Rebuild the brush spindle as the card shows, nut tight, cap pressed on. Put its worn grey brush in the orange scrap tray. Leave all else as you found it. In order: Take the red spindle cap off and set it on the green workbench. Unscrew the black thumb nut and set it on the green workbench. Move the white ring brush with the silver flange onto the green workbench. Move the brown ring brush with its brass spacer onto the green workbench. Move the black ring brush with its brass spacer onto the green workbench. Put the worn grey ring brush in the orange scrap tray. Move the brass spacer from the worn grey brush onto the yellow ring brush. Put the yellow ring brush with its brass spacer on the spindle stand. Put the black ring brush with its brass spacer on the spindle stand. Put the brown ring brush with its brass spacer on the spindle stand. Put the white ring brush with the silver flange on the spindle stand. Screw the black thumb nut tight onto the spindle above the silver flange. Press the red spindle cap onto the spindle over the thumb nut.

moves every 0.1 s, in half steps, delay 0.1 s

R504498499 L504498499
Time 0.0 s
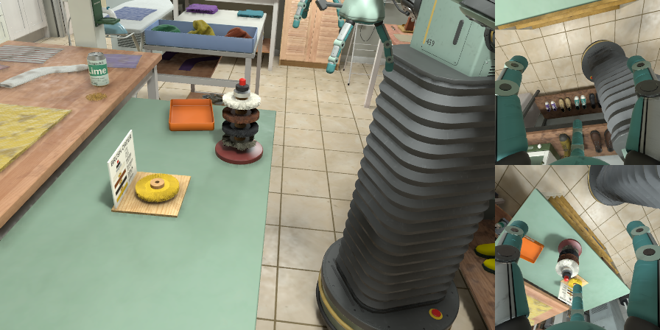C533 R552562554500600500523500403142t500418647i571541647m429541647e574501621 L563565469500600500477500597142t500582647i571459647m429459647e600518410

B501501497
B503503489
L502498500 B506507477
B509511464
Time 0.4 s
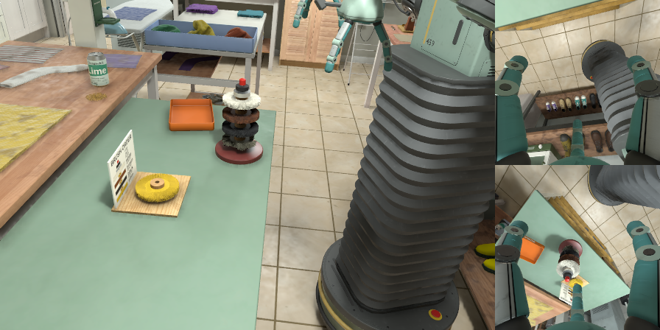C533 R553562556500600500520500402142t500418647i571541647m429541647e576501622 L561565471500600500480500598142t500582647i571459647m429459647e596518411

B513515453
B516517443
B518520434
B520521427
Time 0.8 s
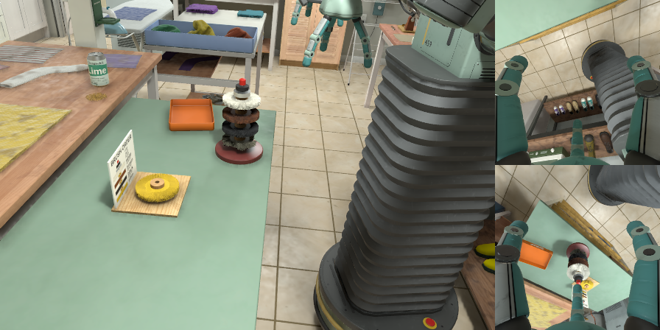C533 R554562563500600500508500400142t500418647i571541647m429541647e584501625 L551565477500600500492500600142t500582647i571459647m429459647e581518413

B522523421
B523524417
B523525415
B524525415
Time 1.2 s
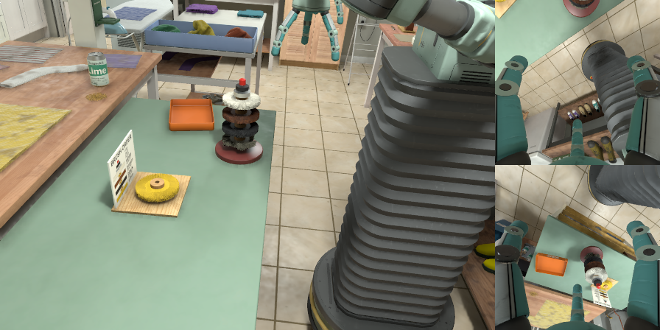C533 R559562577500600500482500402142t500418647i571541647m429541647e605501629 L535565494500600500517500598142t500582647i571459647m429459647e545518426

B523524416
B522523419
B521522425
B519520432
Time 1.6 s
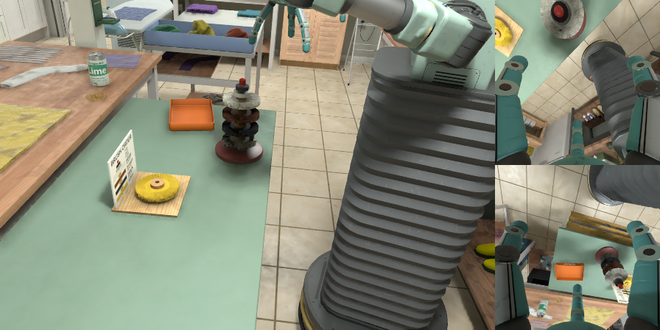C533 R565562586500600500463500407142t500418647i571541647m429541647e619501629 L525565510500600500537500593142t500582647i571459647m429459647e525518439

B516518441
B513515450
B511512461
R504496499 B507508472
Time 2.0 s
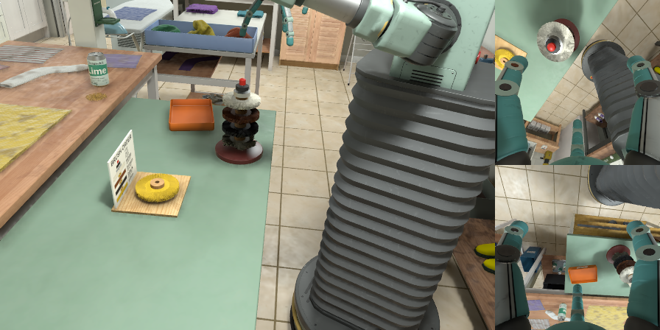C533 R571562593500600500449500414142t500418647i571541647m429541647e633501626 L519565524500600500551500586142t500582647i571459647m429459647e507518455

B504504485
hold
hold
hold
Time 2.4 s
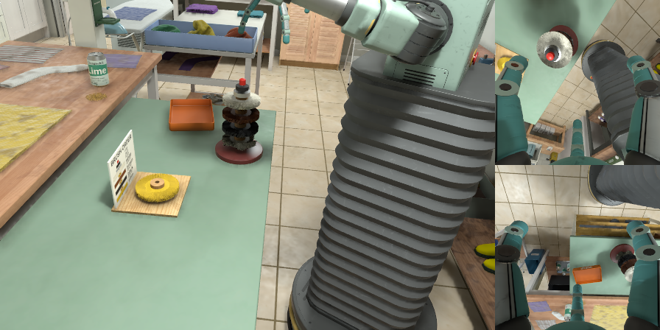C533 R573562594500600500445500416142t500418647i571541647m429541647e637501625 L519565528500600500554500584142t500582647i571459647m429459647e502518461

hold
hold
hold
L497500495500506500500t500492500i493504500m507504500
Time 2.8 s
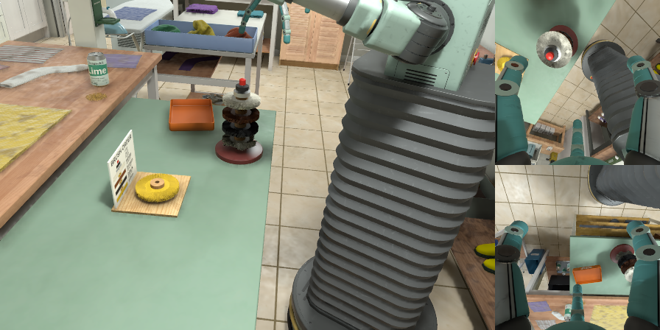C533 R573562595500600500445500416142t500418647i571541647m429541647e637501625 L519565528500600500554500584142t500582647i571459647m429459647e502518461

L496502491500514500500t500488500i489506500m511506500
L488506486500526500500t500489500i490506500m510506500
L485510481500534500500t500491500i491505500m509505500
L478512478500540500500t500494500i490506500m510506500
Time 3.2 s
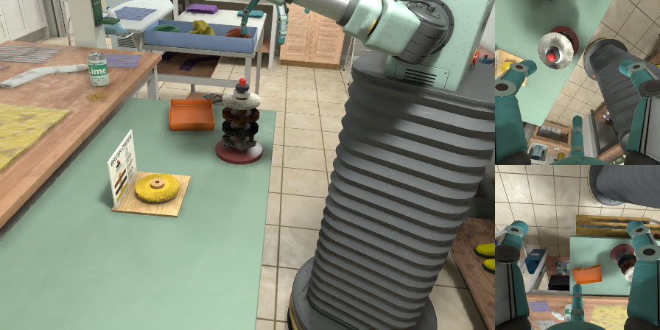C533 R573562595500600500445500416142t500418647i571541647m429541647e637501625 L517566527500600500562500578124t500570647i560465647m440465647e502518460

L476514477500544500500t500495500i490506500m510506500
L476514479502546500500t500495500i491505500m509505500
L476514479502546500500t500493500i490506500m510506500
L478514478500544500500t500492500i490506500m510506500
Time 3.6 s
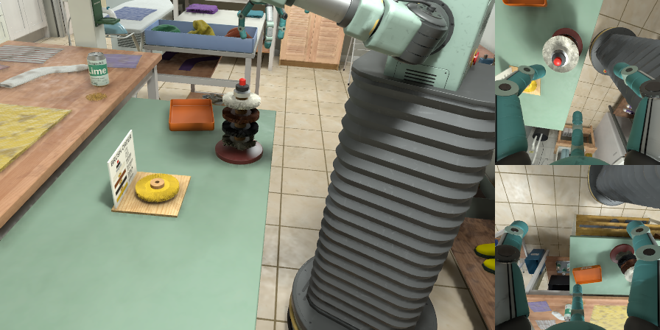C533 R573562595500600500445500416142t500418647i571541647m429541647e637501625 L513569523500600500582500557099t500562647i548472647m452472647e501519454

L478514477500544500500t500492500i490506500m510506500
L478514478500542500500t500492500i490506500m510506500
L481512480500540500500t500492500i490506500m510506500
L484510483500532502500t500491500i489506500m511506500
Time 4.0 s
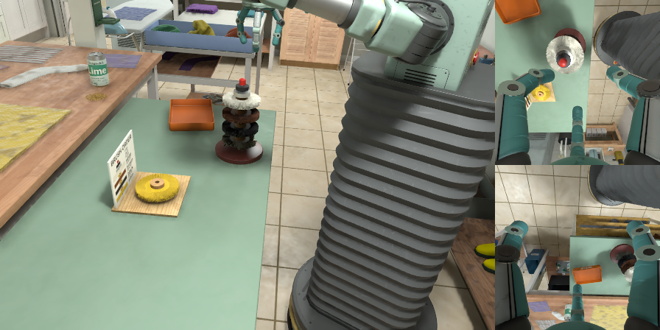C533 R573562594500600500445500416142t500418647i571541647m429541647e637501625 L509571520501600500593499538077t500553647i538478647m462478647e501520451

L489506488500524502500t500490500i489506500m511506500
Lt500488500i495503500m505503500
L499500496500506500500t500488500i495503500m505503500
Lt500487500
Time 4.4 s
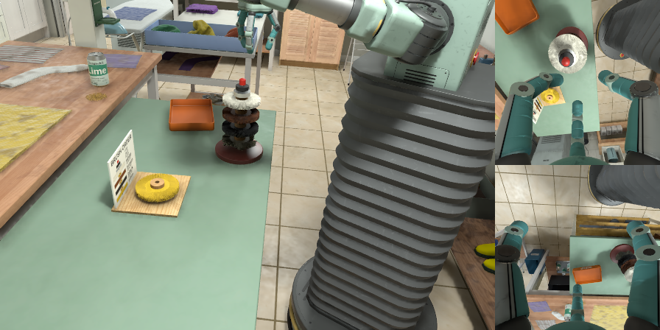C533 R573562594500600500445500416142t500418647i571541647m429541647e637501625 L507573518500600500597500525053t500540647i528484647m473484647e501520448

Lt500496499i493504498m507504498
Lt500486495i480511491m520511491
Lt500496499i496502499m504502499
Lt500488497i490506496m510506496
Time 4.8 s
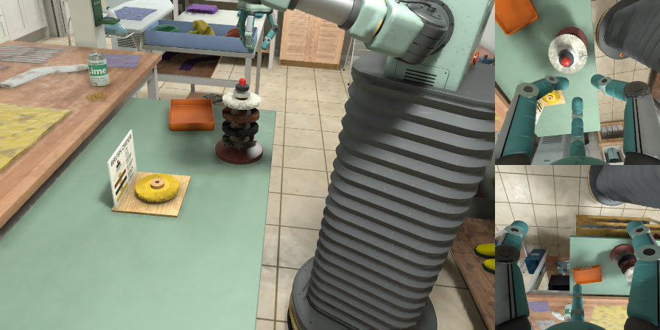C533 R573562594500600500445500416142t500418647i571541647m429541647e637501625 L507573518500600500597500524026t500527645i516491643m484491643e501520448

L503496497t500503502i511494504m489494504
L505496497
hold
hold
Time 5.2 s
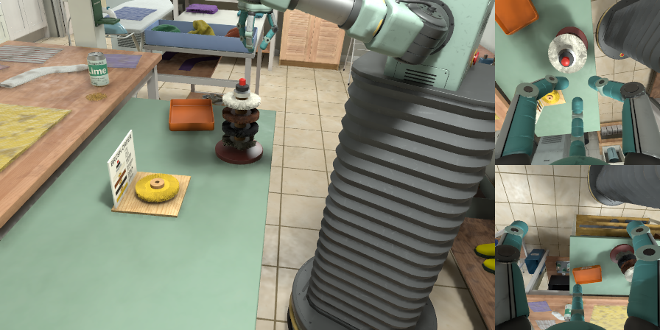C533 R573562594500600500445500416142t500418647i571541647m429541647e637501625 L507573518500600500597500524036t500527646i522487646m478487646e501520448

hold
hold
L495516503500506500500
L487536507500514500500
L477566514500524500500
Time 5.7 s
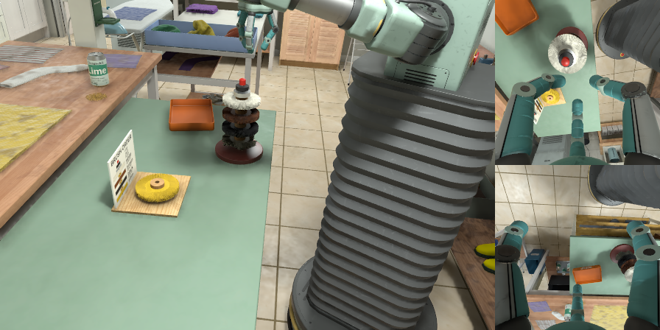C533 R573562594500600500445500416142t500418647i571541647m429541647e637501625 L506575519500600500598500522041t500528646i524486646m476486646e501521449

L469580518500530500500
L471578517500528500500
L477560514500522500500
L489532507
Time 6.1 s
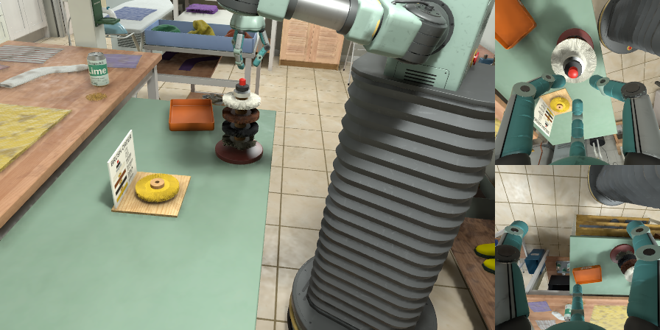C533 R573562595500600500445500416142t500418647i571541647m429541647e637501625 L502587522500600500600500507041t500528646i524486646m476486646e500527451

hold
L502500500
hold
hold
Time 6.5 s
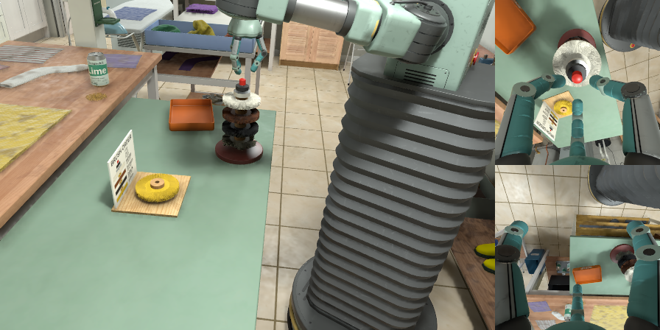C533 R573562594500600500445500416142t500418647i571541647m429541647e637501625 L501590522500600500600500504041t500528646i524486646m476486646e499529452

hold
hold
L502512500
L502524500
L504536499
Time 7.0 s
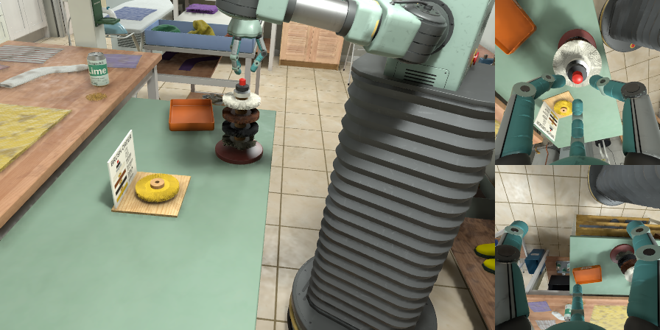C533 R573562595500600500445500416142t500418647i571541647m429541647e637501625 L500590522500600500600500504041t500528646i524486646m476486646e499529452

L501536498
L501534498
L501530498
hold
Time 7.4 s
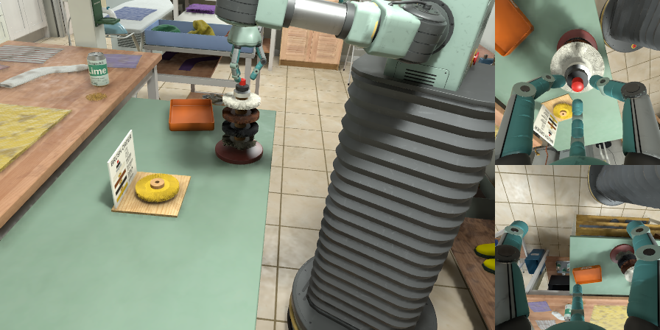C533 R573562594500600500445500416142t500418647i571541647m429541647e637501625 L500597522500600500600500504041t500528646i524486646m476486646e498534452

L502508500
hold
hold
hold
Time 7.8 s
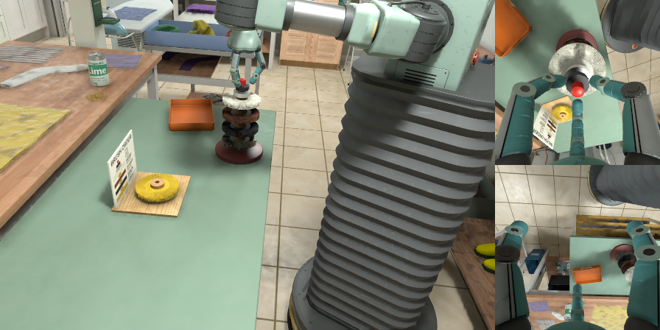C533 R573562594500600500445500416142t500418647i571541647m429541647e637501625 L501599523500600500600500504041t500528646i524486646m476486646e498535452

Lt500497500i497502500m503502500
Lt500496500
Li496502500m504502500
Lt500496500i496502500m504502500
Lt500496500i496502500m504502500
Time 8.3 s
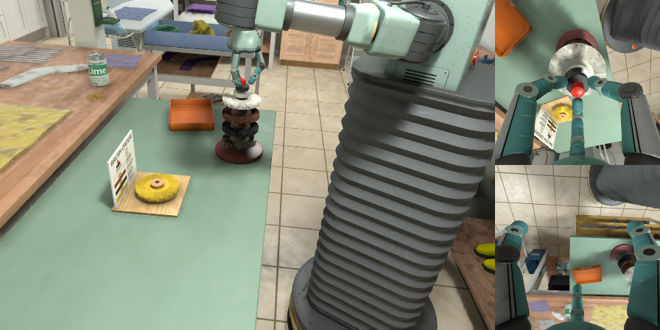C533 R573562594500600500445500416142t500418647i571541647m429541647e637501625 L500599523500600500600500504033t500525646i521488646m479488646e498535452

Lt500496500i496502500m504502500
Lt500496500i496502500m504502500
Lt500496500i496502500m504502500
Lt500496500i496502500m504502500
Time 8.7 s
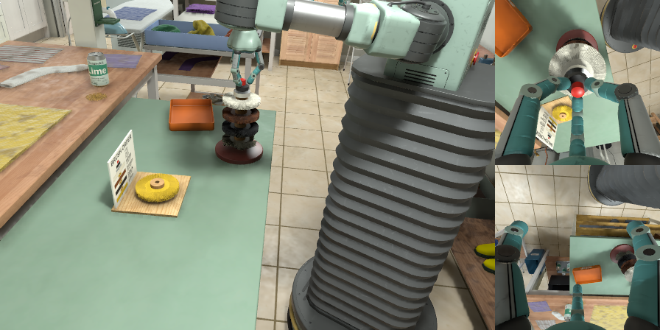C533 R573562594500600500445500416142t500418647i571541647m429541647e637501625 L501599523500600500600500504022t500519646i516490646m484490646e498535452

Lt500496500i496502500m504502500
Lt500496500i496502500m499500500
Lt500501500i496503500m499500500
Lt500496498i494504497m507504497
Lt500486493i483510489m520512489
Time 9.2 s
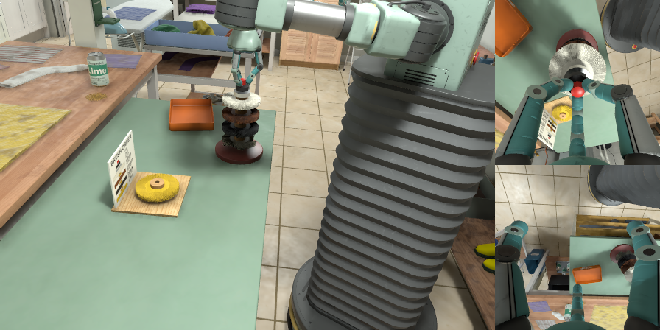C533 R573562595500600500445500416142t500418647i571541647m429541647e637501625 L500599523500600500600500504017t500517646i513492647m484491647e498535452

Lt500480489i477513483m525515483
Lm523514484
Lt500482490
Li479512485m522513485
Li478512485m523514485
Lt500482490i478512484m524514484
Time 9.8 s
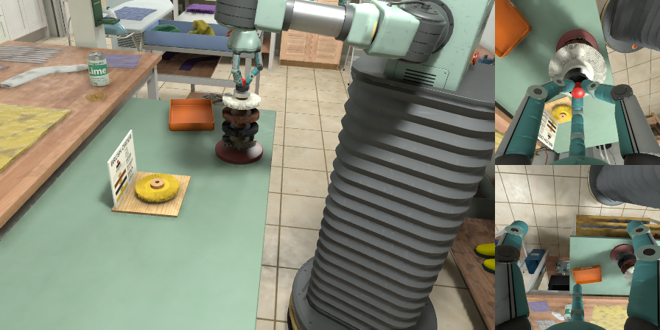C533 R573562595500600500445500416142t500418647i571541647m429541647e637501625 L500600523501600500600499504013t500514645i512494645m487492646e498535452

hold
Lt500481489i476513483m525515483
L501492498t500480489i476513482m525515482
Li475514482m526516482
Lt500479488i475514481m526516481
Lt500477486i472515478m529518478
Lt500476485i471516476m530519476
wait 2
L503486497
L503482497
L503478497
L503484497
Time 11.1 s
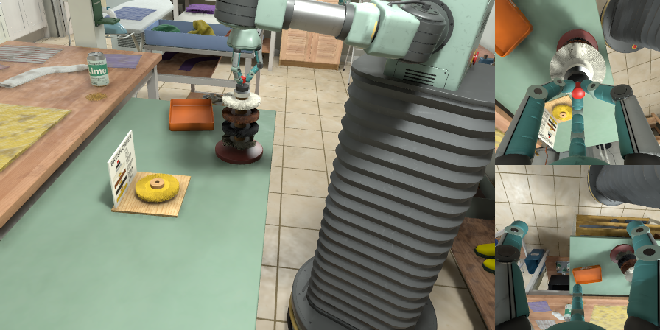C533 R573561594500600500445500416142t500418647i571541647m429541647e637501625 L500598523500600500600500504012t500514645i511494645m487493646e498534452

L501486498
L500486500
hold
Li472515478m531518475
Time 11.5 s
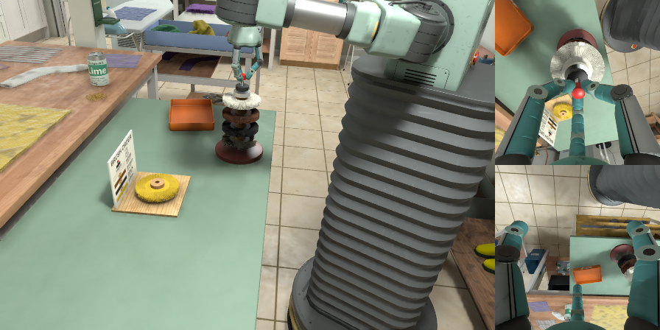C533 R573562594500600500445500416142t500418647i571541647m429541647e637501625 L500596523500600500600500504012t500514645i511494645m487493646e499532452

L503496497
hold
hold
hold
hold
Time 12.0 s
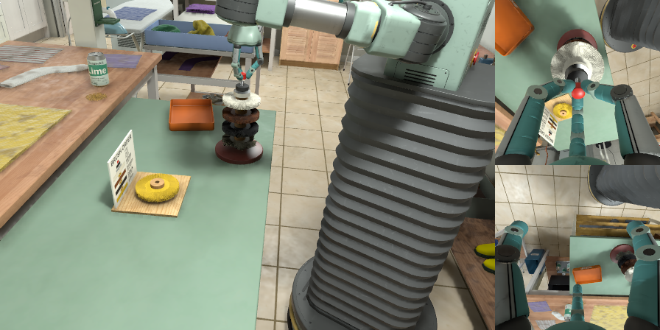C533 R573562594500600500445500416142t500418647i571541647m429541647e637501625 L500595522500600500600500504012t500514645i511494645m487492646e499532452

L502500500
L502502500
hold
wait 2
L501484498t500478487i474513481m528518478
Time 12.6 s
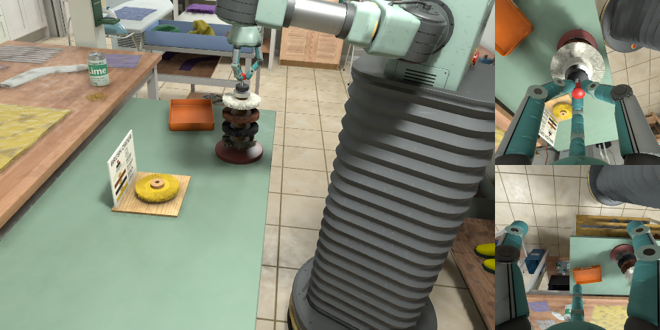C533 R573562594500600500445500416142t500418647i571541647m429541647e637501625 L500596523500600500600500504012t500514645i511494645m487492646e499532452

L499468496t500481489i477511485m525516482
L490452492t500483491i480510488m522515485
L475448483500502502500t500485492i482509489m520514486
L443460467t500486493i484508490m519513488
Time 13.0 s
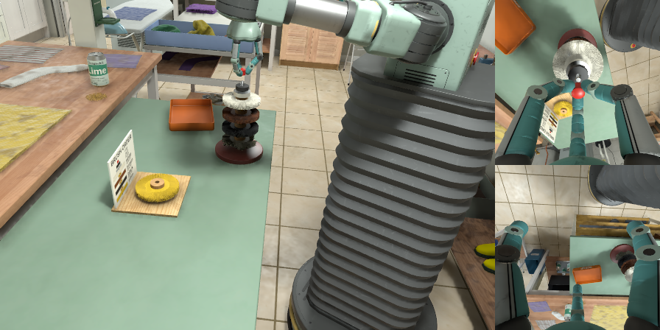C533 R573562595500600500445500416142t500418647i571541647m429541647e637501625 L499591522500600500600500504012t500514645i511494645m486493646e499530452

L412480451t500487493i484508491m518512488
L389498440500502500500t500487494i485507492m517511489
L380510436500504500500t500488494i486507492
L382522436m516511490
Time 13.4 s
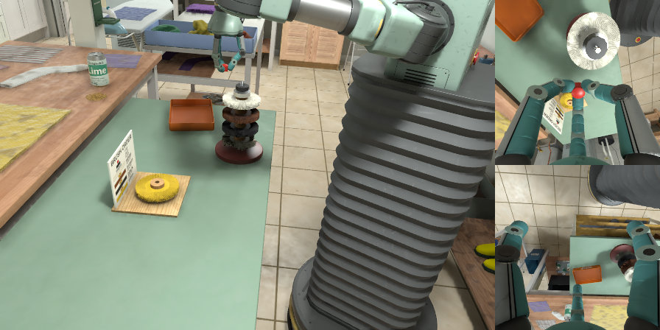C533 R573562594500600500445500416142t500418647i571541647m429541647e637501625 L485588515500600500600500503013t500515646i511493645m486493646e500527446

L387536439500504500500i487507492
L401560446
L417582454500504502500
L441606467i487506493m516510490
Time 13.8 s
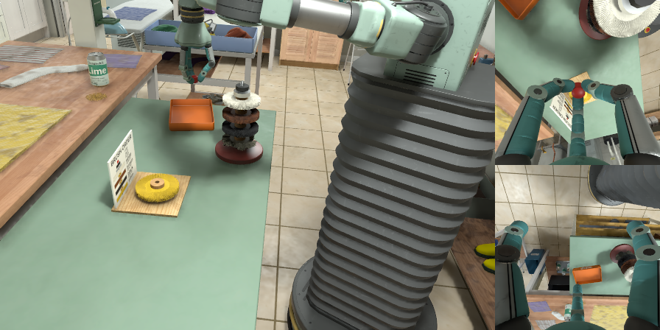C533 R573562594500600500445500416142t500418647i571541647m429541647e637501625 L465595505501600500600499501013t500515646i511494645m486493646e500530443

L459620477500504502500
L481628488
L493632496500504502500i488507493
L502634500
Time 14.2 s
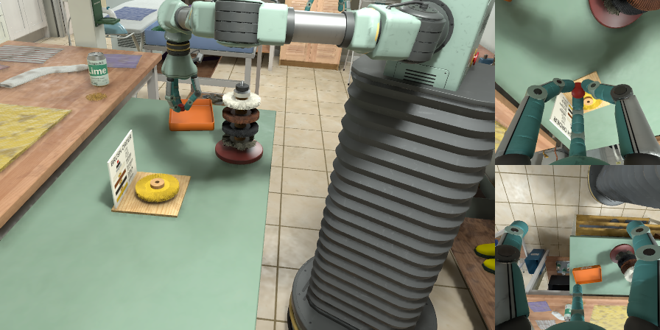C533 R573562594500600500445500416142t500418647i571541647m429541647e637501625 L458619501501600500600499498013t500515646i511493645m486493646e498545445

L502634500
L504630499500502502500
L502622500
L504604499500502500500
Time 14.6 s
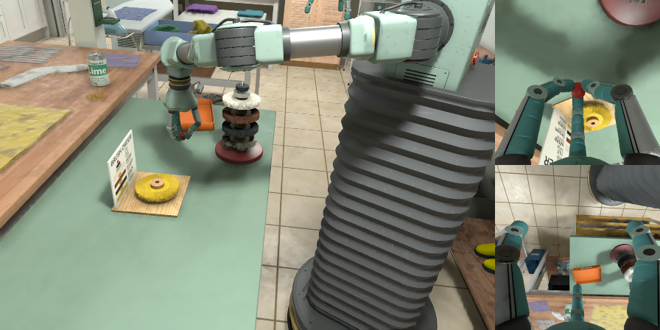C533 R573562594500600500445500416142t500418647i571541647m429541647e637501625 L458639501500600500600500497013t500515646i512494645m486493646e498555448

L504580499500502500500
L504558499
L502540500
L502524500
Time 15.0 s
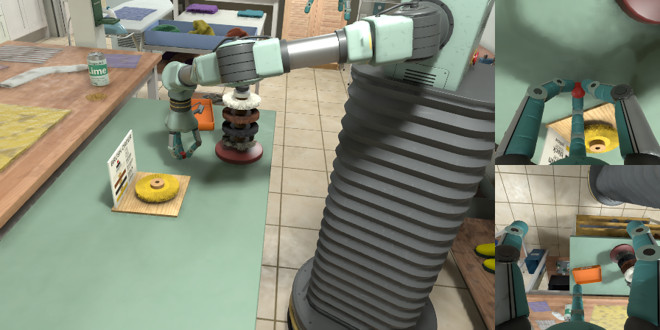C533 R573562594500600500445500416142t500418647i571541647m429541647e637501625 L458653501500600500600500496013t500515646i512494645m486493646e500564452

hold
hold
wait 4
L504494499
hold
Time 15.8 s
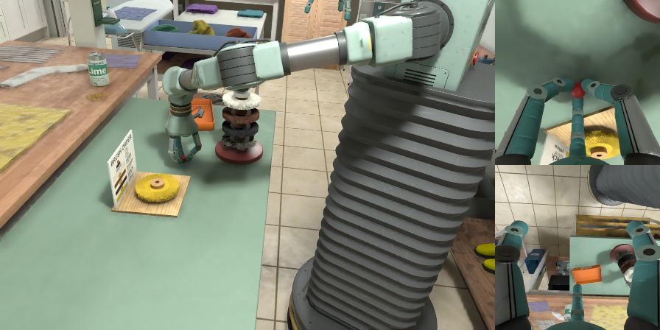C533 R573562594500600500445500416142t500418647i571541647m429541647e637501625 L458656502500600500600500496013t500515646i512494645m486493646e500567453

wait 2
L502498500
L502500500
L502504500
L504506499
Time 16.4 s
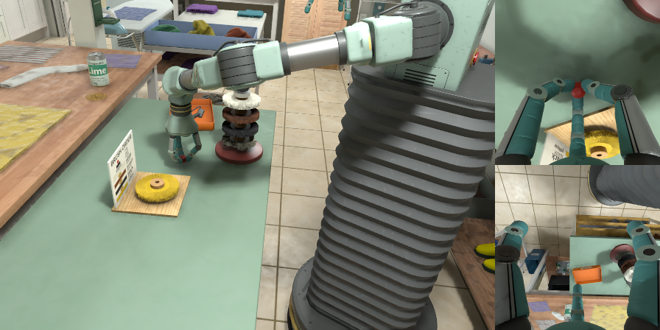C533 R573562594500600500445500416142t500418647i571541647m429541647e637501625 L458656502500600500600500496013t500515646i512494645m486493646e500567453

L504508499
L504508499
L502508500
L502508500
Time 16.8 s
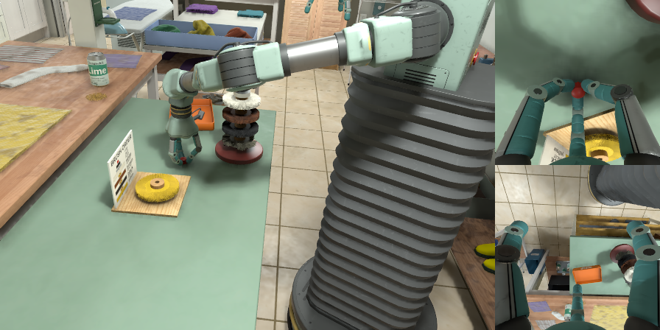C533 R573562594500600500445500416142t500418647i571541647m429541647e637501625 L458658502500600500600500496013t500515646i512494645m486493646e500568454

L502508500
L504496499
hold
hold
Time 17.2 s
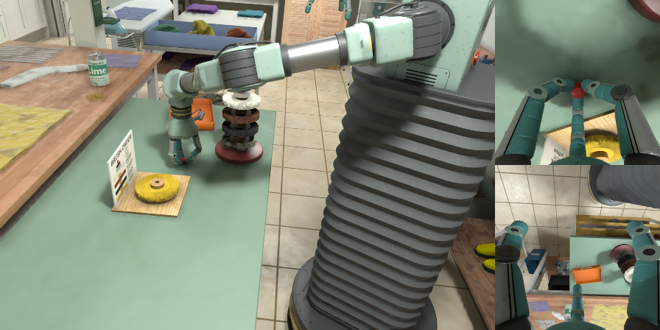C533 R573561594500600500445500416142t500418647i571541647m429541647e637501625 L458658502500600500600500496013t500515646i512494645m486493646e501568454

hold
hold
Lm515511491
Lt500493496i493504496m509507495
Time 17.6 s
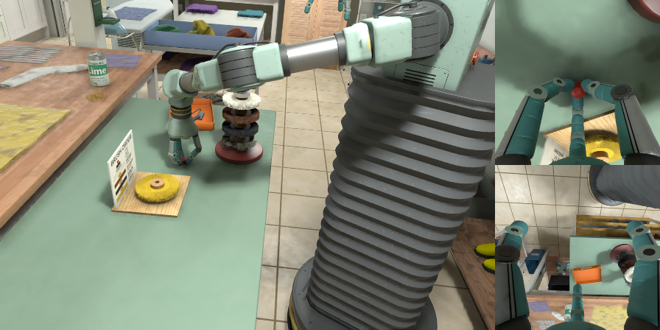C533 R573562594500600500445500416142t500418647i571541647m429541647e637501625 L458658502500600500600500496013t500515646i512494645m486493646e500568454

L503498497500502500500t500499499i499501499m502501499
L502498500500504500500t500501500i501499500m499499500
L502496500500502500500t500502500i502499500m498499500
L502490500500498500500t500503500i503498500m497498500
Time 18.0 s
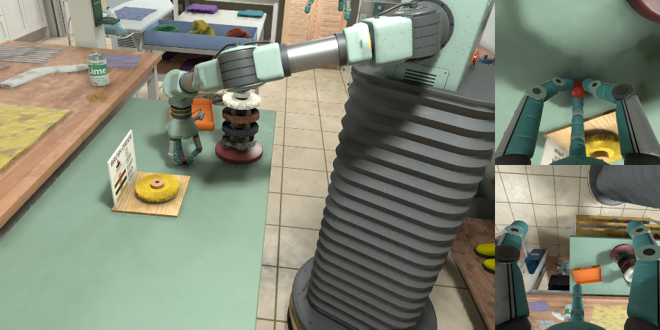C533 R573562594500600500445500416142t500418647i571541647m429541647e637501625 L458658502500600500600500495017t500517646i513493646m485492646e500568454

L503472497t500506500i506496500m495497500
L503448497500496502500t500515500i514492500m487492500
L501422498500490502500t500516501i515491501m486492501
L502400500500484500500
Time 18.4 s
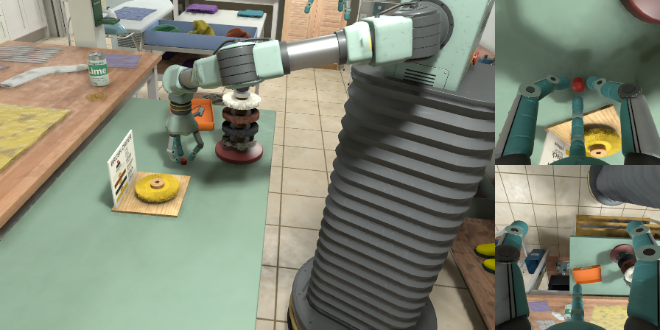C533 R573562594500600500445500416142t500418647i571541647m429541647e637501625 L458653502500600500600500497036t500527646i522488646m477487646e500566452

L504382499500476500500t500506500m494496500
L504370499500472500500i503498500
L504364499500468500500t500501500
L502362500500468500500
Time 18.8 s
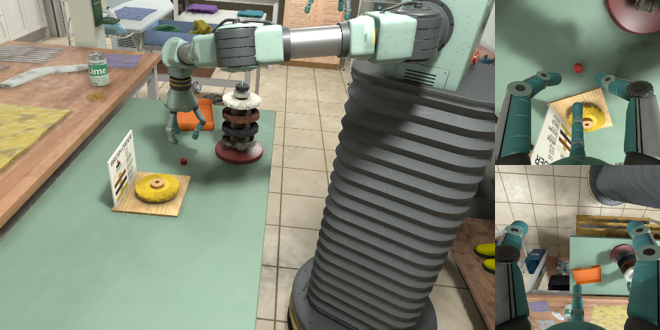C533 R573562594500600500445500416142t500418647i571541647m429541647e637501625 L458631502499600500599501513056t500536646i531483647m469482646e498552446

L504360499500466498500
L504360499500468498500
L506362501500466498500
L514366505500464500500
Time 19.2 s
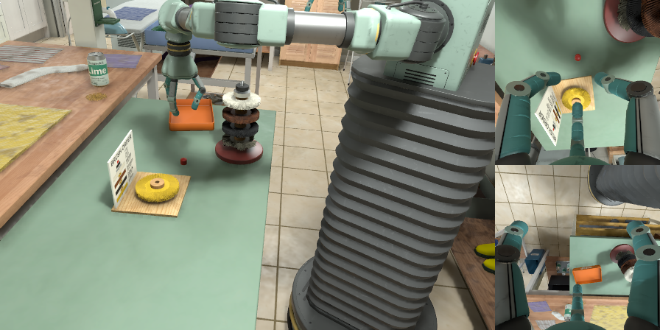C533 R573562594500600500445500416142t500418647i571541647m429541647e637501625 L458608502500600500595500532056t500536647i531482647m469482646e499539444

L529372511500460500500
L551386523500458500500
L576406535500460500500
L598432546500462500500
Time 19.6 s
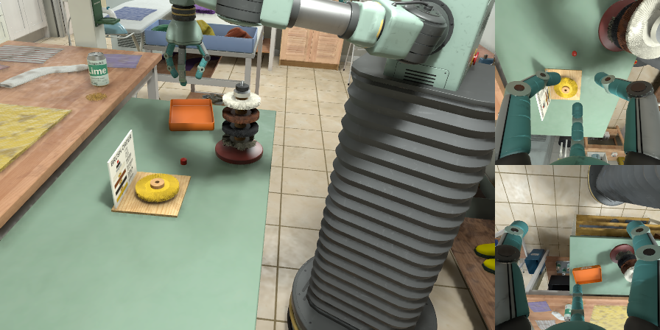C533 R573562594500600500445500416142t500418647i571541647m429541647e637501625 L465588505500600500585500553056t500536647i531482647m469482646e500528443

L614458553500464500500
L621478557500466498500
L623492559500466498500
L619500558500468498500
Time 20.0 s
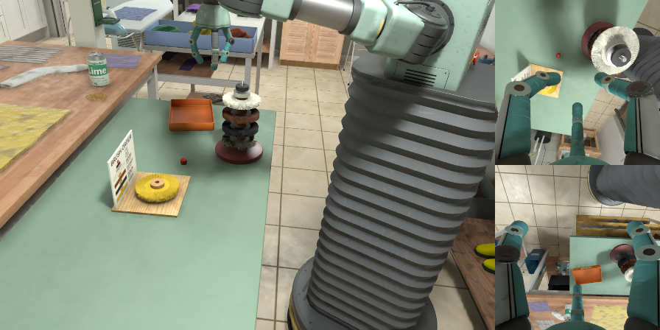C533 R573562594500600500445500416142t500418647i571541647m429541647e637501625 L482583513499600500574500568056t500536647i531482647m469482646e500526444

L607514550502468500500
L586526539502470500500
L555536524502476500500
L528536512500484498500
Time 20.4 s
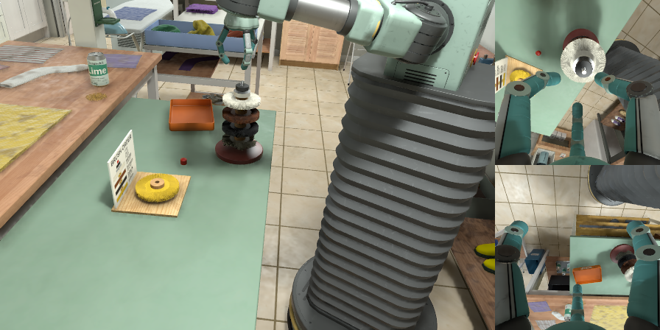C533 R573562595500600500445500416142t500418647i571541647m429541647e637501625 L499585521499600500560500580056t500536647i531482647m469482646e500527450

L511524502500492498500
hold
hold
L501498498
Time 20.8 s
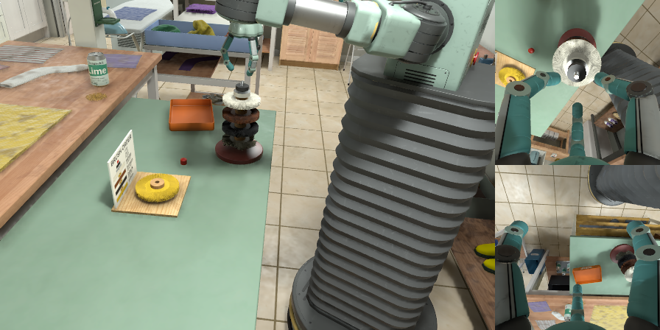C533 R573562594500600500445500416142t500418647i571541647m429541647e637501625 L501590522500600500556500583056t500536647i531482647m469482646e499531452

hold
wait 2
L500500498
hold
hold
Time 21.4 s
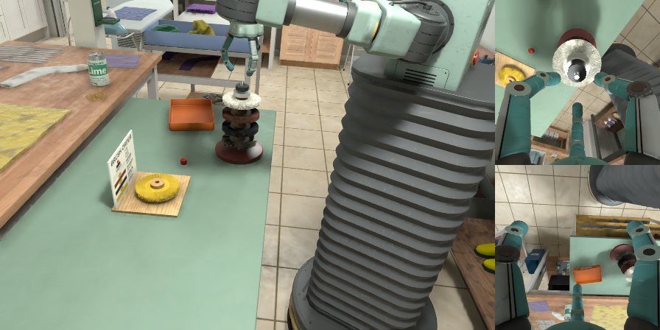C533 R573562595500600500445500416142t500418647i571541647m429541647e637501625 L501590522500600500556500583056t500536647i531482647m469482646e499531451

hold
L501512498e497518505
L502526500
L502540500
L500542500
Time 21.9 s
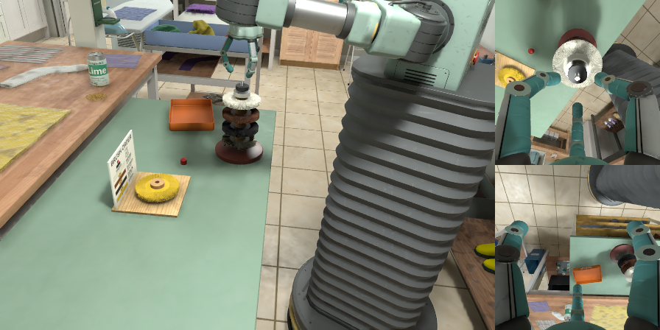C533 R573561594500600500445500416142t500418647i571541647m429541647e637501625 L501592522500600500556500583056t500536647i531482647m469482646e498533451

L502542500
L501538498
L501534498
L501530498
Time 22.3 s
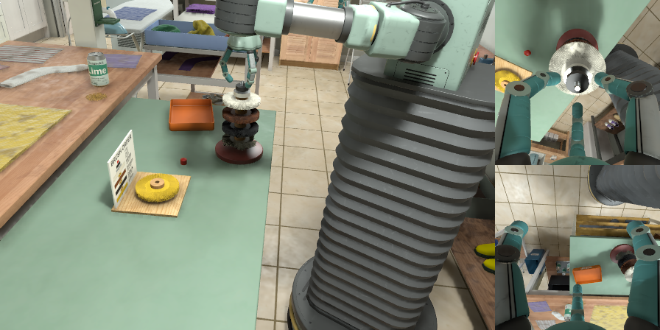C533 R573562594500600500445500416142t500418647i571541647m429541647e637501625 L501600522500600500556500583056t500536647i531482647m469482646e498538452

hold
L502508500
hold
hold
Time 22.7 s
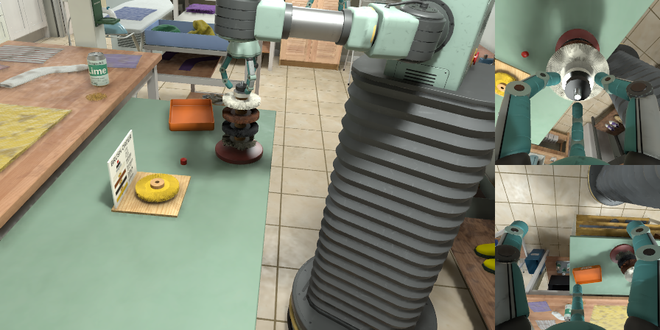C533 R573562594500600500445500416142t500418647i571541647m429541647e637501625 L500604522500600500556500583056t500536647i531482647m469482646e498540452

Lt500491500i493504500m507504500
L503498497t500488500i490506500m510506500
Lt500489500i490506500m510506500
Lt500496499i495503499m505503499
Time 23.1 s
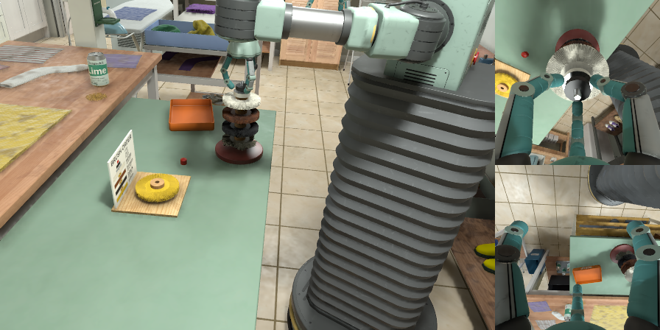C533 R573562594500600500445500416142t500418647i571541647m429541647e637501625 L501604522500600500556500583040t500527647i525486647m475485647e498540452

Lt500490496i487507495m512507495
Lt500485493i481511490m517510491
L501498498500498500500
L501498498500496502500t500485494i481511491m517510492
L501498498500494502500t500485494i481511491
L501498498500492500500
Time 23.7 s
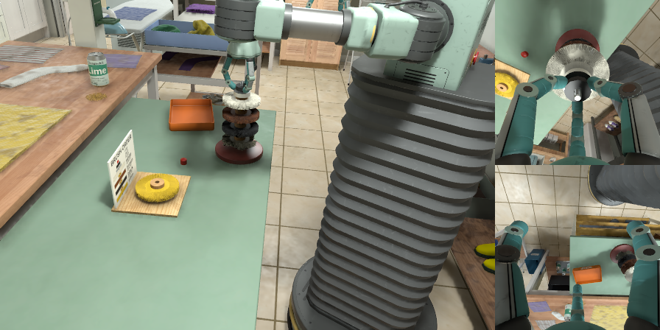C533 R573562595500600500445500416142t500418647i571541647m429541647e637501625 L500604522500600500555500583032t500524646i522488646m480488645e498540452

L502498500500486500500
L502498500500480500500
L502500500500456500500t500484493i479511489m517511491
L501498498500422500500t500482492i477512487m519513489
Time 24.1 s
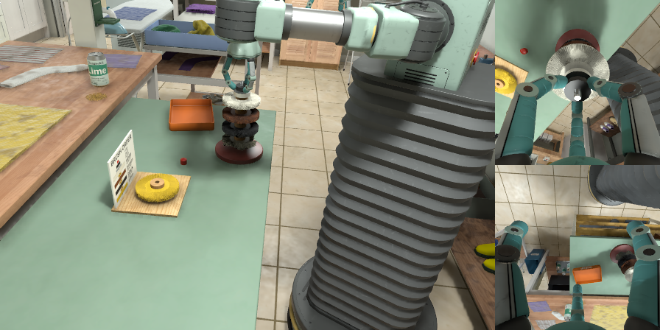C533 R573562594500600500445500416142t500418647i571541647m429541647e637501625 L500604522500600500547500588032t500524646i522488646m480488645e498541452

L501498498500390500500t500484493i479511489m517512491
L501498498500372500500t500483492i478512488m519513489
L501498498500368500500t500486494i482510491m515510492
L501498498500368500500t500485493i481511490m517511491
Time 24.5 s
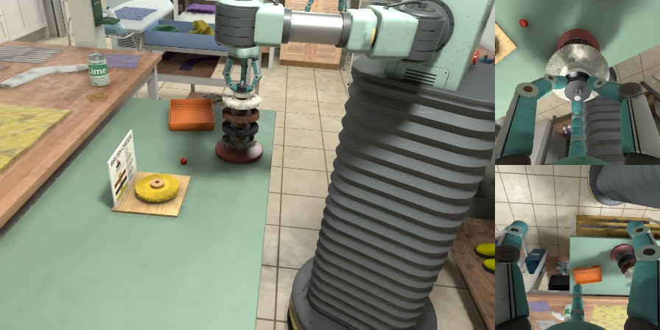C533 R573562595500600500445500416142t500418647i571541647m429541647e637501625 L500604522500600500488500599032t500524646i522488646m480488645e498545452

L501498498500368500500t500486494i482511491m516511492
L501498498500366500500t500485494
L501498498500366500500i481511491e501538506
L502498500500368500500
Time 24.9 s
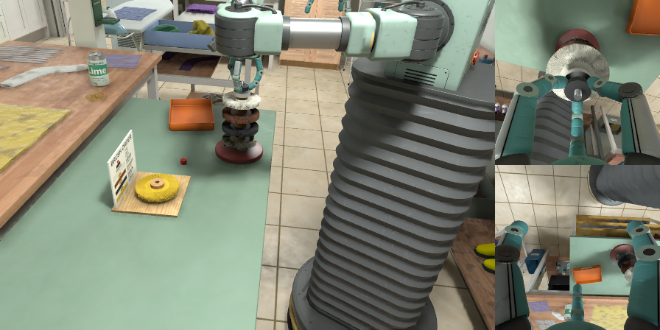C533 R573562595500600500445500416142t500418647i571541647m429541647e637501625 L500604522500600500422500562032t500524646i522488646m480488645e498550452

L502498500500368500500t500483493i479512489m519512490
L501498498500368500500t500481492i477513487m521513488
L501498498500368500500t500480490i474515485m523515486
L501498498500368500500t500483492i478513488m520513489
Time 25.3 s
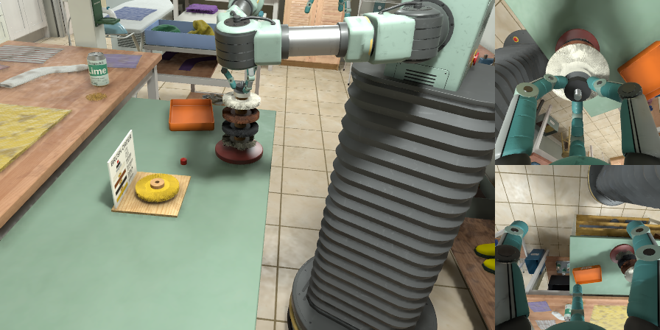C533 R573562594500600500445500416142t500418647i571541647m429541647e637501625 L500604522500600500400500499032t500524646i522488646m480488645e498555452

L501496498500368500500t500487495i483511492m515511493
L501496498500366500500e502514508
L501496498500366500500e501506504
L501498498500368500500e499496506
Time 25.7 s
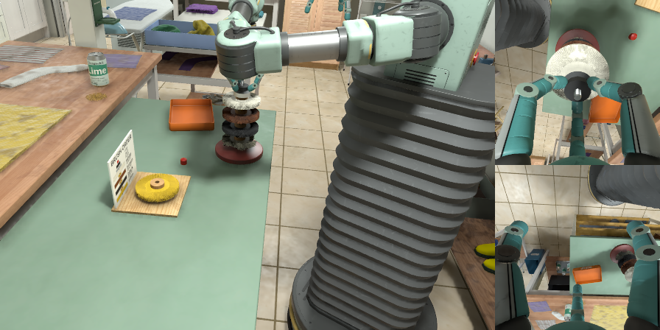C533 R573562595500600500445500416142t500418647i571541647m429541647e637501625 L501604522500600500436500423032t500524646i522488646m479488646e499559453

L501498498500368500500t500487495i483510492m514510493
L501498498500368500500t500486494i481511490m516511491
L501498498500390500500t500488495i484509492m513510493
L501498498500432500500
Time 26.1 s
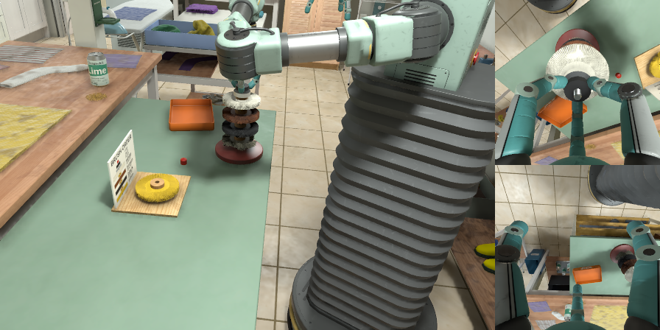C533 R573562595500600500445500416142t500418647i571541647m429541647e637501625 L500604522500600500508500400032t500524646i522488646m480488646e499562454

Lm512509494
hold
hold
L501498498500502500500t500491497i488507495m510507496
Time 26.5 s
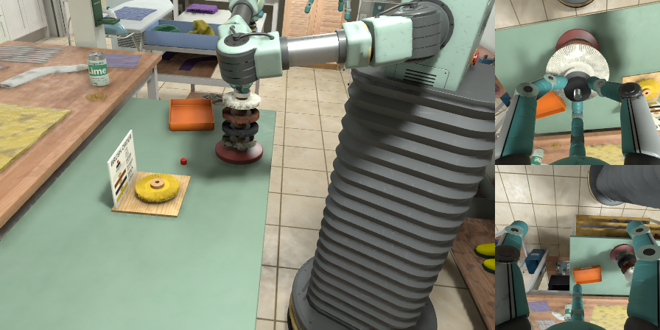C533 R573562595500600500445500416142t500418647i571541647m429541647e637501625 L501604522500600500528500404032t500524646i522488646m479488646e499562454

L501496498500506500500t500497499i496503499m504503499
L501496498500514500500t500501500i501500500m499500500
L501496498500526500500t500502500i502499500m498499500
L501498498500562500500t500503500i503499500m498498500
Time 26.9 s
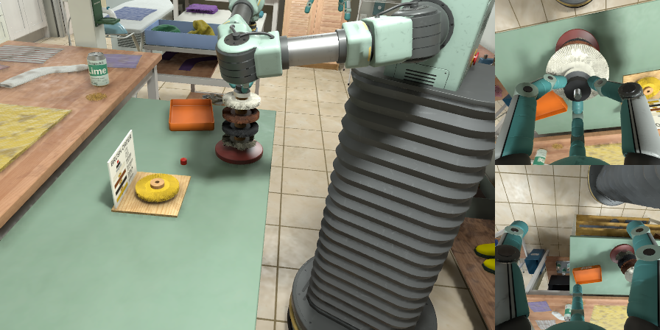C533 R573562595500600500445500416142t500418647i571541647m429541647e637501625 L501603522500600500524500403036t500525646i523487647m478488646e499562454

L501498498500598500500t500503500i503499500m497498500
L501498498500626500500t500503500
L502496500500634500500
L502496500500636500500t500502500i501499500m498499500
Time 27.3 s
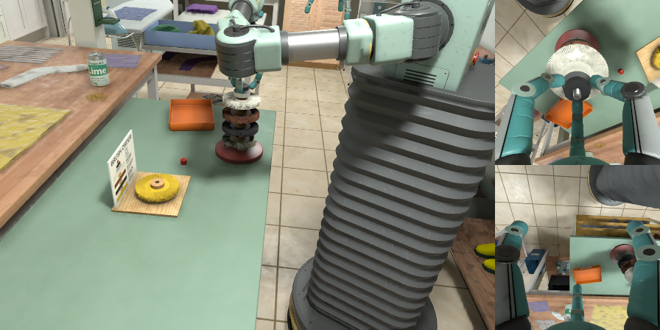C533 R573562594500600500445500416142t500418647i571541647m429541647e637501625 L500604522500600500469500405042t500529646i526486647m475486646e499558453

L502498500500638500500
L501498498500638500500
L501498498500638500500t500501500
L501496498500638500500
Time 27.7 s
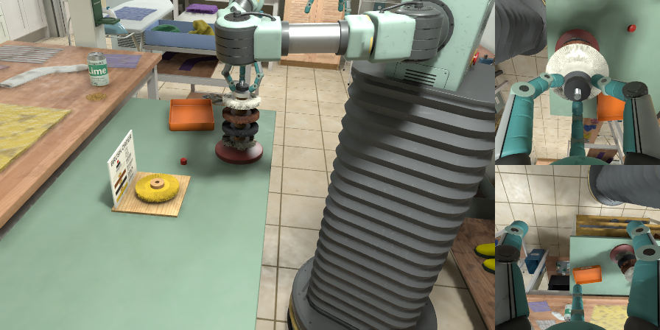C533 R573562595500600500445500416142t500418647i571541647m429541647e637501625 L500604522500600500410500457045t500530646i526485647m474485646e498552452

L501496498500638500500
L501496498500638500500
L502498500500638500500
L504498499500638500500
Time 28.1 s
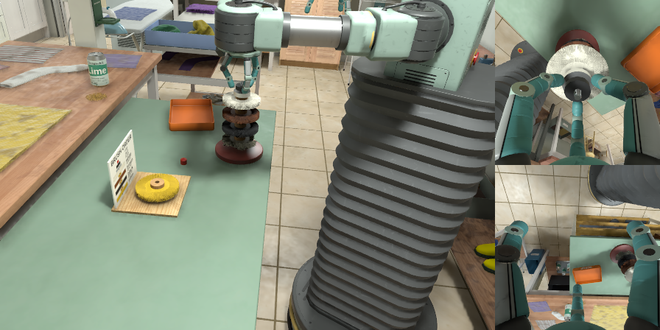C533 R573562594500600500445500416142t500418647i571541647m429541647e637501625 L500603522500600500410500544045t500531646i526485647m474485646e498544452

L504498499500638500500
L502496500500638500500e500480502
L501498498500638500500
L501498498500636500500
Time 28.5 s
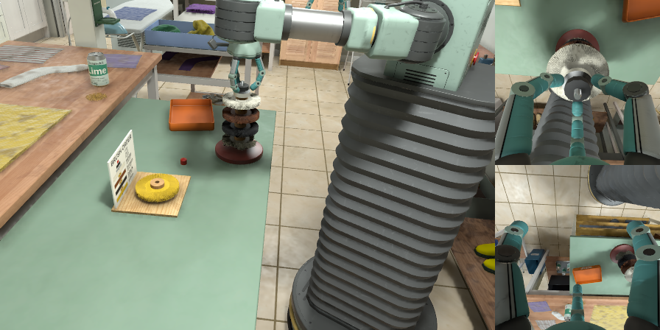C533 R573562594500600500445500416142t500418647i571541647m429541647e637501625 L500603522500600500461500592045t500531646i526485647m474485646e498541452

L501498498500636500500
L502496500500638500500
L502496500500638500500
L502496500500638500500
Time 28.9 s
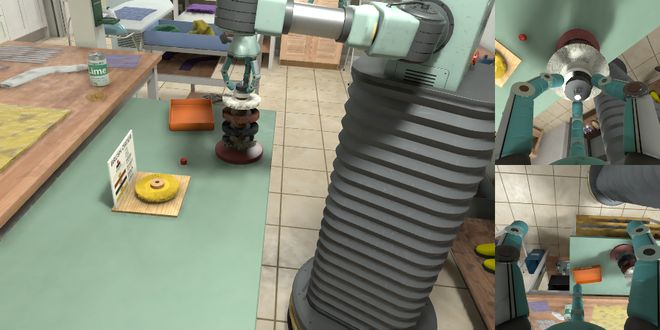C533 R573562594500600500445500416142t500418647i571541647m429541647e637501625 L500603522500600500539500592045t500531646i526485647m474485646e498537452

L501498498500638500500
L501498498500638500500
L501498498500638500500
L501498498500638500500
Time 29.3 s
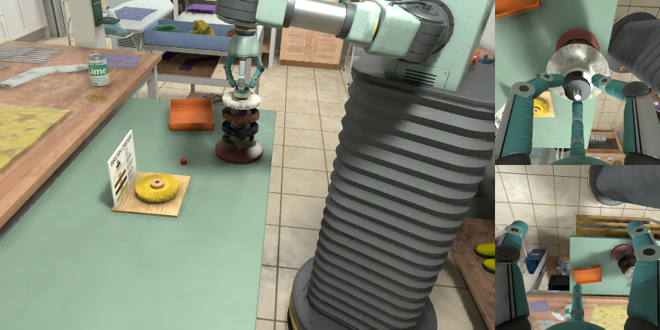C533 R573562594500600500445500416142t500418647i571541647m429541647e637501625 L500603522500600500594500535045t500531646i526485647m474485646e499533453

L501498498500638500500
L501496498500638500500
L502496500500630500500
L502496500500592500500
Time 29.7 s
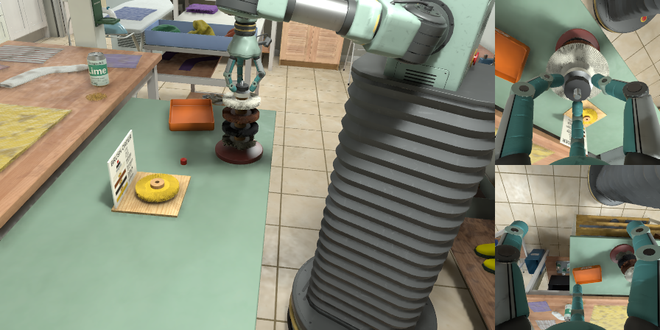C533 R573562594500600500445500416142t500418647i571541647m429541647e637501625 L500603522500600500590500457045t500531646i526485647m474485646e499529453

L504498499500550500500
hold
hold
L501498498
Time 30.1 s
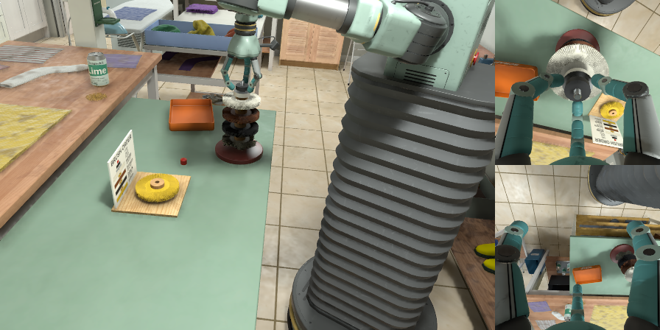C533 R573562594500600500445500416142t500418647i571541647m429541647e637501625 L501603522500600500572500431045t500531646i526485647m474485646e499527454

Lt500496500i496502500m503502500
L501498498500498500500t500495500m504502500
L501498498500496500500i495503500
L501498498500492500500t500496500m504502500
L501498498500488500500t500496499i495503498m505503499
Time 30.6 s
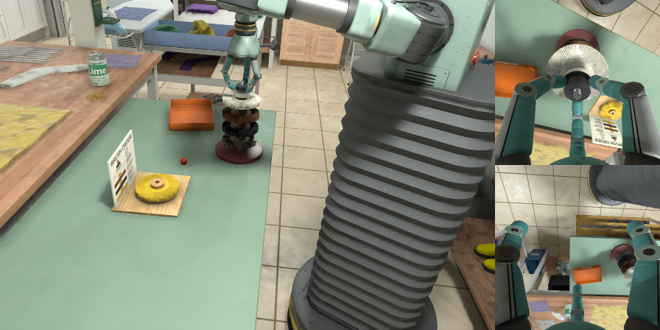C533 R573562594500600500445500416142t500418647i571541647m429541647e637501625 L500603522500600500573500432038t500527647i523487647m477486646e499527454

L501498498500482500500t500491496i488507494m511506495
L501498498500470500500t500490495i486508493m512507494
L501498498500438500500t500489496i485508493m512508494
L501496498500402500500t500489496i484507493m512508494
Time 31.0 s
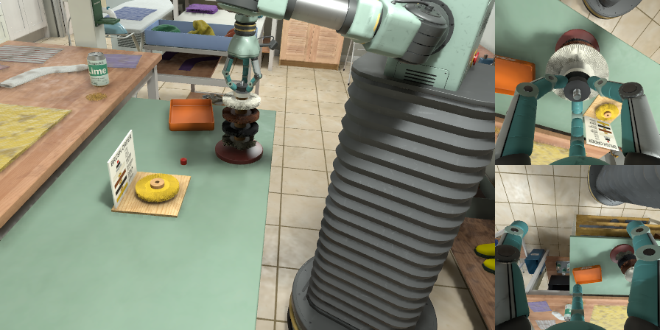C533 R573562595500600500445500416142t500418647i571541647m429541647e637501625 L500604522500600500581500442033t500525646i522489646m480487646e499528453

L501496498500376502500
L501496498500368502500m512509494
L501496498500364500500t500488495i482507492m514509493
L501496498502364500500t500486495i480508491m516511492
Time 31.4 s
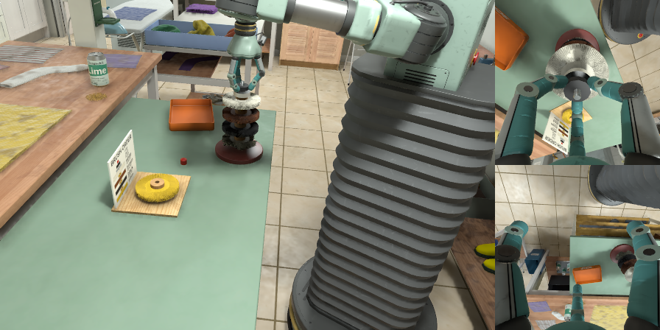C533 R573562595500600500445500416142t500418647i571541647m429541647e637501625 L501604522500600500600500497033t500525646i522489646m480488646e499530453

L501496498502364500500t500489496i484506493m513508494
L501496498500364500500t500487495i482508492m515510493
L501496498500364500500t500489495i484507493m513508493
L501496498500364500500t500489496m513508494
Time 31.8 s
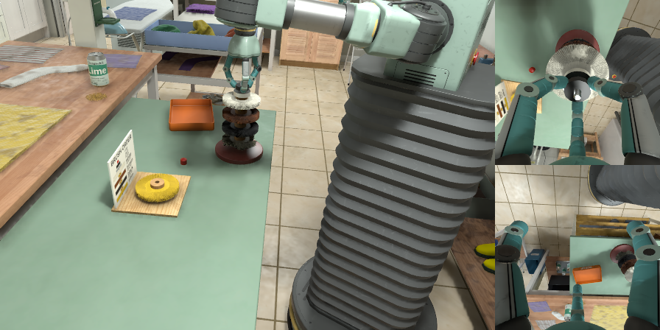C533 R573562595500600500445500416142t500418647i571541647m429541647e637501625 L500604522500600500572500569032t500525646i521489646m479488646e498534452

L501496498500364500500t500488495i483507492m515509493
L501496498500364500500t500486494i480509491m517511491
L501496498500364500500t500484493i478510489m519512489
L501496498500364500500
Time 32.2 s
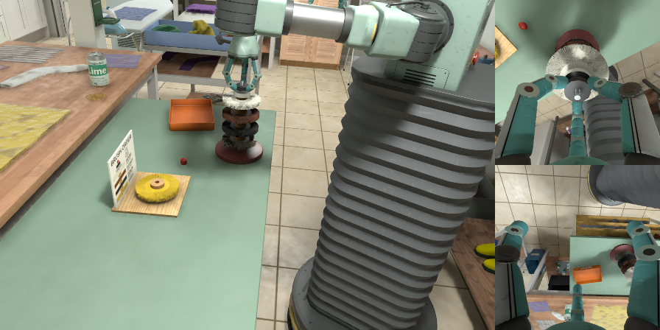C533 R573562595500600500445500416142t500418647i571541647m429541647e637501625 L500603522500600500501500600032t500525646i521489646m479488646e498538452

L503496497500364500500i479509489
L503496497500364500500i480509490m519511490e497538505
L503496497500364500500
L502496500500364500500
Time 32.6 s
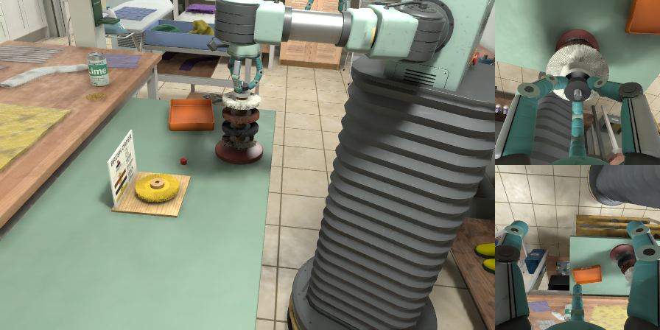C533 R573562594500600500445500416142t500418647i571541647m429541647e637501625 L500603522500600500429500571032t500524646i520489646m479488646e498543451

L502496500500364500500
L502496500500364500500
L502496500500364500500
L502496500500364500500
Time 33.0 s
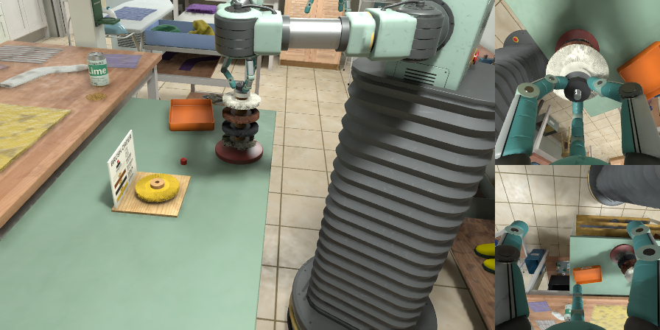C533 R573562594500600500445500416142t500418647i571541647m429541647e637500625 L500603522500600500400500499032t500524646i520488646m479488646e498549452

L502496500500364500500
L502496500500364500500t500488495i483507492m515509492
L502496500500364500500t500490496i485506494m513508494
L502496500500364500500t500488495i483507492m515509492
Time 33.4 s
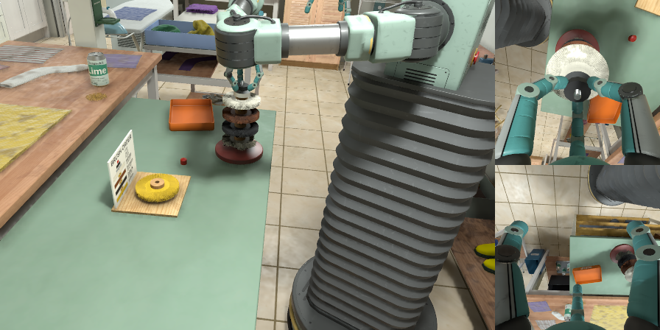C533 R573562594500600500445500416142t500418647i571541647m429541647e637500625 L500603522500600500438500421032t500524646i521488646m479488646e498555453

L501496498500364500500t500486494i480508490m518510491
L501496498500372500500t500488495i482507492m516509492
L502496500500408500500t500486494i480509490m518511491
Lt500488495i482507491m515510492
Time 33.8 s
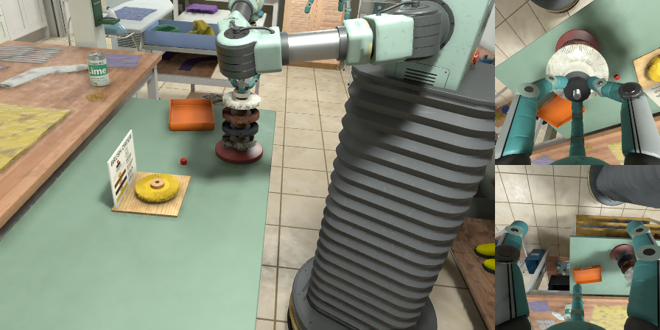C533 R573562594500600500445500416142t500418647i571541647m429541647e637501625 L501603522500600500503500400032t500524646i521488646m479488646e499560453

L500498498500484502500t500491496i486505493m512508494
Lt500489495i484506492m515508493
Lt500486494i481508491m517510491
Lt500489495i484507493m514508493
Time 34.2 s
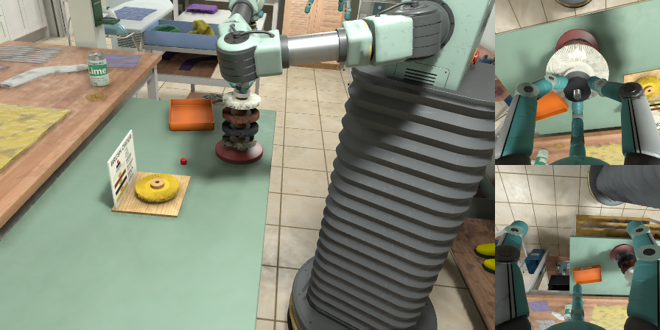C533 R573562594500600500445500416142t500418647i571541647m429541647e637500625 L501603522500600500524500403032t500525646i521488646m479488646e499561454

L500496498500504500500t500496499i494502498m505503498
L500496498500508500500t500501500i501500500m499500500
L501496498500514500500t500502500i502499500m498499500
L501496498500526500500t500503500i502498500m497498500
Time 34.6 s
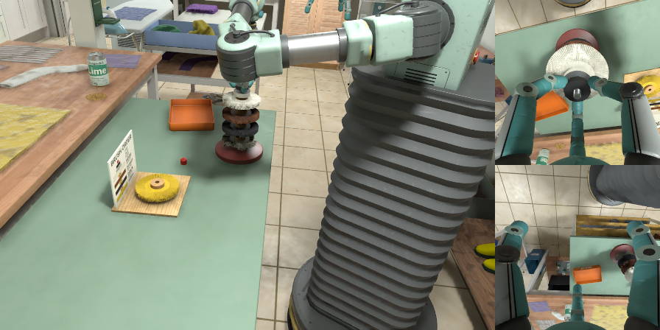C533 R573562595500600500445500416142t500418647i571541647m429541647e637501625 L500603522500600500521500402036t500527646i523488646m478487646e499561454

L501496498500562500500t500503500i502498500
L501498498500598500500m498499500
L502498500500626500500i502499500m498499500
L504498499500634500500t500501500i502499500
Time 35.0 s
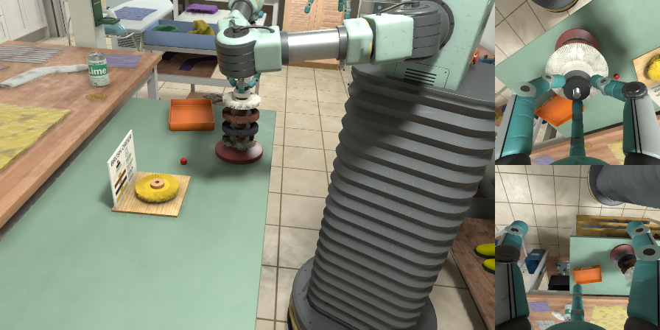C533 R573562594500600500445500416142t500418647i571541647m429541647e637500625 L500603522500600500475500403042t500529646i525486646m475486646e498557453

L504496499500636500500t500501500m498499500
L501496498500636500500m498499501
L501498498500638500500
L501498498500638500500
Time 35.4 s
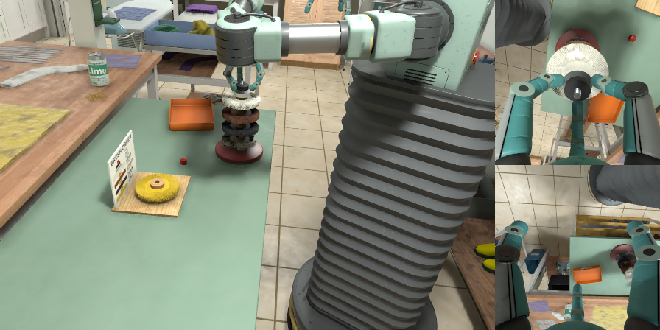C533 R573562594500600500445500416142t500418647i571541647m429541647e637500625 L500603522500600500413500451045t500530646i526485646m473485646e498551452

L501498498500638500500
L501496498500636500500t500501500
L501496498500636500500e499478502
L502496500500636500500
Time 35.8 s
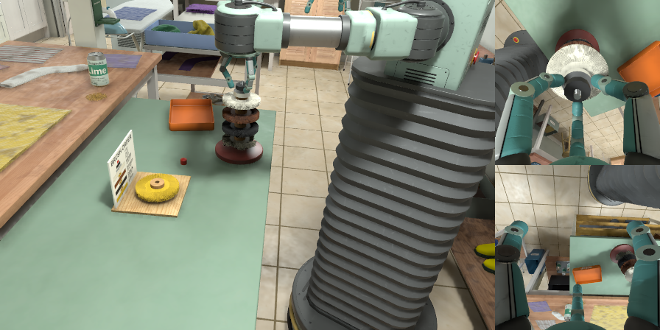C533 R573562594500600500445500416142t500418647i571541647m429541647e637500625 L500603522500600500402500519046t500531646i526485646m473484647e498546452

L502498500500638502500
L502498500500638502500
L503498497500638500500
L503498497500636500500
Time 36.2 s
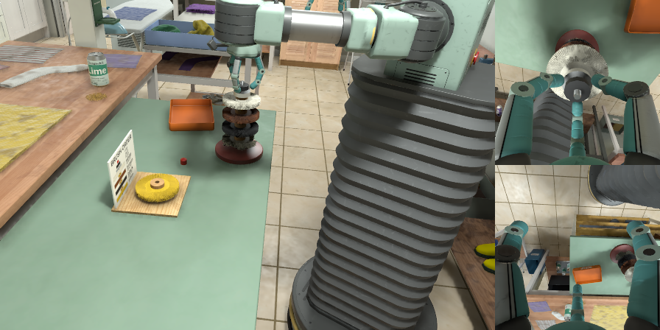C533 R573562594500600500445500416142t500418647i571541647m429541647e637501625 L500603522500600500454500589046t500531646i526485646m473484647e498541452

L503496497500638500500
L502498500500638500500
L502496500500638500500
L502498500500636500500
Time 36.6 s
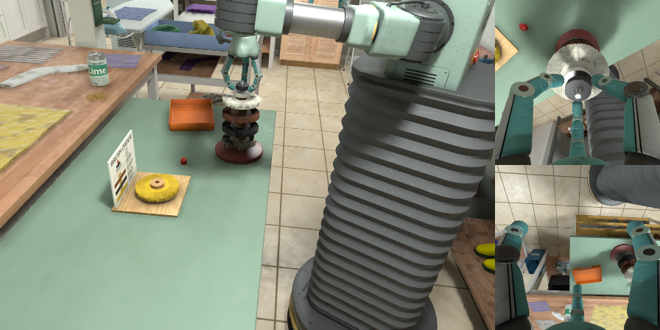C533 R573562594500600500445500416142t500418647i571541647m429541647e637501625 L500603522500600500523500597046t500531646i526485646m473484647e498537452

L501498498500636500500
L501498498500636500500
L501496498500638500500
L501496498500638500500
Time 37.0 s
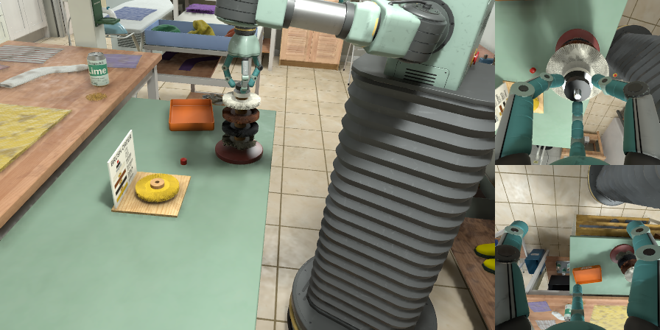C533 R573562594500600500445500416142t500418647i571541647m429541647e637501625 L500603522500600500586500551046t500531646i526485646m473484647e498533452

L501498498500638500500
L501498498500638500500
L502498500500636500500
L502496500500630500500
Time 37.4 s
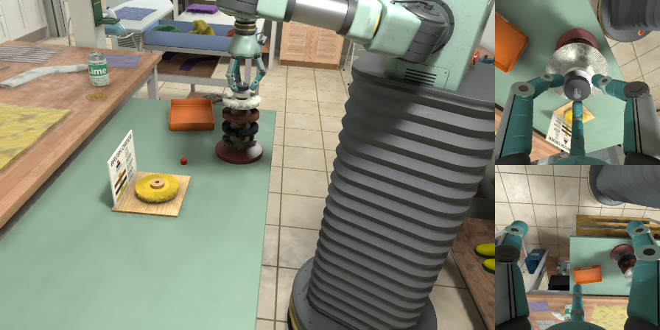C533 R573562594500600500445500416142t500418647i571541647m429541647e637501625 L500603522500600500596500473046t500531646i526485646m473484647e499529453

L502496500500592500500
L501498498500550500500
L501498498
hold
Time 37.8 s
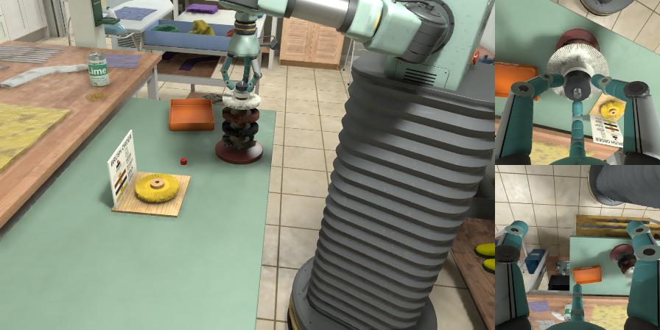C533 R573562595500600500445500416142t500418647i571541647m429541647e637501625 L500603522500600500571500430046t500531646i526485646m473484647e499527454

hold
L501498498500498500500t500497500i497502500m504502500
L504498499500496500500t500496500i496502500
L504498499500492500500m505503500
L504498499500488500500t500496501i496502501m504503500
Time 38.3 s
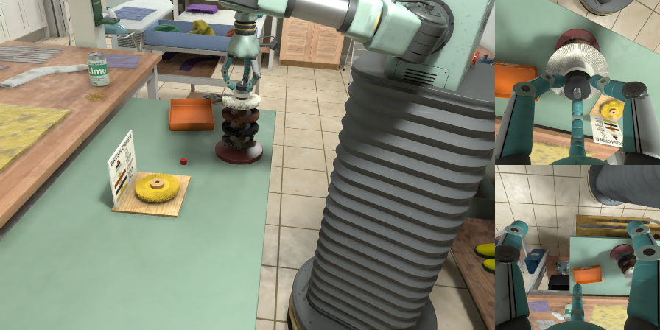C533 R573562594500600500445500416142t500418647i571541647m429541647e637501625 L500603522500600500572500430040t500528646i524486646m476486647e499527454

L501498498500482502500t500496500i497501500m503502500
L501498498500470500500t500499500i497502499m504502499
L501498498500438500500t500494497i491505495m510506495
L501498498502402500500t500491496i486507493m514508493
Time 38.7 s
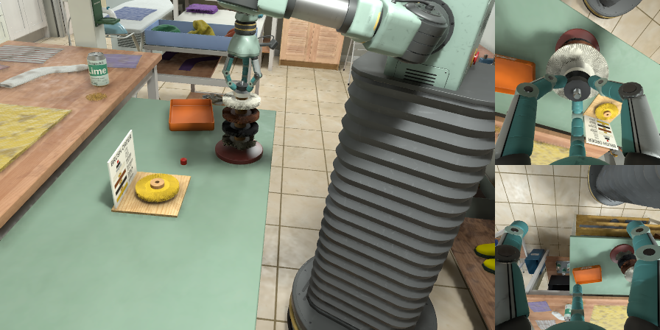C533 R573562594500600500445500416142t500418647i571541647m429541647e637501625 L500603522500600500580500440035t500526647i522488647m478487647e499527454

L502498500502376500500i487506494m512507494
L502496500500366502500t500490496i486507494m513508494
L502496500500364500500m514508494
L502496500500364500500t500490496i485508493m514508493
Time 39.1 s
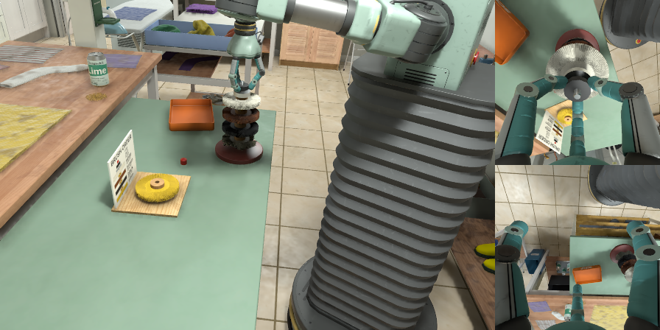C533 R573562594500600500445500416142t500418647i571541647m429541647e637501625 L500603522500600500600500505033t500525646i521488646m479488646e499530453

L502496500502364500500
L502496500500364500500t500489496i484508493m515508493
L501496498500362500500t500487494i482509491m518509491
L501496498500362500500t500485494i480511490m520511490
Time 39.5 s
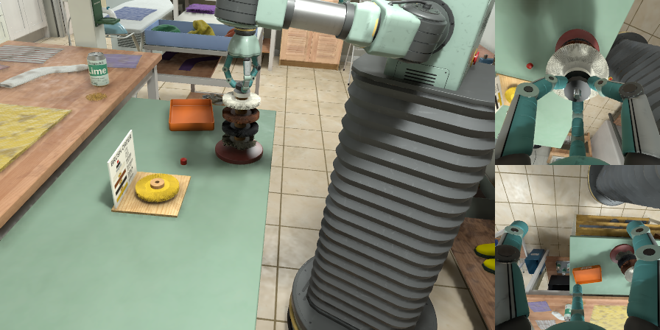C533 R573562594500600500445500416142t500418647i571541647m429541647e637501625 L501603522500600500566500575032t500525646i521488646m479488646e498534452

L501496498500362500500t500484493i479511489m521511489
L501496498500364500500
L501496498500364500500
L501496498500364500500
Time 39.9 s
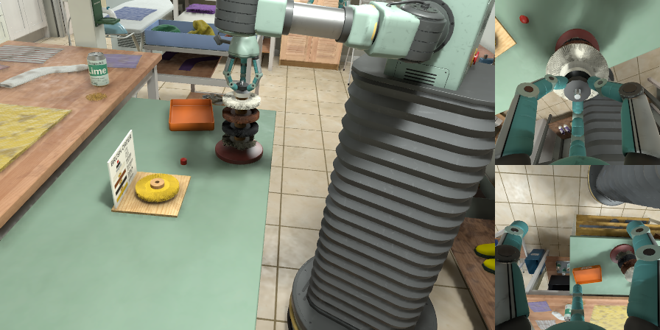C533 R573562595500600500445500416142t500418647i571541647m429541647e637501625 L501603522500600500492500600032t500525646i521488646m479489646e498537452

L501496498500364500500
Re494504499 L501496498500364500500e499534504
L501496498500362500500
L501496498500362500500
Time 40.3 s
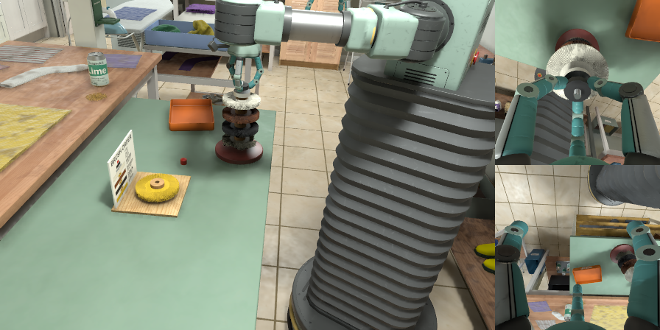C533 R573562595500600500445500416142t500418647i571541647m429541647e637501625 L501603522500600500417500556032t500524646i521488646m479489646e498544452

L501496498500362500500
L501496498500364500500
L501496498500364500500
L501496498500364500500
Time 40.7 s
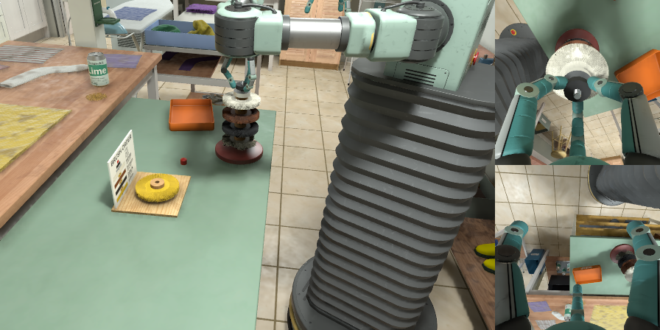C533 R573562595500600500445500416142t500418647i571541647m429541647e637501625 L500603522500600500402500479032t500524645i521488646m479489646e498549452

L501496498500364500500
L501496498500364500500
L501496498500364500500
L501496498500364500500t500488495i483511491m518508491
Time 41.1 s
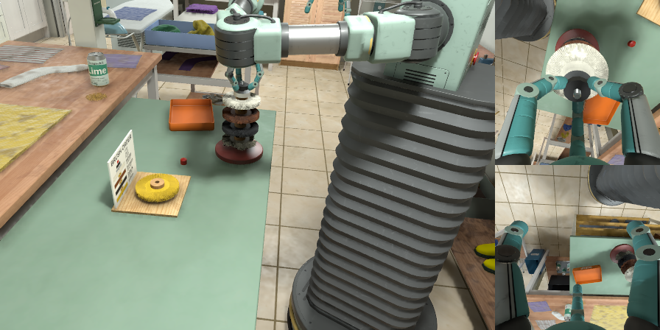C533 R573562595500600500445500416142t500418647i571541647m429541647e637501625 L500603522500600500446500416032t500524645i521488646m479489646e498554453

L501496498500362500500t500486494i481512490m520510490
L503496497500370500500i479512489m521510489
L503496497500408500500t500490496i485508493m514507493
L503496497500452500500t500489495i483509491m516508492
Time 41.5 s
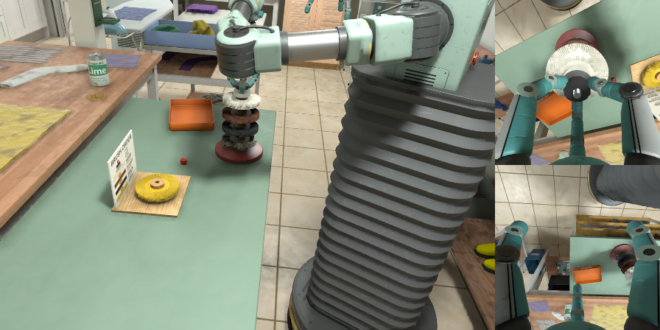C533 R573562595500600500445500416142t500418647i571541647m429541647e637501625 L500603522500600500512500401032t500524645i521488646m480488646e499559453

Lt500490496i485508493m514507493
hold
hold
hold
hold
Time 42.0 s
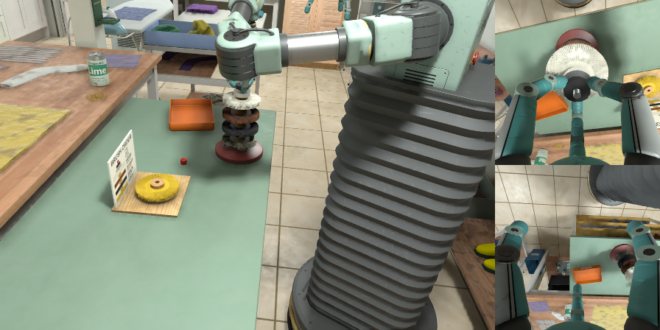C533 R573562594500600500445500416142t500418647i571541647m429541647e637501625 L500603522500600500524500403032t500524645i521488646m480488646e499560454

L502496500500502500500t500495498i492504497m507504497
L502496500500506500500t500501500i500501500m501500500
L502496500500514500500t500502500i501499500m499499500
L502496500500526500500t500502500i502499500m498498500
L501496498500560500500t500503500i503498500m498498500
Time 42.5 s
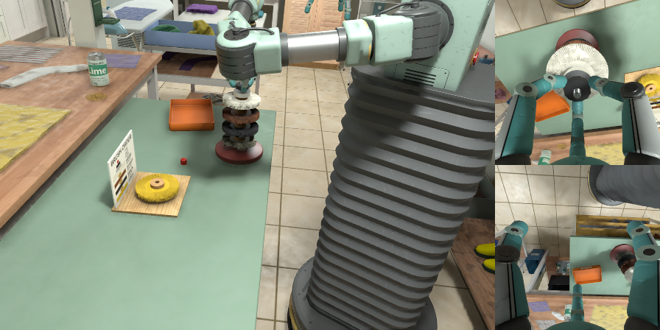C533 R573562594500600500445500416142t500418647i571541647m429541647e637501625 L500603522500600500519500402036t500527646i523487646m478487646e499560454

L501496498500598500500e498482499
L501498498500626500500t500501500i502499500
L504498499500636500500m498499500
L501498498500636500500t500501500i501499500
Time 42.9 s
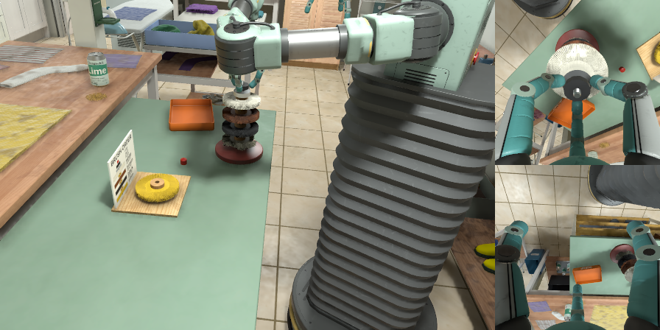C533 R573562594500600500445500416142t500418647i571541647m429541647e637501625 L500603522500600500465500406041t500529646i525486646m476486646e498557453

L501496498502636500500i501499500m498499500
L501496498502636500500t500502500i501499500m498499500
L501498498500638500500t500501501
L502498500500638502500t500501501
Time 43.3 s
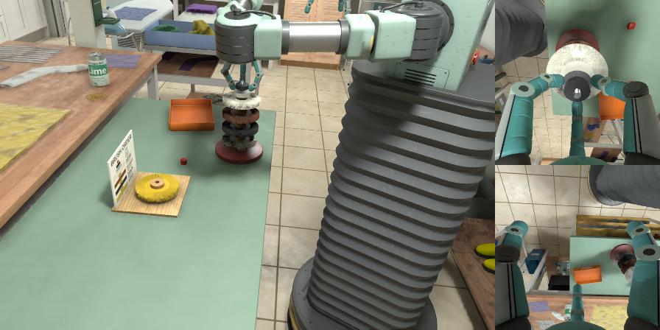C533 R573562594500600500445500416142t500418647i571541647m429541647e637501625 L500603522500600500408500460045t500530646i526485646m474484646e498551452

L502498500500638502500
L504496499500638500500
L503496497500638500500
L501496498500638500500
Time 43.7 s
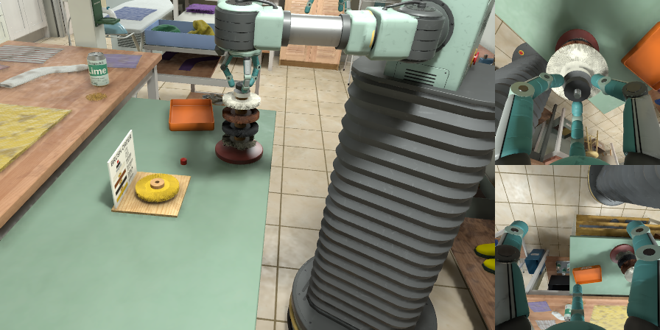C533 R573562594500600500445500416142t500418647i571541647m429541647e637501625 L500603522500600500408500539046t500531647i526485646m473484646e498545452

L501498498500638500500
L501498498500638500500
L502498500500638500500
L502498500500638500500
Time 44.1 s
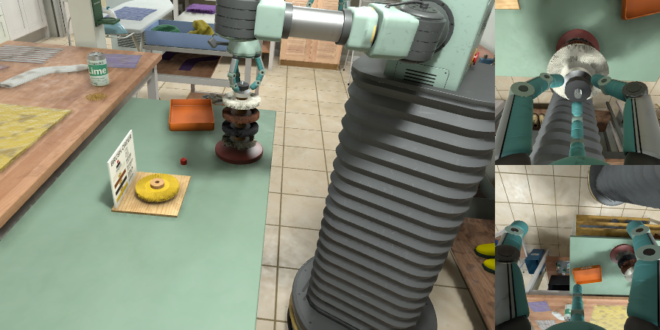C533 R573562594500600500445500416142t500418647i571541647m429541647e637501625 L500603522500600500465500593046t500531647i526485646m473484646e498540452

L502496500500638500500
L501496498500638500500
L501496498500638500500
L501498498500638500500
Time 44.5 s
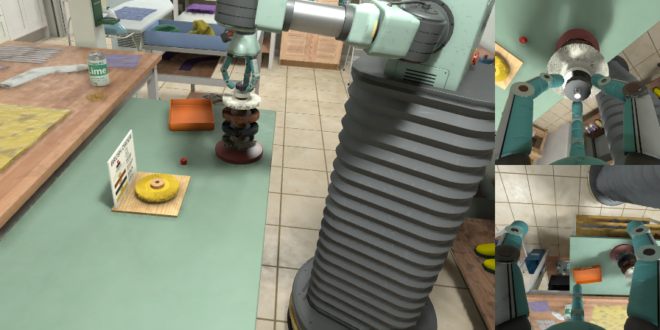C533 R573562595500600500445500416142t500418647i571541647m429541647e637501625 L500603522500600500552500585046t500531647i526485646m473484646e498534452

L503498497500636500500
L502498500500636500500
L502498500500638500500
L502496500500638500500
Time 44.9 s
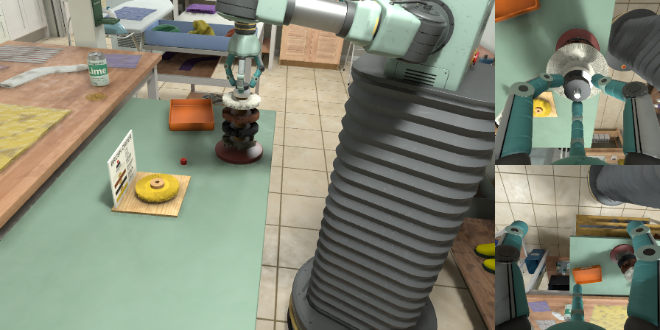C533 R573562594500600500445500416142t500418647i571541647m429541647e637501625 L500603522500600500595500532046t500531647i526485646m473484646e499531453

L501496498500638500500
L501498498500638500500
L501498498500630500500
L501498498500594500500
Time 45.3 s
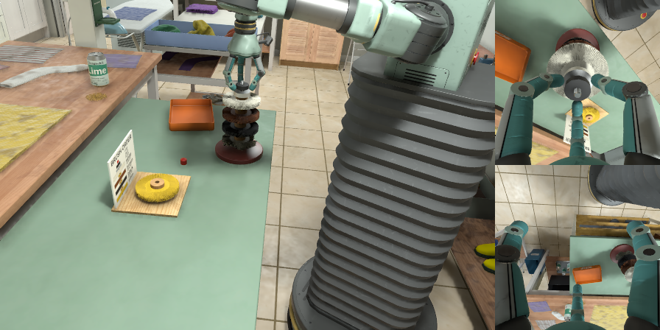C533 R573562594500600500445500416142t500418647i571541647m429541647e637501625 L500603522500600500588500453046t500531647i526485646m473484646e499528453

hold
L502498500500516500500
L502498500
hold
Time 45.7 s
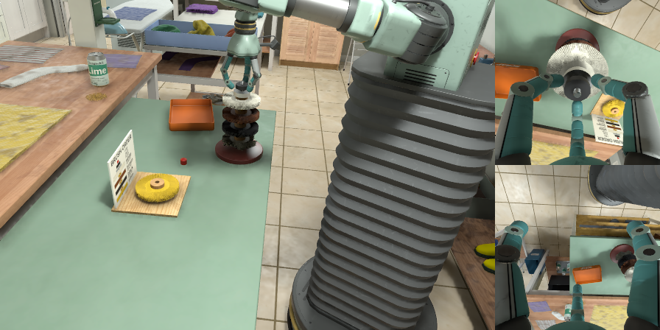C533 R573562594500600500445500416142t500418647i571541647m429541647e637501625 L500603522500600500570500428046t500531647i526485646m473484646e500526454

Lt500495500i497502500m503502500
L503498497500498500500i496502500m504503500
L503498497500496500500t500494500
L503498497500492500500i496502500m504502500
L501498498500488500500t500497499i497502499m503502499
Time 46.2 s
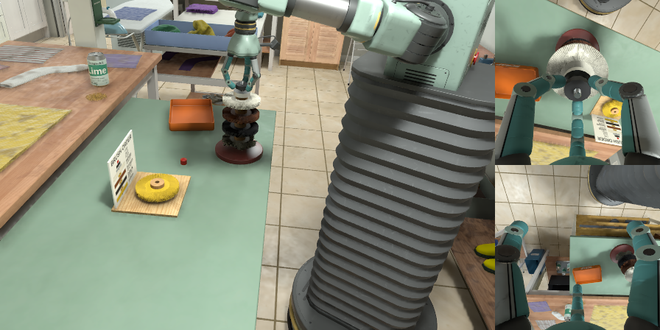C533 R573562594500600500445500416142t500418647i571541647m429541647e637501625 L500603522500600500570500429038t500526647i523486646m476486646e500526454

L501498498500482500500t500491497i490506496m511506496
L502498500500472500500t500486494i483510492m517511492
L502498500502438500500
L502496500502402500500i485508493m514510493
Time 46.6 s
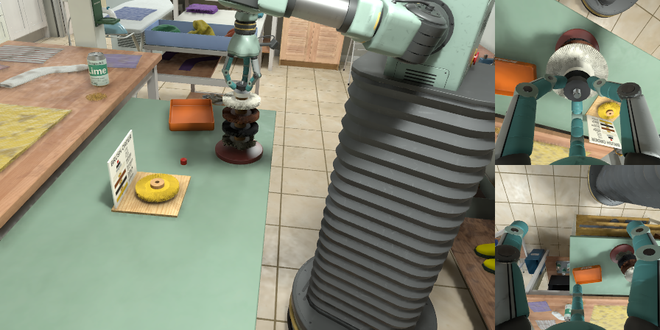C533 R573562594500600500445500416142t500418647i571541647m429541647e637501625 L500603522500600500577500436033t500524646i522488646m479487646e500527454

L501496498500376500500t500489495i487507494m513509494
L502496500500366500500i488507494m512508494
L502496500500364500500t500490496i488506495
L502496500500362500500
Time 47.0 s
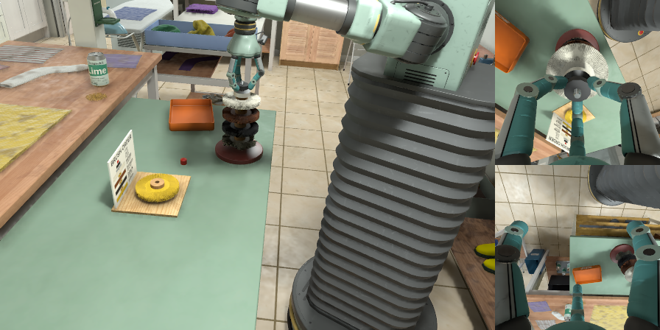C533 R573562594500600500445500416142t500418647i571541647m429541647e637501625 L500603522500600500600500493033t500524646i521488646m479487646e499529453

L501496498500362500500t500488495i486508493m514509493
L501496498500362500500t500487495i485508493m515510493
L501496498500362500500
L502496500500364500500
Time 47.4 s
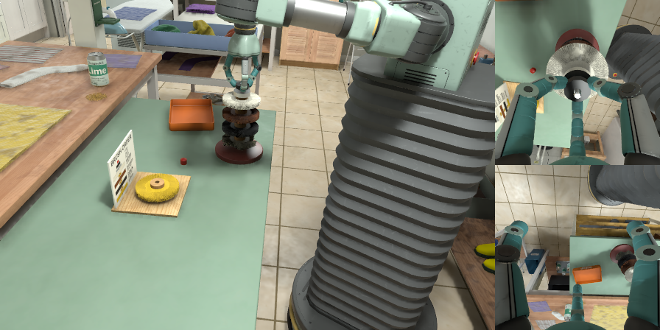C533 R573562594500600500445500416142t500418647i571541647m429541647e637501625 L500603522500600500574500567033t500524646i521488646m479488646e499532453

L501496498500364500500e497532503
L501496498500364502500
L501496498500362502500
L501496498500362500500
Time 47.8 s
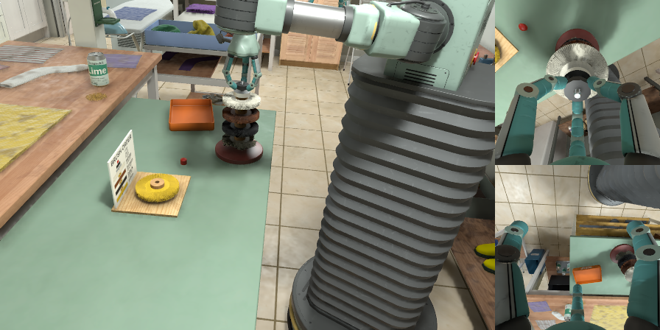C533 R573562595500600500445500416142t500418647i571541647m429541647e637501625 L501603522500600500504500600033t500524646i521488646m478488646e498537452

L501498498500362500500t500488495i487508494m514509493
L501496498500362500500
L501496498500362500500
L501496498500364500500
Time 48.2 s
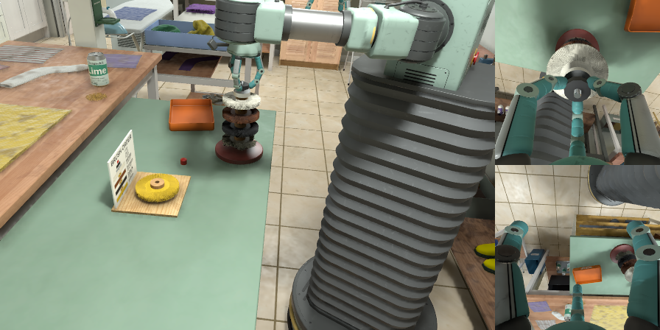C533 R573562595500600500445500416142t500418647i571541647m429541647e637501625 L500603522500600500424500565033t500524646i521488646m478488646e498543452

L501496498500364500500
L501496498500364500500
L501496498500362500500
L501498498500362500500
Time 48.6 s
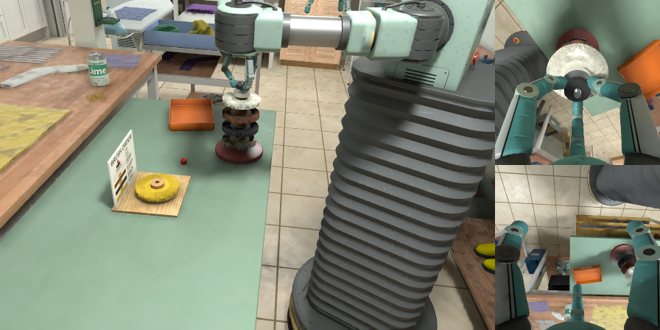C533 R573562595500600500445500416142t500418647i571541647m429541647e637501625 L500603522500600500400500500033t500524646i521488646m478487646e498547452

L501496498500362500500
L501496498500364500500
L501496498500364500500
L501496498500364500500
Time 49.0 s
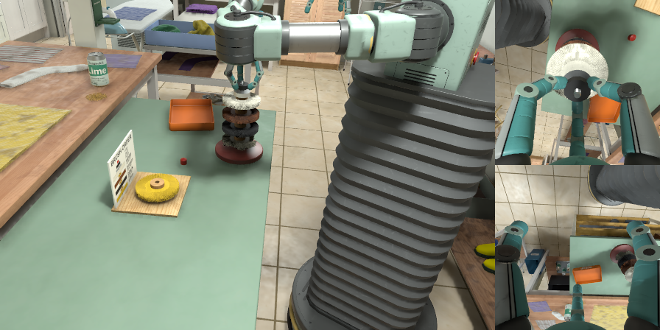C533 R573562595500600500445500416142t500418647i571541647m429541647e637501625 L500603522500600500438500422033t500524646i521488646m478487646e498553452

L503496497500362500500
L503496497500370500500
L503496497500408500500
L501498498500452500500
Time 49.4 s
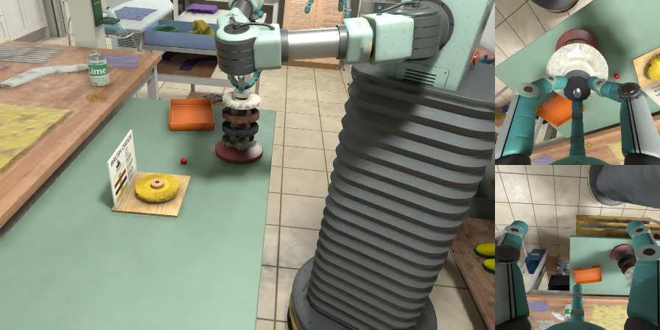C533 R573562595500600500445500416142t500418647i571541647m429541647e637501625 L500603522500600500503500400033t500524646i521488646m479487646e498558453

hold
hold
hold
L502496500500502500500t500491496i490506495m510508495
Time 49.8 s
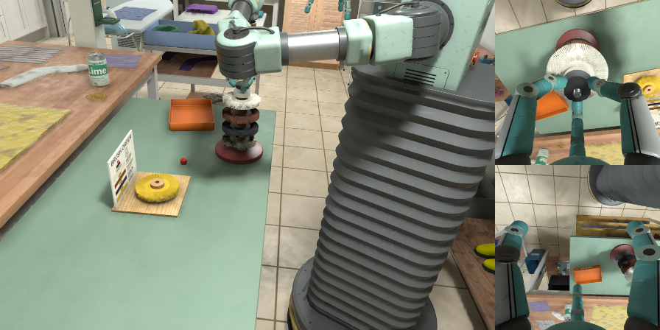C533 R573562594500600500445500416142t500418647i571541647m429541647e637501625 L500603522500600500524500403033t500524646i521488646m479487646e499559454

L502496500500506500500t500497499i496502499m504503499
L503496497500514500500t500501500i501500500m499500500
L503496497500526500500t500502500i502499500m498499500
L503496497500562500500t500503500i503498500m498498500
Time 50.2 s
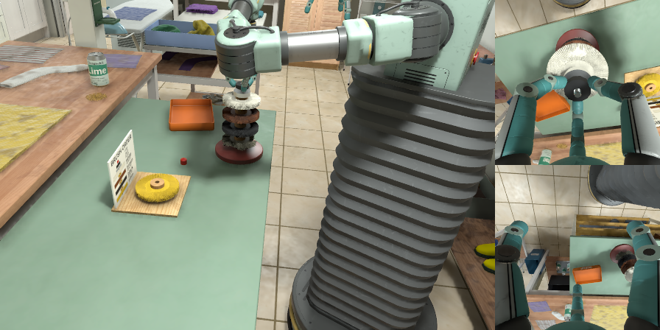C533 R573562594500600500445500416142t500418647i571541647m429541647e637501625 L500602522500600500519500402036t500525647i522487646m477487646e499559454

L502498500500598500500t500504500i503499500m497498500e498482499
L501496498500626500500i503499500
L501498498500634500500t500503500
L501498498500638500500
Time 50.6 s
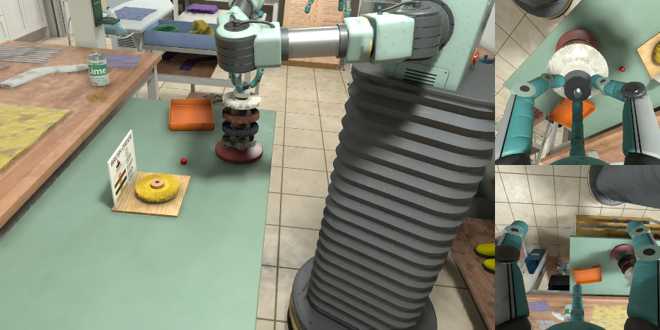C533 R573562594500600500445500416142t500418647i571541647m429541647e637501625 L501602522500600500464500407043t500529646i525485646m474485646e498556453

L502498500502638500500
L502496500502638500500
L501496498500638500500
L501498498500638502500i501499500
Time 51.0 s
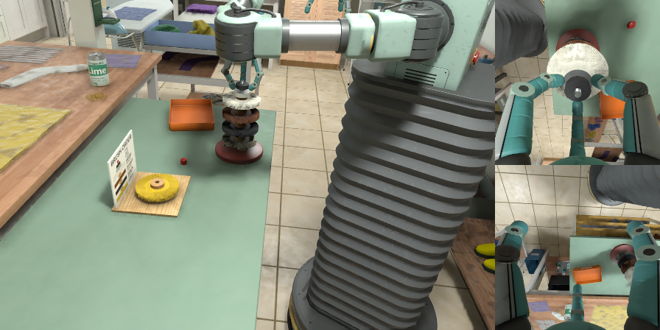C533 R573562594500600500445500416142t500418647i571541647m429541647e637501625 L501602522500600500408500461045t500531647i526485646m474485646e498550452

L501498498500638502500
L502498500500638500500
L502496500500638500500
L502496500500638500500
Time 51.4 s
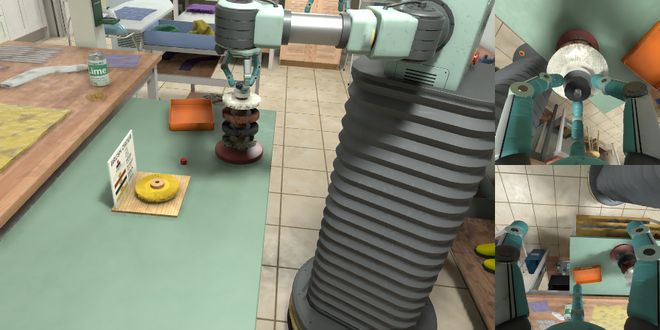C533 R573562594500600500445500416142t500418647i571541647m429541647e637501625 L500602522500600500408500540045t500531647i527484646m474485646e498544452

L501496498500636500500
L501498498500636500500
L501498498500638500500
L502498500500638500500
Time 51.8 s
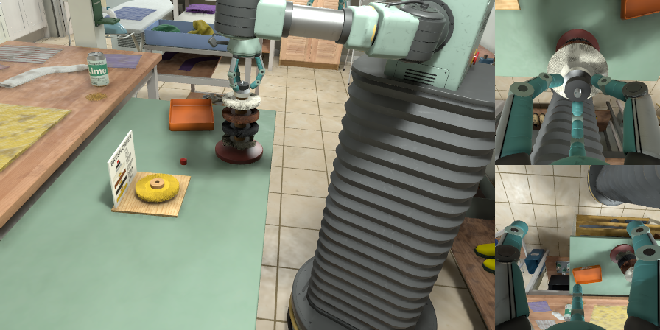C533 R573562594500600500445500416142t500418647i571541647m429541647e637501625 L500602522500600500465500594045t500531647i527484646m474485646e498539452

L501498498500638500500
L501496498500638500500
L503496497500638500500
L502496500502638500500
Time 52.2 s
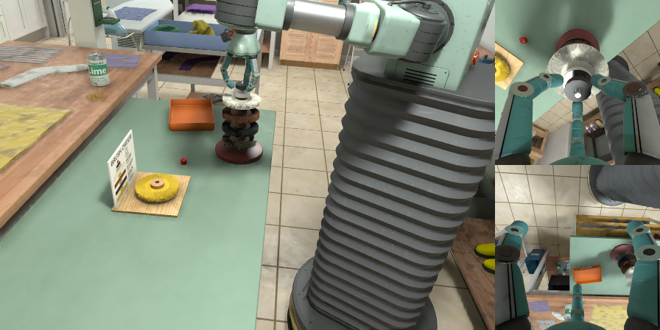C533 R573562594500600500445500416142t500418647i571541647m429541647e637501625 L500602522500600500544500590045t500531647i527484646m474485646e498534452

L502498500502638500500
L501498498500638500500
L501498498500638502500
L501498498500638502500
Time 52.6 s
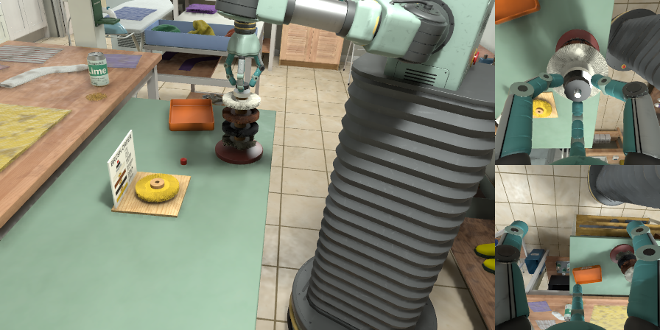C533 R573562594500600500445500416142t500418647i571541647m429541647e637501625 L500602522500600500595500531045t500531647i527484646m474485646e499531453

L502498500500638500500
L502498500500638500500
L504496499500630500500
L501496498500594500500
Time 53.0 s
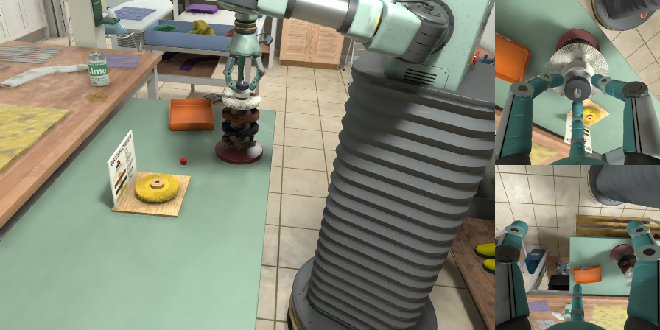C533 R573562594500600500445500416142t500418647i571541647m429541647e637501625 L500602522500600500588500452045t500531647i527484646m474485646e499527453

hold
L501498498
hold
hold
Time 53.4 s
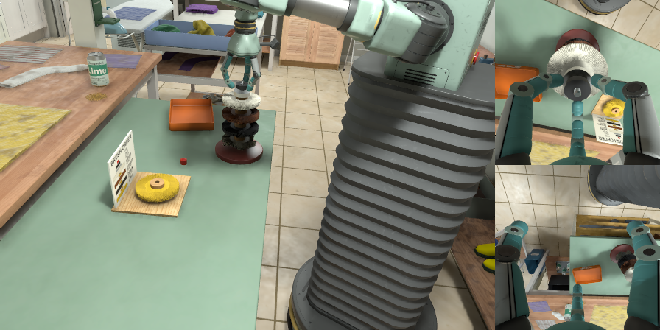C533 R573562594500600500445500416142t500418647i571541647m429541647e637501625 L500602522500600500569500428045t500531647i527484646m474485646e500526454

L501498498500498500500t500495500i496502500m504502500
L501498498500496500500
L501498498500492500500t500495500i496502500m504502500
L502498500500490500500t500497500i496502500m504502500
L502498500500482500500t500497499i497502499m503502499
L502500500500472500500t500493497i492505496m508505496
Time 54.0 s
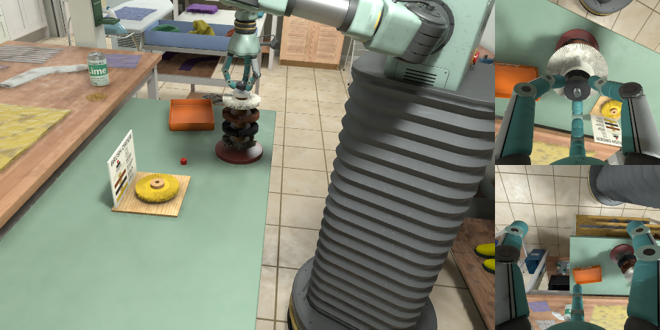C533 R573562594500600500445500416142t500418647i571541647m429541647e637501625 L500602522500600500572500430037t500526647i524486647m478487647e500526454

L501500498500438500500t500489496i487508494m513508494
L501498498500402500500t500488495i486508494m514509493
L501496498500374500500i486508494m514509493
L504496499500364500500
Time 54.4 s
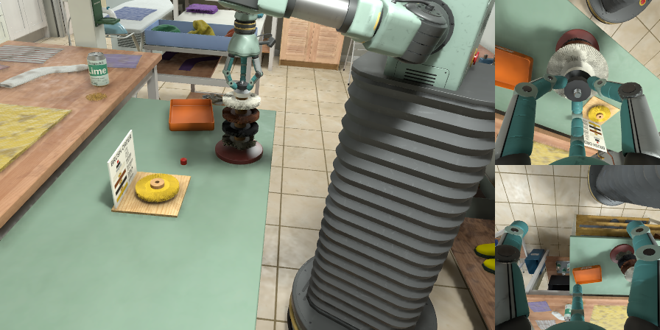C533 R573562594500600500445500416142t500418647i571541647m429541647e637501625 L500603522500600500589500455033t500524646i522488645m480487646e499527454

L504496499500362502500
L504496499500364502500t500487494i483508492m515511492
L501498498500364500500t500485493i481510491m517512490
L501498498500364500500t500483492i479511489m519513489
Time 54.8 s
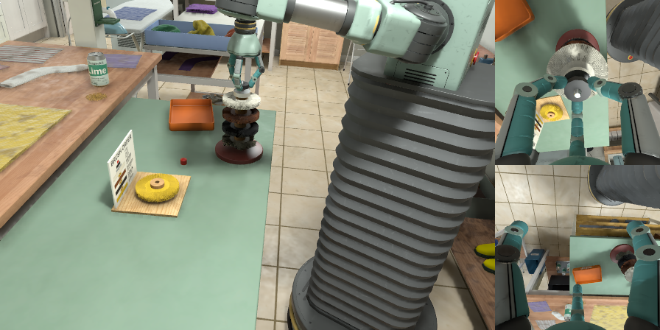C533 R573562594500600500445500416142t500418647i571541647m429541647e637501625 L500602522500600500595500532032t500524646i522487645m480488646e499530453

L501498498500362500500i480512490m520513489
L502496500500362500500
L501498498500362500500e496536501
L501496498500362500500
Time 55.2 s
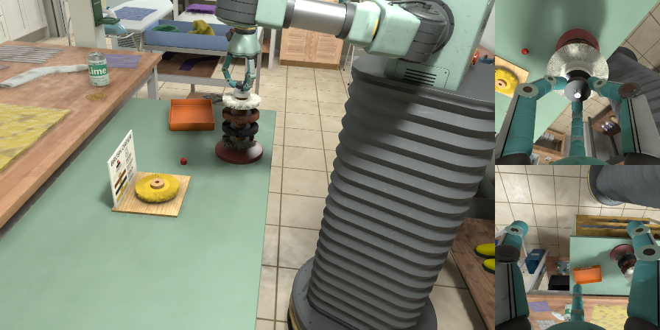C533 R573562594500600500445500416142t500418647i571541647m429541647e637501625 L500602522500600500543500590032t500524646i521487645m480488645e498534452

L501498498500362500500
L502496500500362500500
L504498499500364500500
L504498499500364500500
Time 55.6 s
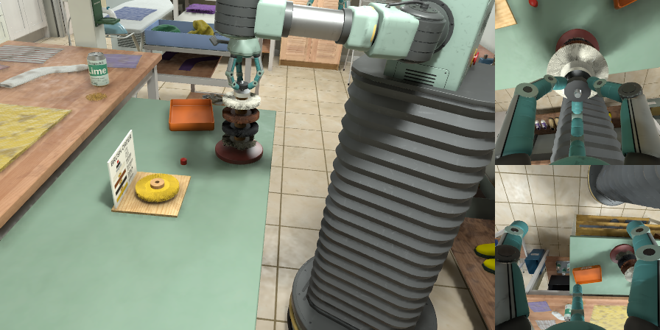C533 R573562594500600500445500416142t500418647i571541647m429541647e637501625 L500602522500600500464500593032t500524646i521487645m480488645e498539452

L503498497500364502500
L501496498500362500500
L501496498500362500500
L502496500500362500500
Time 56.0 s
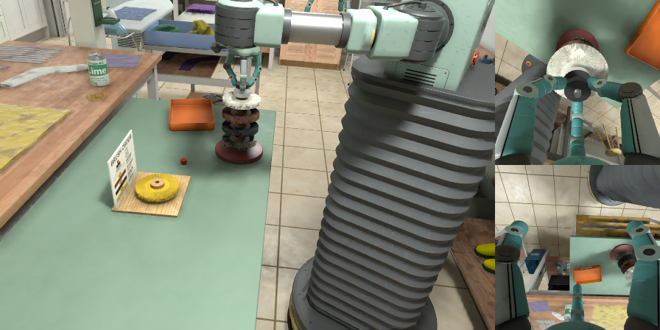C533 R573562594500600500445500416142t500418647i571541647m429541647e637501625 L500602522500600500405500530032t500524646i521487645m480488645e498545452

L502498500500364500500
L502498500500364500500i481512490m519514489
L501498498500364500500
L501498498500362500500
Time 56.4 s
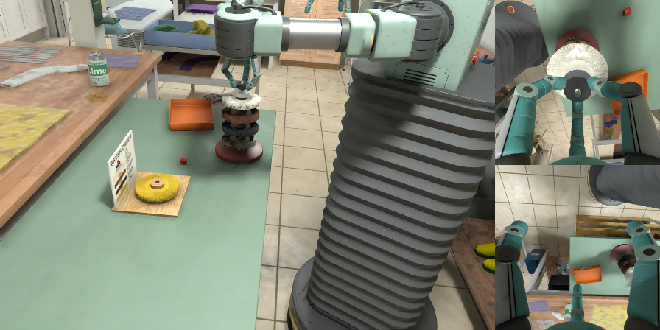C533 R573562594500600500445500416142t500418647i571541647m429541647e637501625 L500602522500600500408500461032t500524646i521487645m480488645e498549452

L501496498500362500500
L501496498500362500500
L501496498500364500500
L501498498500370500500
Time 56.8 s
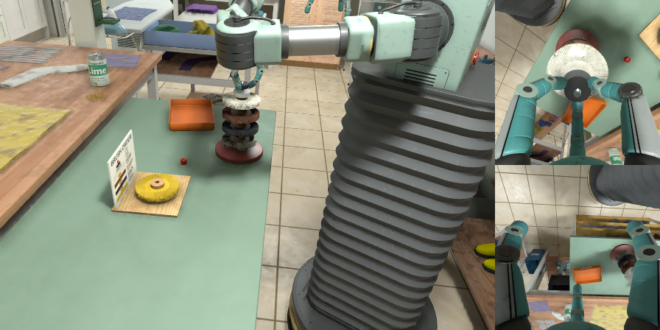C533 R573562595500600500445500416142t500418647i571541647m429541647e637501625 L500602522500600500464500407032t500524646i521487645m480488645e498555453

L501496498500408500500
L502494500500450500500
L502492500
L503492497t500489495i488509494m513510493
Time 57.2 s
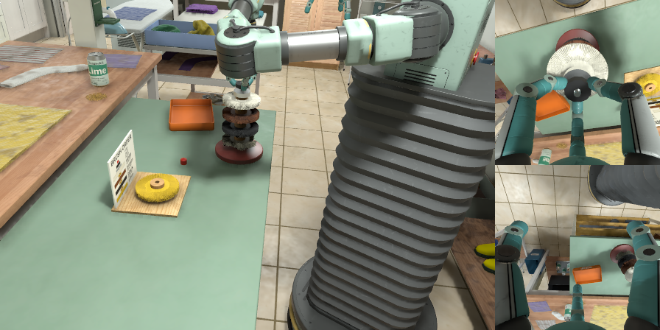C533 R573562595500600500445500416142t500418647i571541647m429541647e637501625 L500602522500600500523500403032t500524646i521487645m480488645e499559454

Lt500489496
hold
Lt500487495i487509494m514511493
Lt500485493i485511492m516512491
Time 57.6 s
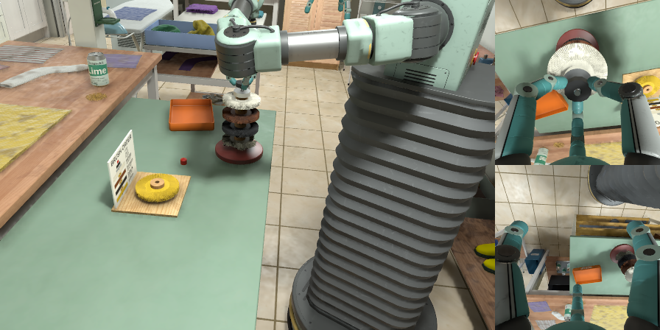C533 R573562595500600500445500416142t500418647i571541647m429541647e637501625 L500601522500600500524500403032t500525646i521488645m479488646e499558454

Lt500488495i488509494m513510493
L501494498i489508495m512510494
L501482498t500490496i490508495m511509494
L501470498t500489496i488508495m512510494
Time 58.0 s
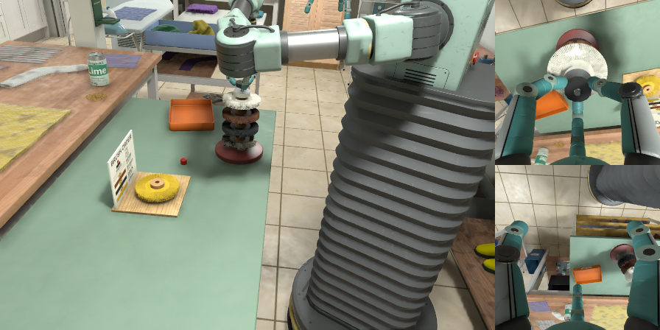C533 R573562595500600500445500416142t500418647i571541647m429541647e637501625 L500601522500600500524500403032t500524646i521488645m479488646e499558454

L501458498t500491497i491507496m509508496
L501454498
L501450498500502500500
L501450494500506500500i492506497
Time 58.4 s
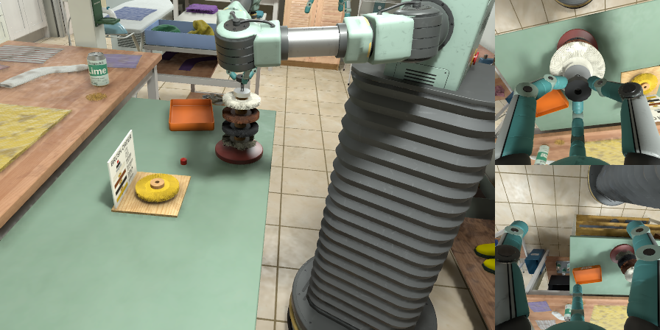C533 R573562595500600500445500416142t500418647i571541647m429541647e637501625 L500596522500600500524500403033t500525646i521488646m479489646e498554454

L495452479500514500500m509507496
L485458456500522500500
L472472425500530500500t500489495i489507495m511509494
L461486396500536500500t500487495i488508494m512510494
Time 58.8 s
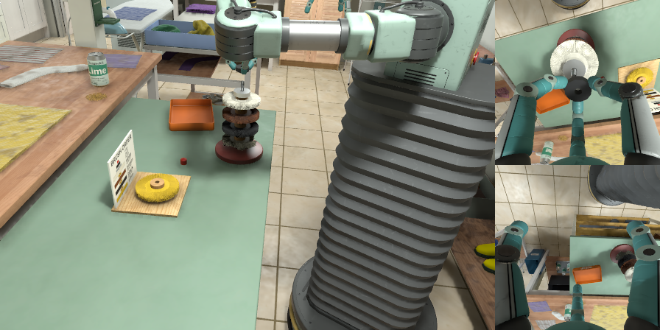C533 R573562595500600500445500416142t500418647i571541647m429541647e637501625 L499588520500600500518500402033t500525646i522488646m479489646e498548452

L454498377500540500500i487509494m513510494
L451500372500540500500t500491497i493506497m508507496
L451500372500540500500t500490496i491507496m510508495
L451500374500540500500t500488495i490508495m511509494
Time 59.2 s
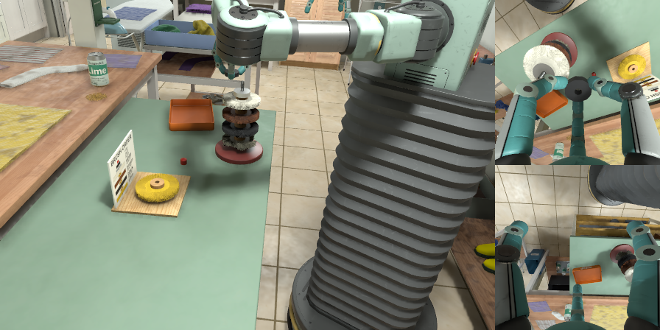C533 R573562594500600500445500416142t500418647i571541647m429541647e637501625 L492587501500600500496500400033t500525646i521488646m479489646e500545433

L454500375500540500500t500487494i488508494m513510493
L454500375500540500500
L452500376500540500500t500487495
L453502373498542500500
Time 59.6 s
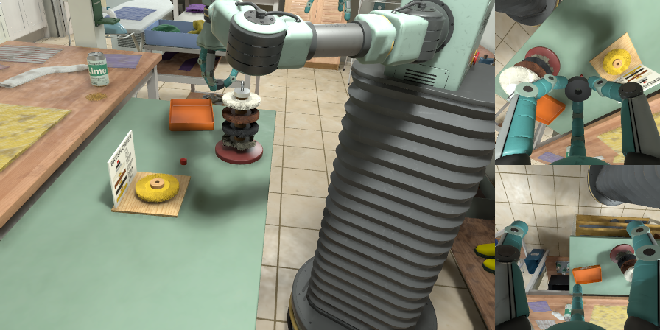C533 R573562594500600500445500416142t500418647i571541647m429541647e637501625 L483587480500600501473501404033t500525646i521488645m479489646e507543415

L454506375499544502500
L455510379499546502500
L457516389500546502500
L461520396500546500500
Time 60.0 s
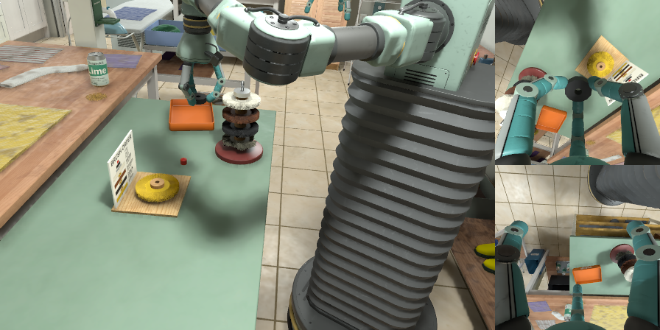C533 R573561594500600500445500416142t500418647i571541647m429541647e637501625 L474589459500600500450500414033t500525646i521488645m479489646e514542402

L465526406498546500500
L467530413498546500500
L471534421499548502500
L474538426500548502500
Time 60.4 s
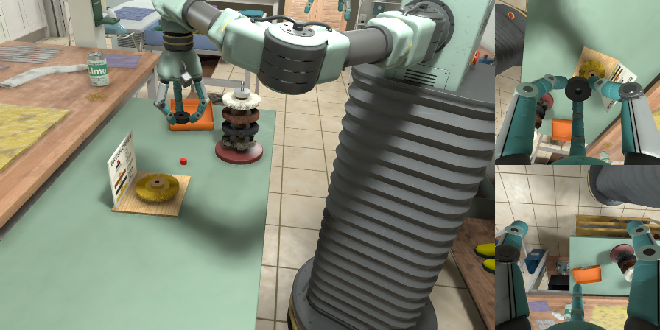C533 R573561594500600500445500416142t500418647i571541647m429541647e637501625 L467593442500600500428500430033t500525646i521488645m479489646e519543396

L474550424500546502500
L471564423500544500500
L471582421498542500500t500489496i491507496m510508495
L472594425498544500500t500487495i489508495m511509494
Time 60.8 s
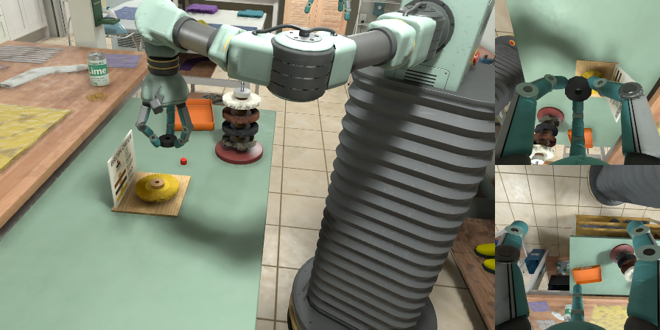C533 R573561594500600500445500416142t500418647i571541647m429541647e637501625 L461602429500600501412501452033t500525646i521488645m479489646e522545393

L476606434499544502500i489509495m512510494
L481614445500544502500
L486622458500544502500
L490624467500544502500
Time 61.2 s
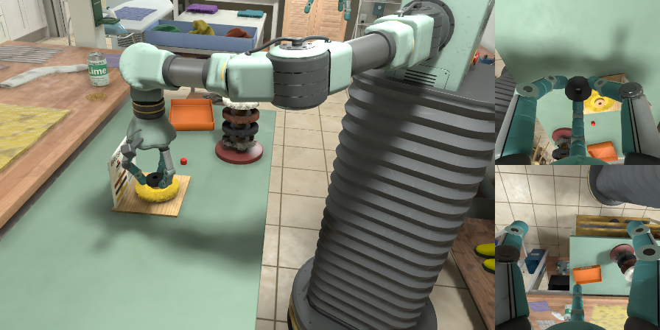C533 R573561594500600500445500416142t500418647i571541647m429541647e637501625 L456623416501600500402501479033t500525646i521488646m479489646e521551394

L495624479500542502500
L497618486500538502500
L501600494499530502500
L501576498499520502500
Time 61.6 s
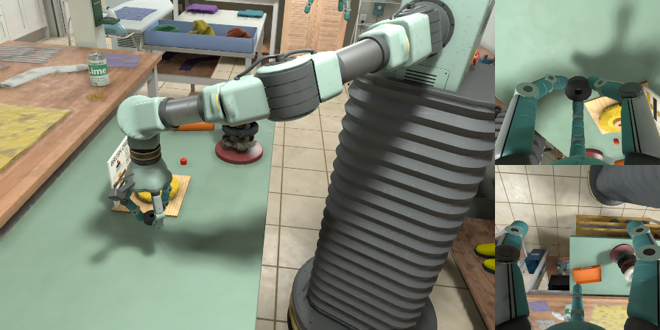C533 R573562594500600500445500416142t500418647i571541647m429541647e637501625 L454644412500600501400500504033t500525646i521488646m479489646e518559399

L504554499
L504538499500504500500
L502522501t500490496i494505497m507506496
L502508501
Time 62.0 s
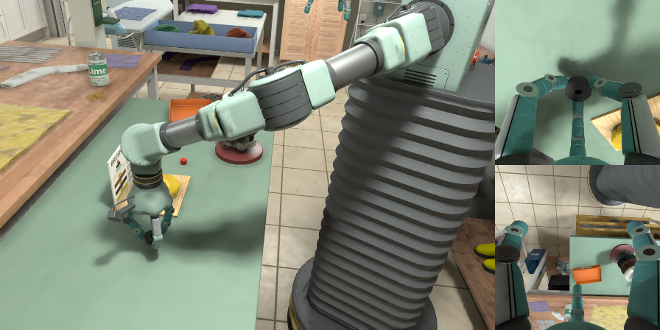C533 R573561594500600500445500416142t500418647i571541647m429541647e637501625 L454655412500600500401500510033t500525646i521488646m479489646e517564402

hold
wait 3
L504494501
L505494503
hold
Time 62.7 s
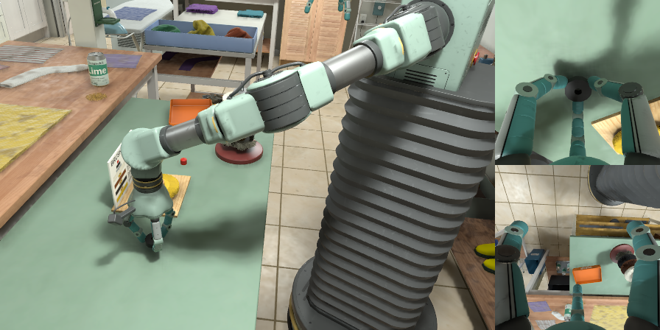C533 R573561594500600500445500416142t500418647i571541647m429541647e637501625 L454655412500600500401500510033t500525646i522488646m479489645e516564402

hold
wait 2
L502498501
L502502501
L504506501
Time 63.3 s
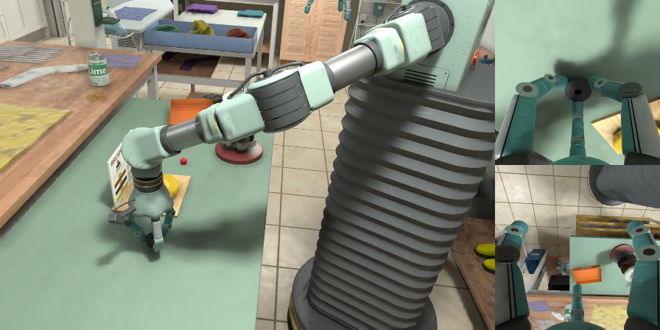C533 R573561594500600500445500416142t500418647i571541647m429541647e637501625 L454655412500600500401500510033t500525646i522488646m479489645e517564402

L504506499
L504506499
L502506501
L502506501
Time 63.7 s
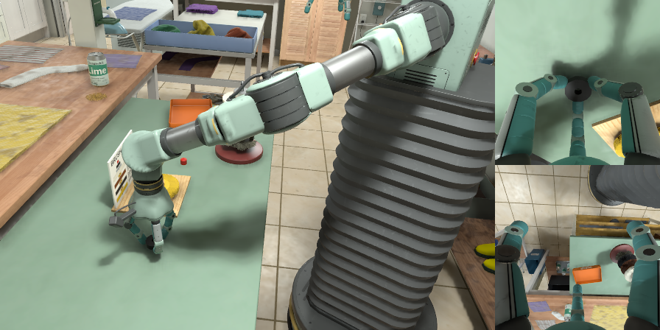C533 R573562594500600500445500416142t500418647i571541647m429541647e637501625 L454657412500600500401500510033t500525646i522488646m479489645e516565403

L502506501
L504496501t500489496i490507496m510509496
hold
hold
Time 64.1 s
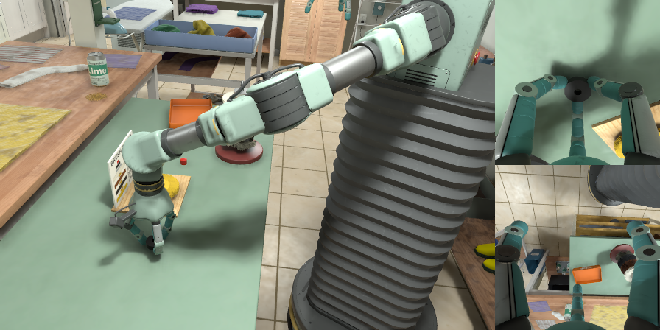C533 R573561594500600500445500416142t500418647i571541647m429541647e637501625 L454657412500600500401500510033t500524646i522488645m479488645e516565403

L502496500
hold
hold
L502496501500502500500t500493498i495504498m506505498
L502496501500504500500t500499500i499500500m501500500
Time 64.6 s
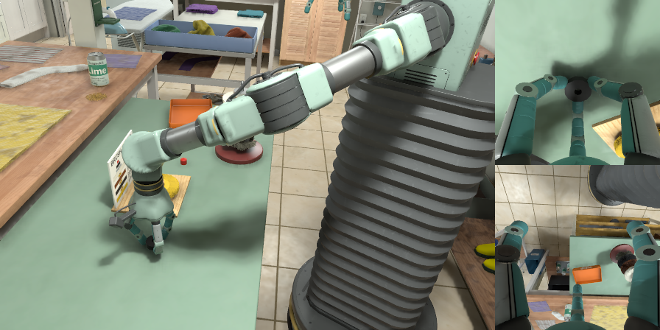C533 R573562594500600500445500416142t500418647i571541647m429541647e637501625 L454657412500600500401500510033t500525646i522488645m479489646e516565403

Lt500501500i501499500m499499500
L502496501500500502500t500502500i502499500m498499500
Lt500504500i503499500m497499500
L504494501500500500500t500508500i507497500m493496500
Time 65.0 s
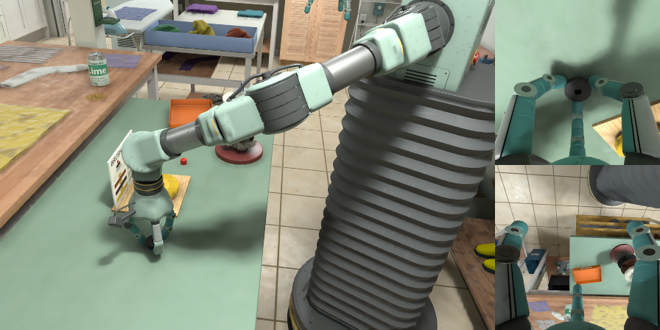C533 R573562594500600500445500416142t500418647i571541647m429541647e637501625 L454657412500600500401500512037t500527646i523486646m477487646e516565403

L504486501500500500500t500511500i509495500m490494500
L504476501500498500500
L504468501
L504466499
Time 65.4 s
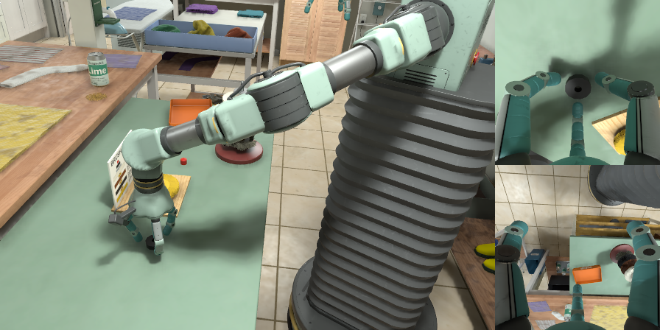C533 R573562594500600500445500416142t500418647i571541647m429541647e637501625 L454655412500600500401500511058t500538646i532482646m468482646e517564402

L504474499
L502484500i501499500
hold
hold
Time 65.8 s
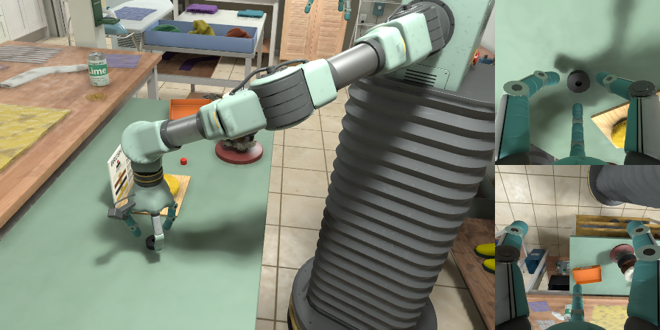C533 R573561594500600500445500416142t500418647i571541647m429541647e637501625 L454652412500600500401500510060t500538646i533481646m467481646e517562401

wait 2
Lt500499500i510494501m490494501
hold
Li510494501m490494501
Li510494500m490494500
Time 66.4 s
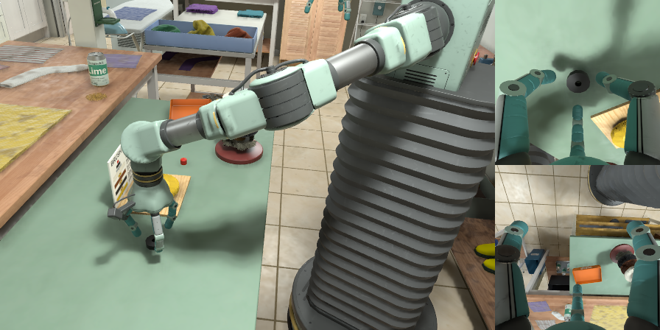C533 R573562594500600500445500416142t500418647i571541647m429541647e637501625 L454652412500600500401500511070t500538646i540477647m461477647e517562401

Li510494500m490494500
Li508495500m491494500
Li506496500m493496500
Li505497500m494497500
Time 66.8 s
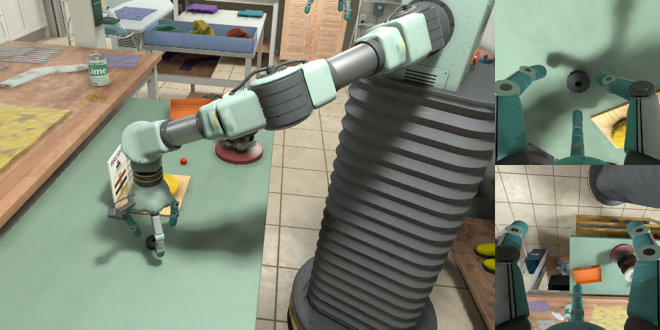C533 R573561594500600500445500416142t500418647i571541647m429541647e637501625 L454652412500600500401500511087t500537646i551471647m449471648e517562401

Li504498500m495497500
Li504498500m495497500
Li504498500m496497500
Lm496498500
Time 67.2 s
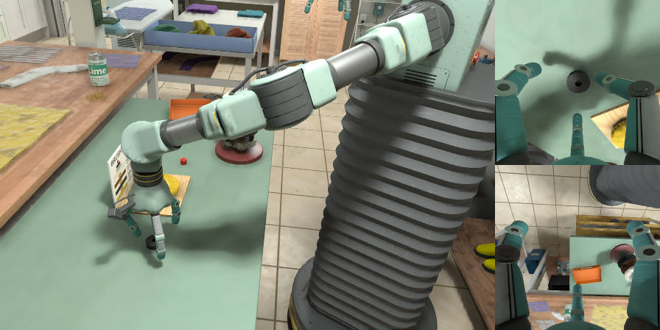C533 R573561594500600500445500416142t500418647i571541647m429541647e637501625 L454652412500600500401500511099t500537646i558466647m441466648e517562401

Li503498500m496498500
L502494501i503499500m496498499
L502478501i503499500m496498499
L502460501500502500500i503499500
L504444501500510500500i503498500m498498500
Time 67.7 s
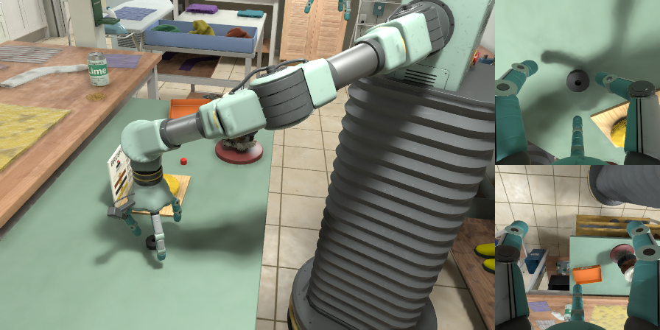C533 R573562594500600500445500416142t500418647i571541647m429541647e637501625 L454649412500600500401500511104t500537646i561465647m436463647e518561400

L504438499500520500500m498499500
L504432501500532500500i503498500m498499500
L504426501500540500500i503498500m498499500
L505422505500544500500i503498500m498499500
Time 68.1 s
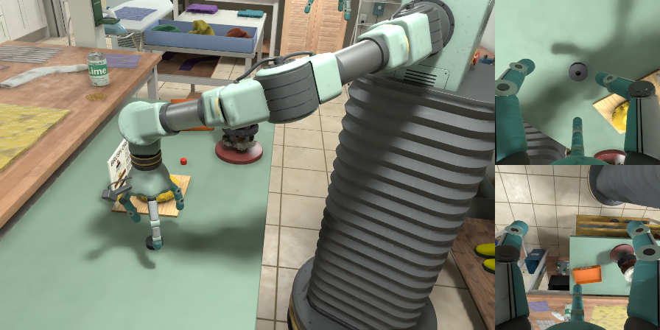C533 R573561594500600500445500416142t500418647i571541647m429541647e637501625 L454640412500600500403500523109t500537646i564463647m434462647e519557397

L508420506500546500500i503498500m498499500
L511422510500546500500i503498500m497498500
L513424513500546500500t500499500i504498499
L516428517500546500500i504498499m497498499
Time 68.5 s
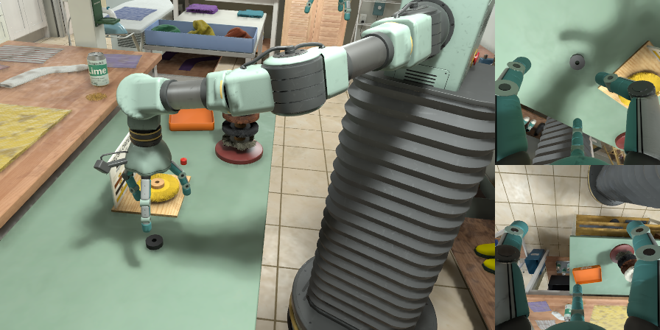C533 R573561594500600500445500416142t500418647i571541647m429541647e637501625 L455628413500600500412500548115t500537646i568460647m431460647e521552394

L519428520500548500500i504498499m497498499
L523430525500546500500i503498499
L528434530500546500500t500499499
L532438540500546500500
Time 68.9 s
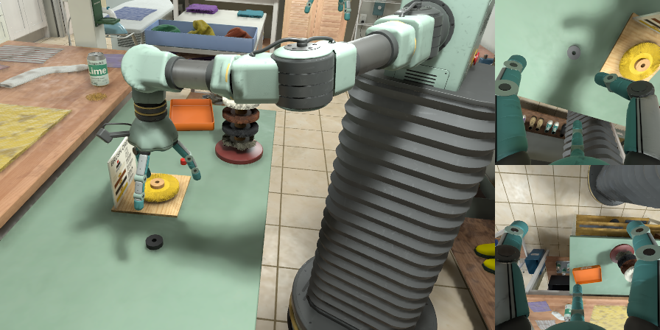C533 R573561594500600500445500416142t500418647i571541647m429541647e637501625 L459615417500600500431500573120t500536646i573458646m427458646e524548391

L537442543500546500500t500499499
L537452543500546500500t500499500
L534462539498546500500t500499500
L533470535498546500500
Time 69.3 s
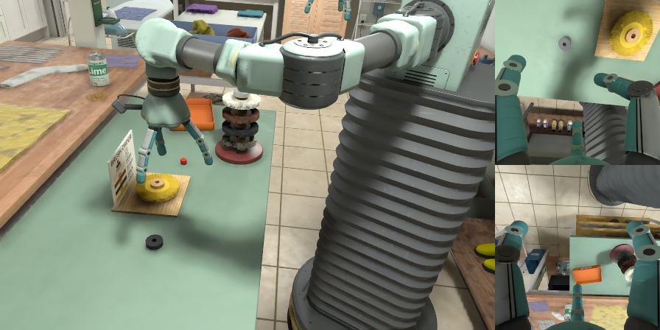C533 R573562594500600500445500416142t500418647i571541647m429541647e637501625 L464607424499600500454500589119t500535645i573458646m427458646e526546389

L531476536498546500500
L531478536500546500500
L534480539500546500500
L537482543498548500500
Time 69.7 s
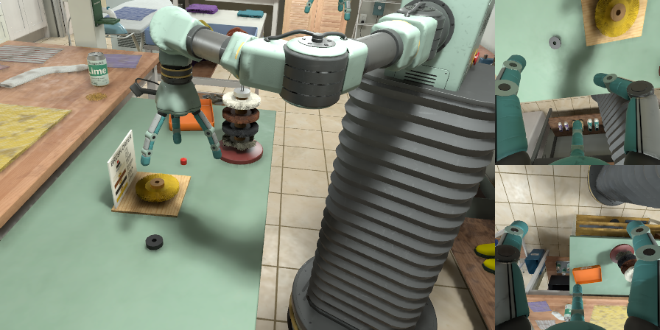C533 R573562594500600500445500416142t500418647i571541647m429541647e637501625 L469603430499600499479500598119t500534645i573458646m427458646e527545388

L542484547498548500500
L545488551498546500500
L548490556500546502500
L552492562500546502500
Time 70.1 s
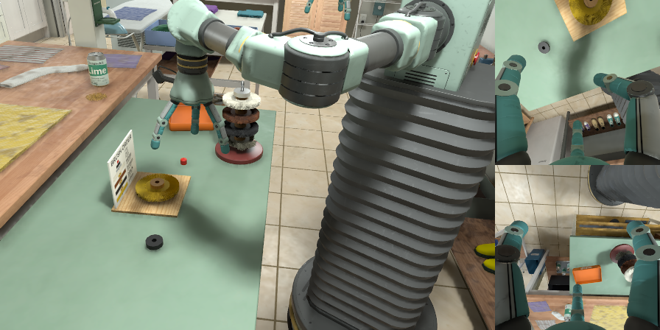C533 R573562594500600500445500416142t500418647i571541647m429541647e637501625 L476601438498600499507502600119t500534645i573458646m427458646e526545388

L555494567498546500500
L558496570498546500500
L560498572498546500500
L560498572500546500500
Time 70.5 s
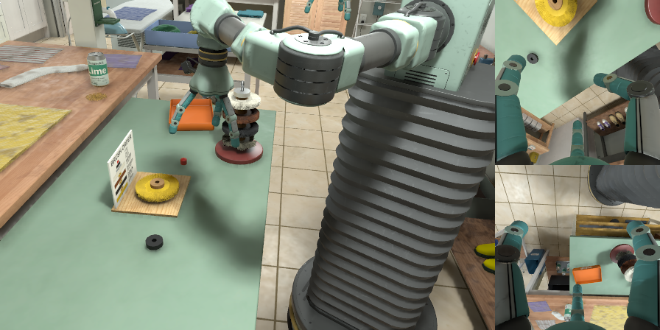C533 R573561594500600500445500416142t500418647i571541647m429541647e637501625 L486601450497600498534503594119t500534645i573458646m427458646e524545390

Re496500499 L560498570500546500500e472492529
L560496570500546500500
L560496570499546502500
L560496570499546502500
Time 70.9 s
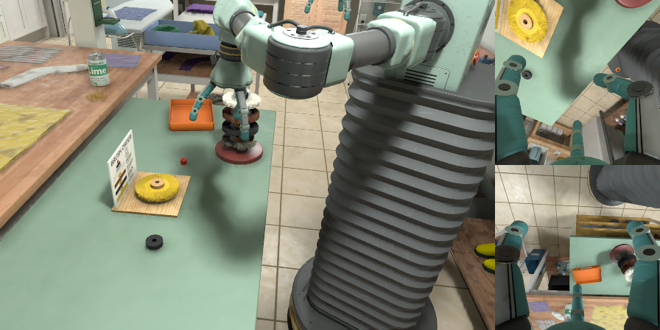C533 R573562594500600500445500416142t500418647i571541647m429541647e637501625 L494601460496600499555503583119t500534645i573458646m427458646e521544394

L560498570498546500500
L560498570500546500500
L560498570500548500500
L558498568500548500500
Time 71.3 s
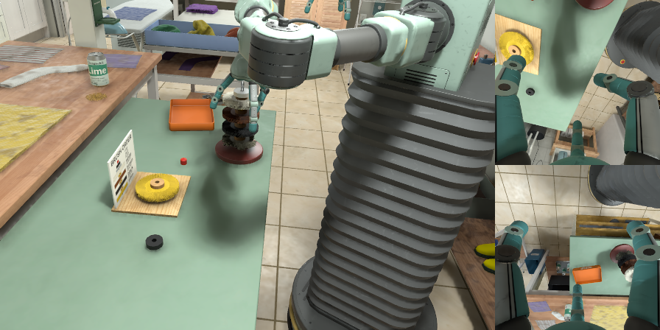C533 R573562594500600500445500416142t500418647i571541647m429541647e637501625 L504601472495600499576505565119t500534645i573458646m427458646e515544402

L555496565498546500500
L547498561498546500500
L540498554499546502500
L532498548500546502500
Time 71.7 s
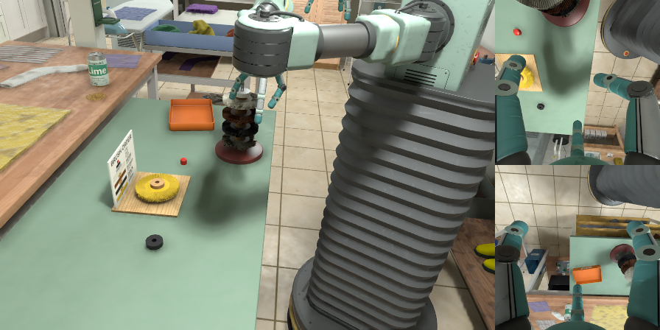C533 R573562594500600500445500416142t500418647i571541647m429541647e637501625 L514601484494600500592506539119t500534645i573458646m427458646e507543415

L527498543500546500500
L521498538500546500500
L520498538498546500500
L516498560499546502500
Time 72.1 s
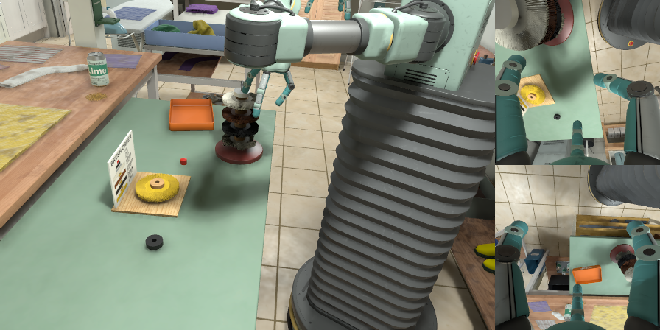C533 R573562594500600500445500416142t500418647i571541647m429541647e637501625 L517601491493600501599506512119t500534645i573458646m427458646e503542423

L516498583499546502500
L503500600499546502500
L491502599498546500500
L474502587500544500500
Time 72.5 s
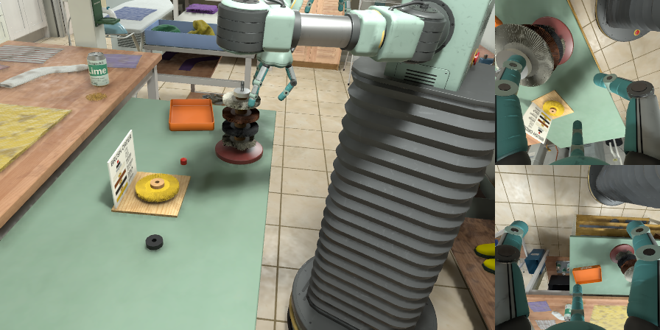C533 R573562594500600500445500416142t500418647i571541647m429541647e637501625 L519601504493600501599507488119t500534645i573458646m427458646e500541435

L466502572500542500500
L465500552500532502500
L473500533500524502500
L483498516500514502500
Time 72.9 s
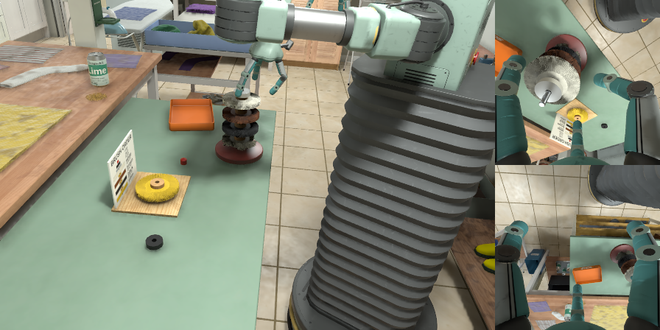C533 R573562595500600500445500416142t500418647i571541647m429541647e637501625 L513602516493600502594507466119t500534645i573458646m427458646e498539447

hold
hold
L502498500
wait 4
L501500496
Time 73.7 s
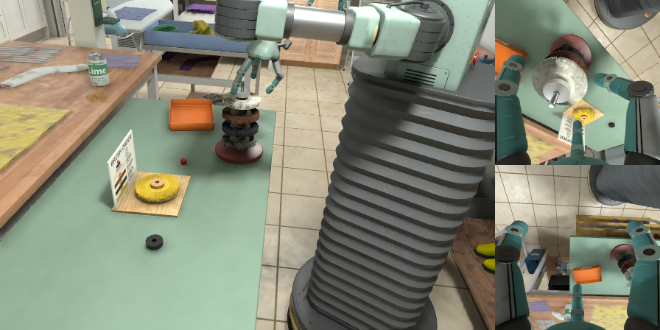C533 R573562594500600500445500416142t500418647i571541647m429541647e637501625 L512602518493600503592508462119t500534645i573458646m427458646e498539449

hold
hold
hold
L500510500t500502501
L498522500
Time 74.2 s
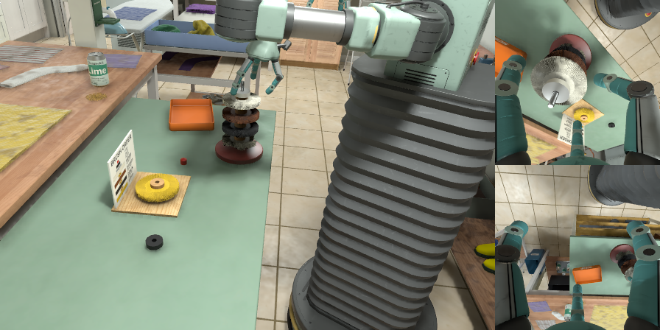C533 R573562594500600500445500416142t500418647i571541647m429541647e637501625 L511602518493600503592508462119t500534645i573458646m427458646e498539448

L496536501t500502501
L494540501500498500500
L494542501
L494536501
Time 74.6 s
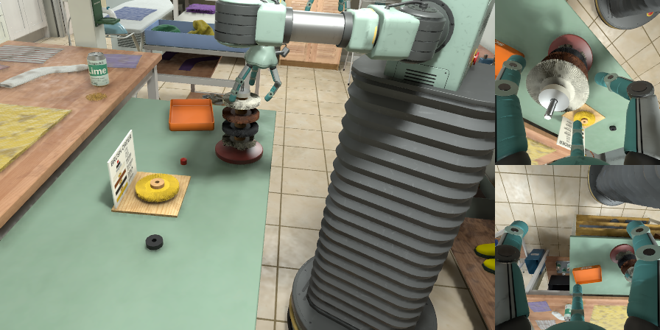C533 R573562594500600500445500416142t500418647i571541647m429541647e637501625 L510609518493600503592508462121t500537646i573458646m427458646e498543449

L496530501
L494520501
L496512501
hold
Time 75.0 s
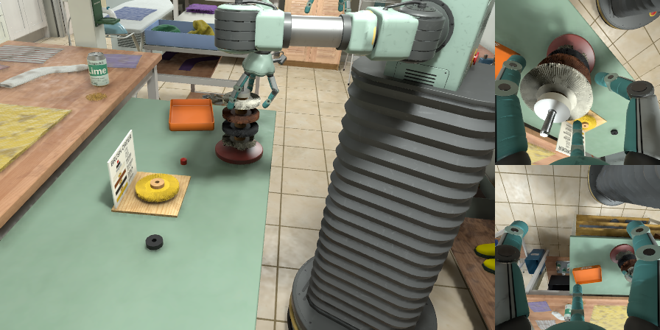C533 R573562594500600500445500416142t500418647i571541647m429541647e637501625 L509614519493600503592508463121t500537647i573458646m427458646e498546449

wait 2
Li496503501m504503501
Li491505503m509505503
Li491505503m509505503
Li491505502m509505502
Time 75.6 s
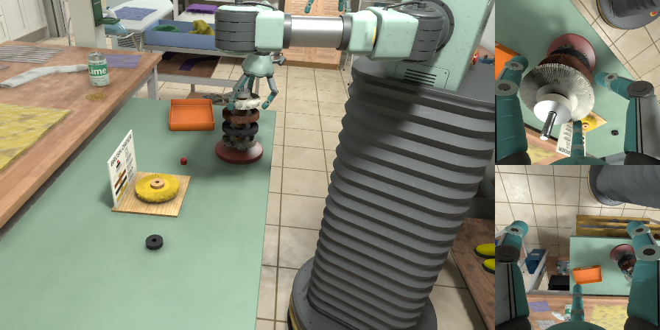C533 R573562594500600500445500416142t500418647i571541647m429541647e637501625 L509614519493600503592508462112t500537647i567461647m433461647e498546449

Li493504501m507504501
Li494504500m506504500
Lt500501500i493503500m507503500
Li492503500m508503500
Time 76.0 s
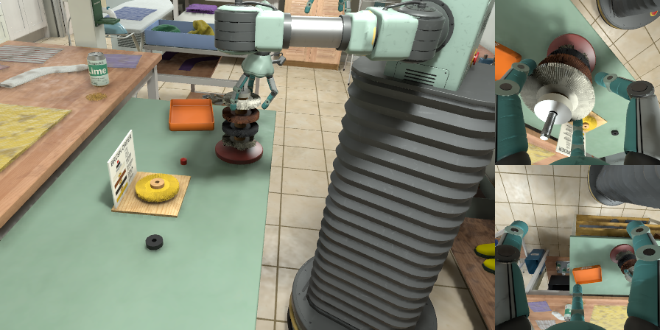C533 R573562594500600500445500416142t500418647i571541647m429541647e637501625 L509614519493600503592508463103t500537647i562465648m438465648e498546449

Li489503500m511504500
Li486504501m514505501
Li482505501m518506501
Li477507502m523507502
hold
L503494497
L501488498
L500478500
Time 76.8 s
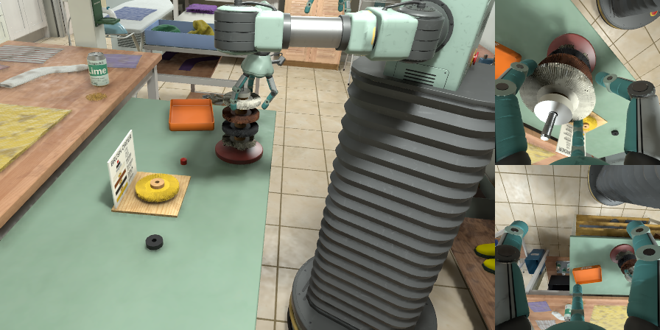C533 R573562594500600500445500416142t500418647i571541647m429541647e637501625 L509614519493600503592508463102t500538647i561466647m439467647e498546449

L500464500502500501500
L502448500503500505500
L501436498504500507500i478505502m522505502
L504428499502500508500
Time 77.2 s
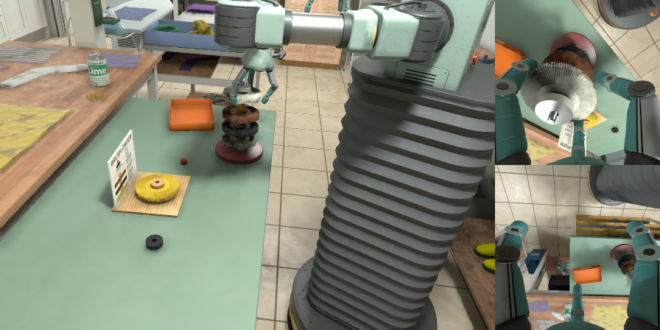C533 R573562594500600500445500416142t500418647i571541647m429541647e637501625 L508609519492600504592509463101t500538647i561467647m439468647e498544449

L504426499501500506500
L504426499
L502428500
L501428496
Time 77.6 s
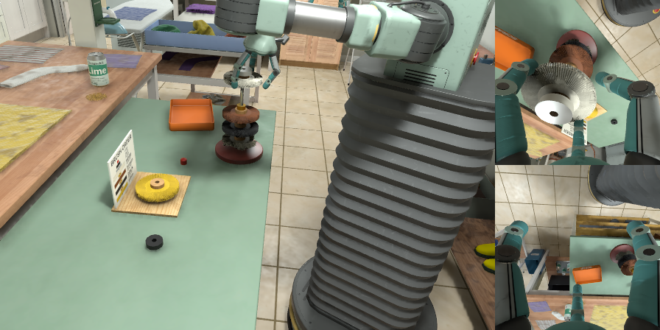C533 R573562594500600500445500416142t500418647i571541647m429541647e637501625 L509597519489599505592512463101t500538647i561468647m439468647e498536448

L500428482500496500500
L496432460500490500500
L492454424500486500500
L489478396500482500500
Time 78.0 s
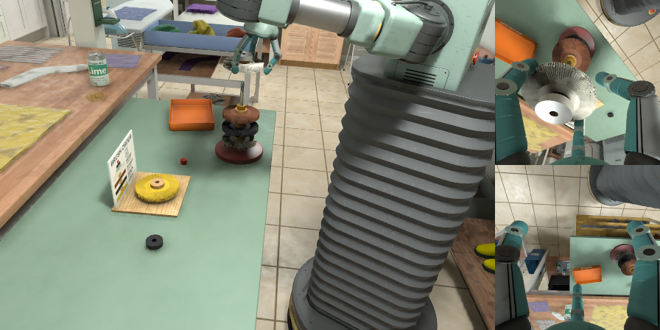C533 R573562595500600500445500416142t500418647i571541647m429541647e637501625 L508585514488599504593512467101t500538647i561468647m439468647e500527442

L487496376500482500500
L487502369500482500500
L485502370500482498500
L488504371500482498500
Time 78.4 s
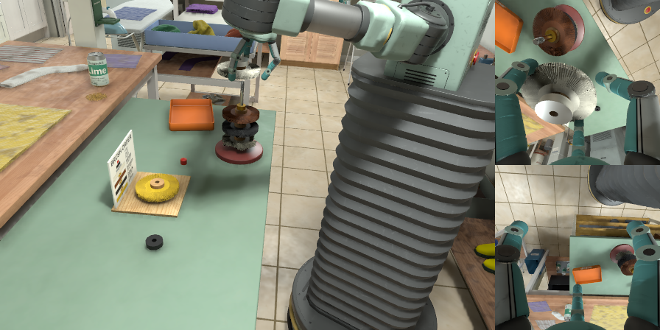C533 R573562594500600500445500416142t500418647i571541647m429541647e637501625 L505585495488599503596512475101t500538647i561468647m439468647e504529426

L486502374500482498500
L488504373500482500500
L488502373500482500500
L487504369498482500500
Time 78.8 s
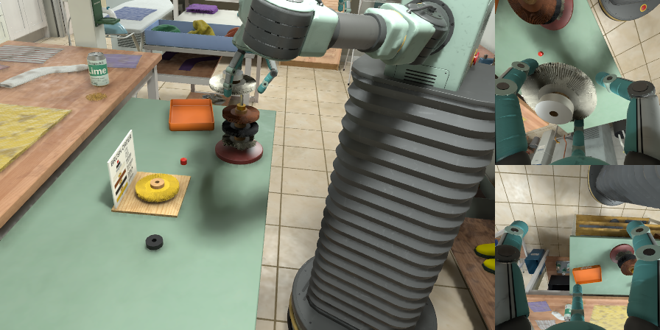C533 R573562594500600500445500416142t500418647i571541647m429541647e637501625 L502586474489599503598511486101t500538647i561468647m439468647e513533405

L487508367498480499500
L486514366498478500500
L487524367500476498500
L487532369500474500500
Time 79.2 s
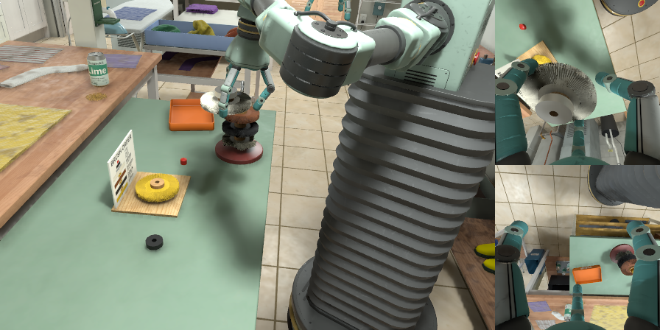C533 R573561594500600500445500416142t500418647i571541647m429541647e637501625 L499588451490599501599510497101t500538647i561468647m439468647e528540387

L488544371500472498500
L488554375498470500500
L488568383498472499500
L489580394498474500500e565530470
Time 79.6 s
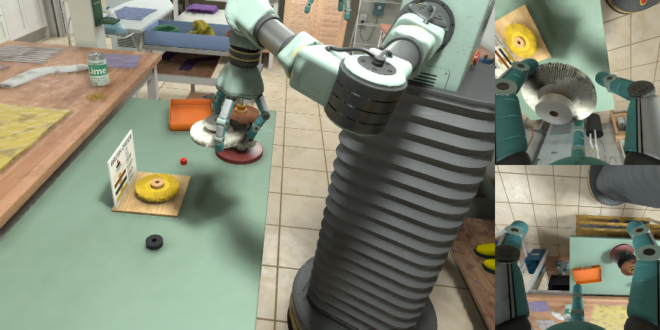C533 R573561594500600500445500416142t500418647i571541647m429541647e637501625 L496596429491600500599509514101t500538647i561468647m439468647e543548376

L490594406500476500500e556530476
L492604417500478500500e545532483
L496614431500478500500
L497620443498478500500
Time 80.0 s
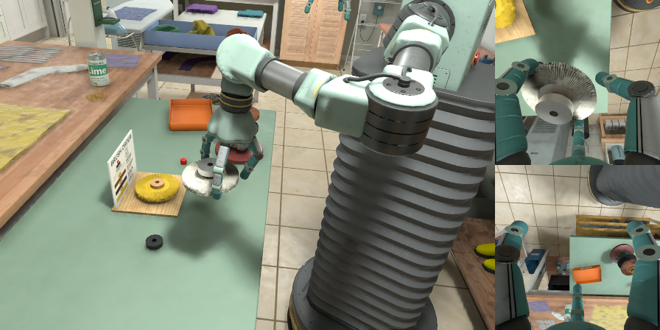C533 R573562594500600500445500416142t500418647i571541647m429541647e636501625 L494613413492600499596508528101t500538647i561468647m439468647e554553371

L497626455498478500500
L498628466500480500500e475484508
L499624478500482500500e453474518
L501618487500482500500e434466526
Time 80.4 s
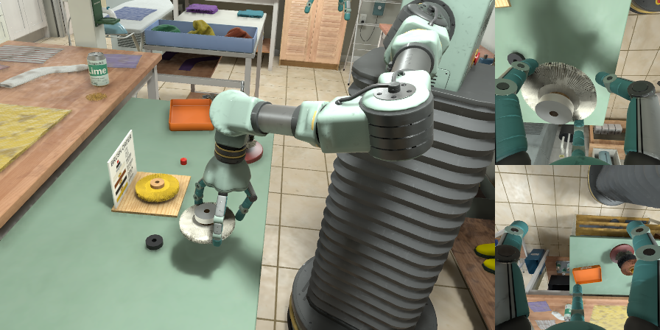C533 R573561594500600500445500416142t500418647i571541647m429541647e637501625 L493638405493600497591507541101t500538647i561468647m439468647e552553371

L502594493500486502500e439476527
L503570497500490502500
L502548500
L502534501
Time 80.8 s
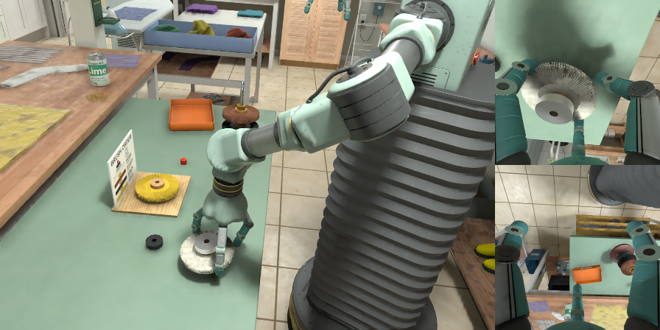C533 R573562594500600500445500416142t500418647i571541647m429541647e636501625 L493652404494600497588507547101t500538647i561468647m439468647e545550375

L502522501
L502512501
L502506501
L502504501
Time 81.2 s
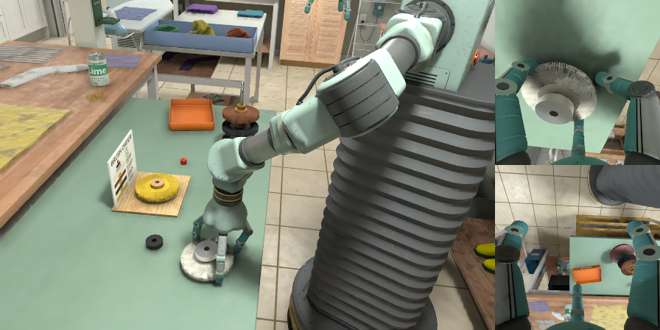C533 R573561594500600500445500416142t500418647i571541647m429541647e637501625 L493657404493600497588507547101t500538647i561468647m439468647e541550377

hold
hold
hold
Li504498501m496498501
Li503498502m497498502
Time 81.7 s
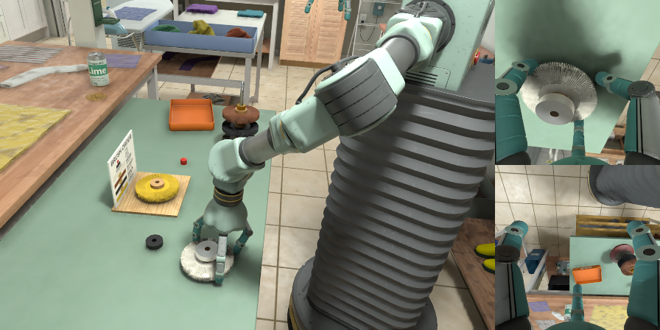C533 R573562594500600500445500416142t500418647i571541647m429541647e636501625 L493657404493600496588508547102t500538647i562468647m439468647e541550378

Li501499502m499499502
Li504498501m497498501
Lt500498499i508496498m492496498
Lt500496499i510494497m490495497
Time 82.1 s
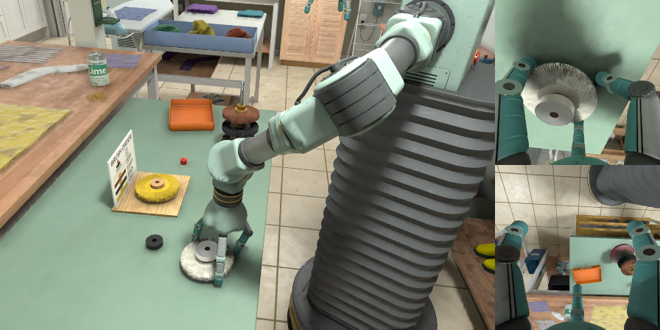C533 R573562594500600500445500416142t500418647i571541647m429541647e636501625 L493657404493600497588507547108t500538646i566465649m435466649e540550378

Lt500497499m493496497
Lt500501500i503496498m496496498
Lt500503501m499497499
Lm500497499
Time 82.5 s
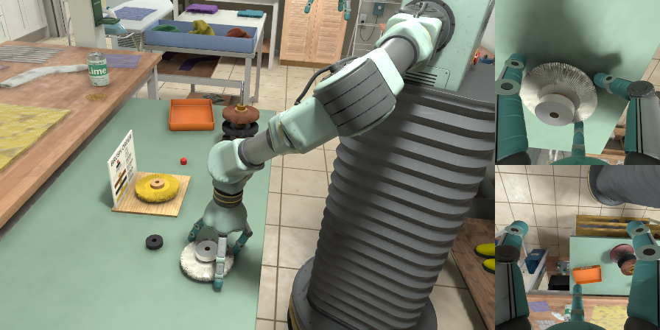C533 R573561594500600500445500416142t500418647i571541647m429541647e636501625 L493657404493600497588508547120t500536646i573459646m427460646e540550378

Li500499500
Lt500498499i500499500m500499500
Lt500494497
hold
Lt500499500
Lt500503502
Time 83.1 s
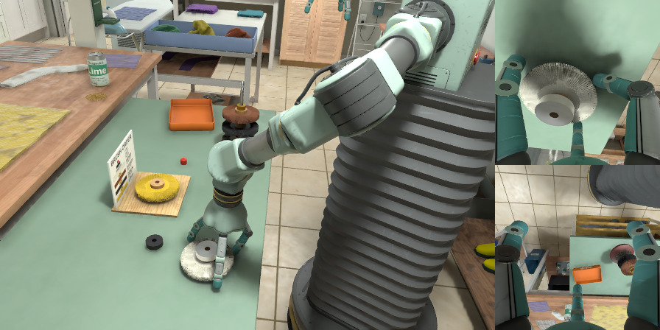C533 R573561594500600500445500416142t500418647i571541647m429541647e636501625 L493657404493600497588508547118t500532644i573458646m427458646e540550378

L503496503t500504502
Lt500503502
Lt500502501
hold
Lt500499499
Lt500495496
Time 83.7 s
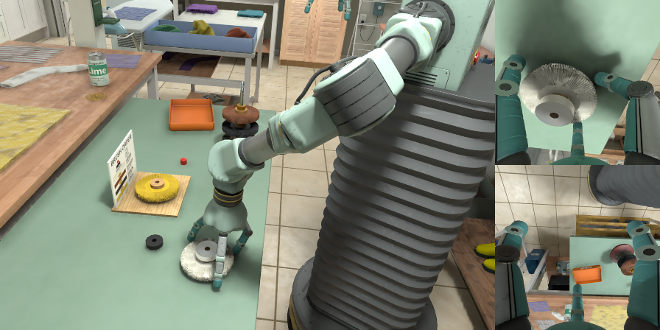C533 R573561594500600500445500416142t500418647i571541647m429541647e636501625 L493657404493600497588508547121t500536646i573458646m427458646e540550378

L504492501t500496497
L509484502t500501500
L511466503t500503502
L509448502500504500500t500504503
L505424503500508502500
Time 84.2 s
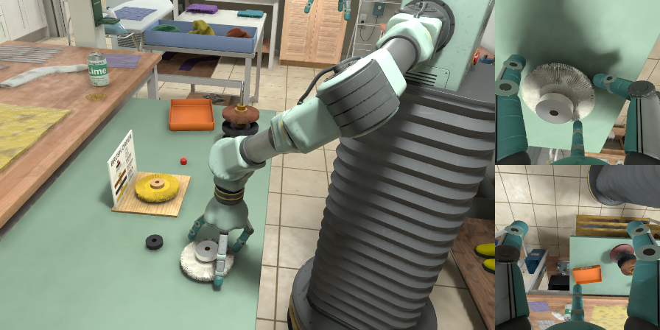C533 R573562594500600500445500416142t500418647i571541647m429541647e636501625 L493655404493600497588508547120t500534645i573458646m427458646e542550377

L503400503500514502500t500502501
L505382513499518502500
L510374522499520502500
L514376542499522504500
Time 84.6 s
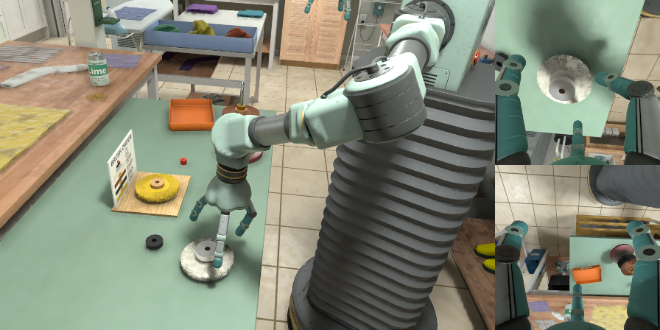C533 R573561594500600500445500416142t500418647i571541647m429541647e637501625 L494640405492600497591508541121t500537646i573458646m427458646e551549372

L517386562499522504500t500499500
L523402585499526504500
L527424603499530504500
L530446614499532504500
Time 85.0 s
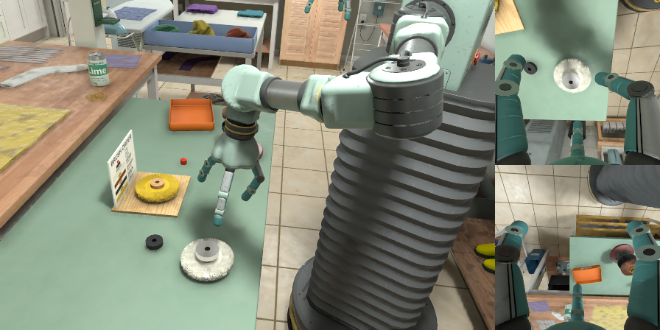C533 R573561594500600500445500416142t500418647i571541647m429541647e636501625 L497619416489599498596511526121t500536646i573458646m427458646e553546371

L532466624501532504500
L533482628501528504500
L533490630501526504500
L533496630501522504500
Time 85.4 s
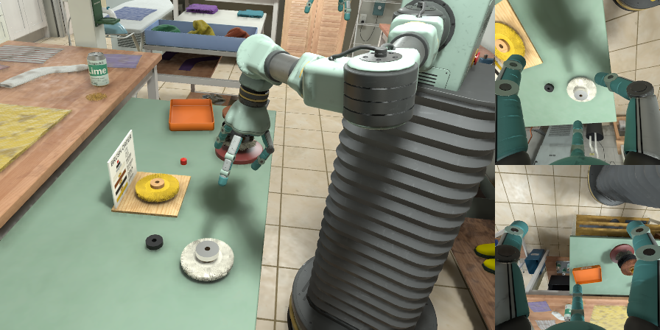C533 R573562594500600500445500416142t500418647i571541647m429541647e636501625 L501614434486599500598514511121t500536646i573458646m427458646e545546375

L533496630501522504500
L531498630500522502500e388504591
L527498631501522504500e386500608
L526498632501522504500e389492621
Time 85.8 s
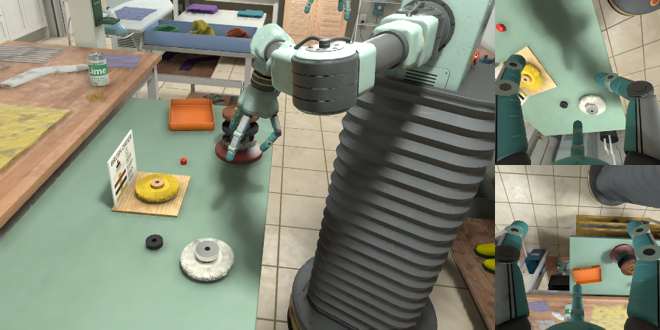C533 R573561594500600500445500416142t500418647i571541647m429541647e636500625 L507614459484599502599516496121t500536646i573458646m427458646e523547391

L526498632501524504500
L529496631499528504500
L529496629499532504500
L527498629501530504500
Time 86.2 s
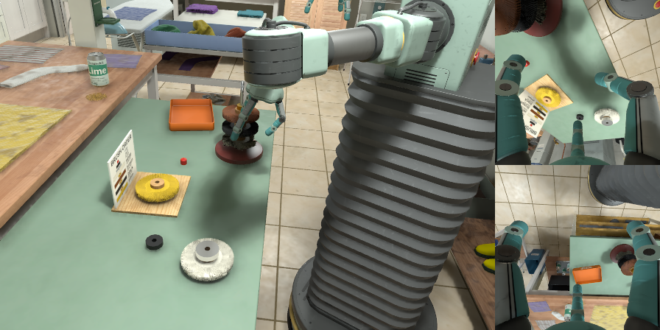C533 R573562594500600500445500416142t500418647i571541647m429541647e636501625 L511614479482598504597518484121t500536646i573458646m427458646e511546408

L517500630501522504500
L506502628501516504500
L497502624501514504500
L490502605500512502500
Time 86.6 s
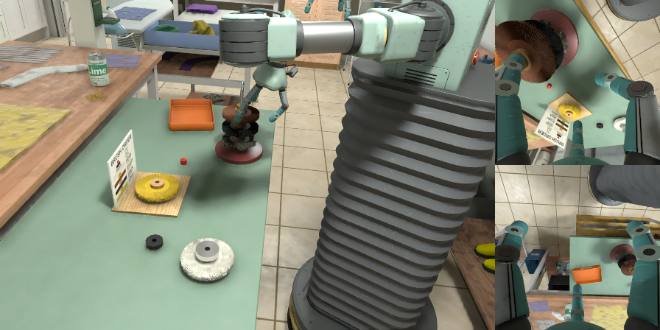C533 R573562594500600500445500416142t500418647i571541647m429541647e637501625 L514614501481598506593520469121t500536646i573458646m427458646e500546433

L489502581502512501500
L491500549
L495500524
hold
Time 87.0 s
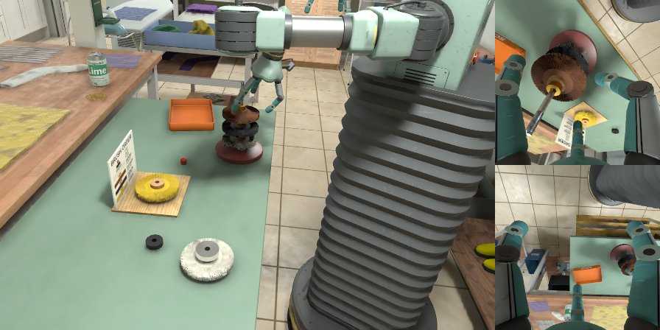C533 R573562595500600500445500416142t500418647i571541647m429541647e637501625 L512615517480598508591521463121t500536646i573458646m427458646e498546448

L500498498
hold
hold
hold
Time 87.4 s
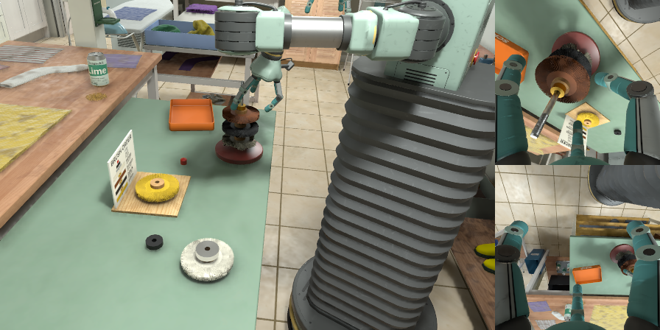C533 R573561594500600500445500416142t500418647i571541647m429541647e637501625 L512615518480598508590521463121t500536646i573458646m427458646e498546449

hold
L501498496
hold
hold
hold
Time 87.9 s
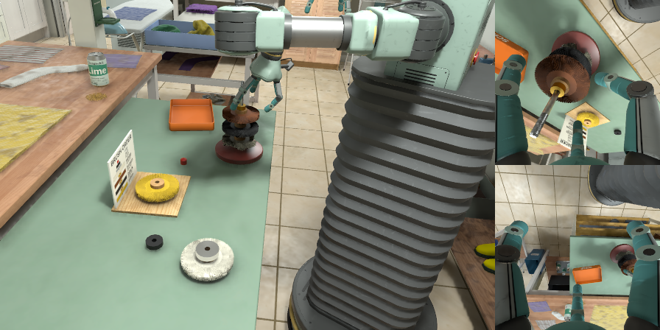C533 R573562594500600500445500416142t500418647i571541647m429541647e637501625 L512615518480598509590522463121t500536646i573458646m427458646e498546448

hold
L498510500
L497524503
L495536503
L495540503
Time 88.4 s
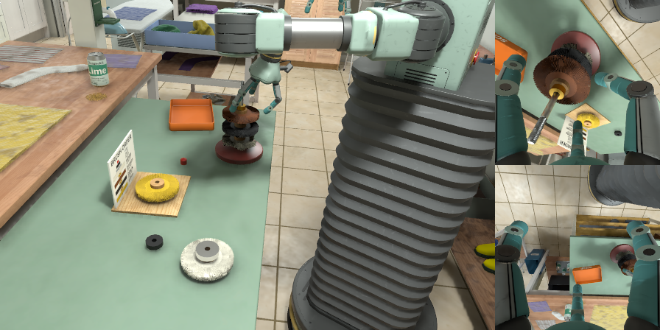C533 R573562594500600500445500416142t500418647i571541647m429541647e637501625 L511618518480598508590522463121t500536646i573458646m427458646e498547448

L494540501498500500500
L494538501
L494530501
L494522501
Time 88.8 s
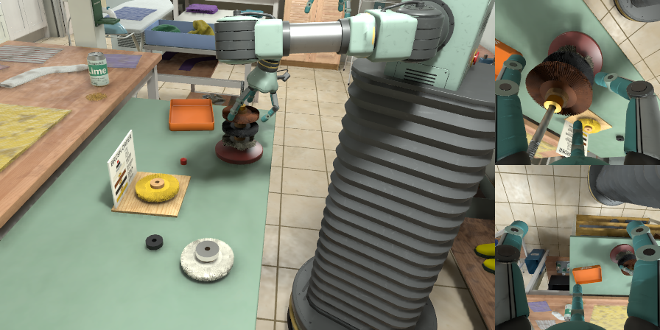C533 R573562594500600500445500416142t500418647i571541647m429541647e637501625 L510625519480598507590521463121t500536646i573458646m427458646e498552450

L496512499
hold
hold
hold
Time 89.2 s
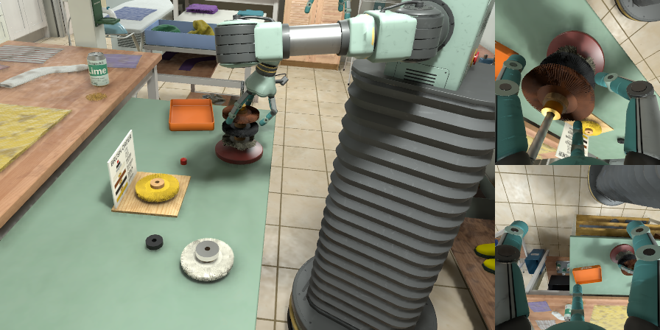C533 R573562594500600500445500416142t500418647i571541647m429541647e637501625 L509627519480598508590521463121t500536646i573458646m427458646e498554450

Li496502500m505502500
Li492504503m509505503
Li491505502m509505502
Li490505502m510506502
Li492504501m508505501
Lt500501500i492504500m508505500
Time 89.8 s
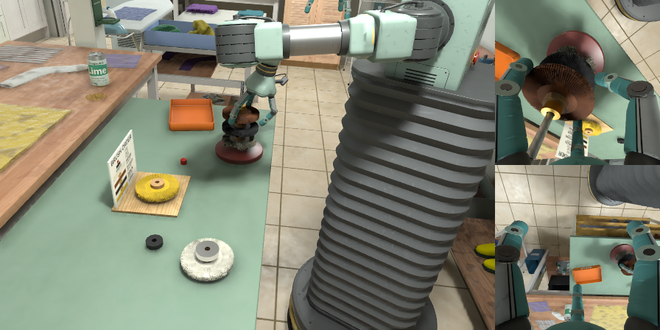C533 R573562594500600500445500416142t500418647i571541647m429541647e637501625 L509627519480598508590521463106t500536646i564463648m437464648e498554450

Li491505500m510504500
Li489505501m512504501
L504496499i485506501m517505501
Li480507502m521506501
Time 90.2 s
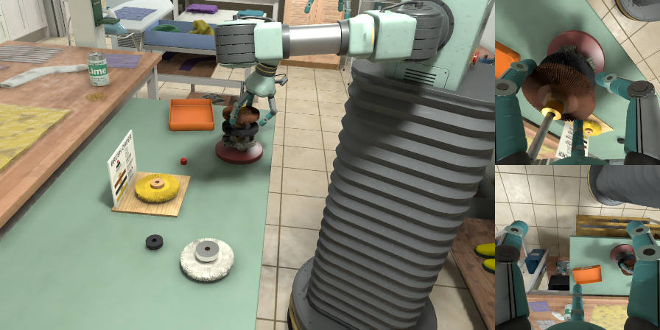C533 R573562595500600500445500416142t500418647i571541647m429541647e637501625 L508627519480598508590521463102t500537647i562466647m439467647e498554450

Lm522506502
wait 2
L500490500
L498482499
L496466499
L498454499500500498500
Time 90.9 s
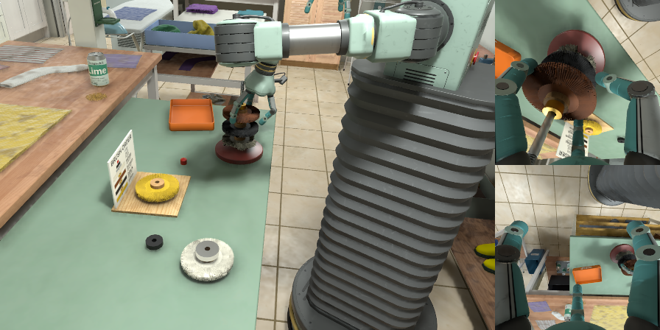C533 R573562594500600500445500416142t500418647i571541647m429541647e637501625 L508625519480598507590521463101t500537647i562468647m441468648e498552449

L498446500495500487500
L498442500490500474500
L494440501485500463500
L497440503486500460500
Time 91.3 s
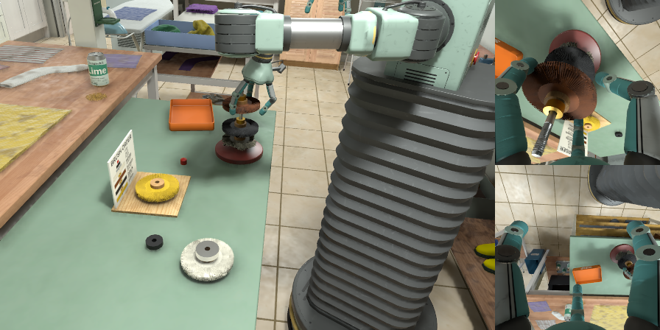C533 R573562594500600500445500416142t500418647i571541647m429541647e637501625 L508616519492600502592508462100t500537647i563469647m441468648e498546449

L499446502491500469500
L500454500494500483500
L502460500
L504464499
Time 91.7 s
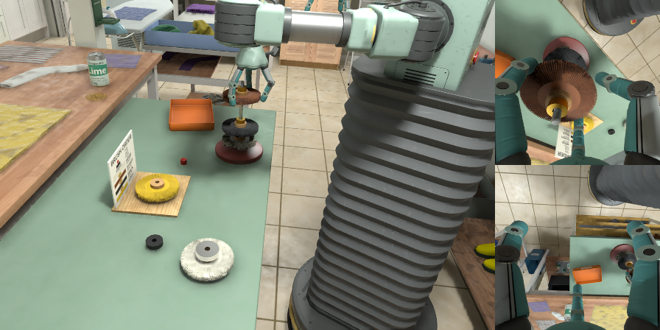C533 R573562594500600500445500416142t500418647i571541647m429541647e637501625 L507609519506600497592493462100t500537647i563469647m441469648e498543451

L504466499504500507500
L505466497508500517500
L507464496510500526500
L507458496511500530500
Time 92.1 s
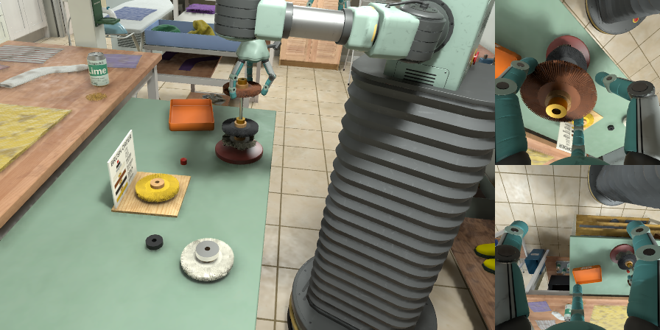C533 R573562594500600500445500416142t500418647i571541647m429541647e637501625 L507604519501600500592499462100t500537647i563469647m441469648e498539450

L506448499510500522500
L504438499505500513500
L502432500
L501430496
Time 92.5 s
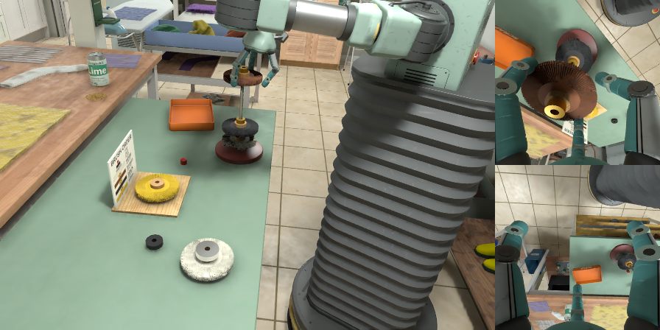C533 R573561594500600500445500416142t500418647i571541647m429541647e637501625 L508595519489599505592512462100t500537647i563469647m441469648e499534448

L498434476500496500500
L494440450500490500500
L490462416500486500500
L486482392500486500500
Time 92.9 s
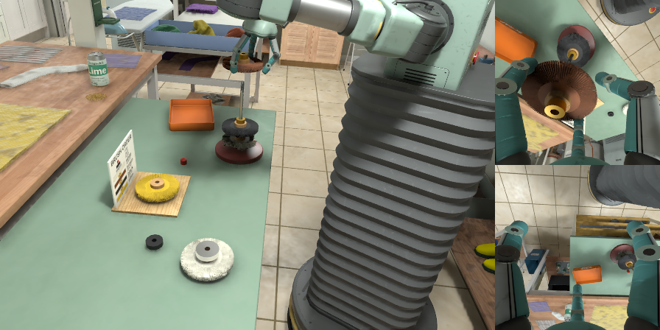C533 R573562595500600500445500416142t500418647i571541647m429541647e637501625 L507585515488599504593512465100t500537647i563469647m441469648e500527444

L484500374500486500500
L483508368500486498500
L483514368500484500500
L483522368500484500500
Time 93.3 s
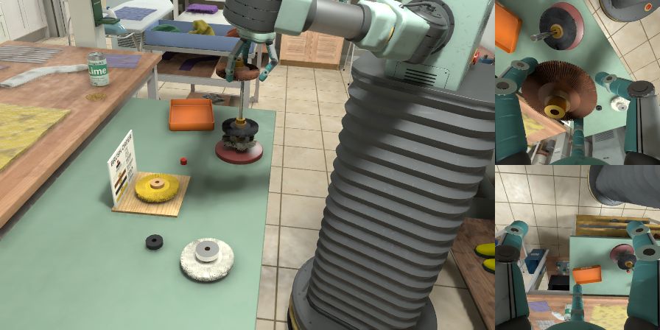C533 R573561594500600500445500416142t500418647i571541647m429541647e637501625 L503585491489599504596512474100t500537647i563469647m441469648e506529419

L485532370498484500500
L486540374498482499500
L486552380498480499500
L486562384500480500500
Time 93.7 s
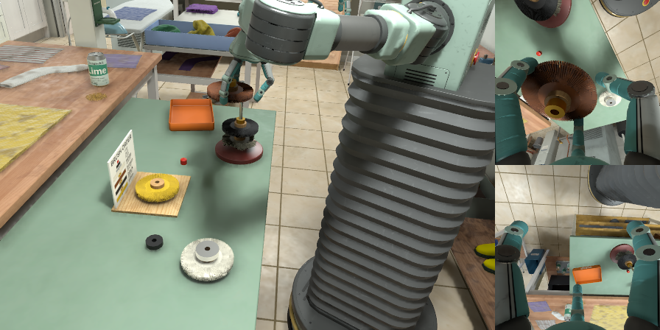C533 R573561594500600500445500416142t500418647i571541647m429541647e637501625 L500592470489599502598511484100t500537647i563469647m441469648e517536399

L486576392500480500500
L489586402500480500500
L490598414498482500500
L492606426498482500500
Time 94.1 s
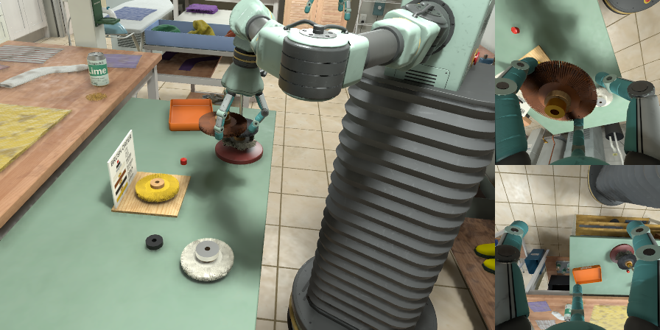C533 R573561594500600500445500416142t500418647i571541647m429541647e637501625 L497607452490599501599511496100t500537647i563469647m441469648e529544386

L494616440498482500500
L497620451500482500500
L497626464500484500500
L500626473500484502500
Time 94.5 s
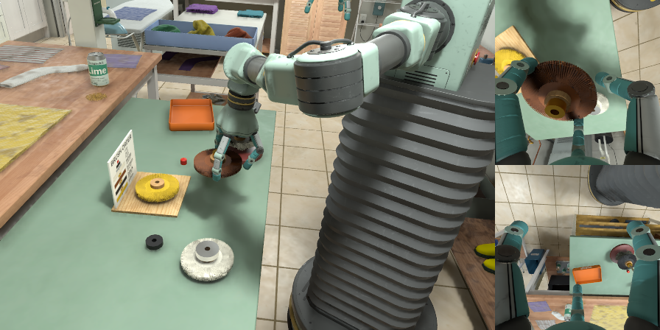C533 R573561594500600500445500416142t500418647i571541647m429541647e636501625 L496625444490599499599510505100t500537647i563469647m441469648e532547383

L500622484500486502500
L502612491500488502500
L503588495500490500500
L504564499
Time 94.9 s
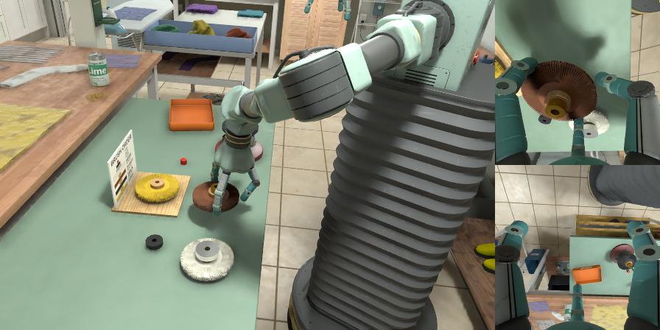C533 R573562594500600500445500416142t500418647i571541647m429541647e636501625 L495648440490599498599510514100t500537647i563469647m441469648e527551388

L504542501
L504532501
L502520501
L502512500
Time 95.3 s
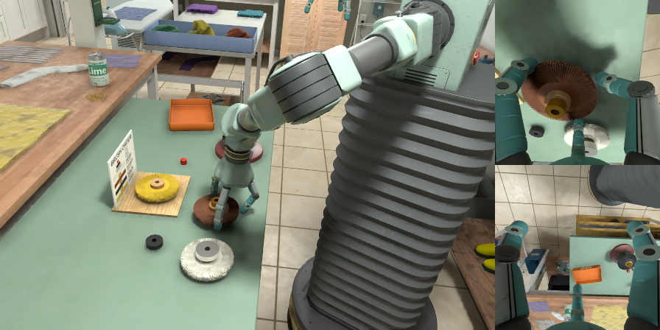C533 R573562594500600500445500416142t500418647i571541647m429541647e637501625 L495655440490600498598510515100t500537647i563469647m441469648e525553390

L502506501e488498511
L502504500
L500500502500500502500
hold
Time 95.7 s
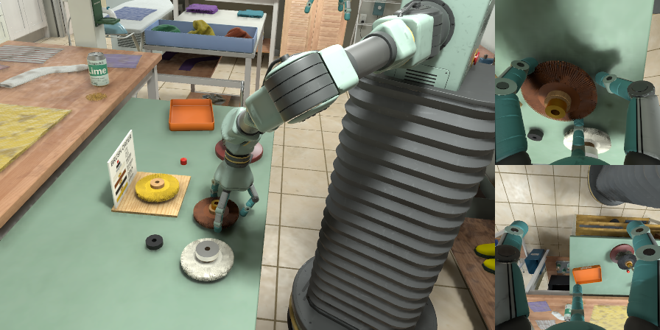C533 R573561594500600500445500416142t500418647i571541647m429541647e637501625 L495657440490599498598510515100t500537647i562469647m441469648e524553392

hold
hold
Li504498501m496498501
Li501499502m498499502
Li499500503m500500503
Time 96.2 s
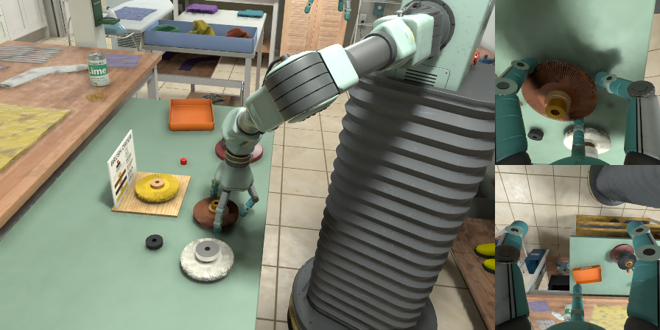C533 R573562594500600500445500416142t500418647i571541647m429541647e636501625 L495657440490599498598511515103t500537647i564468648m439468648e523553392

Li502499501m498499501
Li507496499m493496499
Li512493496m489493497
Lm490494496
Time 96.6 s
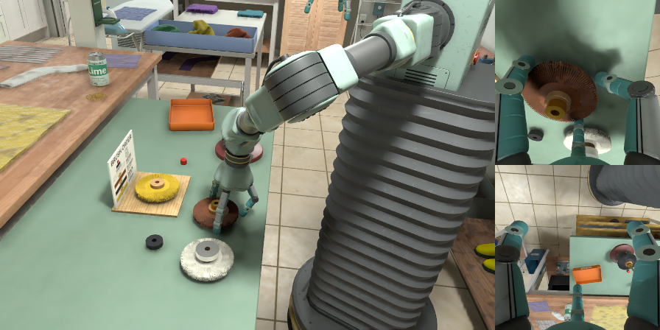C533 R573562594500600500445500416142t500418647i571541647m429541647e636501625 L495657441490599498598510515113t500537646i570464648m432464649e523553392

Li504498498m495497498
hold
Lt500499500
Lt500497498
Lt500494497
Lt500498499i499498500m500499500
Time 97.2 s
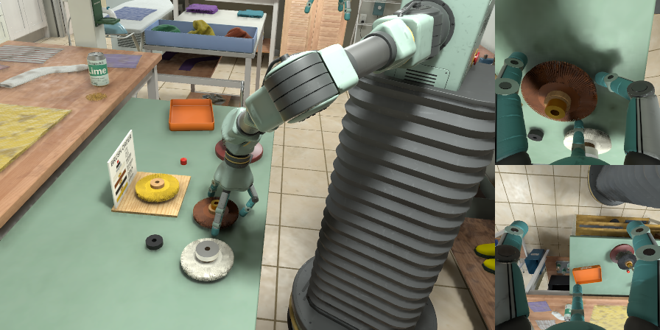C533 R573562594500600500445500416142t500418647i571541647m429541647e637501625 L495657440490599498598510515119t500536646i574462646m427461647e523553392

Lt500501501i499497500m500498499
Lt500503502
Lt500503501i500498499m500498499
L504496501t500502501
Li500499500
Li500499500
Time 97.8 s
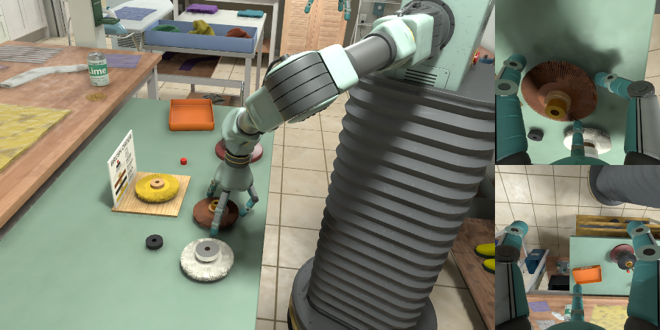C533 R573562594500600500445500416142t500418647i571541647m429541647e637501625 L495657440490599498598510515120t500536646i573459646m427459646e523553392

L502498501
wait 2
L506488501t500496498
L511476502t500494496
L511454502500502500500t500494496
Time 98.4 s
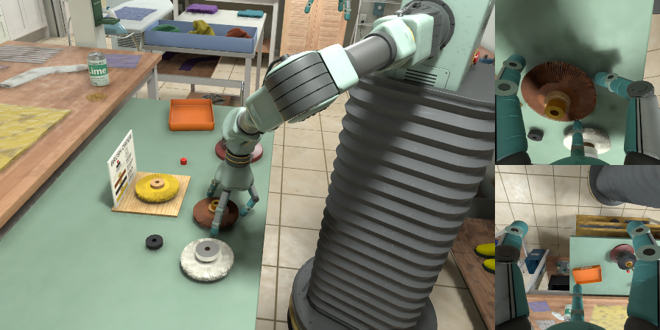C533 R573562594500600500445500416142t500418647i571541647m429541647e637501625 L496656441490599498598510515120t500535646i573458646m427458646e523553392

L509434502500504500500t500501500
L505408505500510502500t500504502
L507390513501514504500t500505503
L514382534501518504500t500504502
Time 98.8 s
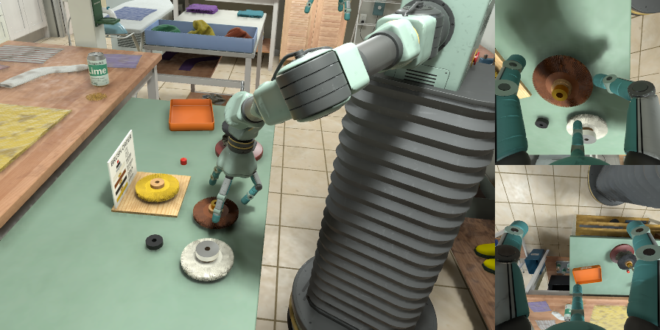C533 R573562594500600500445500416142t500418647i571541647m429541647e637501625 L497645441489599499599511512119t500534645i573458646m427458646e527551387

L522390556499520504500
L531414585499524504500
L536442608499526506500
L542470624501526504500
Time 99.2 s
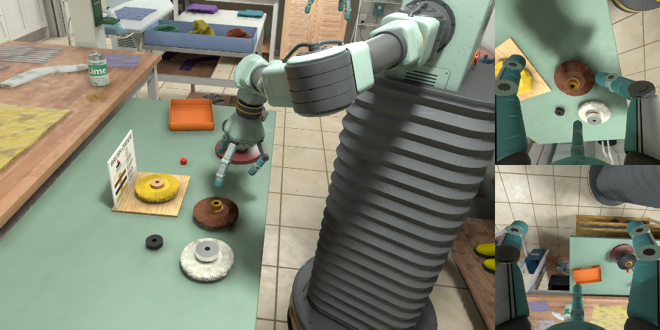C533 R573561594500600500445500416142t500418647i571541647m429541647e636501625 L500628451486599501599514499121t500537646i573458646m427458646e529548386

L545488627501524504500t500499500e407494602
L545496629501522504500
L545498629501522506500
L542498630501524506500
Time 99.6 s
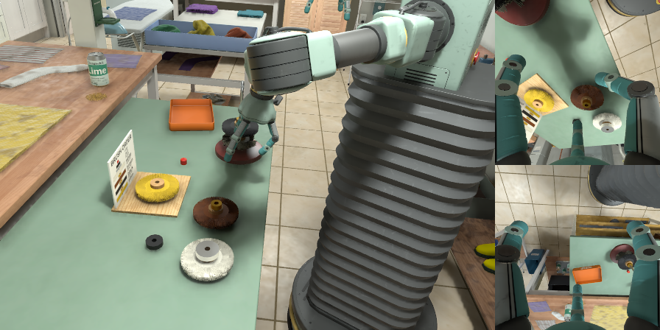C533 R573562594500600500445500416142t500418647i571541647m429541647e636501625 L508625475483599503597517484121t500537646i573458646m427458646e511547407

L536498631501526506500
L528500633501524504500
L517500632501520504500
L506502628501516504500
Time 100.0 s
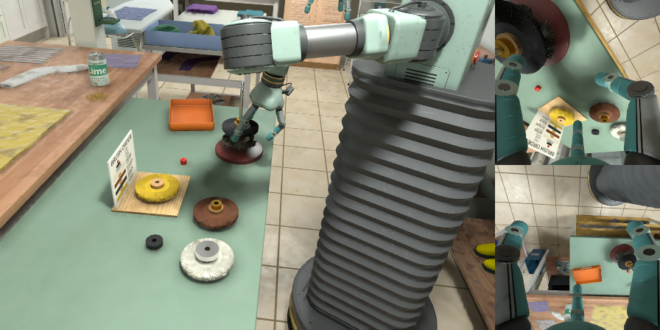C533 R573562594500600500445500416142t500418647i571541647m429541647e637501625 L513626495481598506594519472121t500536646i573458646m427458646e503548425

L498502620501514504500
L492502596500512502500
L490500568
L492500537502506500500
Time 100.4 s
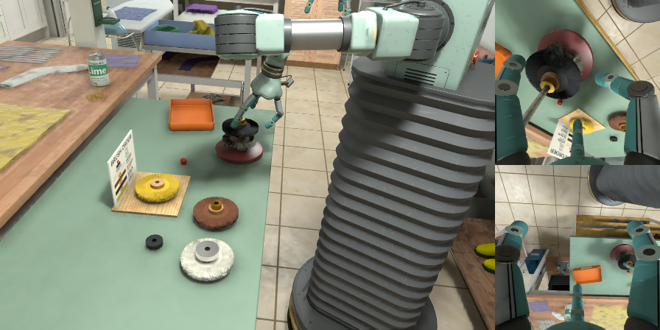C533 R573562595500600500445500416142t500418647i571541647m429541647e637501625 L512626515480598507591521464121t500536646i573458646m427458646e498549447

hold
hold
hold
hold
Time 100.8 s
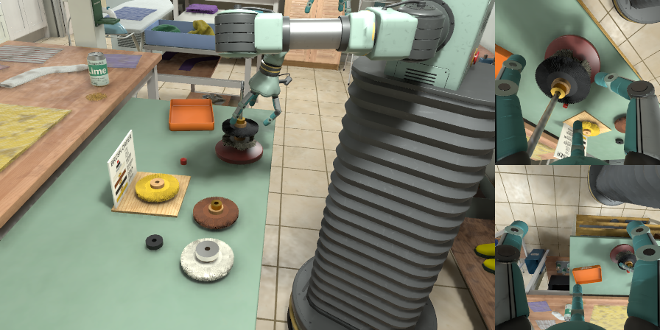C533 R573562594500600500445500416142t500418647i571541647m429541647e637501625 L512627518481598508590521463121t500536646i573458646m427458646e498549451

hold
hold
L501498498
L501498496
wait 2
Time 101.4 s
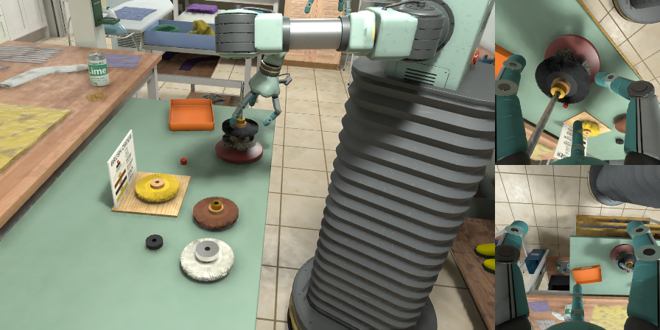C533 R573562595500600500445500416142t500418647i571541647m429541647e637501625 L512627518481598508590521463121t500536646i573458646m427458646e498549451

hold
hold
L498510500
L496522501
L494536501
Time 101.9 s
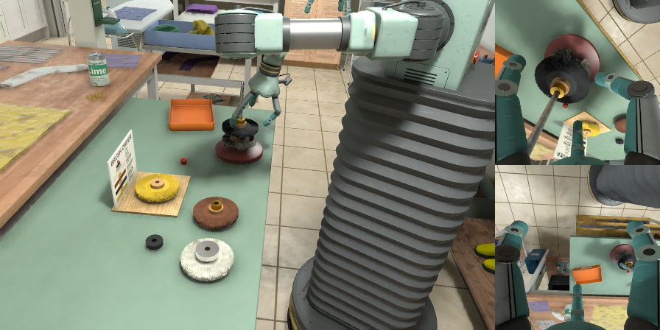C533 R573562594500600500445500416142t500418647i571541647m429541647e637501625 L511627518481598508590521463121t500536646i573458646m427458646e498549451

L494540501500498502500
L492540502
L494536501
L492528502500500500500
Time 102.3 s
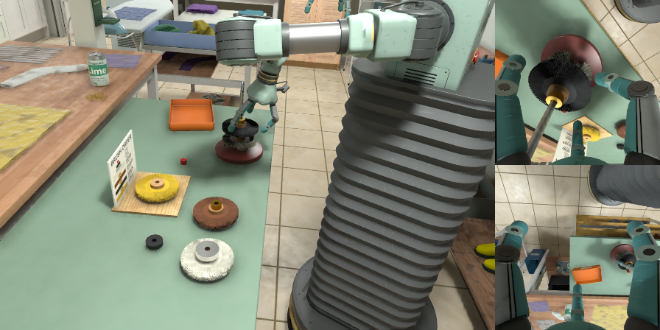C533 R573562594500600500445500416142t500418647i571541647m429541647e637501625 L510635518480598508591521463121t500536646i573458646m427458646e498555452

L496522501
L496512499
hold
hold
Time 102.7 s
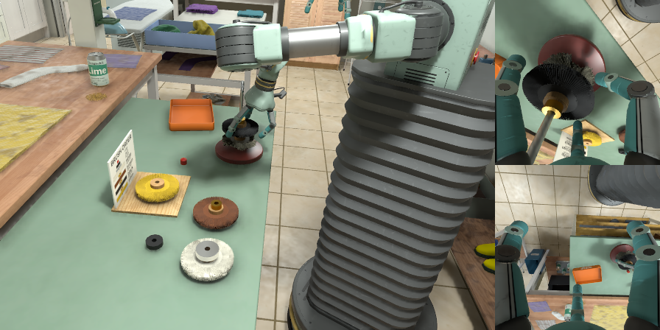C533 R573562594500600500445500416142t500418647i571541647m429541647e637501625 L509638519480598508591521463121t500536646i573458646m427458646e498556452

hold
Li495503501m505502501
Li491505503m510505503
Li491505502m510505502
Li490505502m509506502
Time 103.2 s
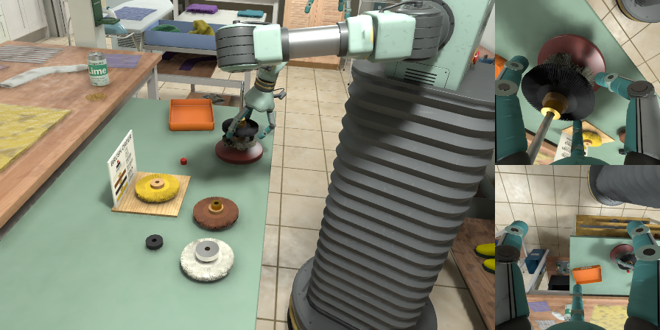C533 R573562594500600500445500416142t500418647i571541647m429541647e637501625 L509639519480598508591521463114t500536646i569461647m431460647e498557452

Li492504501m508505501
Li492504500m508505500
Lt500501500i491505500m510505500
Li488505501m512505501
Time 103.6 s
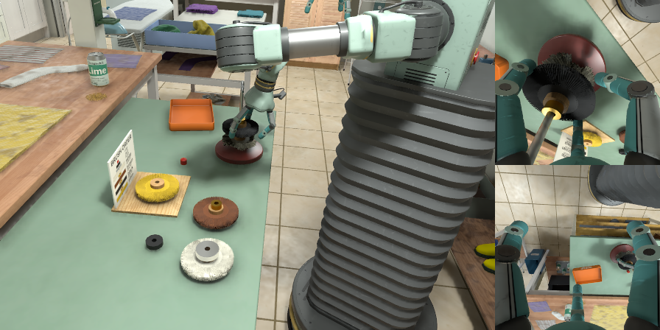C533 R573562595500600500445500416142t500418647i571541647m429541647e637501625 L509639519480598508591521463103t500536646i562465648m438466648e498557452

Li484506501m517505501
Li480507502m521506502
Lm522506502
Li481506502
hold
L504496499
L500490500
L498482500
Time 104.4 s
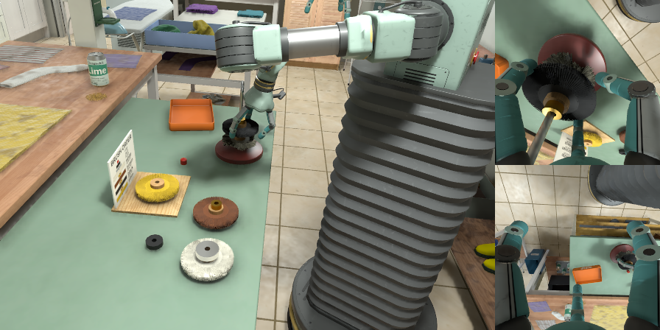C533 R573562594500600500445500416142t500418647i571541647m429541647e637501625 L508639519480598508591521463101t500537646i562467647m440467647e498557452

L496466499
L498450499
L500428500
L502414500500500500500
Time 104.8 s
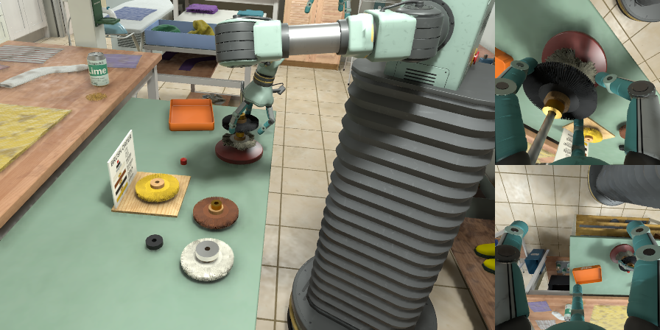C533 R573562594500600500445500416142t500418647i571541647m429541647e637501625 L508633519480598508591521463100t500537646i563468647m441469648e498554451

L500412500496500493500
L498420499492500483500
L496430501489500472500
L496436501488500466500
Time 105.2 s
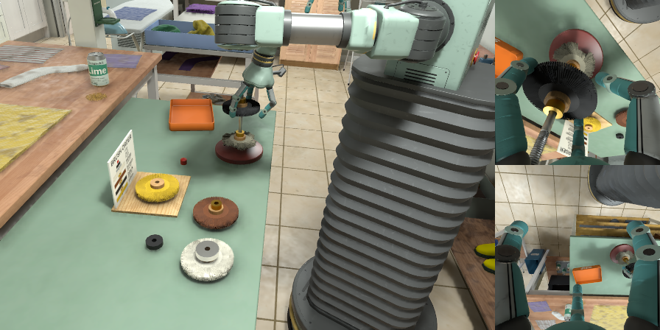C533 R573562594500600500445500416142t500418647i571541647m429541647e637501625 L507618519488599504592513462100t500537646i563469647m441469648e498543450

L496442501488500466500
L498446500489500472500
L500454500494500483500
L502460500
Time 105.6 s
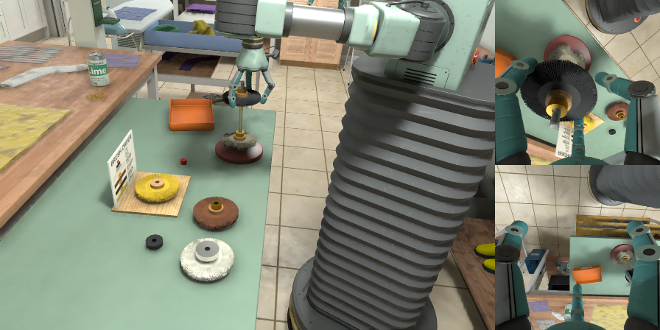C533 R573562595500600500445500416142t500418647i571541647m429541647e637501625 L507610519505600498592495462100t500537646i563469647m441469648e498539451

L504466499500500502500
L503466497504500509500
L505466497510500522500
L507462496512500532500
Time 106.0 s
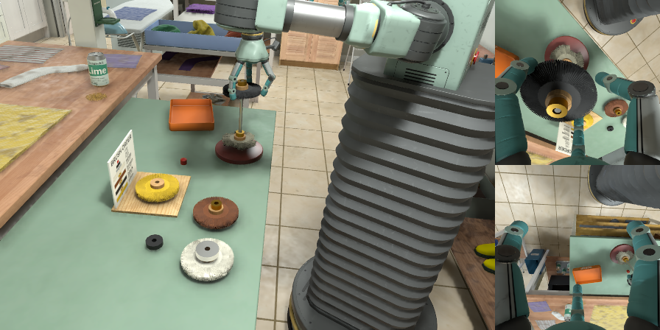C533 R573562594500600500445500416142t500418647i571541647m429541647e637501625 L507605519504600499593496462100t500537646i563469647m441469648e498535451

L508454498511500528500
L506442499507500519500
L502434500
L501428496
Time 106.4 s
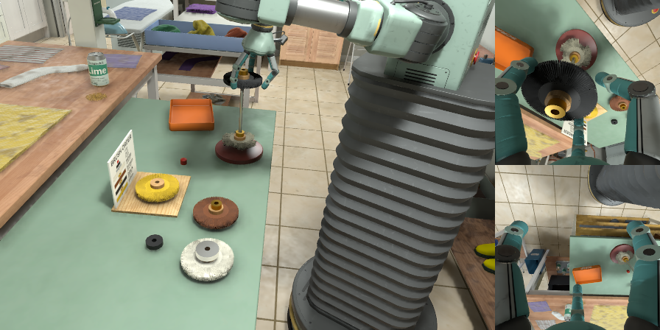C533 R573561594500600500445500416142t500418647i571541647m429541647e637501625 L508597519489599504592512463100t500537646i563469647m441469648e499530449

L498428484500498500500
L496430468
L490452434500496500500
L485480403500496500500
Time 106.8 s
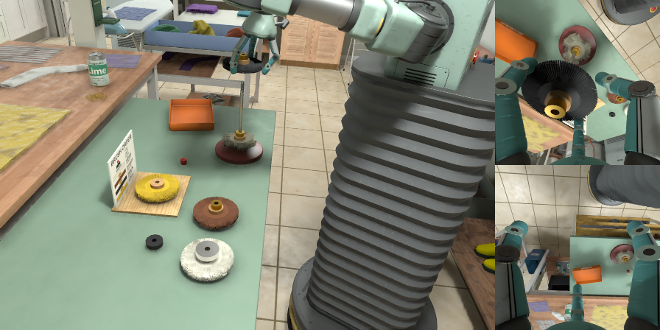C533 R573562595500600500445500416142t500418647i571541647m429541647e637501625 L507586516488599504592512463100t500537646i563469647m441469648e501523446

L479504378500494498500
L477518370500494498500
L477532372500494498500
L479552380500494500500
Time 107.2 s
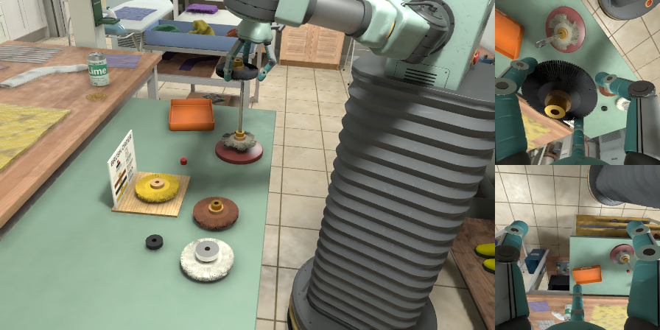C533 R573561594500600500445500416142t500418647i571541647m429541647e637501625 L503586497489599504593512466100t500537646i563469647m441469648e505524427

L483576397498494500500
L486598417498494500500
L490616443498494499500
L496626466500494498500
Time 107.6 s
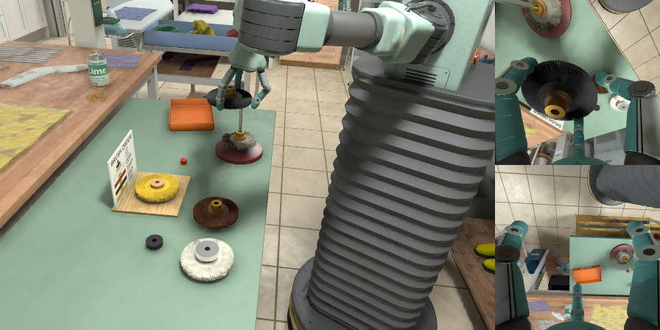C533 R573561594500600500445500416142t500418647i571541647m429541647e637501625 L499600480489599503595511469100t500537646i563469647m441469648e511533409

L498632484500494500500
L503634495500494500500
L502634500500494500500
L504634501500494500500
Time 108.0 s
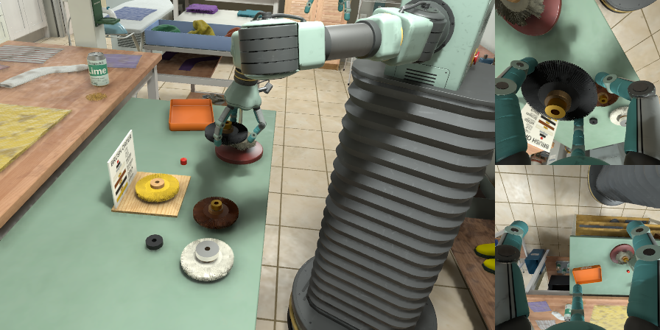C533 R573562594500600500445500416142t500418647i571541647m429541647e637501625 L498623477490600503596510473100t500537646i563469647m441469648e511543407

L504628499500494500500
L504620499
L504596499500496502500
L502570500
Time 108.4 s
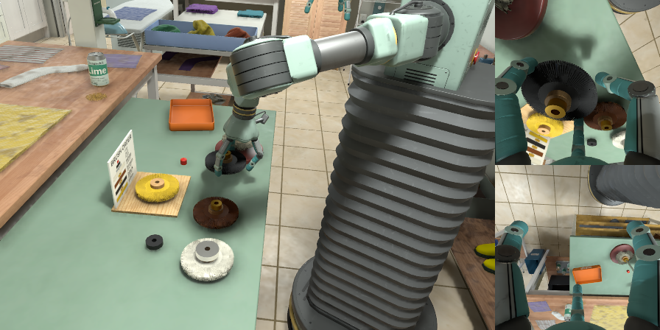C533 R573562594500600500445500416142t500418647i571541647m429541647e637501625 L499647476491600502597509476100t500537646i563469647m441469648e508556413

L502548500
L502534500
L504522501
L502512500
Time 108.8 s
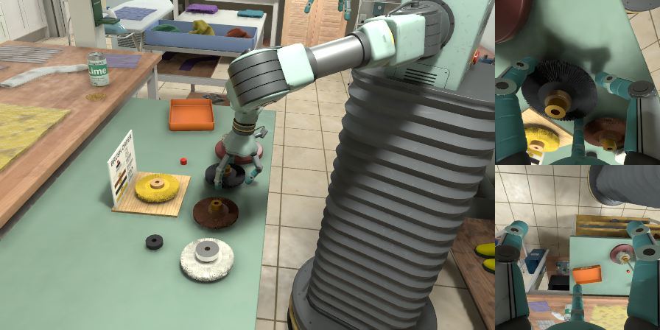C533 R573562594500600500445500416142t500418647i571541647m429541647e637501625 L499655476490599502597510477100t500537646i563469647m441469648e508559415

L502506500
L502504500
hold
hold
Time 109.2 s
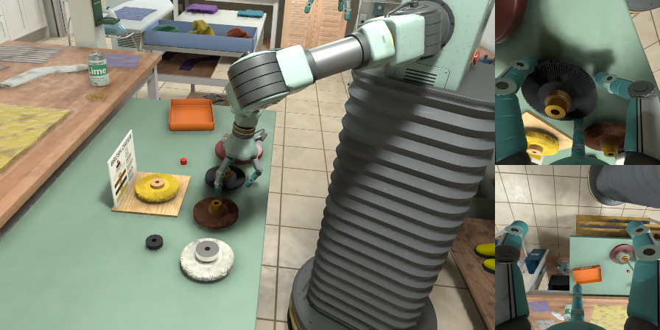C533 R573562594500600500445500416142t500418647i571541647m429541647e637501625 L499657477490599502597510477100t500537646i563469647m441469648e508561416

L502498500
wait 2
Li504498501m496497501
Li501499502m498499502
Li499500502m499500502
Li502499502m497498501
L502498500i506497499m492496498
Li509495498m491494498
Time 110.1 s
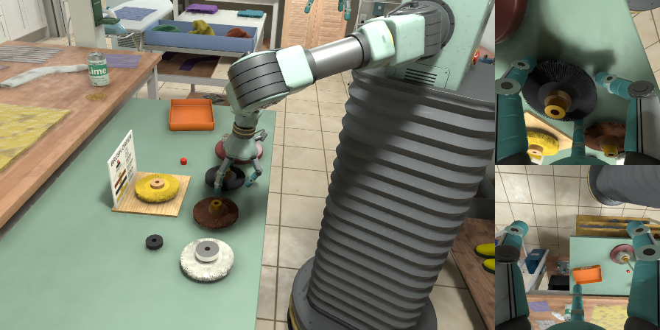C533 R573562594500600500445500416142t500418647i571541647m429541647e637501625 L499657477490599502597510476104t500537646i565467649m438467650e508561416

Li508493496m491493496
Li504494497
Lm497496498
hold
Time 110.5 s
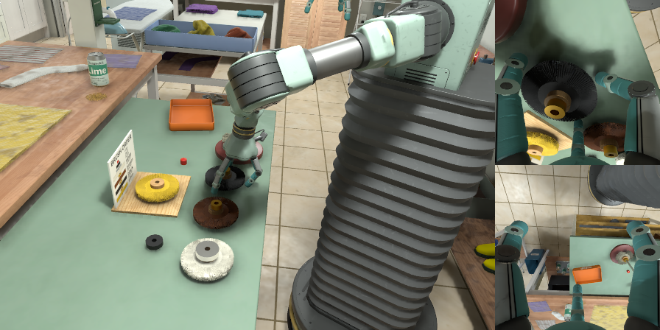C533 R573562594500600500445500416142t500418647i571541647m429541647e637501625 L499657477490599502597510477120t500537646i574460646m427460646e508561416

Li499498500
hold
hold
Lt500499500
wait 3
L502496501
hold
hold
L508490498
L512480497
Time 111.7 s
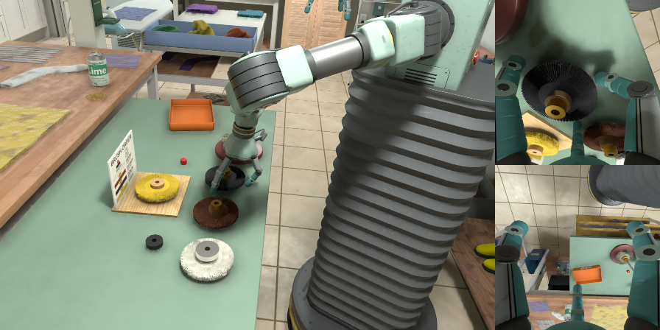C533 R573562594500600500445500416142t500418647i571541647m429541647e637501625 L499656477490599502597510476121t500537646i573458645m426458646e508561416

L510462498
L508444500
L507422504500504502500
L513408513501506504500e498454492
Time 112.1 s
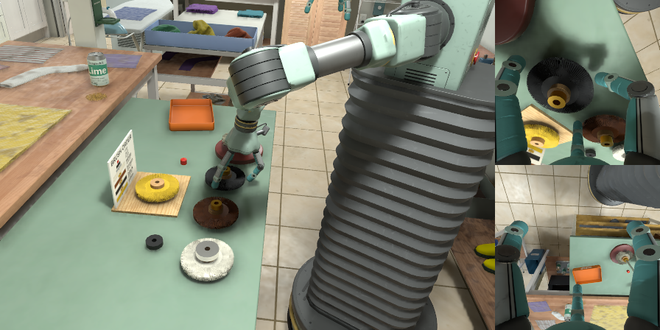C533 R573562594500600500445500416142t500418647i571541647m429541647e637501625 L500650477490599502597510477121t500537646i573458645m426458646e508558414

L530418538501510506500
L547440567502510508500
L559468593502512508500
L559486607502510508500
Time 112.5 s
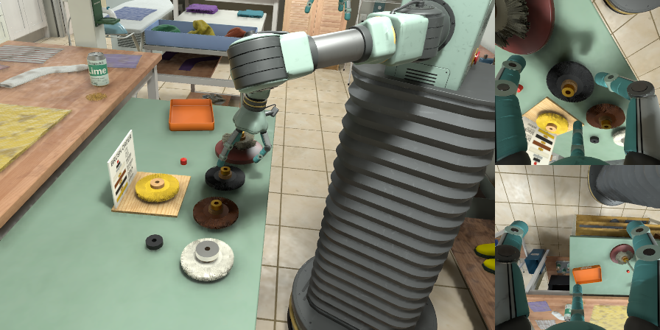C533 R573561594500600500445500416142t500418647i571541647m429541647e637501625 L506637486486599504594515471121t500537646i573458645m426458646e505552419

L548496614504510507500
L536502617504510507500
L519502615503508505500
L507502607501508506500
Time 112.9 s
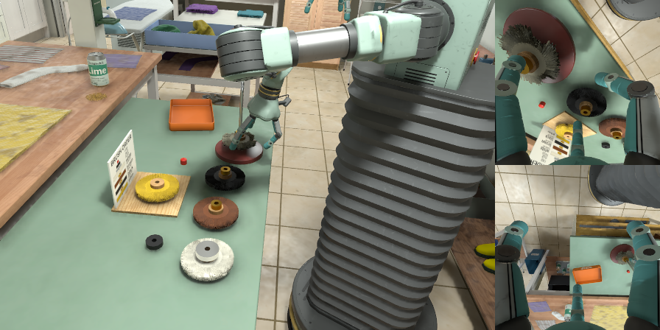C533 R573562595500600500445500416142t500418647i571541647m429541647e636501625 L512637503482598506592519466121t500537646i573458645m426458646e500555434

L495502583501506504500
L494502559
L493500532502502501500
hold
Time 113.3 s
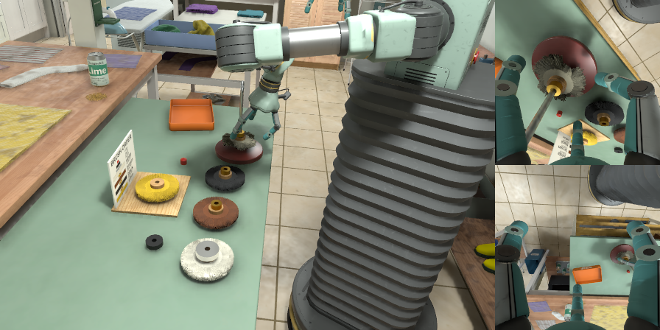C533 R573562595500600500445500416142t500418647i571541647m429541647e637500625 L512638518481598507591521463121t500537646i573458645m426458646e498556452

hold
hold
hold
hold
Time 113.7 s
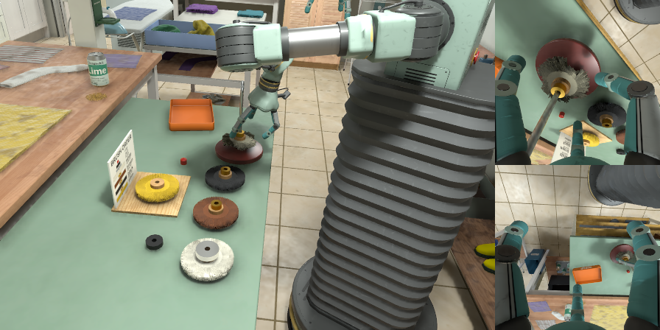C533 R573562594500600500445500416142t500418647i571541647m429541647e637500625 L512638518480598508591521463121t500537646i573458645m426458646e498556452

hold
L501498498
L501498496
hold
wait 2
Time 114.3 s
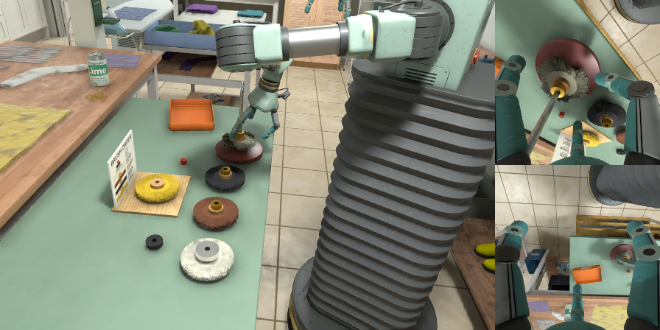C533 R573562595500600500445500416142t500418647i571541647m429541647e637501625 L512638518480598508591521463121t500537646i573458645m426458646e498556452

hold
L498510500
L496522501
L494536501
L492540502
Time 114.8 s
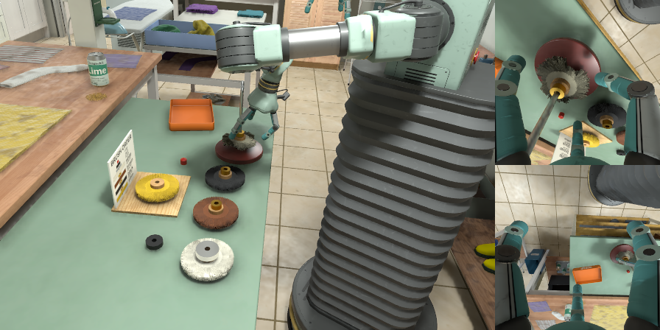C533 R573562594500600500445500416142t500418647i571541647m429541647e637500625 L511640518480598508591521463121t500537646i573458645m426458646e499557452

L492542502
L492538502
L494530501
L494520501
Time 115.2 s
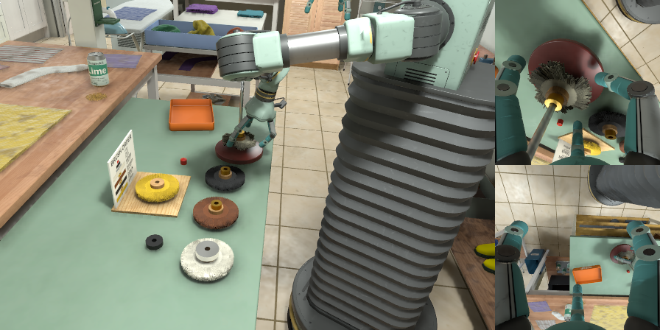C533 R573562594500600500445500416142t500418647i571541647m429541647e637501625 L510647519480598508591521463121t500537646i573458645m426458646e499562453

L498510500
L500504500
hold
hold
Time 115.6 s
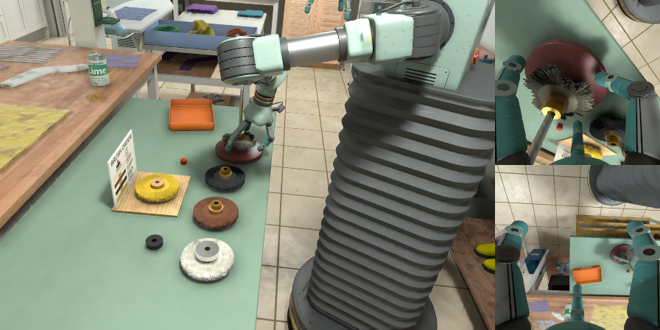C533 R573562594500600500445500416142t500418647i571541647m429541647e637500625 L509650519480598508591521463121t500537646i573458645m426458646e500564453

hold
Li494504501m505502501
Li490506503m509505503
Li490506503m509505503
Li490506502m509505502
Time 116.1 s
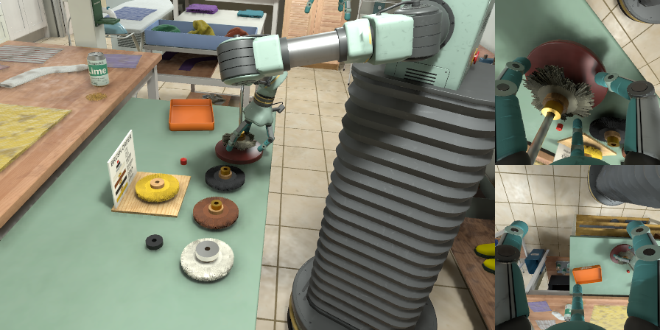C533 R573562594500600500445500416142t500418647i571541647m429541647e637500625 L509650519480598508591521463111t500537646i566462647m432461647e500564453

Li491505501m508504501
Li492504500m507504500
Lt500501500i491504500m507504500
Li489505500m510504500
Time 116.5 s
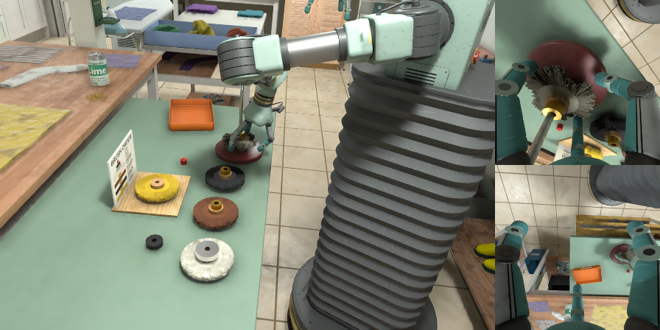C533 R573562595500600500445500416142t500418647i571541647m429541647e637501625 L509650519480598508591521463103t500536646i561466648m437465648e500564453

Li485505501m513505501
Li481506501m515505501
Li477506502m515505502
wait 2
L500490500
L499482502
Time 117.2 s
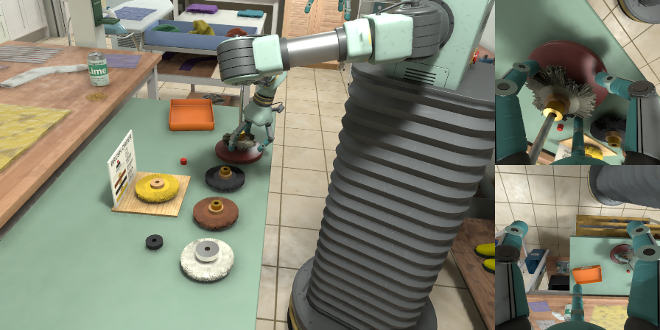C533 R573562595500600500445500416142t500418647i571541647m429541647e637500625 L508650519480598508590521463101t500537646i559468647m437466647e500564453

L499464502
L500448500
L500428500
L500412500
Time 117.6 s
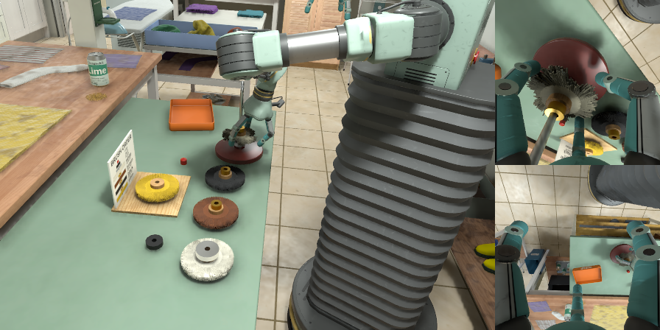C533 R573562594500600500445500416142t500418647i571541647m429541647e637500625 L508645520480598508591521463101t500537646i558469648m436468647e499561453

L500400500
L501398498
L501404498497500497500
L500412498496500493500
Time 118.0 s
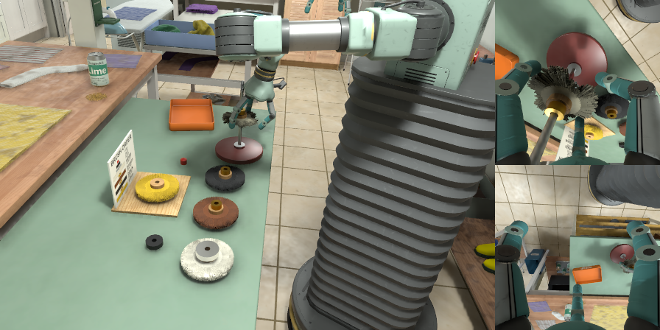C533 R573562594500600500445500416142t500418647i571541647m429541647e637500625 L508629520480598508590521463100t500537646i558469648m436468647e498551452

L498422500491500480500
L496432501487500470500
L496438501485500463500
L496442501485500464500
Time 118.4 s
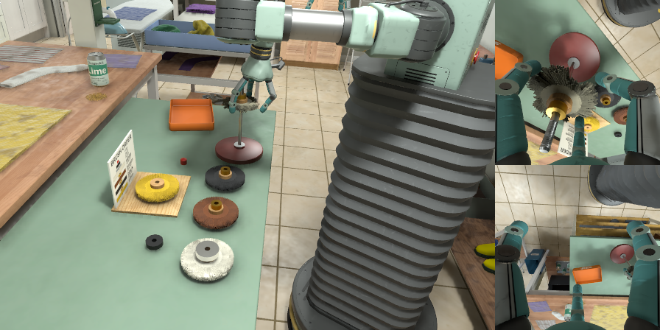C533 R573562595500600500445500416142t500418647i571541647m429541647e637500625 L508616520492600503592508462100t500537646i558470648m436468647e498542451

L498448500492500475500
L501456498
L503462497
L503466497500498502500
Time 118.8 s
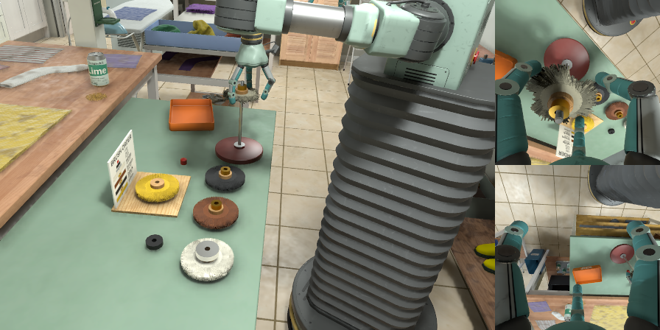C533 R573562595500600500445500416142t500418647i571541647m429541647e637500625 L508607520506600498592493462100t500537646i558470648m436468647e498536452

L503468497505498513500
L505466497508500527500
L507458496511500530500
L507450496510500526500
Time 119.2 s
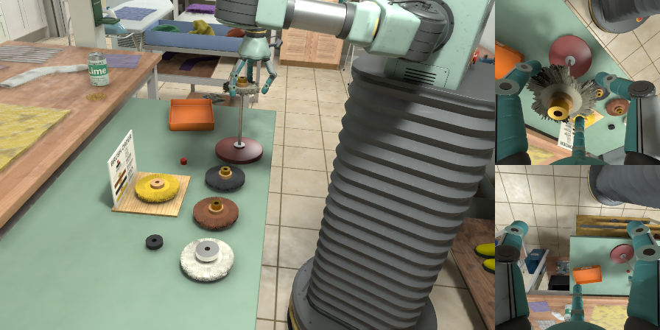C533 R573562595500600500445500416142t500418647i571541647m429541647e637500625 L508602520495600502592505462100t500537646i558470648m436468647e499532450

L505438497
L501432498
L498426500500500502500
L491428506
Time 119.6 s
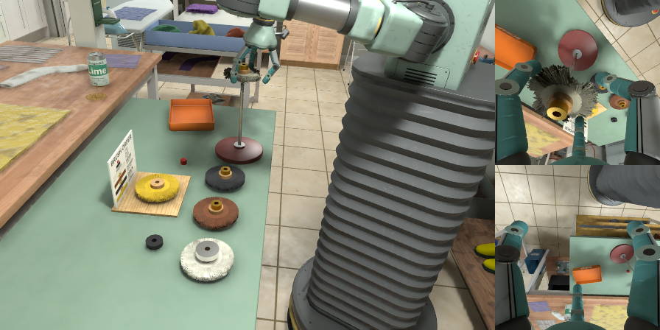C533 R573562594500600500445500416142t500418647i571541647m429541647e637500625 L508593520489599505592512463100t500537646i558470648m436468647e499527449

L467452524
L442482541
L435506546
L447514537
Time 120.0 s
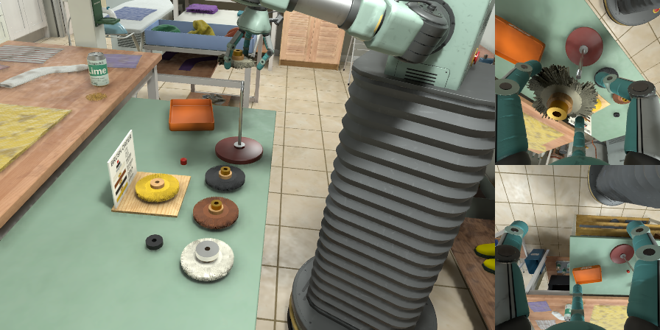C533 R573561594500600500445500416142t500418647i571541647m429541647e637500625 L502586524489599505592512463100t500537646i558470648m436468647e501522451

L470510522
hold
hold
L503496497
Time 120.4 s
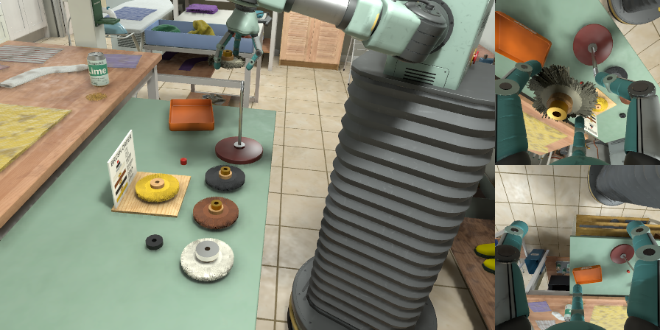C533 R573562595500600500445500416142t500418647i571541647m429541647e637500625 L496588529489599504592512463100t500537646i558470648m436468647e500523456

hold
hold
B506498495
B516495487
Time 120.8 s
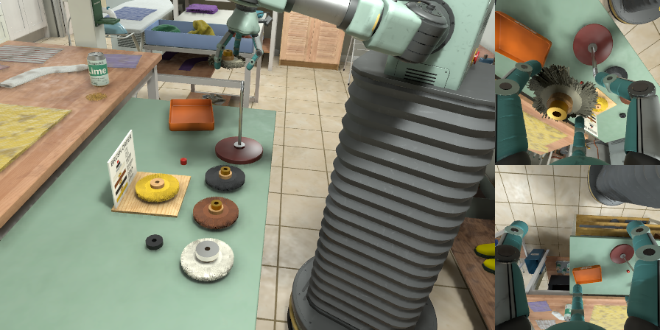C533 R573562594500600500445500416142t500418647i571541647m429541647e637500625 L496588529489599505592512463100t500537646i558470648m436468647e500523456

B529491478
B538488471
B544486466
B546485463
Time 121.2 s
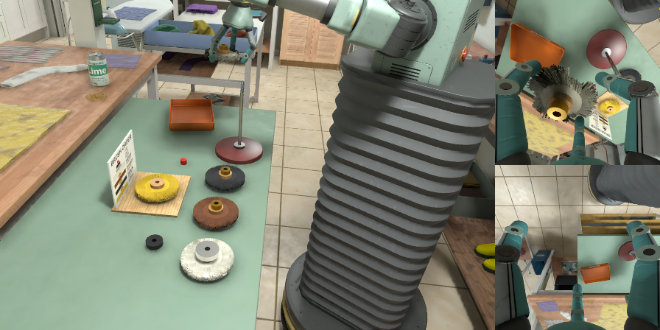C533 R571562610500600500439500421142t500418647i571541647m429541647e637501636 L490588550489599506589512456100t500537646i558470648m436468647e488524478

B545485465
B540487469
B530490476
B519494484
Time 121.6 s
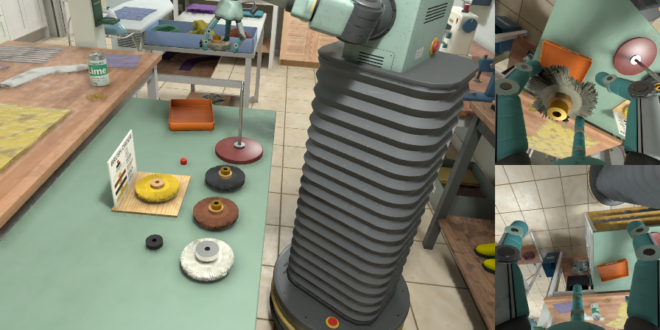C533 R571562628500600500433500426142t500418647i571541647m429541647e639500646 L485589574490599506585512449100t500537646i558470648m436468647e479523498

hold
hold
hold
hold
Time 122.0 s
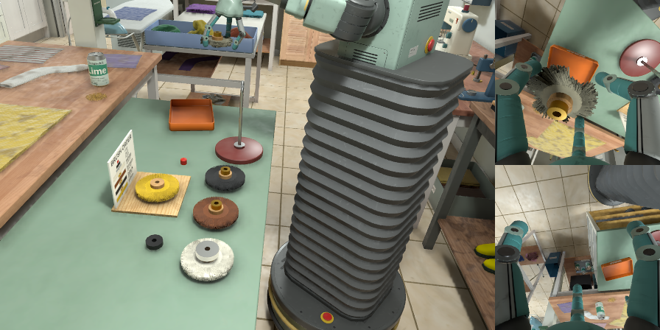C533 R572561630500600500432500427142t500418647i571541647m429541647e640500649 L485588578489599507584512447100t500537646i558470648m436468647e475523505

hold
hold
hold
hold
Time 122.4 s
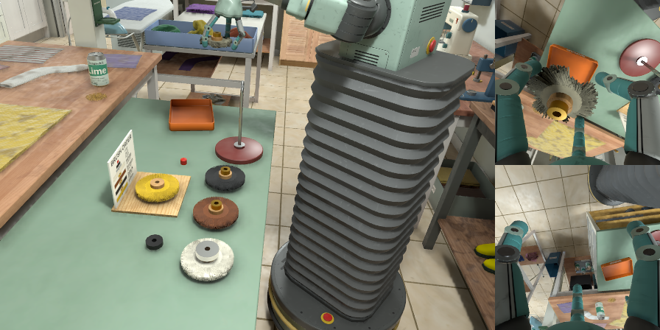C533 R572562630500600500432500427142t500418647i571541647m429541647e640501649 L484588579490599506584512447100t500537646i558470648m436468647e476523506

hold
hold
hold
hold
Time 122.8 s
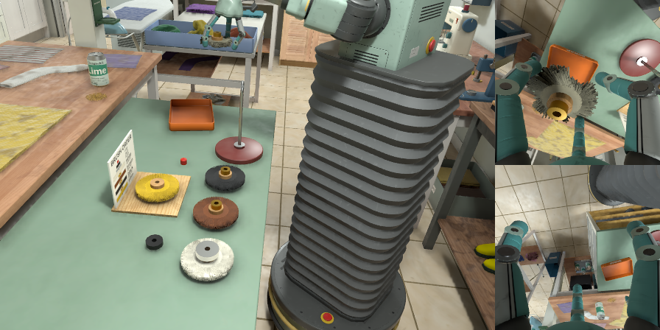C533 R572561630500600500432500427142t500418647i571541647m429541647e640500649 L485588578489599507584512447100t500537646i558470648m436468647e475523506

L492512500500502500500
L481528498500504500500
L464552496500508500500
L452570495500510500500
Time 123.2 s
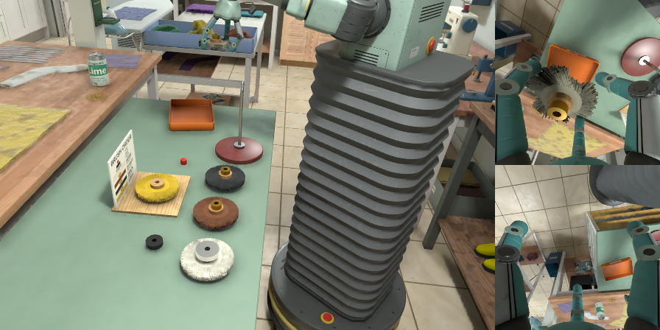C533 R572562630500600500432500427142t500418647i571541647m429541647e640500649 L483591579490599506583512446100t500537646i558470648m436468647e475525506

L441584496500512502500
L435594495500512502500
L435598495502514501500
L437600497502516500500
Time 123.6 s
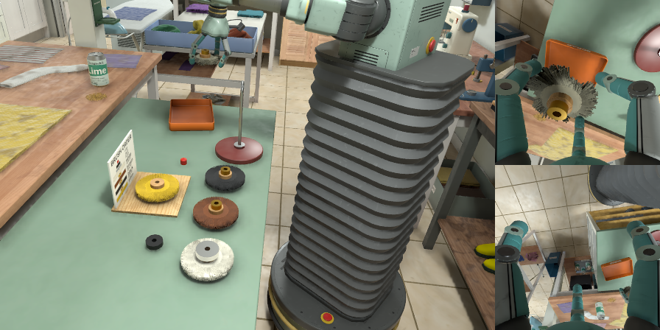C533 R572562630500600500432500427142t500418647i571541647m429541647e640500649 L473606578490599507579512440100t500537646i558470648m436468647e474533505

L444604497500516500500
L452606497500514502500
L467604498500512502500
L479596497502510501500
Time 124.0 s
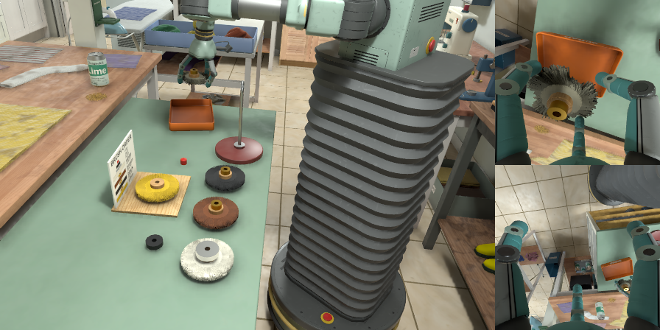C533 R572562630500600500432500427142t500418647i571541647m429541647e640500649 L463624578491599508574512433100t500537646i558470648m436468647e473544506

L489576497502508501500
L495554497500506502500
L500528498500504502500
hold
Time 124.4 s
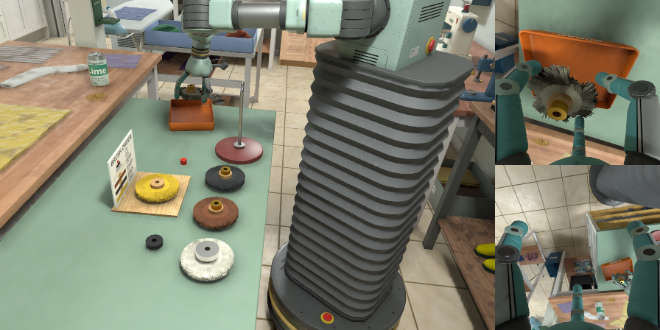C533 R572562630500600500432500427142t500418647i571541647m429541647e640500649 L460637578491599509570512430100t500537646i558470648m436468647e473553507

hold
hold
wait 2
L503512497500500498500
L503530495497500497500
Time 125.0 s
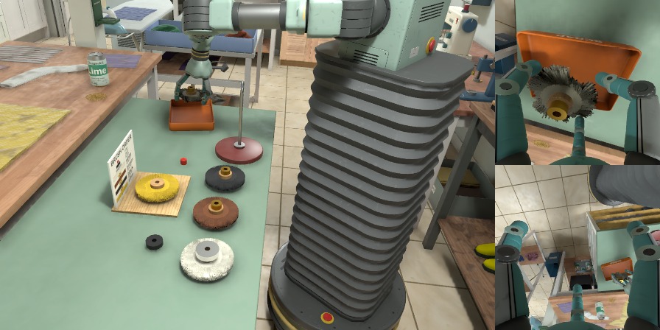C533 R572562630500600500432500427142t500418647i571541647m429541647e640500649 L460638578491599509570513430100t500537646i558470648m436468647e474554507

L503546495
L501550498498500499500
L501550498
L501548498
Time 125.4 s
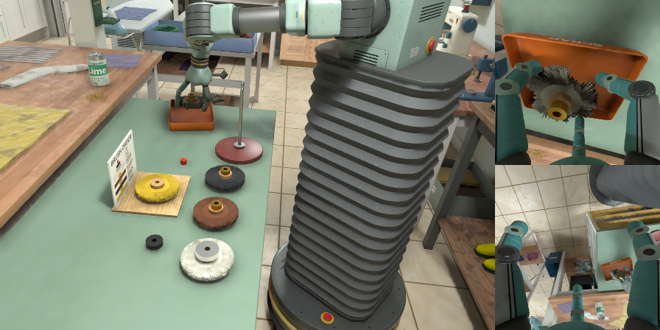C533 R572562630500600500432500427142t500418647i571541647m429541647e640500649 L461647578493600507570510430100t500537646i558470648m436468647e475559510

L501540498
L501532498
L501522498
L501512498
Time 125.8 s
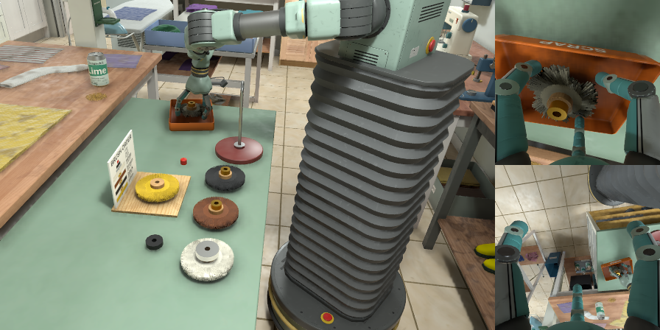C533 R572562630500600500432500427142t500418647i571541647m429541647e640500649 L461654578493600507570510429100t500537646i558470648m436468647e476563511

L501506498
L504504499
hold
hold
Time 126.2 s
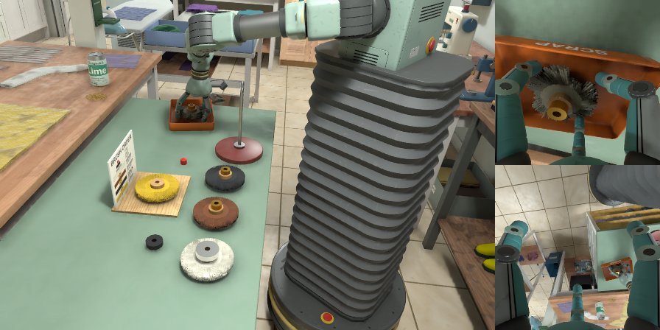C533 R572562630500600500432500427142t500418647i571541647m429541647e640500649 L461656578493599507570510430100t500537646i558470648m436468647e476564511

L501498498
L501498498
hold
Li507496500m496498501
Li503498501m499500502
Li501499502m501501503
Li503498501m498498501
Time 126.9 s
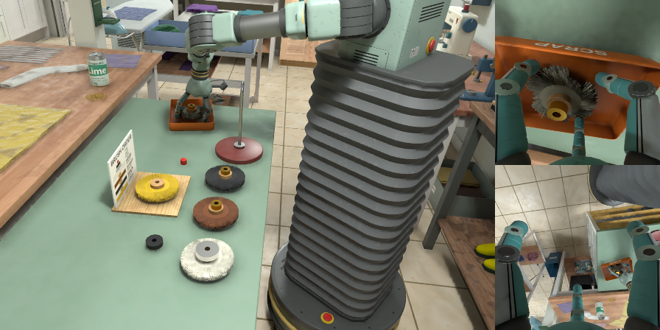C533 R572562630500600500432500427142t500418647i571541647m429541647e640500649 L461656578493599507570510430105t500537646i561467649m433466647e476565511

Li507496499m496496499
Li509495498m495496498
Li506495497m498496498
Li503496498
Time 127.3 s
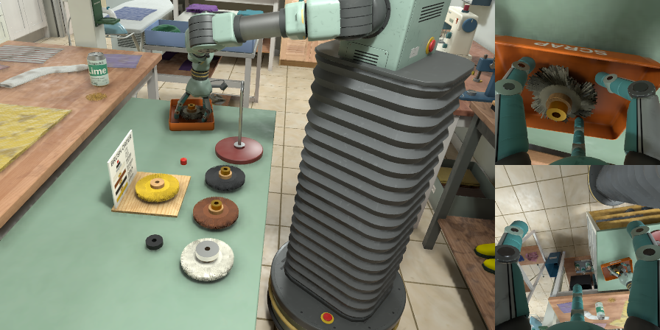C533 R572562630500600500432500427142t500418647i571541647m429541647e640500649 L461656578493599507570510430111t500537646i566464649m431464648e476565511

Lm501497500
hold
hold
L505492495
L506484492
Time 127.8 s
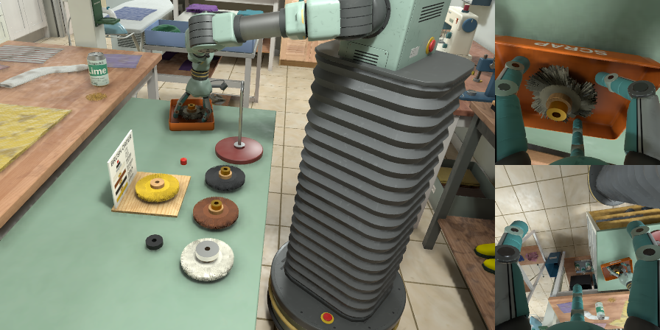C533 R572562630500600500432500427142t500418647i571541647m429541647e640500649 L461656578493599507570510430116t500537646i569460647m430460647e476565511

L506470492
L505458495
L503454497500500498500
L501458498
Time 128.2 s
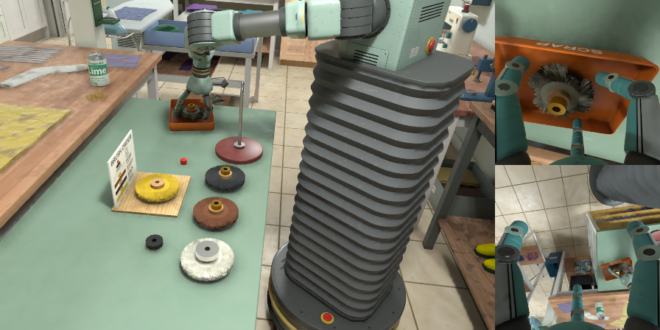C533 R572562630500600500432500427142t500418647i571541647m429541647e640500649 L461651577493599507570510430116t500537646i569460647m431460647e475561509

L501474498
L501486498
hold
hold
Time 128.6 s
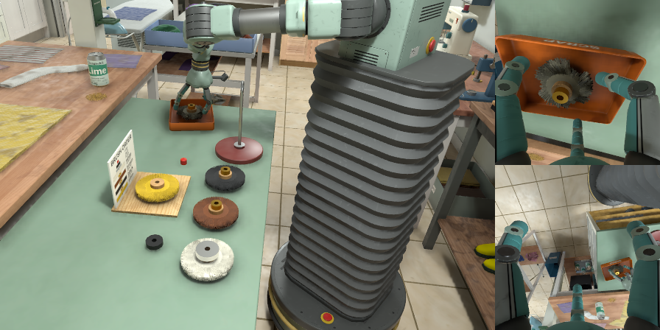C533 R572562630500600500432500427142t500418647i571541647m429541647e640500649 L461647577493600507570509429116t500537646i569460647m431460647e475559509

hold
L501480498t500516501i493504500m506504500
L502466500500496500500t500512501i490506500m510505500
L500458500500486498500t500510500i490505500m509505499
L499466502499474496500t500503499i491505499m508505499
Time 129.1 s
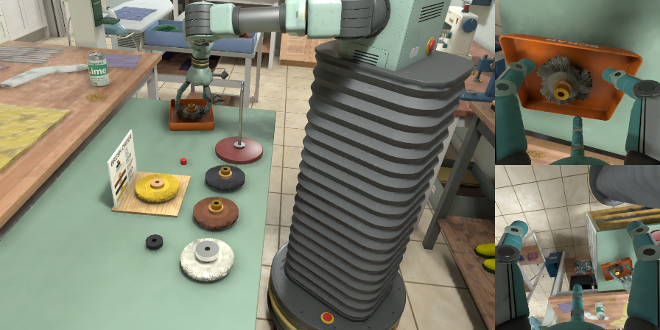C533 R572562630500600500432500427142t500418647i571541647m429541647e640500649 L461643577493600507572509431110t500549647i560466647m439465647e474556508

L495474503497464497500i490505499m509505499
L491480506497458495500t500513500i490506500m510506500
L488484509497456495500i489506500m511506500
L486488512499454494500i489506500m511506500
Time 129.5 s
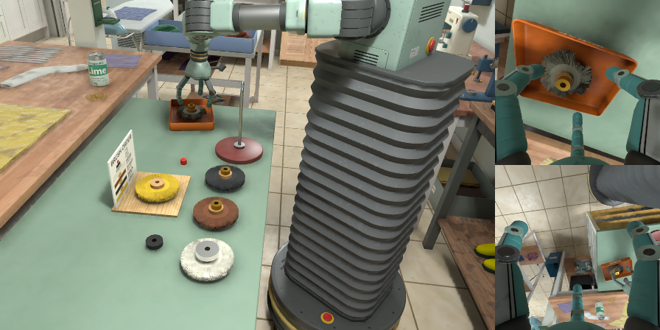C533 R572562630500600500432500427142t500418647i571541647m429541647e640500649 L460640578495600504586506449100t500560647i549472647m450471647e475555511

L485492514499454494500i489506500m511506500
L481496515497454495500i489506500m510506500
L479498515497456495500i490506500m510506500
L481498515497460495500i490506500m510506500
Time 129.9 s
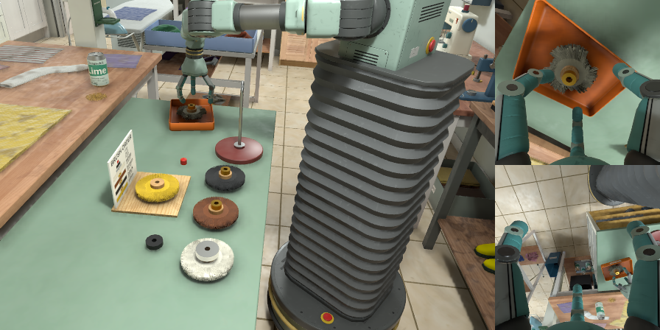C533 R572562630500600500432500427142t500418647i571541647m429541647e640500649 L457639581498600501596502474083t500563647i536479647m462478647e476556516

L484498512499468496500i490506500m510506500
L490496509500476498500t500490500i496503499m504502499
Lt500475499i483510494m517510494
Lt500489500i498501500m503502500
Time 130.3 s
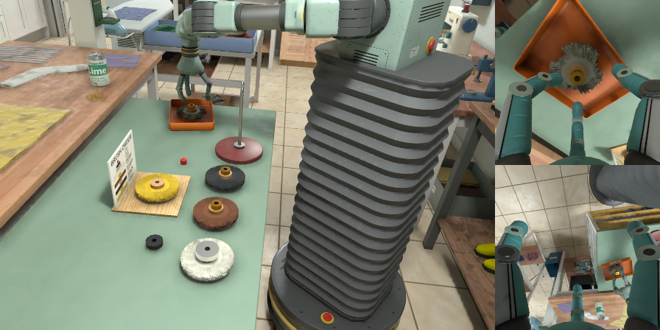C533 R572562630500600500432500427142t500418647i571541647m429541647e640500649 L454639583500600500599500489067t500558647i528484646m470483646e477557519

Lt500489499
L501498498500500500500t500489500
Lm498499501
L501498498t500488500
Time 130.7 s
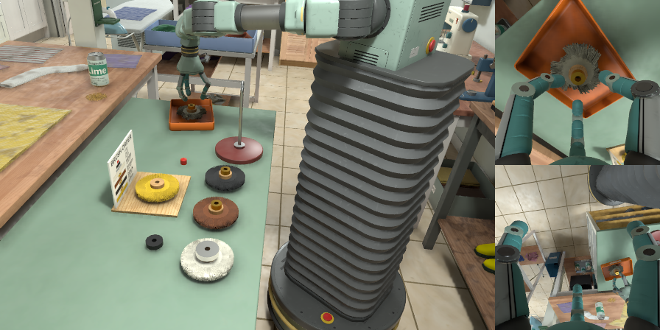C533 R572562630500600500432500427142t500418647i571541647m429541647e640500649 L454639583500600500600500490050t500539647i526485646m474485646e477557520

Lt500490497i485509494m515509494
L501500498t500497500i501500500m500500501
L503512495t500492498i491505497m509505497
L503526495t500501502i508495503m492495503
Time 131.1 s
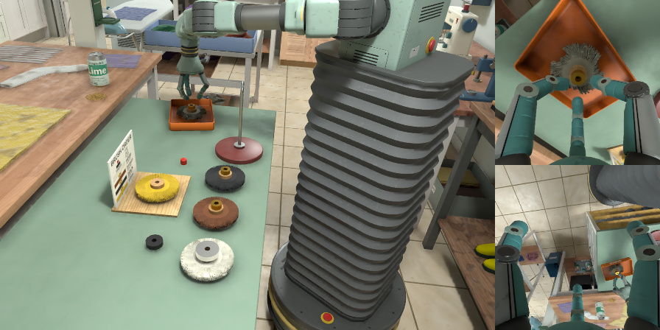C533 R572562630500600500432500427142t500418647i571541647m429541647e640500649 L454639583500600500600500490035t500530645i520488644m480488645e477557520

L503534495
L501532498i507496502m493496502
L501530498t500502500
L502524500
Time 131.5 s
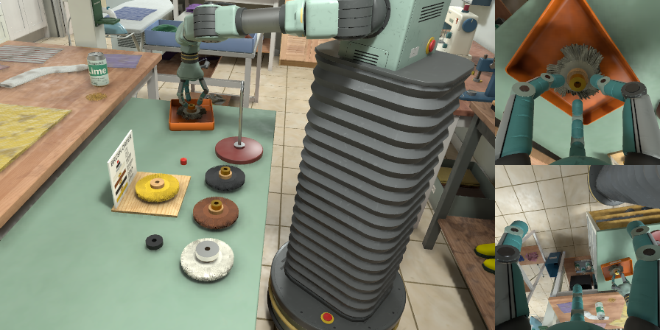C533 R572562630500600500432500427142t500418647i571541647m429541647e640500649 L454645583500600500600500490044t500530647i526485646m474485647e478560520

L503516497
L503506497
hold
hold
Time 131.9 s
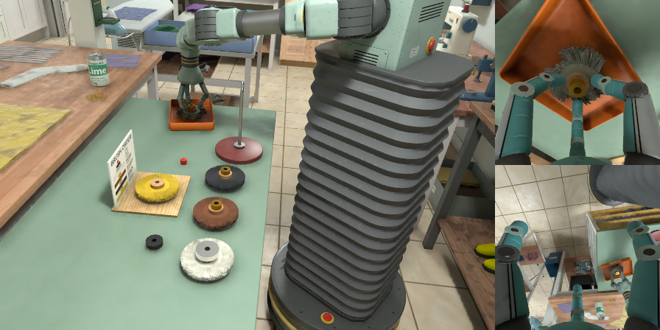C533 R572562630500600500432500427142t500418647i571541647m429541647e640500649 L454648583500600500600500490045t500531646i527485646m474485647e479563521

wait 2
Lt500492500i493504500m507504500
Lt500488500i490506500m511506500
Lt500488500i490506500m511506500
Lt500498499i497502499m503502499
Lt500493497i491505496m509506496
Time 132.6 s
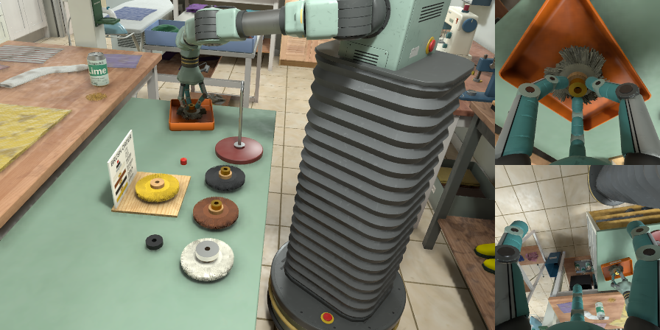C533 R572562630500600500432500427142t500418647i571541647m429541647e640500649 L454648583500600500600500490026t500520647i519489647m482489647e479563521

Lt500488494i484509491m516509491
Lt500484493i480511489m520511489
Li482511490
hold
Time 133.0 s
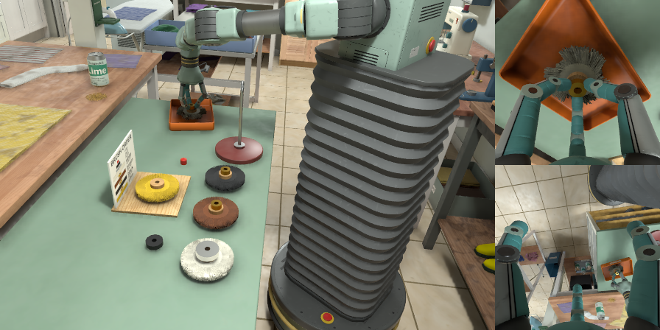C533 R572562630500600500432500427142t500418647i571541647m429541647e640500649 L454648583500600500600500490020t500519645i516490645m485491646e479563521

hold
Lm517511489
hold
L503496497
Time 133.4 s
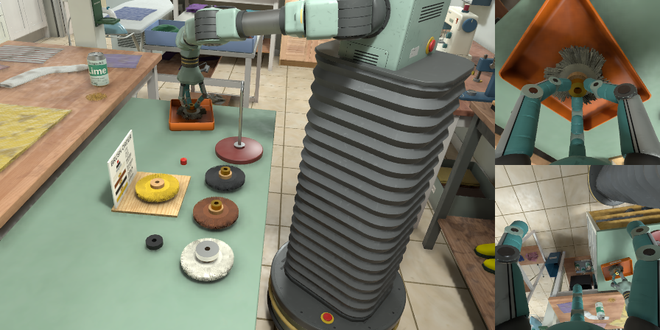C533 R572562630500600500432500427142t500418647i571541647m429541647e640500649 L454648583500600500600500490020t500518646i515491645m485491645e479563521

hold
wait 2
L501484498
L501470498
L501450498
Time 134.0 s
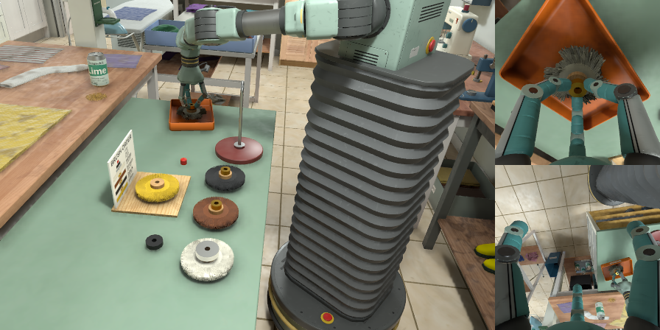C533 R572562630500600500432500427142t500418647i571541647m429541647e640500649 L454647583500600500600500490020t500519646i515491645m485491645e479563521

L503440497
L503438497
L503446497
L501464498
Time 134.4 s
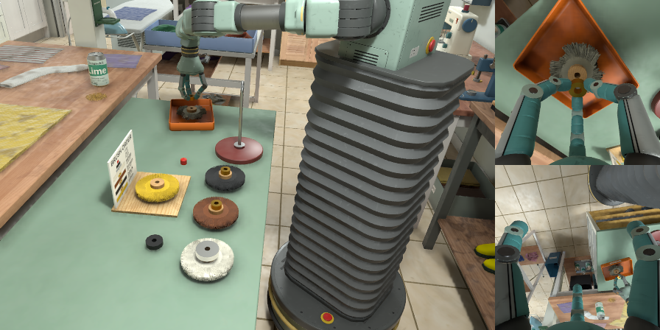C533 R572562630500600500432500427142t500418647i571541647m429541647e640500649 L454638583500600500600500490020t500519646i515491645m485491645e477557519

hold
Lt500485493i484512490m516511490
hold
hold
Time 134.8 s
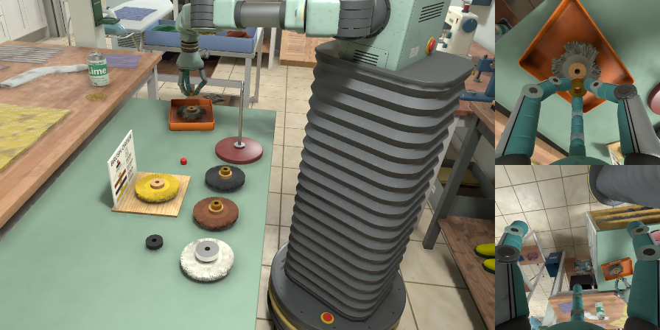C533 R572562630500600500432500427142t500418647i571541647m429541647e640500649 L454635583500600500600500490020t500519646i516491645m485491645e477554519

B499500501
B492503510
B478509526
B463515544
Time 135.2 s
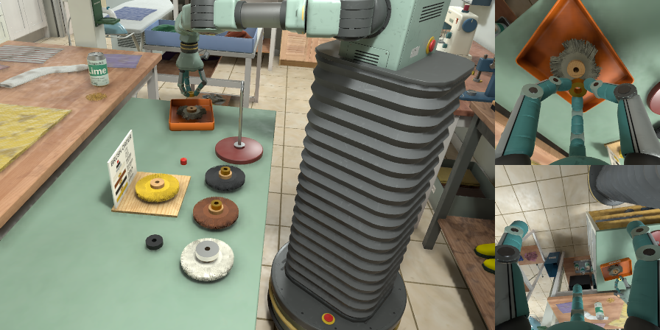C533 R570563628500600499434499425142t500418647i571541647m429541647e638500647 L454636577500600499600500493020t500519646i516491645m485491645e478554511

L504492483 B451519556
B447520561
B450519558
B460515547
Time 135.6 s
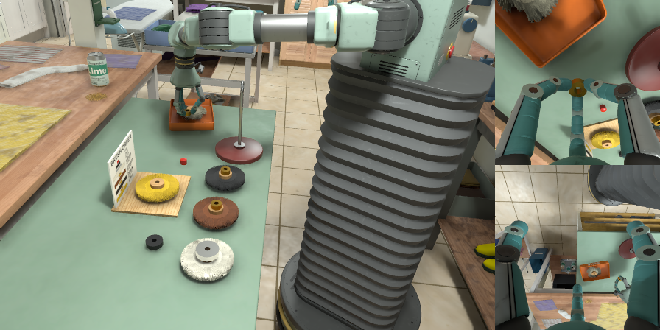C533 R565561601500600501445500416142t500418647i571541647m429541647e630500635 L457635535500600501600500507020t500519646i516491645m485491645e487554480

B475510530
hold
hold
hold
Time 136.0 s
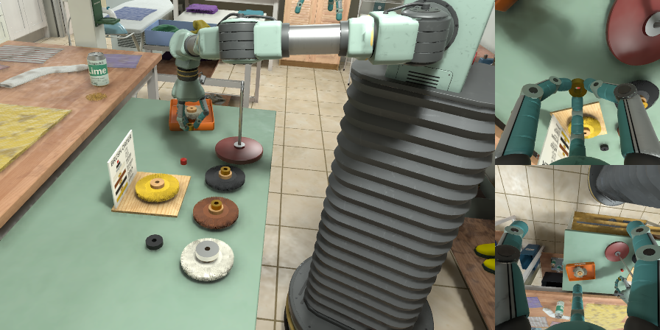C533 R563562591500600500451500413142t500418647i571541647m429541647e624501626 L461635517500600500599500514020t500519646i516491645m485491645e498555462

hold
Lm515512490
hold
hold
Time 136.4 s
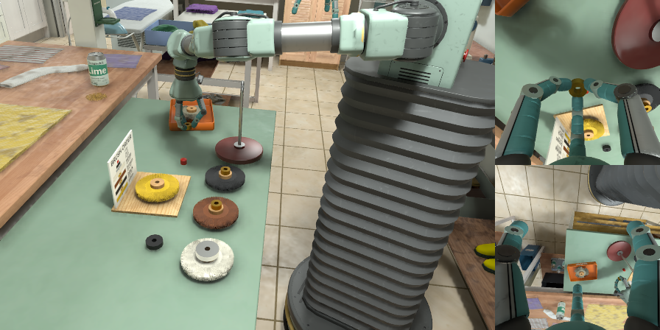C533 R562562592500600500451500413142t500418647i571541647m429541647e624500626 L460635518500600500599500514020t500519646i516491645m485492645e497554460

hold
hold
hold
hold
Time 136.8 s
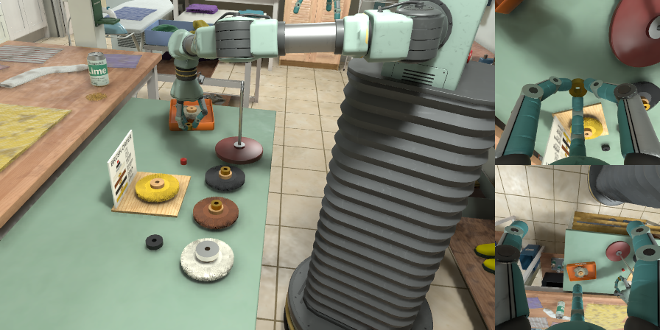C533 R563562591500600500451500413142t500418647i571541647m429541647e624501626 L460635517500600500599500514020t500519646i516491645m485492645e497555461

hold
R505496495 L501496479
L496498460500498500500
L488500431500496500500
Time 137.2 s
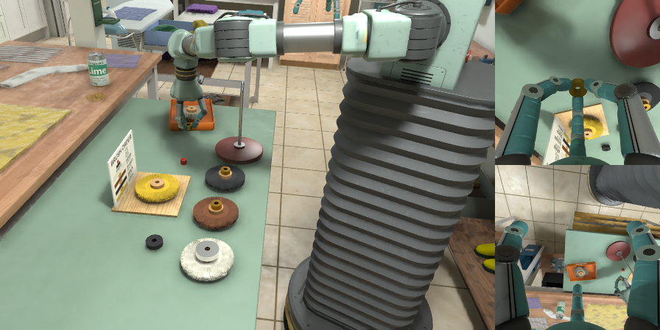C533 R563562591500600500451500413142t500418647i571541647m429541647e624500626 L460635516500600500599500514020t500519646i516491645m485492645e497554460

L480502408500494500500
L476502391500494500500t500484492i484511491m515511491
L475502380500492500500
L476502376500492500500
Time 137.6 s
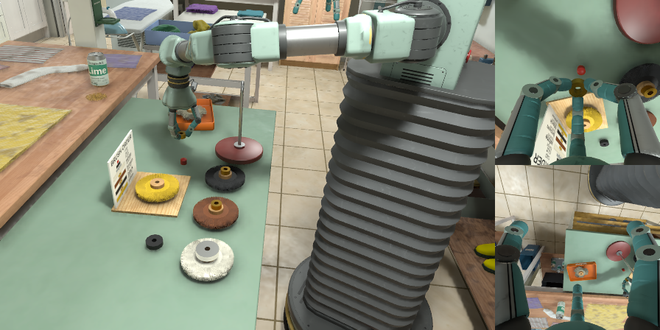C533 R563562591500600500451500413142t500418647i571541647m429541647e624501626 L456636501500600500598500517020t500519646i516491645m485492645e497554449

L476502376500492500500
L476502376500494500500
L475502379500494500500
L476502384500494500500
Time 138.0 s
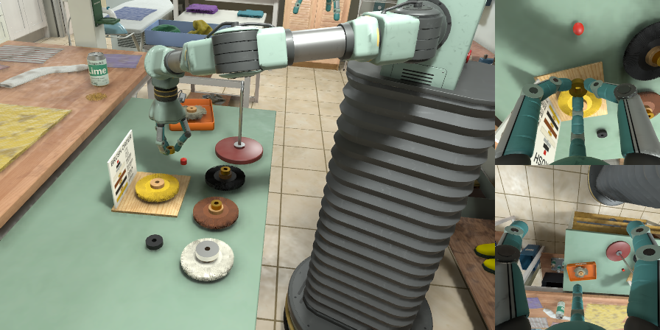C533 R563562591500600500451500413142t500418647i571541647m429541647e624501626 L451637478500600500598500522020t500519646i516491645m485492645e499553432

L479502394500492500500
L484500415
L489498439
L496498468
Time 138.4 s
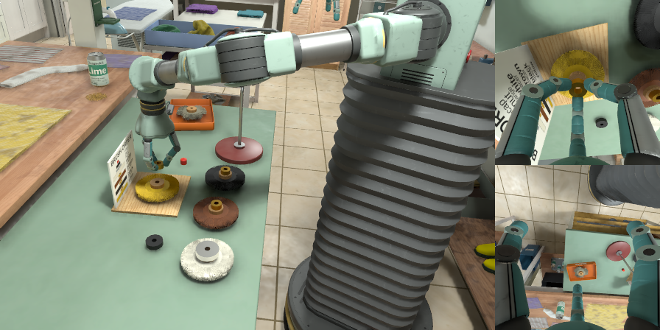C533 R563562591500600500451500413142t500418647i571541647m429541647e624501626 L447638463500600501597500525020t500519646i516491645m485492645e501554425

hold
hold
hold
hold
Lt500483492i485512491
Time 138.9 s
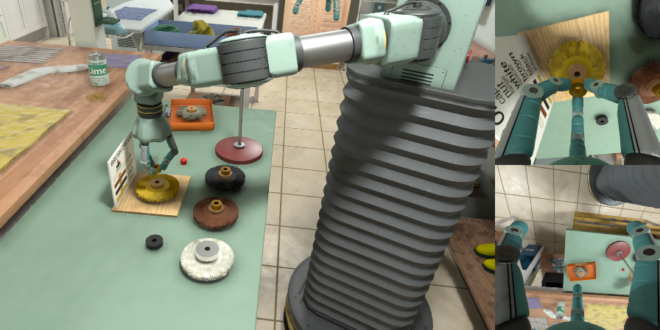C533 R563562591500600500451500413142t500418647i571541647m429541647e624501626 L446638460500600500597500525020t500519646i516491645m485492645e502554423

hold
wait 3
L503504503
L503514503
L503524505
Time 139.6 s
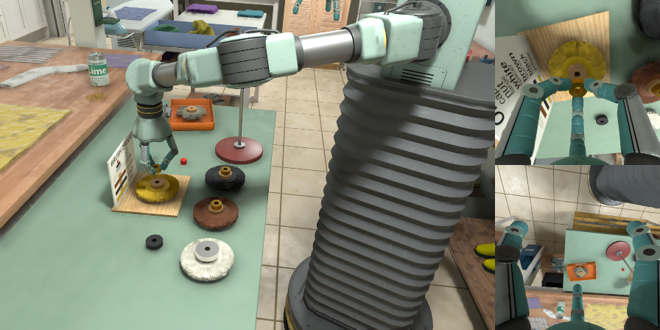C533 R563562591500600500451500413142t500418647i571541647m429541647e624501626 L446638461500600500597500525020t500519646i516491645m485492645e502554424

L503526503
L502526501
L502526500
L504520499
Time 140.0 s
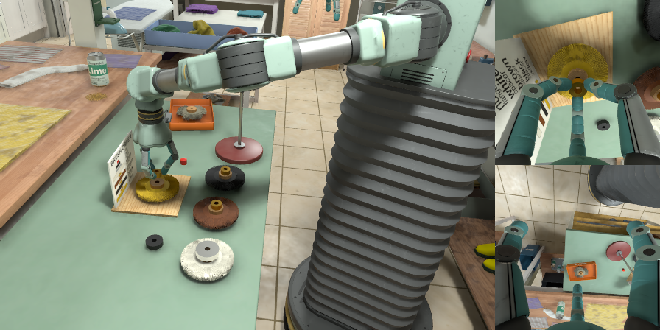C533 R563562591500600500451500413142t500418647i571541647m429541647e624501626 L446643461500600500597500525020t500519646i516491645m485492645e501557425

L502512501500500502500
L502506501
L502504501
hold
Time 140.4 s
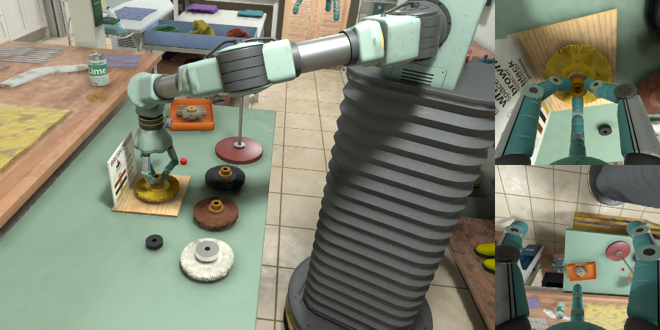C533 R563562591500600500451500413142t500418647i571541647m429541647e624501626 L446646461500600500597500525020t500519646i516491645m485492645e502559426

hold
hold
Lt500487494i488510493m511509494
L504496499500502500500t500496498i496503498m504503498
Lt500501500i501500500m499500500
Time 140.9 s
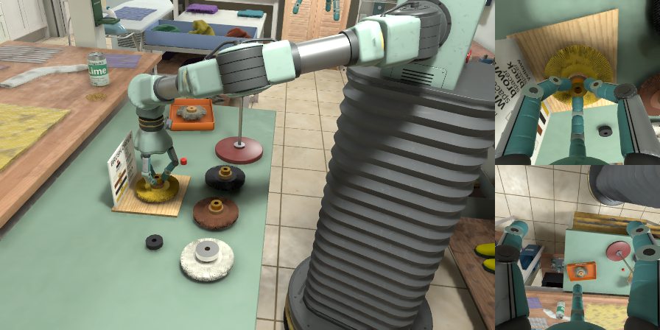C533 R563562591500600500451500413142t500418647i571541647m429541647e624501626 L446647461500600500597500525020t500519646i516491645m485492646e502559426

L504496499500500500500t500502500i502499500m498499500
Lt500503500i503499500m497498500
L504492501500500500500t500504500i503498500m497498500
L504484501t500511500i509494500m490494500
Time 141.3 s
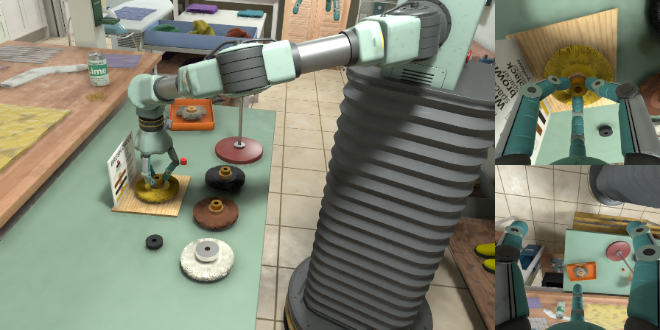C533 R563562591500600500451500413142t500418647i571541647m429541647e624501626 L446647461500600500597500525026t500522646i518490646m482490646e502559426

L502474500500498500500t500509500
L502468500i507496500
L504468499i504498501
L504476501m498499501
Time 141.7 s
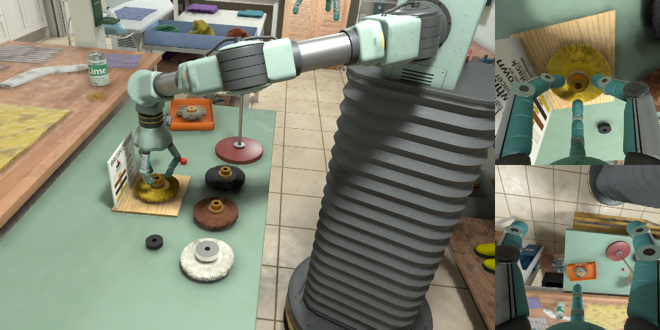C533 R563562591500600500451500413142t500418647i571541647m429541647e624501626 L446644461500600500597500526045t500531646i526485646m474485646e502557425

hold
hold
hold
Li507496500m493496500
Li510494502m490494502
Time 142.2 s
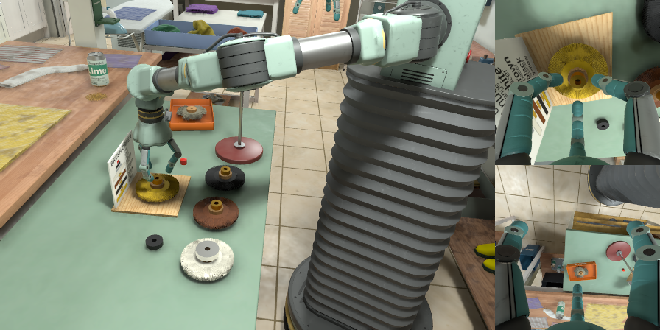C533 R563562591500600500451500413142t500418647i571541647m429541647e624501626 L446641461500600500597500526048t500532646i528484647m472484647e502556424

Li510494502m490494502
Li510494501m490494501
Li510494500m490494500
Li511494500m490494500
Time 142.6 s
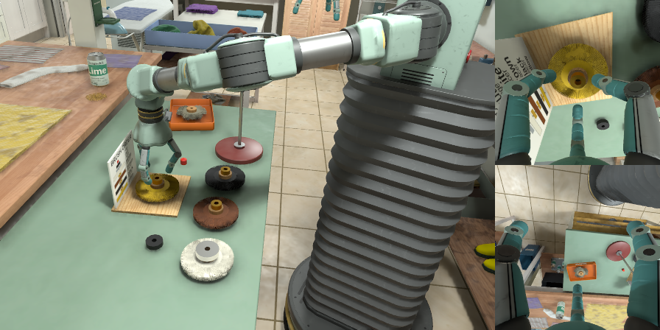C533 R563562591500600500451500413142t500418647i571541647m429541647e624501626 L446641461500600500597500526064t500532646i538478649m461478649e502556424

Li511494500m490494500
Li511494499m490494499
Li509494499m490494499
Li508495499m492495499
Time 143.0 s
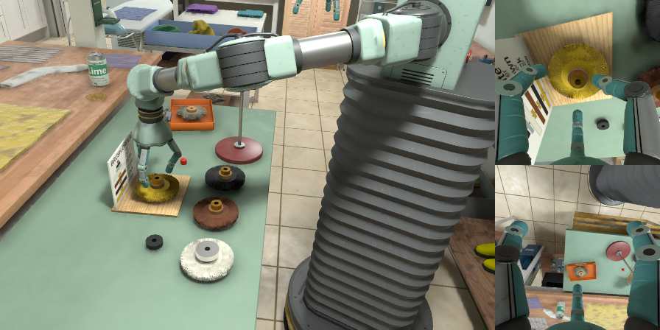C533 R563562591500600500451500413142t500418647i571541647m429541647e624501626 L446641461500600500597500526083t500532646i551471649m450471649e502556424

Lm494496500
Li504498500m495497500
Li504498500m496498500
L504496499m496498500
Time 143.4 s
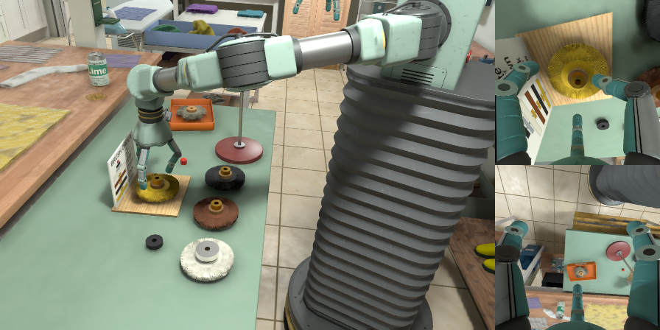C533 R563562591500600500451500413142t500418647i571541647m429541647e624501626 L446641461500600500597500526098t500532646i560465648m439465648e502556424

L515494501500504500500i504498500m496498500
L527494502500510500500i504498500m496497500
L547492505500516500500m496497499
L555490507500520500500i504498500m495497499
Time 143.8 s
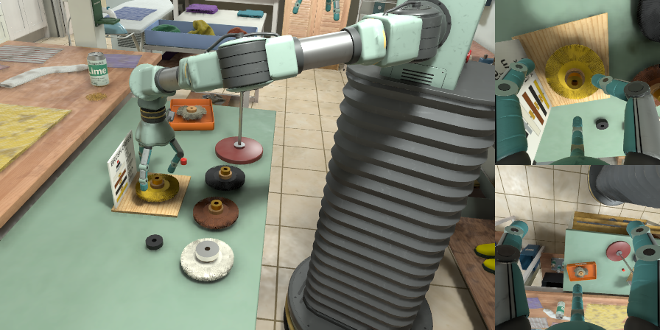C533 R563562591500600500451500413142t500418647i571541647m429541647e624501626 L449641461500600500597500523105t500532646i564463648m435462648e502555423

L553490506500518500500i504498499m495497498
L542492504500516500500i504497499m496498499
L525496502i504497499m496498499
L513496503i504498499
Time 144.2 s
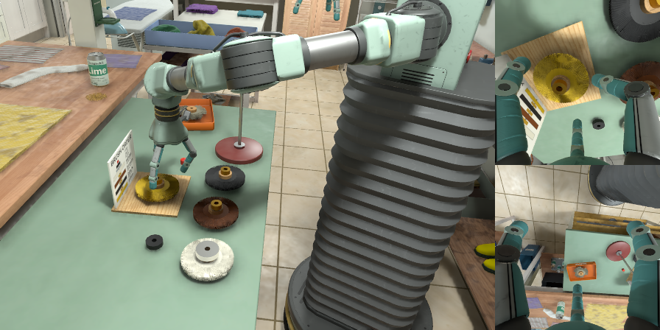C533 R563562591500600500451500413142t500418647i571541647m429541647e624501626 L457640462500600500599500513112t500532646i569460647m430459646e504553417

Li504498499
Lt500499500i502499499
hold
L504498499t500500501
L502510500
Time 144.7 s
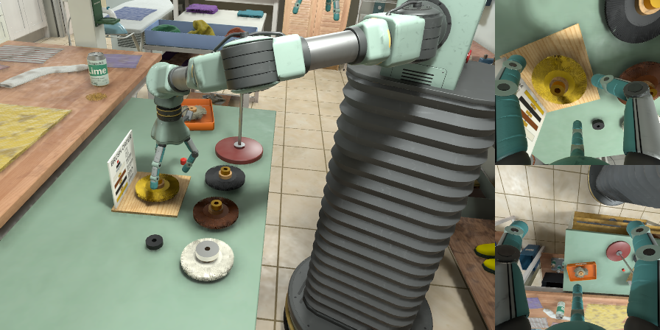C533 R563562591500600500451500413142t500418647i571541647m429541647e624501626 L457640462500600500599500512117t500531646i573458646m427458646e504553417

L502526500
L500540500
L498544500
L496544499
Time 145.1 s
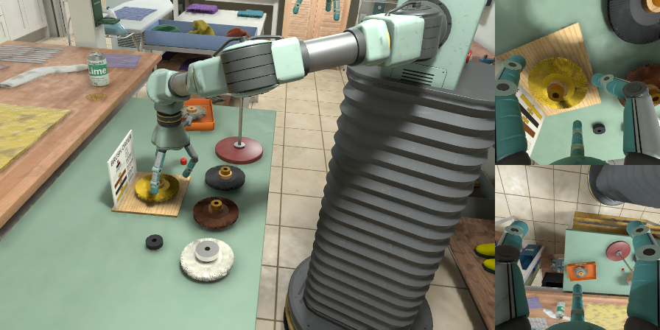C533 R563562591500600500451500413142t500418647i571541647m429541647e624501626 L457645462500600500599500512117t500532647i573458645m427458646e504555418

L496540499
L495534497
L494522499
L498512500
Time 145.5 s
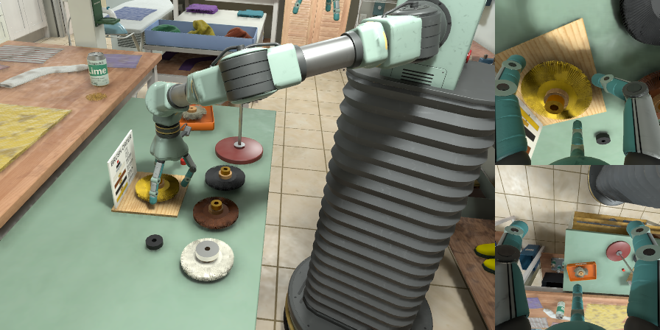C533 R563562591500600500451500413142t500418647i571541647m429541647e624501626 L456652462500600500599500512117t500532647i573458645m427458646e504560420

hold
L502498500
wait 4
Li494504501m505503500
Li490506503m509505502
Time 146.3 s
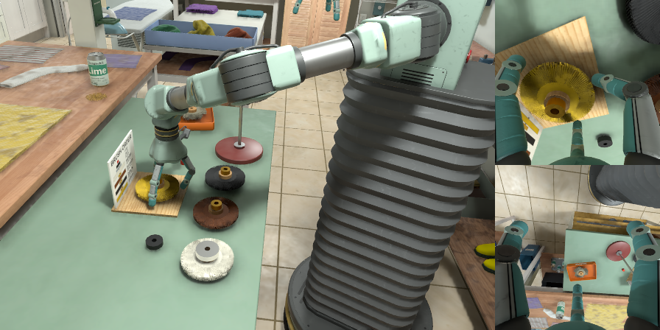C533 R563562591500600500451500413142t500418647i571541647m429541647e624501626 L455653462500600500599500512117t500532647i573458646m428458646e503561422

Li489506503m509505503
Li489506502m511506502
Li491505501m509506501
Li491505500
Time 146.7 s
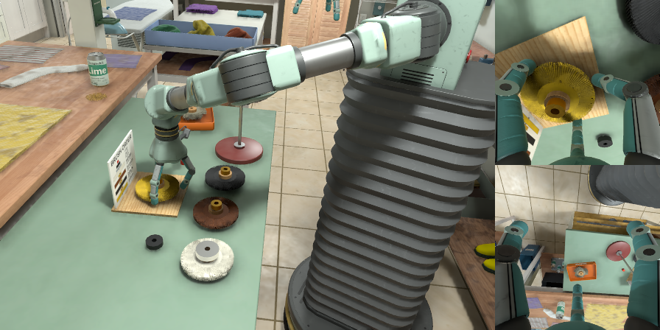C533 R563562591500600500451500413142t500418647i571541647m429541647e624501626 L455653462500600500599500512100t500532647i562465648m438464648e503561422

Li489504500m510504500
Li488503501m514504501
Li489502501m515503501
Lt500499498
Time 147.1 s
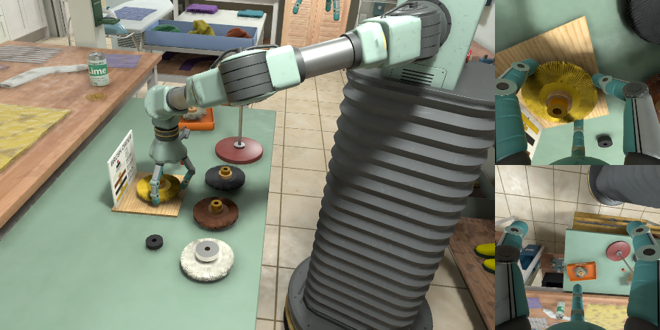C533 R563562591500600500451500413142t500418647i571541647m429541647e624501626 L455653462500600500599500512098t500532647i561468647m438467647e503561422

Lt500498497
hold
hold
L502484501499500504500
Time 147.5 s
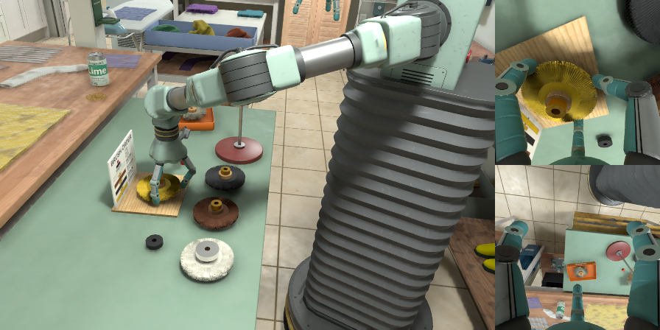C533 R563562591500600500451500413142t500418647i571541647m429541647e624501626 L455653462500600500599500512097t500531645i562467647m439467647e503561422

L504468501498502509500
L504442499498504509500
L504418499499508504500
L504390501500510502500
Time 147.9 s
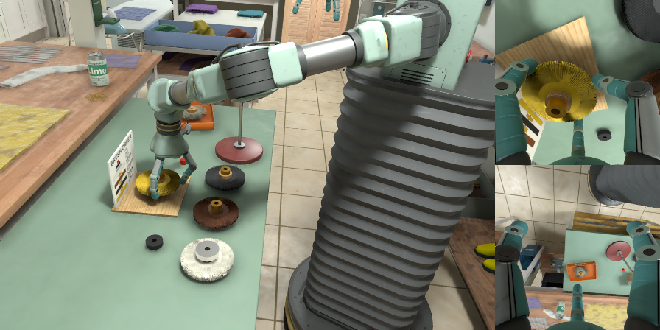C533 R563562591500600500451500413142t500418647i571541647m429541647e624501626 L455648462497600500599503510097t500531645i562467647m439467647e504558419

L505372503500512500500
L508362506500514500500
L513360511500516498500
L521362520500516500500
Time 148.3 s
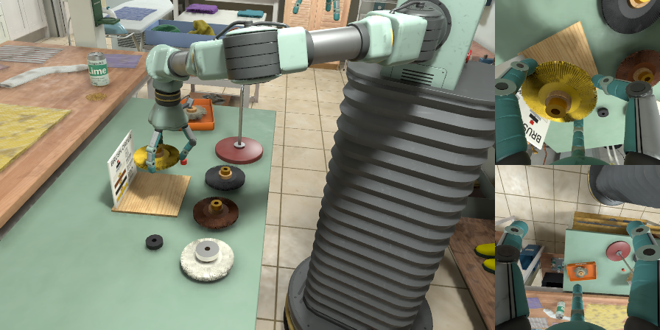C533 R563562591500600500451500413142t500418647i571541647m429541647e624501626 L456625463496600500600504502098t500531645i562467647m439467647e505545414

L530366530500516500500
L541372542500518500500
L550382554500518500500
L561396567498520500500
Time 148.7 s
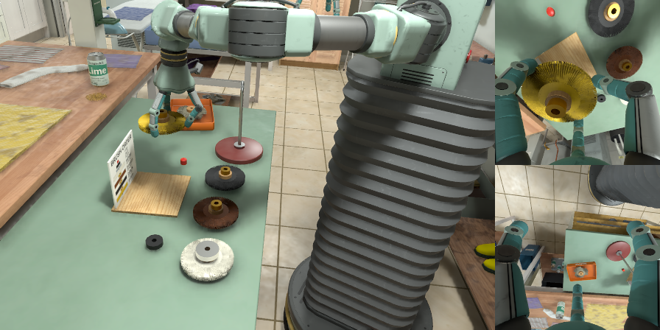C533 R563562591500600500451500413142t500418647i571541647m429541647e624501626 L460606467496600501600504493098t500531645i562467647m439467647e506538412

L573412579498520500500
L581430588500520498500
L586444594500520498500
L591462597500518498500
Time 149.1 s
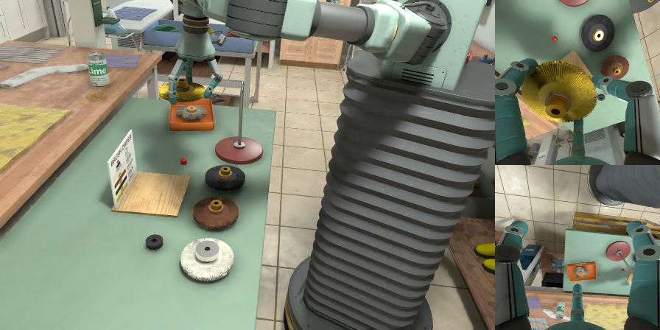C533 R563562591500600500451500413142t500418647i571541647m429541647e624501626 L474590483497600500598503480098t500531645i562467647m439467647e505528418

L592474601500516500500
L594486601500514500500
L594492601502516500500
L594496601502516500500
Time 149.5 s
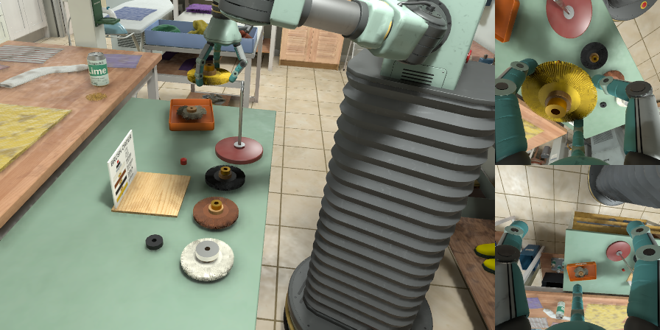C533 R563562591500600500451500413142t500418647i571541647m429541647e624501626 L488587498496600500596503472098t500531645i562467647m439467647e502526426

L594498599502514500500
L588506592500514500500
L575514581500512500500
L552524553500510500500
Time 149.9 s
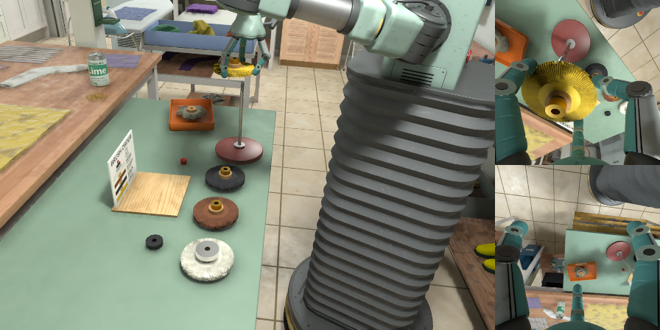C533 R563562591500600500451500413142t500418647i571541647m429541647e624501626 L503588514497600501593503464098t500531645i562467647m439467647e499524442

L527528528502506500500
L510522506502504500500
hold
hold
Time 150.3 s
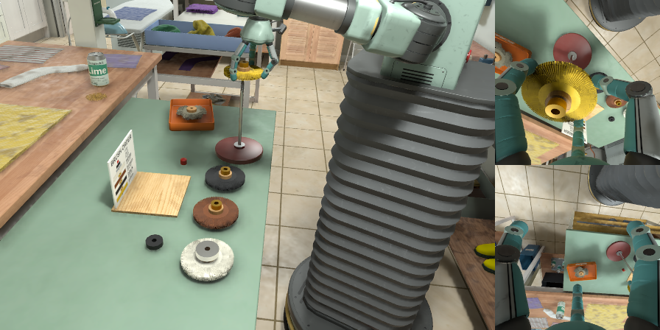C533 R563562591500600500451500413142t500418647i571541647m429541647e624501626 L508593520497600501592503460098t500531645i562467647m439467647e498527450

hold
hold
hold
hold
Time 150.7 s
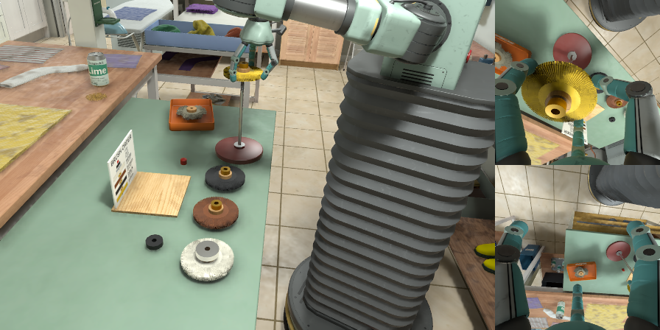C533 R563562591500600500451500413142t500418647i571541647m429541647e624501626 L508593519497600501592503460098t500531645i562467647m439467647e498527450

hold
L501498496
hold
hold
hold
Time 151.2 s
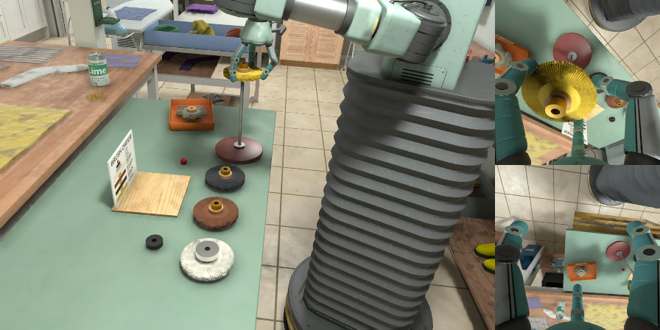C533 R563562591500600500451500413142t500418647i571541647m429541647e624501626 L508593519497600501592503460098t500531645i562467647m439467647e498527449

hold
L502498500
L501502498502500501500
L501506498
L501506498
L501504498
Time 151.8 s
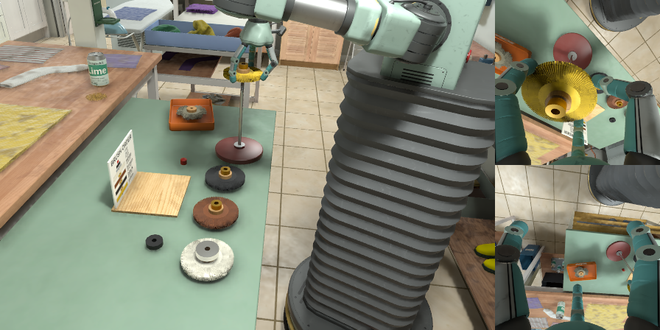C533 R563562591500600500451500413142t500418647i571541647m429541647e624501626 L508594519497600502592504460098t500531645i562467647m439467647e498528449

L501504498
L502504500
L502504500
L504506499
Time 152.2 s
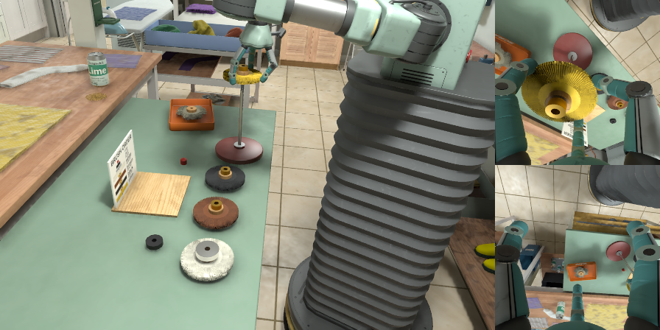C533 R563562591500600500451500413142t500418647i571541647m429541647e624501626 L508595519497600502592504460098t500531645i562467647m439467647e498529449

L503508497
L503508497
L501508498
L501508498
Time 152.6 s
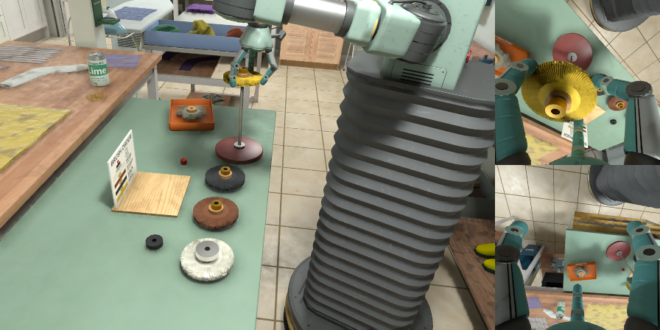C533 R563562591500600500451500413142t500418647i571541647m429541647e624501626 L508597519497600502592504460098t500531645i562467647m439467647e498530449

L501510498
L501508498
hold
hold
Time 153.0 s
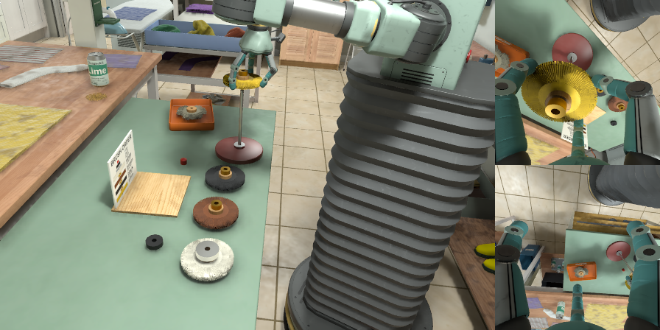C533 R563562591500600500451500413142t500418647i571541647m429541647e624501626 L508599519497600502592504460098t500531645i562467647m439467647e497531449

hold
L502498500
L502502500502500501500
L504506499
L503508497
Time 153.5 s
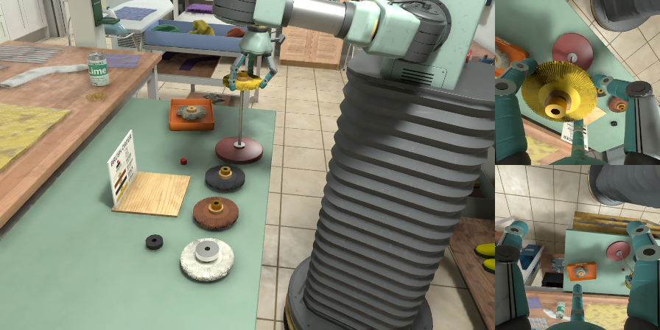C533 R563562591500600500451500413142t500418647i571541647m429541647e624501626 L508600519496600502592504460098t500531645i562467647m439467647e497531449

L503508497502500500500
L501508498
L501506498
L502504500
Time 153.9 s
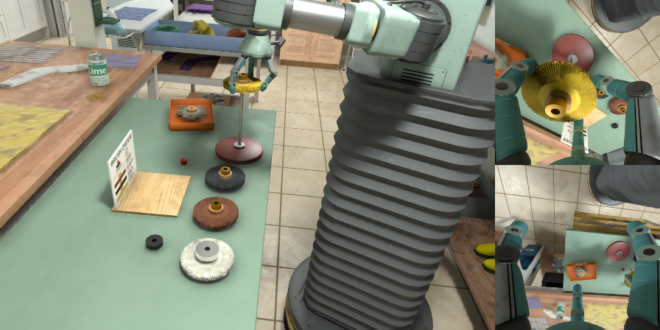C533 R563562591500600500451500413142t500418647i571541647m429541647e624501626 L508602519497600503592504460098t500531645i562467647m439467647e497533448

L502504500
hold
L501502498
L501502498
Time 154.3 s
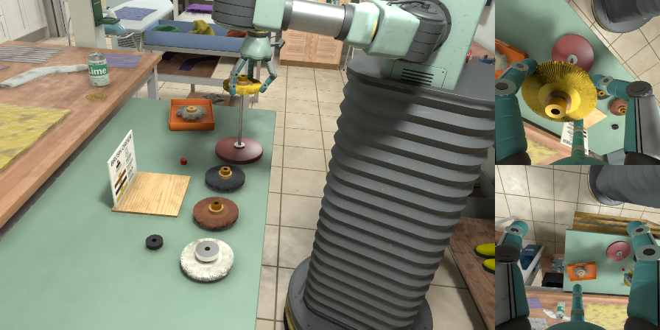C533 R563562591500600500451500413142t500418647i571541647m429541647e624501626 L508603519497600503592504460098t500531645i562467647m439467647e497534449

L501504498
L501506498
L501506498
L501504498
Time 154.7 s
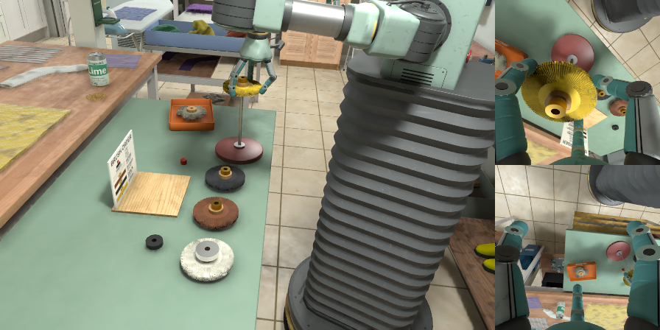C533 R563562591500600500451500413142t500418647i571541647m429541647e624501626 L508604519497600503592504460098t500531645i562467647m439467647e497535449

hold
hold
hold
L504510499
L504522499
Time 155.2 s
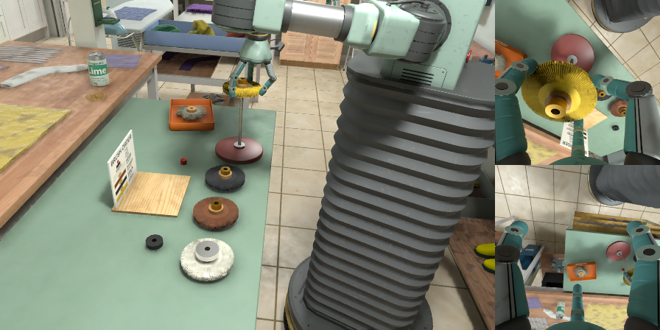C533 R563562591500600500451500413142t500418647i571541647m429541647e624501626 L508605519497600503592504460098t500531645i562467647m439467647e497535449

L504532499
L502532500500500502500
L502532500502500508500
L503536497503500514500
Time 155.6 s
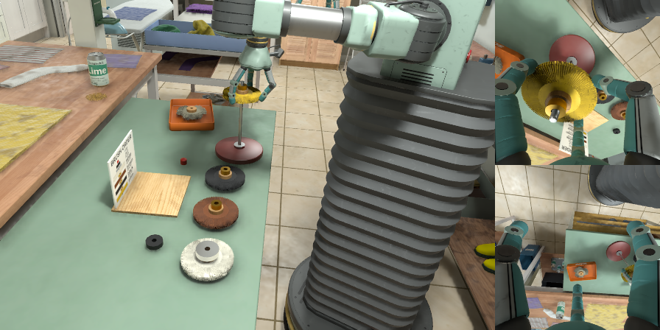C533 R563562591500600500451500413142t500418647i571541647m429541647e624501626 L508610519496600503592505460098t500531645i562467647m439467647e497538449

L505552497508500523500
L505566497509500529500
L506578499508500525500
L504584499
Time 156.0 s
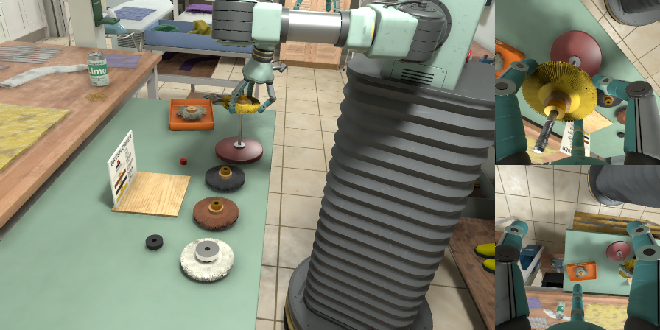C533 R563562591500600500451500413142t500418647i571541647m429541647e624501626 L508620519484598507590518461098t500531645i562467647m439467647e496543450

L504588499
L501590498
L501588498t500501503
L501584498t500501504
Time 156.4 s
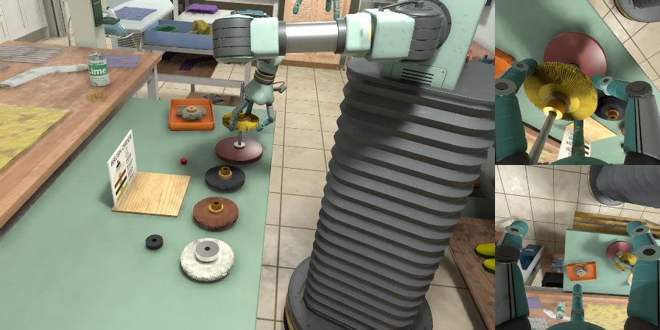C533 R563562591500600500451500413142t500418647i571541647m429541647e624501626 L508637519480598508590522461097t500531645i562468647m439467647e497555453

L501570498t500501504
L503554497t500500501
L501536498t500500499
L502522500
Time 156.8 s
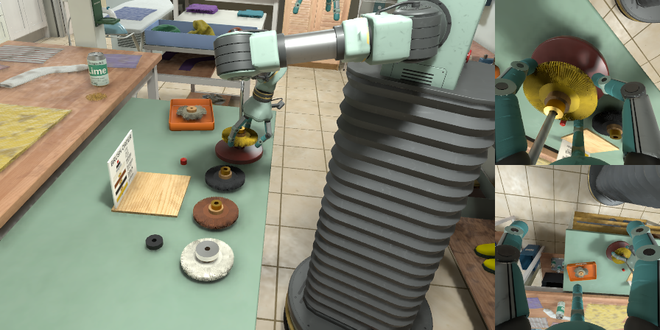C533 R563562591500600500451500413142t500418647i571541647m429541647e624501626 L508647519480598508590521461098t500532648i562468647m439467647e498561453

L502512500
hold
hold
hold
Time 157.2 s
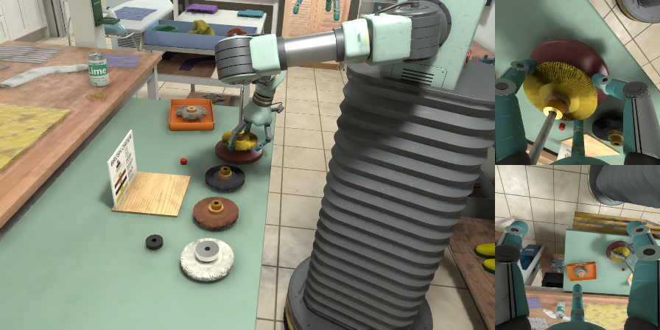C533 R563562591500600500451500413142t500418647i571541647m429541647e624501626 L508650519480598508589522461098t500532647i562468647m439467647e498564454

Li504498501m496498501
Li501499502m498499502
Li499501503m500500503
Li503498501m497498501
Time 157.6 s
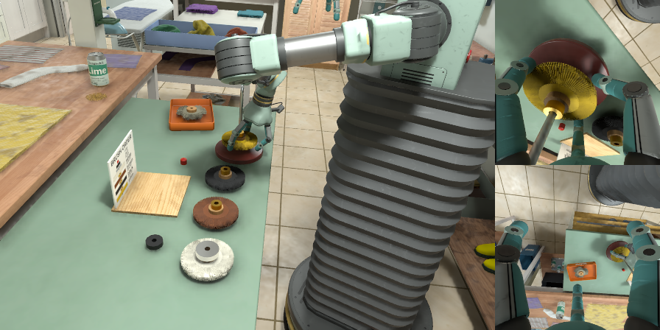C533 R563562591500600500451500413142t500418647i571541647m429541647e624501626 L508650519480598508589522461102t500532647i564466648m436466648e498564454

Li507495498m492495498
Li510492497m491494497
Li507494497m493495497
Li504496498m496496498
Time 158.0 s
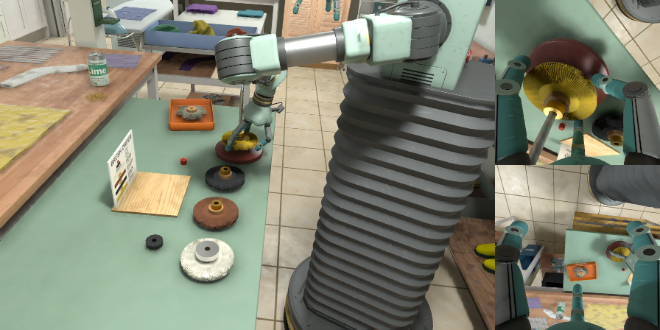C533 R563562591500600500451500413142t500418647i571541647m429541647e624501626 L508650519480598508589522461113t500532647i571461647m429461647e498564454

hold
hold
L507492496i500499500m500499500
L511486493
L513466493
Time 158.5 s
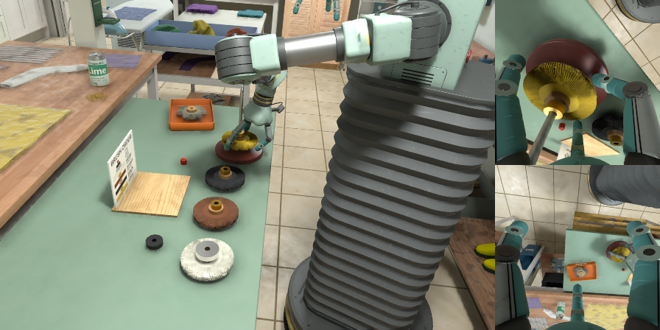C533 R563562591500600500451500413142t500418647i571541647m429541647e624501626 L509649519480598508589522461118t500532647i574458646m427458646e498563454

L510450491
L521440476499498496500t500500499
L534444453498496492500
L537458421498494490500
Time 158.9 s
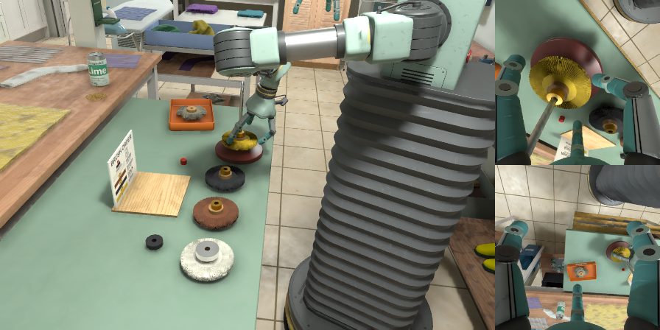C533 R563562591500600500451500413142t500418647i571541647m429541647e624501626 L512641516481598508590520462118t500532646i573458646m427458646e497557451

L527472397497492488500t500499500
L503484382495490487500
L481488379494488485500
L459490382494488485500
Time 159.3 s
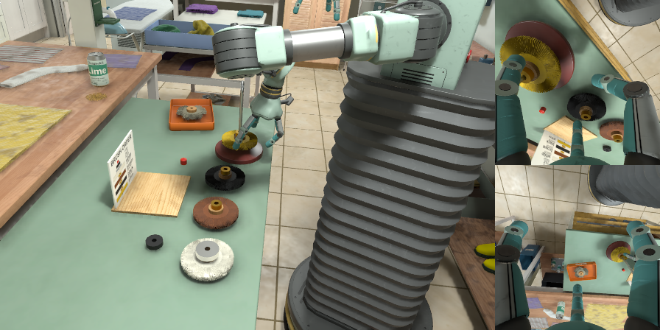C533 R563562591500600500451500413142t500418647i571541647m429541647e624501626 L514637500487599505593514465117t500531646i573458646m427458646e498555438

L449494389494488485500
L445504400494490485500t500501500
L449514416495490487500
L464526443495492489500
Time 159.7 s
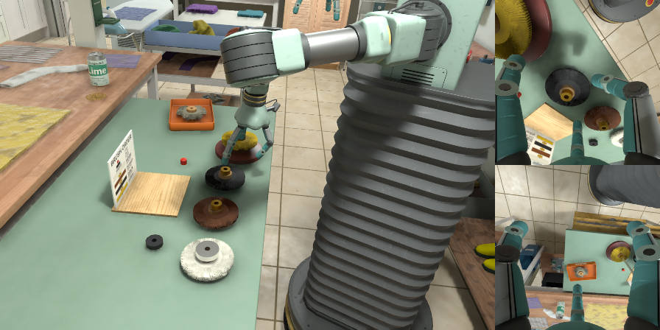C533 R563562591500600500451500413142t500418647i571541647m429541647e624501626 L505637482496600502596504471118t500531646i573458646m427458646e504551418

L480530468
L493524489
hold
L502502501500500500500
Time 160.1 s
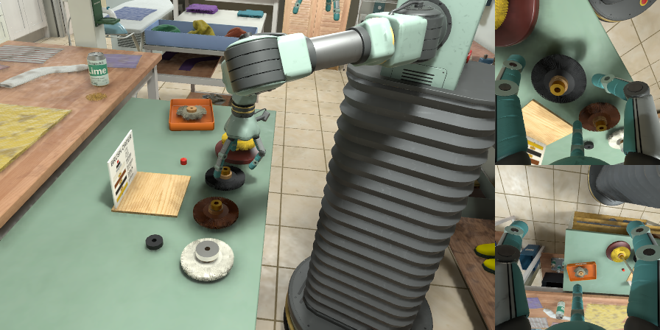C533 R563562591500600500451500413142t500418647i571541647m429541647e624501626 L501642476500600500597500474118t500532646i573458646m427458646e506552412

L504498499
hold
L502500500
L502510501
L500524502
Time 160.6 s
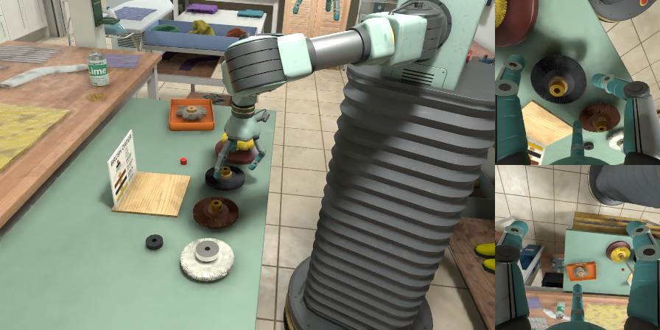C533 R563562591500600500451500413142t500418647i571541647m429541647e624501626 L502642476500600500597500474118t500532646i573458646m427458646e506553412

L500538502
L498544500
L496546501
L494542501
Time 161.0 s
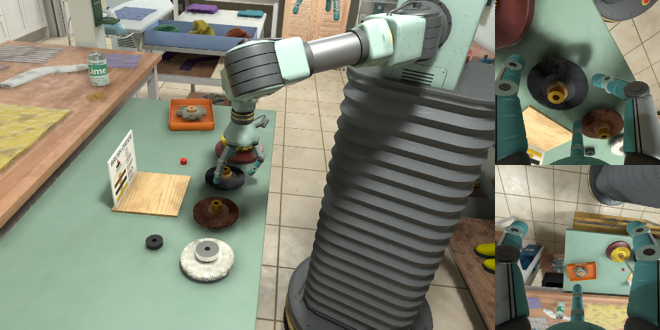C533 R563562591500600500451500413142t500418647i571541647m429541647e624501626 L501648476500600500597500474118t500532646i573458646m427458646e506556414

L494532501
L494522501
L496512501
hold
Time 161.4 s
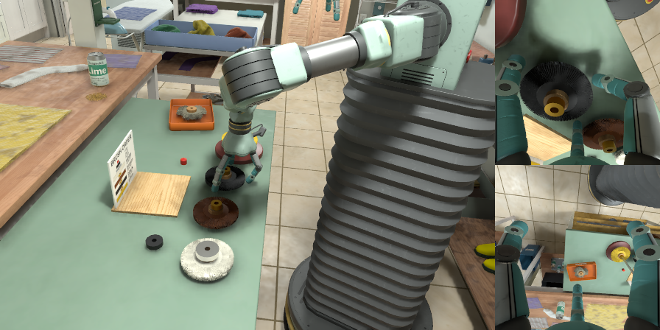C533 R563562591500600500451500413142t500418647i571541647m429541647e624501626 L500655476500600500597500474118t500532646i573458646m427458646e505559416

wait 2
Li496502500m505503500
Li491505503m509505503
Li491505502m509506502
Li490506502m510506502
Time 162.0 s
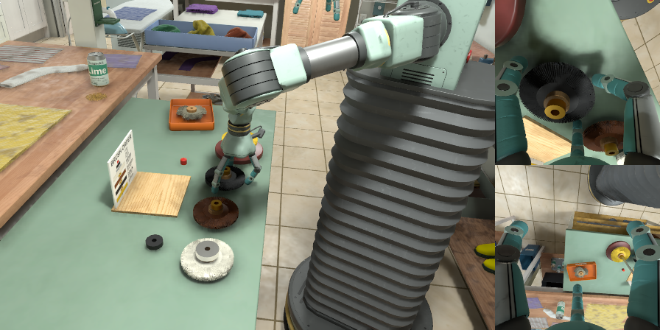C533 R563562591500600500451500413142t500418647i571541647m429541647e624501626 L500656476500600500597500474111t500532646i569460647m432460647e505560417

Li492505501m509505501
Li492505500m508505500
Li490505500m510505500
Li488504501m513504501
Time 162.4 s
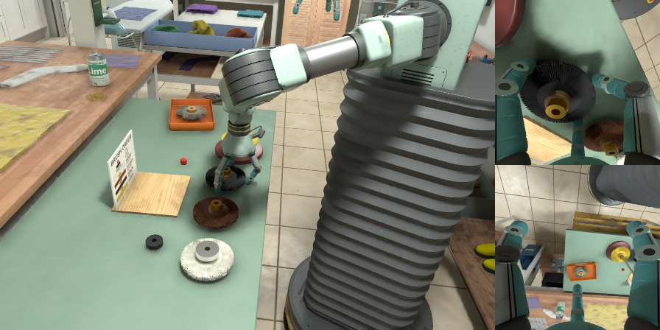C533 R563562591500600500451500413142t500418647i571541647m429541647e624501626 L499656476500600500597500474099t500532646i562466648m439466648e505560417

Lm518504501
Lt500498500m523504502
Lt500497499m523504501
Lt500495498i487502502m521503501
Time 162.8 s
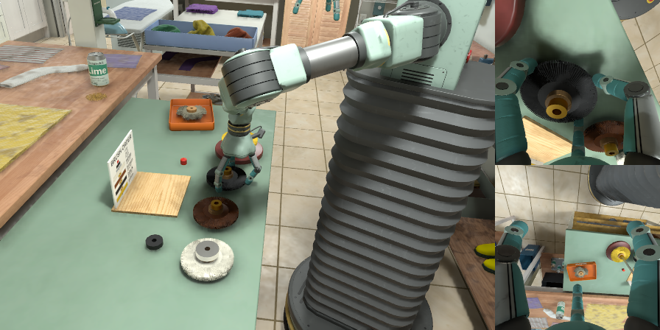C533 R563562591500600500451500413142t500418647i571541647m429541647e624501626 L500656476500600500597500474098t500532647i563468647m441468647e505560417

hold
hold
Lt500502502
Lt500503502
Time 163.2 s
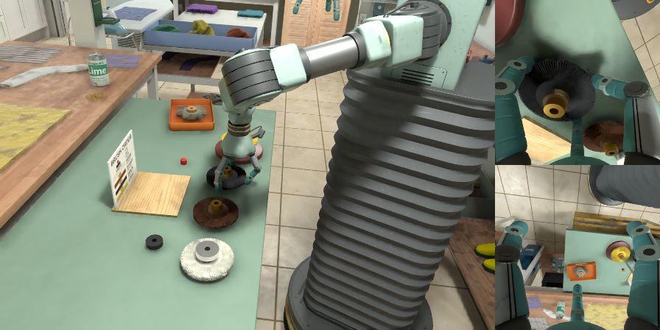C533 R563562591500600500451500413142t500418647i571541647m429541647e624501626 L500656476500600500597500474097t500530645i565467646m443467648e505560417

L502494501t500503502
hold
Lt500500499
Lt500499499
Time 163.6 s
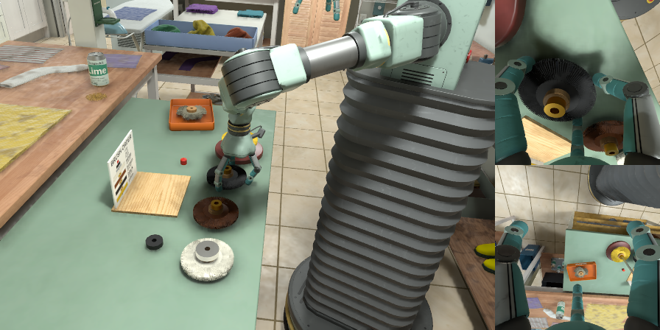C533 R563562591500600500451500413142t500418647i571541647m429541647e624501626 L500655477500600500597500474099t500533647i566467646m443467648e505560417

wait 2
L502486500500500502500
L502470500499500504500
L502442500499502504500
L502418500
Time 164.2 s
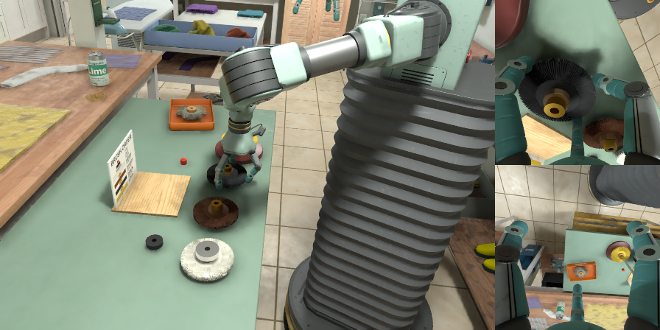C533 R563562591500600500451500413142t500418647i571541647m429541647e624501626 L500653477499600500597501474098t500533647i566467646m443467648e505559416

L504392499500504502500
L504374499500504500500
L504362499500506500500
L502358500500506500500
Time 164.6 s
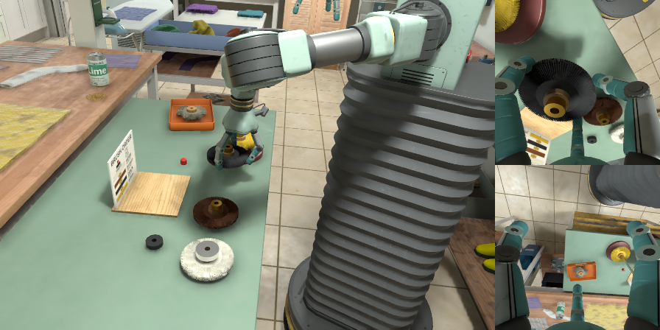C533 R563562591500600500451500413142t500418647i571541647m429541647e624501626 L500632477498600500596502472098t500533647i566467646m443467648e506547411

L502360500500506500500
L502360501
L504362507500506500500
L507364519500506500500
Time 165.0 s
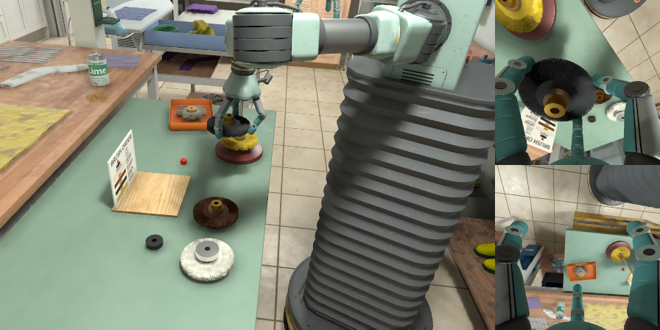C533 R563562591500600500451500413142t500418647i571541647m429541647e624501626 L500612477498600500595502469098t500533647i566467646m443467648e508539408

L511374545500508500500
L515392570498506500500
L520420600498506500500
L523450620500506500500
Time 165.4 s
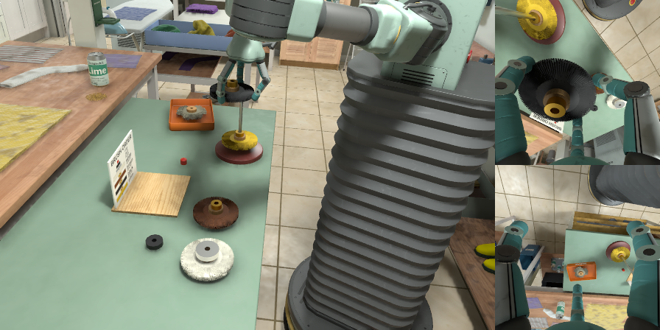C533 R563562591500600500451500413142t500418647i571541647m429541647e624501626 L501592484498600500594502465098t500533647i566467646m443467648e507529412

L526474632500506500500
L526490634500506500500
L526504623
L521516606502504500500
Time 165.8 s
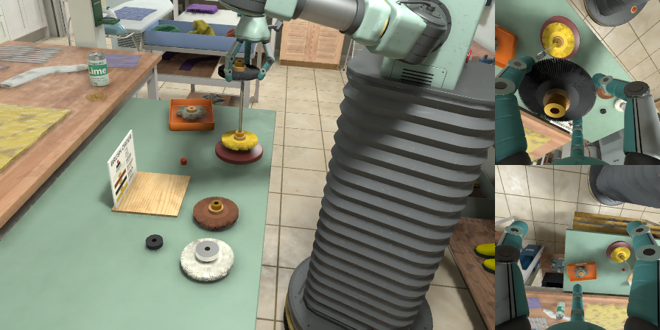C533 R563562591500600500451500413142t500418647i571541647m429541647e624501626 L505587506498600499592501462098t500533647i566467646m443467648e501523434

L515526570502504500500
L508528535
L504522509
hold
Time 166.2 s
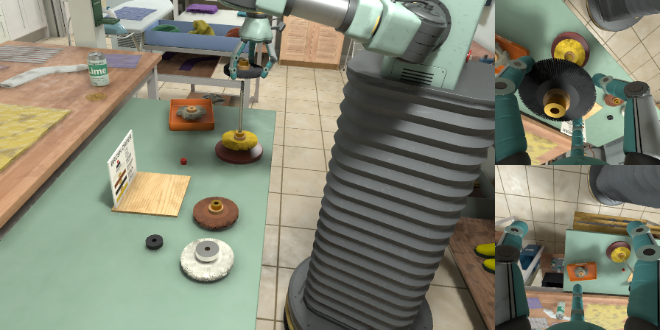C533 R563562591500600500451500413142t500418647i571541647m429541647e624501626 L508592519499600499592501460098t500533647i566467646m444467648e499525449

hold
hold
hold
hold
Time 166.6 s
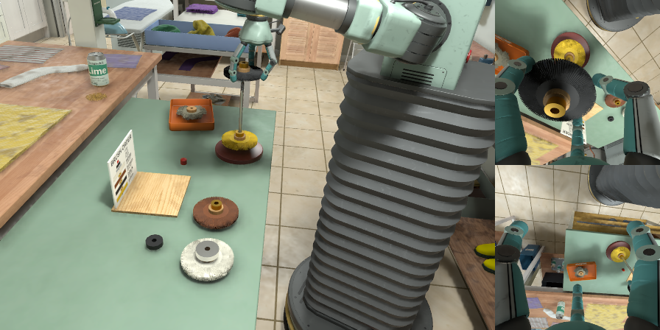C533 R563562591500600500451500413142t500418647i571541647m429541647e624501626 L508593518499600500592501460098t500533647i566467646m444467648e498526449

hold
hold
L501498496
hold
hold
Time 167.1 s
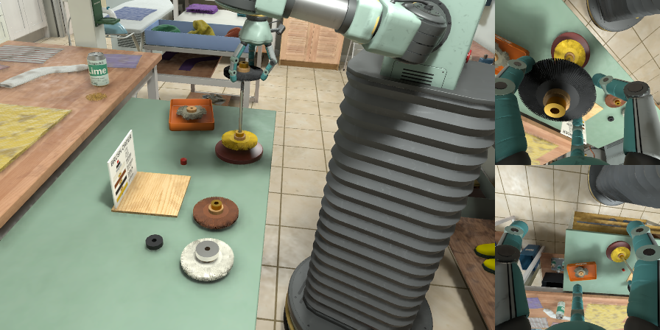C533 R563562591500600500451500413142t500418647i571541647m429541647e624501626 L507593518499600500592501460098t500533647i566467646m444467648e498526449

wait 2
L502498500
L502502500
L501506498
L501508498
L501506498
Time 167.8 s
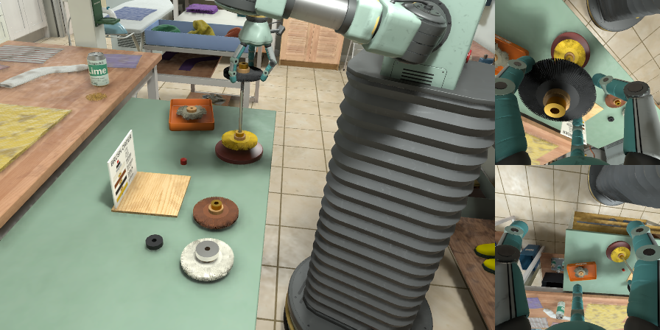C533 R563562591500600500451500413142t500418647i571541647m429541647e624501626 L507594518499600500592501460098t500533647i566467646m444467648e498527449

L501504498500500502500
L502504500
L502504500
L502506500
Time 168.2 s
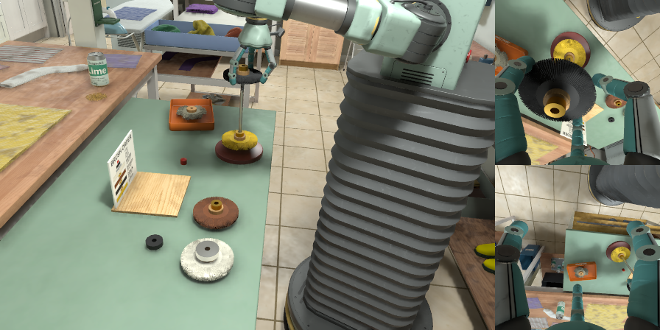C533 R563562591500600500451500413142t500418647i571541647m429541647e624501626 L507595518498600500592502460098t500533647i566467646m444467648e498527449

L501506498
L501508498
L501510498
L501512498
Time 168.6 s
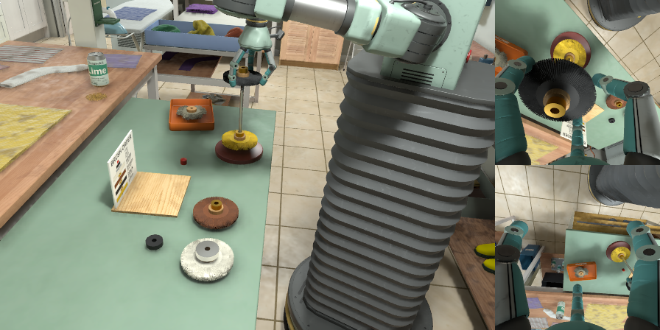C533 R563562591500600500451500413142t500418647i571541647m429541647e624501626 L507597518498600500592502460098t500533647i566467646m444467648e498528449

L503512497
L503508497
hold
hold
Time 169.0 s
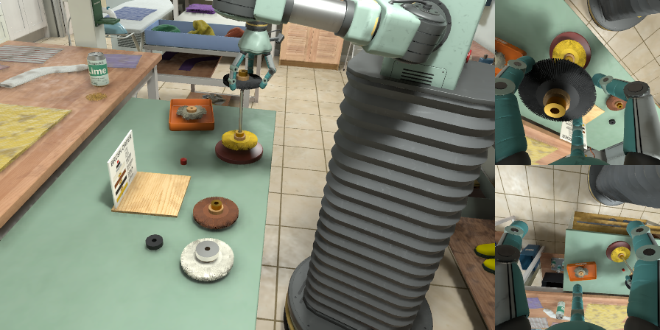C533 R563562591500600500451500413142t500418647i571541647m429541647e624501626 L507599518498600500592502460098t500533647i566467646m444467648e498530449

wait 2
L502500500
L500506500
L502510500
L501510498
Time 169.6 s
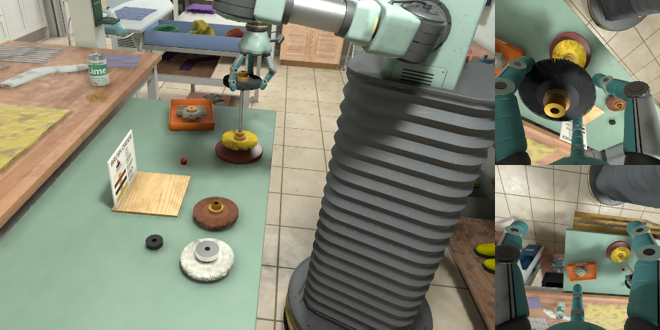C533 R563562591500600500451500413142t500418647i571541647m429541647e624501626 L507600518498600500592502460098t500533647i566467646m444467648e498530450

L501508498
L501506498
L501504498
L503504497
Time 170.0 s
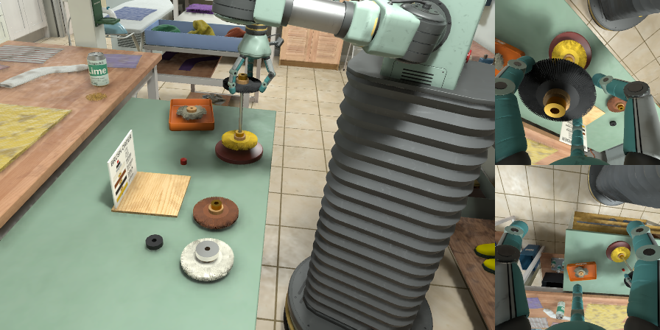C533 R563562591500600500451500413142t500418647i571541647m429541647e624501626 L507602518498600500592502460098t500533647i566467646m444467648e497531450

L503506497
L502508500
L502508500
L502508500
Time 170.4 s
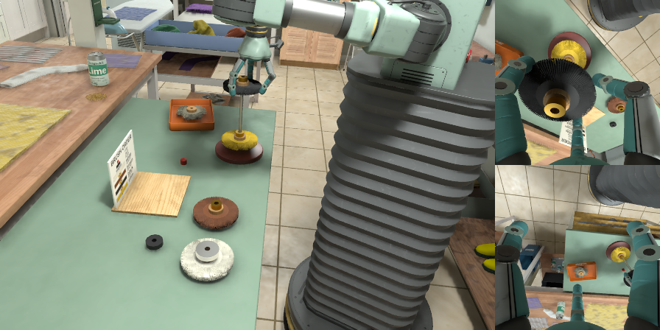C533 R563562591500600500451500413142t500418647i571541647m429541647e624501626 L507603518498600500592502460098t500533647i566467646m444467648e497532450

hold
hold
L501498498
hold
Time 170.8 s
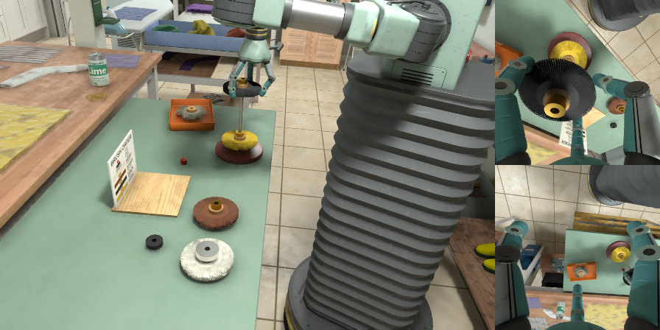C533 R563562591500600500451500413142t500418647i571541647m429541647e624501626 L507605518498600500592502460098t500533647i566467646m444467648e497533450

hold
L501510498
L501522498
L501530498
L502530500
L502528500503500505500
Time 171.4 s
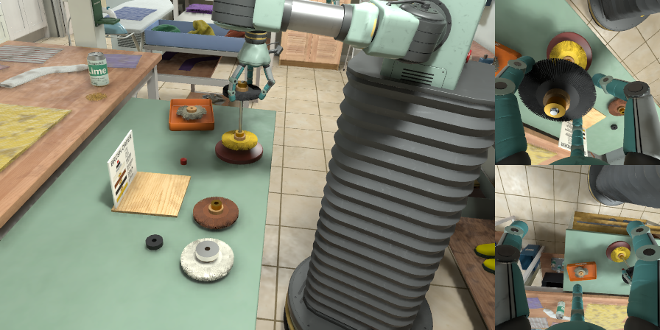C533 R563562591500600500451500413142t500418647i571541647m429541647e624501626 L507608518498600500592502460098t500533647i566467646m444467648e497535450

L503532497505500511500
L505542495510500522500
L505554497513500528500
L505566497514500525500
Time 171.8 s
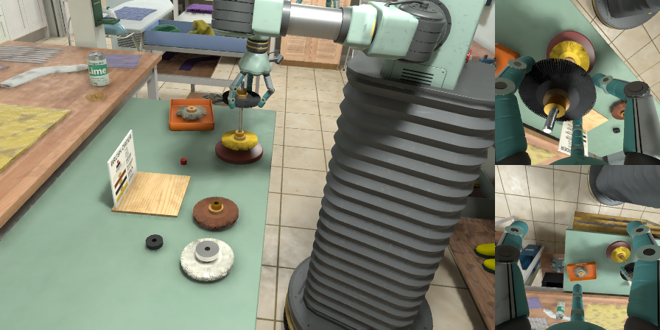C533 R563562591500600500451500413142t500418647i571541647m429541647e624501626 L507614518493600502591508460098t500533647i566467646m444468648e497539450

L506574499511500518500
L503580497507500511500
L504580499
L501568498
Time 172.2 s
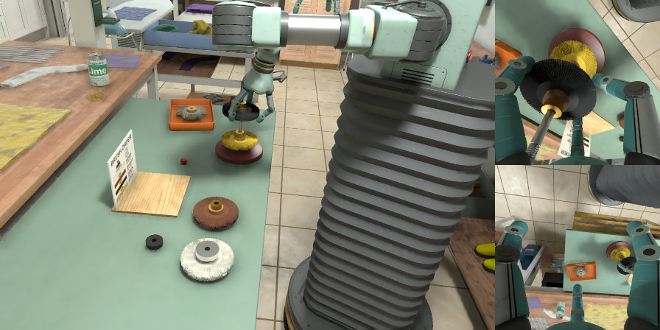C533 R563562591500600500451500413142t500418647i571541647m429541647e624501626 L507628518480598509590522461098t500533647i566467646m444468648e496549451

L502550500
L501532498
L504522499
hold
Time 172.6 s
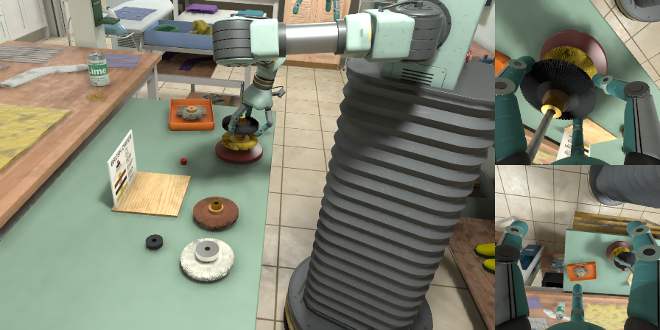C533 R563562591500600500451500413142t500418647i571541647m429541647e624501626 L507637518480598509590522461098t500533647i566467646m444468648e497554451

L502504500
hold
hold
Li505497500m493496500
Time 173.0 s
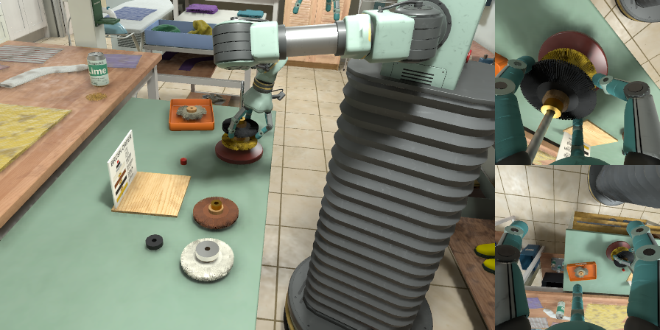C533 R563562591500600500451500413142t500418647i571541647m429541647e624501626 L507639518480598509589522461098t500533647i566467646m444468648e497555452

Li503498501m496498501
Li501499502m497499502
L501498498i503497501m496498501
Li505494499m493495499
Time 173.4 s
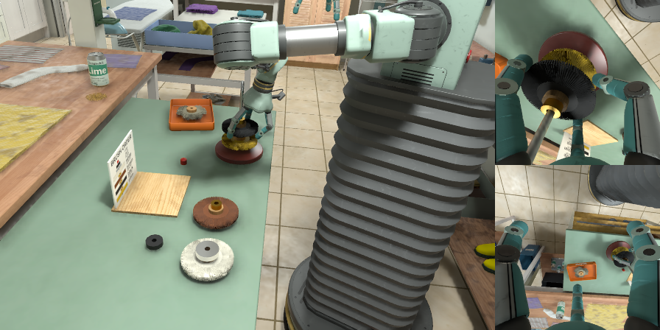C533 R563562591500600500451500413142t500418647i571541647m429541647e624501626 L507639518480598509589522461104t500533647i569465647m439465649e497555452

Li504494498m490494497
Lm491494497
Li500498499
hold
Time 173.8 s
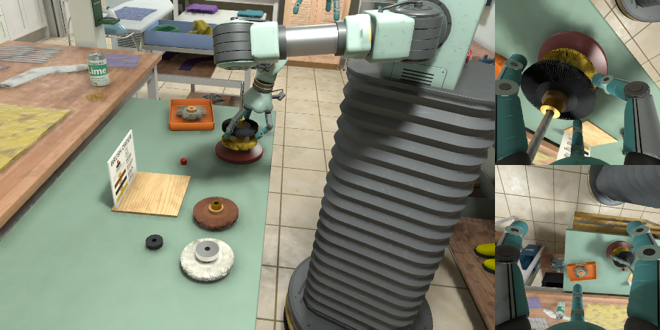C533 R563562591500600500451500413142t500418647i571541647m429541647e624501626 L507639518480598509589522461117t500533647i573459646m428458646e497555452

Li500499500
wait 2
L507492496
L513484493t500499500
L513464493
L512448491
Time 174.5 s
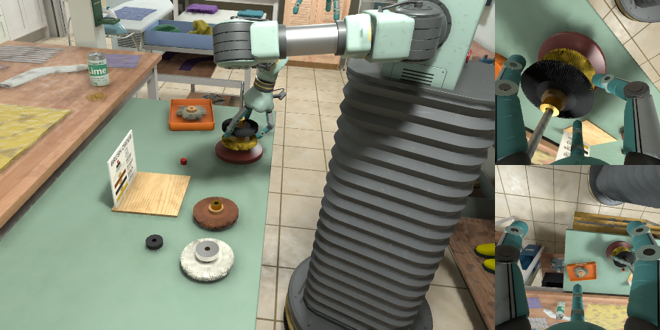C533 R563562591500600500451500413142t500418647i571541647m429541647e624501626 L508638518480597509589522461117t500532647i573458646m427458646e497554451

L518440473500494498500
L530444444499490494500
L536462411498484492500
L535482389498482492500
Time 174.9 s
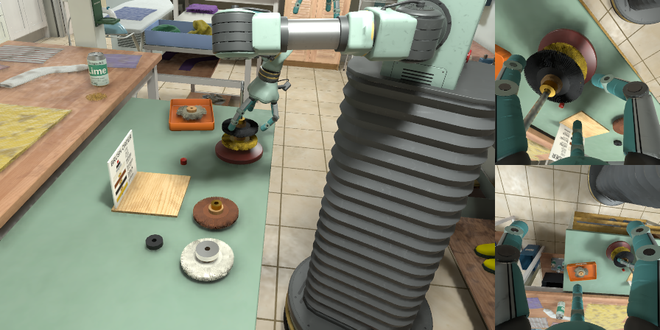C533 R563562591500600500451500413142t500418647i571541647m429541647e624501626 L512628510482598508592520465117t500532647i573458646m427458646e497548444

L526498377498480492500
L514506371498480492500
L500508372498478490500
L488512373497474488500
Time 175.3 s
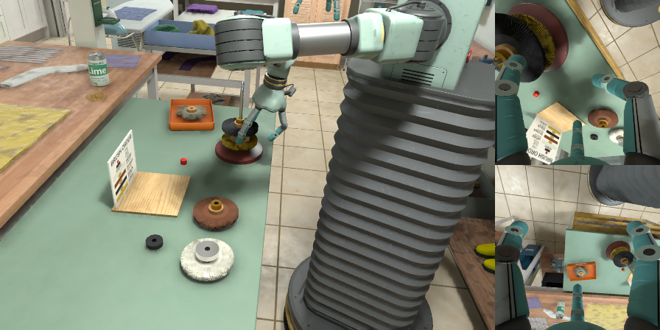C533 R563562591500600500451500413142t500418647i571541647m429541647e624501626 L515628489485599505596516476117t500532647i573458646m427458646e501548423

L476514376497472488500
L467516378499472488500
L461516380498476490500
L455516381498476492500
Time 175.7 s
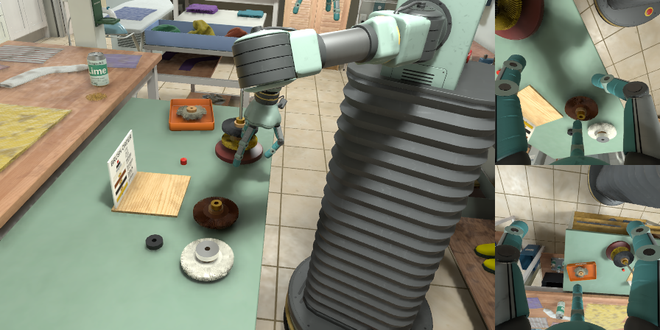C533 R563562591500600500451500413142t500418647i571541647m429541647e624501626 L511631471491600503599509490117t500532647i573458646m427458646e509548406

L453518384498478492500
L452520386498478492500
L456526395498478492500
L464532412498480492500
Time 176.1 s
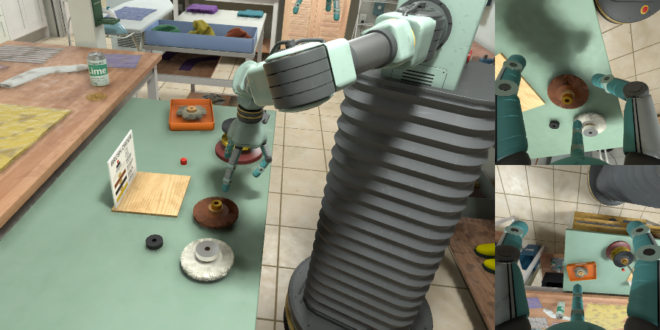C533 R563562591500600500451500413142t500418647i571541647m429541647e624501626 L502635451496600501600504503117t500532647i573458646m427458646e522548389

L476538442499484494500
L488538468499488496500
L495526489
L501512498
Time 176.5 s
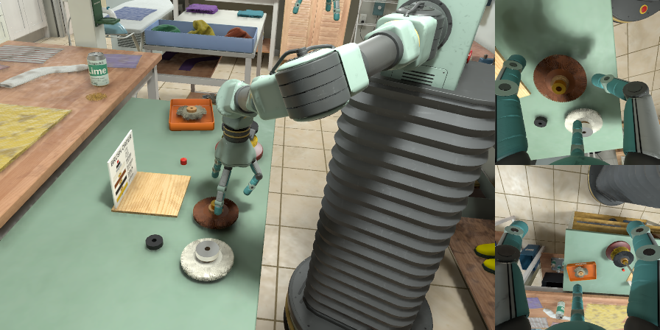C533 R563562591500600500451500413142t500418647i571541647m429541647e624501626 L498641441500600500599500513117t500532647i573458646m427458646e527549385

hold
L504498501500500500500
hold
hold
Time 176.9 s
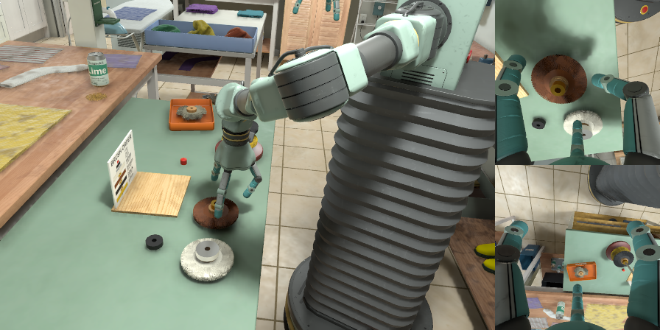C533 R563562591500600500451500413142t500418647i571541647m429541647e624501626 L498642441500600500599500513117t500532647i573458646m427458646e526550385

L500510502
L500524502
L499538502
L498544500
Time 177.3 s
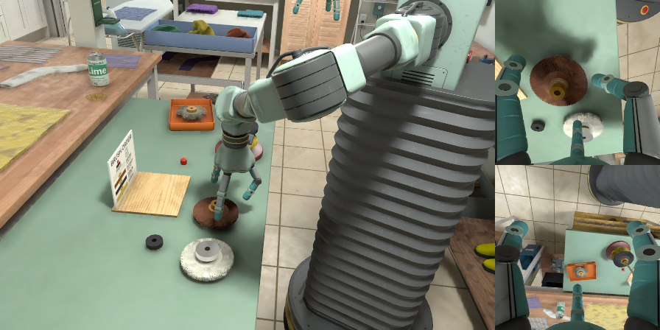C533 R563562591500600500451500413142t500418647i571541647m429541647e624501626 L498645441500600500599500513117t500532647i573458646m427458646e526550386

L496544501
L496542499
L496534499
L496524499
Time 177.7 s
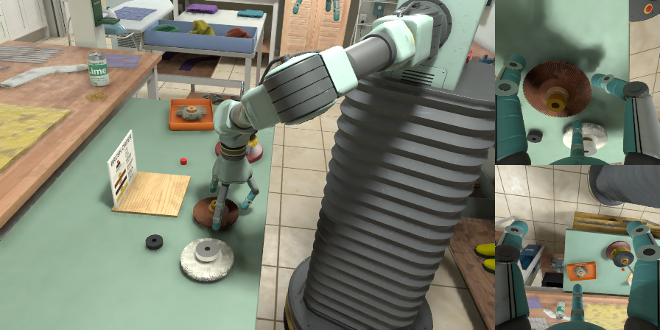C533 R563562591500600500451500413142t500418647i571541647m429541647e624501626 L497653441500600500599500513117t500532647i573458646m427458646e523553389

L496512499
hold
hold
hold
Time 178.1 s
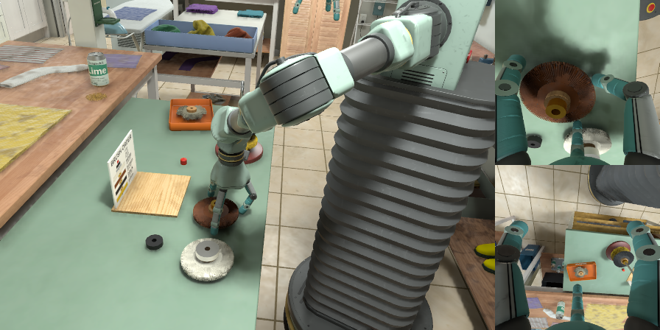C533 R563562591500600500451500413142t500418647i571541647m429541647e624501626 L496656441500600500599500513117t500532647i573458646m427458646e522554390

L504496501
hold
Li495503501m504503501
Li491505503m508505503
Li491505502m508505502
Li491505502m508505502
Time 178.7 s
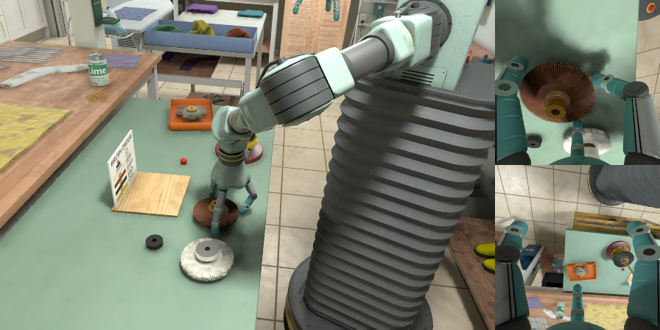C533 R563562591500600500451500413142t500418647i571541647m429541647e624501626 L496655441500600500599500513111t500532647i569461647m431460647e522554390

Li492504501m507504501
Li492504500m507504500
Li492504500m507503500
Li490504500m509503500
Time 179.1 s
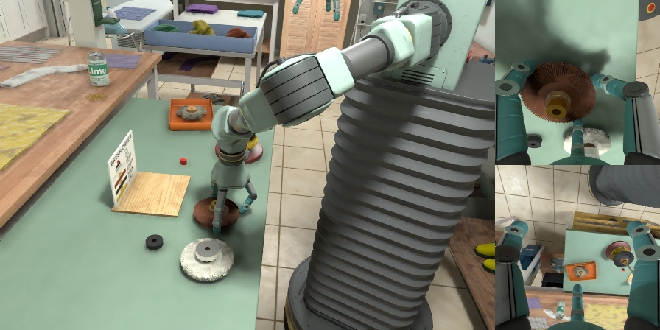C533 R563562591500600500451500413142t500418647i571541647m429541647e624501626 L496655441500600500599500513100t500532647i561466648m437465648e522554390

Li487504501m512502501
Li483503501m515503501
Li479503501
Li478503501
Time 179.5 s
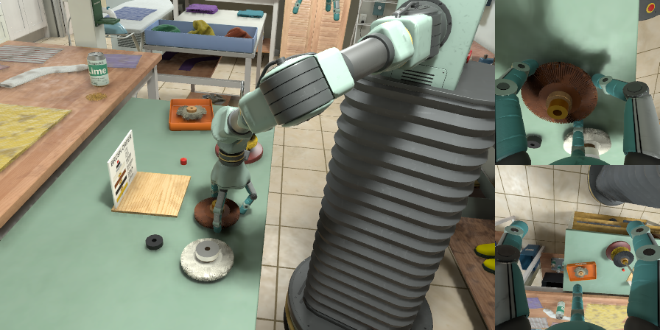C533 R563562591500600500451500413142t500418647i571541647m429541647e624501626 L496656441500600500599500513098t500532647i560468647m438466647e522554390

hold
hold
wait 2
L503494503
hold
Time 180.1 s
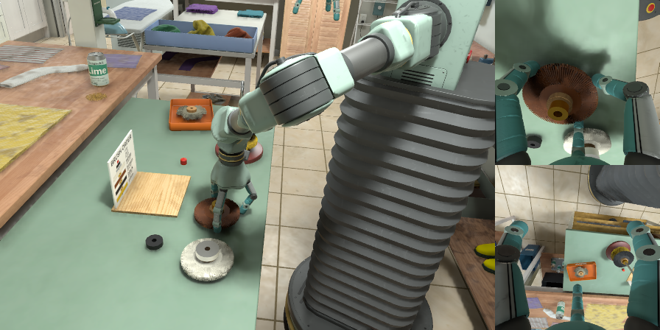C533 R563562591500600500451500413142t500418647i571541647m429541647e624501626 L496656441500600500599500513098t500532647i558468647m436466646e522554390

hold
hold
hold
L502484500499500502500
L502468500499502504500
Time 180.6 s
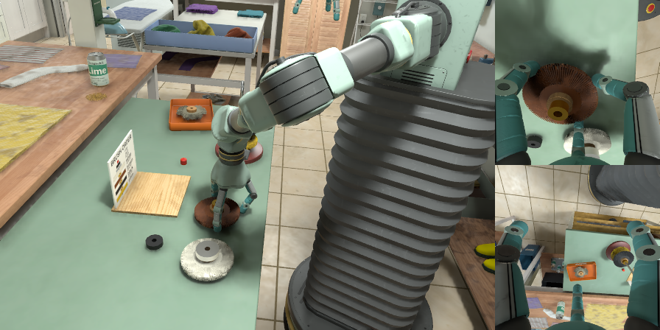C533 R563562591500600500451500413142t500418647i571541647m429541647e624501626 L496655441500600500599500513098t500532647i558468647m436466646e522554390

L502440500499504504500
L502414501500508502500
L502386501500510502500
L503368503500514500500
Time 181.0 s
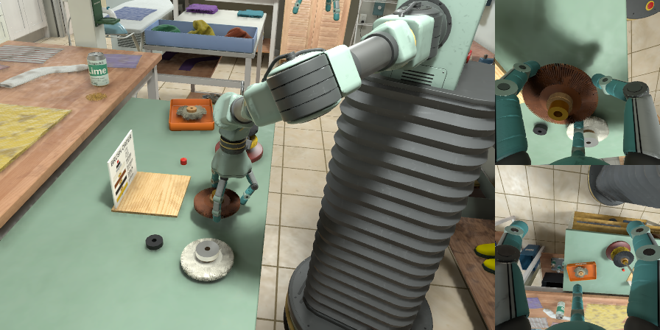C533 R563562591500600500451500413142t500418647i571541647m429541647e624501626 L496645441498600500599502510098t500532647i558468647m436466646e524552387

L504358507500514500500
L505356513500516500500
L506360525500516500500
Re496500499 L507364539500518500500e484468512
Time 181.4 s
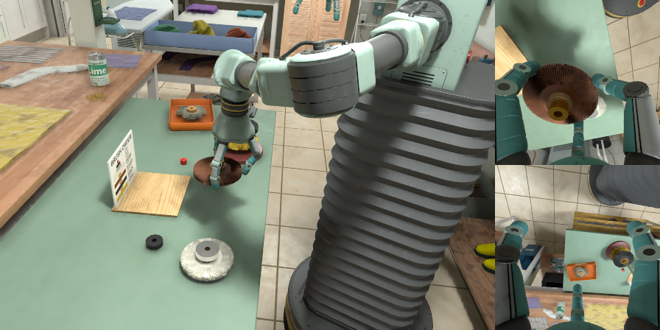C533 R563562591500600500451500413142t500418647i571541647m429541647e624501626 L496619443498600501600502501098t500532647i558468647m436466646e530546382

L510370559500518500500
L511378573498518500500
L516394591498520499500
L517410607500520500500
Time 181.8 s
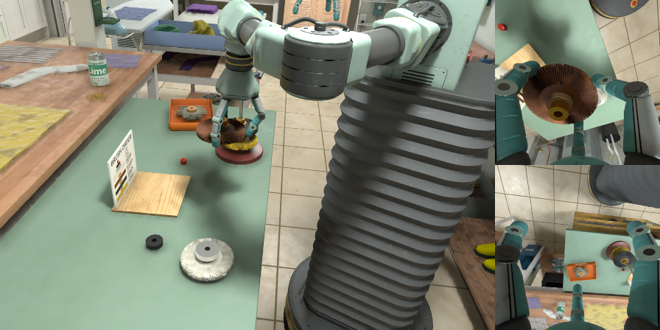C533 R563562591500600500451500413142t500418647i571541647m429541647e624500626 L497601452498600501600502491098t500532647i558468647m436466646e526541385

L521430620500522500500
L523446628500520500500
L524462634500518500500e424456621
L523474638500516500500e430460628
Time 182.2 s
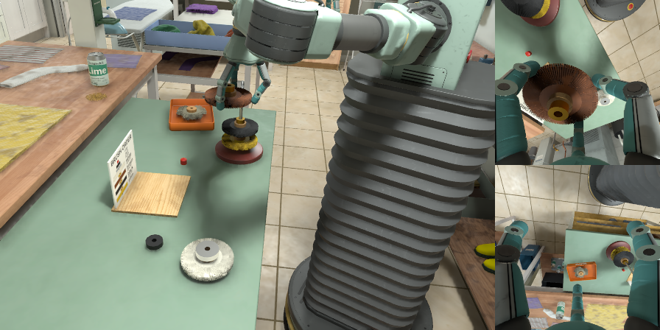C533 R563562591500600500451500413142t500418647i571541647m429541647e624500626 L500589472498600500598502479098t500532647i558468647m436466646e514533400

L523486638502516500500
L523492638502516500500
L523498638502516500500
L523498638500514500500
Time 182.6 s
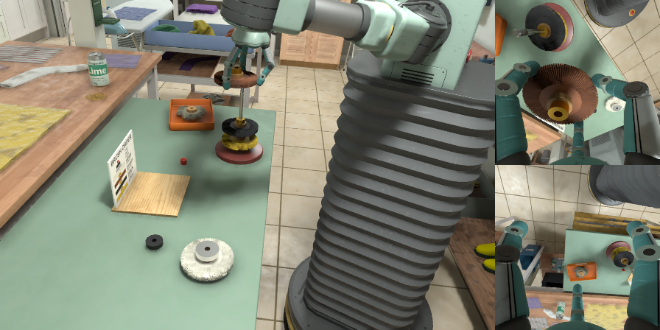C533 R563562591500600500451500413142t500418647i571541647m429541647e624500626 L504587496499600500595501470098t500532647i558468647m436466646e503527422

L521506629500514502500
L519514613502514501500
L514524575502510501500
L509528537502506500500
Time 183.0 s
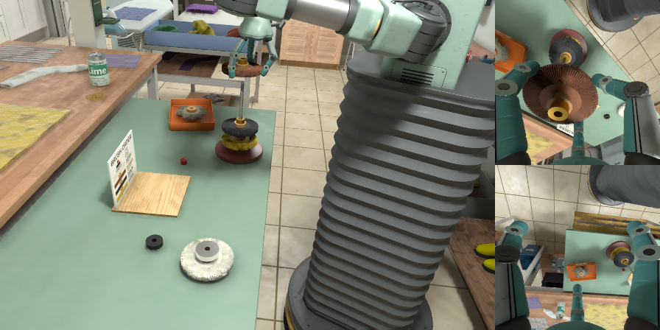C533 R563562591500600500451500413142t500418647i571541647m429541647e624500626 L508589517499600500592502462098t500532647i558468647m436466646e499526445

L504522509
hold
hold
hold
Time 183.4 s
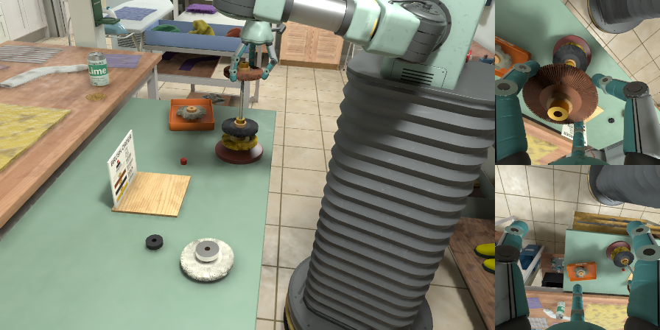C533 R563562591500600500451500413142t500418647i571541647m429541647e624500626 L508593520499600501592501460098t500532647i558468647m436466646e498529451

hold
hold
hold
L501498496
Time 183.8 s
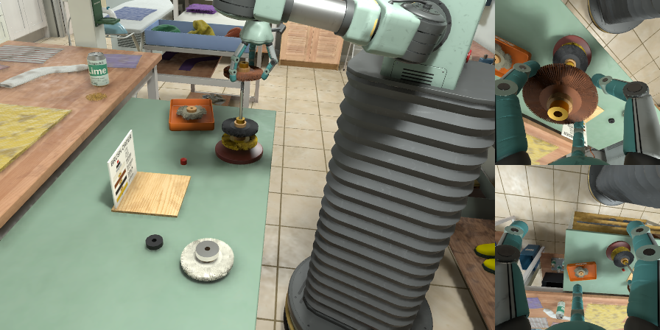C533 R563562591500600500451500413142t500418647i571541647m429541647e624500626 L508593520499600501592501460098t500532647i558468647m436466646e498529450

hold
hold
hold
hold
L501498498
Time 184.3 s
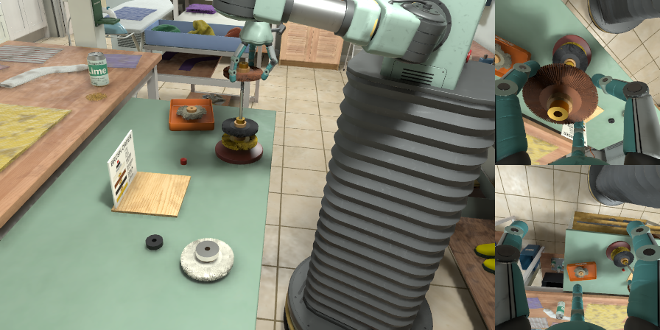C533 R563562591500600500451500413142t500418647i571541647m429541647e624500626 L508593520499600501592501460098t500532647i558468647m436466646e498529450

L501502498
L501506498
L501508498
L501506498
L501504498
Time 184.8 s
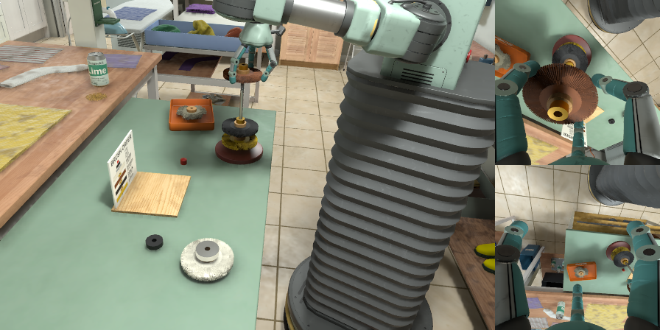C533 R563562591500600500451500413142t500418647i571541647m429541647e624500626 L508595520499600501592501460098t500532647i558468647m436466646e498530450

L501504498
L502504500
L502506500
L504506499
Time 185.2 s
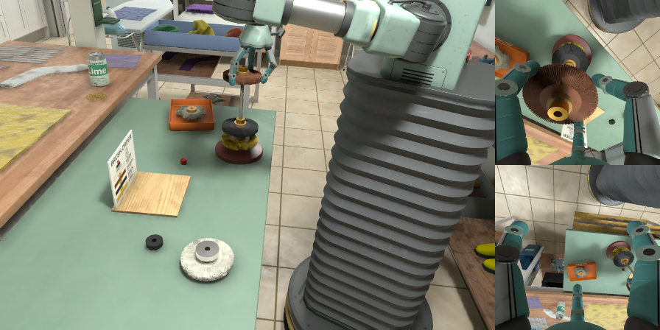C533 R563562591500600500451500413142t500418647i571541647m429541647e624500626 L508596520499600501592501460098t500532647i558468647m436466646e497530450

L503508497
L503510497
L501510498
L501510498
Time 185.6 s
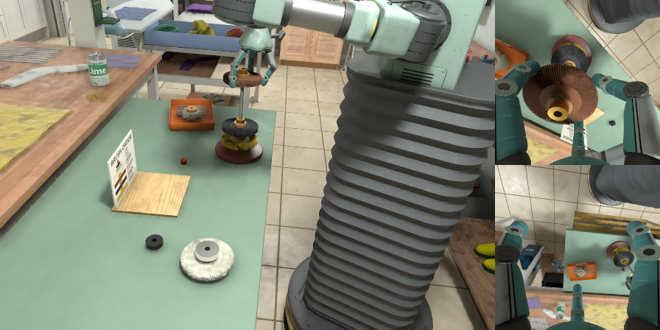C533 R563562591500600500451500413142t500418647i571541647m429541647e624500626 L508598520499600501592501460098t500532647i558468647m436466646e497532450

L501508498
hold
L501500498500502502500
hold
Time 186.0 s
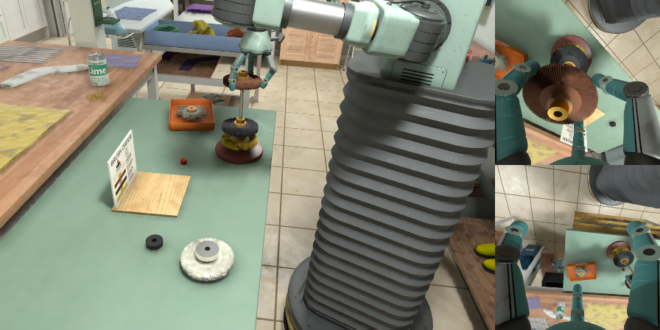C533 R563562591500600500451500413142t500418647i571541647m429541647e624500626 L508599520499600501592501461098t500532647i558468647m436466646e497533450

hold
L502496500500500500500
L502500500
L502504500
L503510497
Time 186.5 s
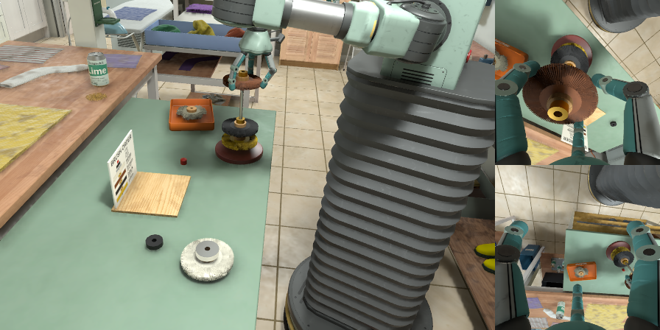C533 R563562591500600500451500413142t500418647i571541647m429541647e624500626 L508600520499600501592502460098t500532647i558468647m436466646e497533451

L503510497
L503508497
L502506500
L502504500
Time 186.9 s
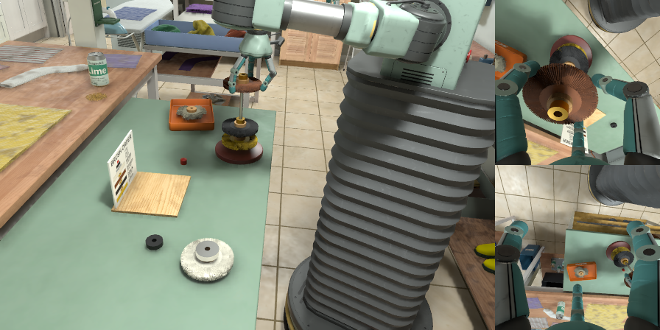C533 R563562591500600500451500413142t500418647i571541647m429541647e624500626 L508602520499600501592502460098t500532647i558468647m436466646e497534451

L502504500
L501504498
L501506498
L501508498
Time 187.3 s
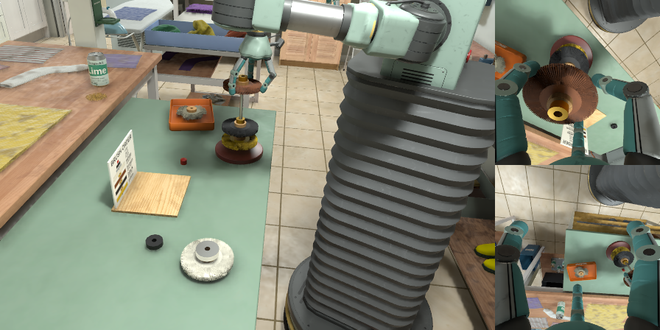C533 R563562591500600500451500413142t500418647i571541647m429541647e624500626 L508603520499600501592502460098t500532647i558468647m436466646e497535451

L501508498
L501506498
hold
hold
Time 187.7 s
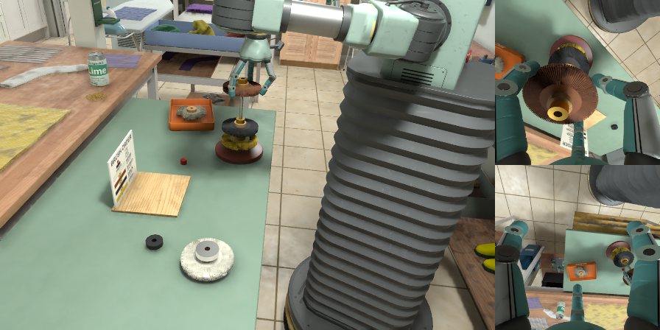C533 R563562591500600500451500413142t500418647i571541647m429541647e624500626 L508605520499600501592502460098t500532647i558468647m436466646e497536451

hold
L504510499
L504522499
L503532497
L501532498500500502500
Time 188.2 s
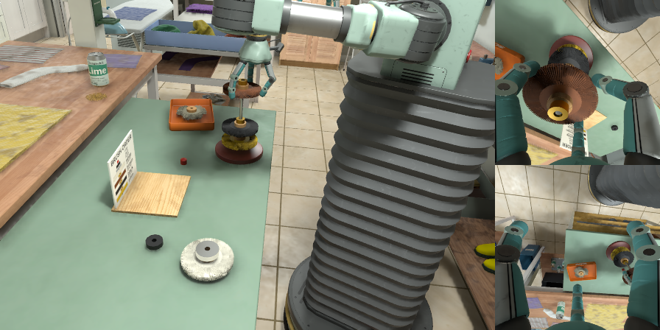C533 R563562591500600500451500413142t500418647i571541647m429541647e624500626 L508607520499600501592502460098t500532647i558468647m436466646e497538451

L501534498504500507500
L503540497506500517500
L505550497510500526500
L505560497514500532500
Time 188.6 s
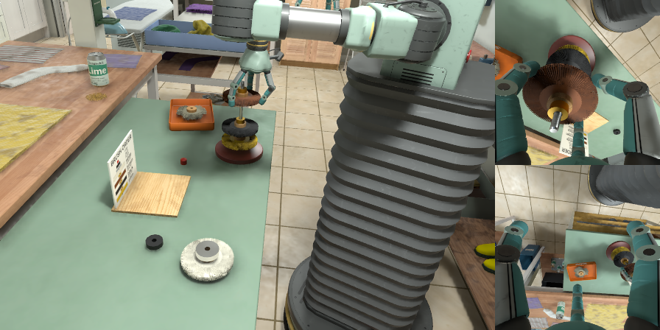C533 R563562591500600500451500413142t500418647i571541647m429541647e624500626 L508614520493600503591507460098t500532647i558468647m436466646e496542451

L506560499512500526500
L504552499
L502538500
L501526498
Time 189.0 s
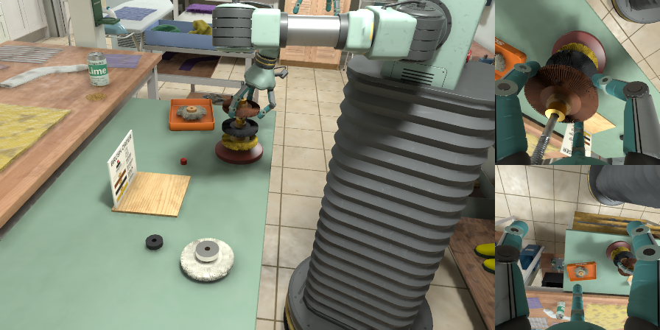C533 R563562591500600500451500413142t500418647i571541647m429541647e624500626 L508624520480598509590522461098t500532647i557468648m435466646e496548451

L501514498
hold
hold
hold
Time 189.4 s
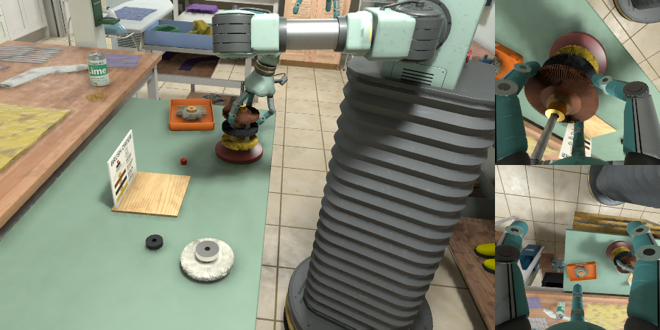C533 R563562591500600500451500413142t500418647i571541647m429541647e624500626 L508627520480598509590522461098t500532647i557468648m435466646e496550451

Li506497501m495497500
Li503498502m497498501
Li502499502m499499502
Li505497500m497498501
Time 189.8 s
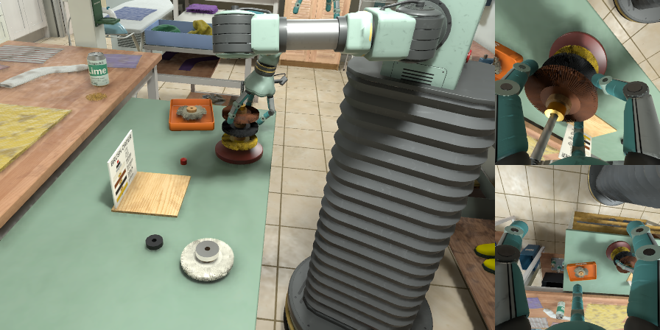C533 R563562591500600500451500413142t500418647i571541647m429541647e624500626 L508627520480598509589522461103t500532647i561466649m432464647e496550451

Li509494498m495495499
Li511493497m495495498
Li508494497
Lm499498499
hold
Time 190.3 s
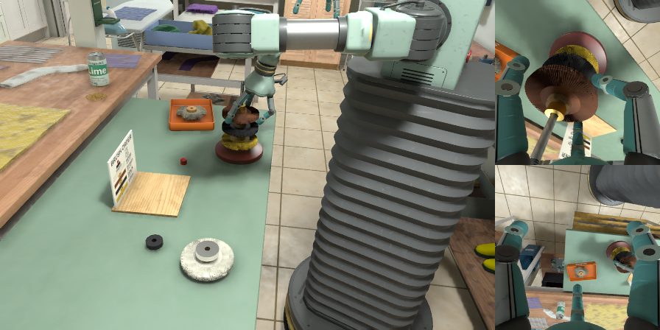C533 R563562591500600500451500413142t500418647i571541647m429541647e624500626 L508627520480598509589522461115t500532647i571459647m427459646e496550451

hold
L509492496
L513482495
L513462493
L510444489500498500500
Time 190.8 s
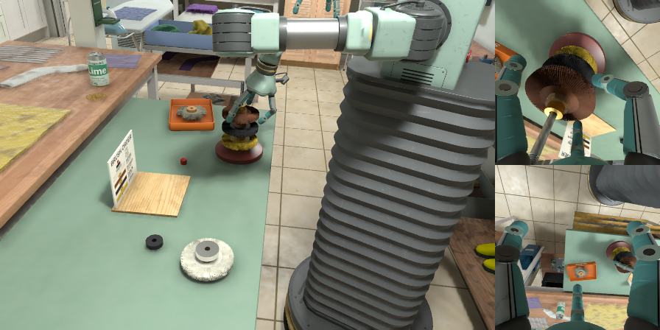C533 R563562591500600500451500413142t500418647i571541647m429541647e624500626 L509626520480598509589522461117t500532647i572458646m427458646e496549451

L520440462500492498500
L531448431499486496500e505480445
L539470398499480494500e508496414
L535488380501478494500e516506393
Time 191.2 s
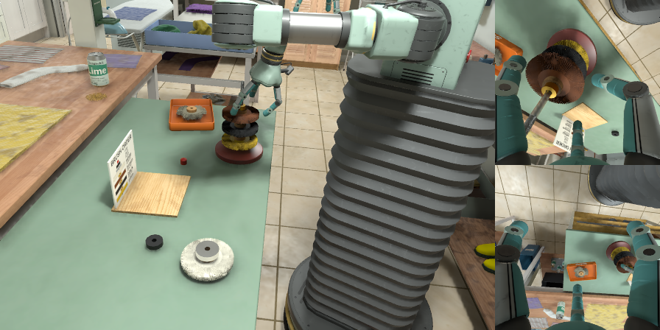C533 R563562591500600500451500413142t500418647i571541647m429541647e624500626 L512617513481598508591521465117t500532647i572458646m427458646e497543447

L521502372501478494500
L504510371501480494500
L490514373499476494500
L482516375498470492500
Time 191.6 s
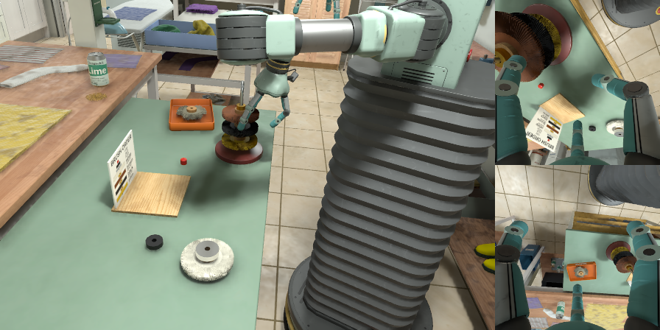C533 R563562591500600500451500413142t500418647i571541647m429541647e624500626 L515617492484598506596517477117t500532647i572458646m427458646e500544427

L481520371498466492500
L485524368500466492500
L486526366500468492500
L487526367500470492500
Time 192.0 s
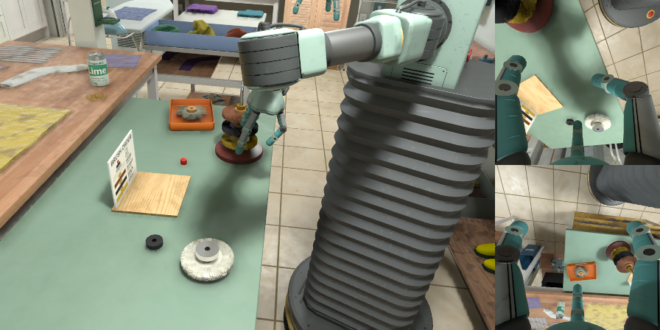C533 R563562591500600500451500413142t500418647i571541647m429541647e624500626 L512621470487599503599513496117t500532647i572458646m427458646e511546403

L479526371501472494500
L472526373499474494500
L468526374499474494500
L466526375499474494500
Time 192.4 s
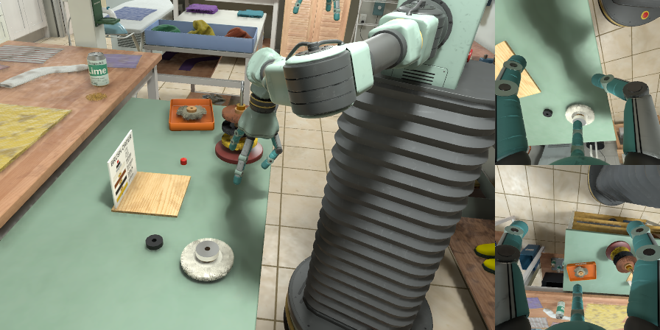C533 R563562591500600500451500413142t500418647i571541647m429541647e624500626 L508626447491600501599508512117t500532647i572458646m427458646e529547383

L466526375501474494500
L466526375501474494500e565502464
L466526375501474494500e555506472
L468528376499472494500
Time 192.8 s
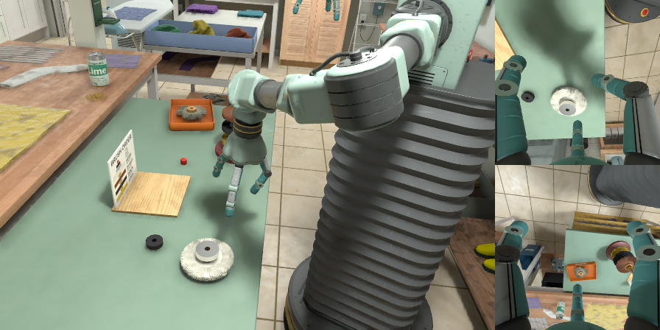C533 R563562591500600500451500413142t500418647i571541647m429541647e624501626 L500632423496600501596503529117t500532647i572458646m427458646e545547372

L471532390499474494500
L476538407499476496500
L485542438499480496500
L492540467500486498500
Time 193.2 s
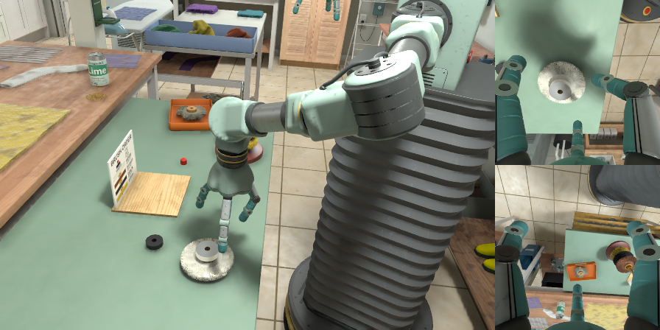C533 R563562591500600500451500413142t500418647i571541647m429541647e624501626 L496637408499600500591501541117t500532647i572458646m427458646e548547370

L499528488
hold
hold
hold
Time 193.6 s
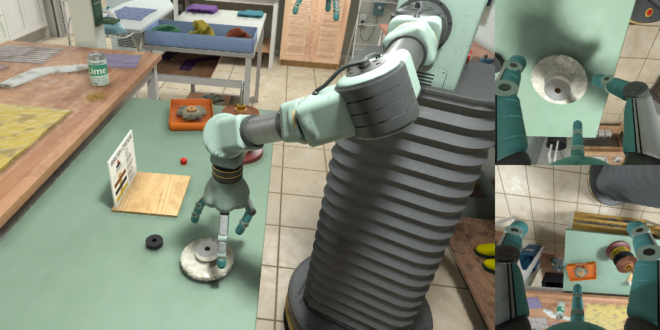C533 R563562591500600500451500413142t500418647i571541647m429541647e624501626 L495642405500600500589500546117t500532647i572458646m427458646e546548371

hold
hold
L503496503
hold
hold
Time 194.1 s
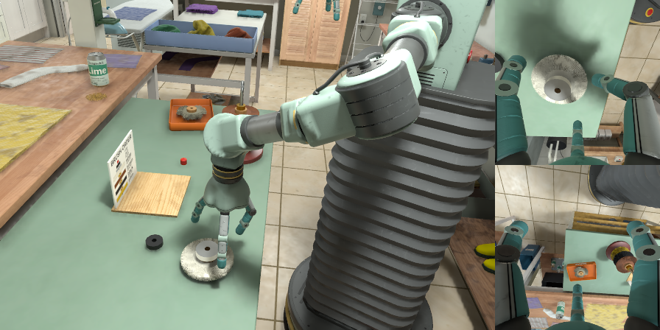C533 R563562591500600500451500413142t500418647i571541647m429541647e624501626 L495642405500600500589500545117t500532647i572458646m427458646e546548371

hold
L502496501500498500500
hold
hold
L502510500
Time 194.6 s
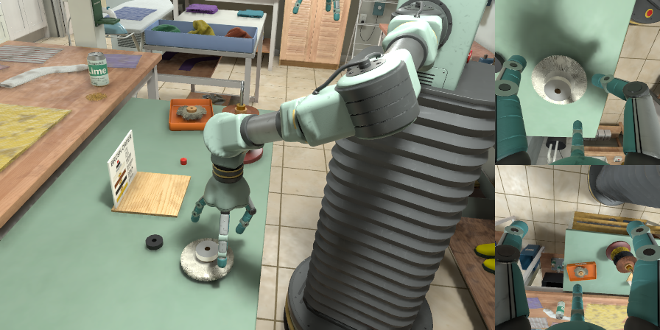C533 R563562591500600500451500413142t500418647i571541647m429541647e624501626 L495642405500600500589500546117t500532647i572458646m427458646e546548371

L502526500
L502540500
L500544500
L498544499
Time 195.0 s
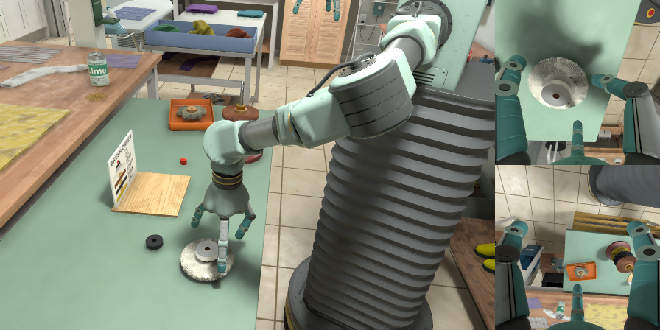C533 R563562591500600500451500413142t500418647i571541647m429541647e624501626 L495648405500600500589500546117t500532647i572458646m427458646e543548373

L495542497
L495534495
L495522497
L497510497
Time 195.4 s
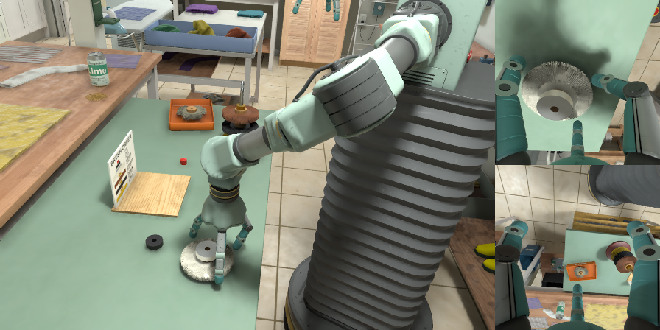C533 R563562591500600500451500413142t500418647i571541647m429541647e624501626 L494654404500600500589500546117t500532647i572458646m427458646e540549375

L500502500
hold
hold
Li496503500m506503501
Li491505502m511506503
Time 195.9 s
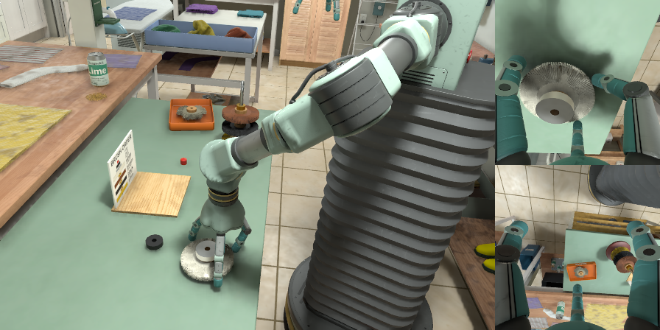C533 R563562591500600500451500413142t500418647i571541647m429541647e624501626 L493655404500600500589500546117t500532647i572458646m427458646e538550376

Li491506503m511506503
Li490506502m511506502
Li491505501m509505501
Li492504500m509505500
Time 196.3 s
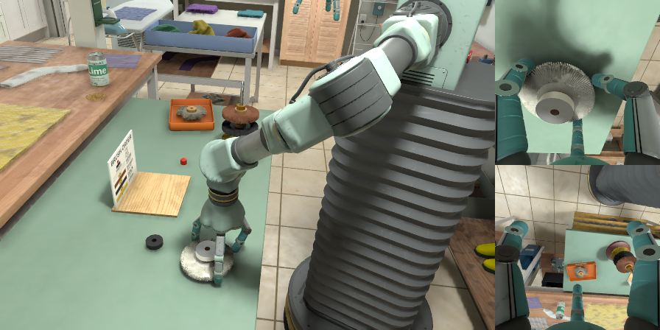C533 R563562591500600500451500413142t500418647i571541647m429541647e624501626 L493655404500600500589500546100t500532647i563464648m438465648e538550376

Li490504500m511504500
Li486504501m512503501
Li484504502
Lt500499499i484503502
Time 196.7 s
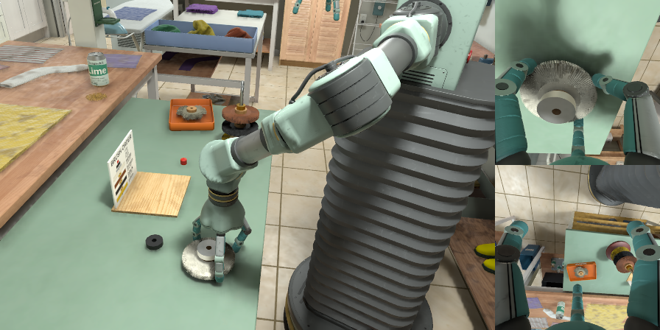C533 R563562591500600500451500413142t500418647i571541647m429541647e624501626 L493656404500600500589500546098t500532647i562467647m439468647e538550376

Lt500497498
hold
hold
L502484500499500502500
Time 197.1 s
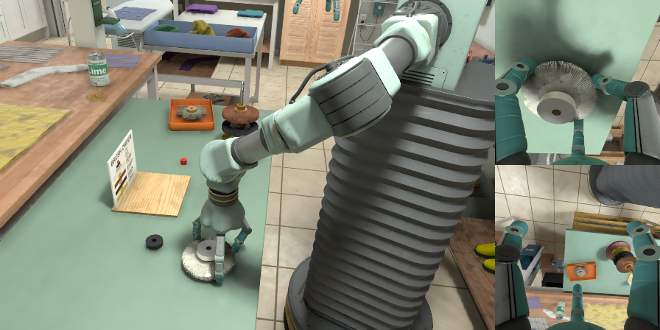C533 R563562591500600500451500413142t500418647i571541647m429541647e624501626 L493656404500600500589500546097t500531646i561467647m439467647e538550376

L502470500497502503500
L502444501497506503500
L502422501499510502500
L502396501500512502500
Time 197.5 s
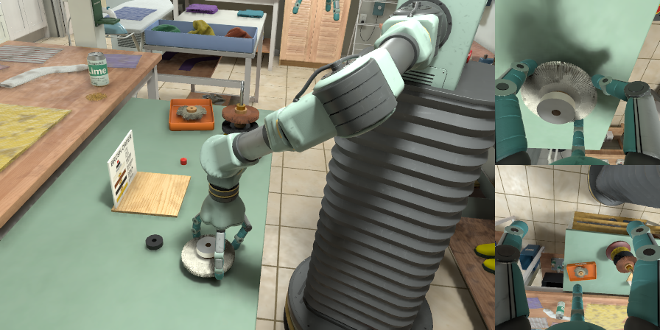C533 R563562591500600500451500413142t500418647i571541647m429541647e624501626 L493652404499600499589501545097t500531645i561466647m439467647e541549375

L504378501500516500500e552492475
L503366505500518500500e546498479
L505364511500520500500
L505366519500518500500
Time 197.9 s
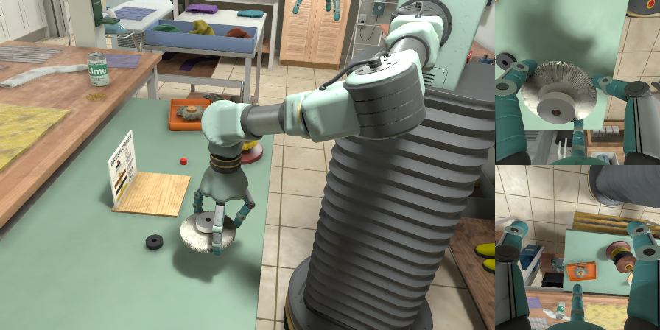C533 R563562591500600500451500413142t500418647i571541647m429541647e624501626 L493633404498600499593502537097t500531645i561466647m439467647e549547370

L507368529500520498500
L507372546500520498500
L508378560500520500500
L510390578500522500500
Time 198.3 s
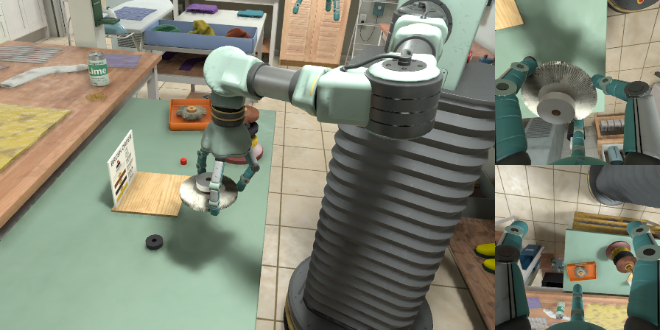C533 R563562591500600500451500413142t500418647i571541647m429541647e624501626 L494611408499600500596501526097t500531645i561466647m438467647e552546369

L514404591500524500500
L515420605500526500500
L517436615498526500500
L517450623500526500500
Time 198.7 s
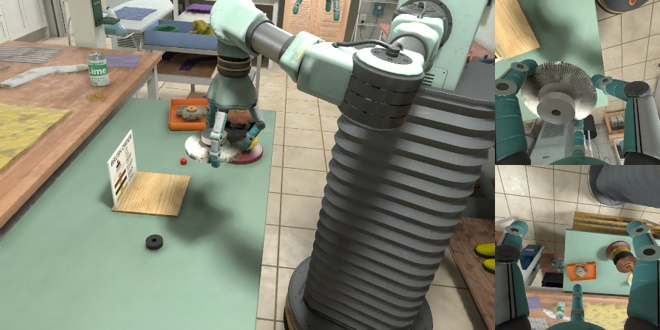C533 R563562591500600500451500413142t500418647i571541647m429541647e624501626 L495594423498600500599502513097t500531645i561466647m438467647e545544372

L518464627500526500500
L517476632500524500500e405488574
L518486634500522500500e403486583
L518492634500518500500e404484595
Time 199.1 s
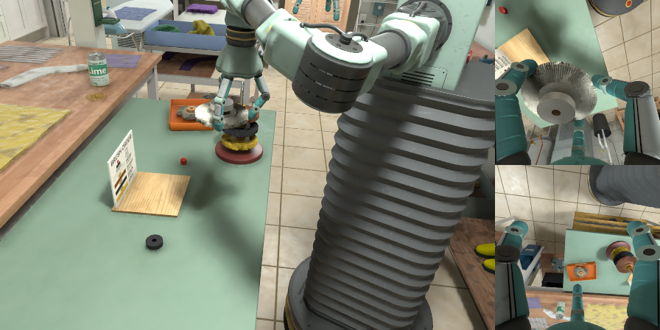C533 R563562591500600500451500413142t500418647i571541647m429541647e624500626 L498588447498600499600502496097t500531645i561466647m439467647e526542386

L518496634500518500500
L520498633502518500500
L520496633502518500500
L519496631502518500500
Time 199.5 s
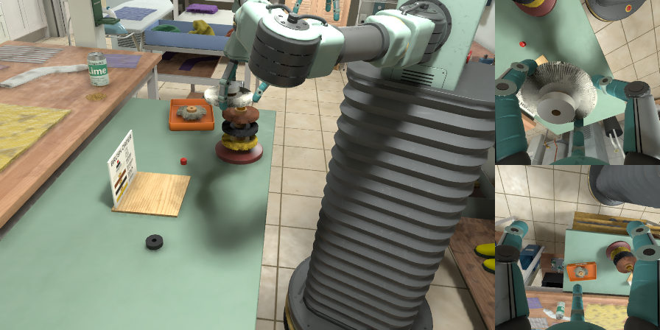C533 R563562591500600500451500413142t500418647i571541647m429541647e624501626 L501587466498600499599501486097t500531645i561466647m439467647e514540399

L517496632500518500500
L517498632500518500500
L517498632500518502500
L517498632502518501500
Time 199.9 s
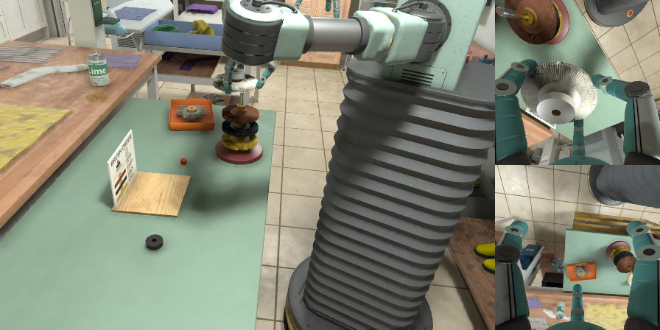C533 R563562591500600500451500413142t500418647i571541647m429541647e624501626 L504587489499600499597501476097t500531645i561466647m438467647e503539420

L519498629502518501500
L516506618502518500500
L516514599500518500500e486514606
L509524564e493520565
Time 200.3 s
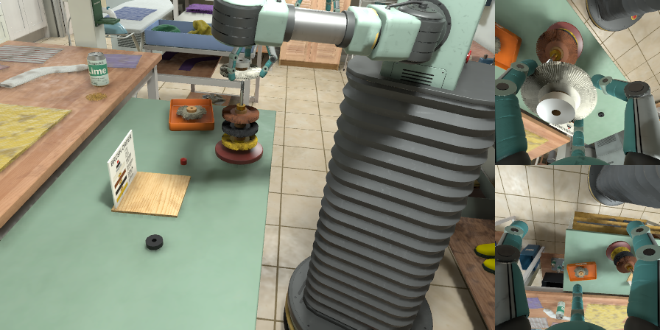C533 R563562591500600500451500413142t500418647i571541647m429541647e624500626 L507588513499600500594501465097t500531645i561466647m439467647e497539447

L506528532502508501500e496526534
L501522506502504501500
L501508498
L501500496
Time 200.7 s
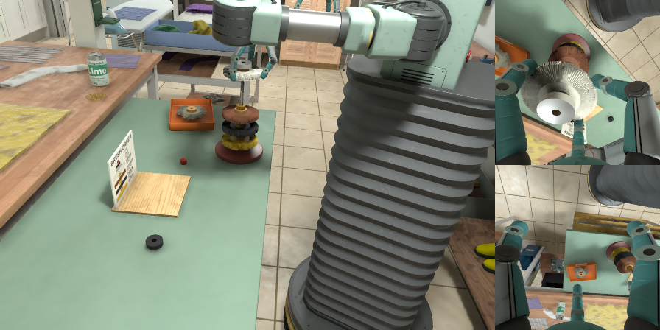C533 R563562591500600500451500413142t500418647i571541647m429541647e624500626 L508593520499600500592501460097t500531645i561466647m439467647e496542451

hold
hold
hold
hold
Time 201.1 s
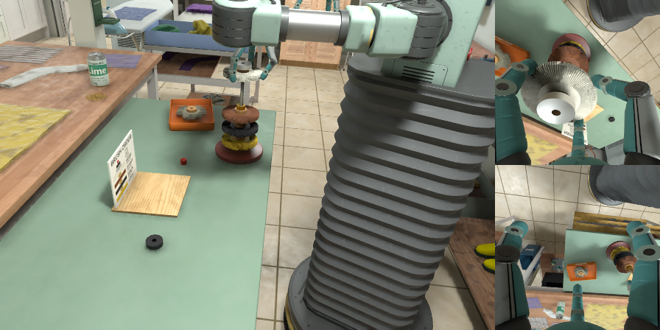C533 R563562591500600500451500413142t500418647i571541647m429541647e624500626 L508593520499600500591501460097t500531645i561466647m438467647e496542451

hold
L503496495
hold
L501496496
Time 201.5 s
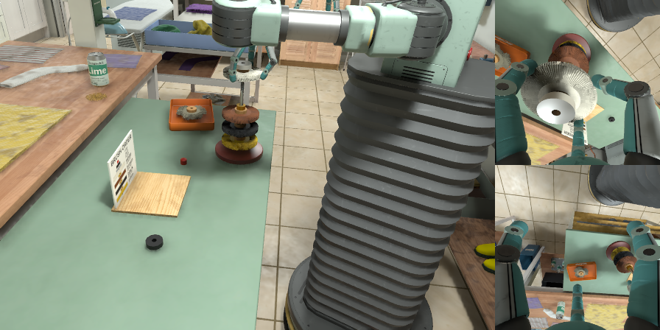C533 R563562591500600500451500413142t500418647i571541647m429541647e624500626 L508593519499600500592501460097t500531645i561466647m438467647e496542451

hold
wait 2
L504500499
L504504499502500501500
L504506499
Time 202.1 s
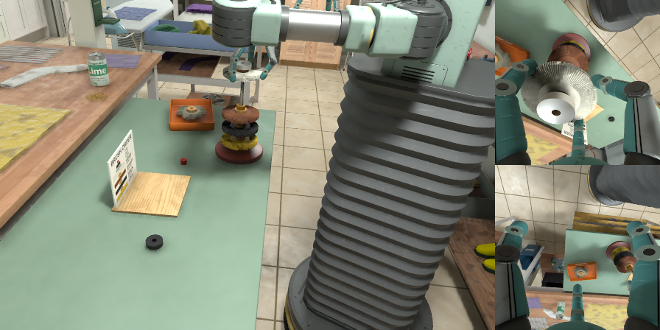C533 R563562591500600500451500413142t500418647i571541647m429541647e624500626 L508593519499600500592501460097t500531645i561466647m438467647e496542450

L503506497
L503504497500500502500
L503504497
L501504498
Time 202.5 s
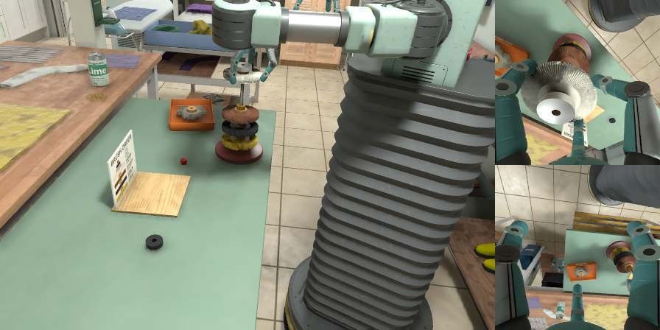C533 R563562591500600500451500413142t500418647i571541647m429541647e624500626 L508595519498600501592502460097t500531645i561466647m438467647e496543450

L501504498
L501506498
L501508498
L502510500
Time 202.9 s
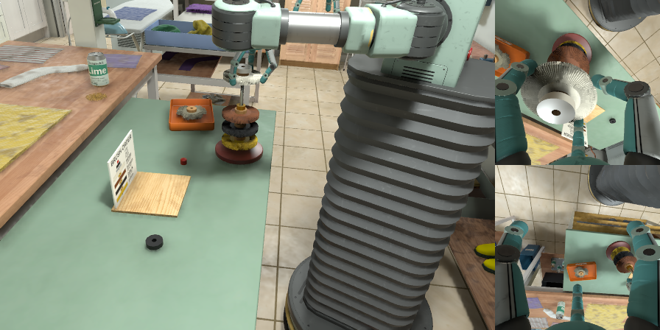C533 R563562591500600500451500413142t500418647i571541647m429541647e624500626 L508596519498600501592502460097t500531645i561466647m438467647e496544450

L502510500
L502510500
L501510498
L501506498
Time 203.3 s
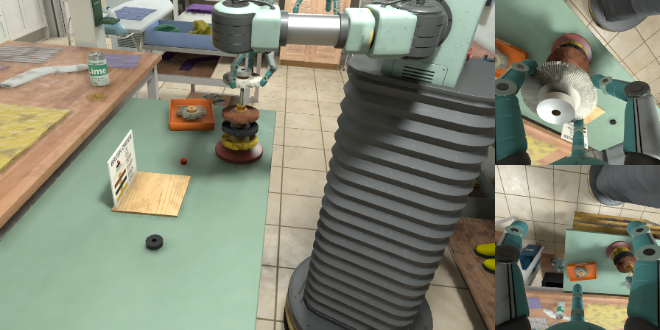C533 R563562591500600500451500413142t500418647i571541647m429541647e624500626 L508598519498600501592502460097t500531645i561466647m438467647e496545450

hold
hold
hold
L504500499
L503504497
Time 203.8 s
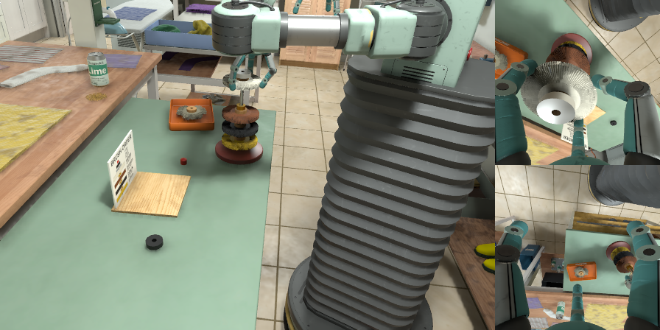C533 R563562591500600500451500413142t500418647i571541647m429541647e624500626 L508599519498600501591502460097t500531645i561466647m438467647e496546450

L503508497
L503510497
L501508498
L502506500
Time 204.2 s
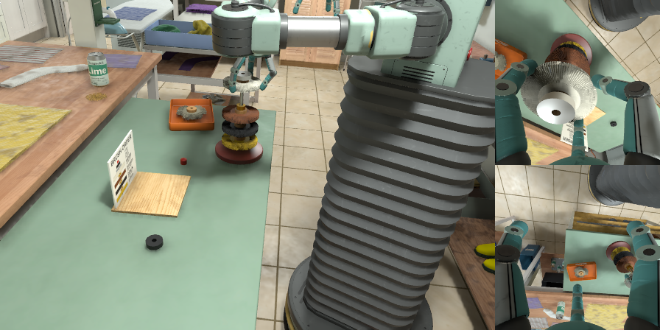C533 R563562591500600500451500413142t500418647i571541647m429541647e624500626 L508601519498600501592502460097t500531645i561466647m438467647e496547450

L502504500
L502504500
L501506498
L501506498
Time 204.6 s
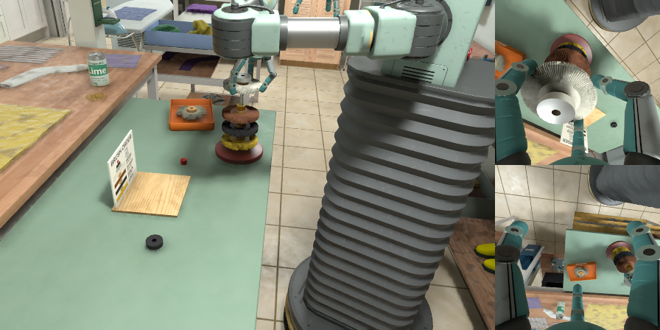C533 R563562591500600500451500413142t500418647i571541647m429541647e624500626 L508603519498600501592502460097t500531645i561466647m438467647e496548450

L501508498
L501508498
L501508498
hold
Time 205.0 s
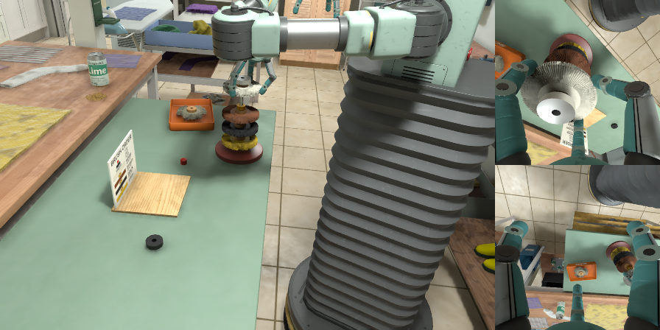C533 R563562591500600500451500413142t500418647i571541647m429541647e624500626 L508604519498600501591502460097t500531645i561466647m438467647e497549450

hold
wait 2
L504508499
L504520499
L503528497
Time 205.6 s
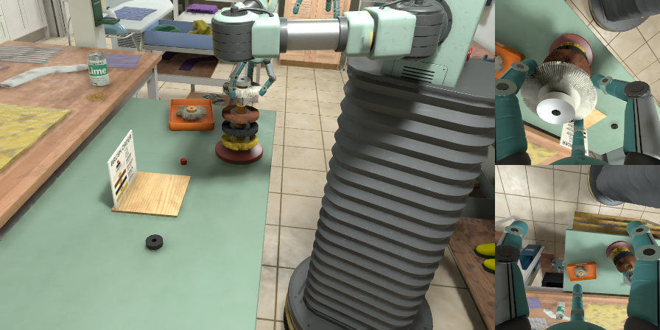C533 R563562591500600500451500413142t500418647i571541647m429541647e624500626 L508605519498600501592503460097t500531645i561466647m438467647e497550450

L501528498
L501524498
L501522498
L502518500
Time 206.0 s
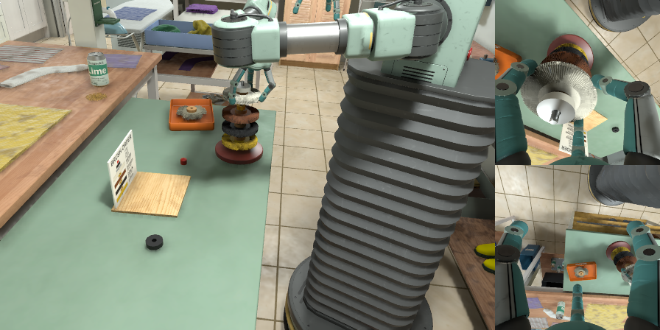C533 R563562591500600500451500413142t500418647i571541647m429541647e624500626 L508611519498600501592502460097t500531645i561466647m438467647e497553449

L502514500
L502508500
hold
hold
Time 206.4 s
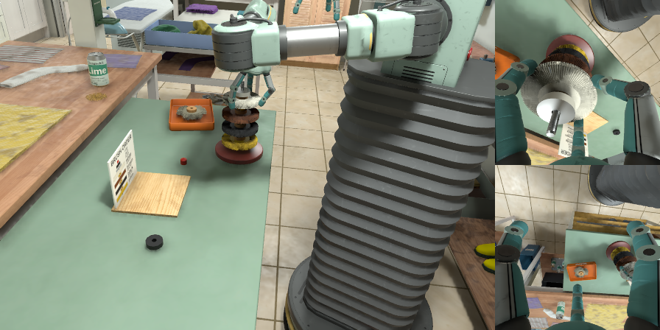C533 R563562591500600500451500413142t500418647i571541647m429541647e624500626 L508614519498600501592502460097t500531645i561466647m438467647e497555450

L503498497
hold
Lt500502501i503498501m497498501
Lt500502502
Li501500502m500500502
Li503498501m498499501
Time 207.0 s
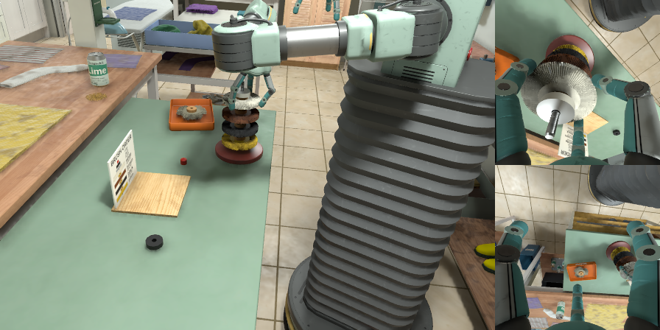C533 R563562591500600500451500413142t500418647i571541647m429541647e624500626 L508614519498600501591503460103t500532647i564465648m436466648e497555449

Li507496499m494495499
Li509494497m491493497
Lt500499499
Li504497498m496496498
hold
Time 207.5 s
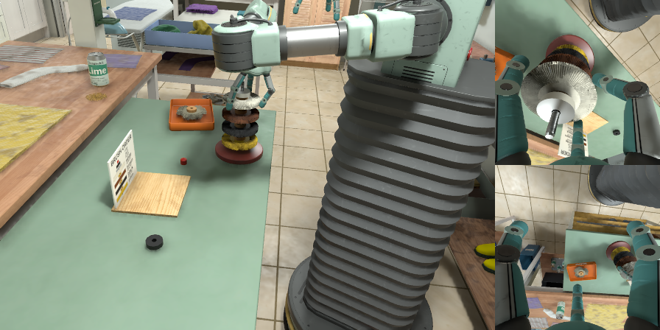C533 R563562591500600500451500413142t500418647i571541647m429541647e624500626 L508614519498600501592503460115t500533647i571460647m429460647e497555449

hold
L505492497i500499500
L509484496
L509470496e499490504
L505458497e498486500
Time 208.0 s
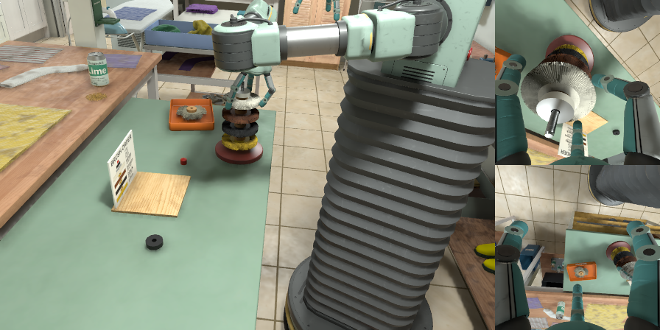C533 R563562591500600500451500413142t500418647i571541647m429541647e624500626 L508613519497600501591503460117t500532646i573458646m427458646e497554449

L503454497e498482500
L501460498e498480500
L501474498
hold
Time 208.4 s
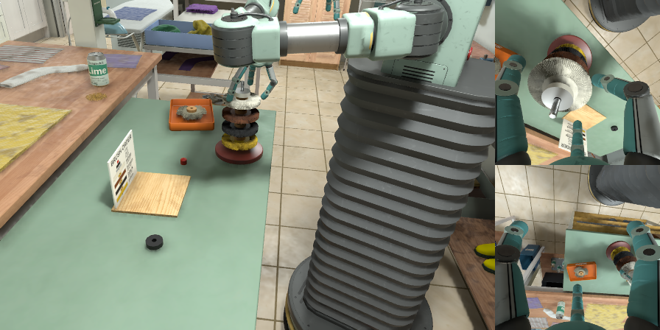C533 R563562591500600500451500413142t500418647i571541647m429541647e624499626 L509606519497600501591503460117t500532646i573458646m427458646e497551449

hold
hold
L516496488500492500500t500505500i494503501m505503501
L533496474500484500500i488507501m512507501
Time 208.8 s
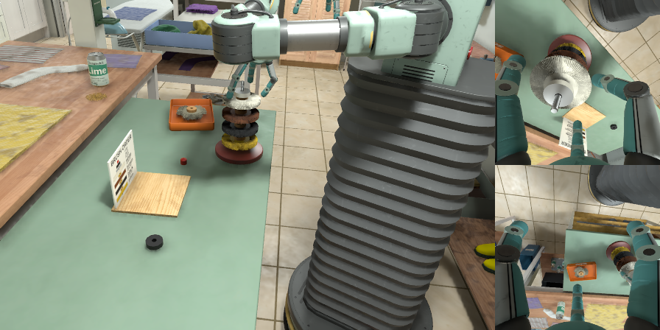C533 R563562591500600500451500413142t500418647i571541647m429541647e624499626 L509605519498600501592503460117t500532646i573458646m427458646e497550449

L556494452500474500500
L573494435500464500500t500515501i491506500m510506500
L582494421500458500500t500514500i491505499m509505499
L581498417501454498500i491505500m509505500
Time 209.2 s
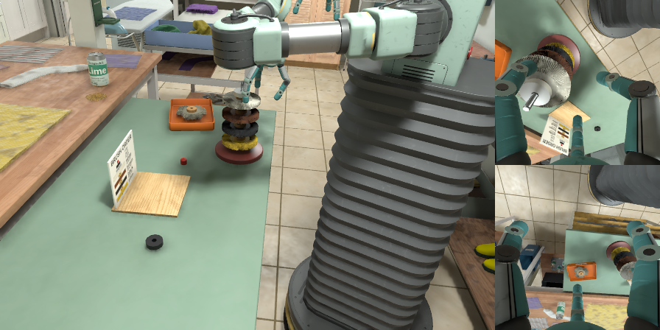C533 R563562591500600500451500413142t500418647i571541647m429541647e624499626 L520605509497600500598503478104t500546647i558467647m442467647e497552443

L560502416501454498500t500503500i490505500m510505500
L536506417500454498500t500498500i490506500m511506500e516528430
L501512418500454498500t500497500i490506500m510506500
L476516417500454500500t500497500i490506500m510506500
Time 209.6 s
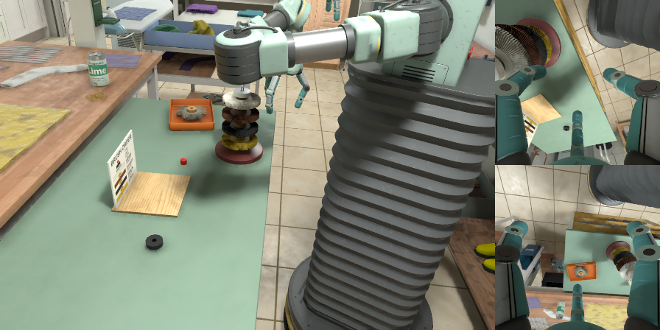C533 R563562591500600500451500413142t500418647i571541647m429541647e624499626 L527605497498600501600502502090t500548647i548472647m453473647e499555435

L465518422500452500500t500496500i490506500m510506500
L469518429500454500500t500489500i490506500m510506500
L475518432500454500500t500499500i499501500m501501500
L477520429500454500500t500489498i487507497m513507497
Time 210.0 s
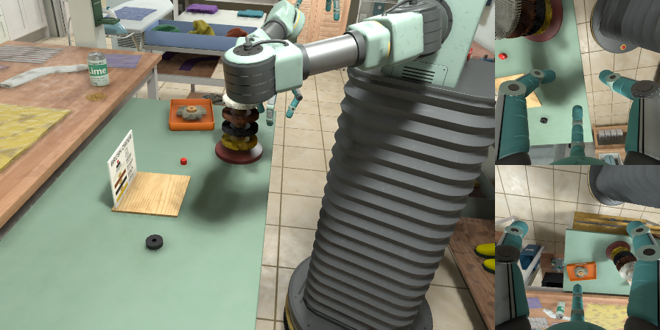C533 R563562591500600500451500413142t500418647i571541647m429541647e624500626 L522609484498600500596502529067t500541647i537479647m464479647e504558418

L481524420500454500500t500496500i497502500m503502500
L479530414500454500500t500490498i488507497m512507497
L462532412500454500500t500479493i475514490m524514490
L441534416500452500500t500501501i501499501m498499501
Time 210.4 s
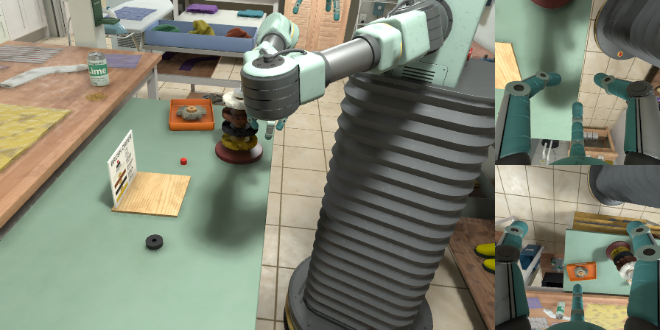C533 R563562591500600500451500413142t500418647i571541647m429541647e624500626 L517613471498600500584501554049t500533646i528484645m472484645e513558403

L423536418500452500500t500507502
L417536419500454500500
L417536419500454500500
L415536422500454500500
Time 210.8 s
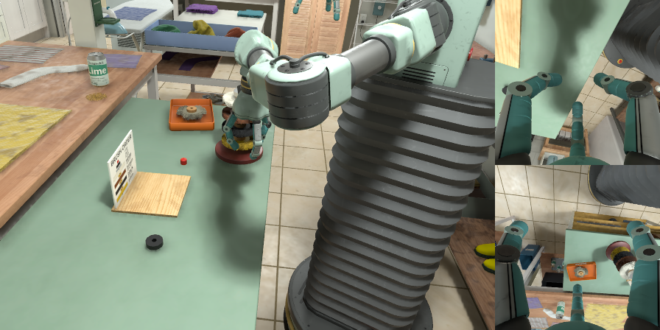C533 R563562591500600500451500413142t500418647i571541647m429541647e624500626 L504620457499600500566501575054t500536646i530483647m470483647e522555390

L415536422500454500500
L415536422500454502500
L417536421500454502500
L417536421500454502500
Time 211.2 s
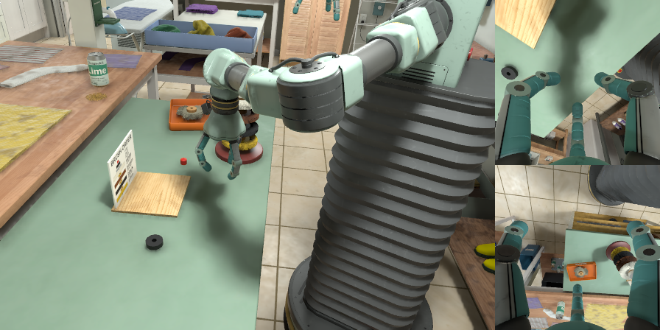C533 R563562591500600500451500413142t500418647i571541647m429541647e624500626 L489627444500600500544500590057t500536646i531482647m468482647e527554386

L417536421500454500500
L415534422500454500500
L418534423500454500500
L418534423499454502500
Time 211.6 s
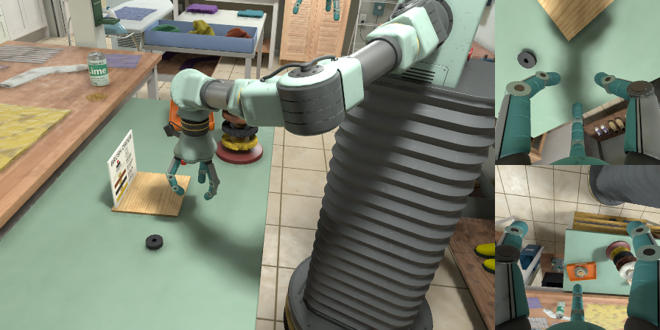C533 R563562591500600500451500413142t500418647i571541647m429541647e624500626 L473634428501600500514500599057t500536646i531482647m468482647e526556386

L418534423499454502500
L423534426498454500500
L436538437500458500500
L452540454500462500500
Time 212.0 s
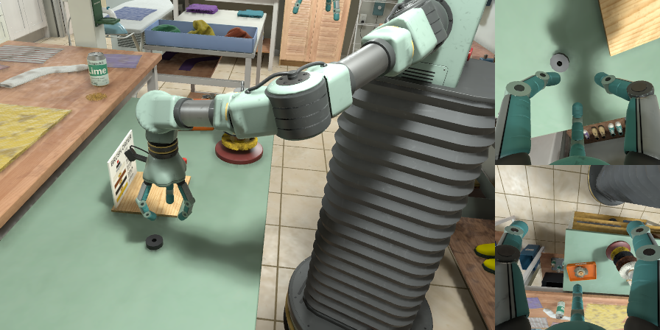C533 R563562591500600500451500413142t500418647i571541647m429541647e624500626 L460640417501600500490500600057t500536646i531482647m468482647e523560390

L471542472500470502500
L484540485499478502500
L496528493499488502500
hold
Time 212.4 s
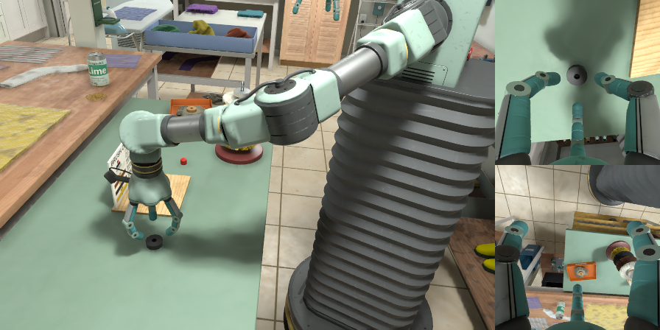C533 R563562591500600500451500413142t500418647i571541647m429541647e624500626 L454647412501600500473500596057t500536646i531482647m468482647e520565396

L502500500
hold
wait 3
L505496503
hold
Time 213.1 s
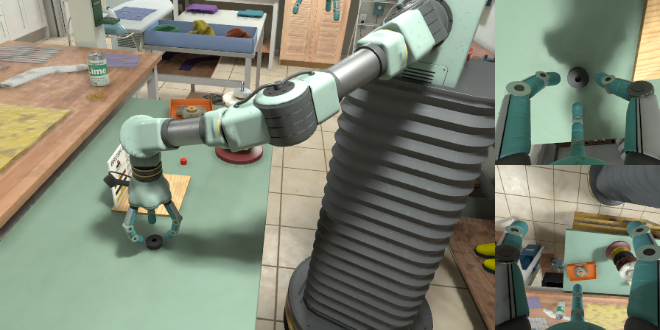C533 R563562591500600500451500413142t500418647i571541647m429541647e624500626 L454649412500600500472500596057t500536646i531482647m468482647e520566397

L505496503
hold
hold
L502510501
L500522502
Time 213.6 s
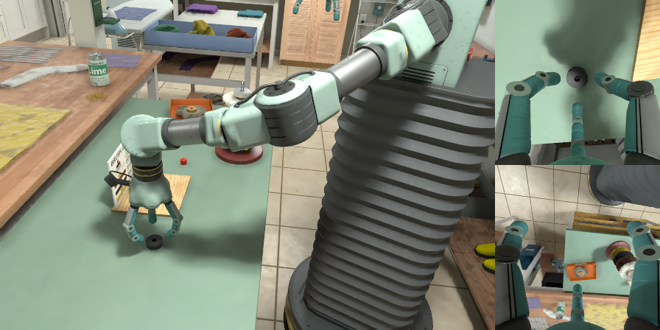C533 R563562591500600500451500413142t500418647i571541647m429541647e624500626 L454649412500600500472500596057t500536646i531482647m468482647e520566396

L500532502
L502532500
L502528500
L504524499
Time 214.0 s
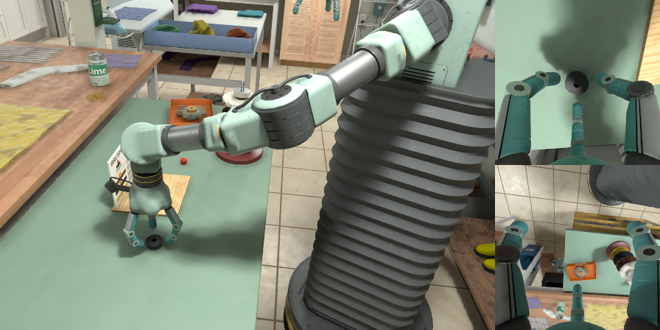C533 R563562591500600500451500413142t500418647i571541647m429541647e624500626 L454653412500600500472500596057t500536646i531482647m468482647e519569398

L502514501
hold
hold
hold
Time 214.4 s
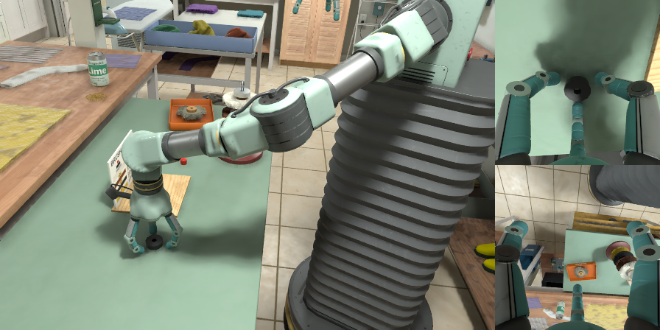C533 R563562591500600500451500413142t500418647i571541647m429541647e624500626 L454657412500600500472500596057t500536646i531482647m468482647e519571400

Lt500496500i496502500m504502500
Lt500489500i489506500m511506500
Lt500489500
Lt500494500i496503500m505503500
Lt500495499i493504498m507504498
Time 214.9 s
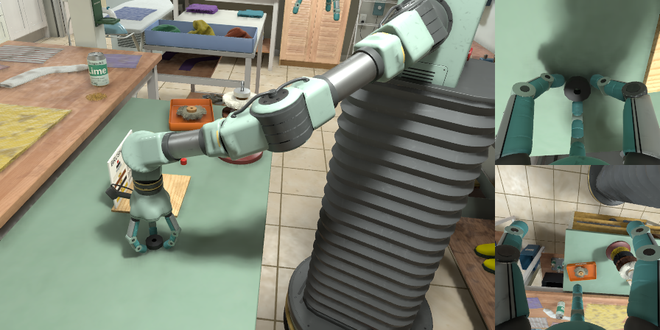C533 R563562591500600500451500413142t500418647i571541647m429541647e624500626 L454657412500600500472500596037t500526646i523487647m477487647e519571400

Lt500490496i487508494m513508494
Lt500486494i482511491m518510491
hold
Lt500487495i483510491
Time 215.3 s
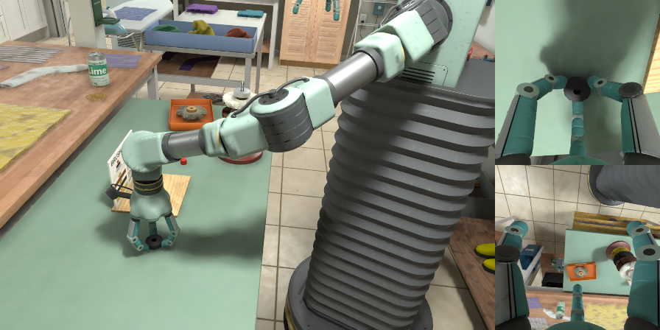C533 R563562591500600500451500413142t500418647i571541647m429541647e624500626 L454657412500600500472500596033t500525646i521488646m479488646e519571400

Li482510491
Lt500487495m517509492
Li482511491
Lt500486494i481511490m518509491
hold
L504494501i481512490m519509491
L504484501500498500500
L504468501500494500500
L502444500500486500500
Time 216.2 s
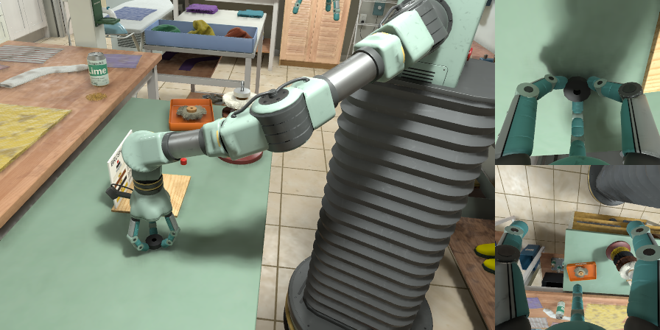C533 R563562591500600500451500413142t500418647i571541647m429541647e624500626 L454657412500600500472500596032t500524646i521488646m480488646e519571400

L502420500500476500500
L502394501500466500500
L502376501500458500500
L505368505500454500500
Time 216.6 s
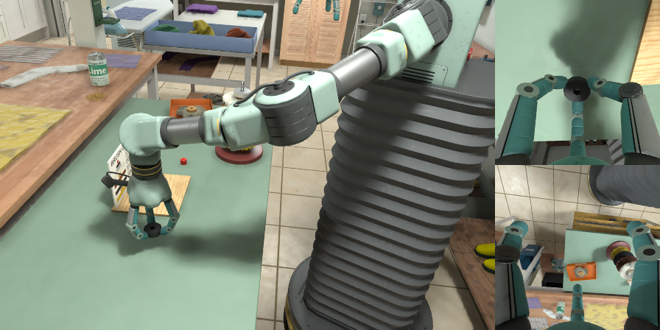C533 R563562591500600500451500413142t500418647i571541647m429541647e624500626 L454646412500600500461500592032t500524646i521488646m480488646e520565396

L506368509500452500500
L511372518500452500500
L512376524500452500500
L517384535500452500500
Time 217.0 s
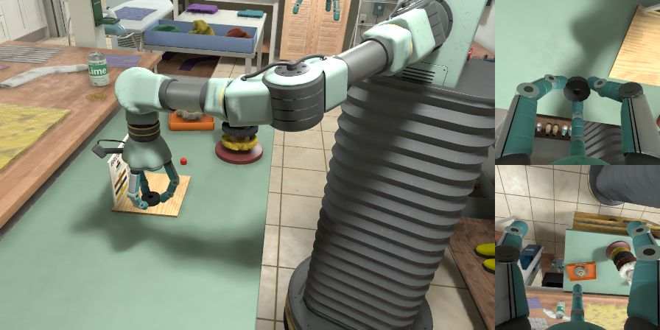C533 R563562591500600500451500413142t500418647i571541647m429541647e624500626 L455624413500600500437500578032t500524646i521488646m480488646e521556391

L521390546500452500500
L527400559500452500500
L531408569500452500500
L531424571500454498500
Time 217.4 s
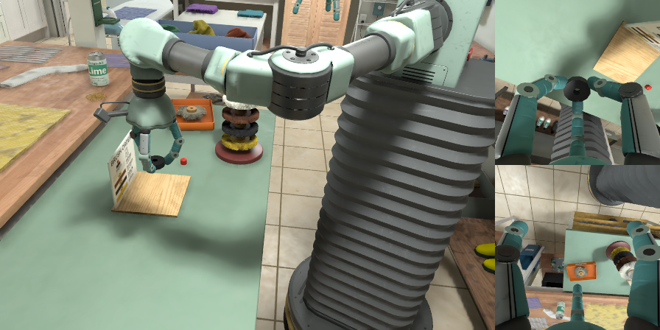C533 R563562591500600500451500413142t500418647i571541647m429541647e624500626 L457605420500600500418500557032t500524646i521488646m480488646e522550390

L529442567500454498500
L529456567500454498500
L531464569500452500500
L535468576500452500500
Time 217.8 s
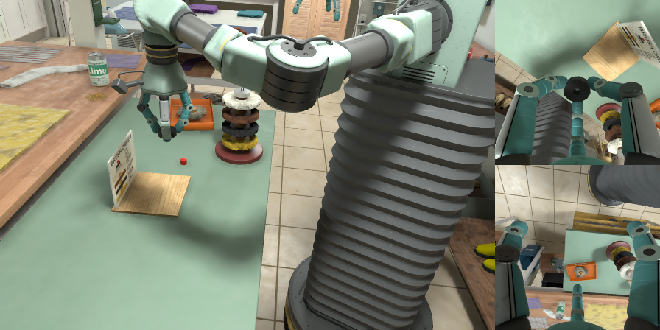C533 R563562591500600500451500413142t500418647i571541647m429541647e624500626 L463594433500600500404500529032t500524646i521488646m480488646e519548393

L537472584500452500500
L539478593500452500500
L543484603500452500500e467504543
L548490612500452500500e461498553
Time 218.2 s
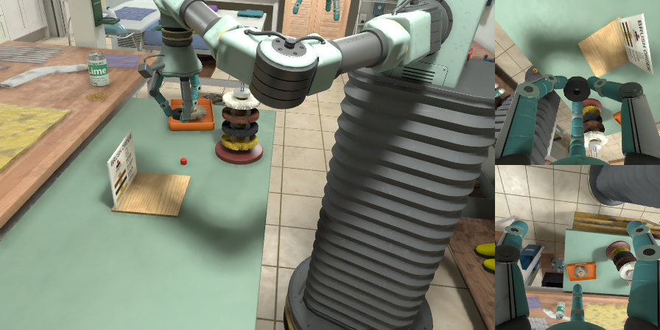C533 R563562591500600500451500413142t500418647i571541647m429541647e624500626 L469590447500600500400500501032t500524646i521488646m480488646e514549399

L551494619500454500500e459496559
L552496623500452500500e455500570
L554496623502452500500e455506579
L554496623502452500500e455506587
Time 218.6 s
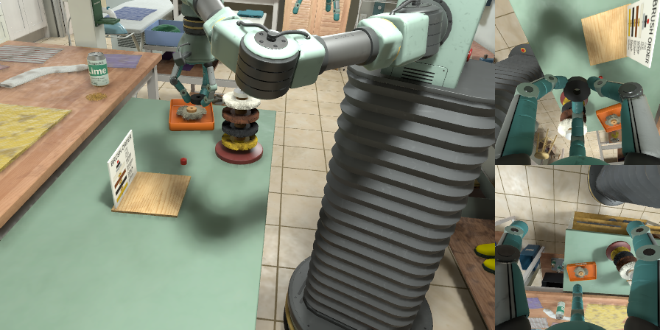C533 R563562591500600500451500413142t500418647i571541647m429541647e624500626 L476589465500600499403500477032t500524646i521488646m480488646e509549406

L554498623502452500500e456500593
L552498623500452500500e458502601
L552496623500452500500e461494604
L552496623500452500500e466492607
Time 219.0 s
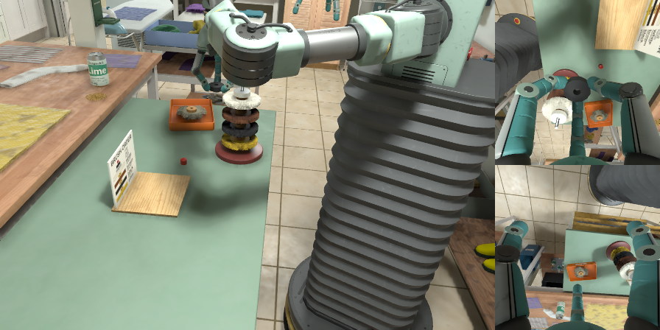C533 R563562591500600500451500413142t500418647i571541647m429541647e624500626 L485589486500600500413500451032t500524646i521488646m480488646e502549420

L552498623500452500500e471496612
L552496623502452500500e477498619
L551496619502452500500e483496619
L545506602502456500500
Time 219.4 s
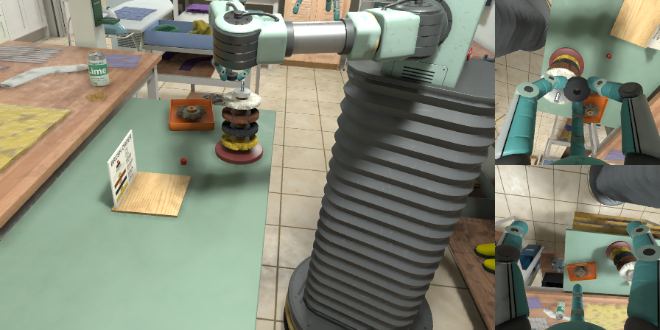C533 R563562591500600500451500413142t500418647i571541647m429541647e624500626 L493589507500600499430500429032t500524646i521488646m480488646e497548439

L535514578500462500500
L521526546500472500500
L511528522500480500500
L505522503t500485494i480511490m518508492
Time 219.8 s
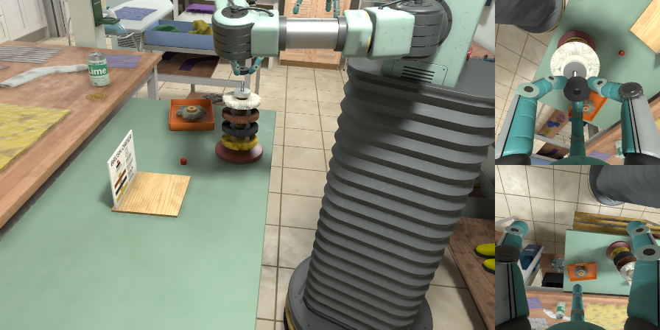C533 R563562591500600500451500413142t500418647i571541647m429541647e624500626 L500591522500600499448500415032t500524646i521488646m480488646e497550454

hold
L501502496
L501498498502500501500
hold
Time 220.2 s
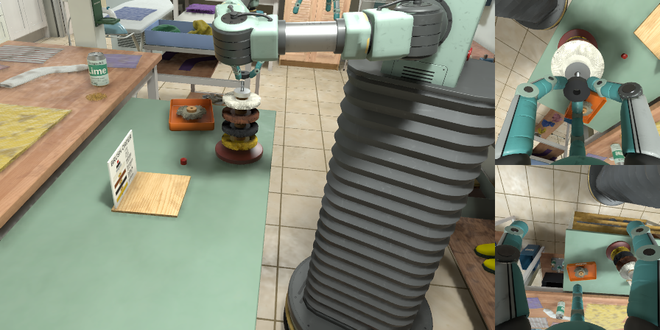C533 R563562591500600500451500413142t500418647i571541647m429541647e624500626 L500595523500600499452500412032t500524646i521487646m479488646e497552455

hold
L501498498500500500500
L501502496
L501506494
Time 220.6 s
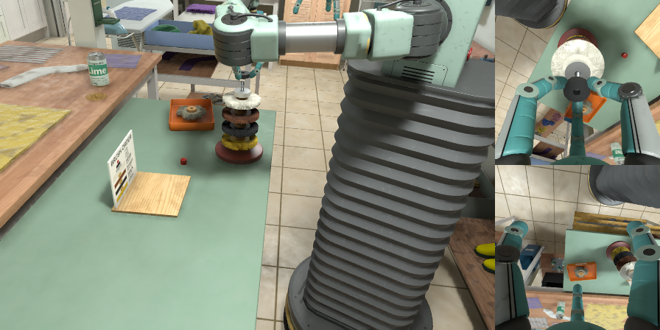C533 R563562591500600500451500413142t500418647i571541647m429541647e624500626 L500595523500600500452500412032t500524646i521487646m479488646e497552455

L503510495
L503510495
L503510497
L501510498
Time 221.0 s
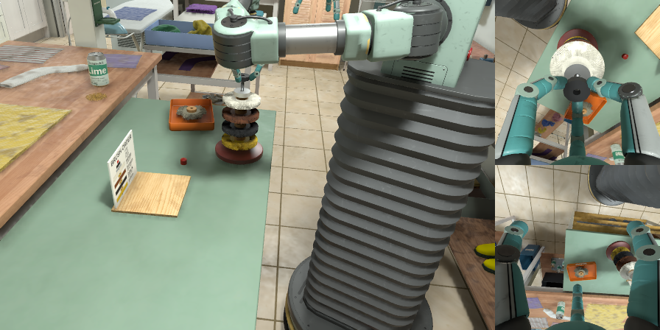C533 R563562591500600500451500413142t500418647i571541647m429541647e624500626 L500597522500600500452500412032t500524646i521487646m479488646e497554454

L501512498
L501512498
L501512498
L501510498
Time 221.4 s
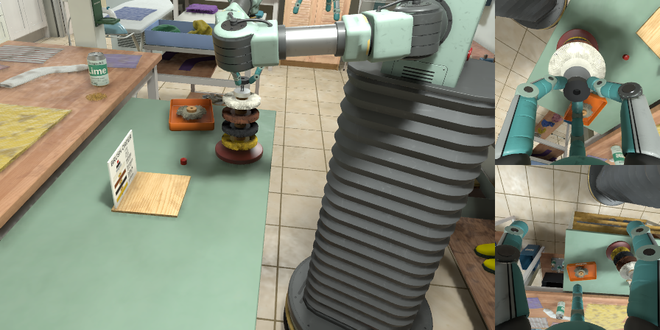C533 R563562591500600500451500413142t500418647i571541647m429541647e624500626 L500599522500600500452500412032t500524646i521487646m479488646e497555454

L501510498
L502510500
L502510500
L502512500
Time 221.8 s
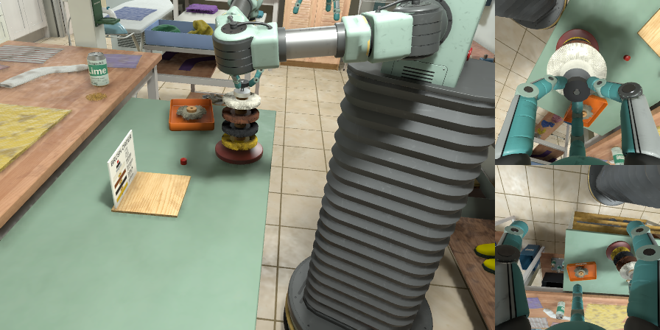C533 R563562591500600500451500413142t500418647i571541647m429541647e624500626 L500601522500600500452500412032t500524646i521487646m479488646e497557454

L501512498
L501510498
L502506500
L502498500
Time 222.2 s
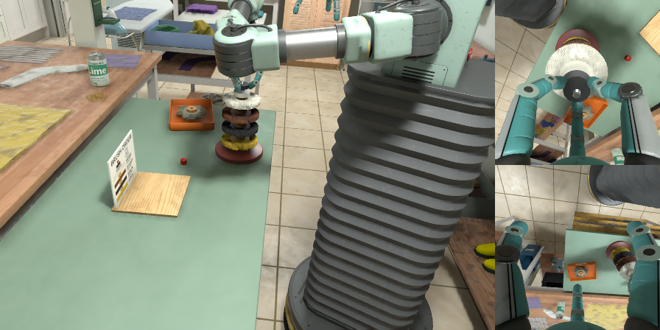C533 R563562591500600500451500413142t500418647i571541647m429541647e624500626 L500603522500600500452500412032t500524646i521488646m480488646e498558453

hold
hold
hold
hold
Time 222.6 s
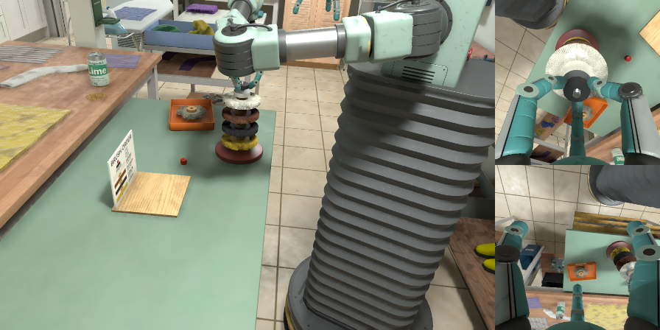C533 R563562591500600500451500413142t500418647i571541647m429541647e624500626 L500603522500600500452500412032t500524646i521488646m480488646e497558453

hold
L502498500500516500500t501487494i481511491m518507492
L504498501500536500500
L504498501500574500500i482510492m517506493
L504498501500606500500
L504498499500628500500i482510491
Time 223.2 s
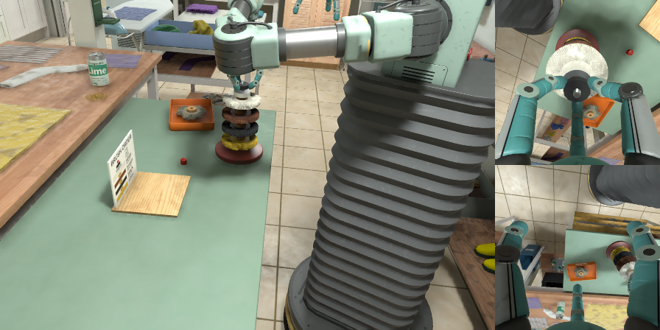C533 R563562591500600500451500413142t500418647i571541647m429541647e624500626 L500603522500600500432500427032t500524646i521488646m480488646e497555453

L504498499500638500500
L504500499500640500500
L504500499500640500500i481511490m518507492
L504498499500640500500
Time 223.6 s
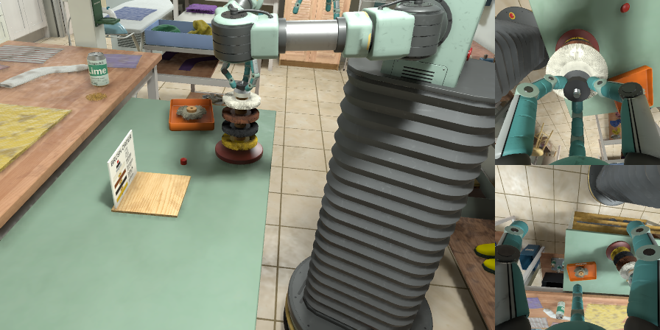C533 R563562591500600500451500413142t500418647i571541647m429541647e624500626 L500603523500600500401500488032t500524645i521488646m480488646e497550453

L502498500502640500500
L502498500502640500500
L501498498502638500500
L501498498500638500500e500474502
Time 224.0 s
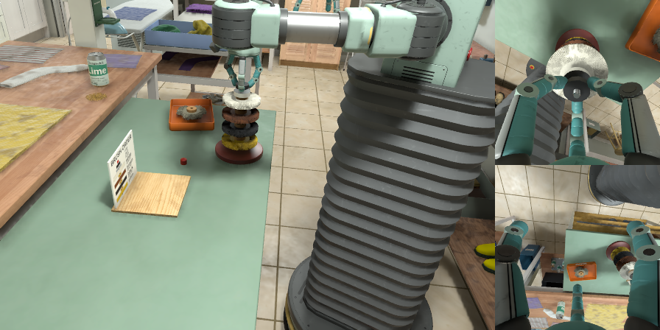C533 R563562591500600500451500413142t500418647i571541647m429541647e624500626 L500603523500600500430500572032t500524645i521487646m480488646e496542452

L501498498500638500500
L502500500500640500500
L501498498500640500500
L501498498500640500500
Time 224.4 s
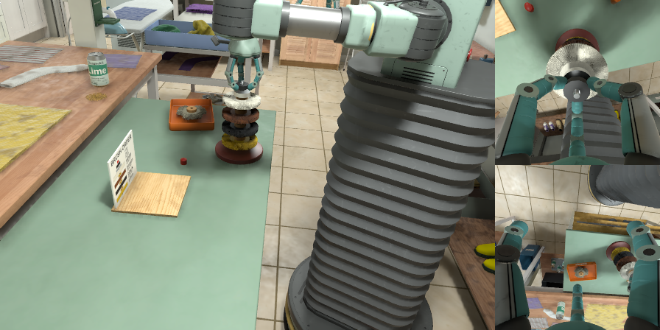C533 R563562591500600500451500413142t500418647i571541647m429541647e624500626 L501603523500600500493500600032t500524645i521487646m480488646e496539452

L500498498502640500500
L500498498502640500500
L500498500502640500500t501486494i480512489m519508491
L500498500500638500500
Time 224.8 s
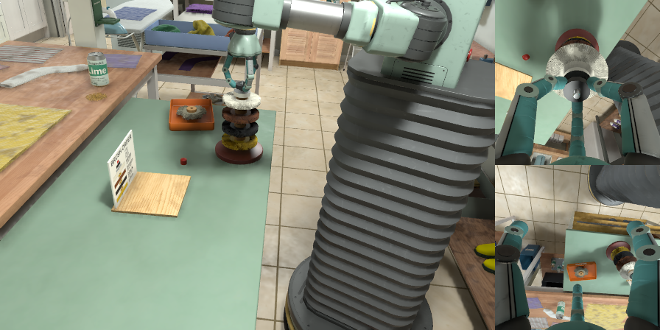C533 R563562591500600500451500413142t500418647i571541647m429541647e624500626 L501603522500600500568500573032t500524645i521487646m479488646e497534453

L500498500500638500500
L500498500500640500500
L500498500502640500500
L500498500502640500500
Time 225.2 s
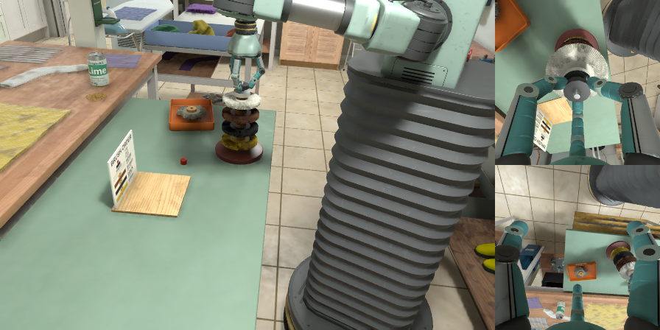C533 R563562591500600500451500413142t500418647i571541647m429541647e624500626 L501603522500600499600500501032t500524645i520487646m479488646e497529454

L500498500502632500500
L500498502500594500500
L502498501500550500500
hold
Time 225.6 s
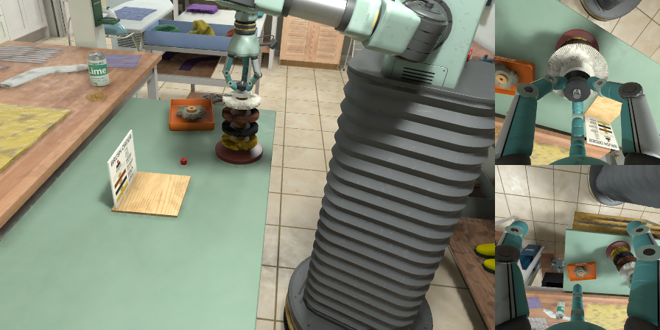C533 R563562591500600500451500413142t500418647i571541647m429541647e624500626 L500603522500600500571499429032t500524645i520487646m479488646e498526454

hold
hold
L502498501500498502500t500489496i485510493m515505494
L502496501500494502500t500496499i495503498m505502498
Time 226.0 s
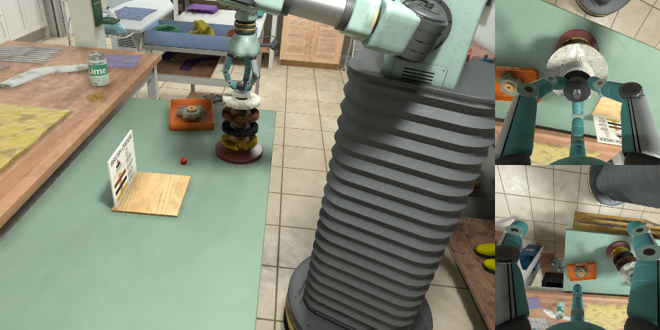C533 R563562591500600500451500413142t500418647i571541647m429541647e624500626 L500603522500600500568500427032t500524646i520487646m479488646e498526454

L502496501500486500500t500501500i501500500m499500500
L502494500502472500500t500502500i502499500m498499500
L502496500502438500500t500503500i502498500m498498500
L502496500500402500500t500503500i503498500m498498500
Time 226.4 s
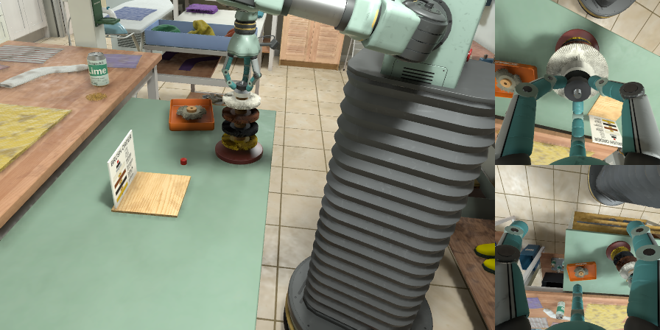C533 R563562591500600500451500413142t500418647i571541647m429541647e624500626 L500603522500600500575500434037t500527646i522487646m477488646e498526454

L502498500500374500500t500502499
L501498498500364500500t500501500m497498500
L501498498500362502500t500501500i502499500e495528495
L503498497500362500500
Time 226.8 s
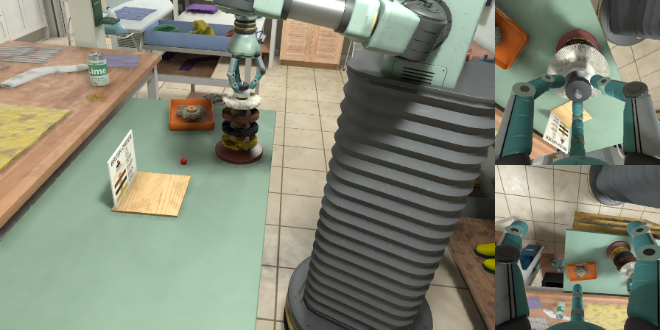C533 R563562591500600500451500413142t500418647i571541647m429541647e624500626 L500603523500600500600500498042t500529646i525485646m475486646e498528454

L501496498500362500500t500501500
L501498498500362500500i501500500
L501498498500362500500
L501498498500362500500
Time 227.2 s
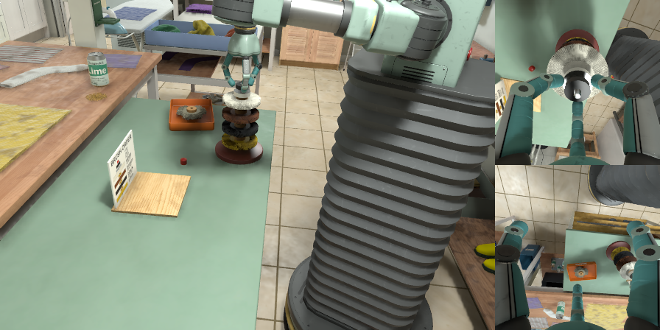C533 R563562591500600500451500413142t500418647i571541647m429541647e624500626 L500603523500600500571500571045t500530646i526485646m473485646e497533453

L502498500500362500500
L502498500500362500500
L502498500500362500500
L503498497500362500500t500501500e498538500
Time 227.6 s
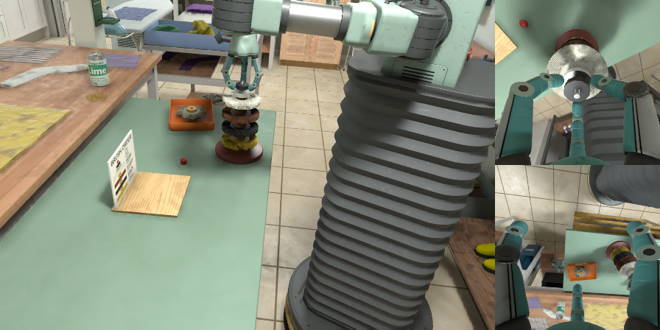C533 R563562591500600500451500413142t500418647i571541647m429541647e624500626 L500603523500600500498500600045t500530646i526485646m473485646e497537452

L501498498500362500500
L503498497500362500500
L501498498498364500500
L501498498498364500500
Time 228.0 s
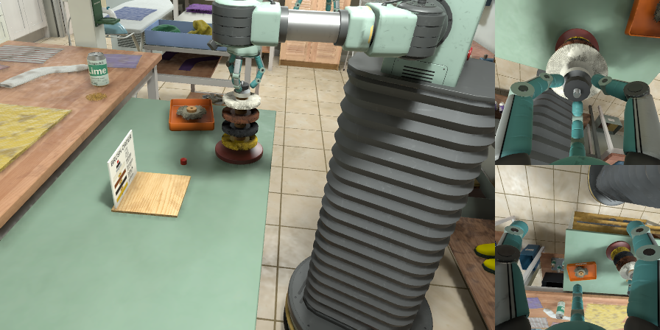C533 R563562591500600500451500413142t500418647i571541647m429541647e624500626 L500603522500600500420500560046t500531646i526485646m473485646e496544452

L502496500500362500500
L502498500500362500500
L502498500500362500500
L501498498500362500500
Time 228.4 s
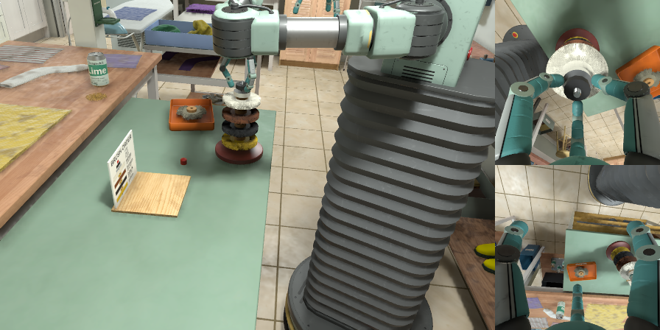C533 R563562591500600500451500413142t500418647i571541647m429541647e624500626 L500603523500600500400500493046t500531646i526485646m473485646e496548452

L501498498500362500500
L503498497500362500500e505542511
L502498500498364500500
L504498499498364500500e503528514
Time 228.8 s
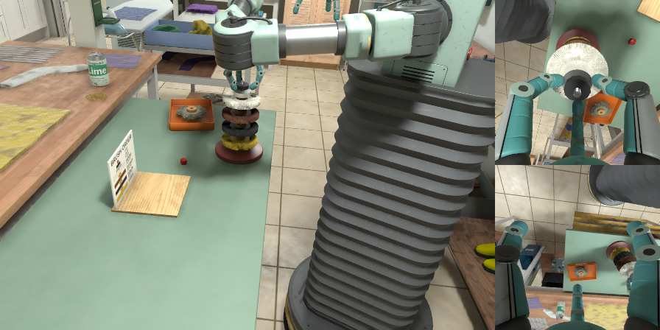C533 R563562591500600500451500413142t500418647i571541647m429541647e624500626 L500603522500600500436500423046t500531646i526485646m473485646e497554453

L502496500500362500500
L501496498500370502500
L501498498500406500500
hold
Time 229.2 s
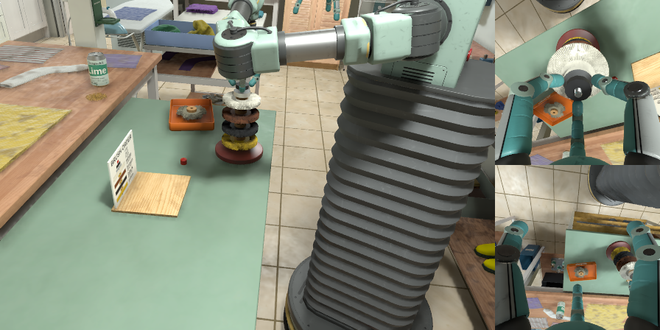C533 R563562591500600500451500413142t500418647i571541647m429541647e624500626 L500603523500600500509500400046t500531646i526485646m473485646e498559454

hold
hold
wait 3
L501498496
L501498494
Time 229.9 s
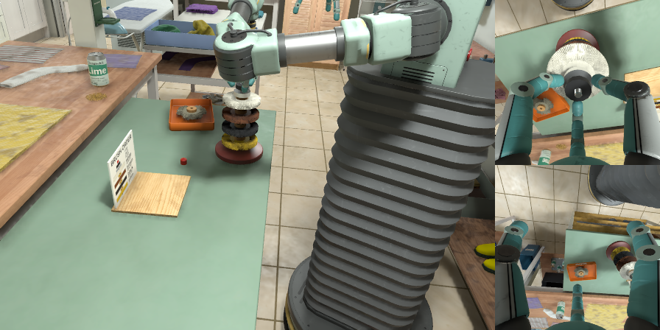C533 R563562591500600500451500413142t500418647i571541647m429541647e624500626 L500603523500600500521500402046t500531646i526485646m473485646e498561455

hold
hold
hold
Lt500497500i497502500m503502500
L504498499500504500500m504502500
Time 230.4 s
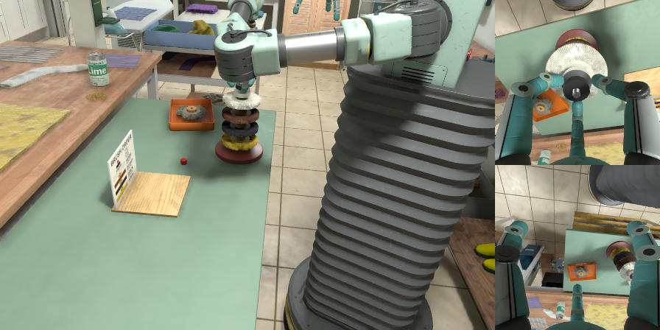C533 R563562591500600500451500413142t500418647i571541647m429541647e624500626 L500603522500600500521500402045t500531646i526485646m474485646e498561454

L504498499500508500500t500497500i496502500
L504498499500512500500t500497500i496502500m504502500
L502498500500516502500t500497500
L502498500500528500500t500497500
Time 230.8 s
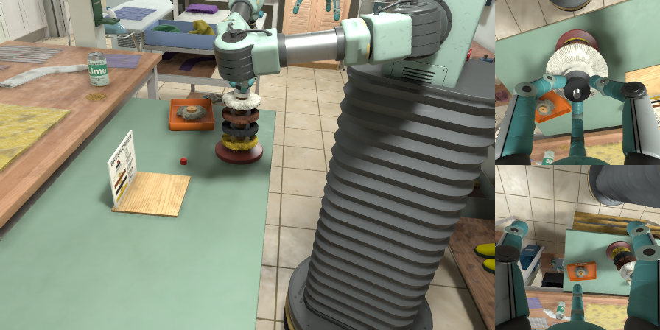C533 R563562591500600500451500413142t500418647i571541647m429541647e624500626 L501603522500600500517500401037t500527646i523487646m477487646e498561454

L502498500500562500500i496502499m504502499
L502498500500598500500t500491497i488508494m513507494
L502498500502624500500t500488495i484510492m517509492
L502498500502632500500i485509493
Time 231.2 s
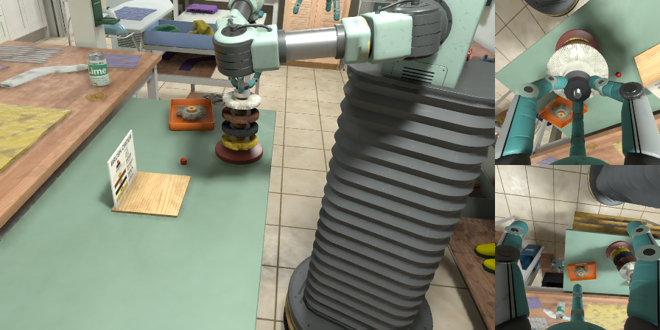C533 R563562591500600500451500413142t500418647i571541647m429541647e624500626 L501603522500600500478500402033t500526646i521488646m479489646e497558454

L501496498500634500500m515507493
L501496498500636500500t500488495i485509493m517507492
L502496500500636500500t500489496i486509493m516507493
L502496500500636500500i485509492m517508492
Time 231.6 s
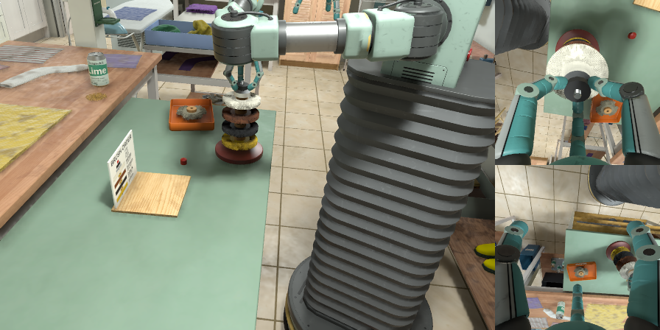C533 R563562591500600500451500413142t500418647i571541647m429541647e624500626 L500603522500600500411500455033t500525646i521488646m479489646e497550452

L502496500500636500500i486509493m515507493
L501496498502636500500t500489495i485509492m516508492
L501496498502636500500t500487494i482510491m518509491
L502496500502636500500t500485493i480511489m521510489
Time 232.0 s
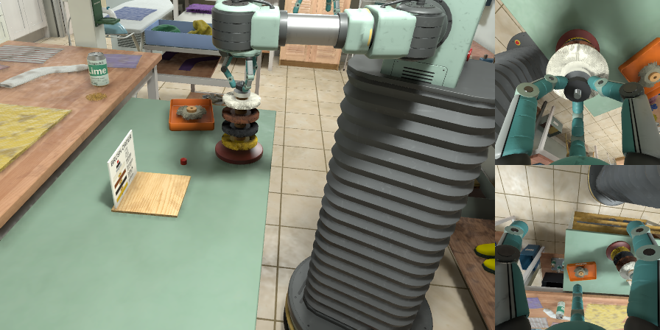C533 R563562591500600500451500413142t500418647i571541647m429541647e624500626 L500603522500600500405500533032t500525645i521488646m479489646e496544452

L502496500500636500500t500487495i482511491m519509491
L504496499500636500500t500489495i485510492m517508492
L503496497500636502500t500487495i483511491m519509491
L501496498500636502500t500485494i480512489m521510489
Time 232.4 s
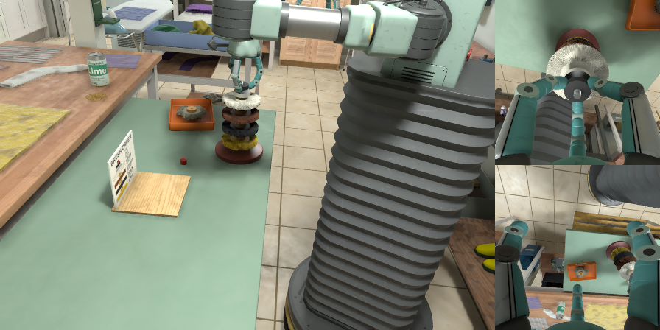C533 R563562591500600500451500413142t500418647i571541647m429541647e624500626 L500603522500600500448500586032t500525645i521488646m479489646e496540452

L501496498500636500500i479512489m522511489
L502496500500636500500
L502496500500636500500t500486494i482511490m520509490
L501496498502636500500t500485494i480512489m522511489
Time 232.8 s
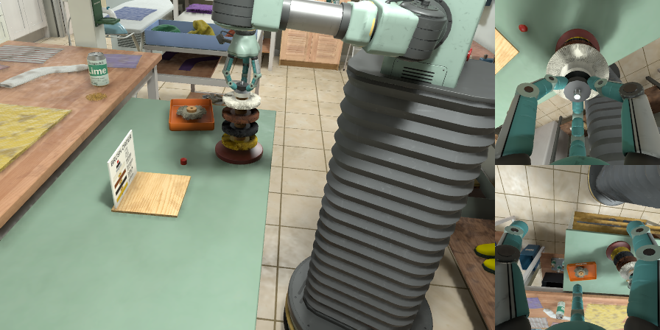C533 R563562591500600500451500413142t500418647i571541647m429541647e624500626 L501603522500600500535500594032t500525645i520488646m479489646e497534453

L501496498500636500500t500485493m522511488
L501496498500636500500
L502496500500636500500
L502496500500636500500
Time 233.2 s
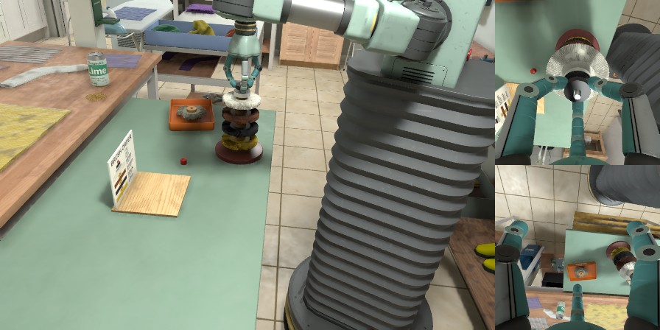C533 R563562591500600500451500413142t500418647i571541647m429541647e624500626 L501603522500600500587500550032t500525645i520488646m479489646e497531453

L502496500500636500500
L501496498500636500500t500487495i483511491m519508491
L502496500500636500500t500489496i485510493m517507493
L502496500500628500500t500490496i486509493m516506493
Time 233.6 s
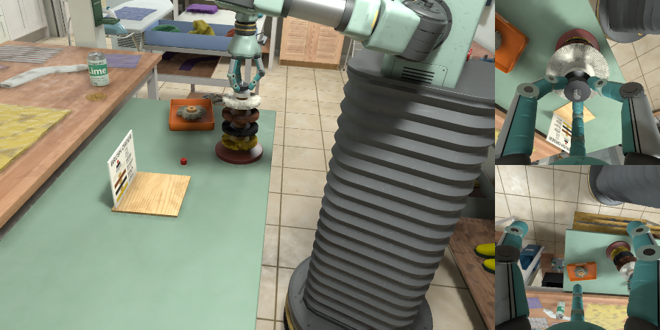C533 R563562591500600500451500413142t500418647i571541647m429541647e624500626 L500603522500600500593500463032t500525646i521488646m479489646e498526454

L502496500500592500500t500489495i485509492m516507492
Lt500487494i483510491m519509490
Lt500488495i485509493m517507492
Lt500489496i486508494m515506493
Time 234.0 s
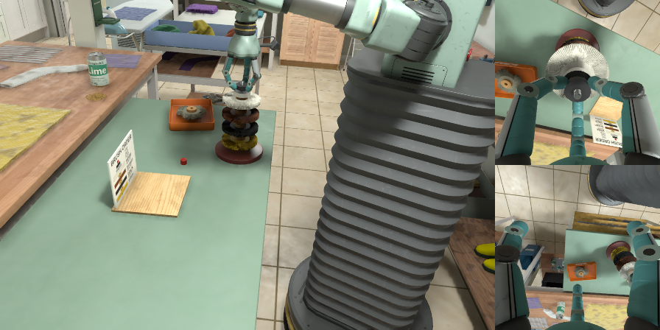C533 R563562591500600500451500413142t500418647i571541647m429541647e624500626 L500603522500600500571500430032t500525645i521488646m479489646e498524455

hold
Lt500492497i489506495m512505495
L502496500500498500500t500497499i496502499m504502499
L502496500500494500500t500501500i501500500m499500500
L503496497500486500500t500502500i502499500m498499500
L503496497500474500500t500503500i503498500m498498500
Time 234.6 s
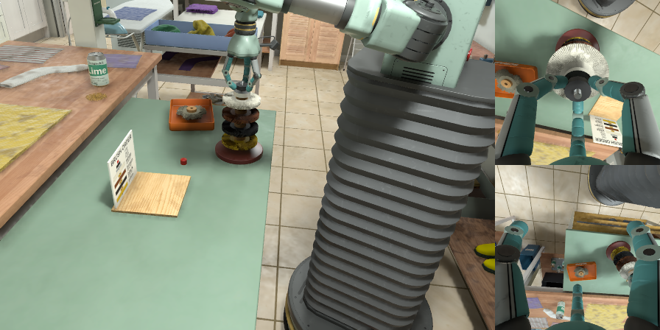C533 R563562591500600500451500413142t500418647i571541647m429541647e624500626 L500603522500600500573500432036t500528646i522488646m477488646e498524455

L503496497500440500500m498498500
L501498498500404500500t500501500
L501498498500376500500i502498500m497498500e495526495
L501498498500366500500t500501500i502498500
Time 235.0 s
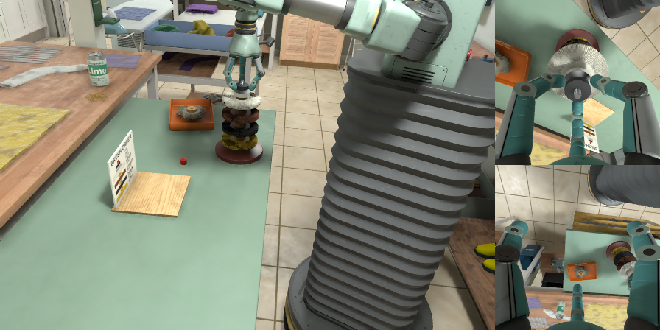C533 R563562591500600500451500413142t500418647i571541647m429541647e624500626 L501603522500600500593500463041t500529646i524486646m476486646e498525454

L501498498500364500500
L501498498500364500500m499499500
L501498498500364500500i501500500
L501498498500364502500t500501500i501500500
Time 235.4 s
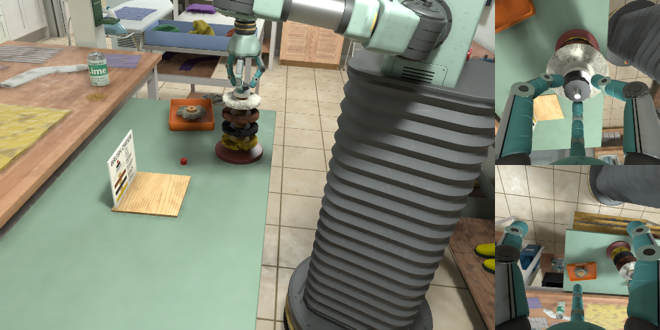C533 R563562591500600500451500413142t500418647i571541647m429541647e624500626 L500603522500600500592500540045t500530646i526485646m473485647e497530453

L502498500500364502500
L503498497500364500500
L504498499500364500500
L501498498500364500500
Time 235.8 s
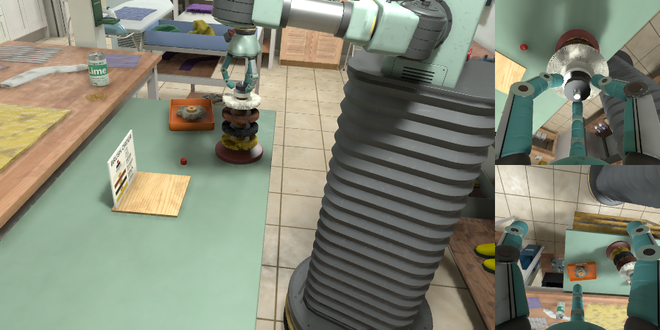C533 R563562591500600500451500413142t500418647i571541647m429541647e624500626 L501603522500600500526500597046t500531646i527485646m473485647e497534452

L501498498500364500500
L501498498500364500500
L501498498500364500500
L502498500500364500500e497538505
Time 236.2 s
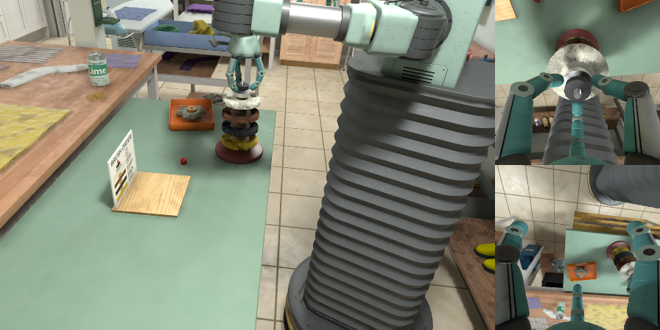C533 R563562591500600500451500413142t500418647i571541647m429541647e624500626 L500603522500600500449500586046t500531646i527485646m473485647e496539452

L502498500500364500500
L502496500500364500500
L503498497500364500500
L503498497500364500500
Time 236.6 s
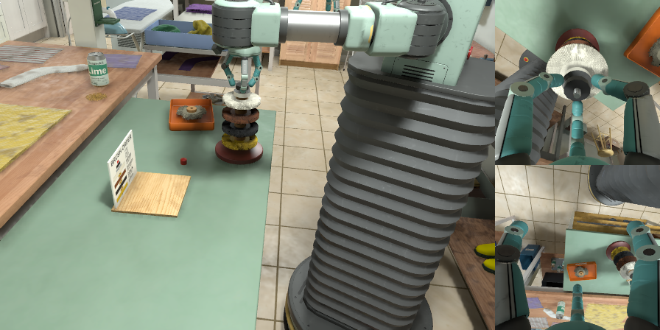C533 R563562591500600500451500413142t500418647i571541647m429541647e624499626 L500603522500600500406500533046t500531646i527485646m473485647e496544452

L503498497500364500500
L501498498500364500500
L502498500500364500500
L502498500498364500500
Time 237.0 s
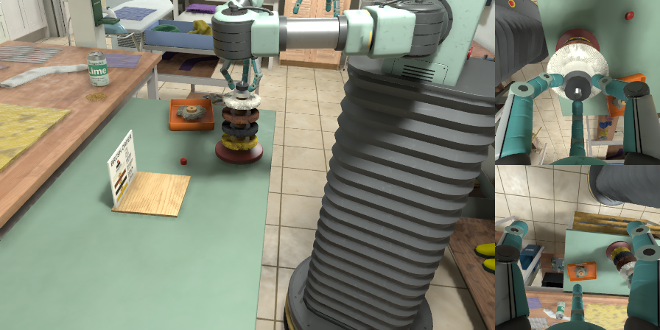C533 R563562591500600500451500413142t500418647i571541647m429541647e624499626 L501603522500600500410500455046t500531646i527485646m473485647e497549452

L502498500500364500500
L501498498500364500500
L501498498500364500500
L501498498500370500500
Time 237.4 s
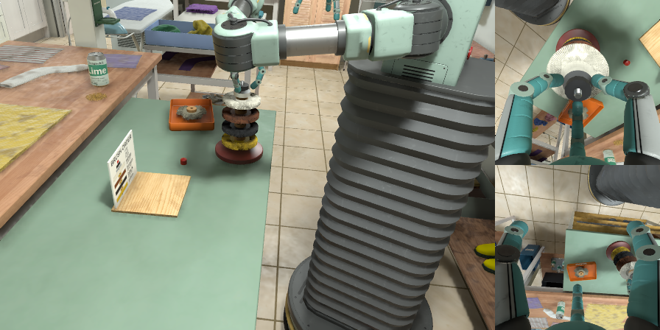C533 R563562591500600500451500413142t500418647i571541647m429541647e624499626 L501603522500600500469500405046t500531646i527485646m473485647e497555453

L501498498500408500500
L501498498500450500500
hold
hold
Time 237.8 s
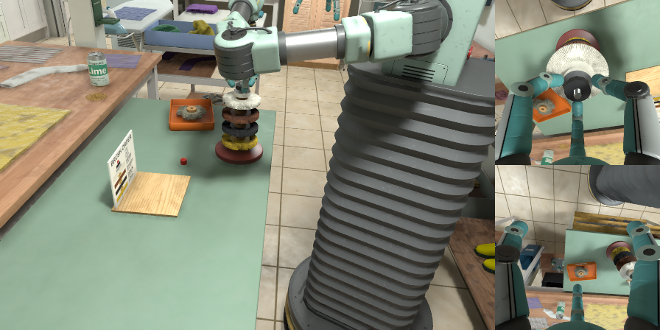C533 R563562591500600500451500413142t500418647i571541647m429541647e624499626 L500603522500600500520500402046t500531646i527485646m473485647e498560454

hold
L502498500500504500500t500497500i497502500m503502500
L502498500500506500500i496502500m504502500
L502498500500508500500t500496500m504502500
L501498498500510500500t500496501i496502500m504502500
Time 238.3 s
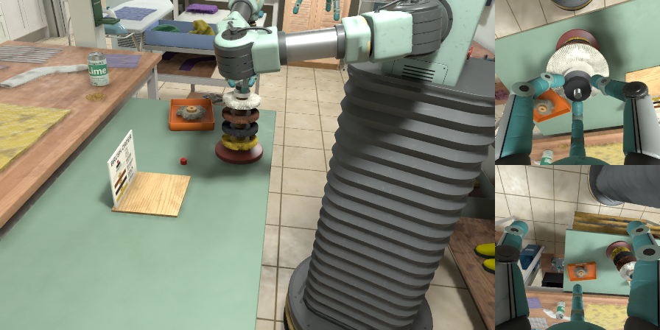C533 R563562591500600500451500413142t500418647i571541647m429541647e624499626 L500603523500600500518500402040t500529646i524486646m476486647e498559454

L501498498500518500500
L501498498500530500500t500499500
L501498498500562500500t500495497i492505496m508505496
L501498498500598500500t500490495i487508493m514508493e496480499
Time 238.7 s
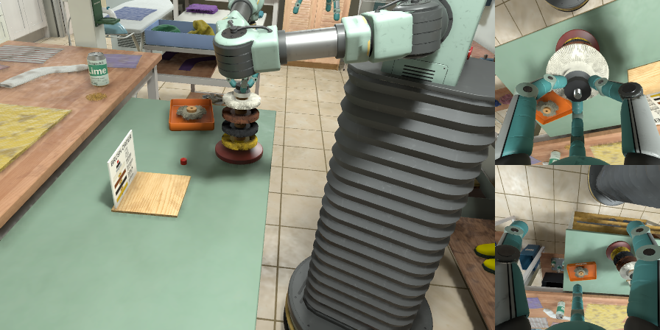C533 R563562591500600500451500413142t500418647i571541647m429541647e624499626 L501603522500600500506500400036t500527647i522487647m478487647e498558454

L501496498500624500500i488507494
L501496498502634500500t500489496i487508494m515508493
L501494498502636500500t500489496i486508494m515508493
L501496498502636500500m516509493
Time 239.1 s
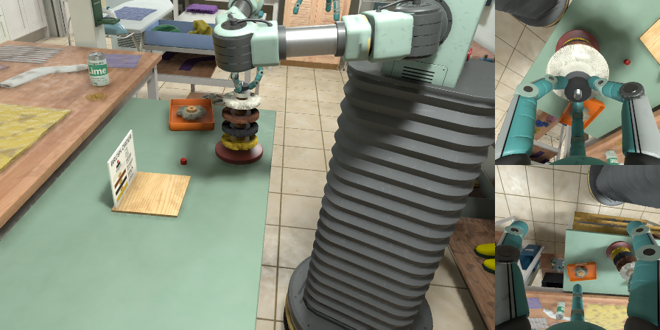C533 R563562591500600500451500413142t500418647i571541647m429541647e624500626 L501603522500600500449500414033t500525646i521488645m479488646e497555453

L502496500500636502500t500488495i484509492m517510492
L502496500500636502500i483509492m517510491
L502496500500636502500t500486494i482510491m519511490
L502496500500636500500t500485494i481510490m520511490
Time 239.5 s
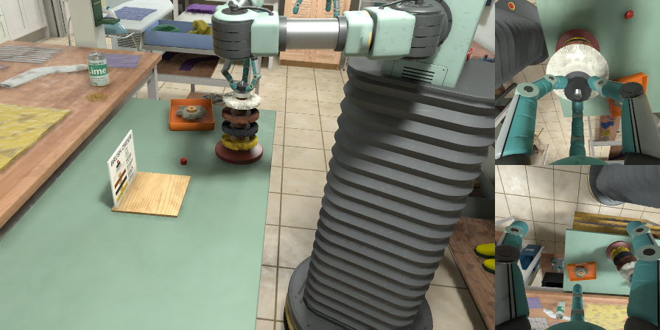C533 R563562591500600500451500413142t500418647i571541647m429541647e624500626 L501603522500600500403500476032t500525646i521489646m479488646e496548452

L502496500500636500500i480510490
L502496500500636500500t500485493i480510489m521512488
L502496500500636500500
L502496500500638500500
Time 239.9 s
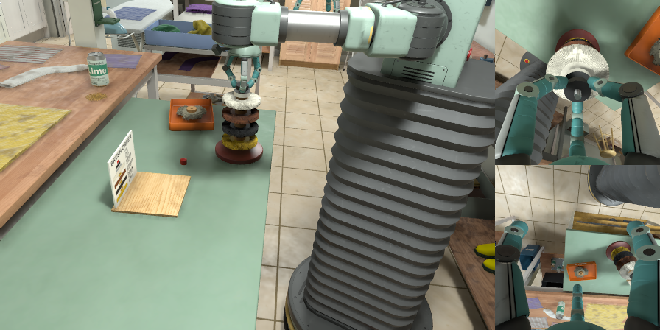C533 R563562591500600500451500413142t500418647i571541647m429541647e624500626 L500604522500600500421500561032t500524645i521489645m480488646e496541452

L502496500500638500500
L504494499500638500500
L504496499500636500500
L504496499500636500500
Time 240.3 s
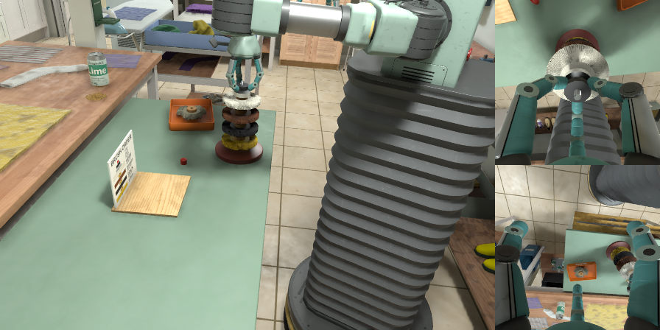C533 R563562591500600500451500413142t500418647i571541647m429541647e624500626 L500604522500600500489500599032t500524645i521488645m480488646e497536453

L504496499500636500500
L504496499500636500500
L503494497500636500500
L503496497500636500500
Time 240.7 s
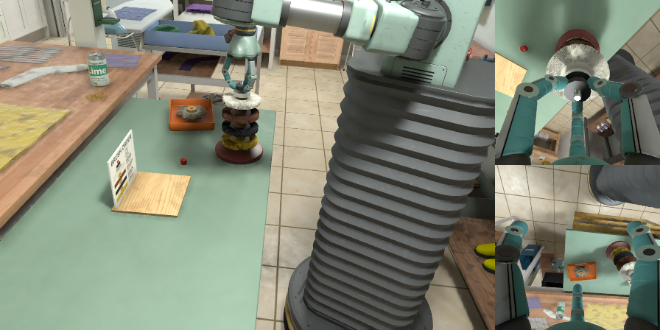C533 R563562591500600500451500413142t500418647i571541647m429541647e624500626 L500604522500600500563500577032t500524645i521488645m479488646e497531453

L503496497500636500500
L503496497500636500500
L501496498500638500500
L501496498500638500500
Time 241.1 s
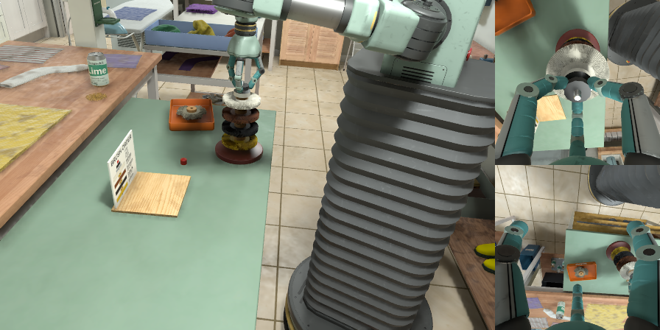C533 R563562591500600500451500413142t500418647i571541647m429541647e624500626 L500604522500600500598500519032t500524645i521488645m480488646e498528454

L501496498500638500500
L501496498500628500500
L501496498500592500500
hold
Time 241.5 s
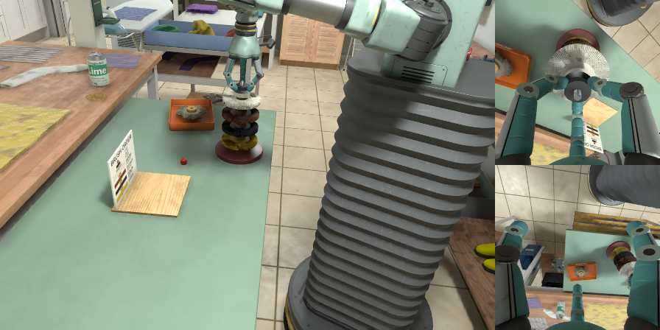C533 R563562591500600500451500413142t500418647i571541647m429541647e624500626 L501604522500600500577500436032t500524645i520489645m479488646e498524455

L501494498500516500500
hold
hold
L501494498500496500500t500489496i484508493m516510492
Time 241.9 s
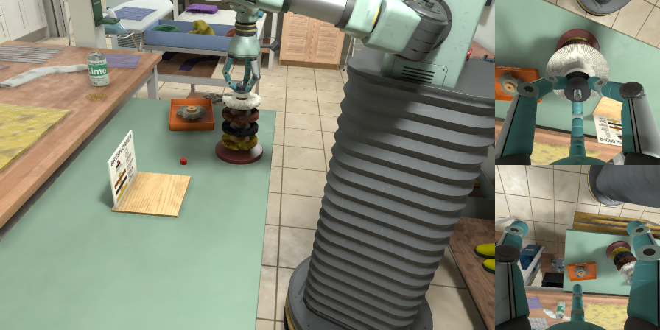C533 R563562591500600500451500413142t500418647i571541647m429541647e624500626 L501604522500600500568500426032t500524645i521489645m479488646e498524455

L501494498500492500500t500496499i494503498m506504498
L501494498500486500500t500501500i501500500m499500500
L501496498500474500500t500502500i501499500m498499500
L501496498500440500500t500503500i502498500m497499500
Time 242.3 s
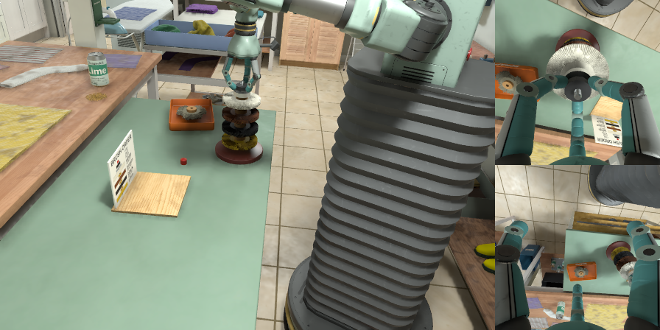C533 R563562591500600500451500413142t500418647i571541647m429541647e624500626 L500603522500600500573500432036t500527646i523488646m478487646e498524455

L501496498500402500500m498499500
L501498498500376500500t500501500e495526495
L501500498500366500500
L503500497500364500500i501499500m499499500
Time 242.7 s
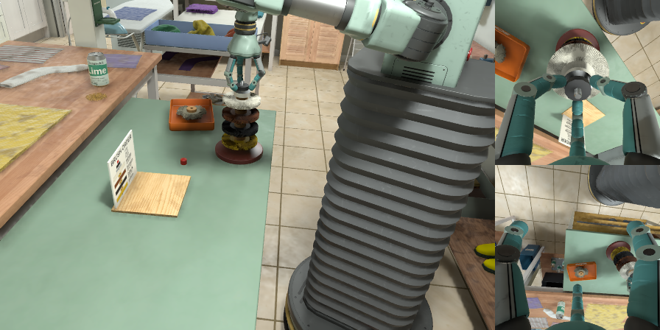C533 R563562591500600500451500413142t500418647i571541647m429541647e624500626 L500603522500600500599500487040t500528646i524487646m476486646e498527454

L503498497500362500500t500501500i502498500m498499500
L503498497500362500500t500502500i503498500
L502496500500362500500m498499500
L501498498500364500500
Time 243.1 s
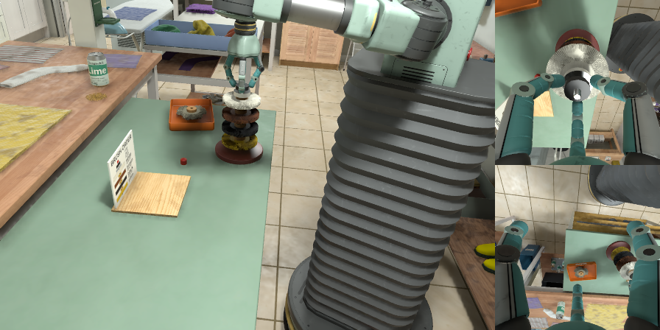C533 R563562591500600500451500413142t500418647i571541647m429541647e624500626 L501603522500600500584500555043t500530646i526485646m474485646e497530453

L502498500500364502500
L501498498500364500500t500501500
L501498498500362500500
L501498498500362500500
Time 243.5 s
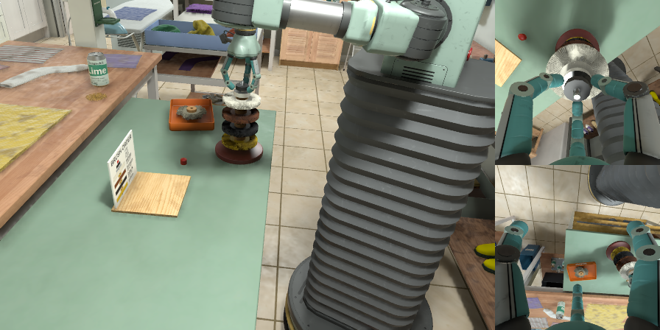C533 R563562591500600500451500413142t500418647i571541647m429541647e624500626 L501603522500600500519500598045t500531646i527485646m473485646e497534453

L503498497500362500500
L504498499500364500500
L502496500500364500500
L502498500500362500500
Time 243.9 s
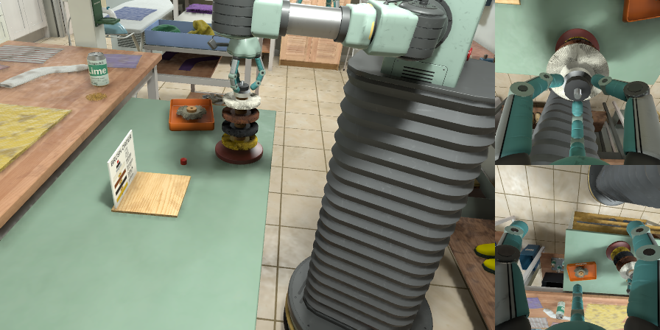C533 R563562591500600500451500413142t500418647i571541647m429541647e624500626 L501603522500600500435500576046t500531646i527485646m473485646e496540452

Re494502499 L501498498500362500500e499538504
L501498498500362500500
L501498498500364500500
L501498498500364500500
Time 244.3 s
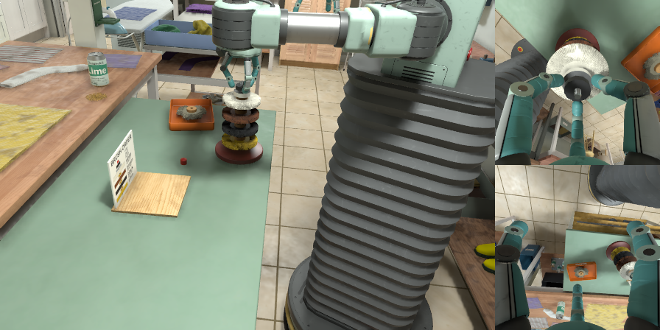C533 R563562591500600500451500413142t500418647i571541647m429541647e624500626 L501603522500600500401500515046t500531646i527485646m473485646e496545452

L504498499498364500500
L504498499498362500500
L502496500500362500500
L501498498500362500500
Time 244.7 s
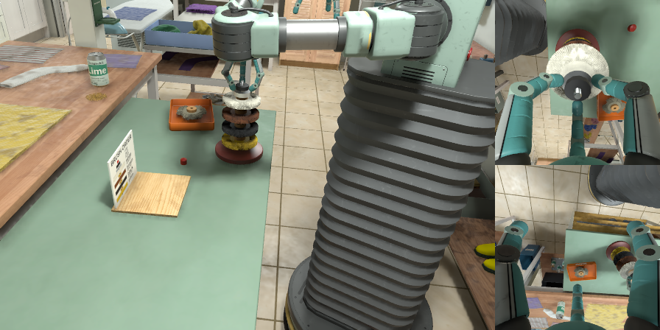C533 R563562591500600500451500413142t500418647i571541647m429541647e624500626 L501603522500600500420500439046t500531646i527485646m473485646e497550452

L501498498500364500500
L501498498500364500500
L501498498500370500500
L501498498500408500500
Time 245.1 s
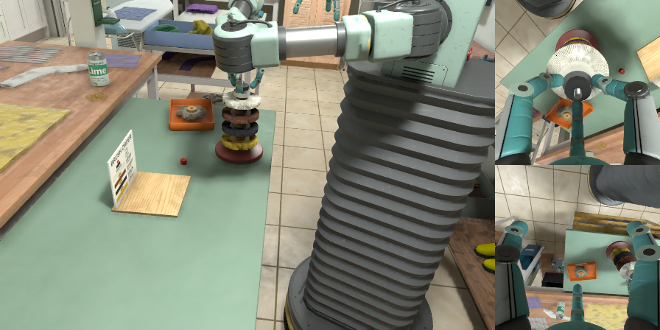C533 R563562591500600500451500413142t500418647i571541647m429541647e624500626 L500603522500600500488500401046t500531646i527485646m473485646e497556453

L501498498500450500500
hold
hold
hold
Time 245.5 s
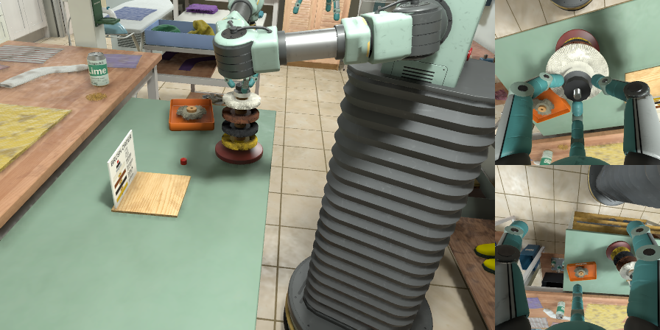C533 R563562591500600500451500413142t500418647i571541647m429541647e624500626 L500603522500600500520500402046t500531646i527485646m473485646e498559454

L504498499500504500500t500497500i497501500m503502500
L504498499500506500500i497502500m504502500
L502498500500508500500t500497500m504502500
L501498498500510502500t500497500i497502500m504502500e501506504
L501498498500516500500t500497500i497502500m503502500
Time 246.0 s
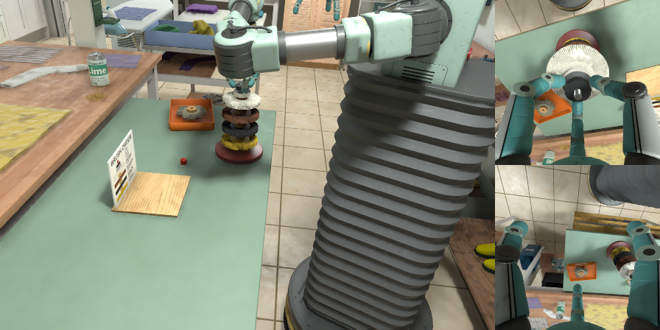C533 R563562591500600500451500413142t500418647i571541647m429541647e624500626 L501603522500600500517500401040t500528646i524486646m476486646e498559454

L503498497500528500500t500497500i497502500
L501498498500562500500t500501501i500500501m501501500
L501498498500594500500t500493498i490506496m512506495
L501498498500620500500t500484493i480511489m522512488
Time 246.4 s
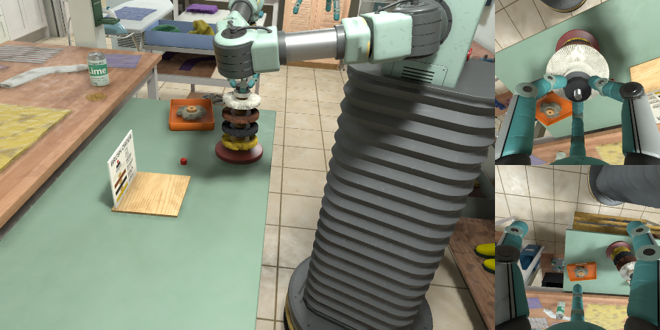C533 R563562591500600500451500413142t500418647i571541647m429541647e624500626 L501603522500600500501500400036t500526646i523487647m477488647e498559454

L502498500500628500500t500481491i478513487m524512486
L502496500500630500500t500487494i484509492m518509491
L502496500502630500500t500487495i484510492m519509491
L502496500500632500500t500486494i482510491m520510490
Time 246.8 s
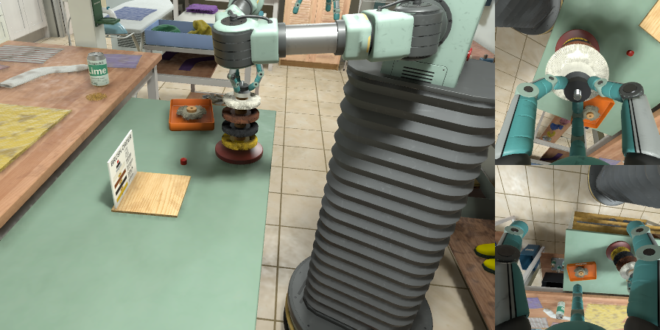C533 R563562591500600500451500413142t500418647i571541647m429541647e624500626 L500604522500600500428500430032t500525646i521488645m479489646e497551453

L502496500500632500500t500485493
L502496500500632500500t500484493i481510490m521511489
L502496500500630500500t500483493i479511489m522512488
L504496499500630500500
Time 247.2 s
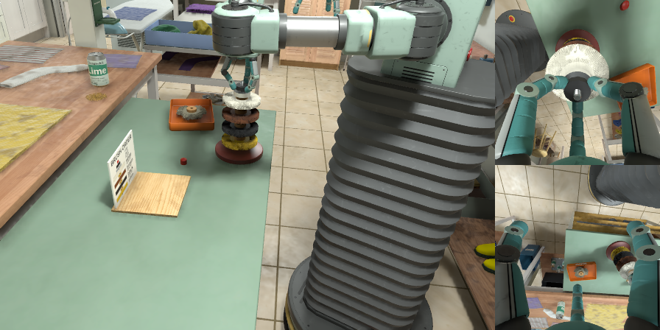C533 R563562591500600500451500413142t500418647i571541647m429541647e624500626 L500604522500600500400500491032t500525646i521489646m480488646e496547452

L504496499500630500500
L504496499500632500500
L504496499500632500500
L504496499500632500500t500481491i476513486m525514485
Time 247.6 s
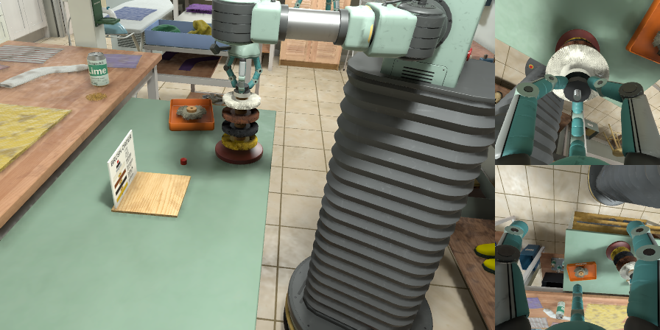C533 R563562591500600500451500413142t500418647i571541647m429541647e624500626 L500604522500600500428500569032t500525646i521488646m480488646e496540452

L503496497500630500500t500480490i475514485m526515484
L501496498500630500500
L501496498500632500500i475513486
L502496500500632500500
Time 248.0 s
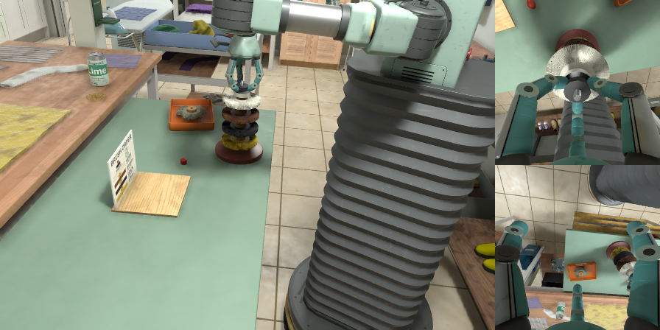C533 R563562591500600500451500413142t500418647i571541647m429541647e624500626 L500604522500600500487500599032t500524645i521489645m480489646e497536453

L501496498500632500500
L501496498500630500500
L501496498500630500500
L501496498500630500500
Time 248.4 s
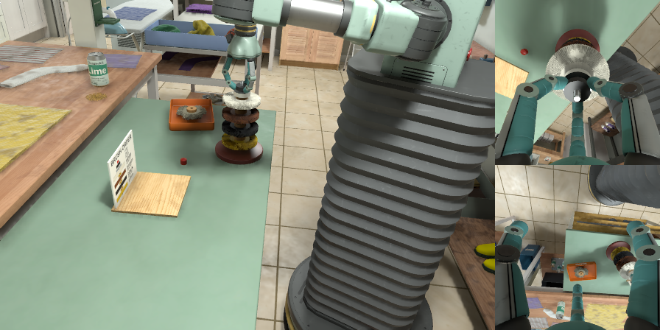C533 R563562591500600500451500413142t500418647i571541647m429541647e624500626 L501604522500600500559500580032t500524645i520488645m479489646e497532453

L501496498500632500500
L501496498500632500500
L501496498500628500500
L501496498500612500500
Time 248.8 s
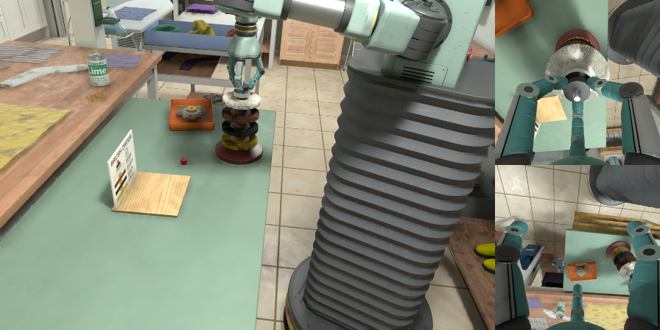C533 R563562591500600500451500413142t500418647i571541647m429541647e624500626 L501604522500600500600500507032t500524645i520488645m479489646e498527454

L502496500500592500500
L502496500500578500500
L502496500500570500500
L501496498500570500500
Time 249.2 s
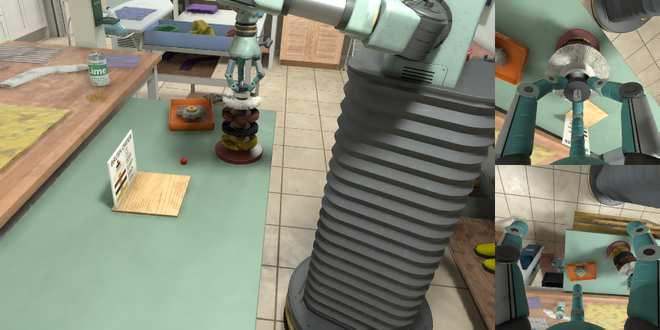C533 R563562591500600500451500413142t500418647i571541647m429541647e624500626 L501604522500600500591500459032t500524645i520488645m479489646e498526454

L502496500500566500500i476514486m527513484
L502498500500548500500
hold
hold
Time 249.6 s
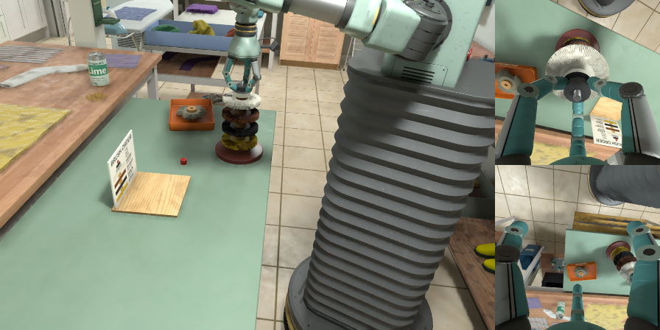C533 R563562591500600500451500413142t500418647i571541647m429541647e624500626 L501604522500600500568500427032t500524645i520488645m479489646e498524455

hold
hold
L502496500500498500500t500490496i488508495m515507494
L502494500500494500500t500499500i499500500m501500500
L502494500500486500500t500501500i501499500m499499500
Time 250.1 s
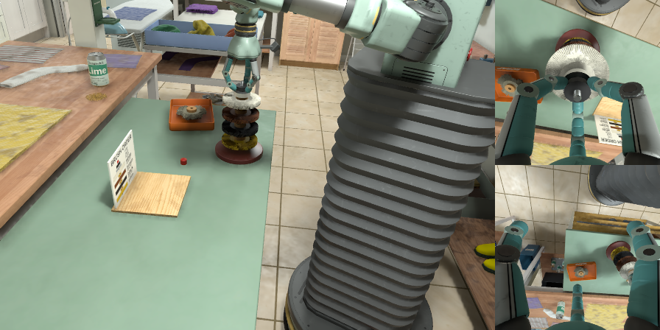C533 R563562591500600500451500413142t500418647i571541647m429541647e624500626 L501604522500600500567500426032t500525645i521488646m479489646e498524455

L502494500500474500500t500502500i502498500m498499500
L501496498500440500500t500503499i502498499m498499499
L501496498500406500500
L501498498500380500500t500501500
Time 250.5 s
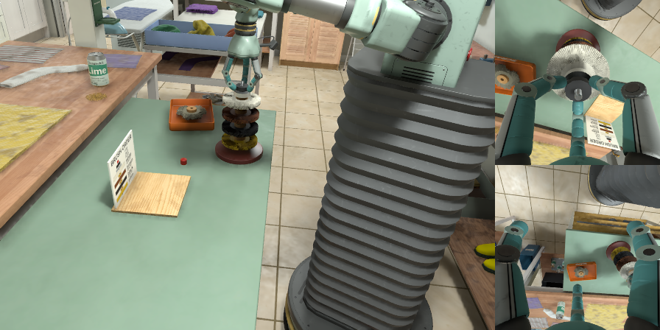C533 R563562591500600500451500413142t500418647i571541647m429541647e624500626 L501604523500600500586500449039t500529645i523486645m476487646e498525455

L501498498500370500500t500499500i501500500
L503498497500368500500e494530493
L503498497500368500500t500499500i502499500m499499500
L503498497500368500500t500502501i502499501m498498501
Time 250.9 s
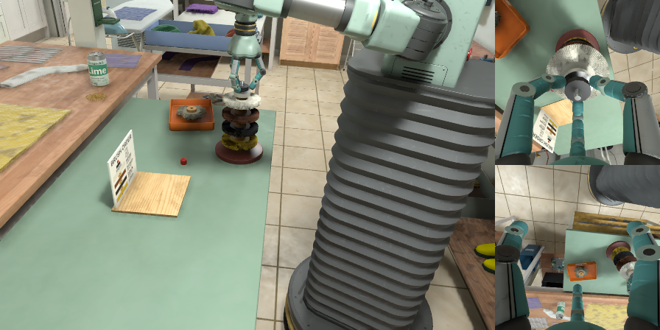C533 R563562591500600500451500413142t500418647i571541647m429541647e624500626 L501603523500600500598500522040t500528645i524486645m475487646e497529454

L501498498500368500500i503499501
L501498498500368500500t500503501i502499501
L501496498500368502500
L501498498500368500500
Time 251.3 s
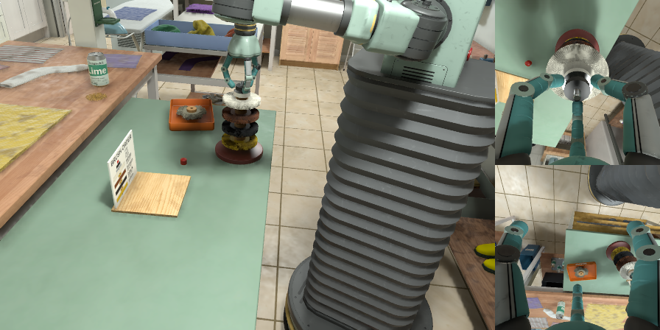C533 R563562591500600500451500413142t500418647i571541647m429541647e624500626 L501604522500600500562500578044t500530646i526485646m474485646e497532453

L501498498500368502500
L501498498500368500500
L501498498500368500500
L502498500500368500500
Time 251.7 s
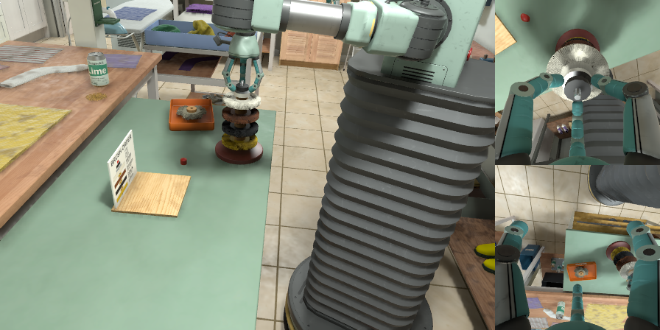C533 R563562591500600500451500413142t500418647i571541647m429541647e624500626 L501604522500600500490500599045t500531646i527485646m474485646e497536452

L502498500500368500500
L502498500500368500500
L504498499500374500500
L503498497500410500500
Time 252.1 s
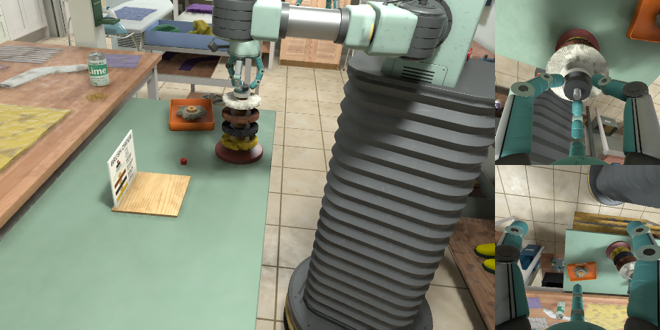C533 R563562591500600500451500413142t500418647i571541647m429541647e624500626 L500604523500600500423500564045t500531646i527485646m474485646e496540452

L503498497500452502500
hold
hold
hold
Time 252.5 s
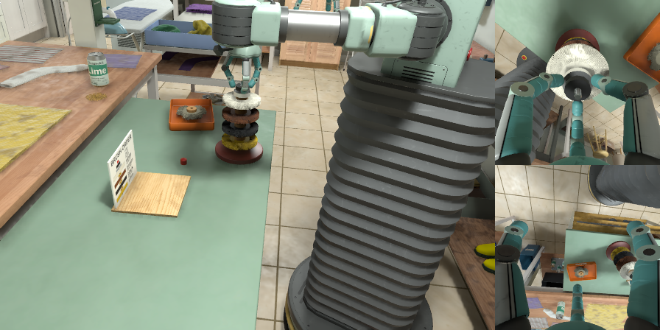C533 R563562591500600500451500413142t500418647i571541647m429541647e624500626 L501604522500600500407500538045t500531646i527485646m474485646e496543452

L501498498500502500500t500496500i497502500m503502500
L500498498500504500500i496502500m504502500
L500498498500508500500t500495500m504502500
L502498500500512500500t500495500i496502500m504502500
L502498500500518500500t500498499i497502499m503502499
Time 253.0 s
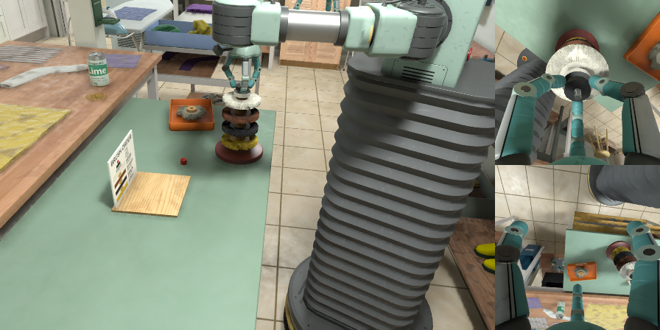C533 R563562591500600500451500413142t500418647i571541647m429541647e624500626 L500604522500600500409500540037t500526646i523486646m477487647e496543452

L501498498500522500500t500492497i489506495m512507495
L501498498500522500500t500487494i482511491m518510491
L501498498500522500500t500487494
L502496500500536500500t500486494i482513491m520510490
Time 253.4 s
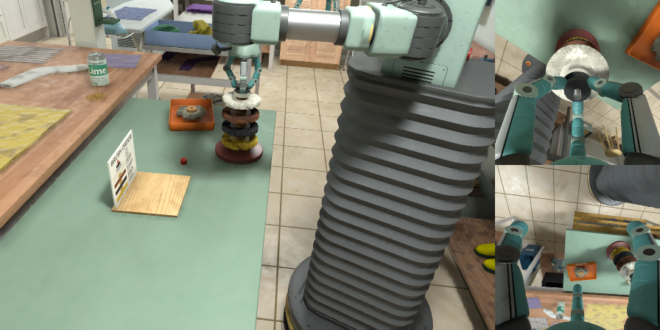C533 R563562591500600500451500413142t500418647i571541647m429541647e624500626 L500604522500600500413500550033t500524646i521486646m478488646e496542452

L502496500500554500500t500484493i481515489m522511488
L502496500500568500500t500482491i478516486m525512485
L502496500500574500500t500481491i477517486m526513485
L502496500500576500500i478517486
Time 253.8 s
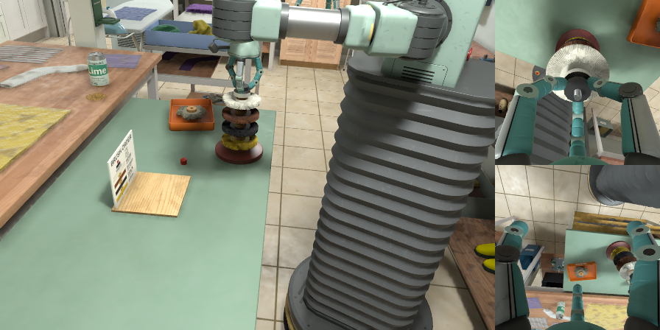C533 R563562591500600500451500413142t500418647i571541647m429541647e624500626 L500604522500600500429500571032t500524645i520486645m479489646e496540452

L502496500500578500500
L502496500502578500500
L502496500502574500500
L502496500500560500500i478519486m526512486
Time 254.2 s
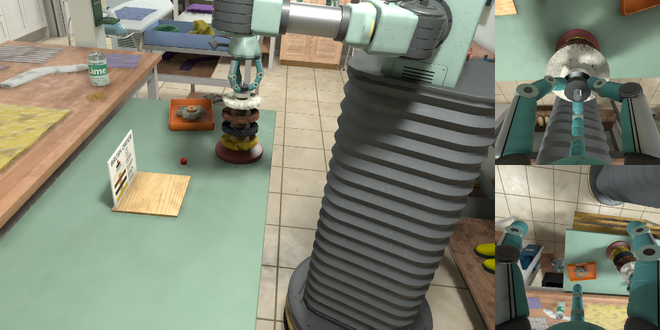C533 R563562591500600500451500413142t500418647i571541647m429541647e624500626 L500604522500600500467500594031t500524645i520486645m479489645e497538452

L502496500500544500500
L502496500500532500500
L502496500500528500500
L502496500500528500500i480520486m527511485
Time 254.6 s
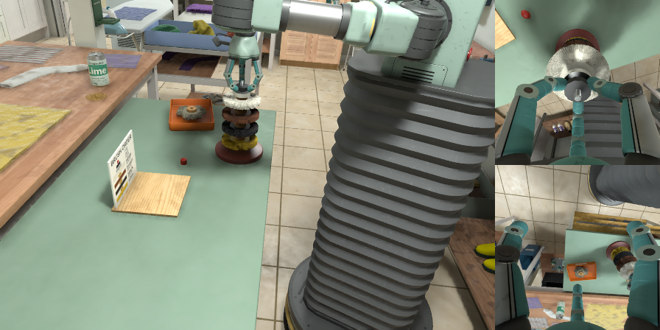C533 R563562591500600500451500413142t500418647i571541647m429541647e624500626 L500604522500600500496500600031t500524645i519486645m478489646e497536453

L502496500500526500500
L502498500500494500500
hold
hold
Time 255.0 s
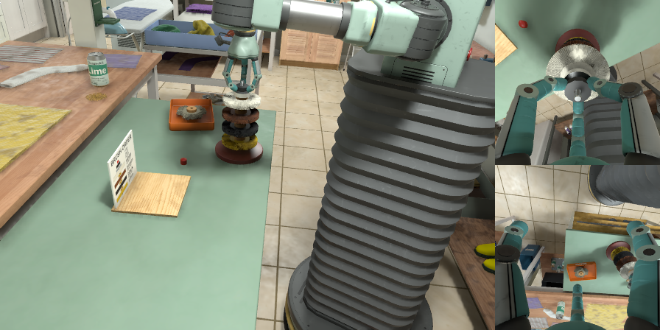C533 R563562591500600500451500413142t500418647i571541647m429541647e624500626 L500604522500600500508500600031t500524645i519486645m479489646e497535453

hold
hold
L502498500500502500500t500487495i485512492m517508492
L502498500500504500500t500497499i496503499m504502499
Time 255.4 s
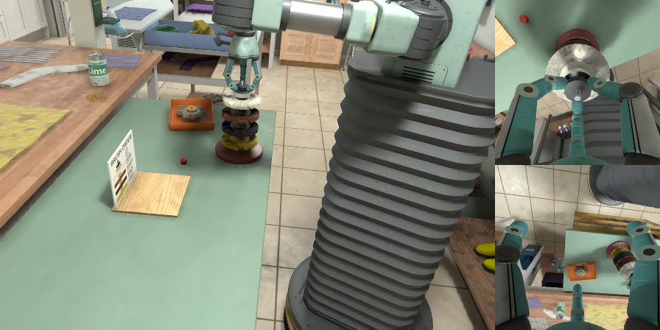C533 R563562591500600500451500413142t500418647i571541647m429541647e624500626 L500604522500600500502500600032t500524645i520487645m479488646e497535453

L502496500500502500500t500501500i501500500m499500500
Lt500502500i501500500m499499500
hold
L501494498
L501480498
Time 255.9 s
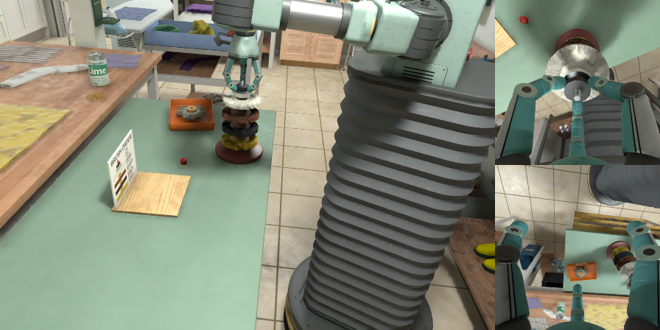C533 R563562591500600500451500413142t500418647i571541647m429541647e624500626 L500604522500600500503500600037t500526646i522485646m477487646e497535453

L501458498
L499430496500502500500i500501499
L490414492500506500500m500500499
L457422475500510500500t500501500i502500500m499499500
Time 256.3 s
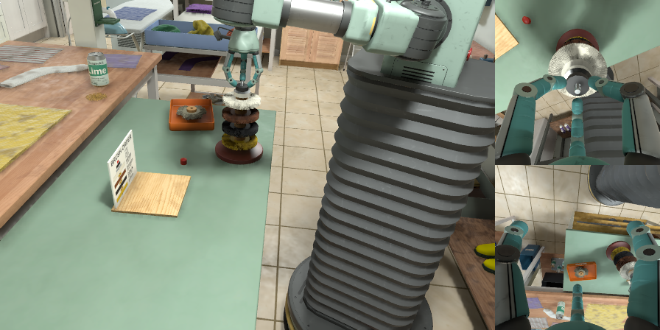C533 R563562591500600500451500413142t500418647i571541647m429541647e624500626 L500599522500600500503500600036t500526646i522486646m478487646e497532452

L422446457500514500500t500502501i502499501m498499501
L391472442500514500500i502499501m498499501
L380490436500516500500t500502501i502499501
L377506435500516500500
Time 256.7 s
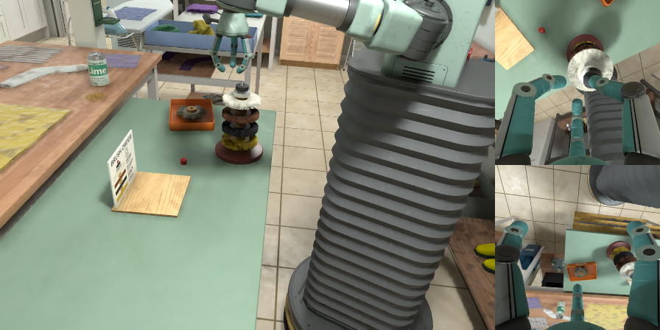C533 R563562591500600500451500413142t500418647i571541647m429541647e624500626 L487588516500600500511500599039t500528646i524486646m476486646e499525445

L380520438500516502500
L390544444500518502500
L406570451500518502500
L429598462500518502500
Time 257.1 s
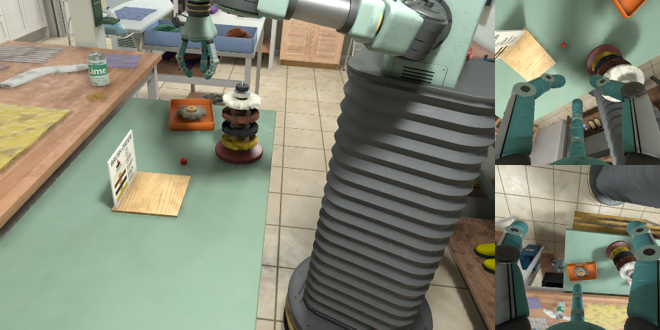C533 R563562591500600500451500413142t500418647i571541647m429541647e624500626 L468591507500600500519500598041t500529647i525486646m476486646e498527443

L452616472500518502500
L476628485500518502500
L492634494500516502500
L500636498500514502500
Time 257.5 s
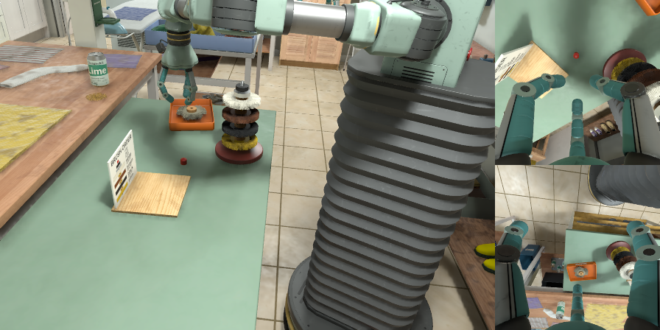C533 R563562591500600500451500413142t500418647i571541647m429541647e624500626 L458610502501600500529500596041t500529647i525486646m476486646e497537444

L502636500500514502500
L502632500500514500500
L504622499500514500500
L504598499500510500500
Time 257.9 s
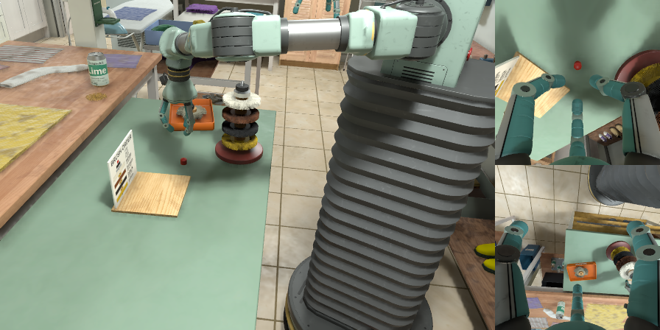C533 R563562591500600500451500413142t500418647i571541647m429541647e624500626 L458633502500600500537500593041t500529647i525486646m476486646e497551447

L504570499500508502500
L502538500
hold
hold
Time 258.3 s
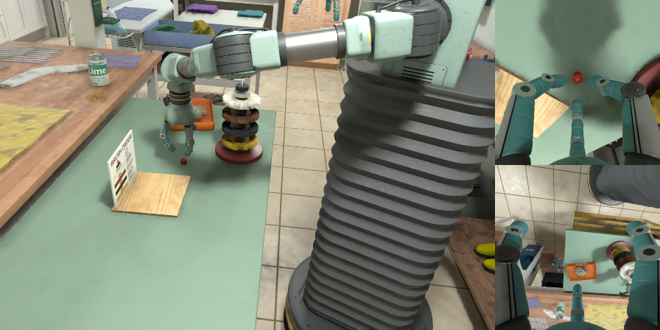C533 R563562591500600500451500413142t500418647i571541647m429541647e624500626 L458648502500600500543500591041t500529647i525486646m476486646e498561451

hold
L504496499
hold
L503504497
L505518495
L507530494
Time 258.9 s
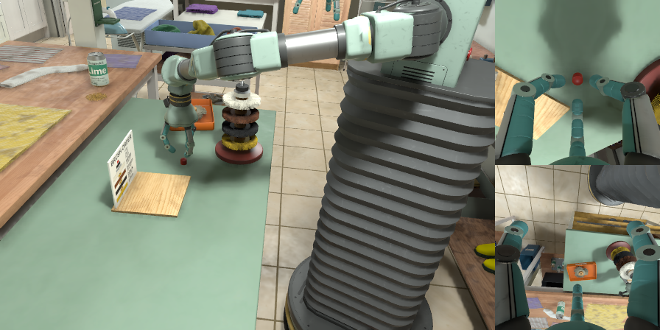C533 R563562591500600500451500413142t500418647i571541647m429541647e624500626 L458649502500600500543500590041t500529647i525486646m476486646e498561451

L507534496
L504530499
L502526500
L502520500
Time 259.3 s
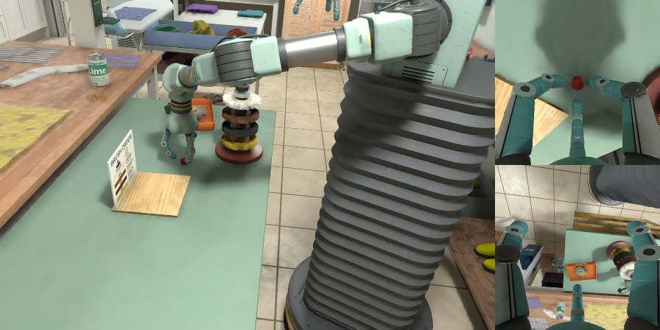C533 R563562591500600500451500413142t500418647i571541647m429541647e624500626 L458655501500600500543500590041t500529647i525486646m476486646e499565452

hold
hold
hold
hold
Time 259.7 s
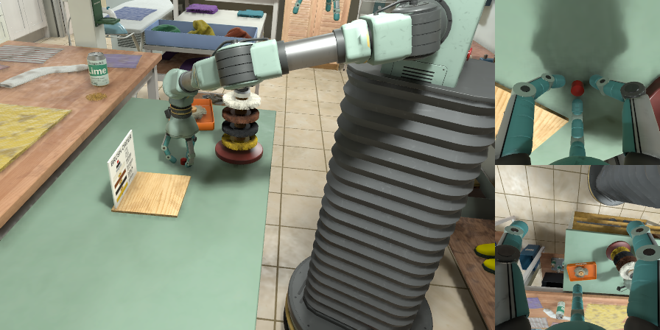C533 R563562591500600500451500413142t500418647i571541647m429541647e624500626 L458657501500600500543500590041t500529647i525486646m476486646e499566453

hold
Lt500491500i493504500m507504500
Lt500488500i490506500m510506500
Lt500488500i490506500m510506500
Lt500494500i490506500m509506500
Lt500495500i495503500m505503500
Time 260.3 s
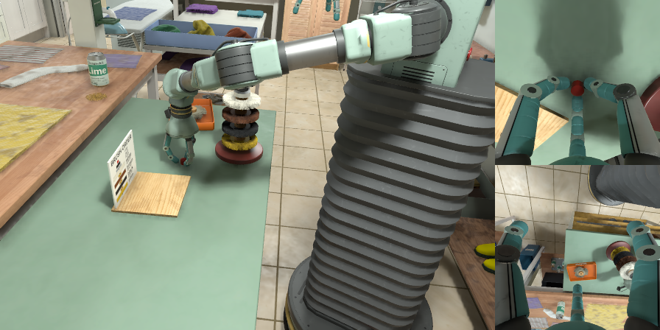C533 R563562591500600500451500413142t500418647i571541647m429541647e624500626 L458657501500600500543500590022t500518647i517490647m483490647e499566453

Lt500499499i499501499m501501499
Lt500493497i493504496m507503496
Lt500489494i487507492m513507492
Lt500486493i483509490m517509490
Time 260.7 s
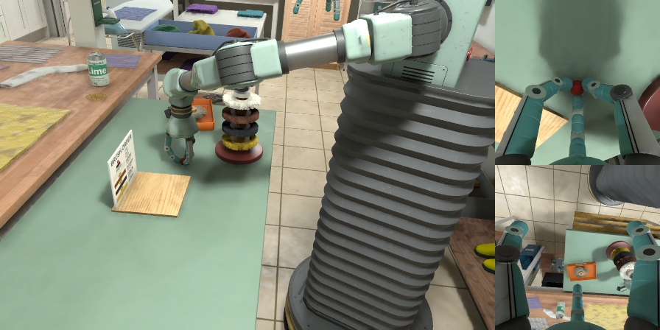C533 R563562591500600500451500413142t500418647i571541647m429541647e624500626 L458657501500600500543500590016t500515647i514492647m486492647e499566453

hold
Lt500488494
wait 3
L504486499
L503472497500498500500
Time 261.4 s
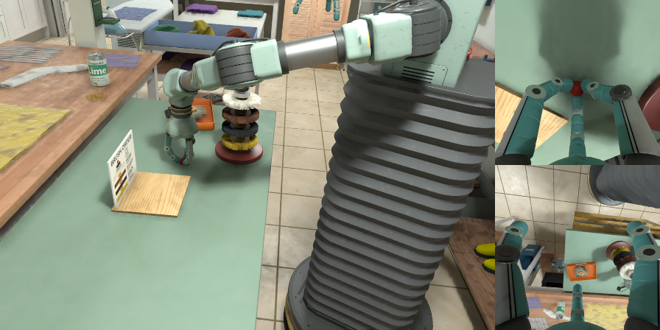C533 R563562591500600500451500413142t500418647i571541647m429541647e624500626 L458657501500600500543500590014t500514646i514492646m487492646e499566453

L501448498500492500500
L501428498500486500500
L504402499500480500500
L504384499500478500500
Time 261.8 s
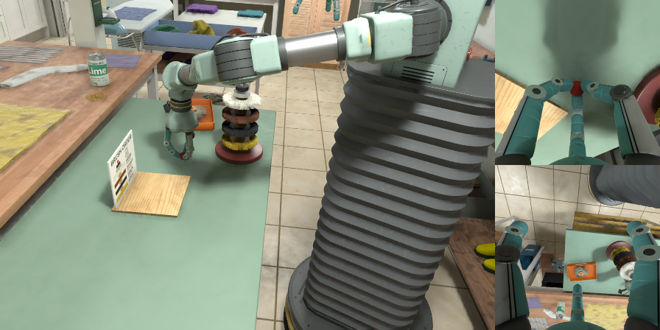C533 R563562591500600500451500413142t500418647i571541647m429541647e624500626 L458649501500600500538500592014t500514646i514492646m487492646e498559449

L504370499500476500500
L502368500500474500500
L502368500500474500500
L504368499500474498500
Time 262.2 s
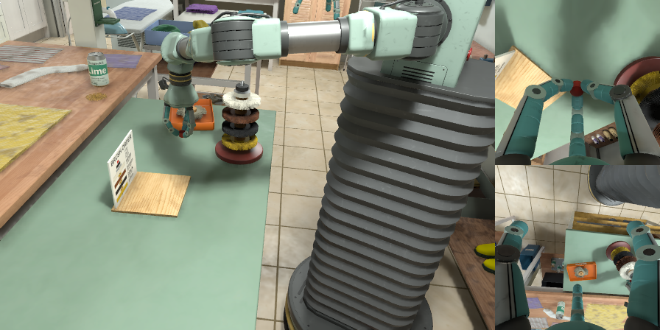C533 R563562591500600500451500413142t500418647i571541647m429541647e624500626 L458628501499600500524500597014t500514646i514492646m487492646e497546444

L509368502500472498500
L518370506500470498500
L535376516500468500500
L554388526500466500500
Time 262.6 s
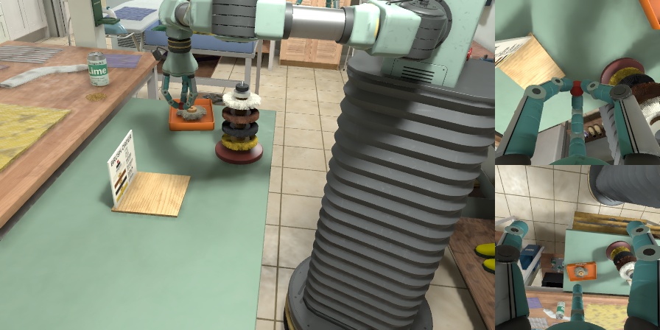C533 R563562591500600500451500413142t500418647i571541647m429541647e624500626 L459608502500600500510500599014t500514646i514492646m487492646e497537443

L577408537498466500500
L593430545498466500500
L607454552500470498500
L614474557500472498500
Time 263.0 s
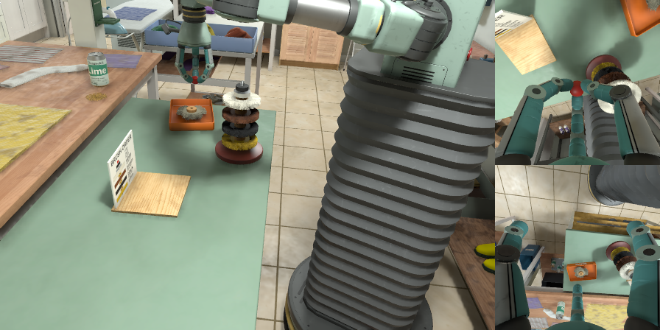C533 R563562591500600500451500413142t500418647i571541647m429541647e624500626 L470592507499600500490500600014t500514646i514492646m487492646e498528442

L617488558500472498500
L614498557500474500500
L602508549500474500500
L586518541502476500500
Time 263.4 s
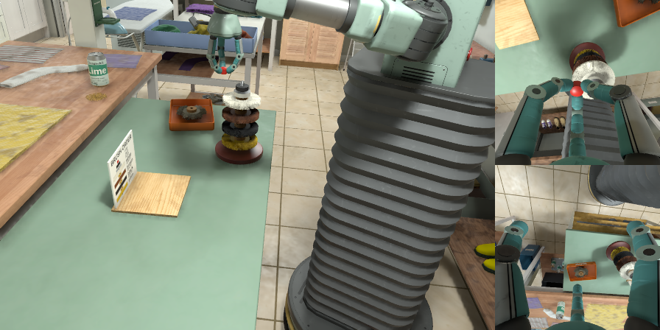C533 R563562591500600500451500413142t500418647i571541647m429541647e624500626 L489589517500600500474500597014t500514646i514492646m487492646e498526447

L558526525501482498500
L529528511501488498500
L511520502
L504510499500498500500
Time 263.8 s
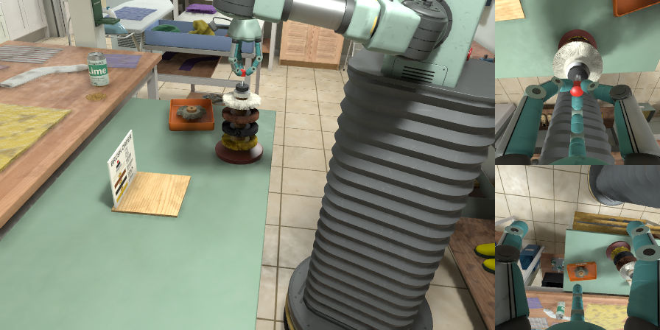C533 R563562591500600500451500413142t500418647i571541647m429541647e624500626 L501593523500600500463500593014t500514646i514492646m487492646e497530452

L501502498
hold
hold
Lt500489495i483508491m517510490
L500500500
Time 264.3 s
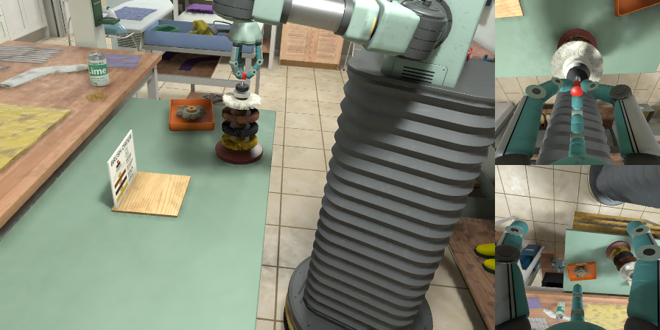C533 R563562591500600500451500413142t500418647i571541647m429541647e624500626 L501594522500600500462500593014t500514646i514492646m487492646e497530452

L500504500
L500508500
L501510498
L501508498
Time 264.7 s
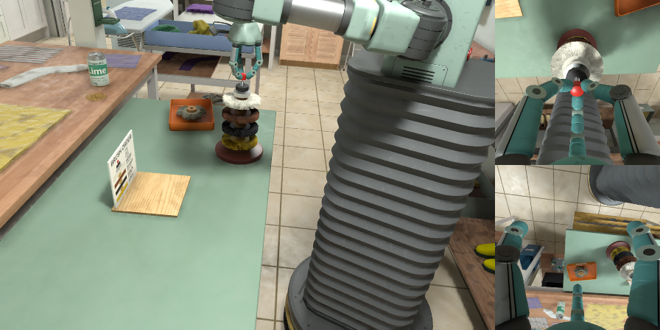C533 R563562591500600500451500413142t500418647i571541647m429541647e624500626 L500595523500600500462500593014t500514646i513492646m486492646e497531452

L503506497
L501506498
L501506498
L501506498
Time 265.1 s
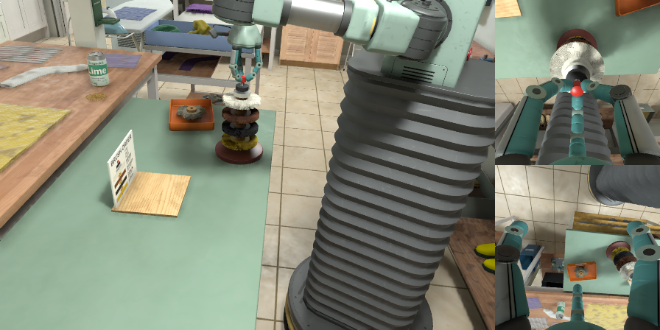C533 R563562591500600500451500413142t500418647i571541647m429541647e624500626 L501597523500600500462500593014t500514646i513492646m486492646e497532452

L501506498
hold
hold
hold
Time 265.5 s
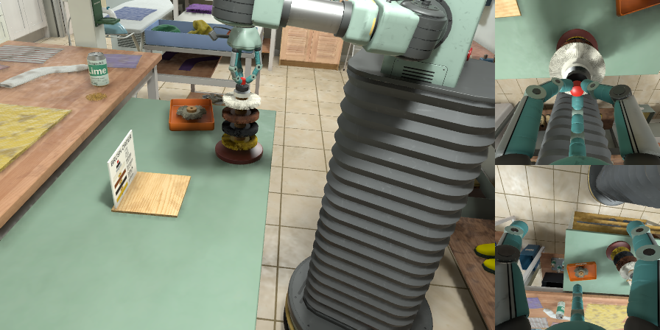C533 R563562591500600500451500413142t500418647i571541647m429541647e624500626 L500598523500600500462500593014t500514646i513492646m486492646e497533452

hold
L502498500500502500500t500494498i492504496m509505496
L502498500500504500500t500501500i499500500m501500500
L502498500500502500500t500501500i501499500m499499500
L501496498500498500500t500503500i502499500m498499500
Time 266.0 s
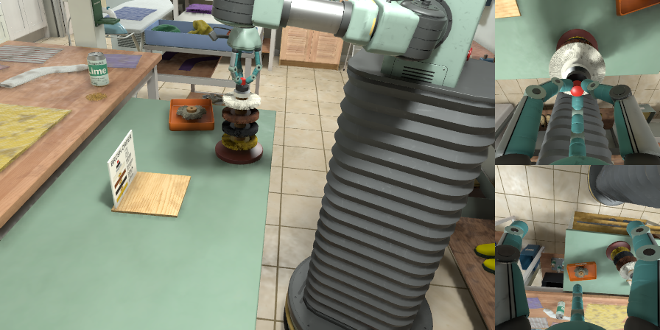C533 R563562591500600500451500413142t500418647i571541647m429541647e624500626 L500598523500600500463500593016t500515647i514492646m486492647e497533453

L501496498500498500500t500503499i503498499m497498499
L501494498500502500500t500508500i507496500m493496500
L503488497500502500500i506497500
L503482497500498500500t500506500
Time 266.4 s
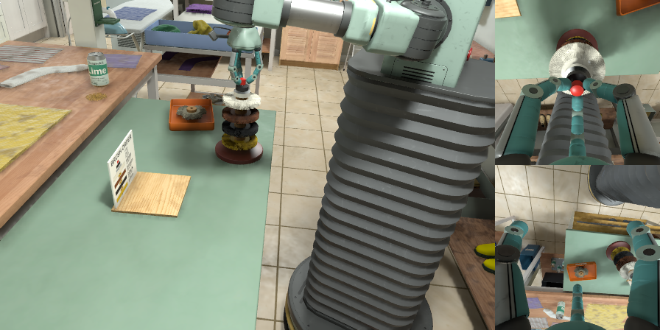C533 R563562591500600500451500413142t500418647i571541647m429541647e624500626 L500598523500600500464500593027t500521646i519489646m481489646e497533453

L503476497m498499500
L501476498t500501500
L501482498
hold
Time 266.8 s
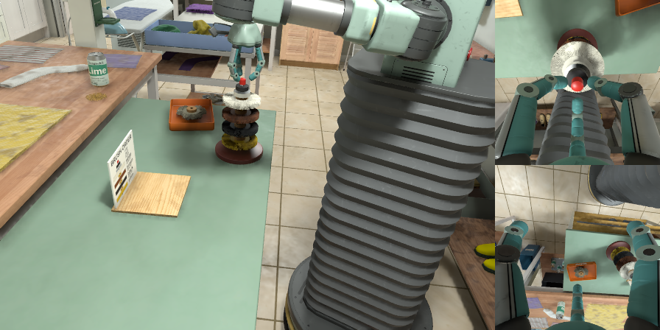C533 R563562591500600500451500413142t500418647i571541647m429541647e624500626 L501595522500600500462500593034t500525646i521488646m478487647e497531452

L501494498
hold
hold
Lt500496500i497502500m504502500
Lt500488500i490506500m511506500
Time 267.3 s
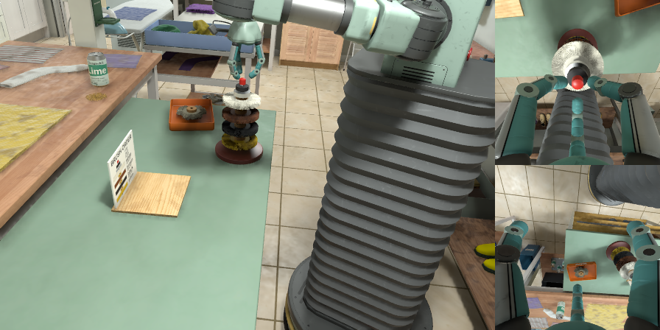C533 R563562591500600500451500413142t500418647i571541647m429541647e624500626 L500594522500600500462500593033t500524646i521488646m478488647e497530452

L501500498i490506500
Lt500496499i494503498m506503498
Lt500485492i481511488m519511488
Lt500496498i495503497m506503497
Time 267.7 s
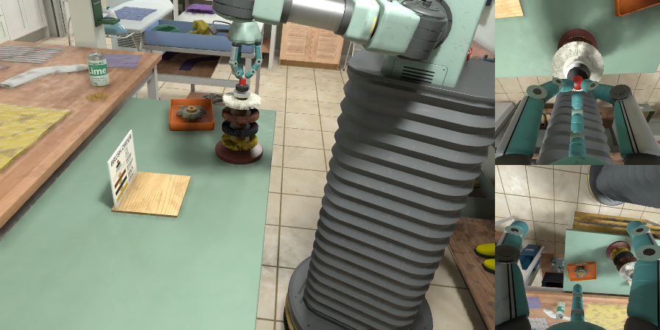C533 R563562591500600500451500413142t500418647i571541647m429541647e624500626 L500594522500600500462500593012t500515646i512493646m488493646e497530452

Lt500487494i485509491m515509491
Lt500488494i485508490m516509490
Lt500494497i492504495m509505495
Lt500505503i505496504m494496504
Lt500504502i504498503m497498502
Li503498502
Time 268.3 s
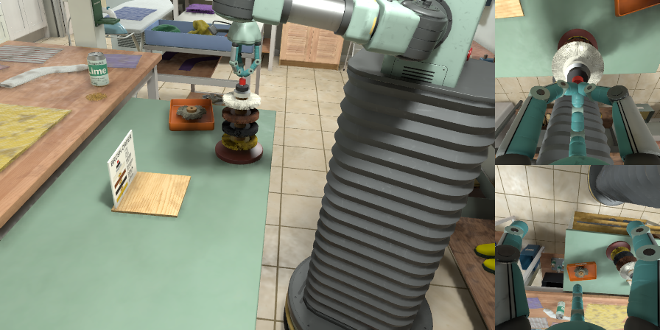C533 R563562591500600500451500413142t500418647i571541647m429541647e624500626 L500594522500600500462500593000t500509644i507497643m494497643e497530452

Li501500500
Lt500493497i492505495m509505495
L503500497t500487493i484509490m516509490
Li485508490m515508490
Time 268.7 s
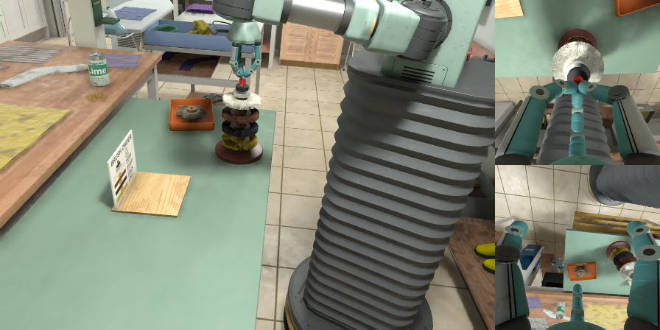C533 R563562591500600500451500413142t500418647i571541647m429541647e624500626 L500594522500600500462500593000t500509644i507497643m494497643e497530452

Lt500493496i490505494m510505494
L501500498500500502500t500504502i504497503m496498503
Lt500503502i503498502m497499502
L502500500t500502501m498499501
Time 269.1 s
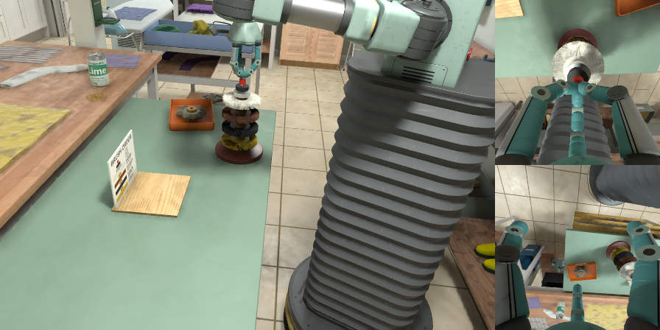C533 R563562591500600500451500413142t500418647i571541647m429541647e624500626 L500595522500600500462500593002t500510645i508496644m493496645e497531452

Lt500502501i504498502m496497502
Lt500502501i503498502
hold
L501498498
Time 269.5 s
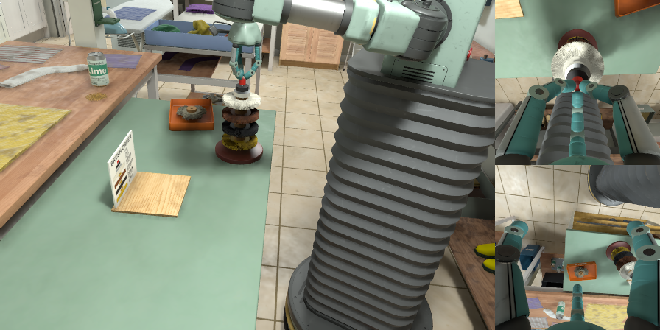C533 R563562591500600500451500413142t500418647i571541647m429541647e624500626 L500595522500600500462500593009t500512646i511494646m489494646e497531452

Li499499500
L501502498
L501506498
L501510498
L501512498
L501514498
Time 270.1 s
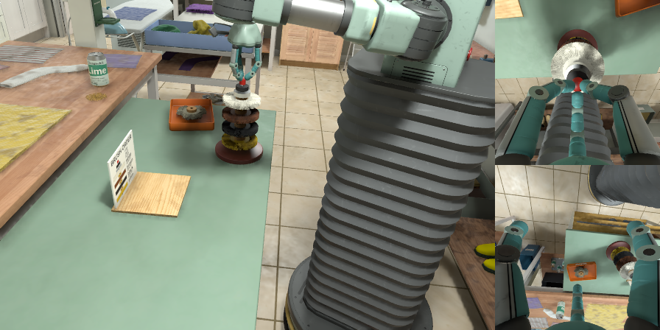C533 R563562591500600500451500413142t500418647i571541647m429541647e624500626 L500596522500600500462500593009t500513646i511493646m489494647e497531452

L501516498
L501520498t500500501i500501501m500500501
L501524498500500498500t500498499i498502499m502501499
L501528498t500495498i494504497m506504497
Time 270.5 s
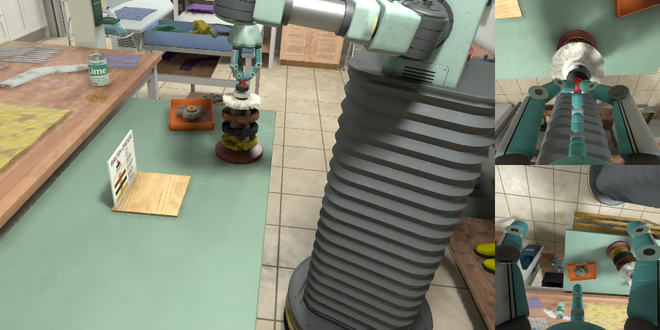C533 R563562591500600500451500413142t500418647i571541647m429541647e624500626 L500596522499600500462499593009t500512646i511494646m489494646e497532452

L501532498
L501532496
hold
hold
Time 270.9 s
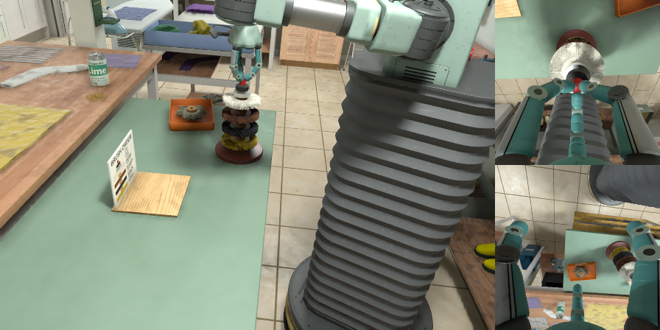C533 R563562591500600500451500413142t500418647i571541647m429541647e624500626 L501597522499600501462499593008t500511646i511493645m490494645e497532452

L501516498t500497499i495503499m504503499
L501500498t500499500i498501500m502501500
L501476498t500501500i501500500m499500500
L505450495t500502500i502499500m498499500
L522420482t500504500i504498500m497498500
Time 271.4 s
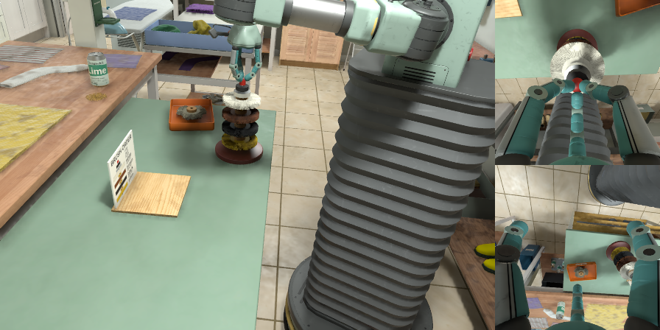C533 R563562591500600500451500413142t500418647i571541647m429541647e624500626 L500596522500600500462500593009t500512646i511493646m489493646e497532452

L545404465t500511501i509495501m491495501
L575420443t500519501i516491501m484491501
L594446428t500525501i522488501m478488501
L600472420t500527500i525486500m475486500
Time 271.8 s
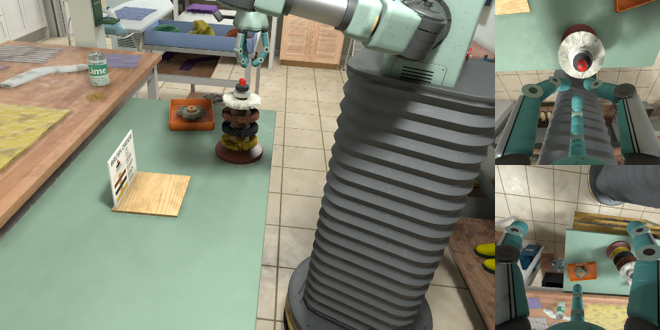C533 R563562591500600500451500413142t500418647i571541647m429541647e624500626 L506583518500600500462500593028t500522647i519489646m482489646e499523448

L597482423t500522500i520488500m479488500
L578488438
L559490455i506496500
L535494473
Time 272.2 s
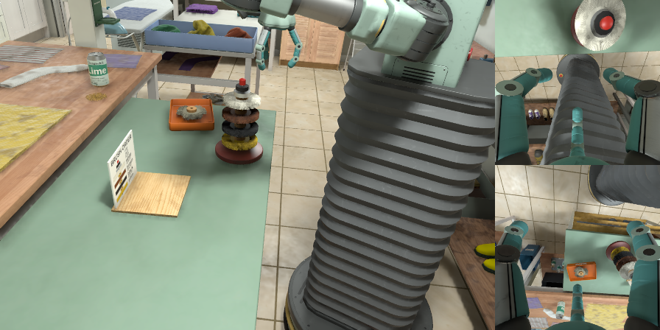C533 R563562591500600500451500413142t500418647i571541647m429541647e624500626 L523579504500600500462499593086t500552647i544474647m456475647e500522438

hold
hold
hold
hold
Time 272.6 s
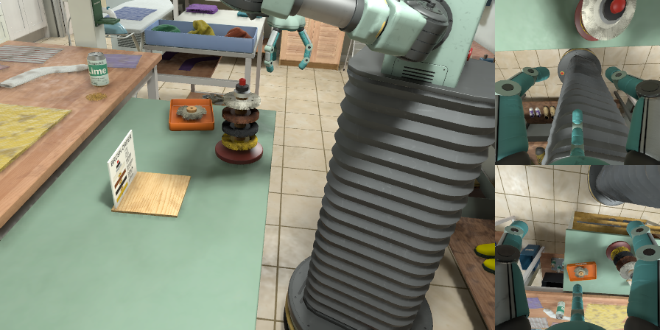C533 R563562591500600500451500413142t500418647i571541647m429541647e624500626 L526578502500600500462500593089t500552647i545474647m454474646e500522437

hold
hold
hold
hold
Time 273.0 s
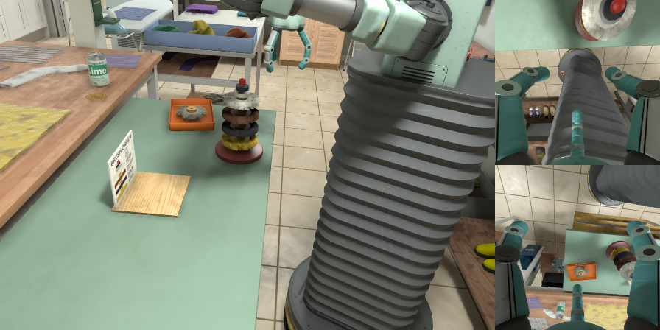C533 R563562591500600500451500413142t500418647i571541647m429541647e624500626 L526578502500600500462500593089t500552647i545474647m454474646e500522437

hold
hold
hold
hold
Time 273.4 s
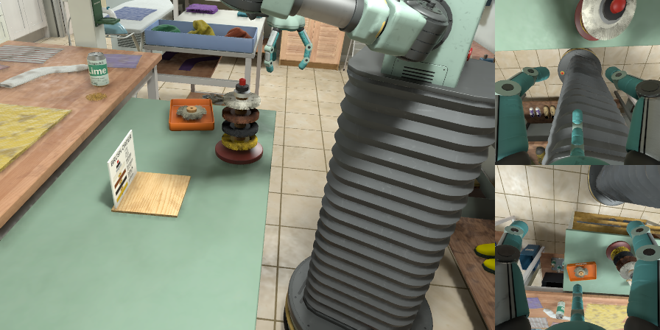C533 R563562591500600500451500413142t500418647i571541647m429541647e624500626 L526578502500600500462500593089t500552647i545474647m454474646e500522437

done
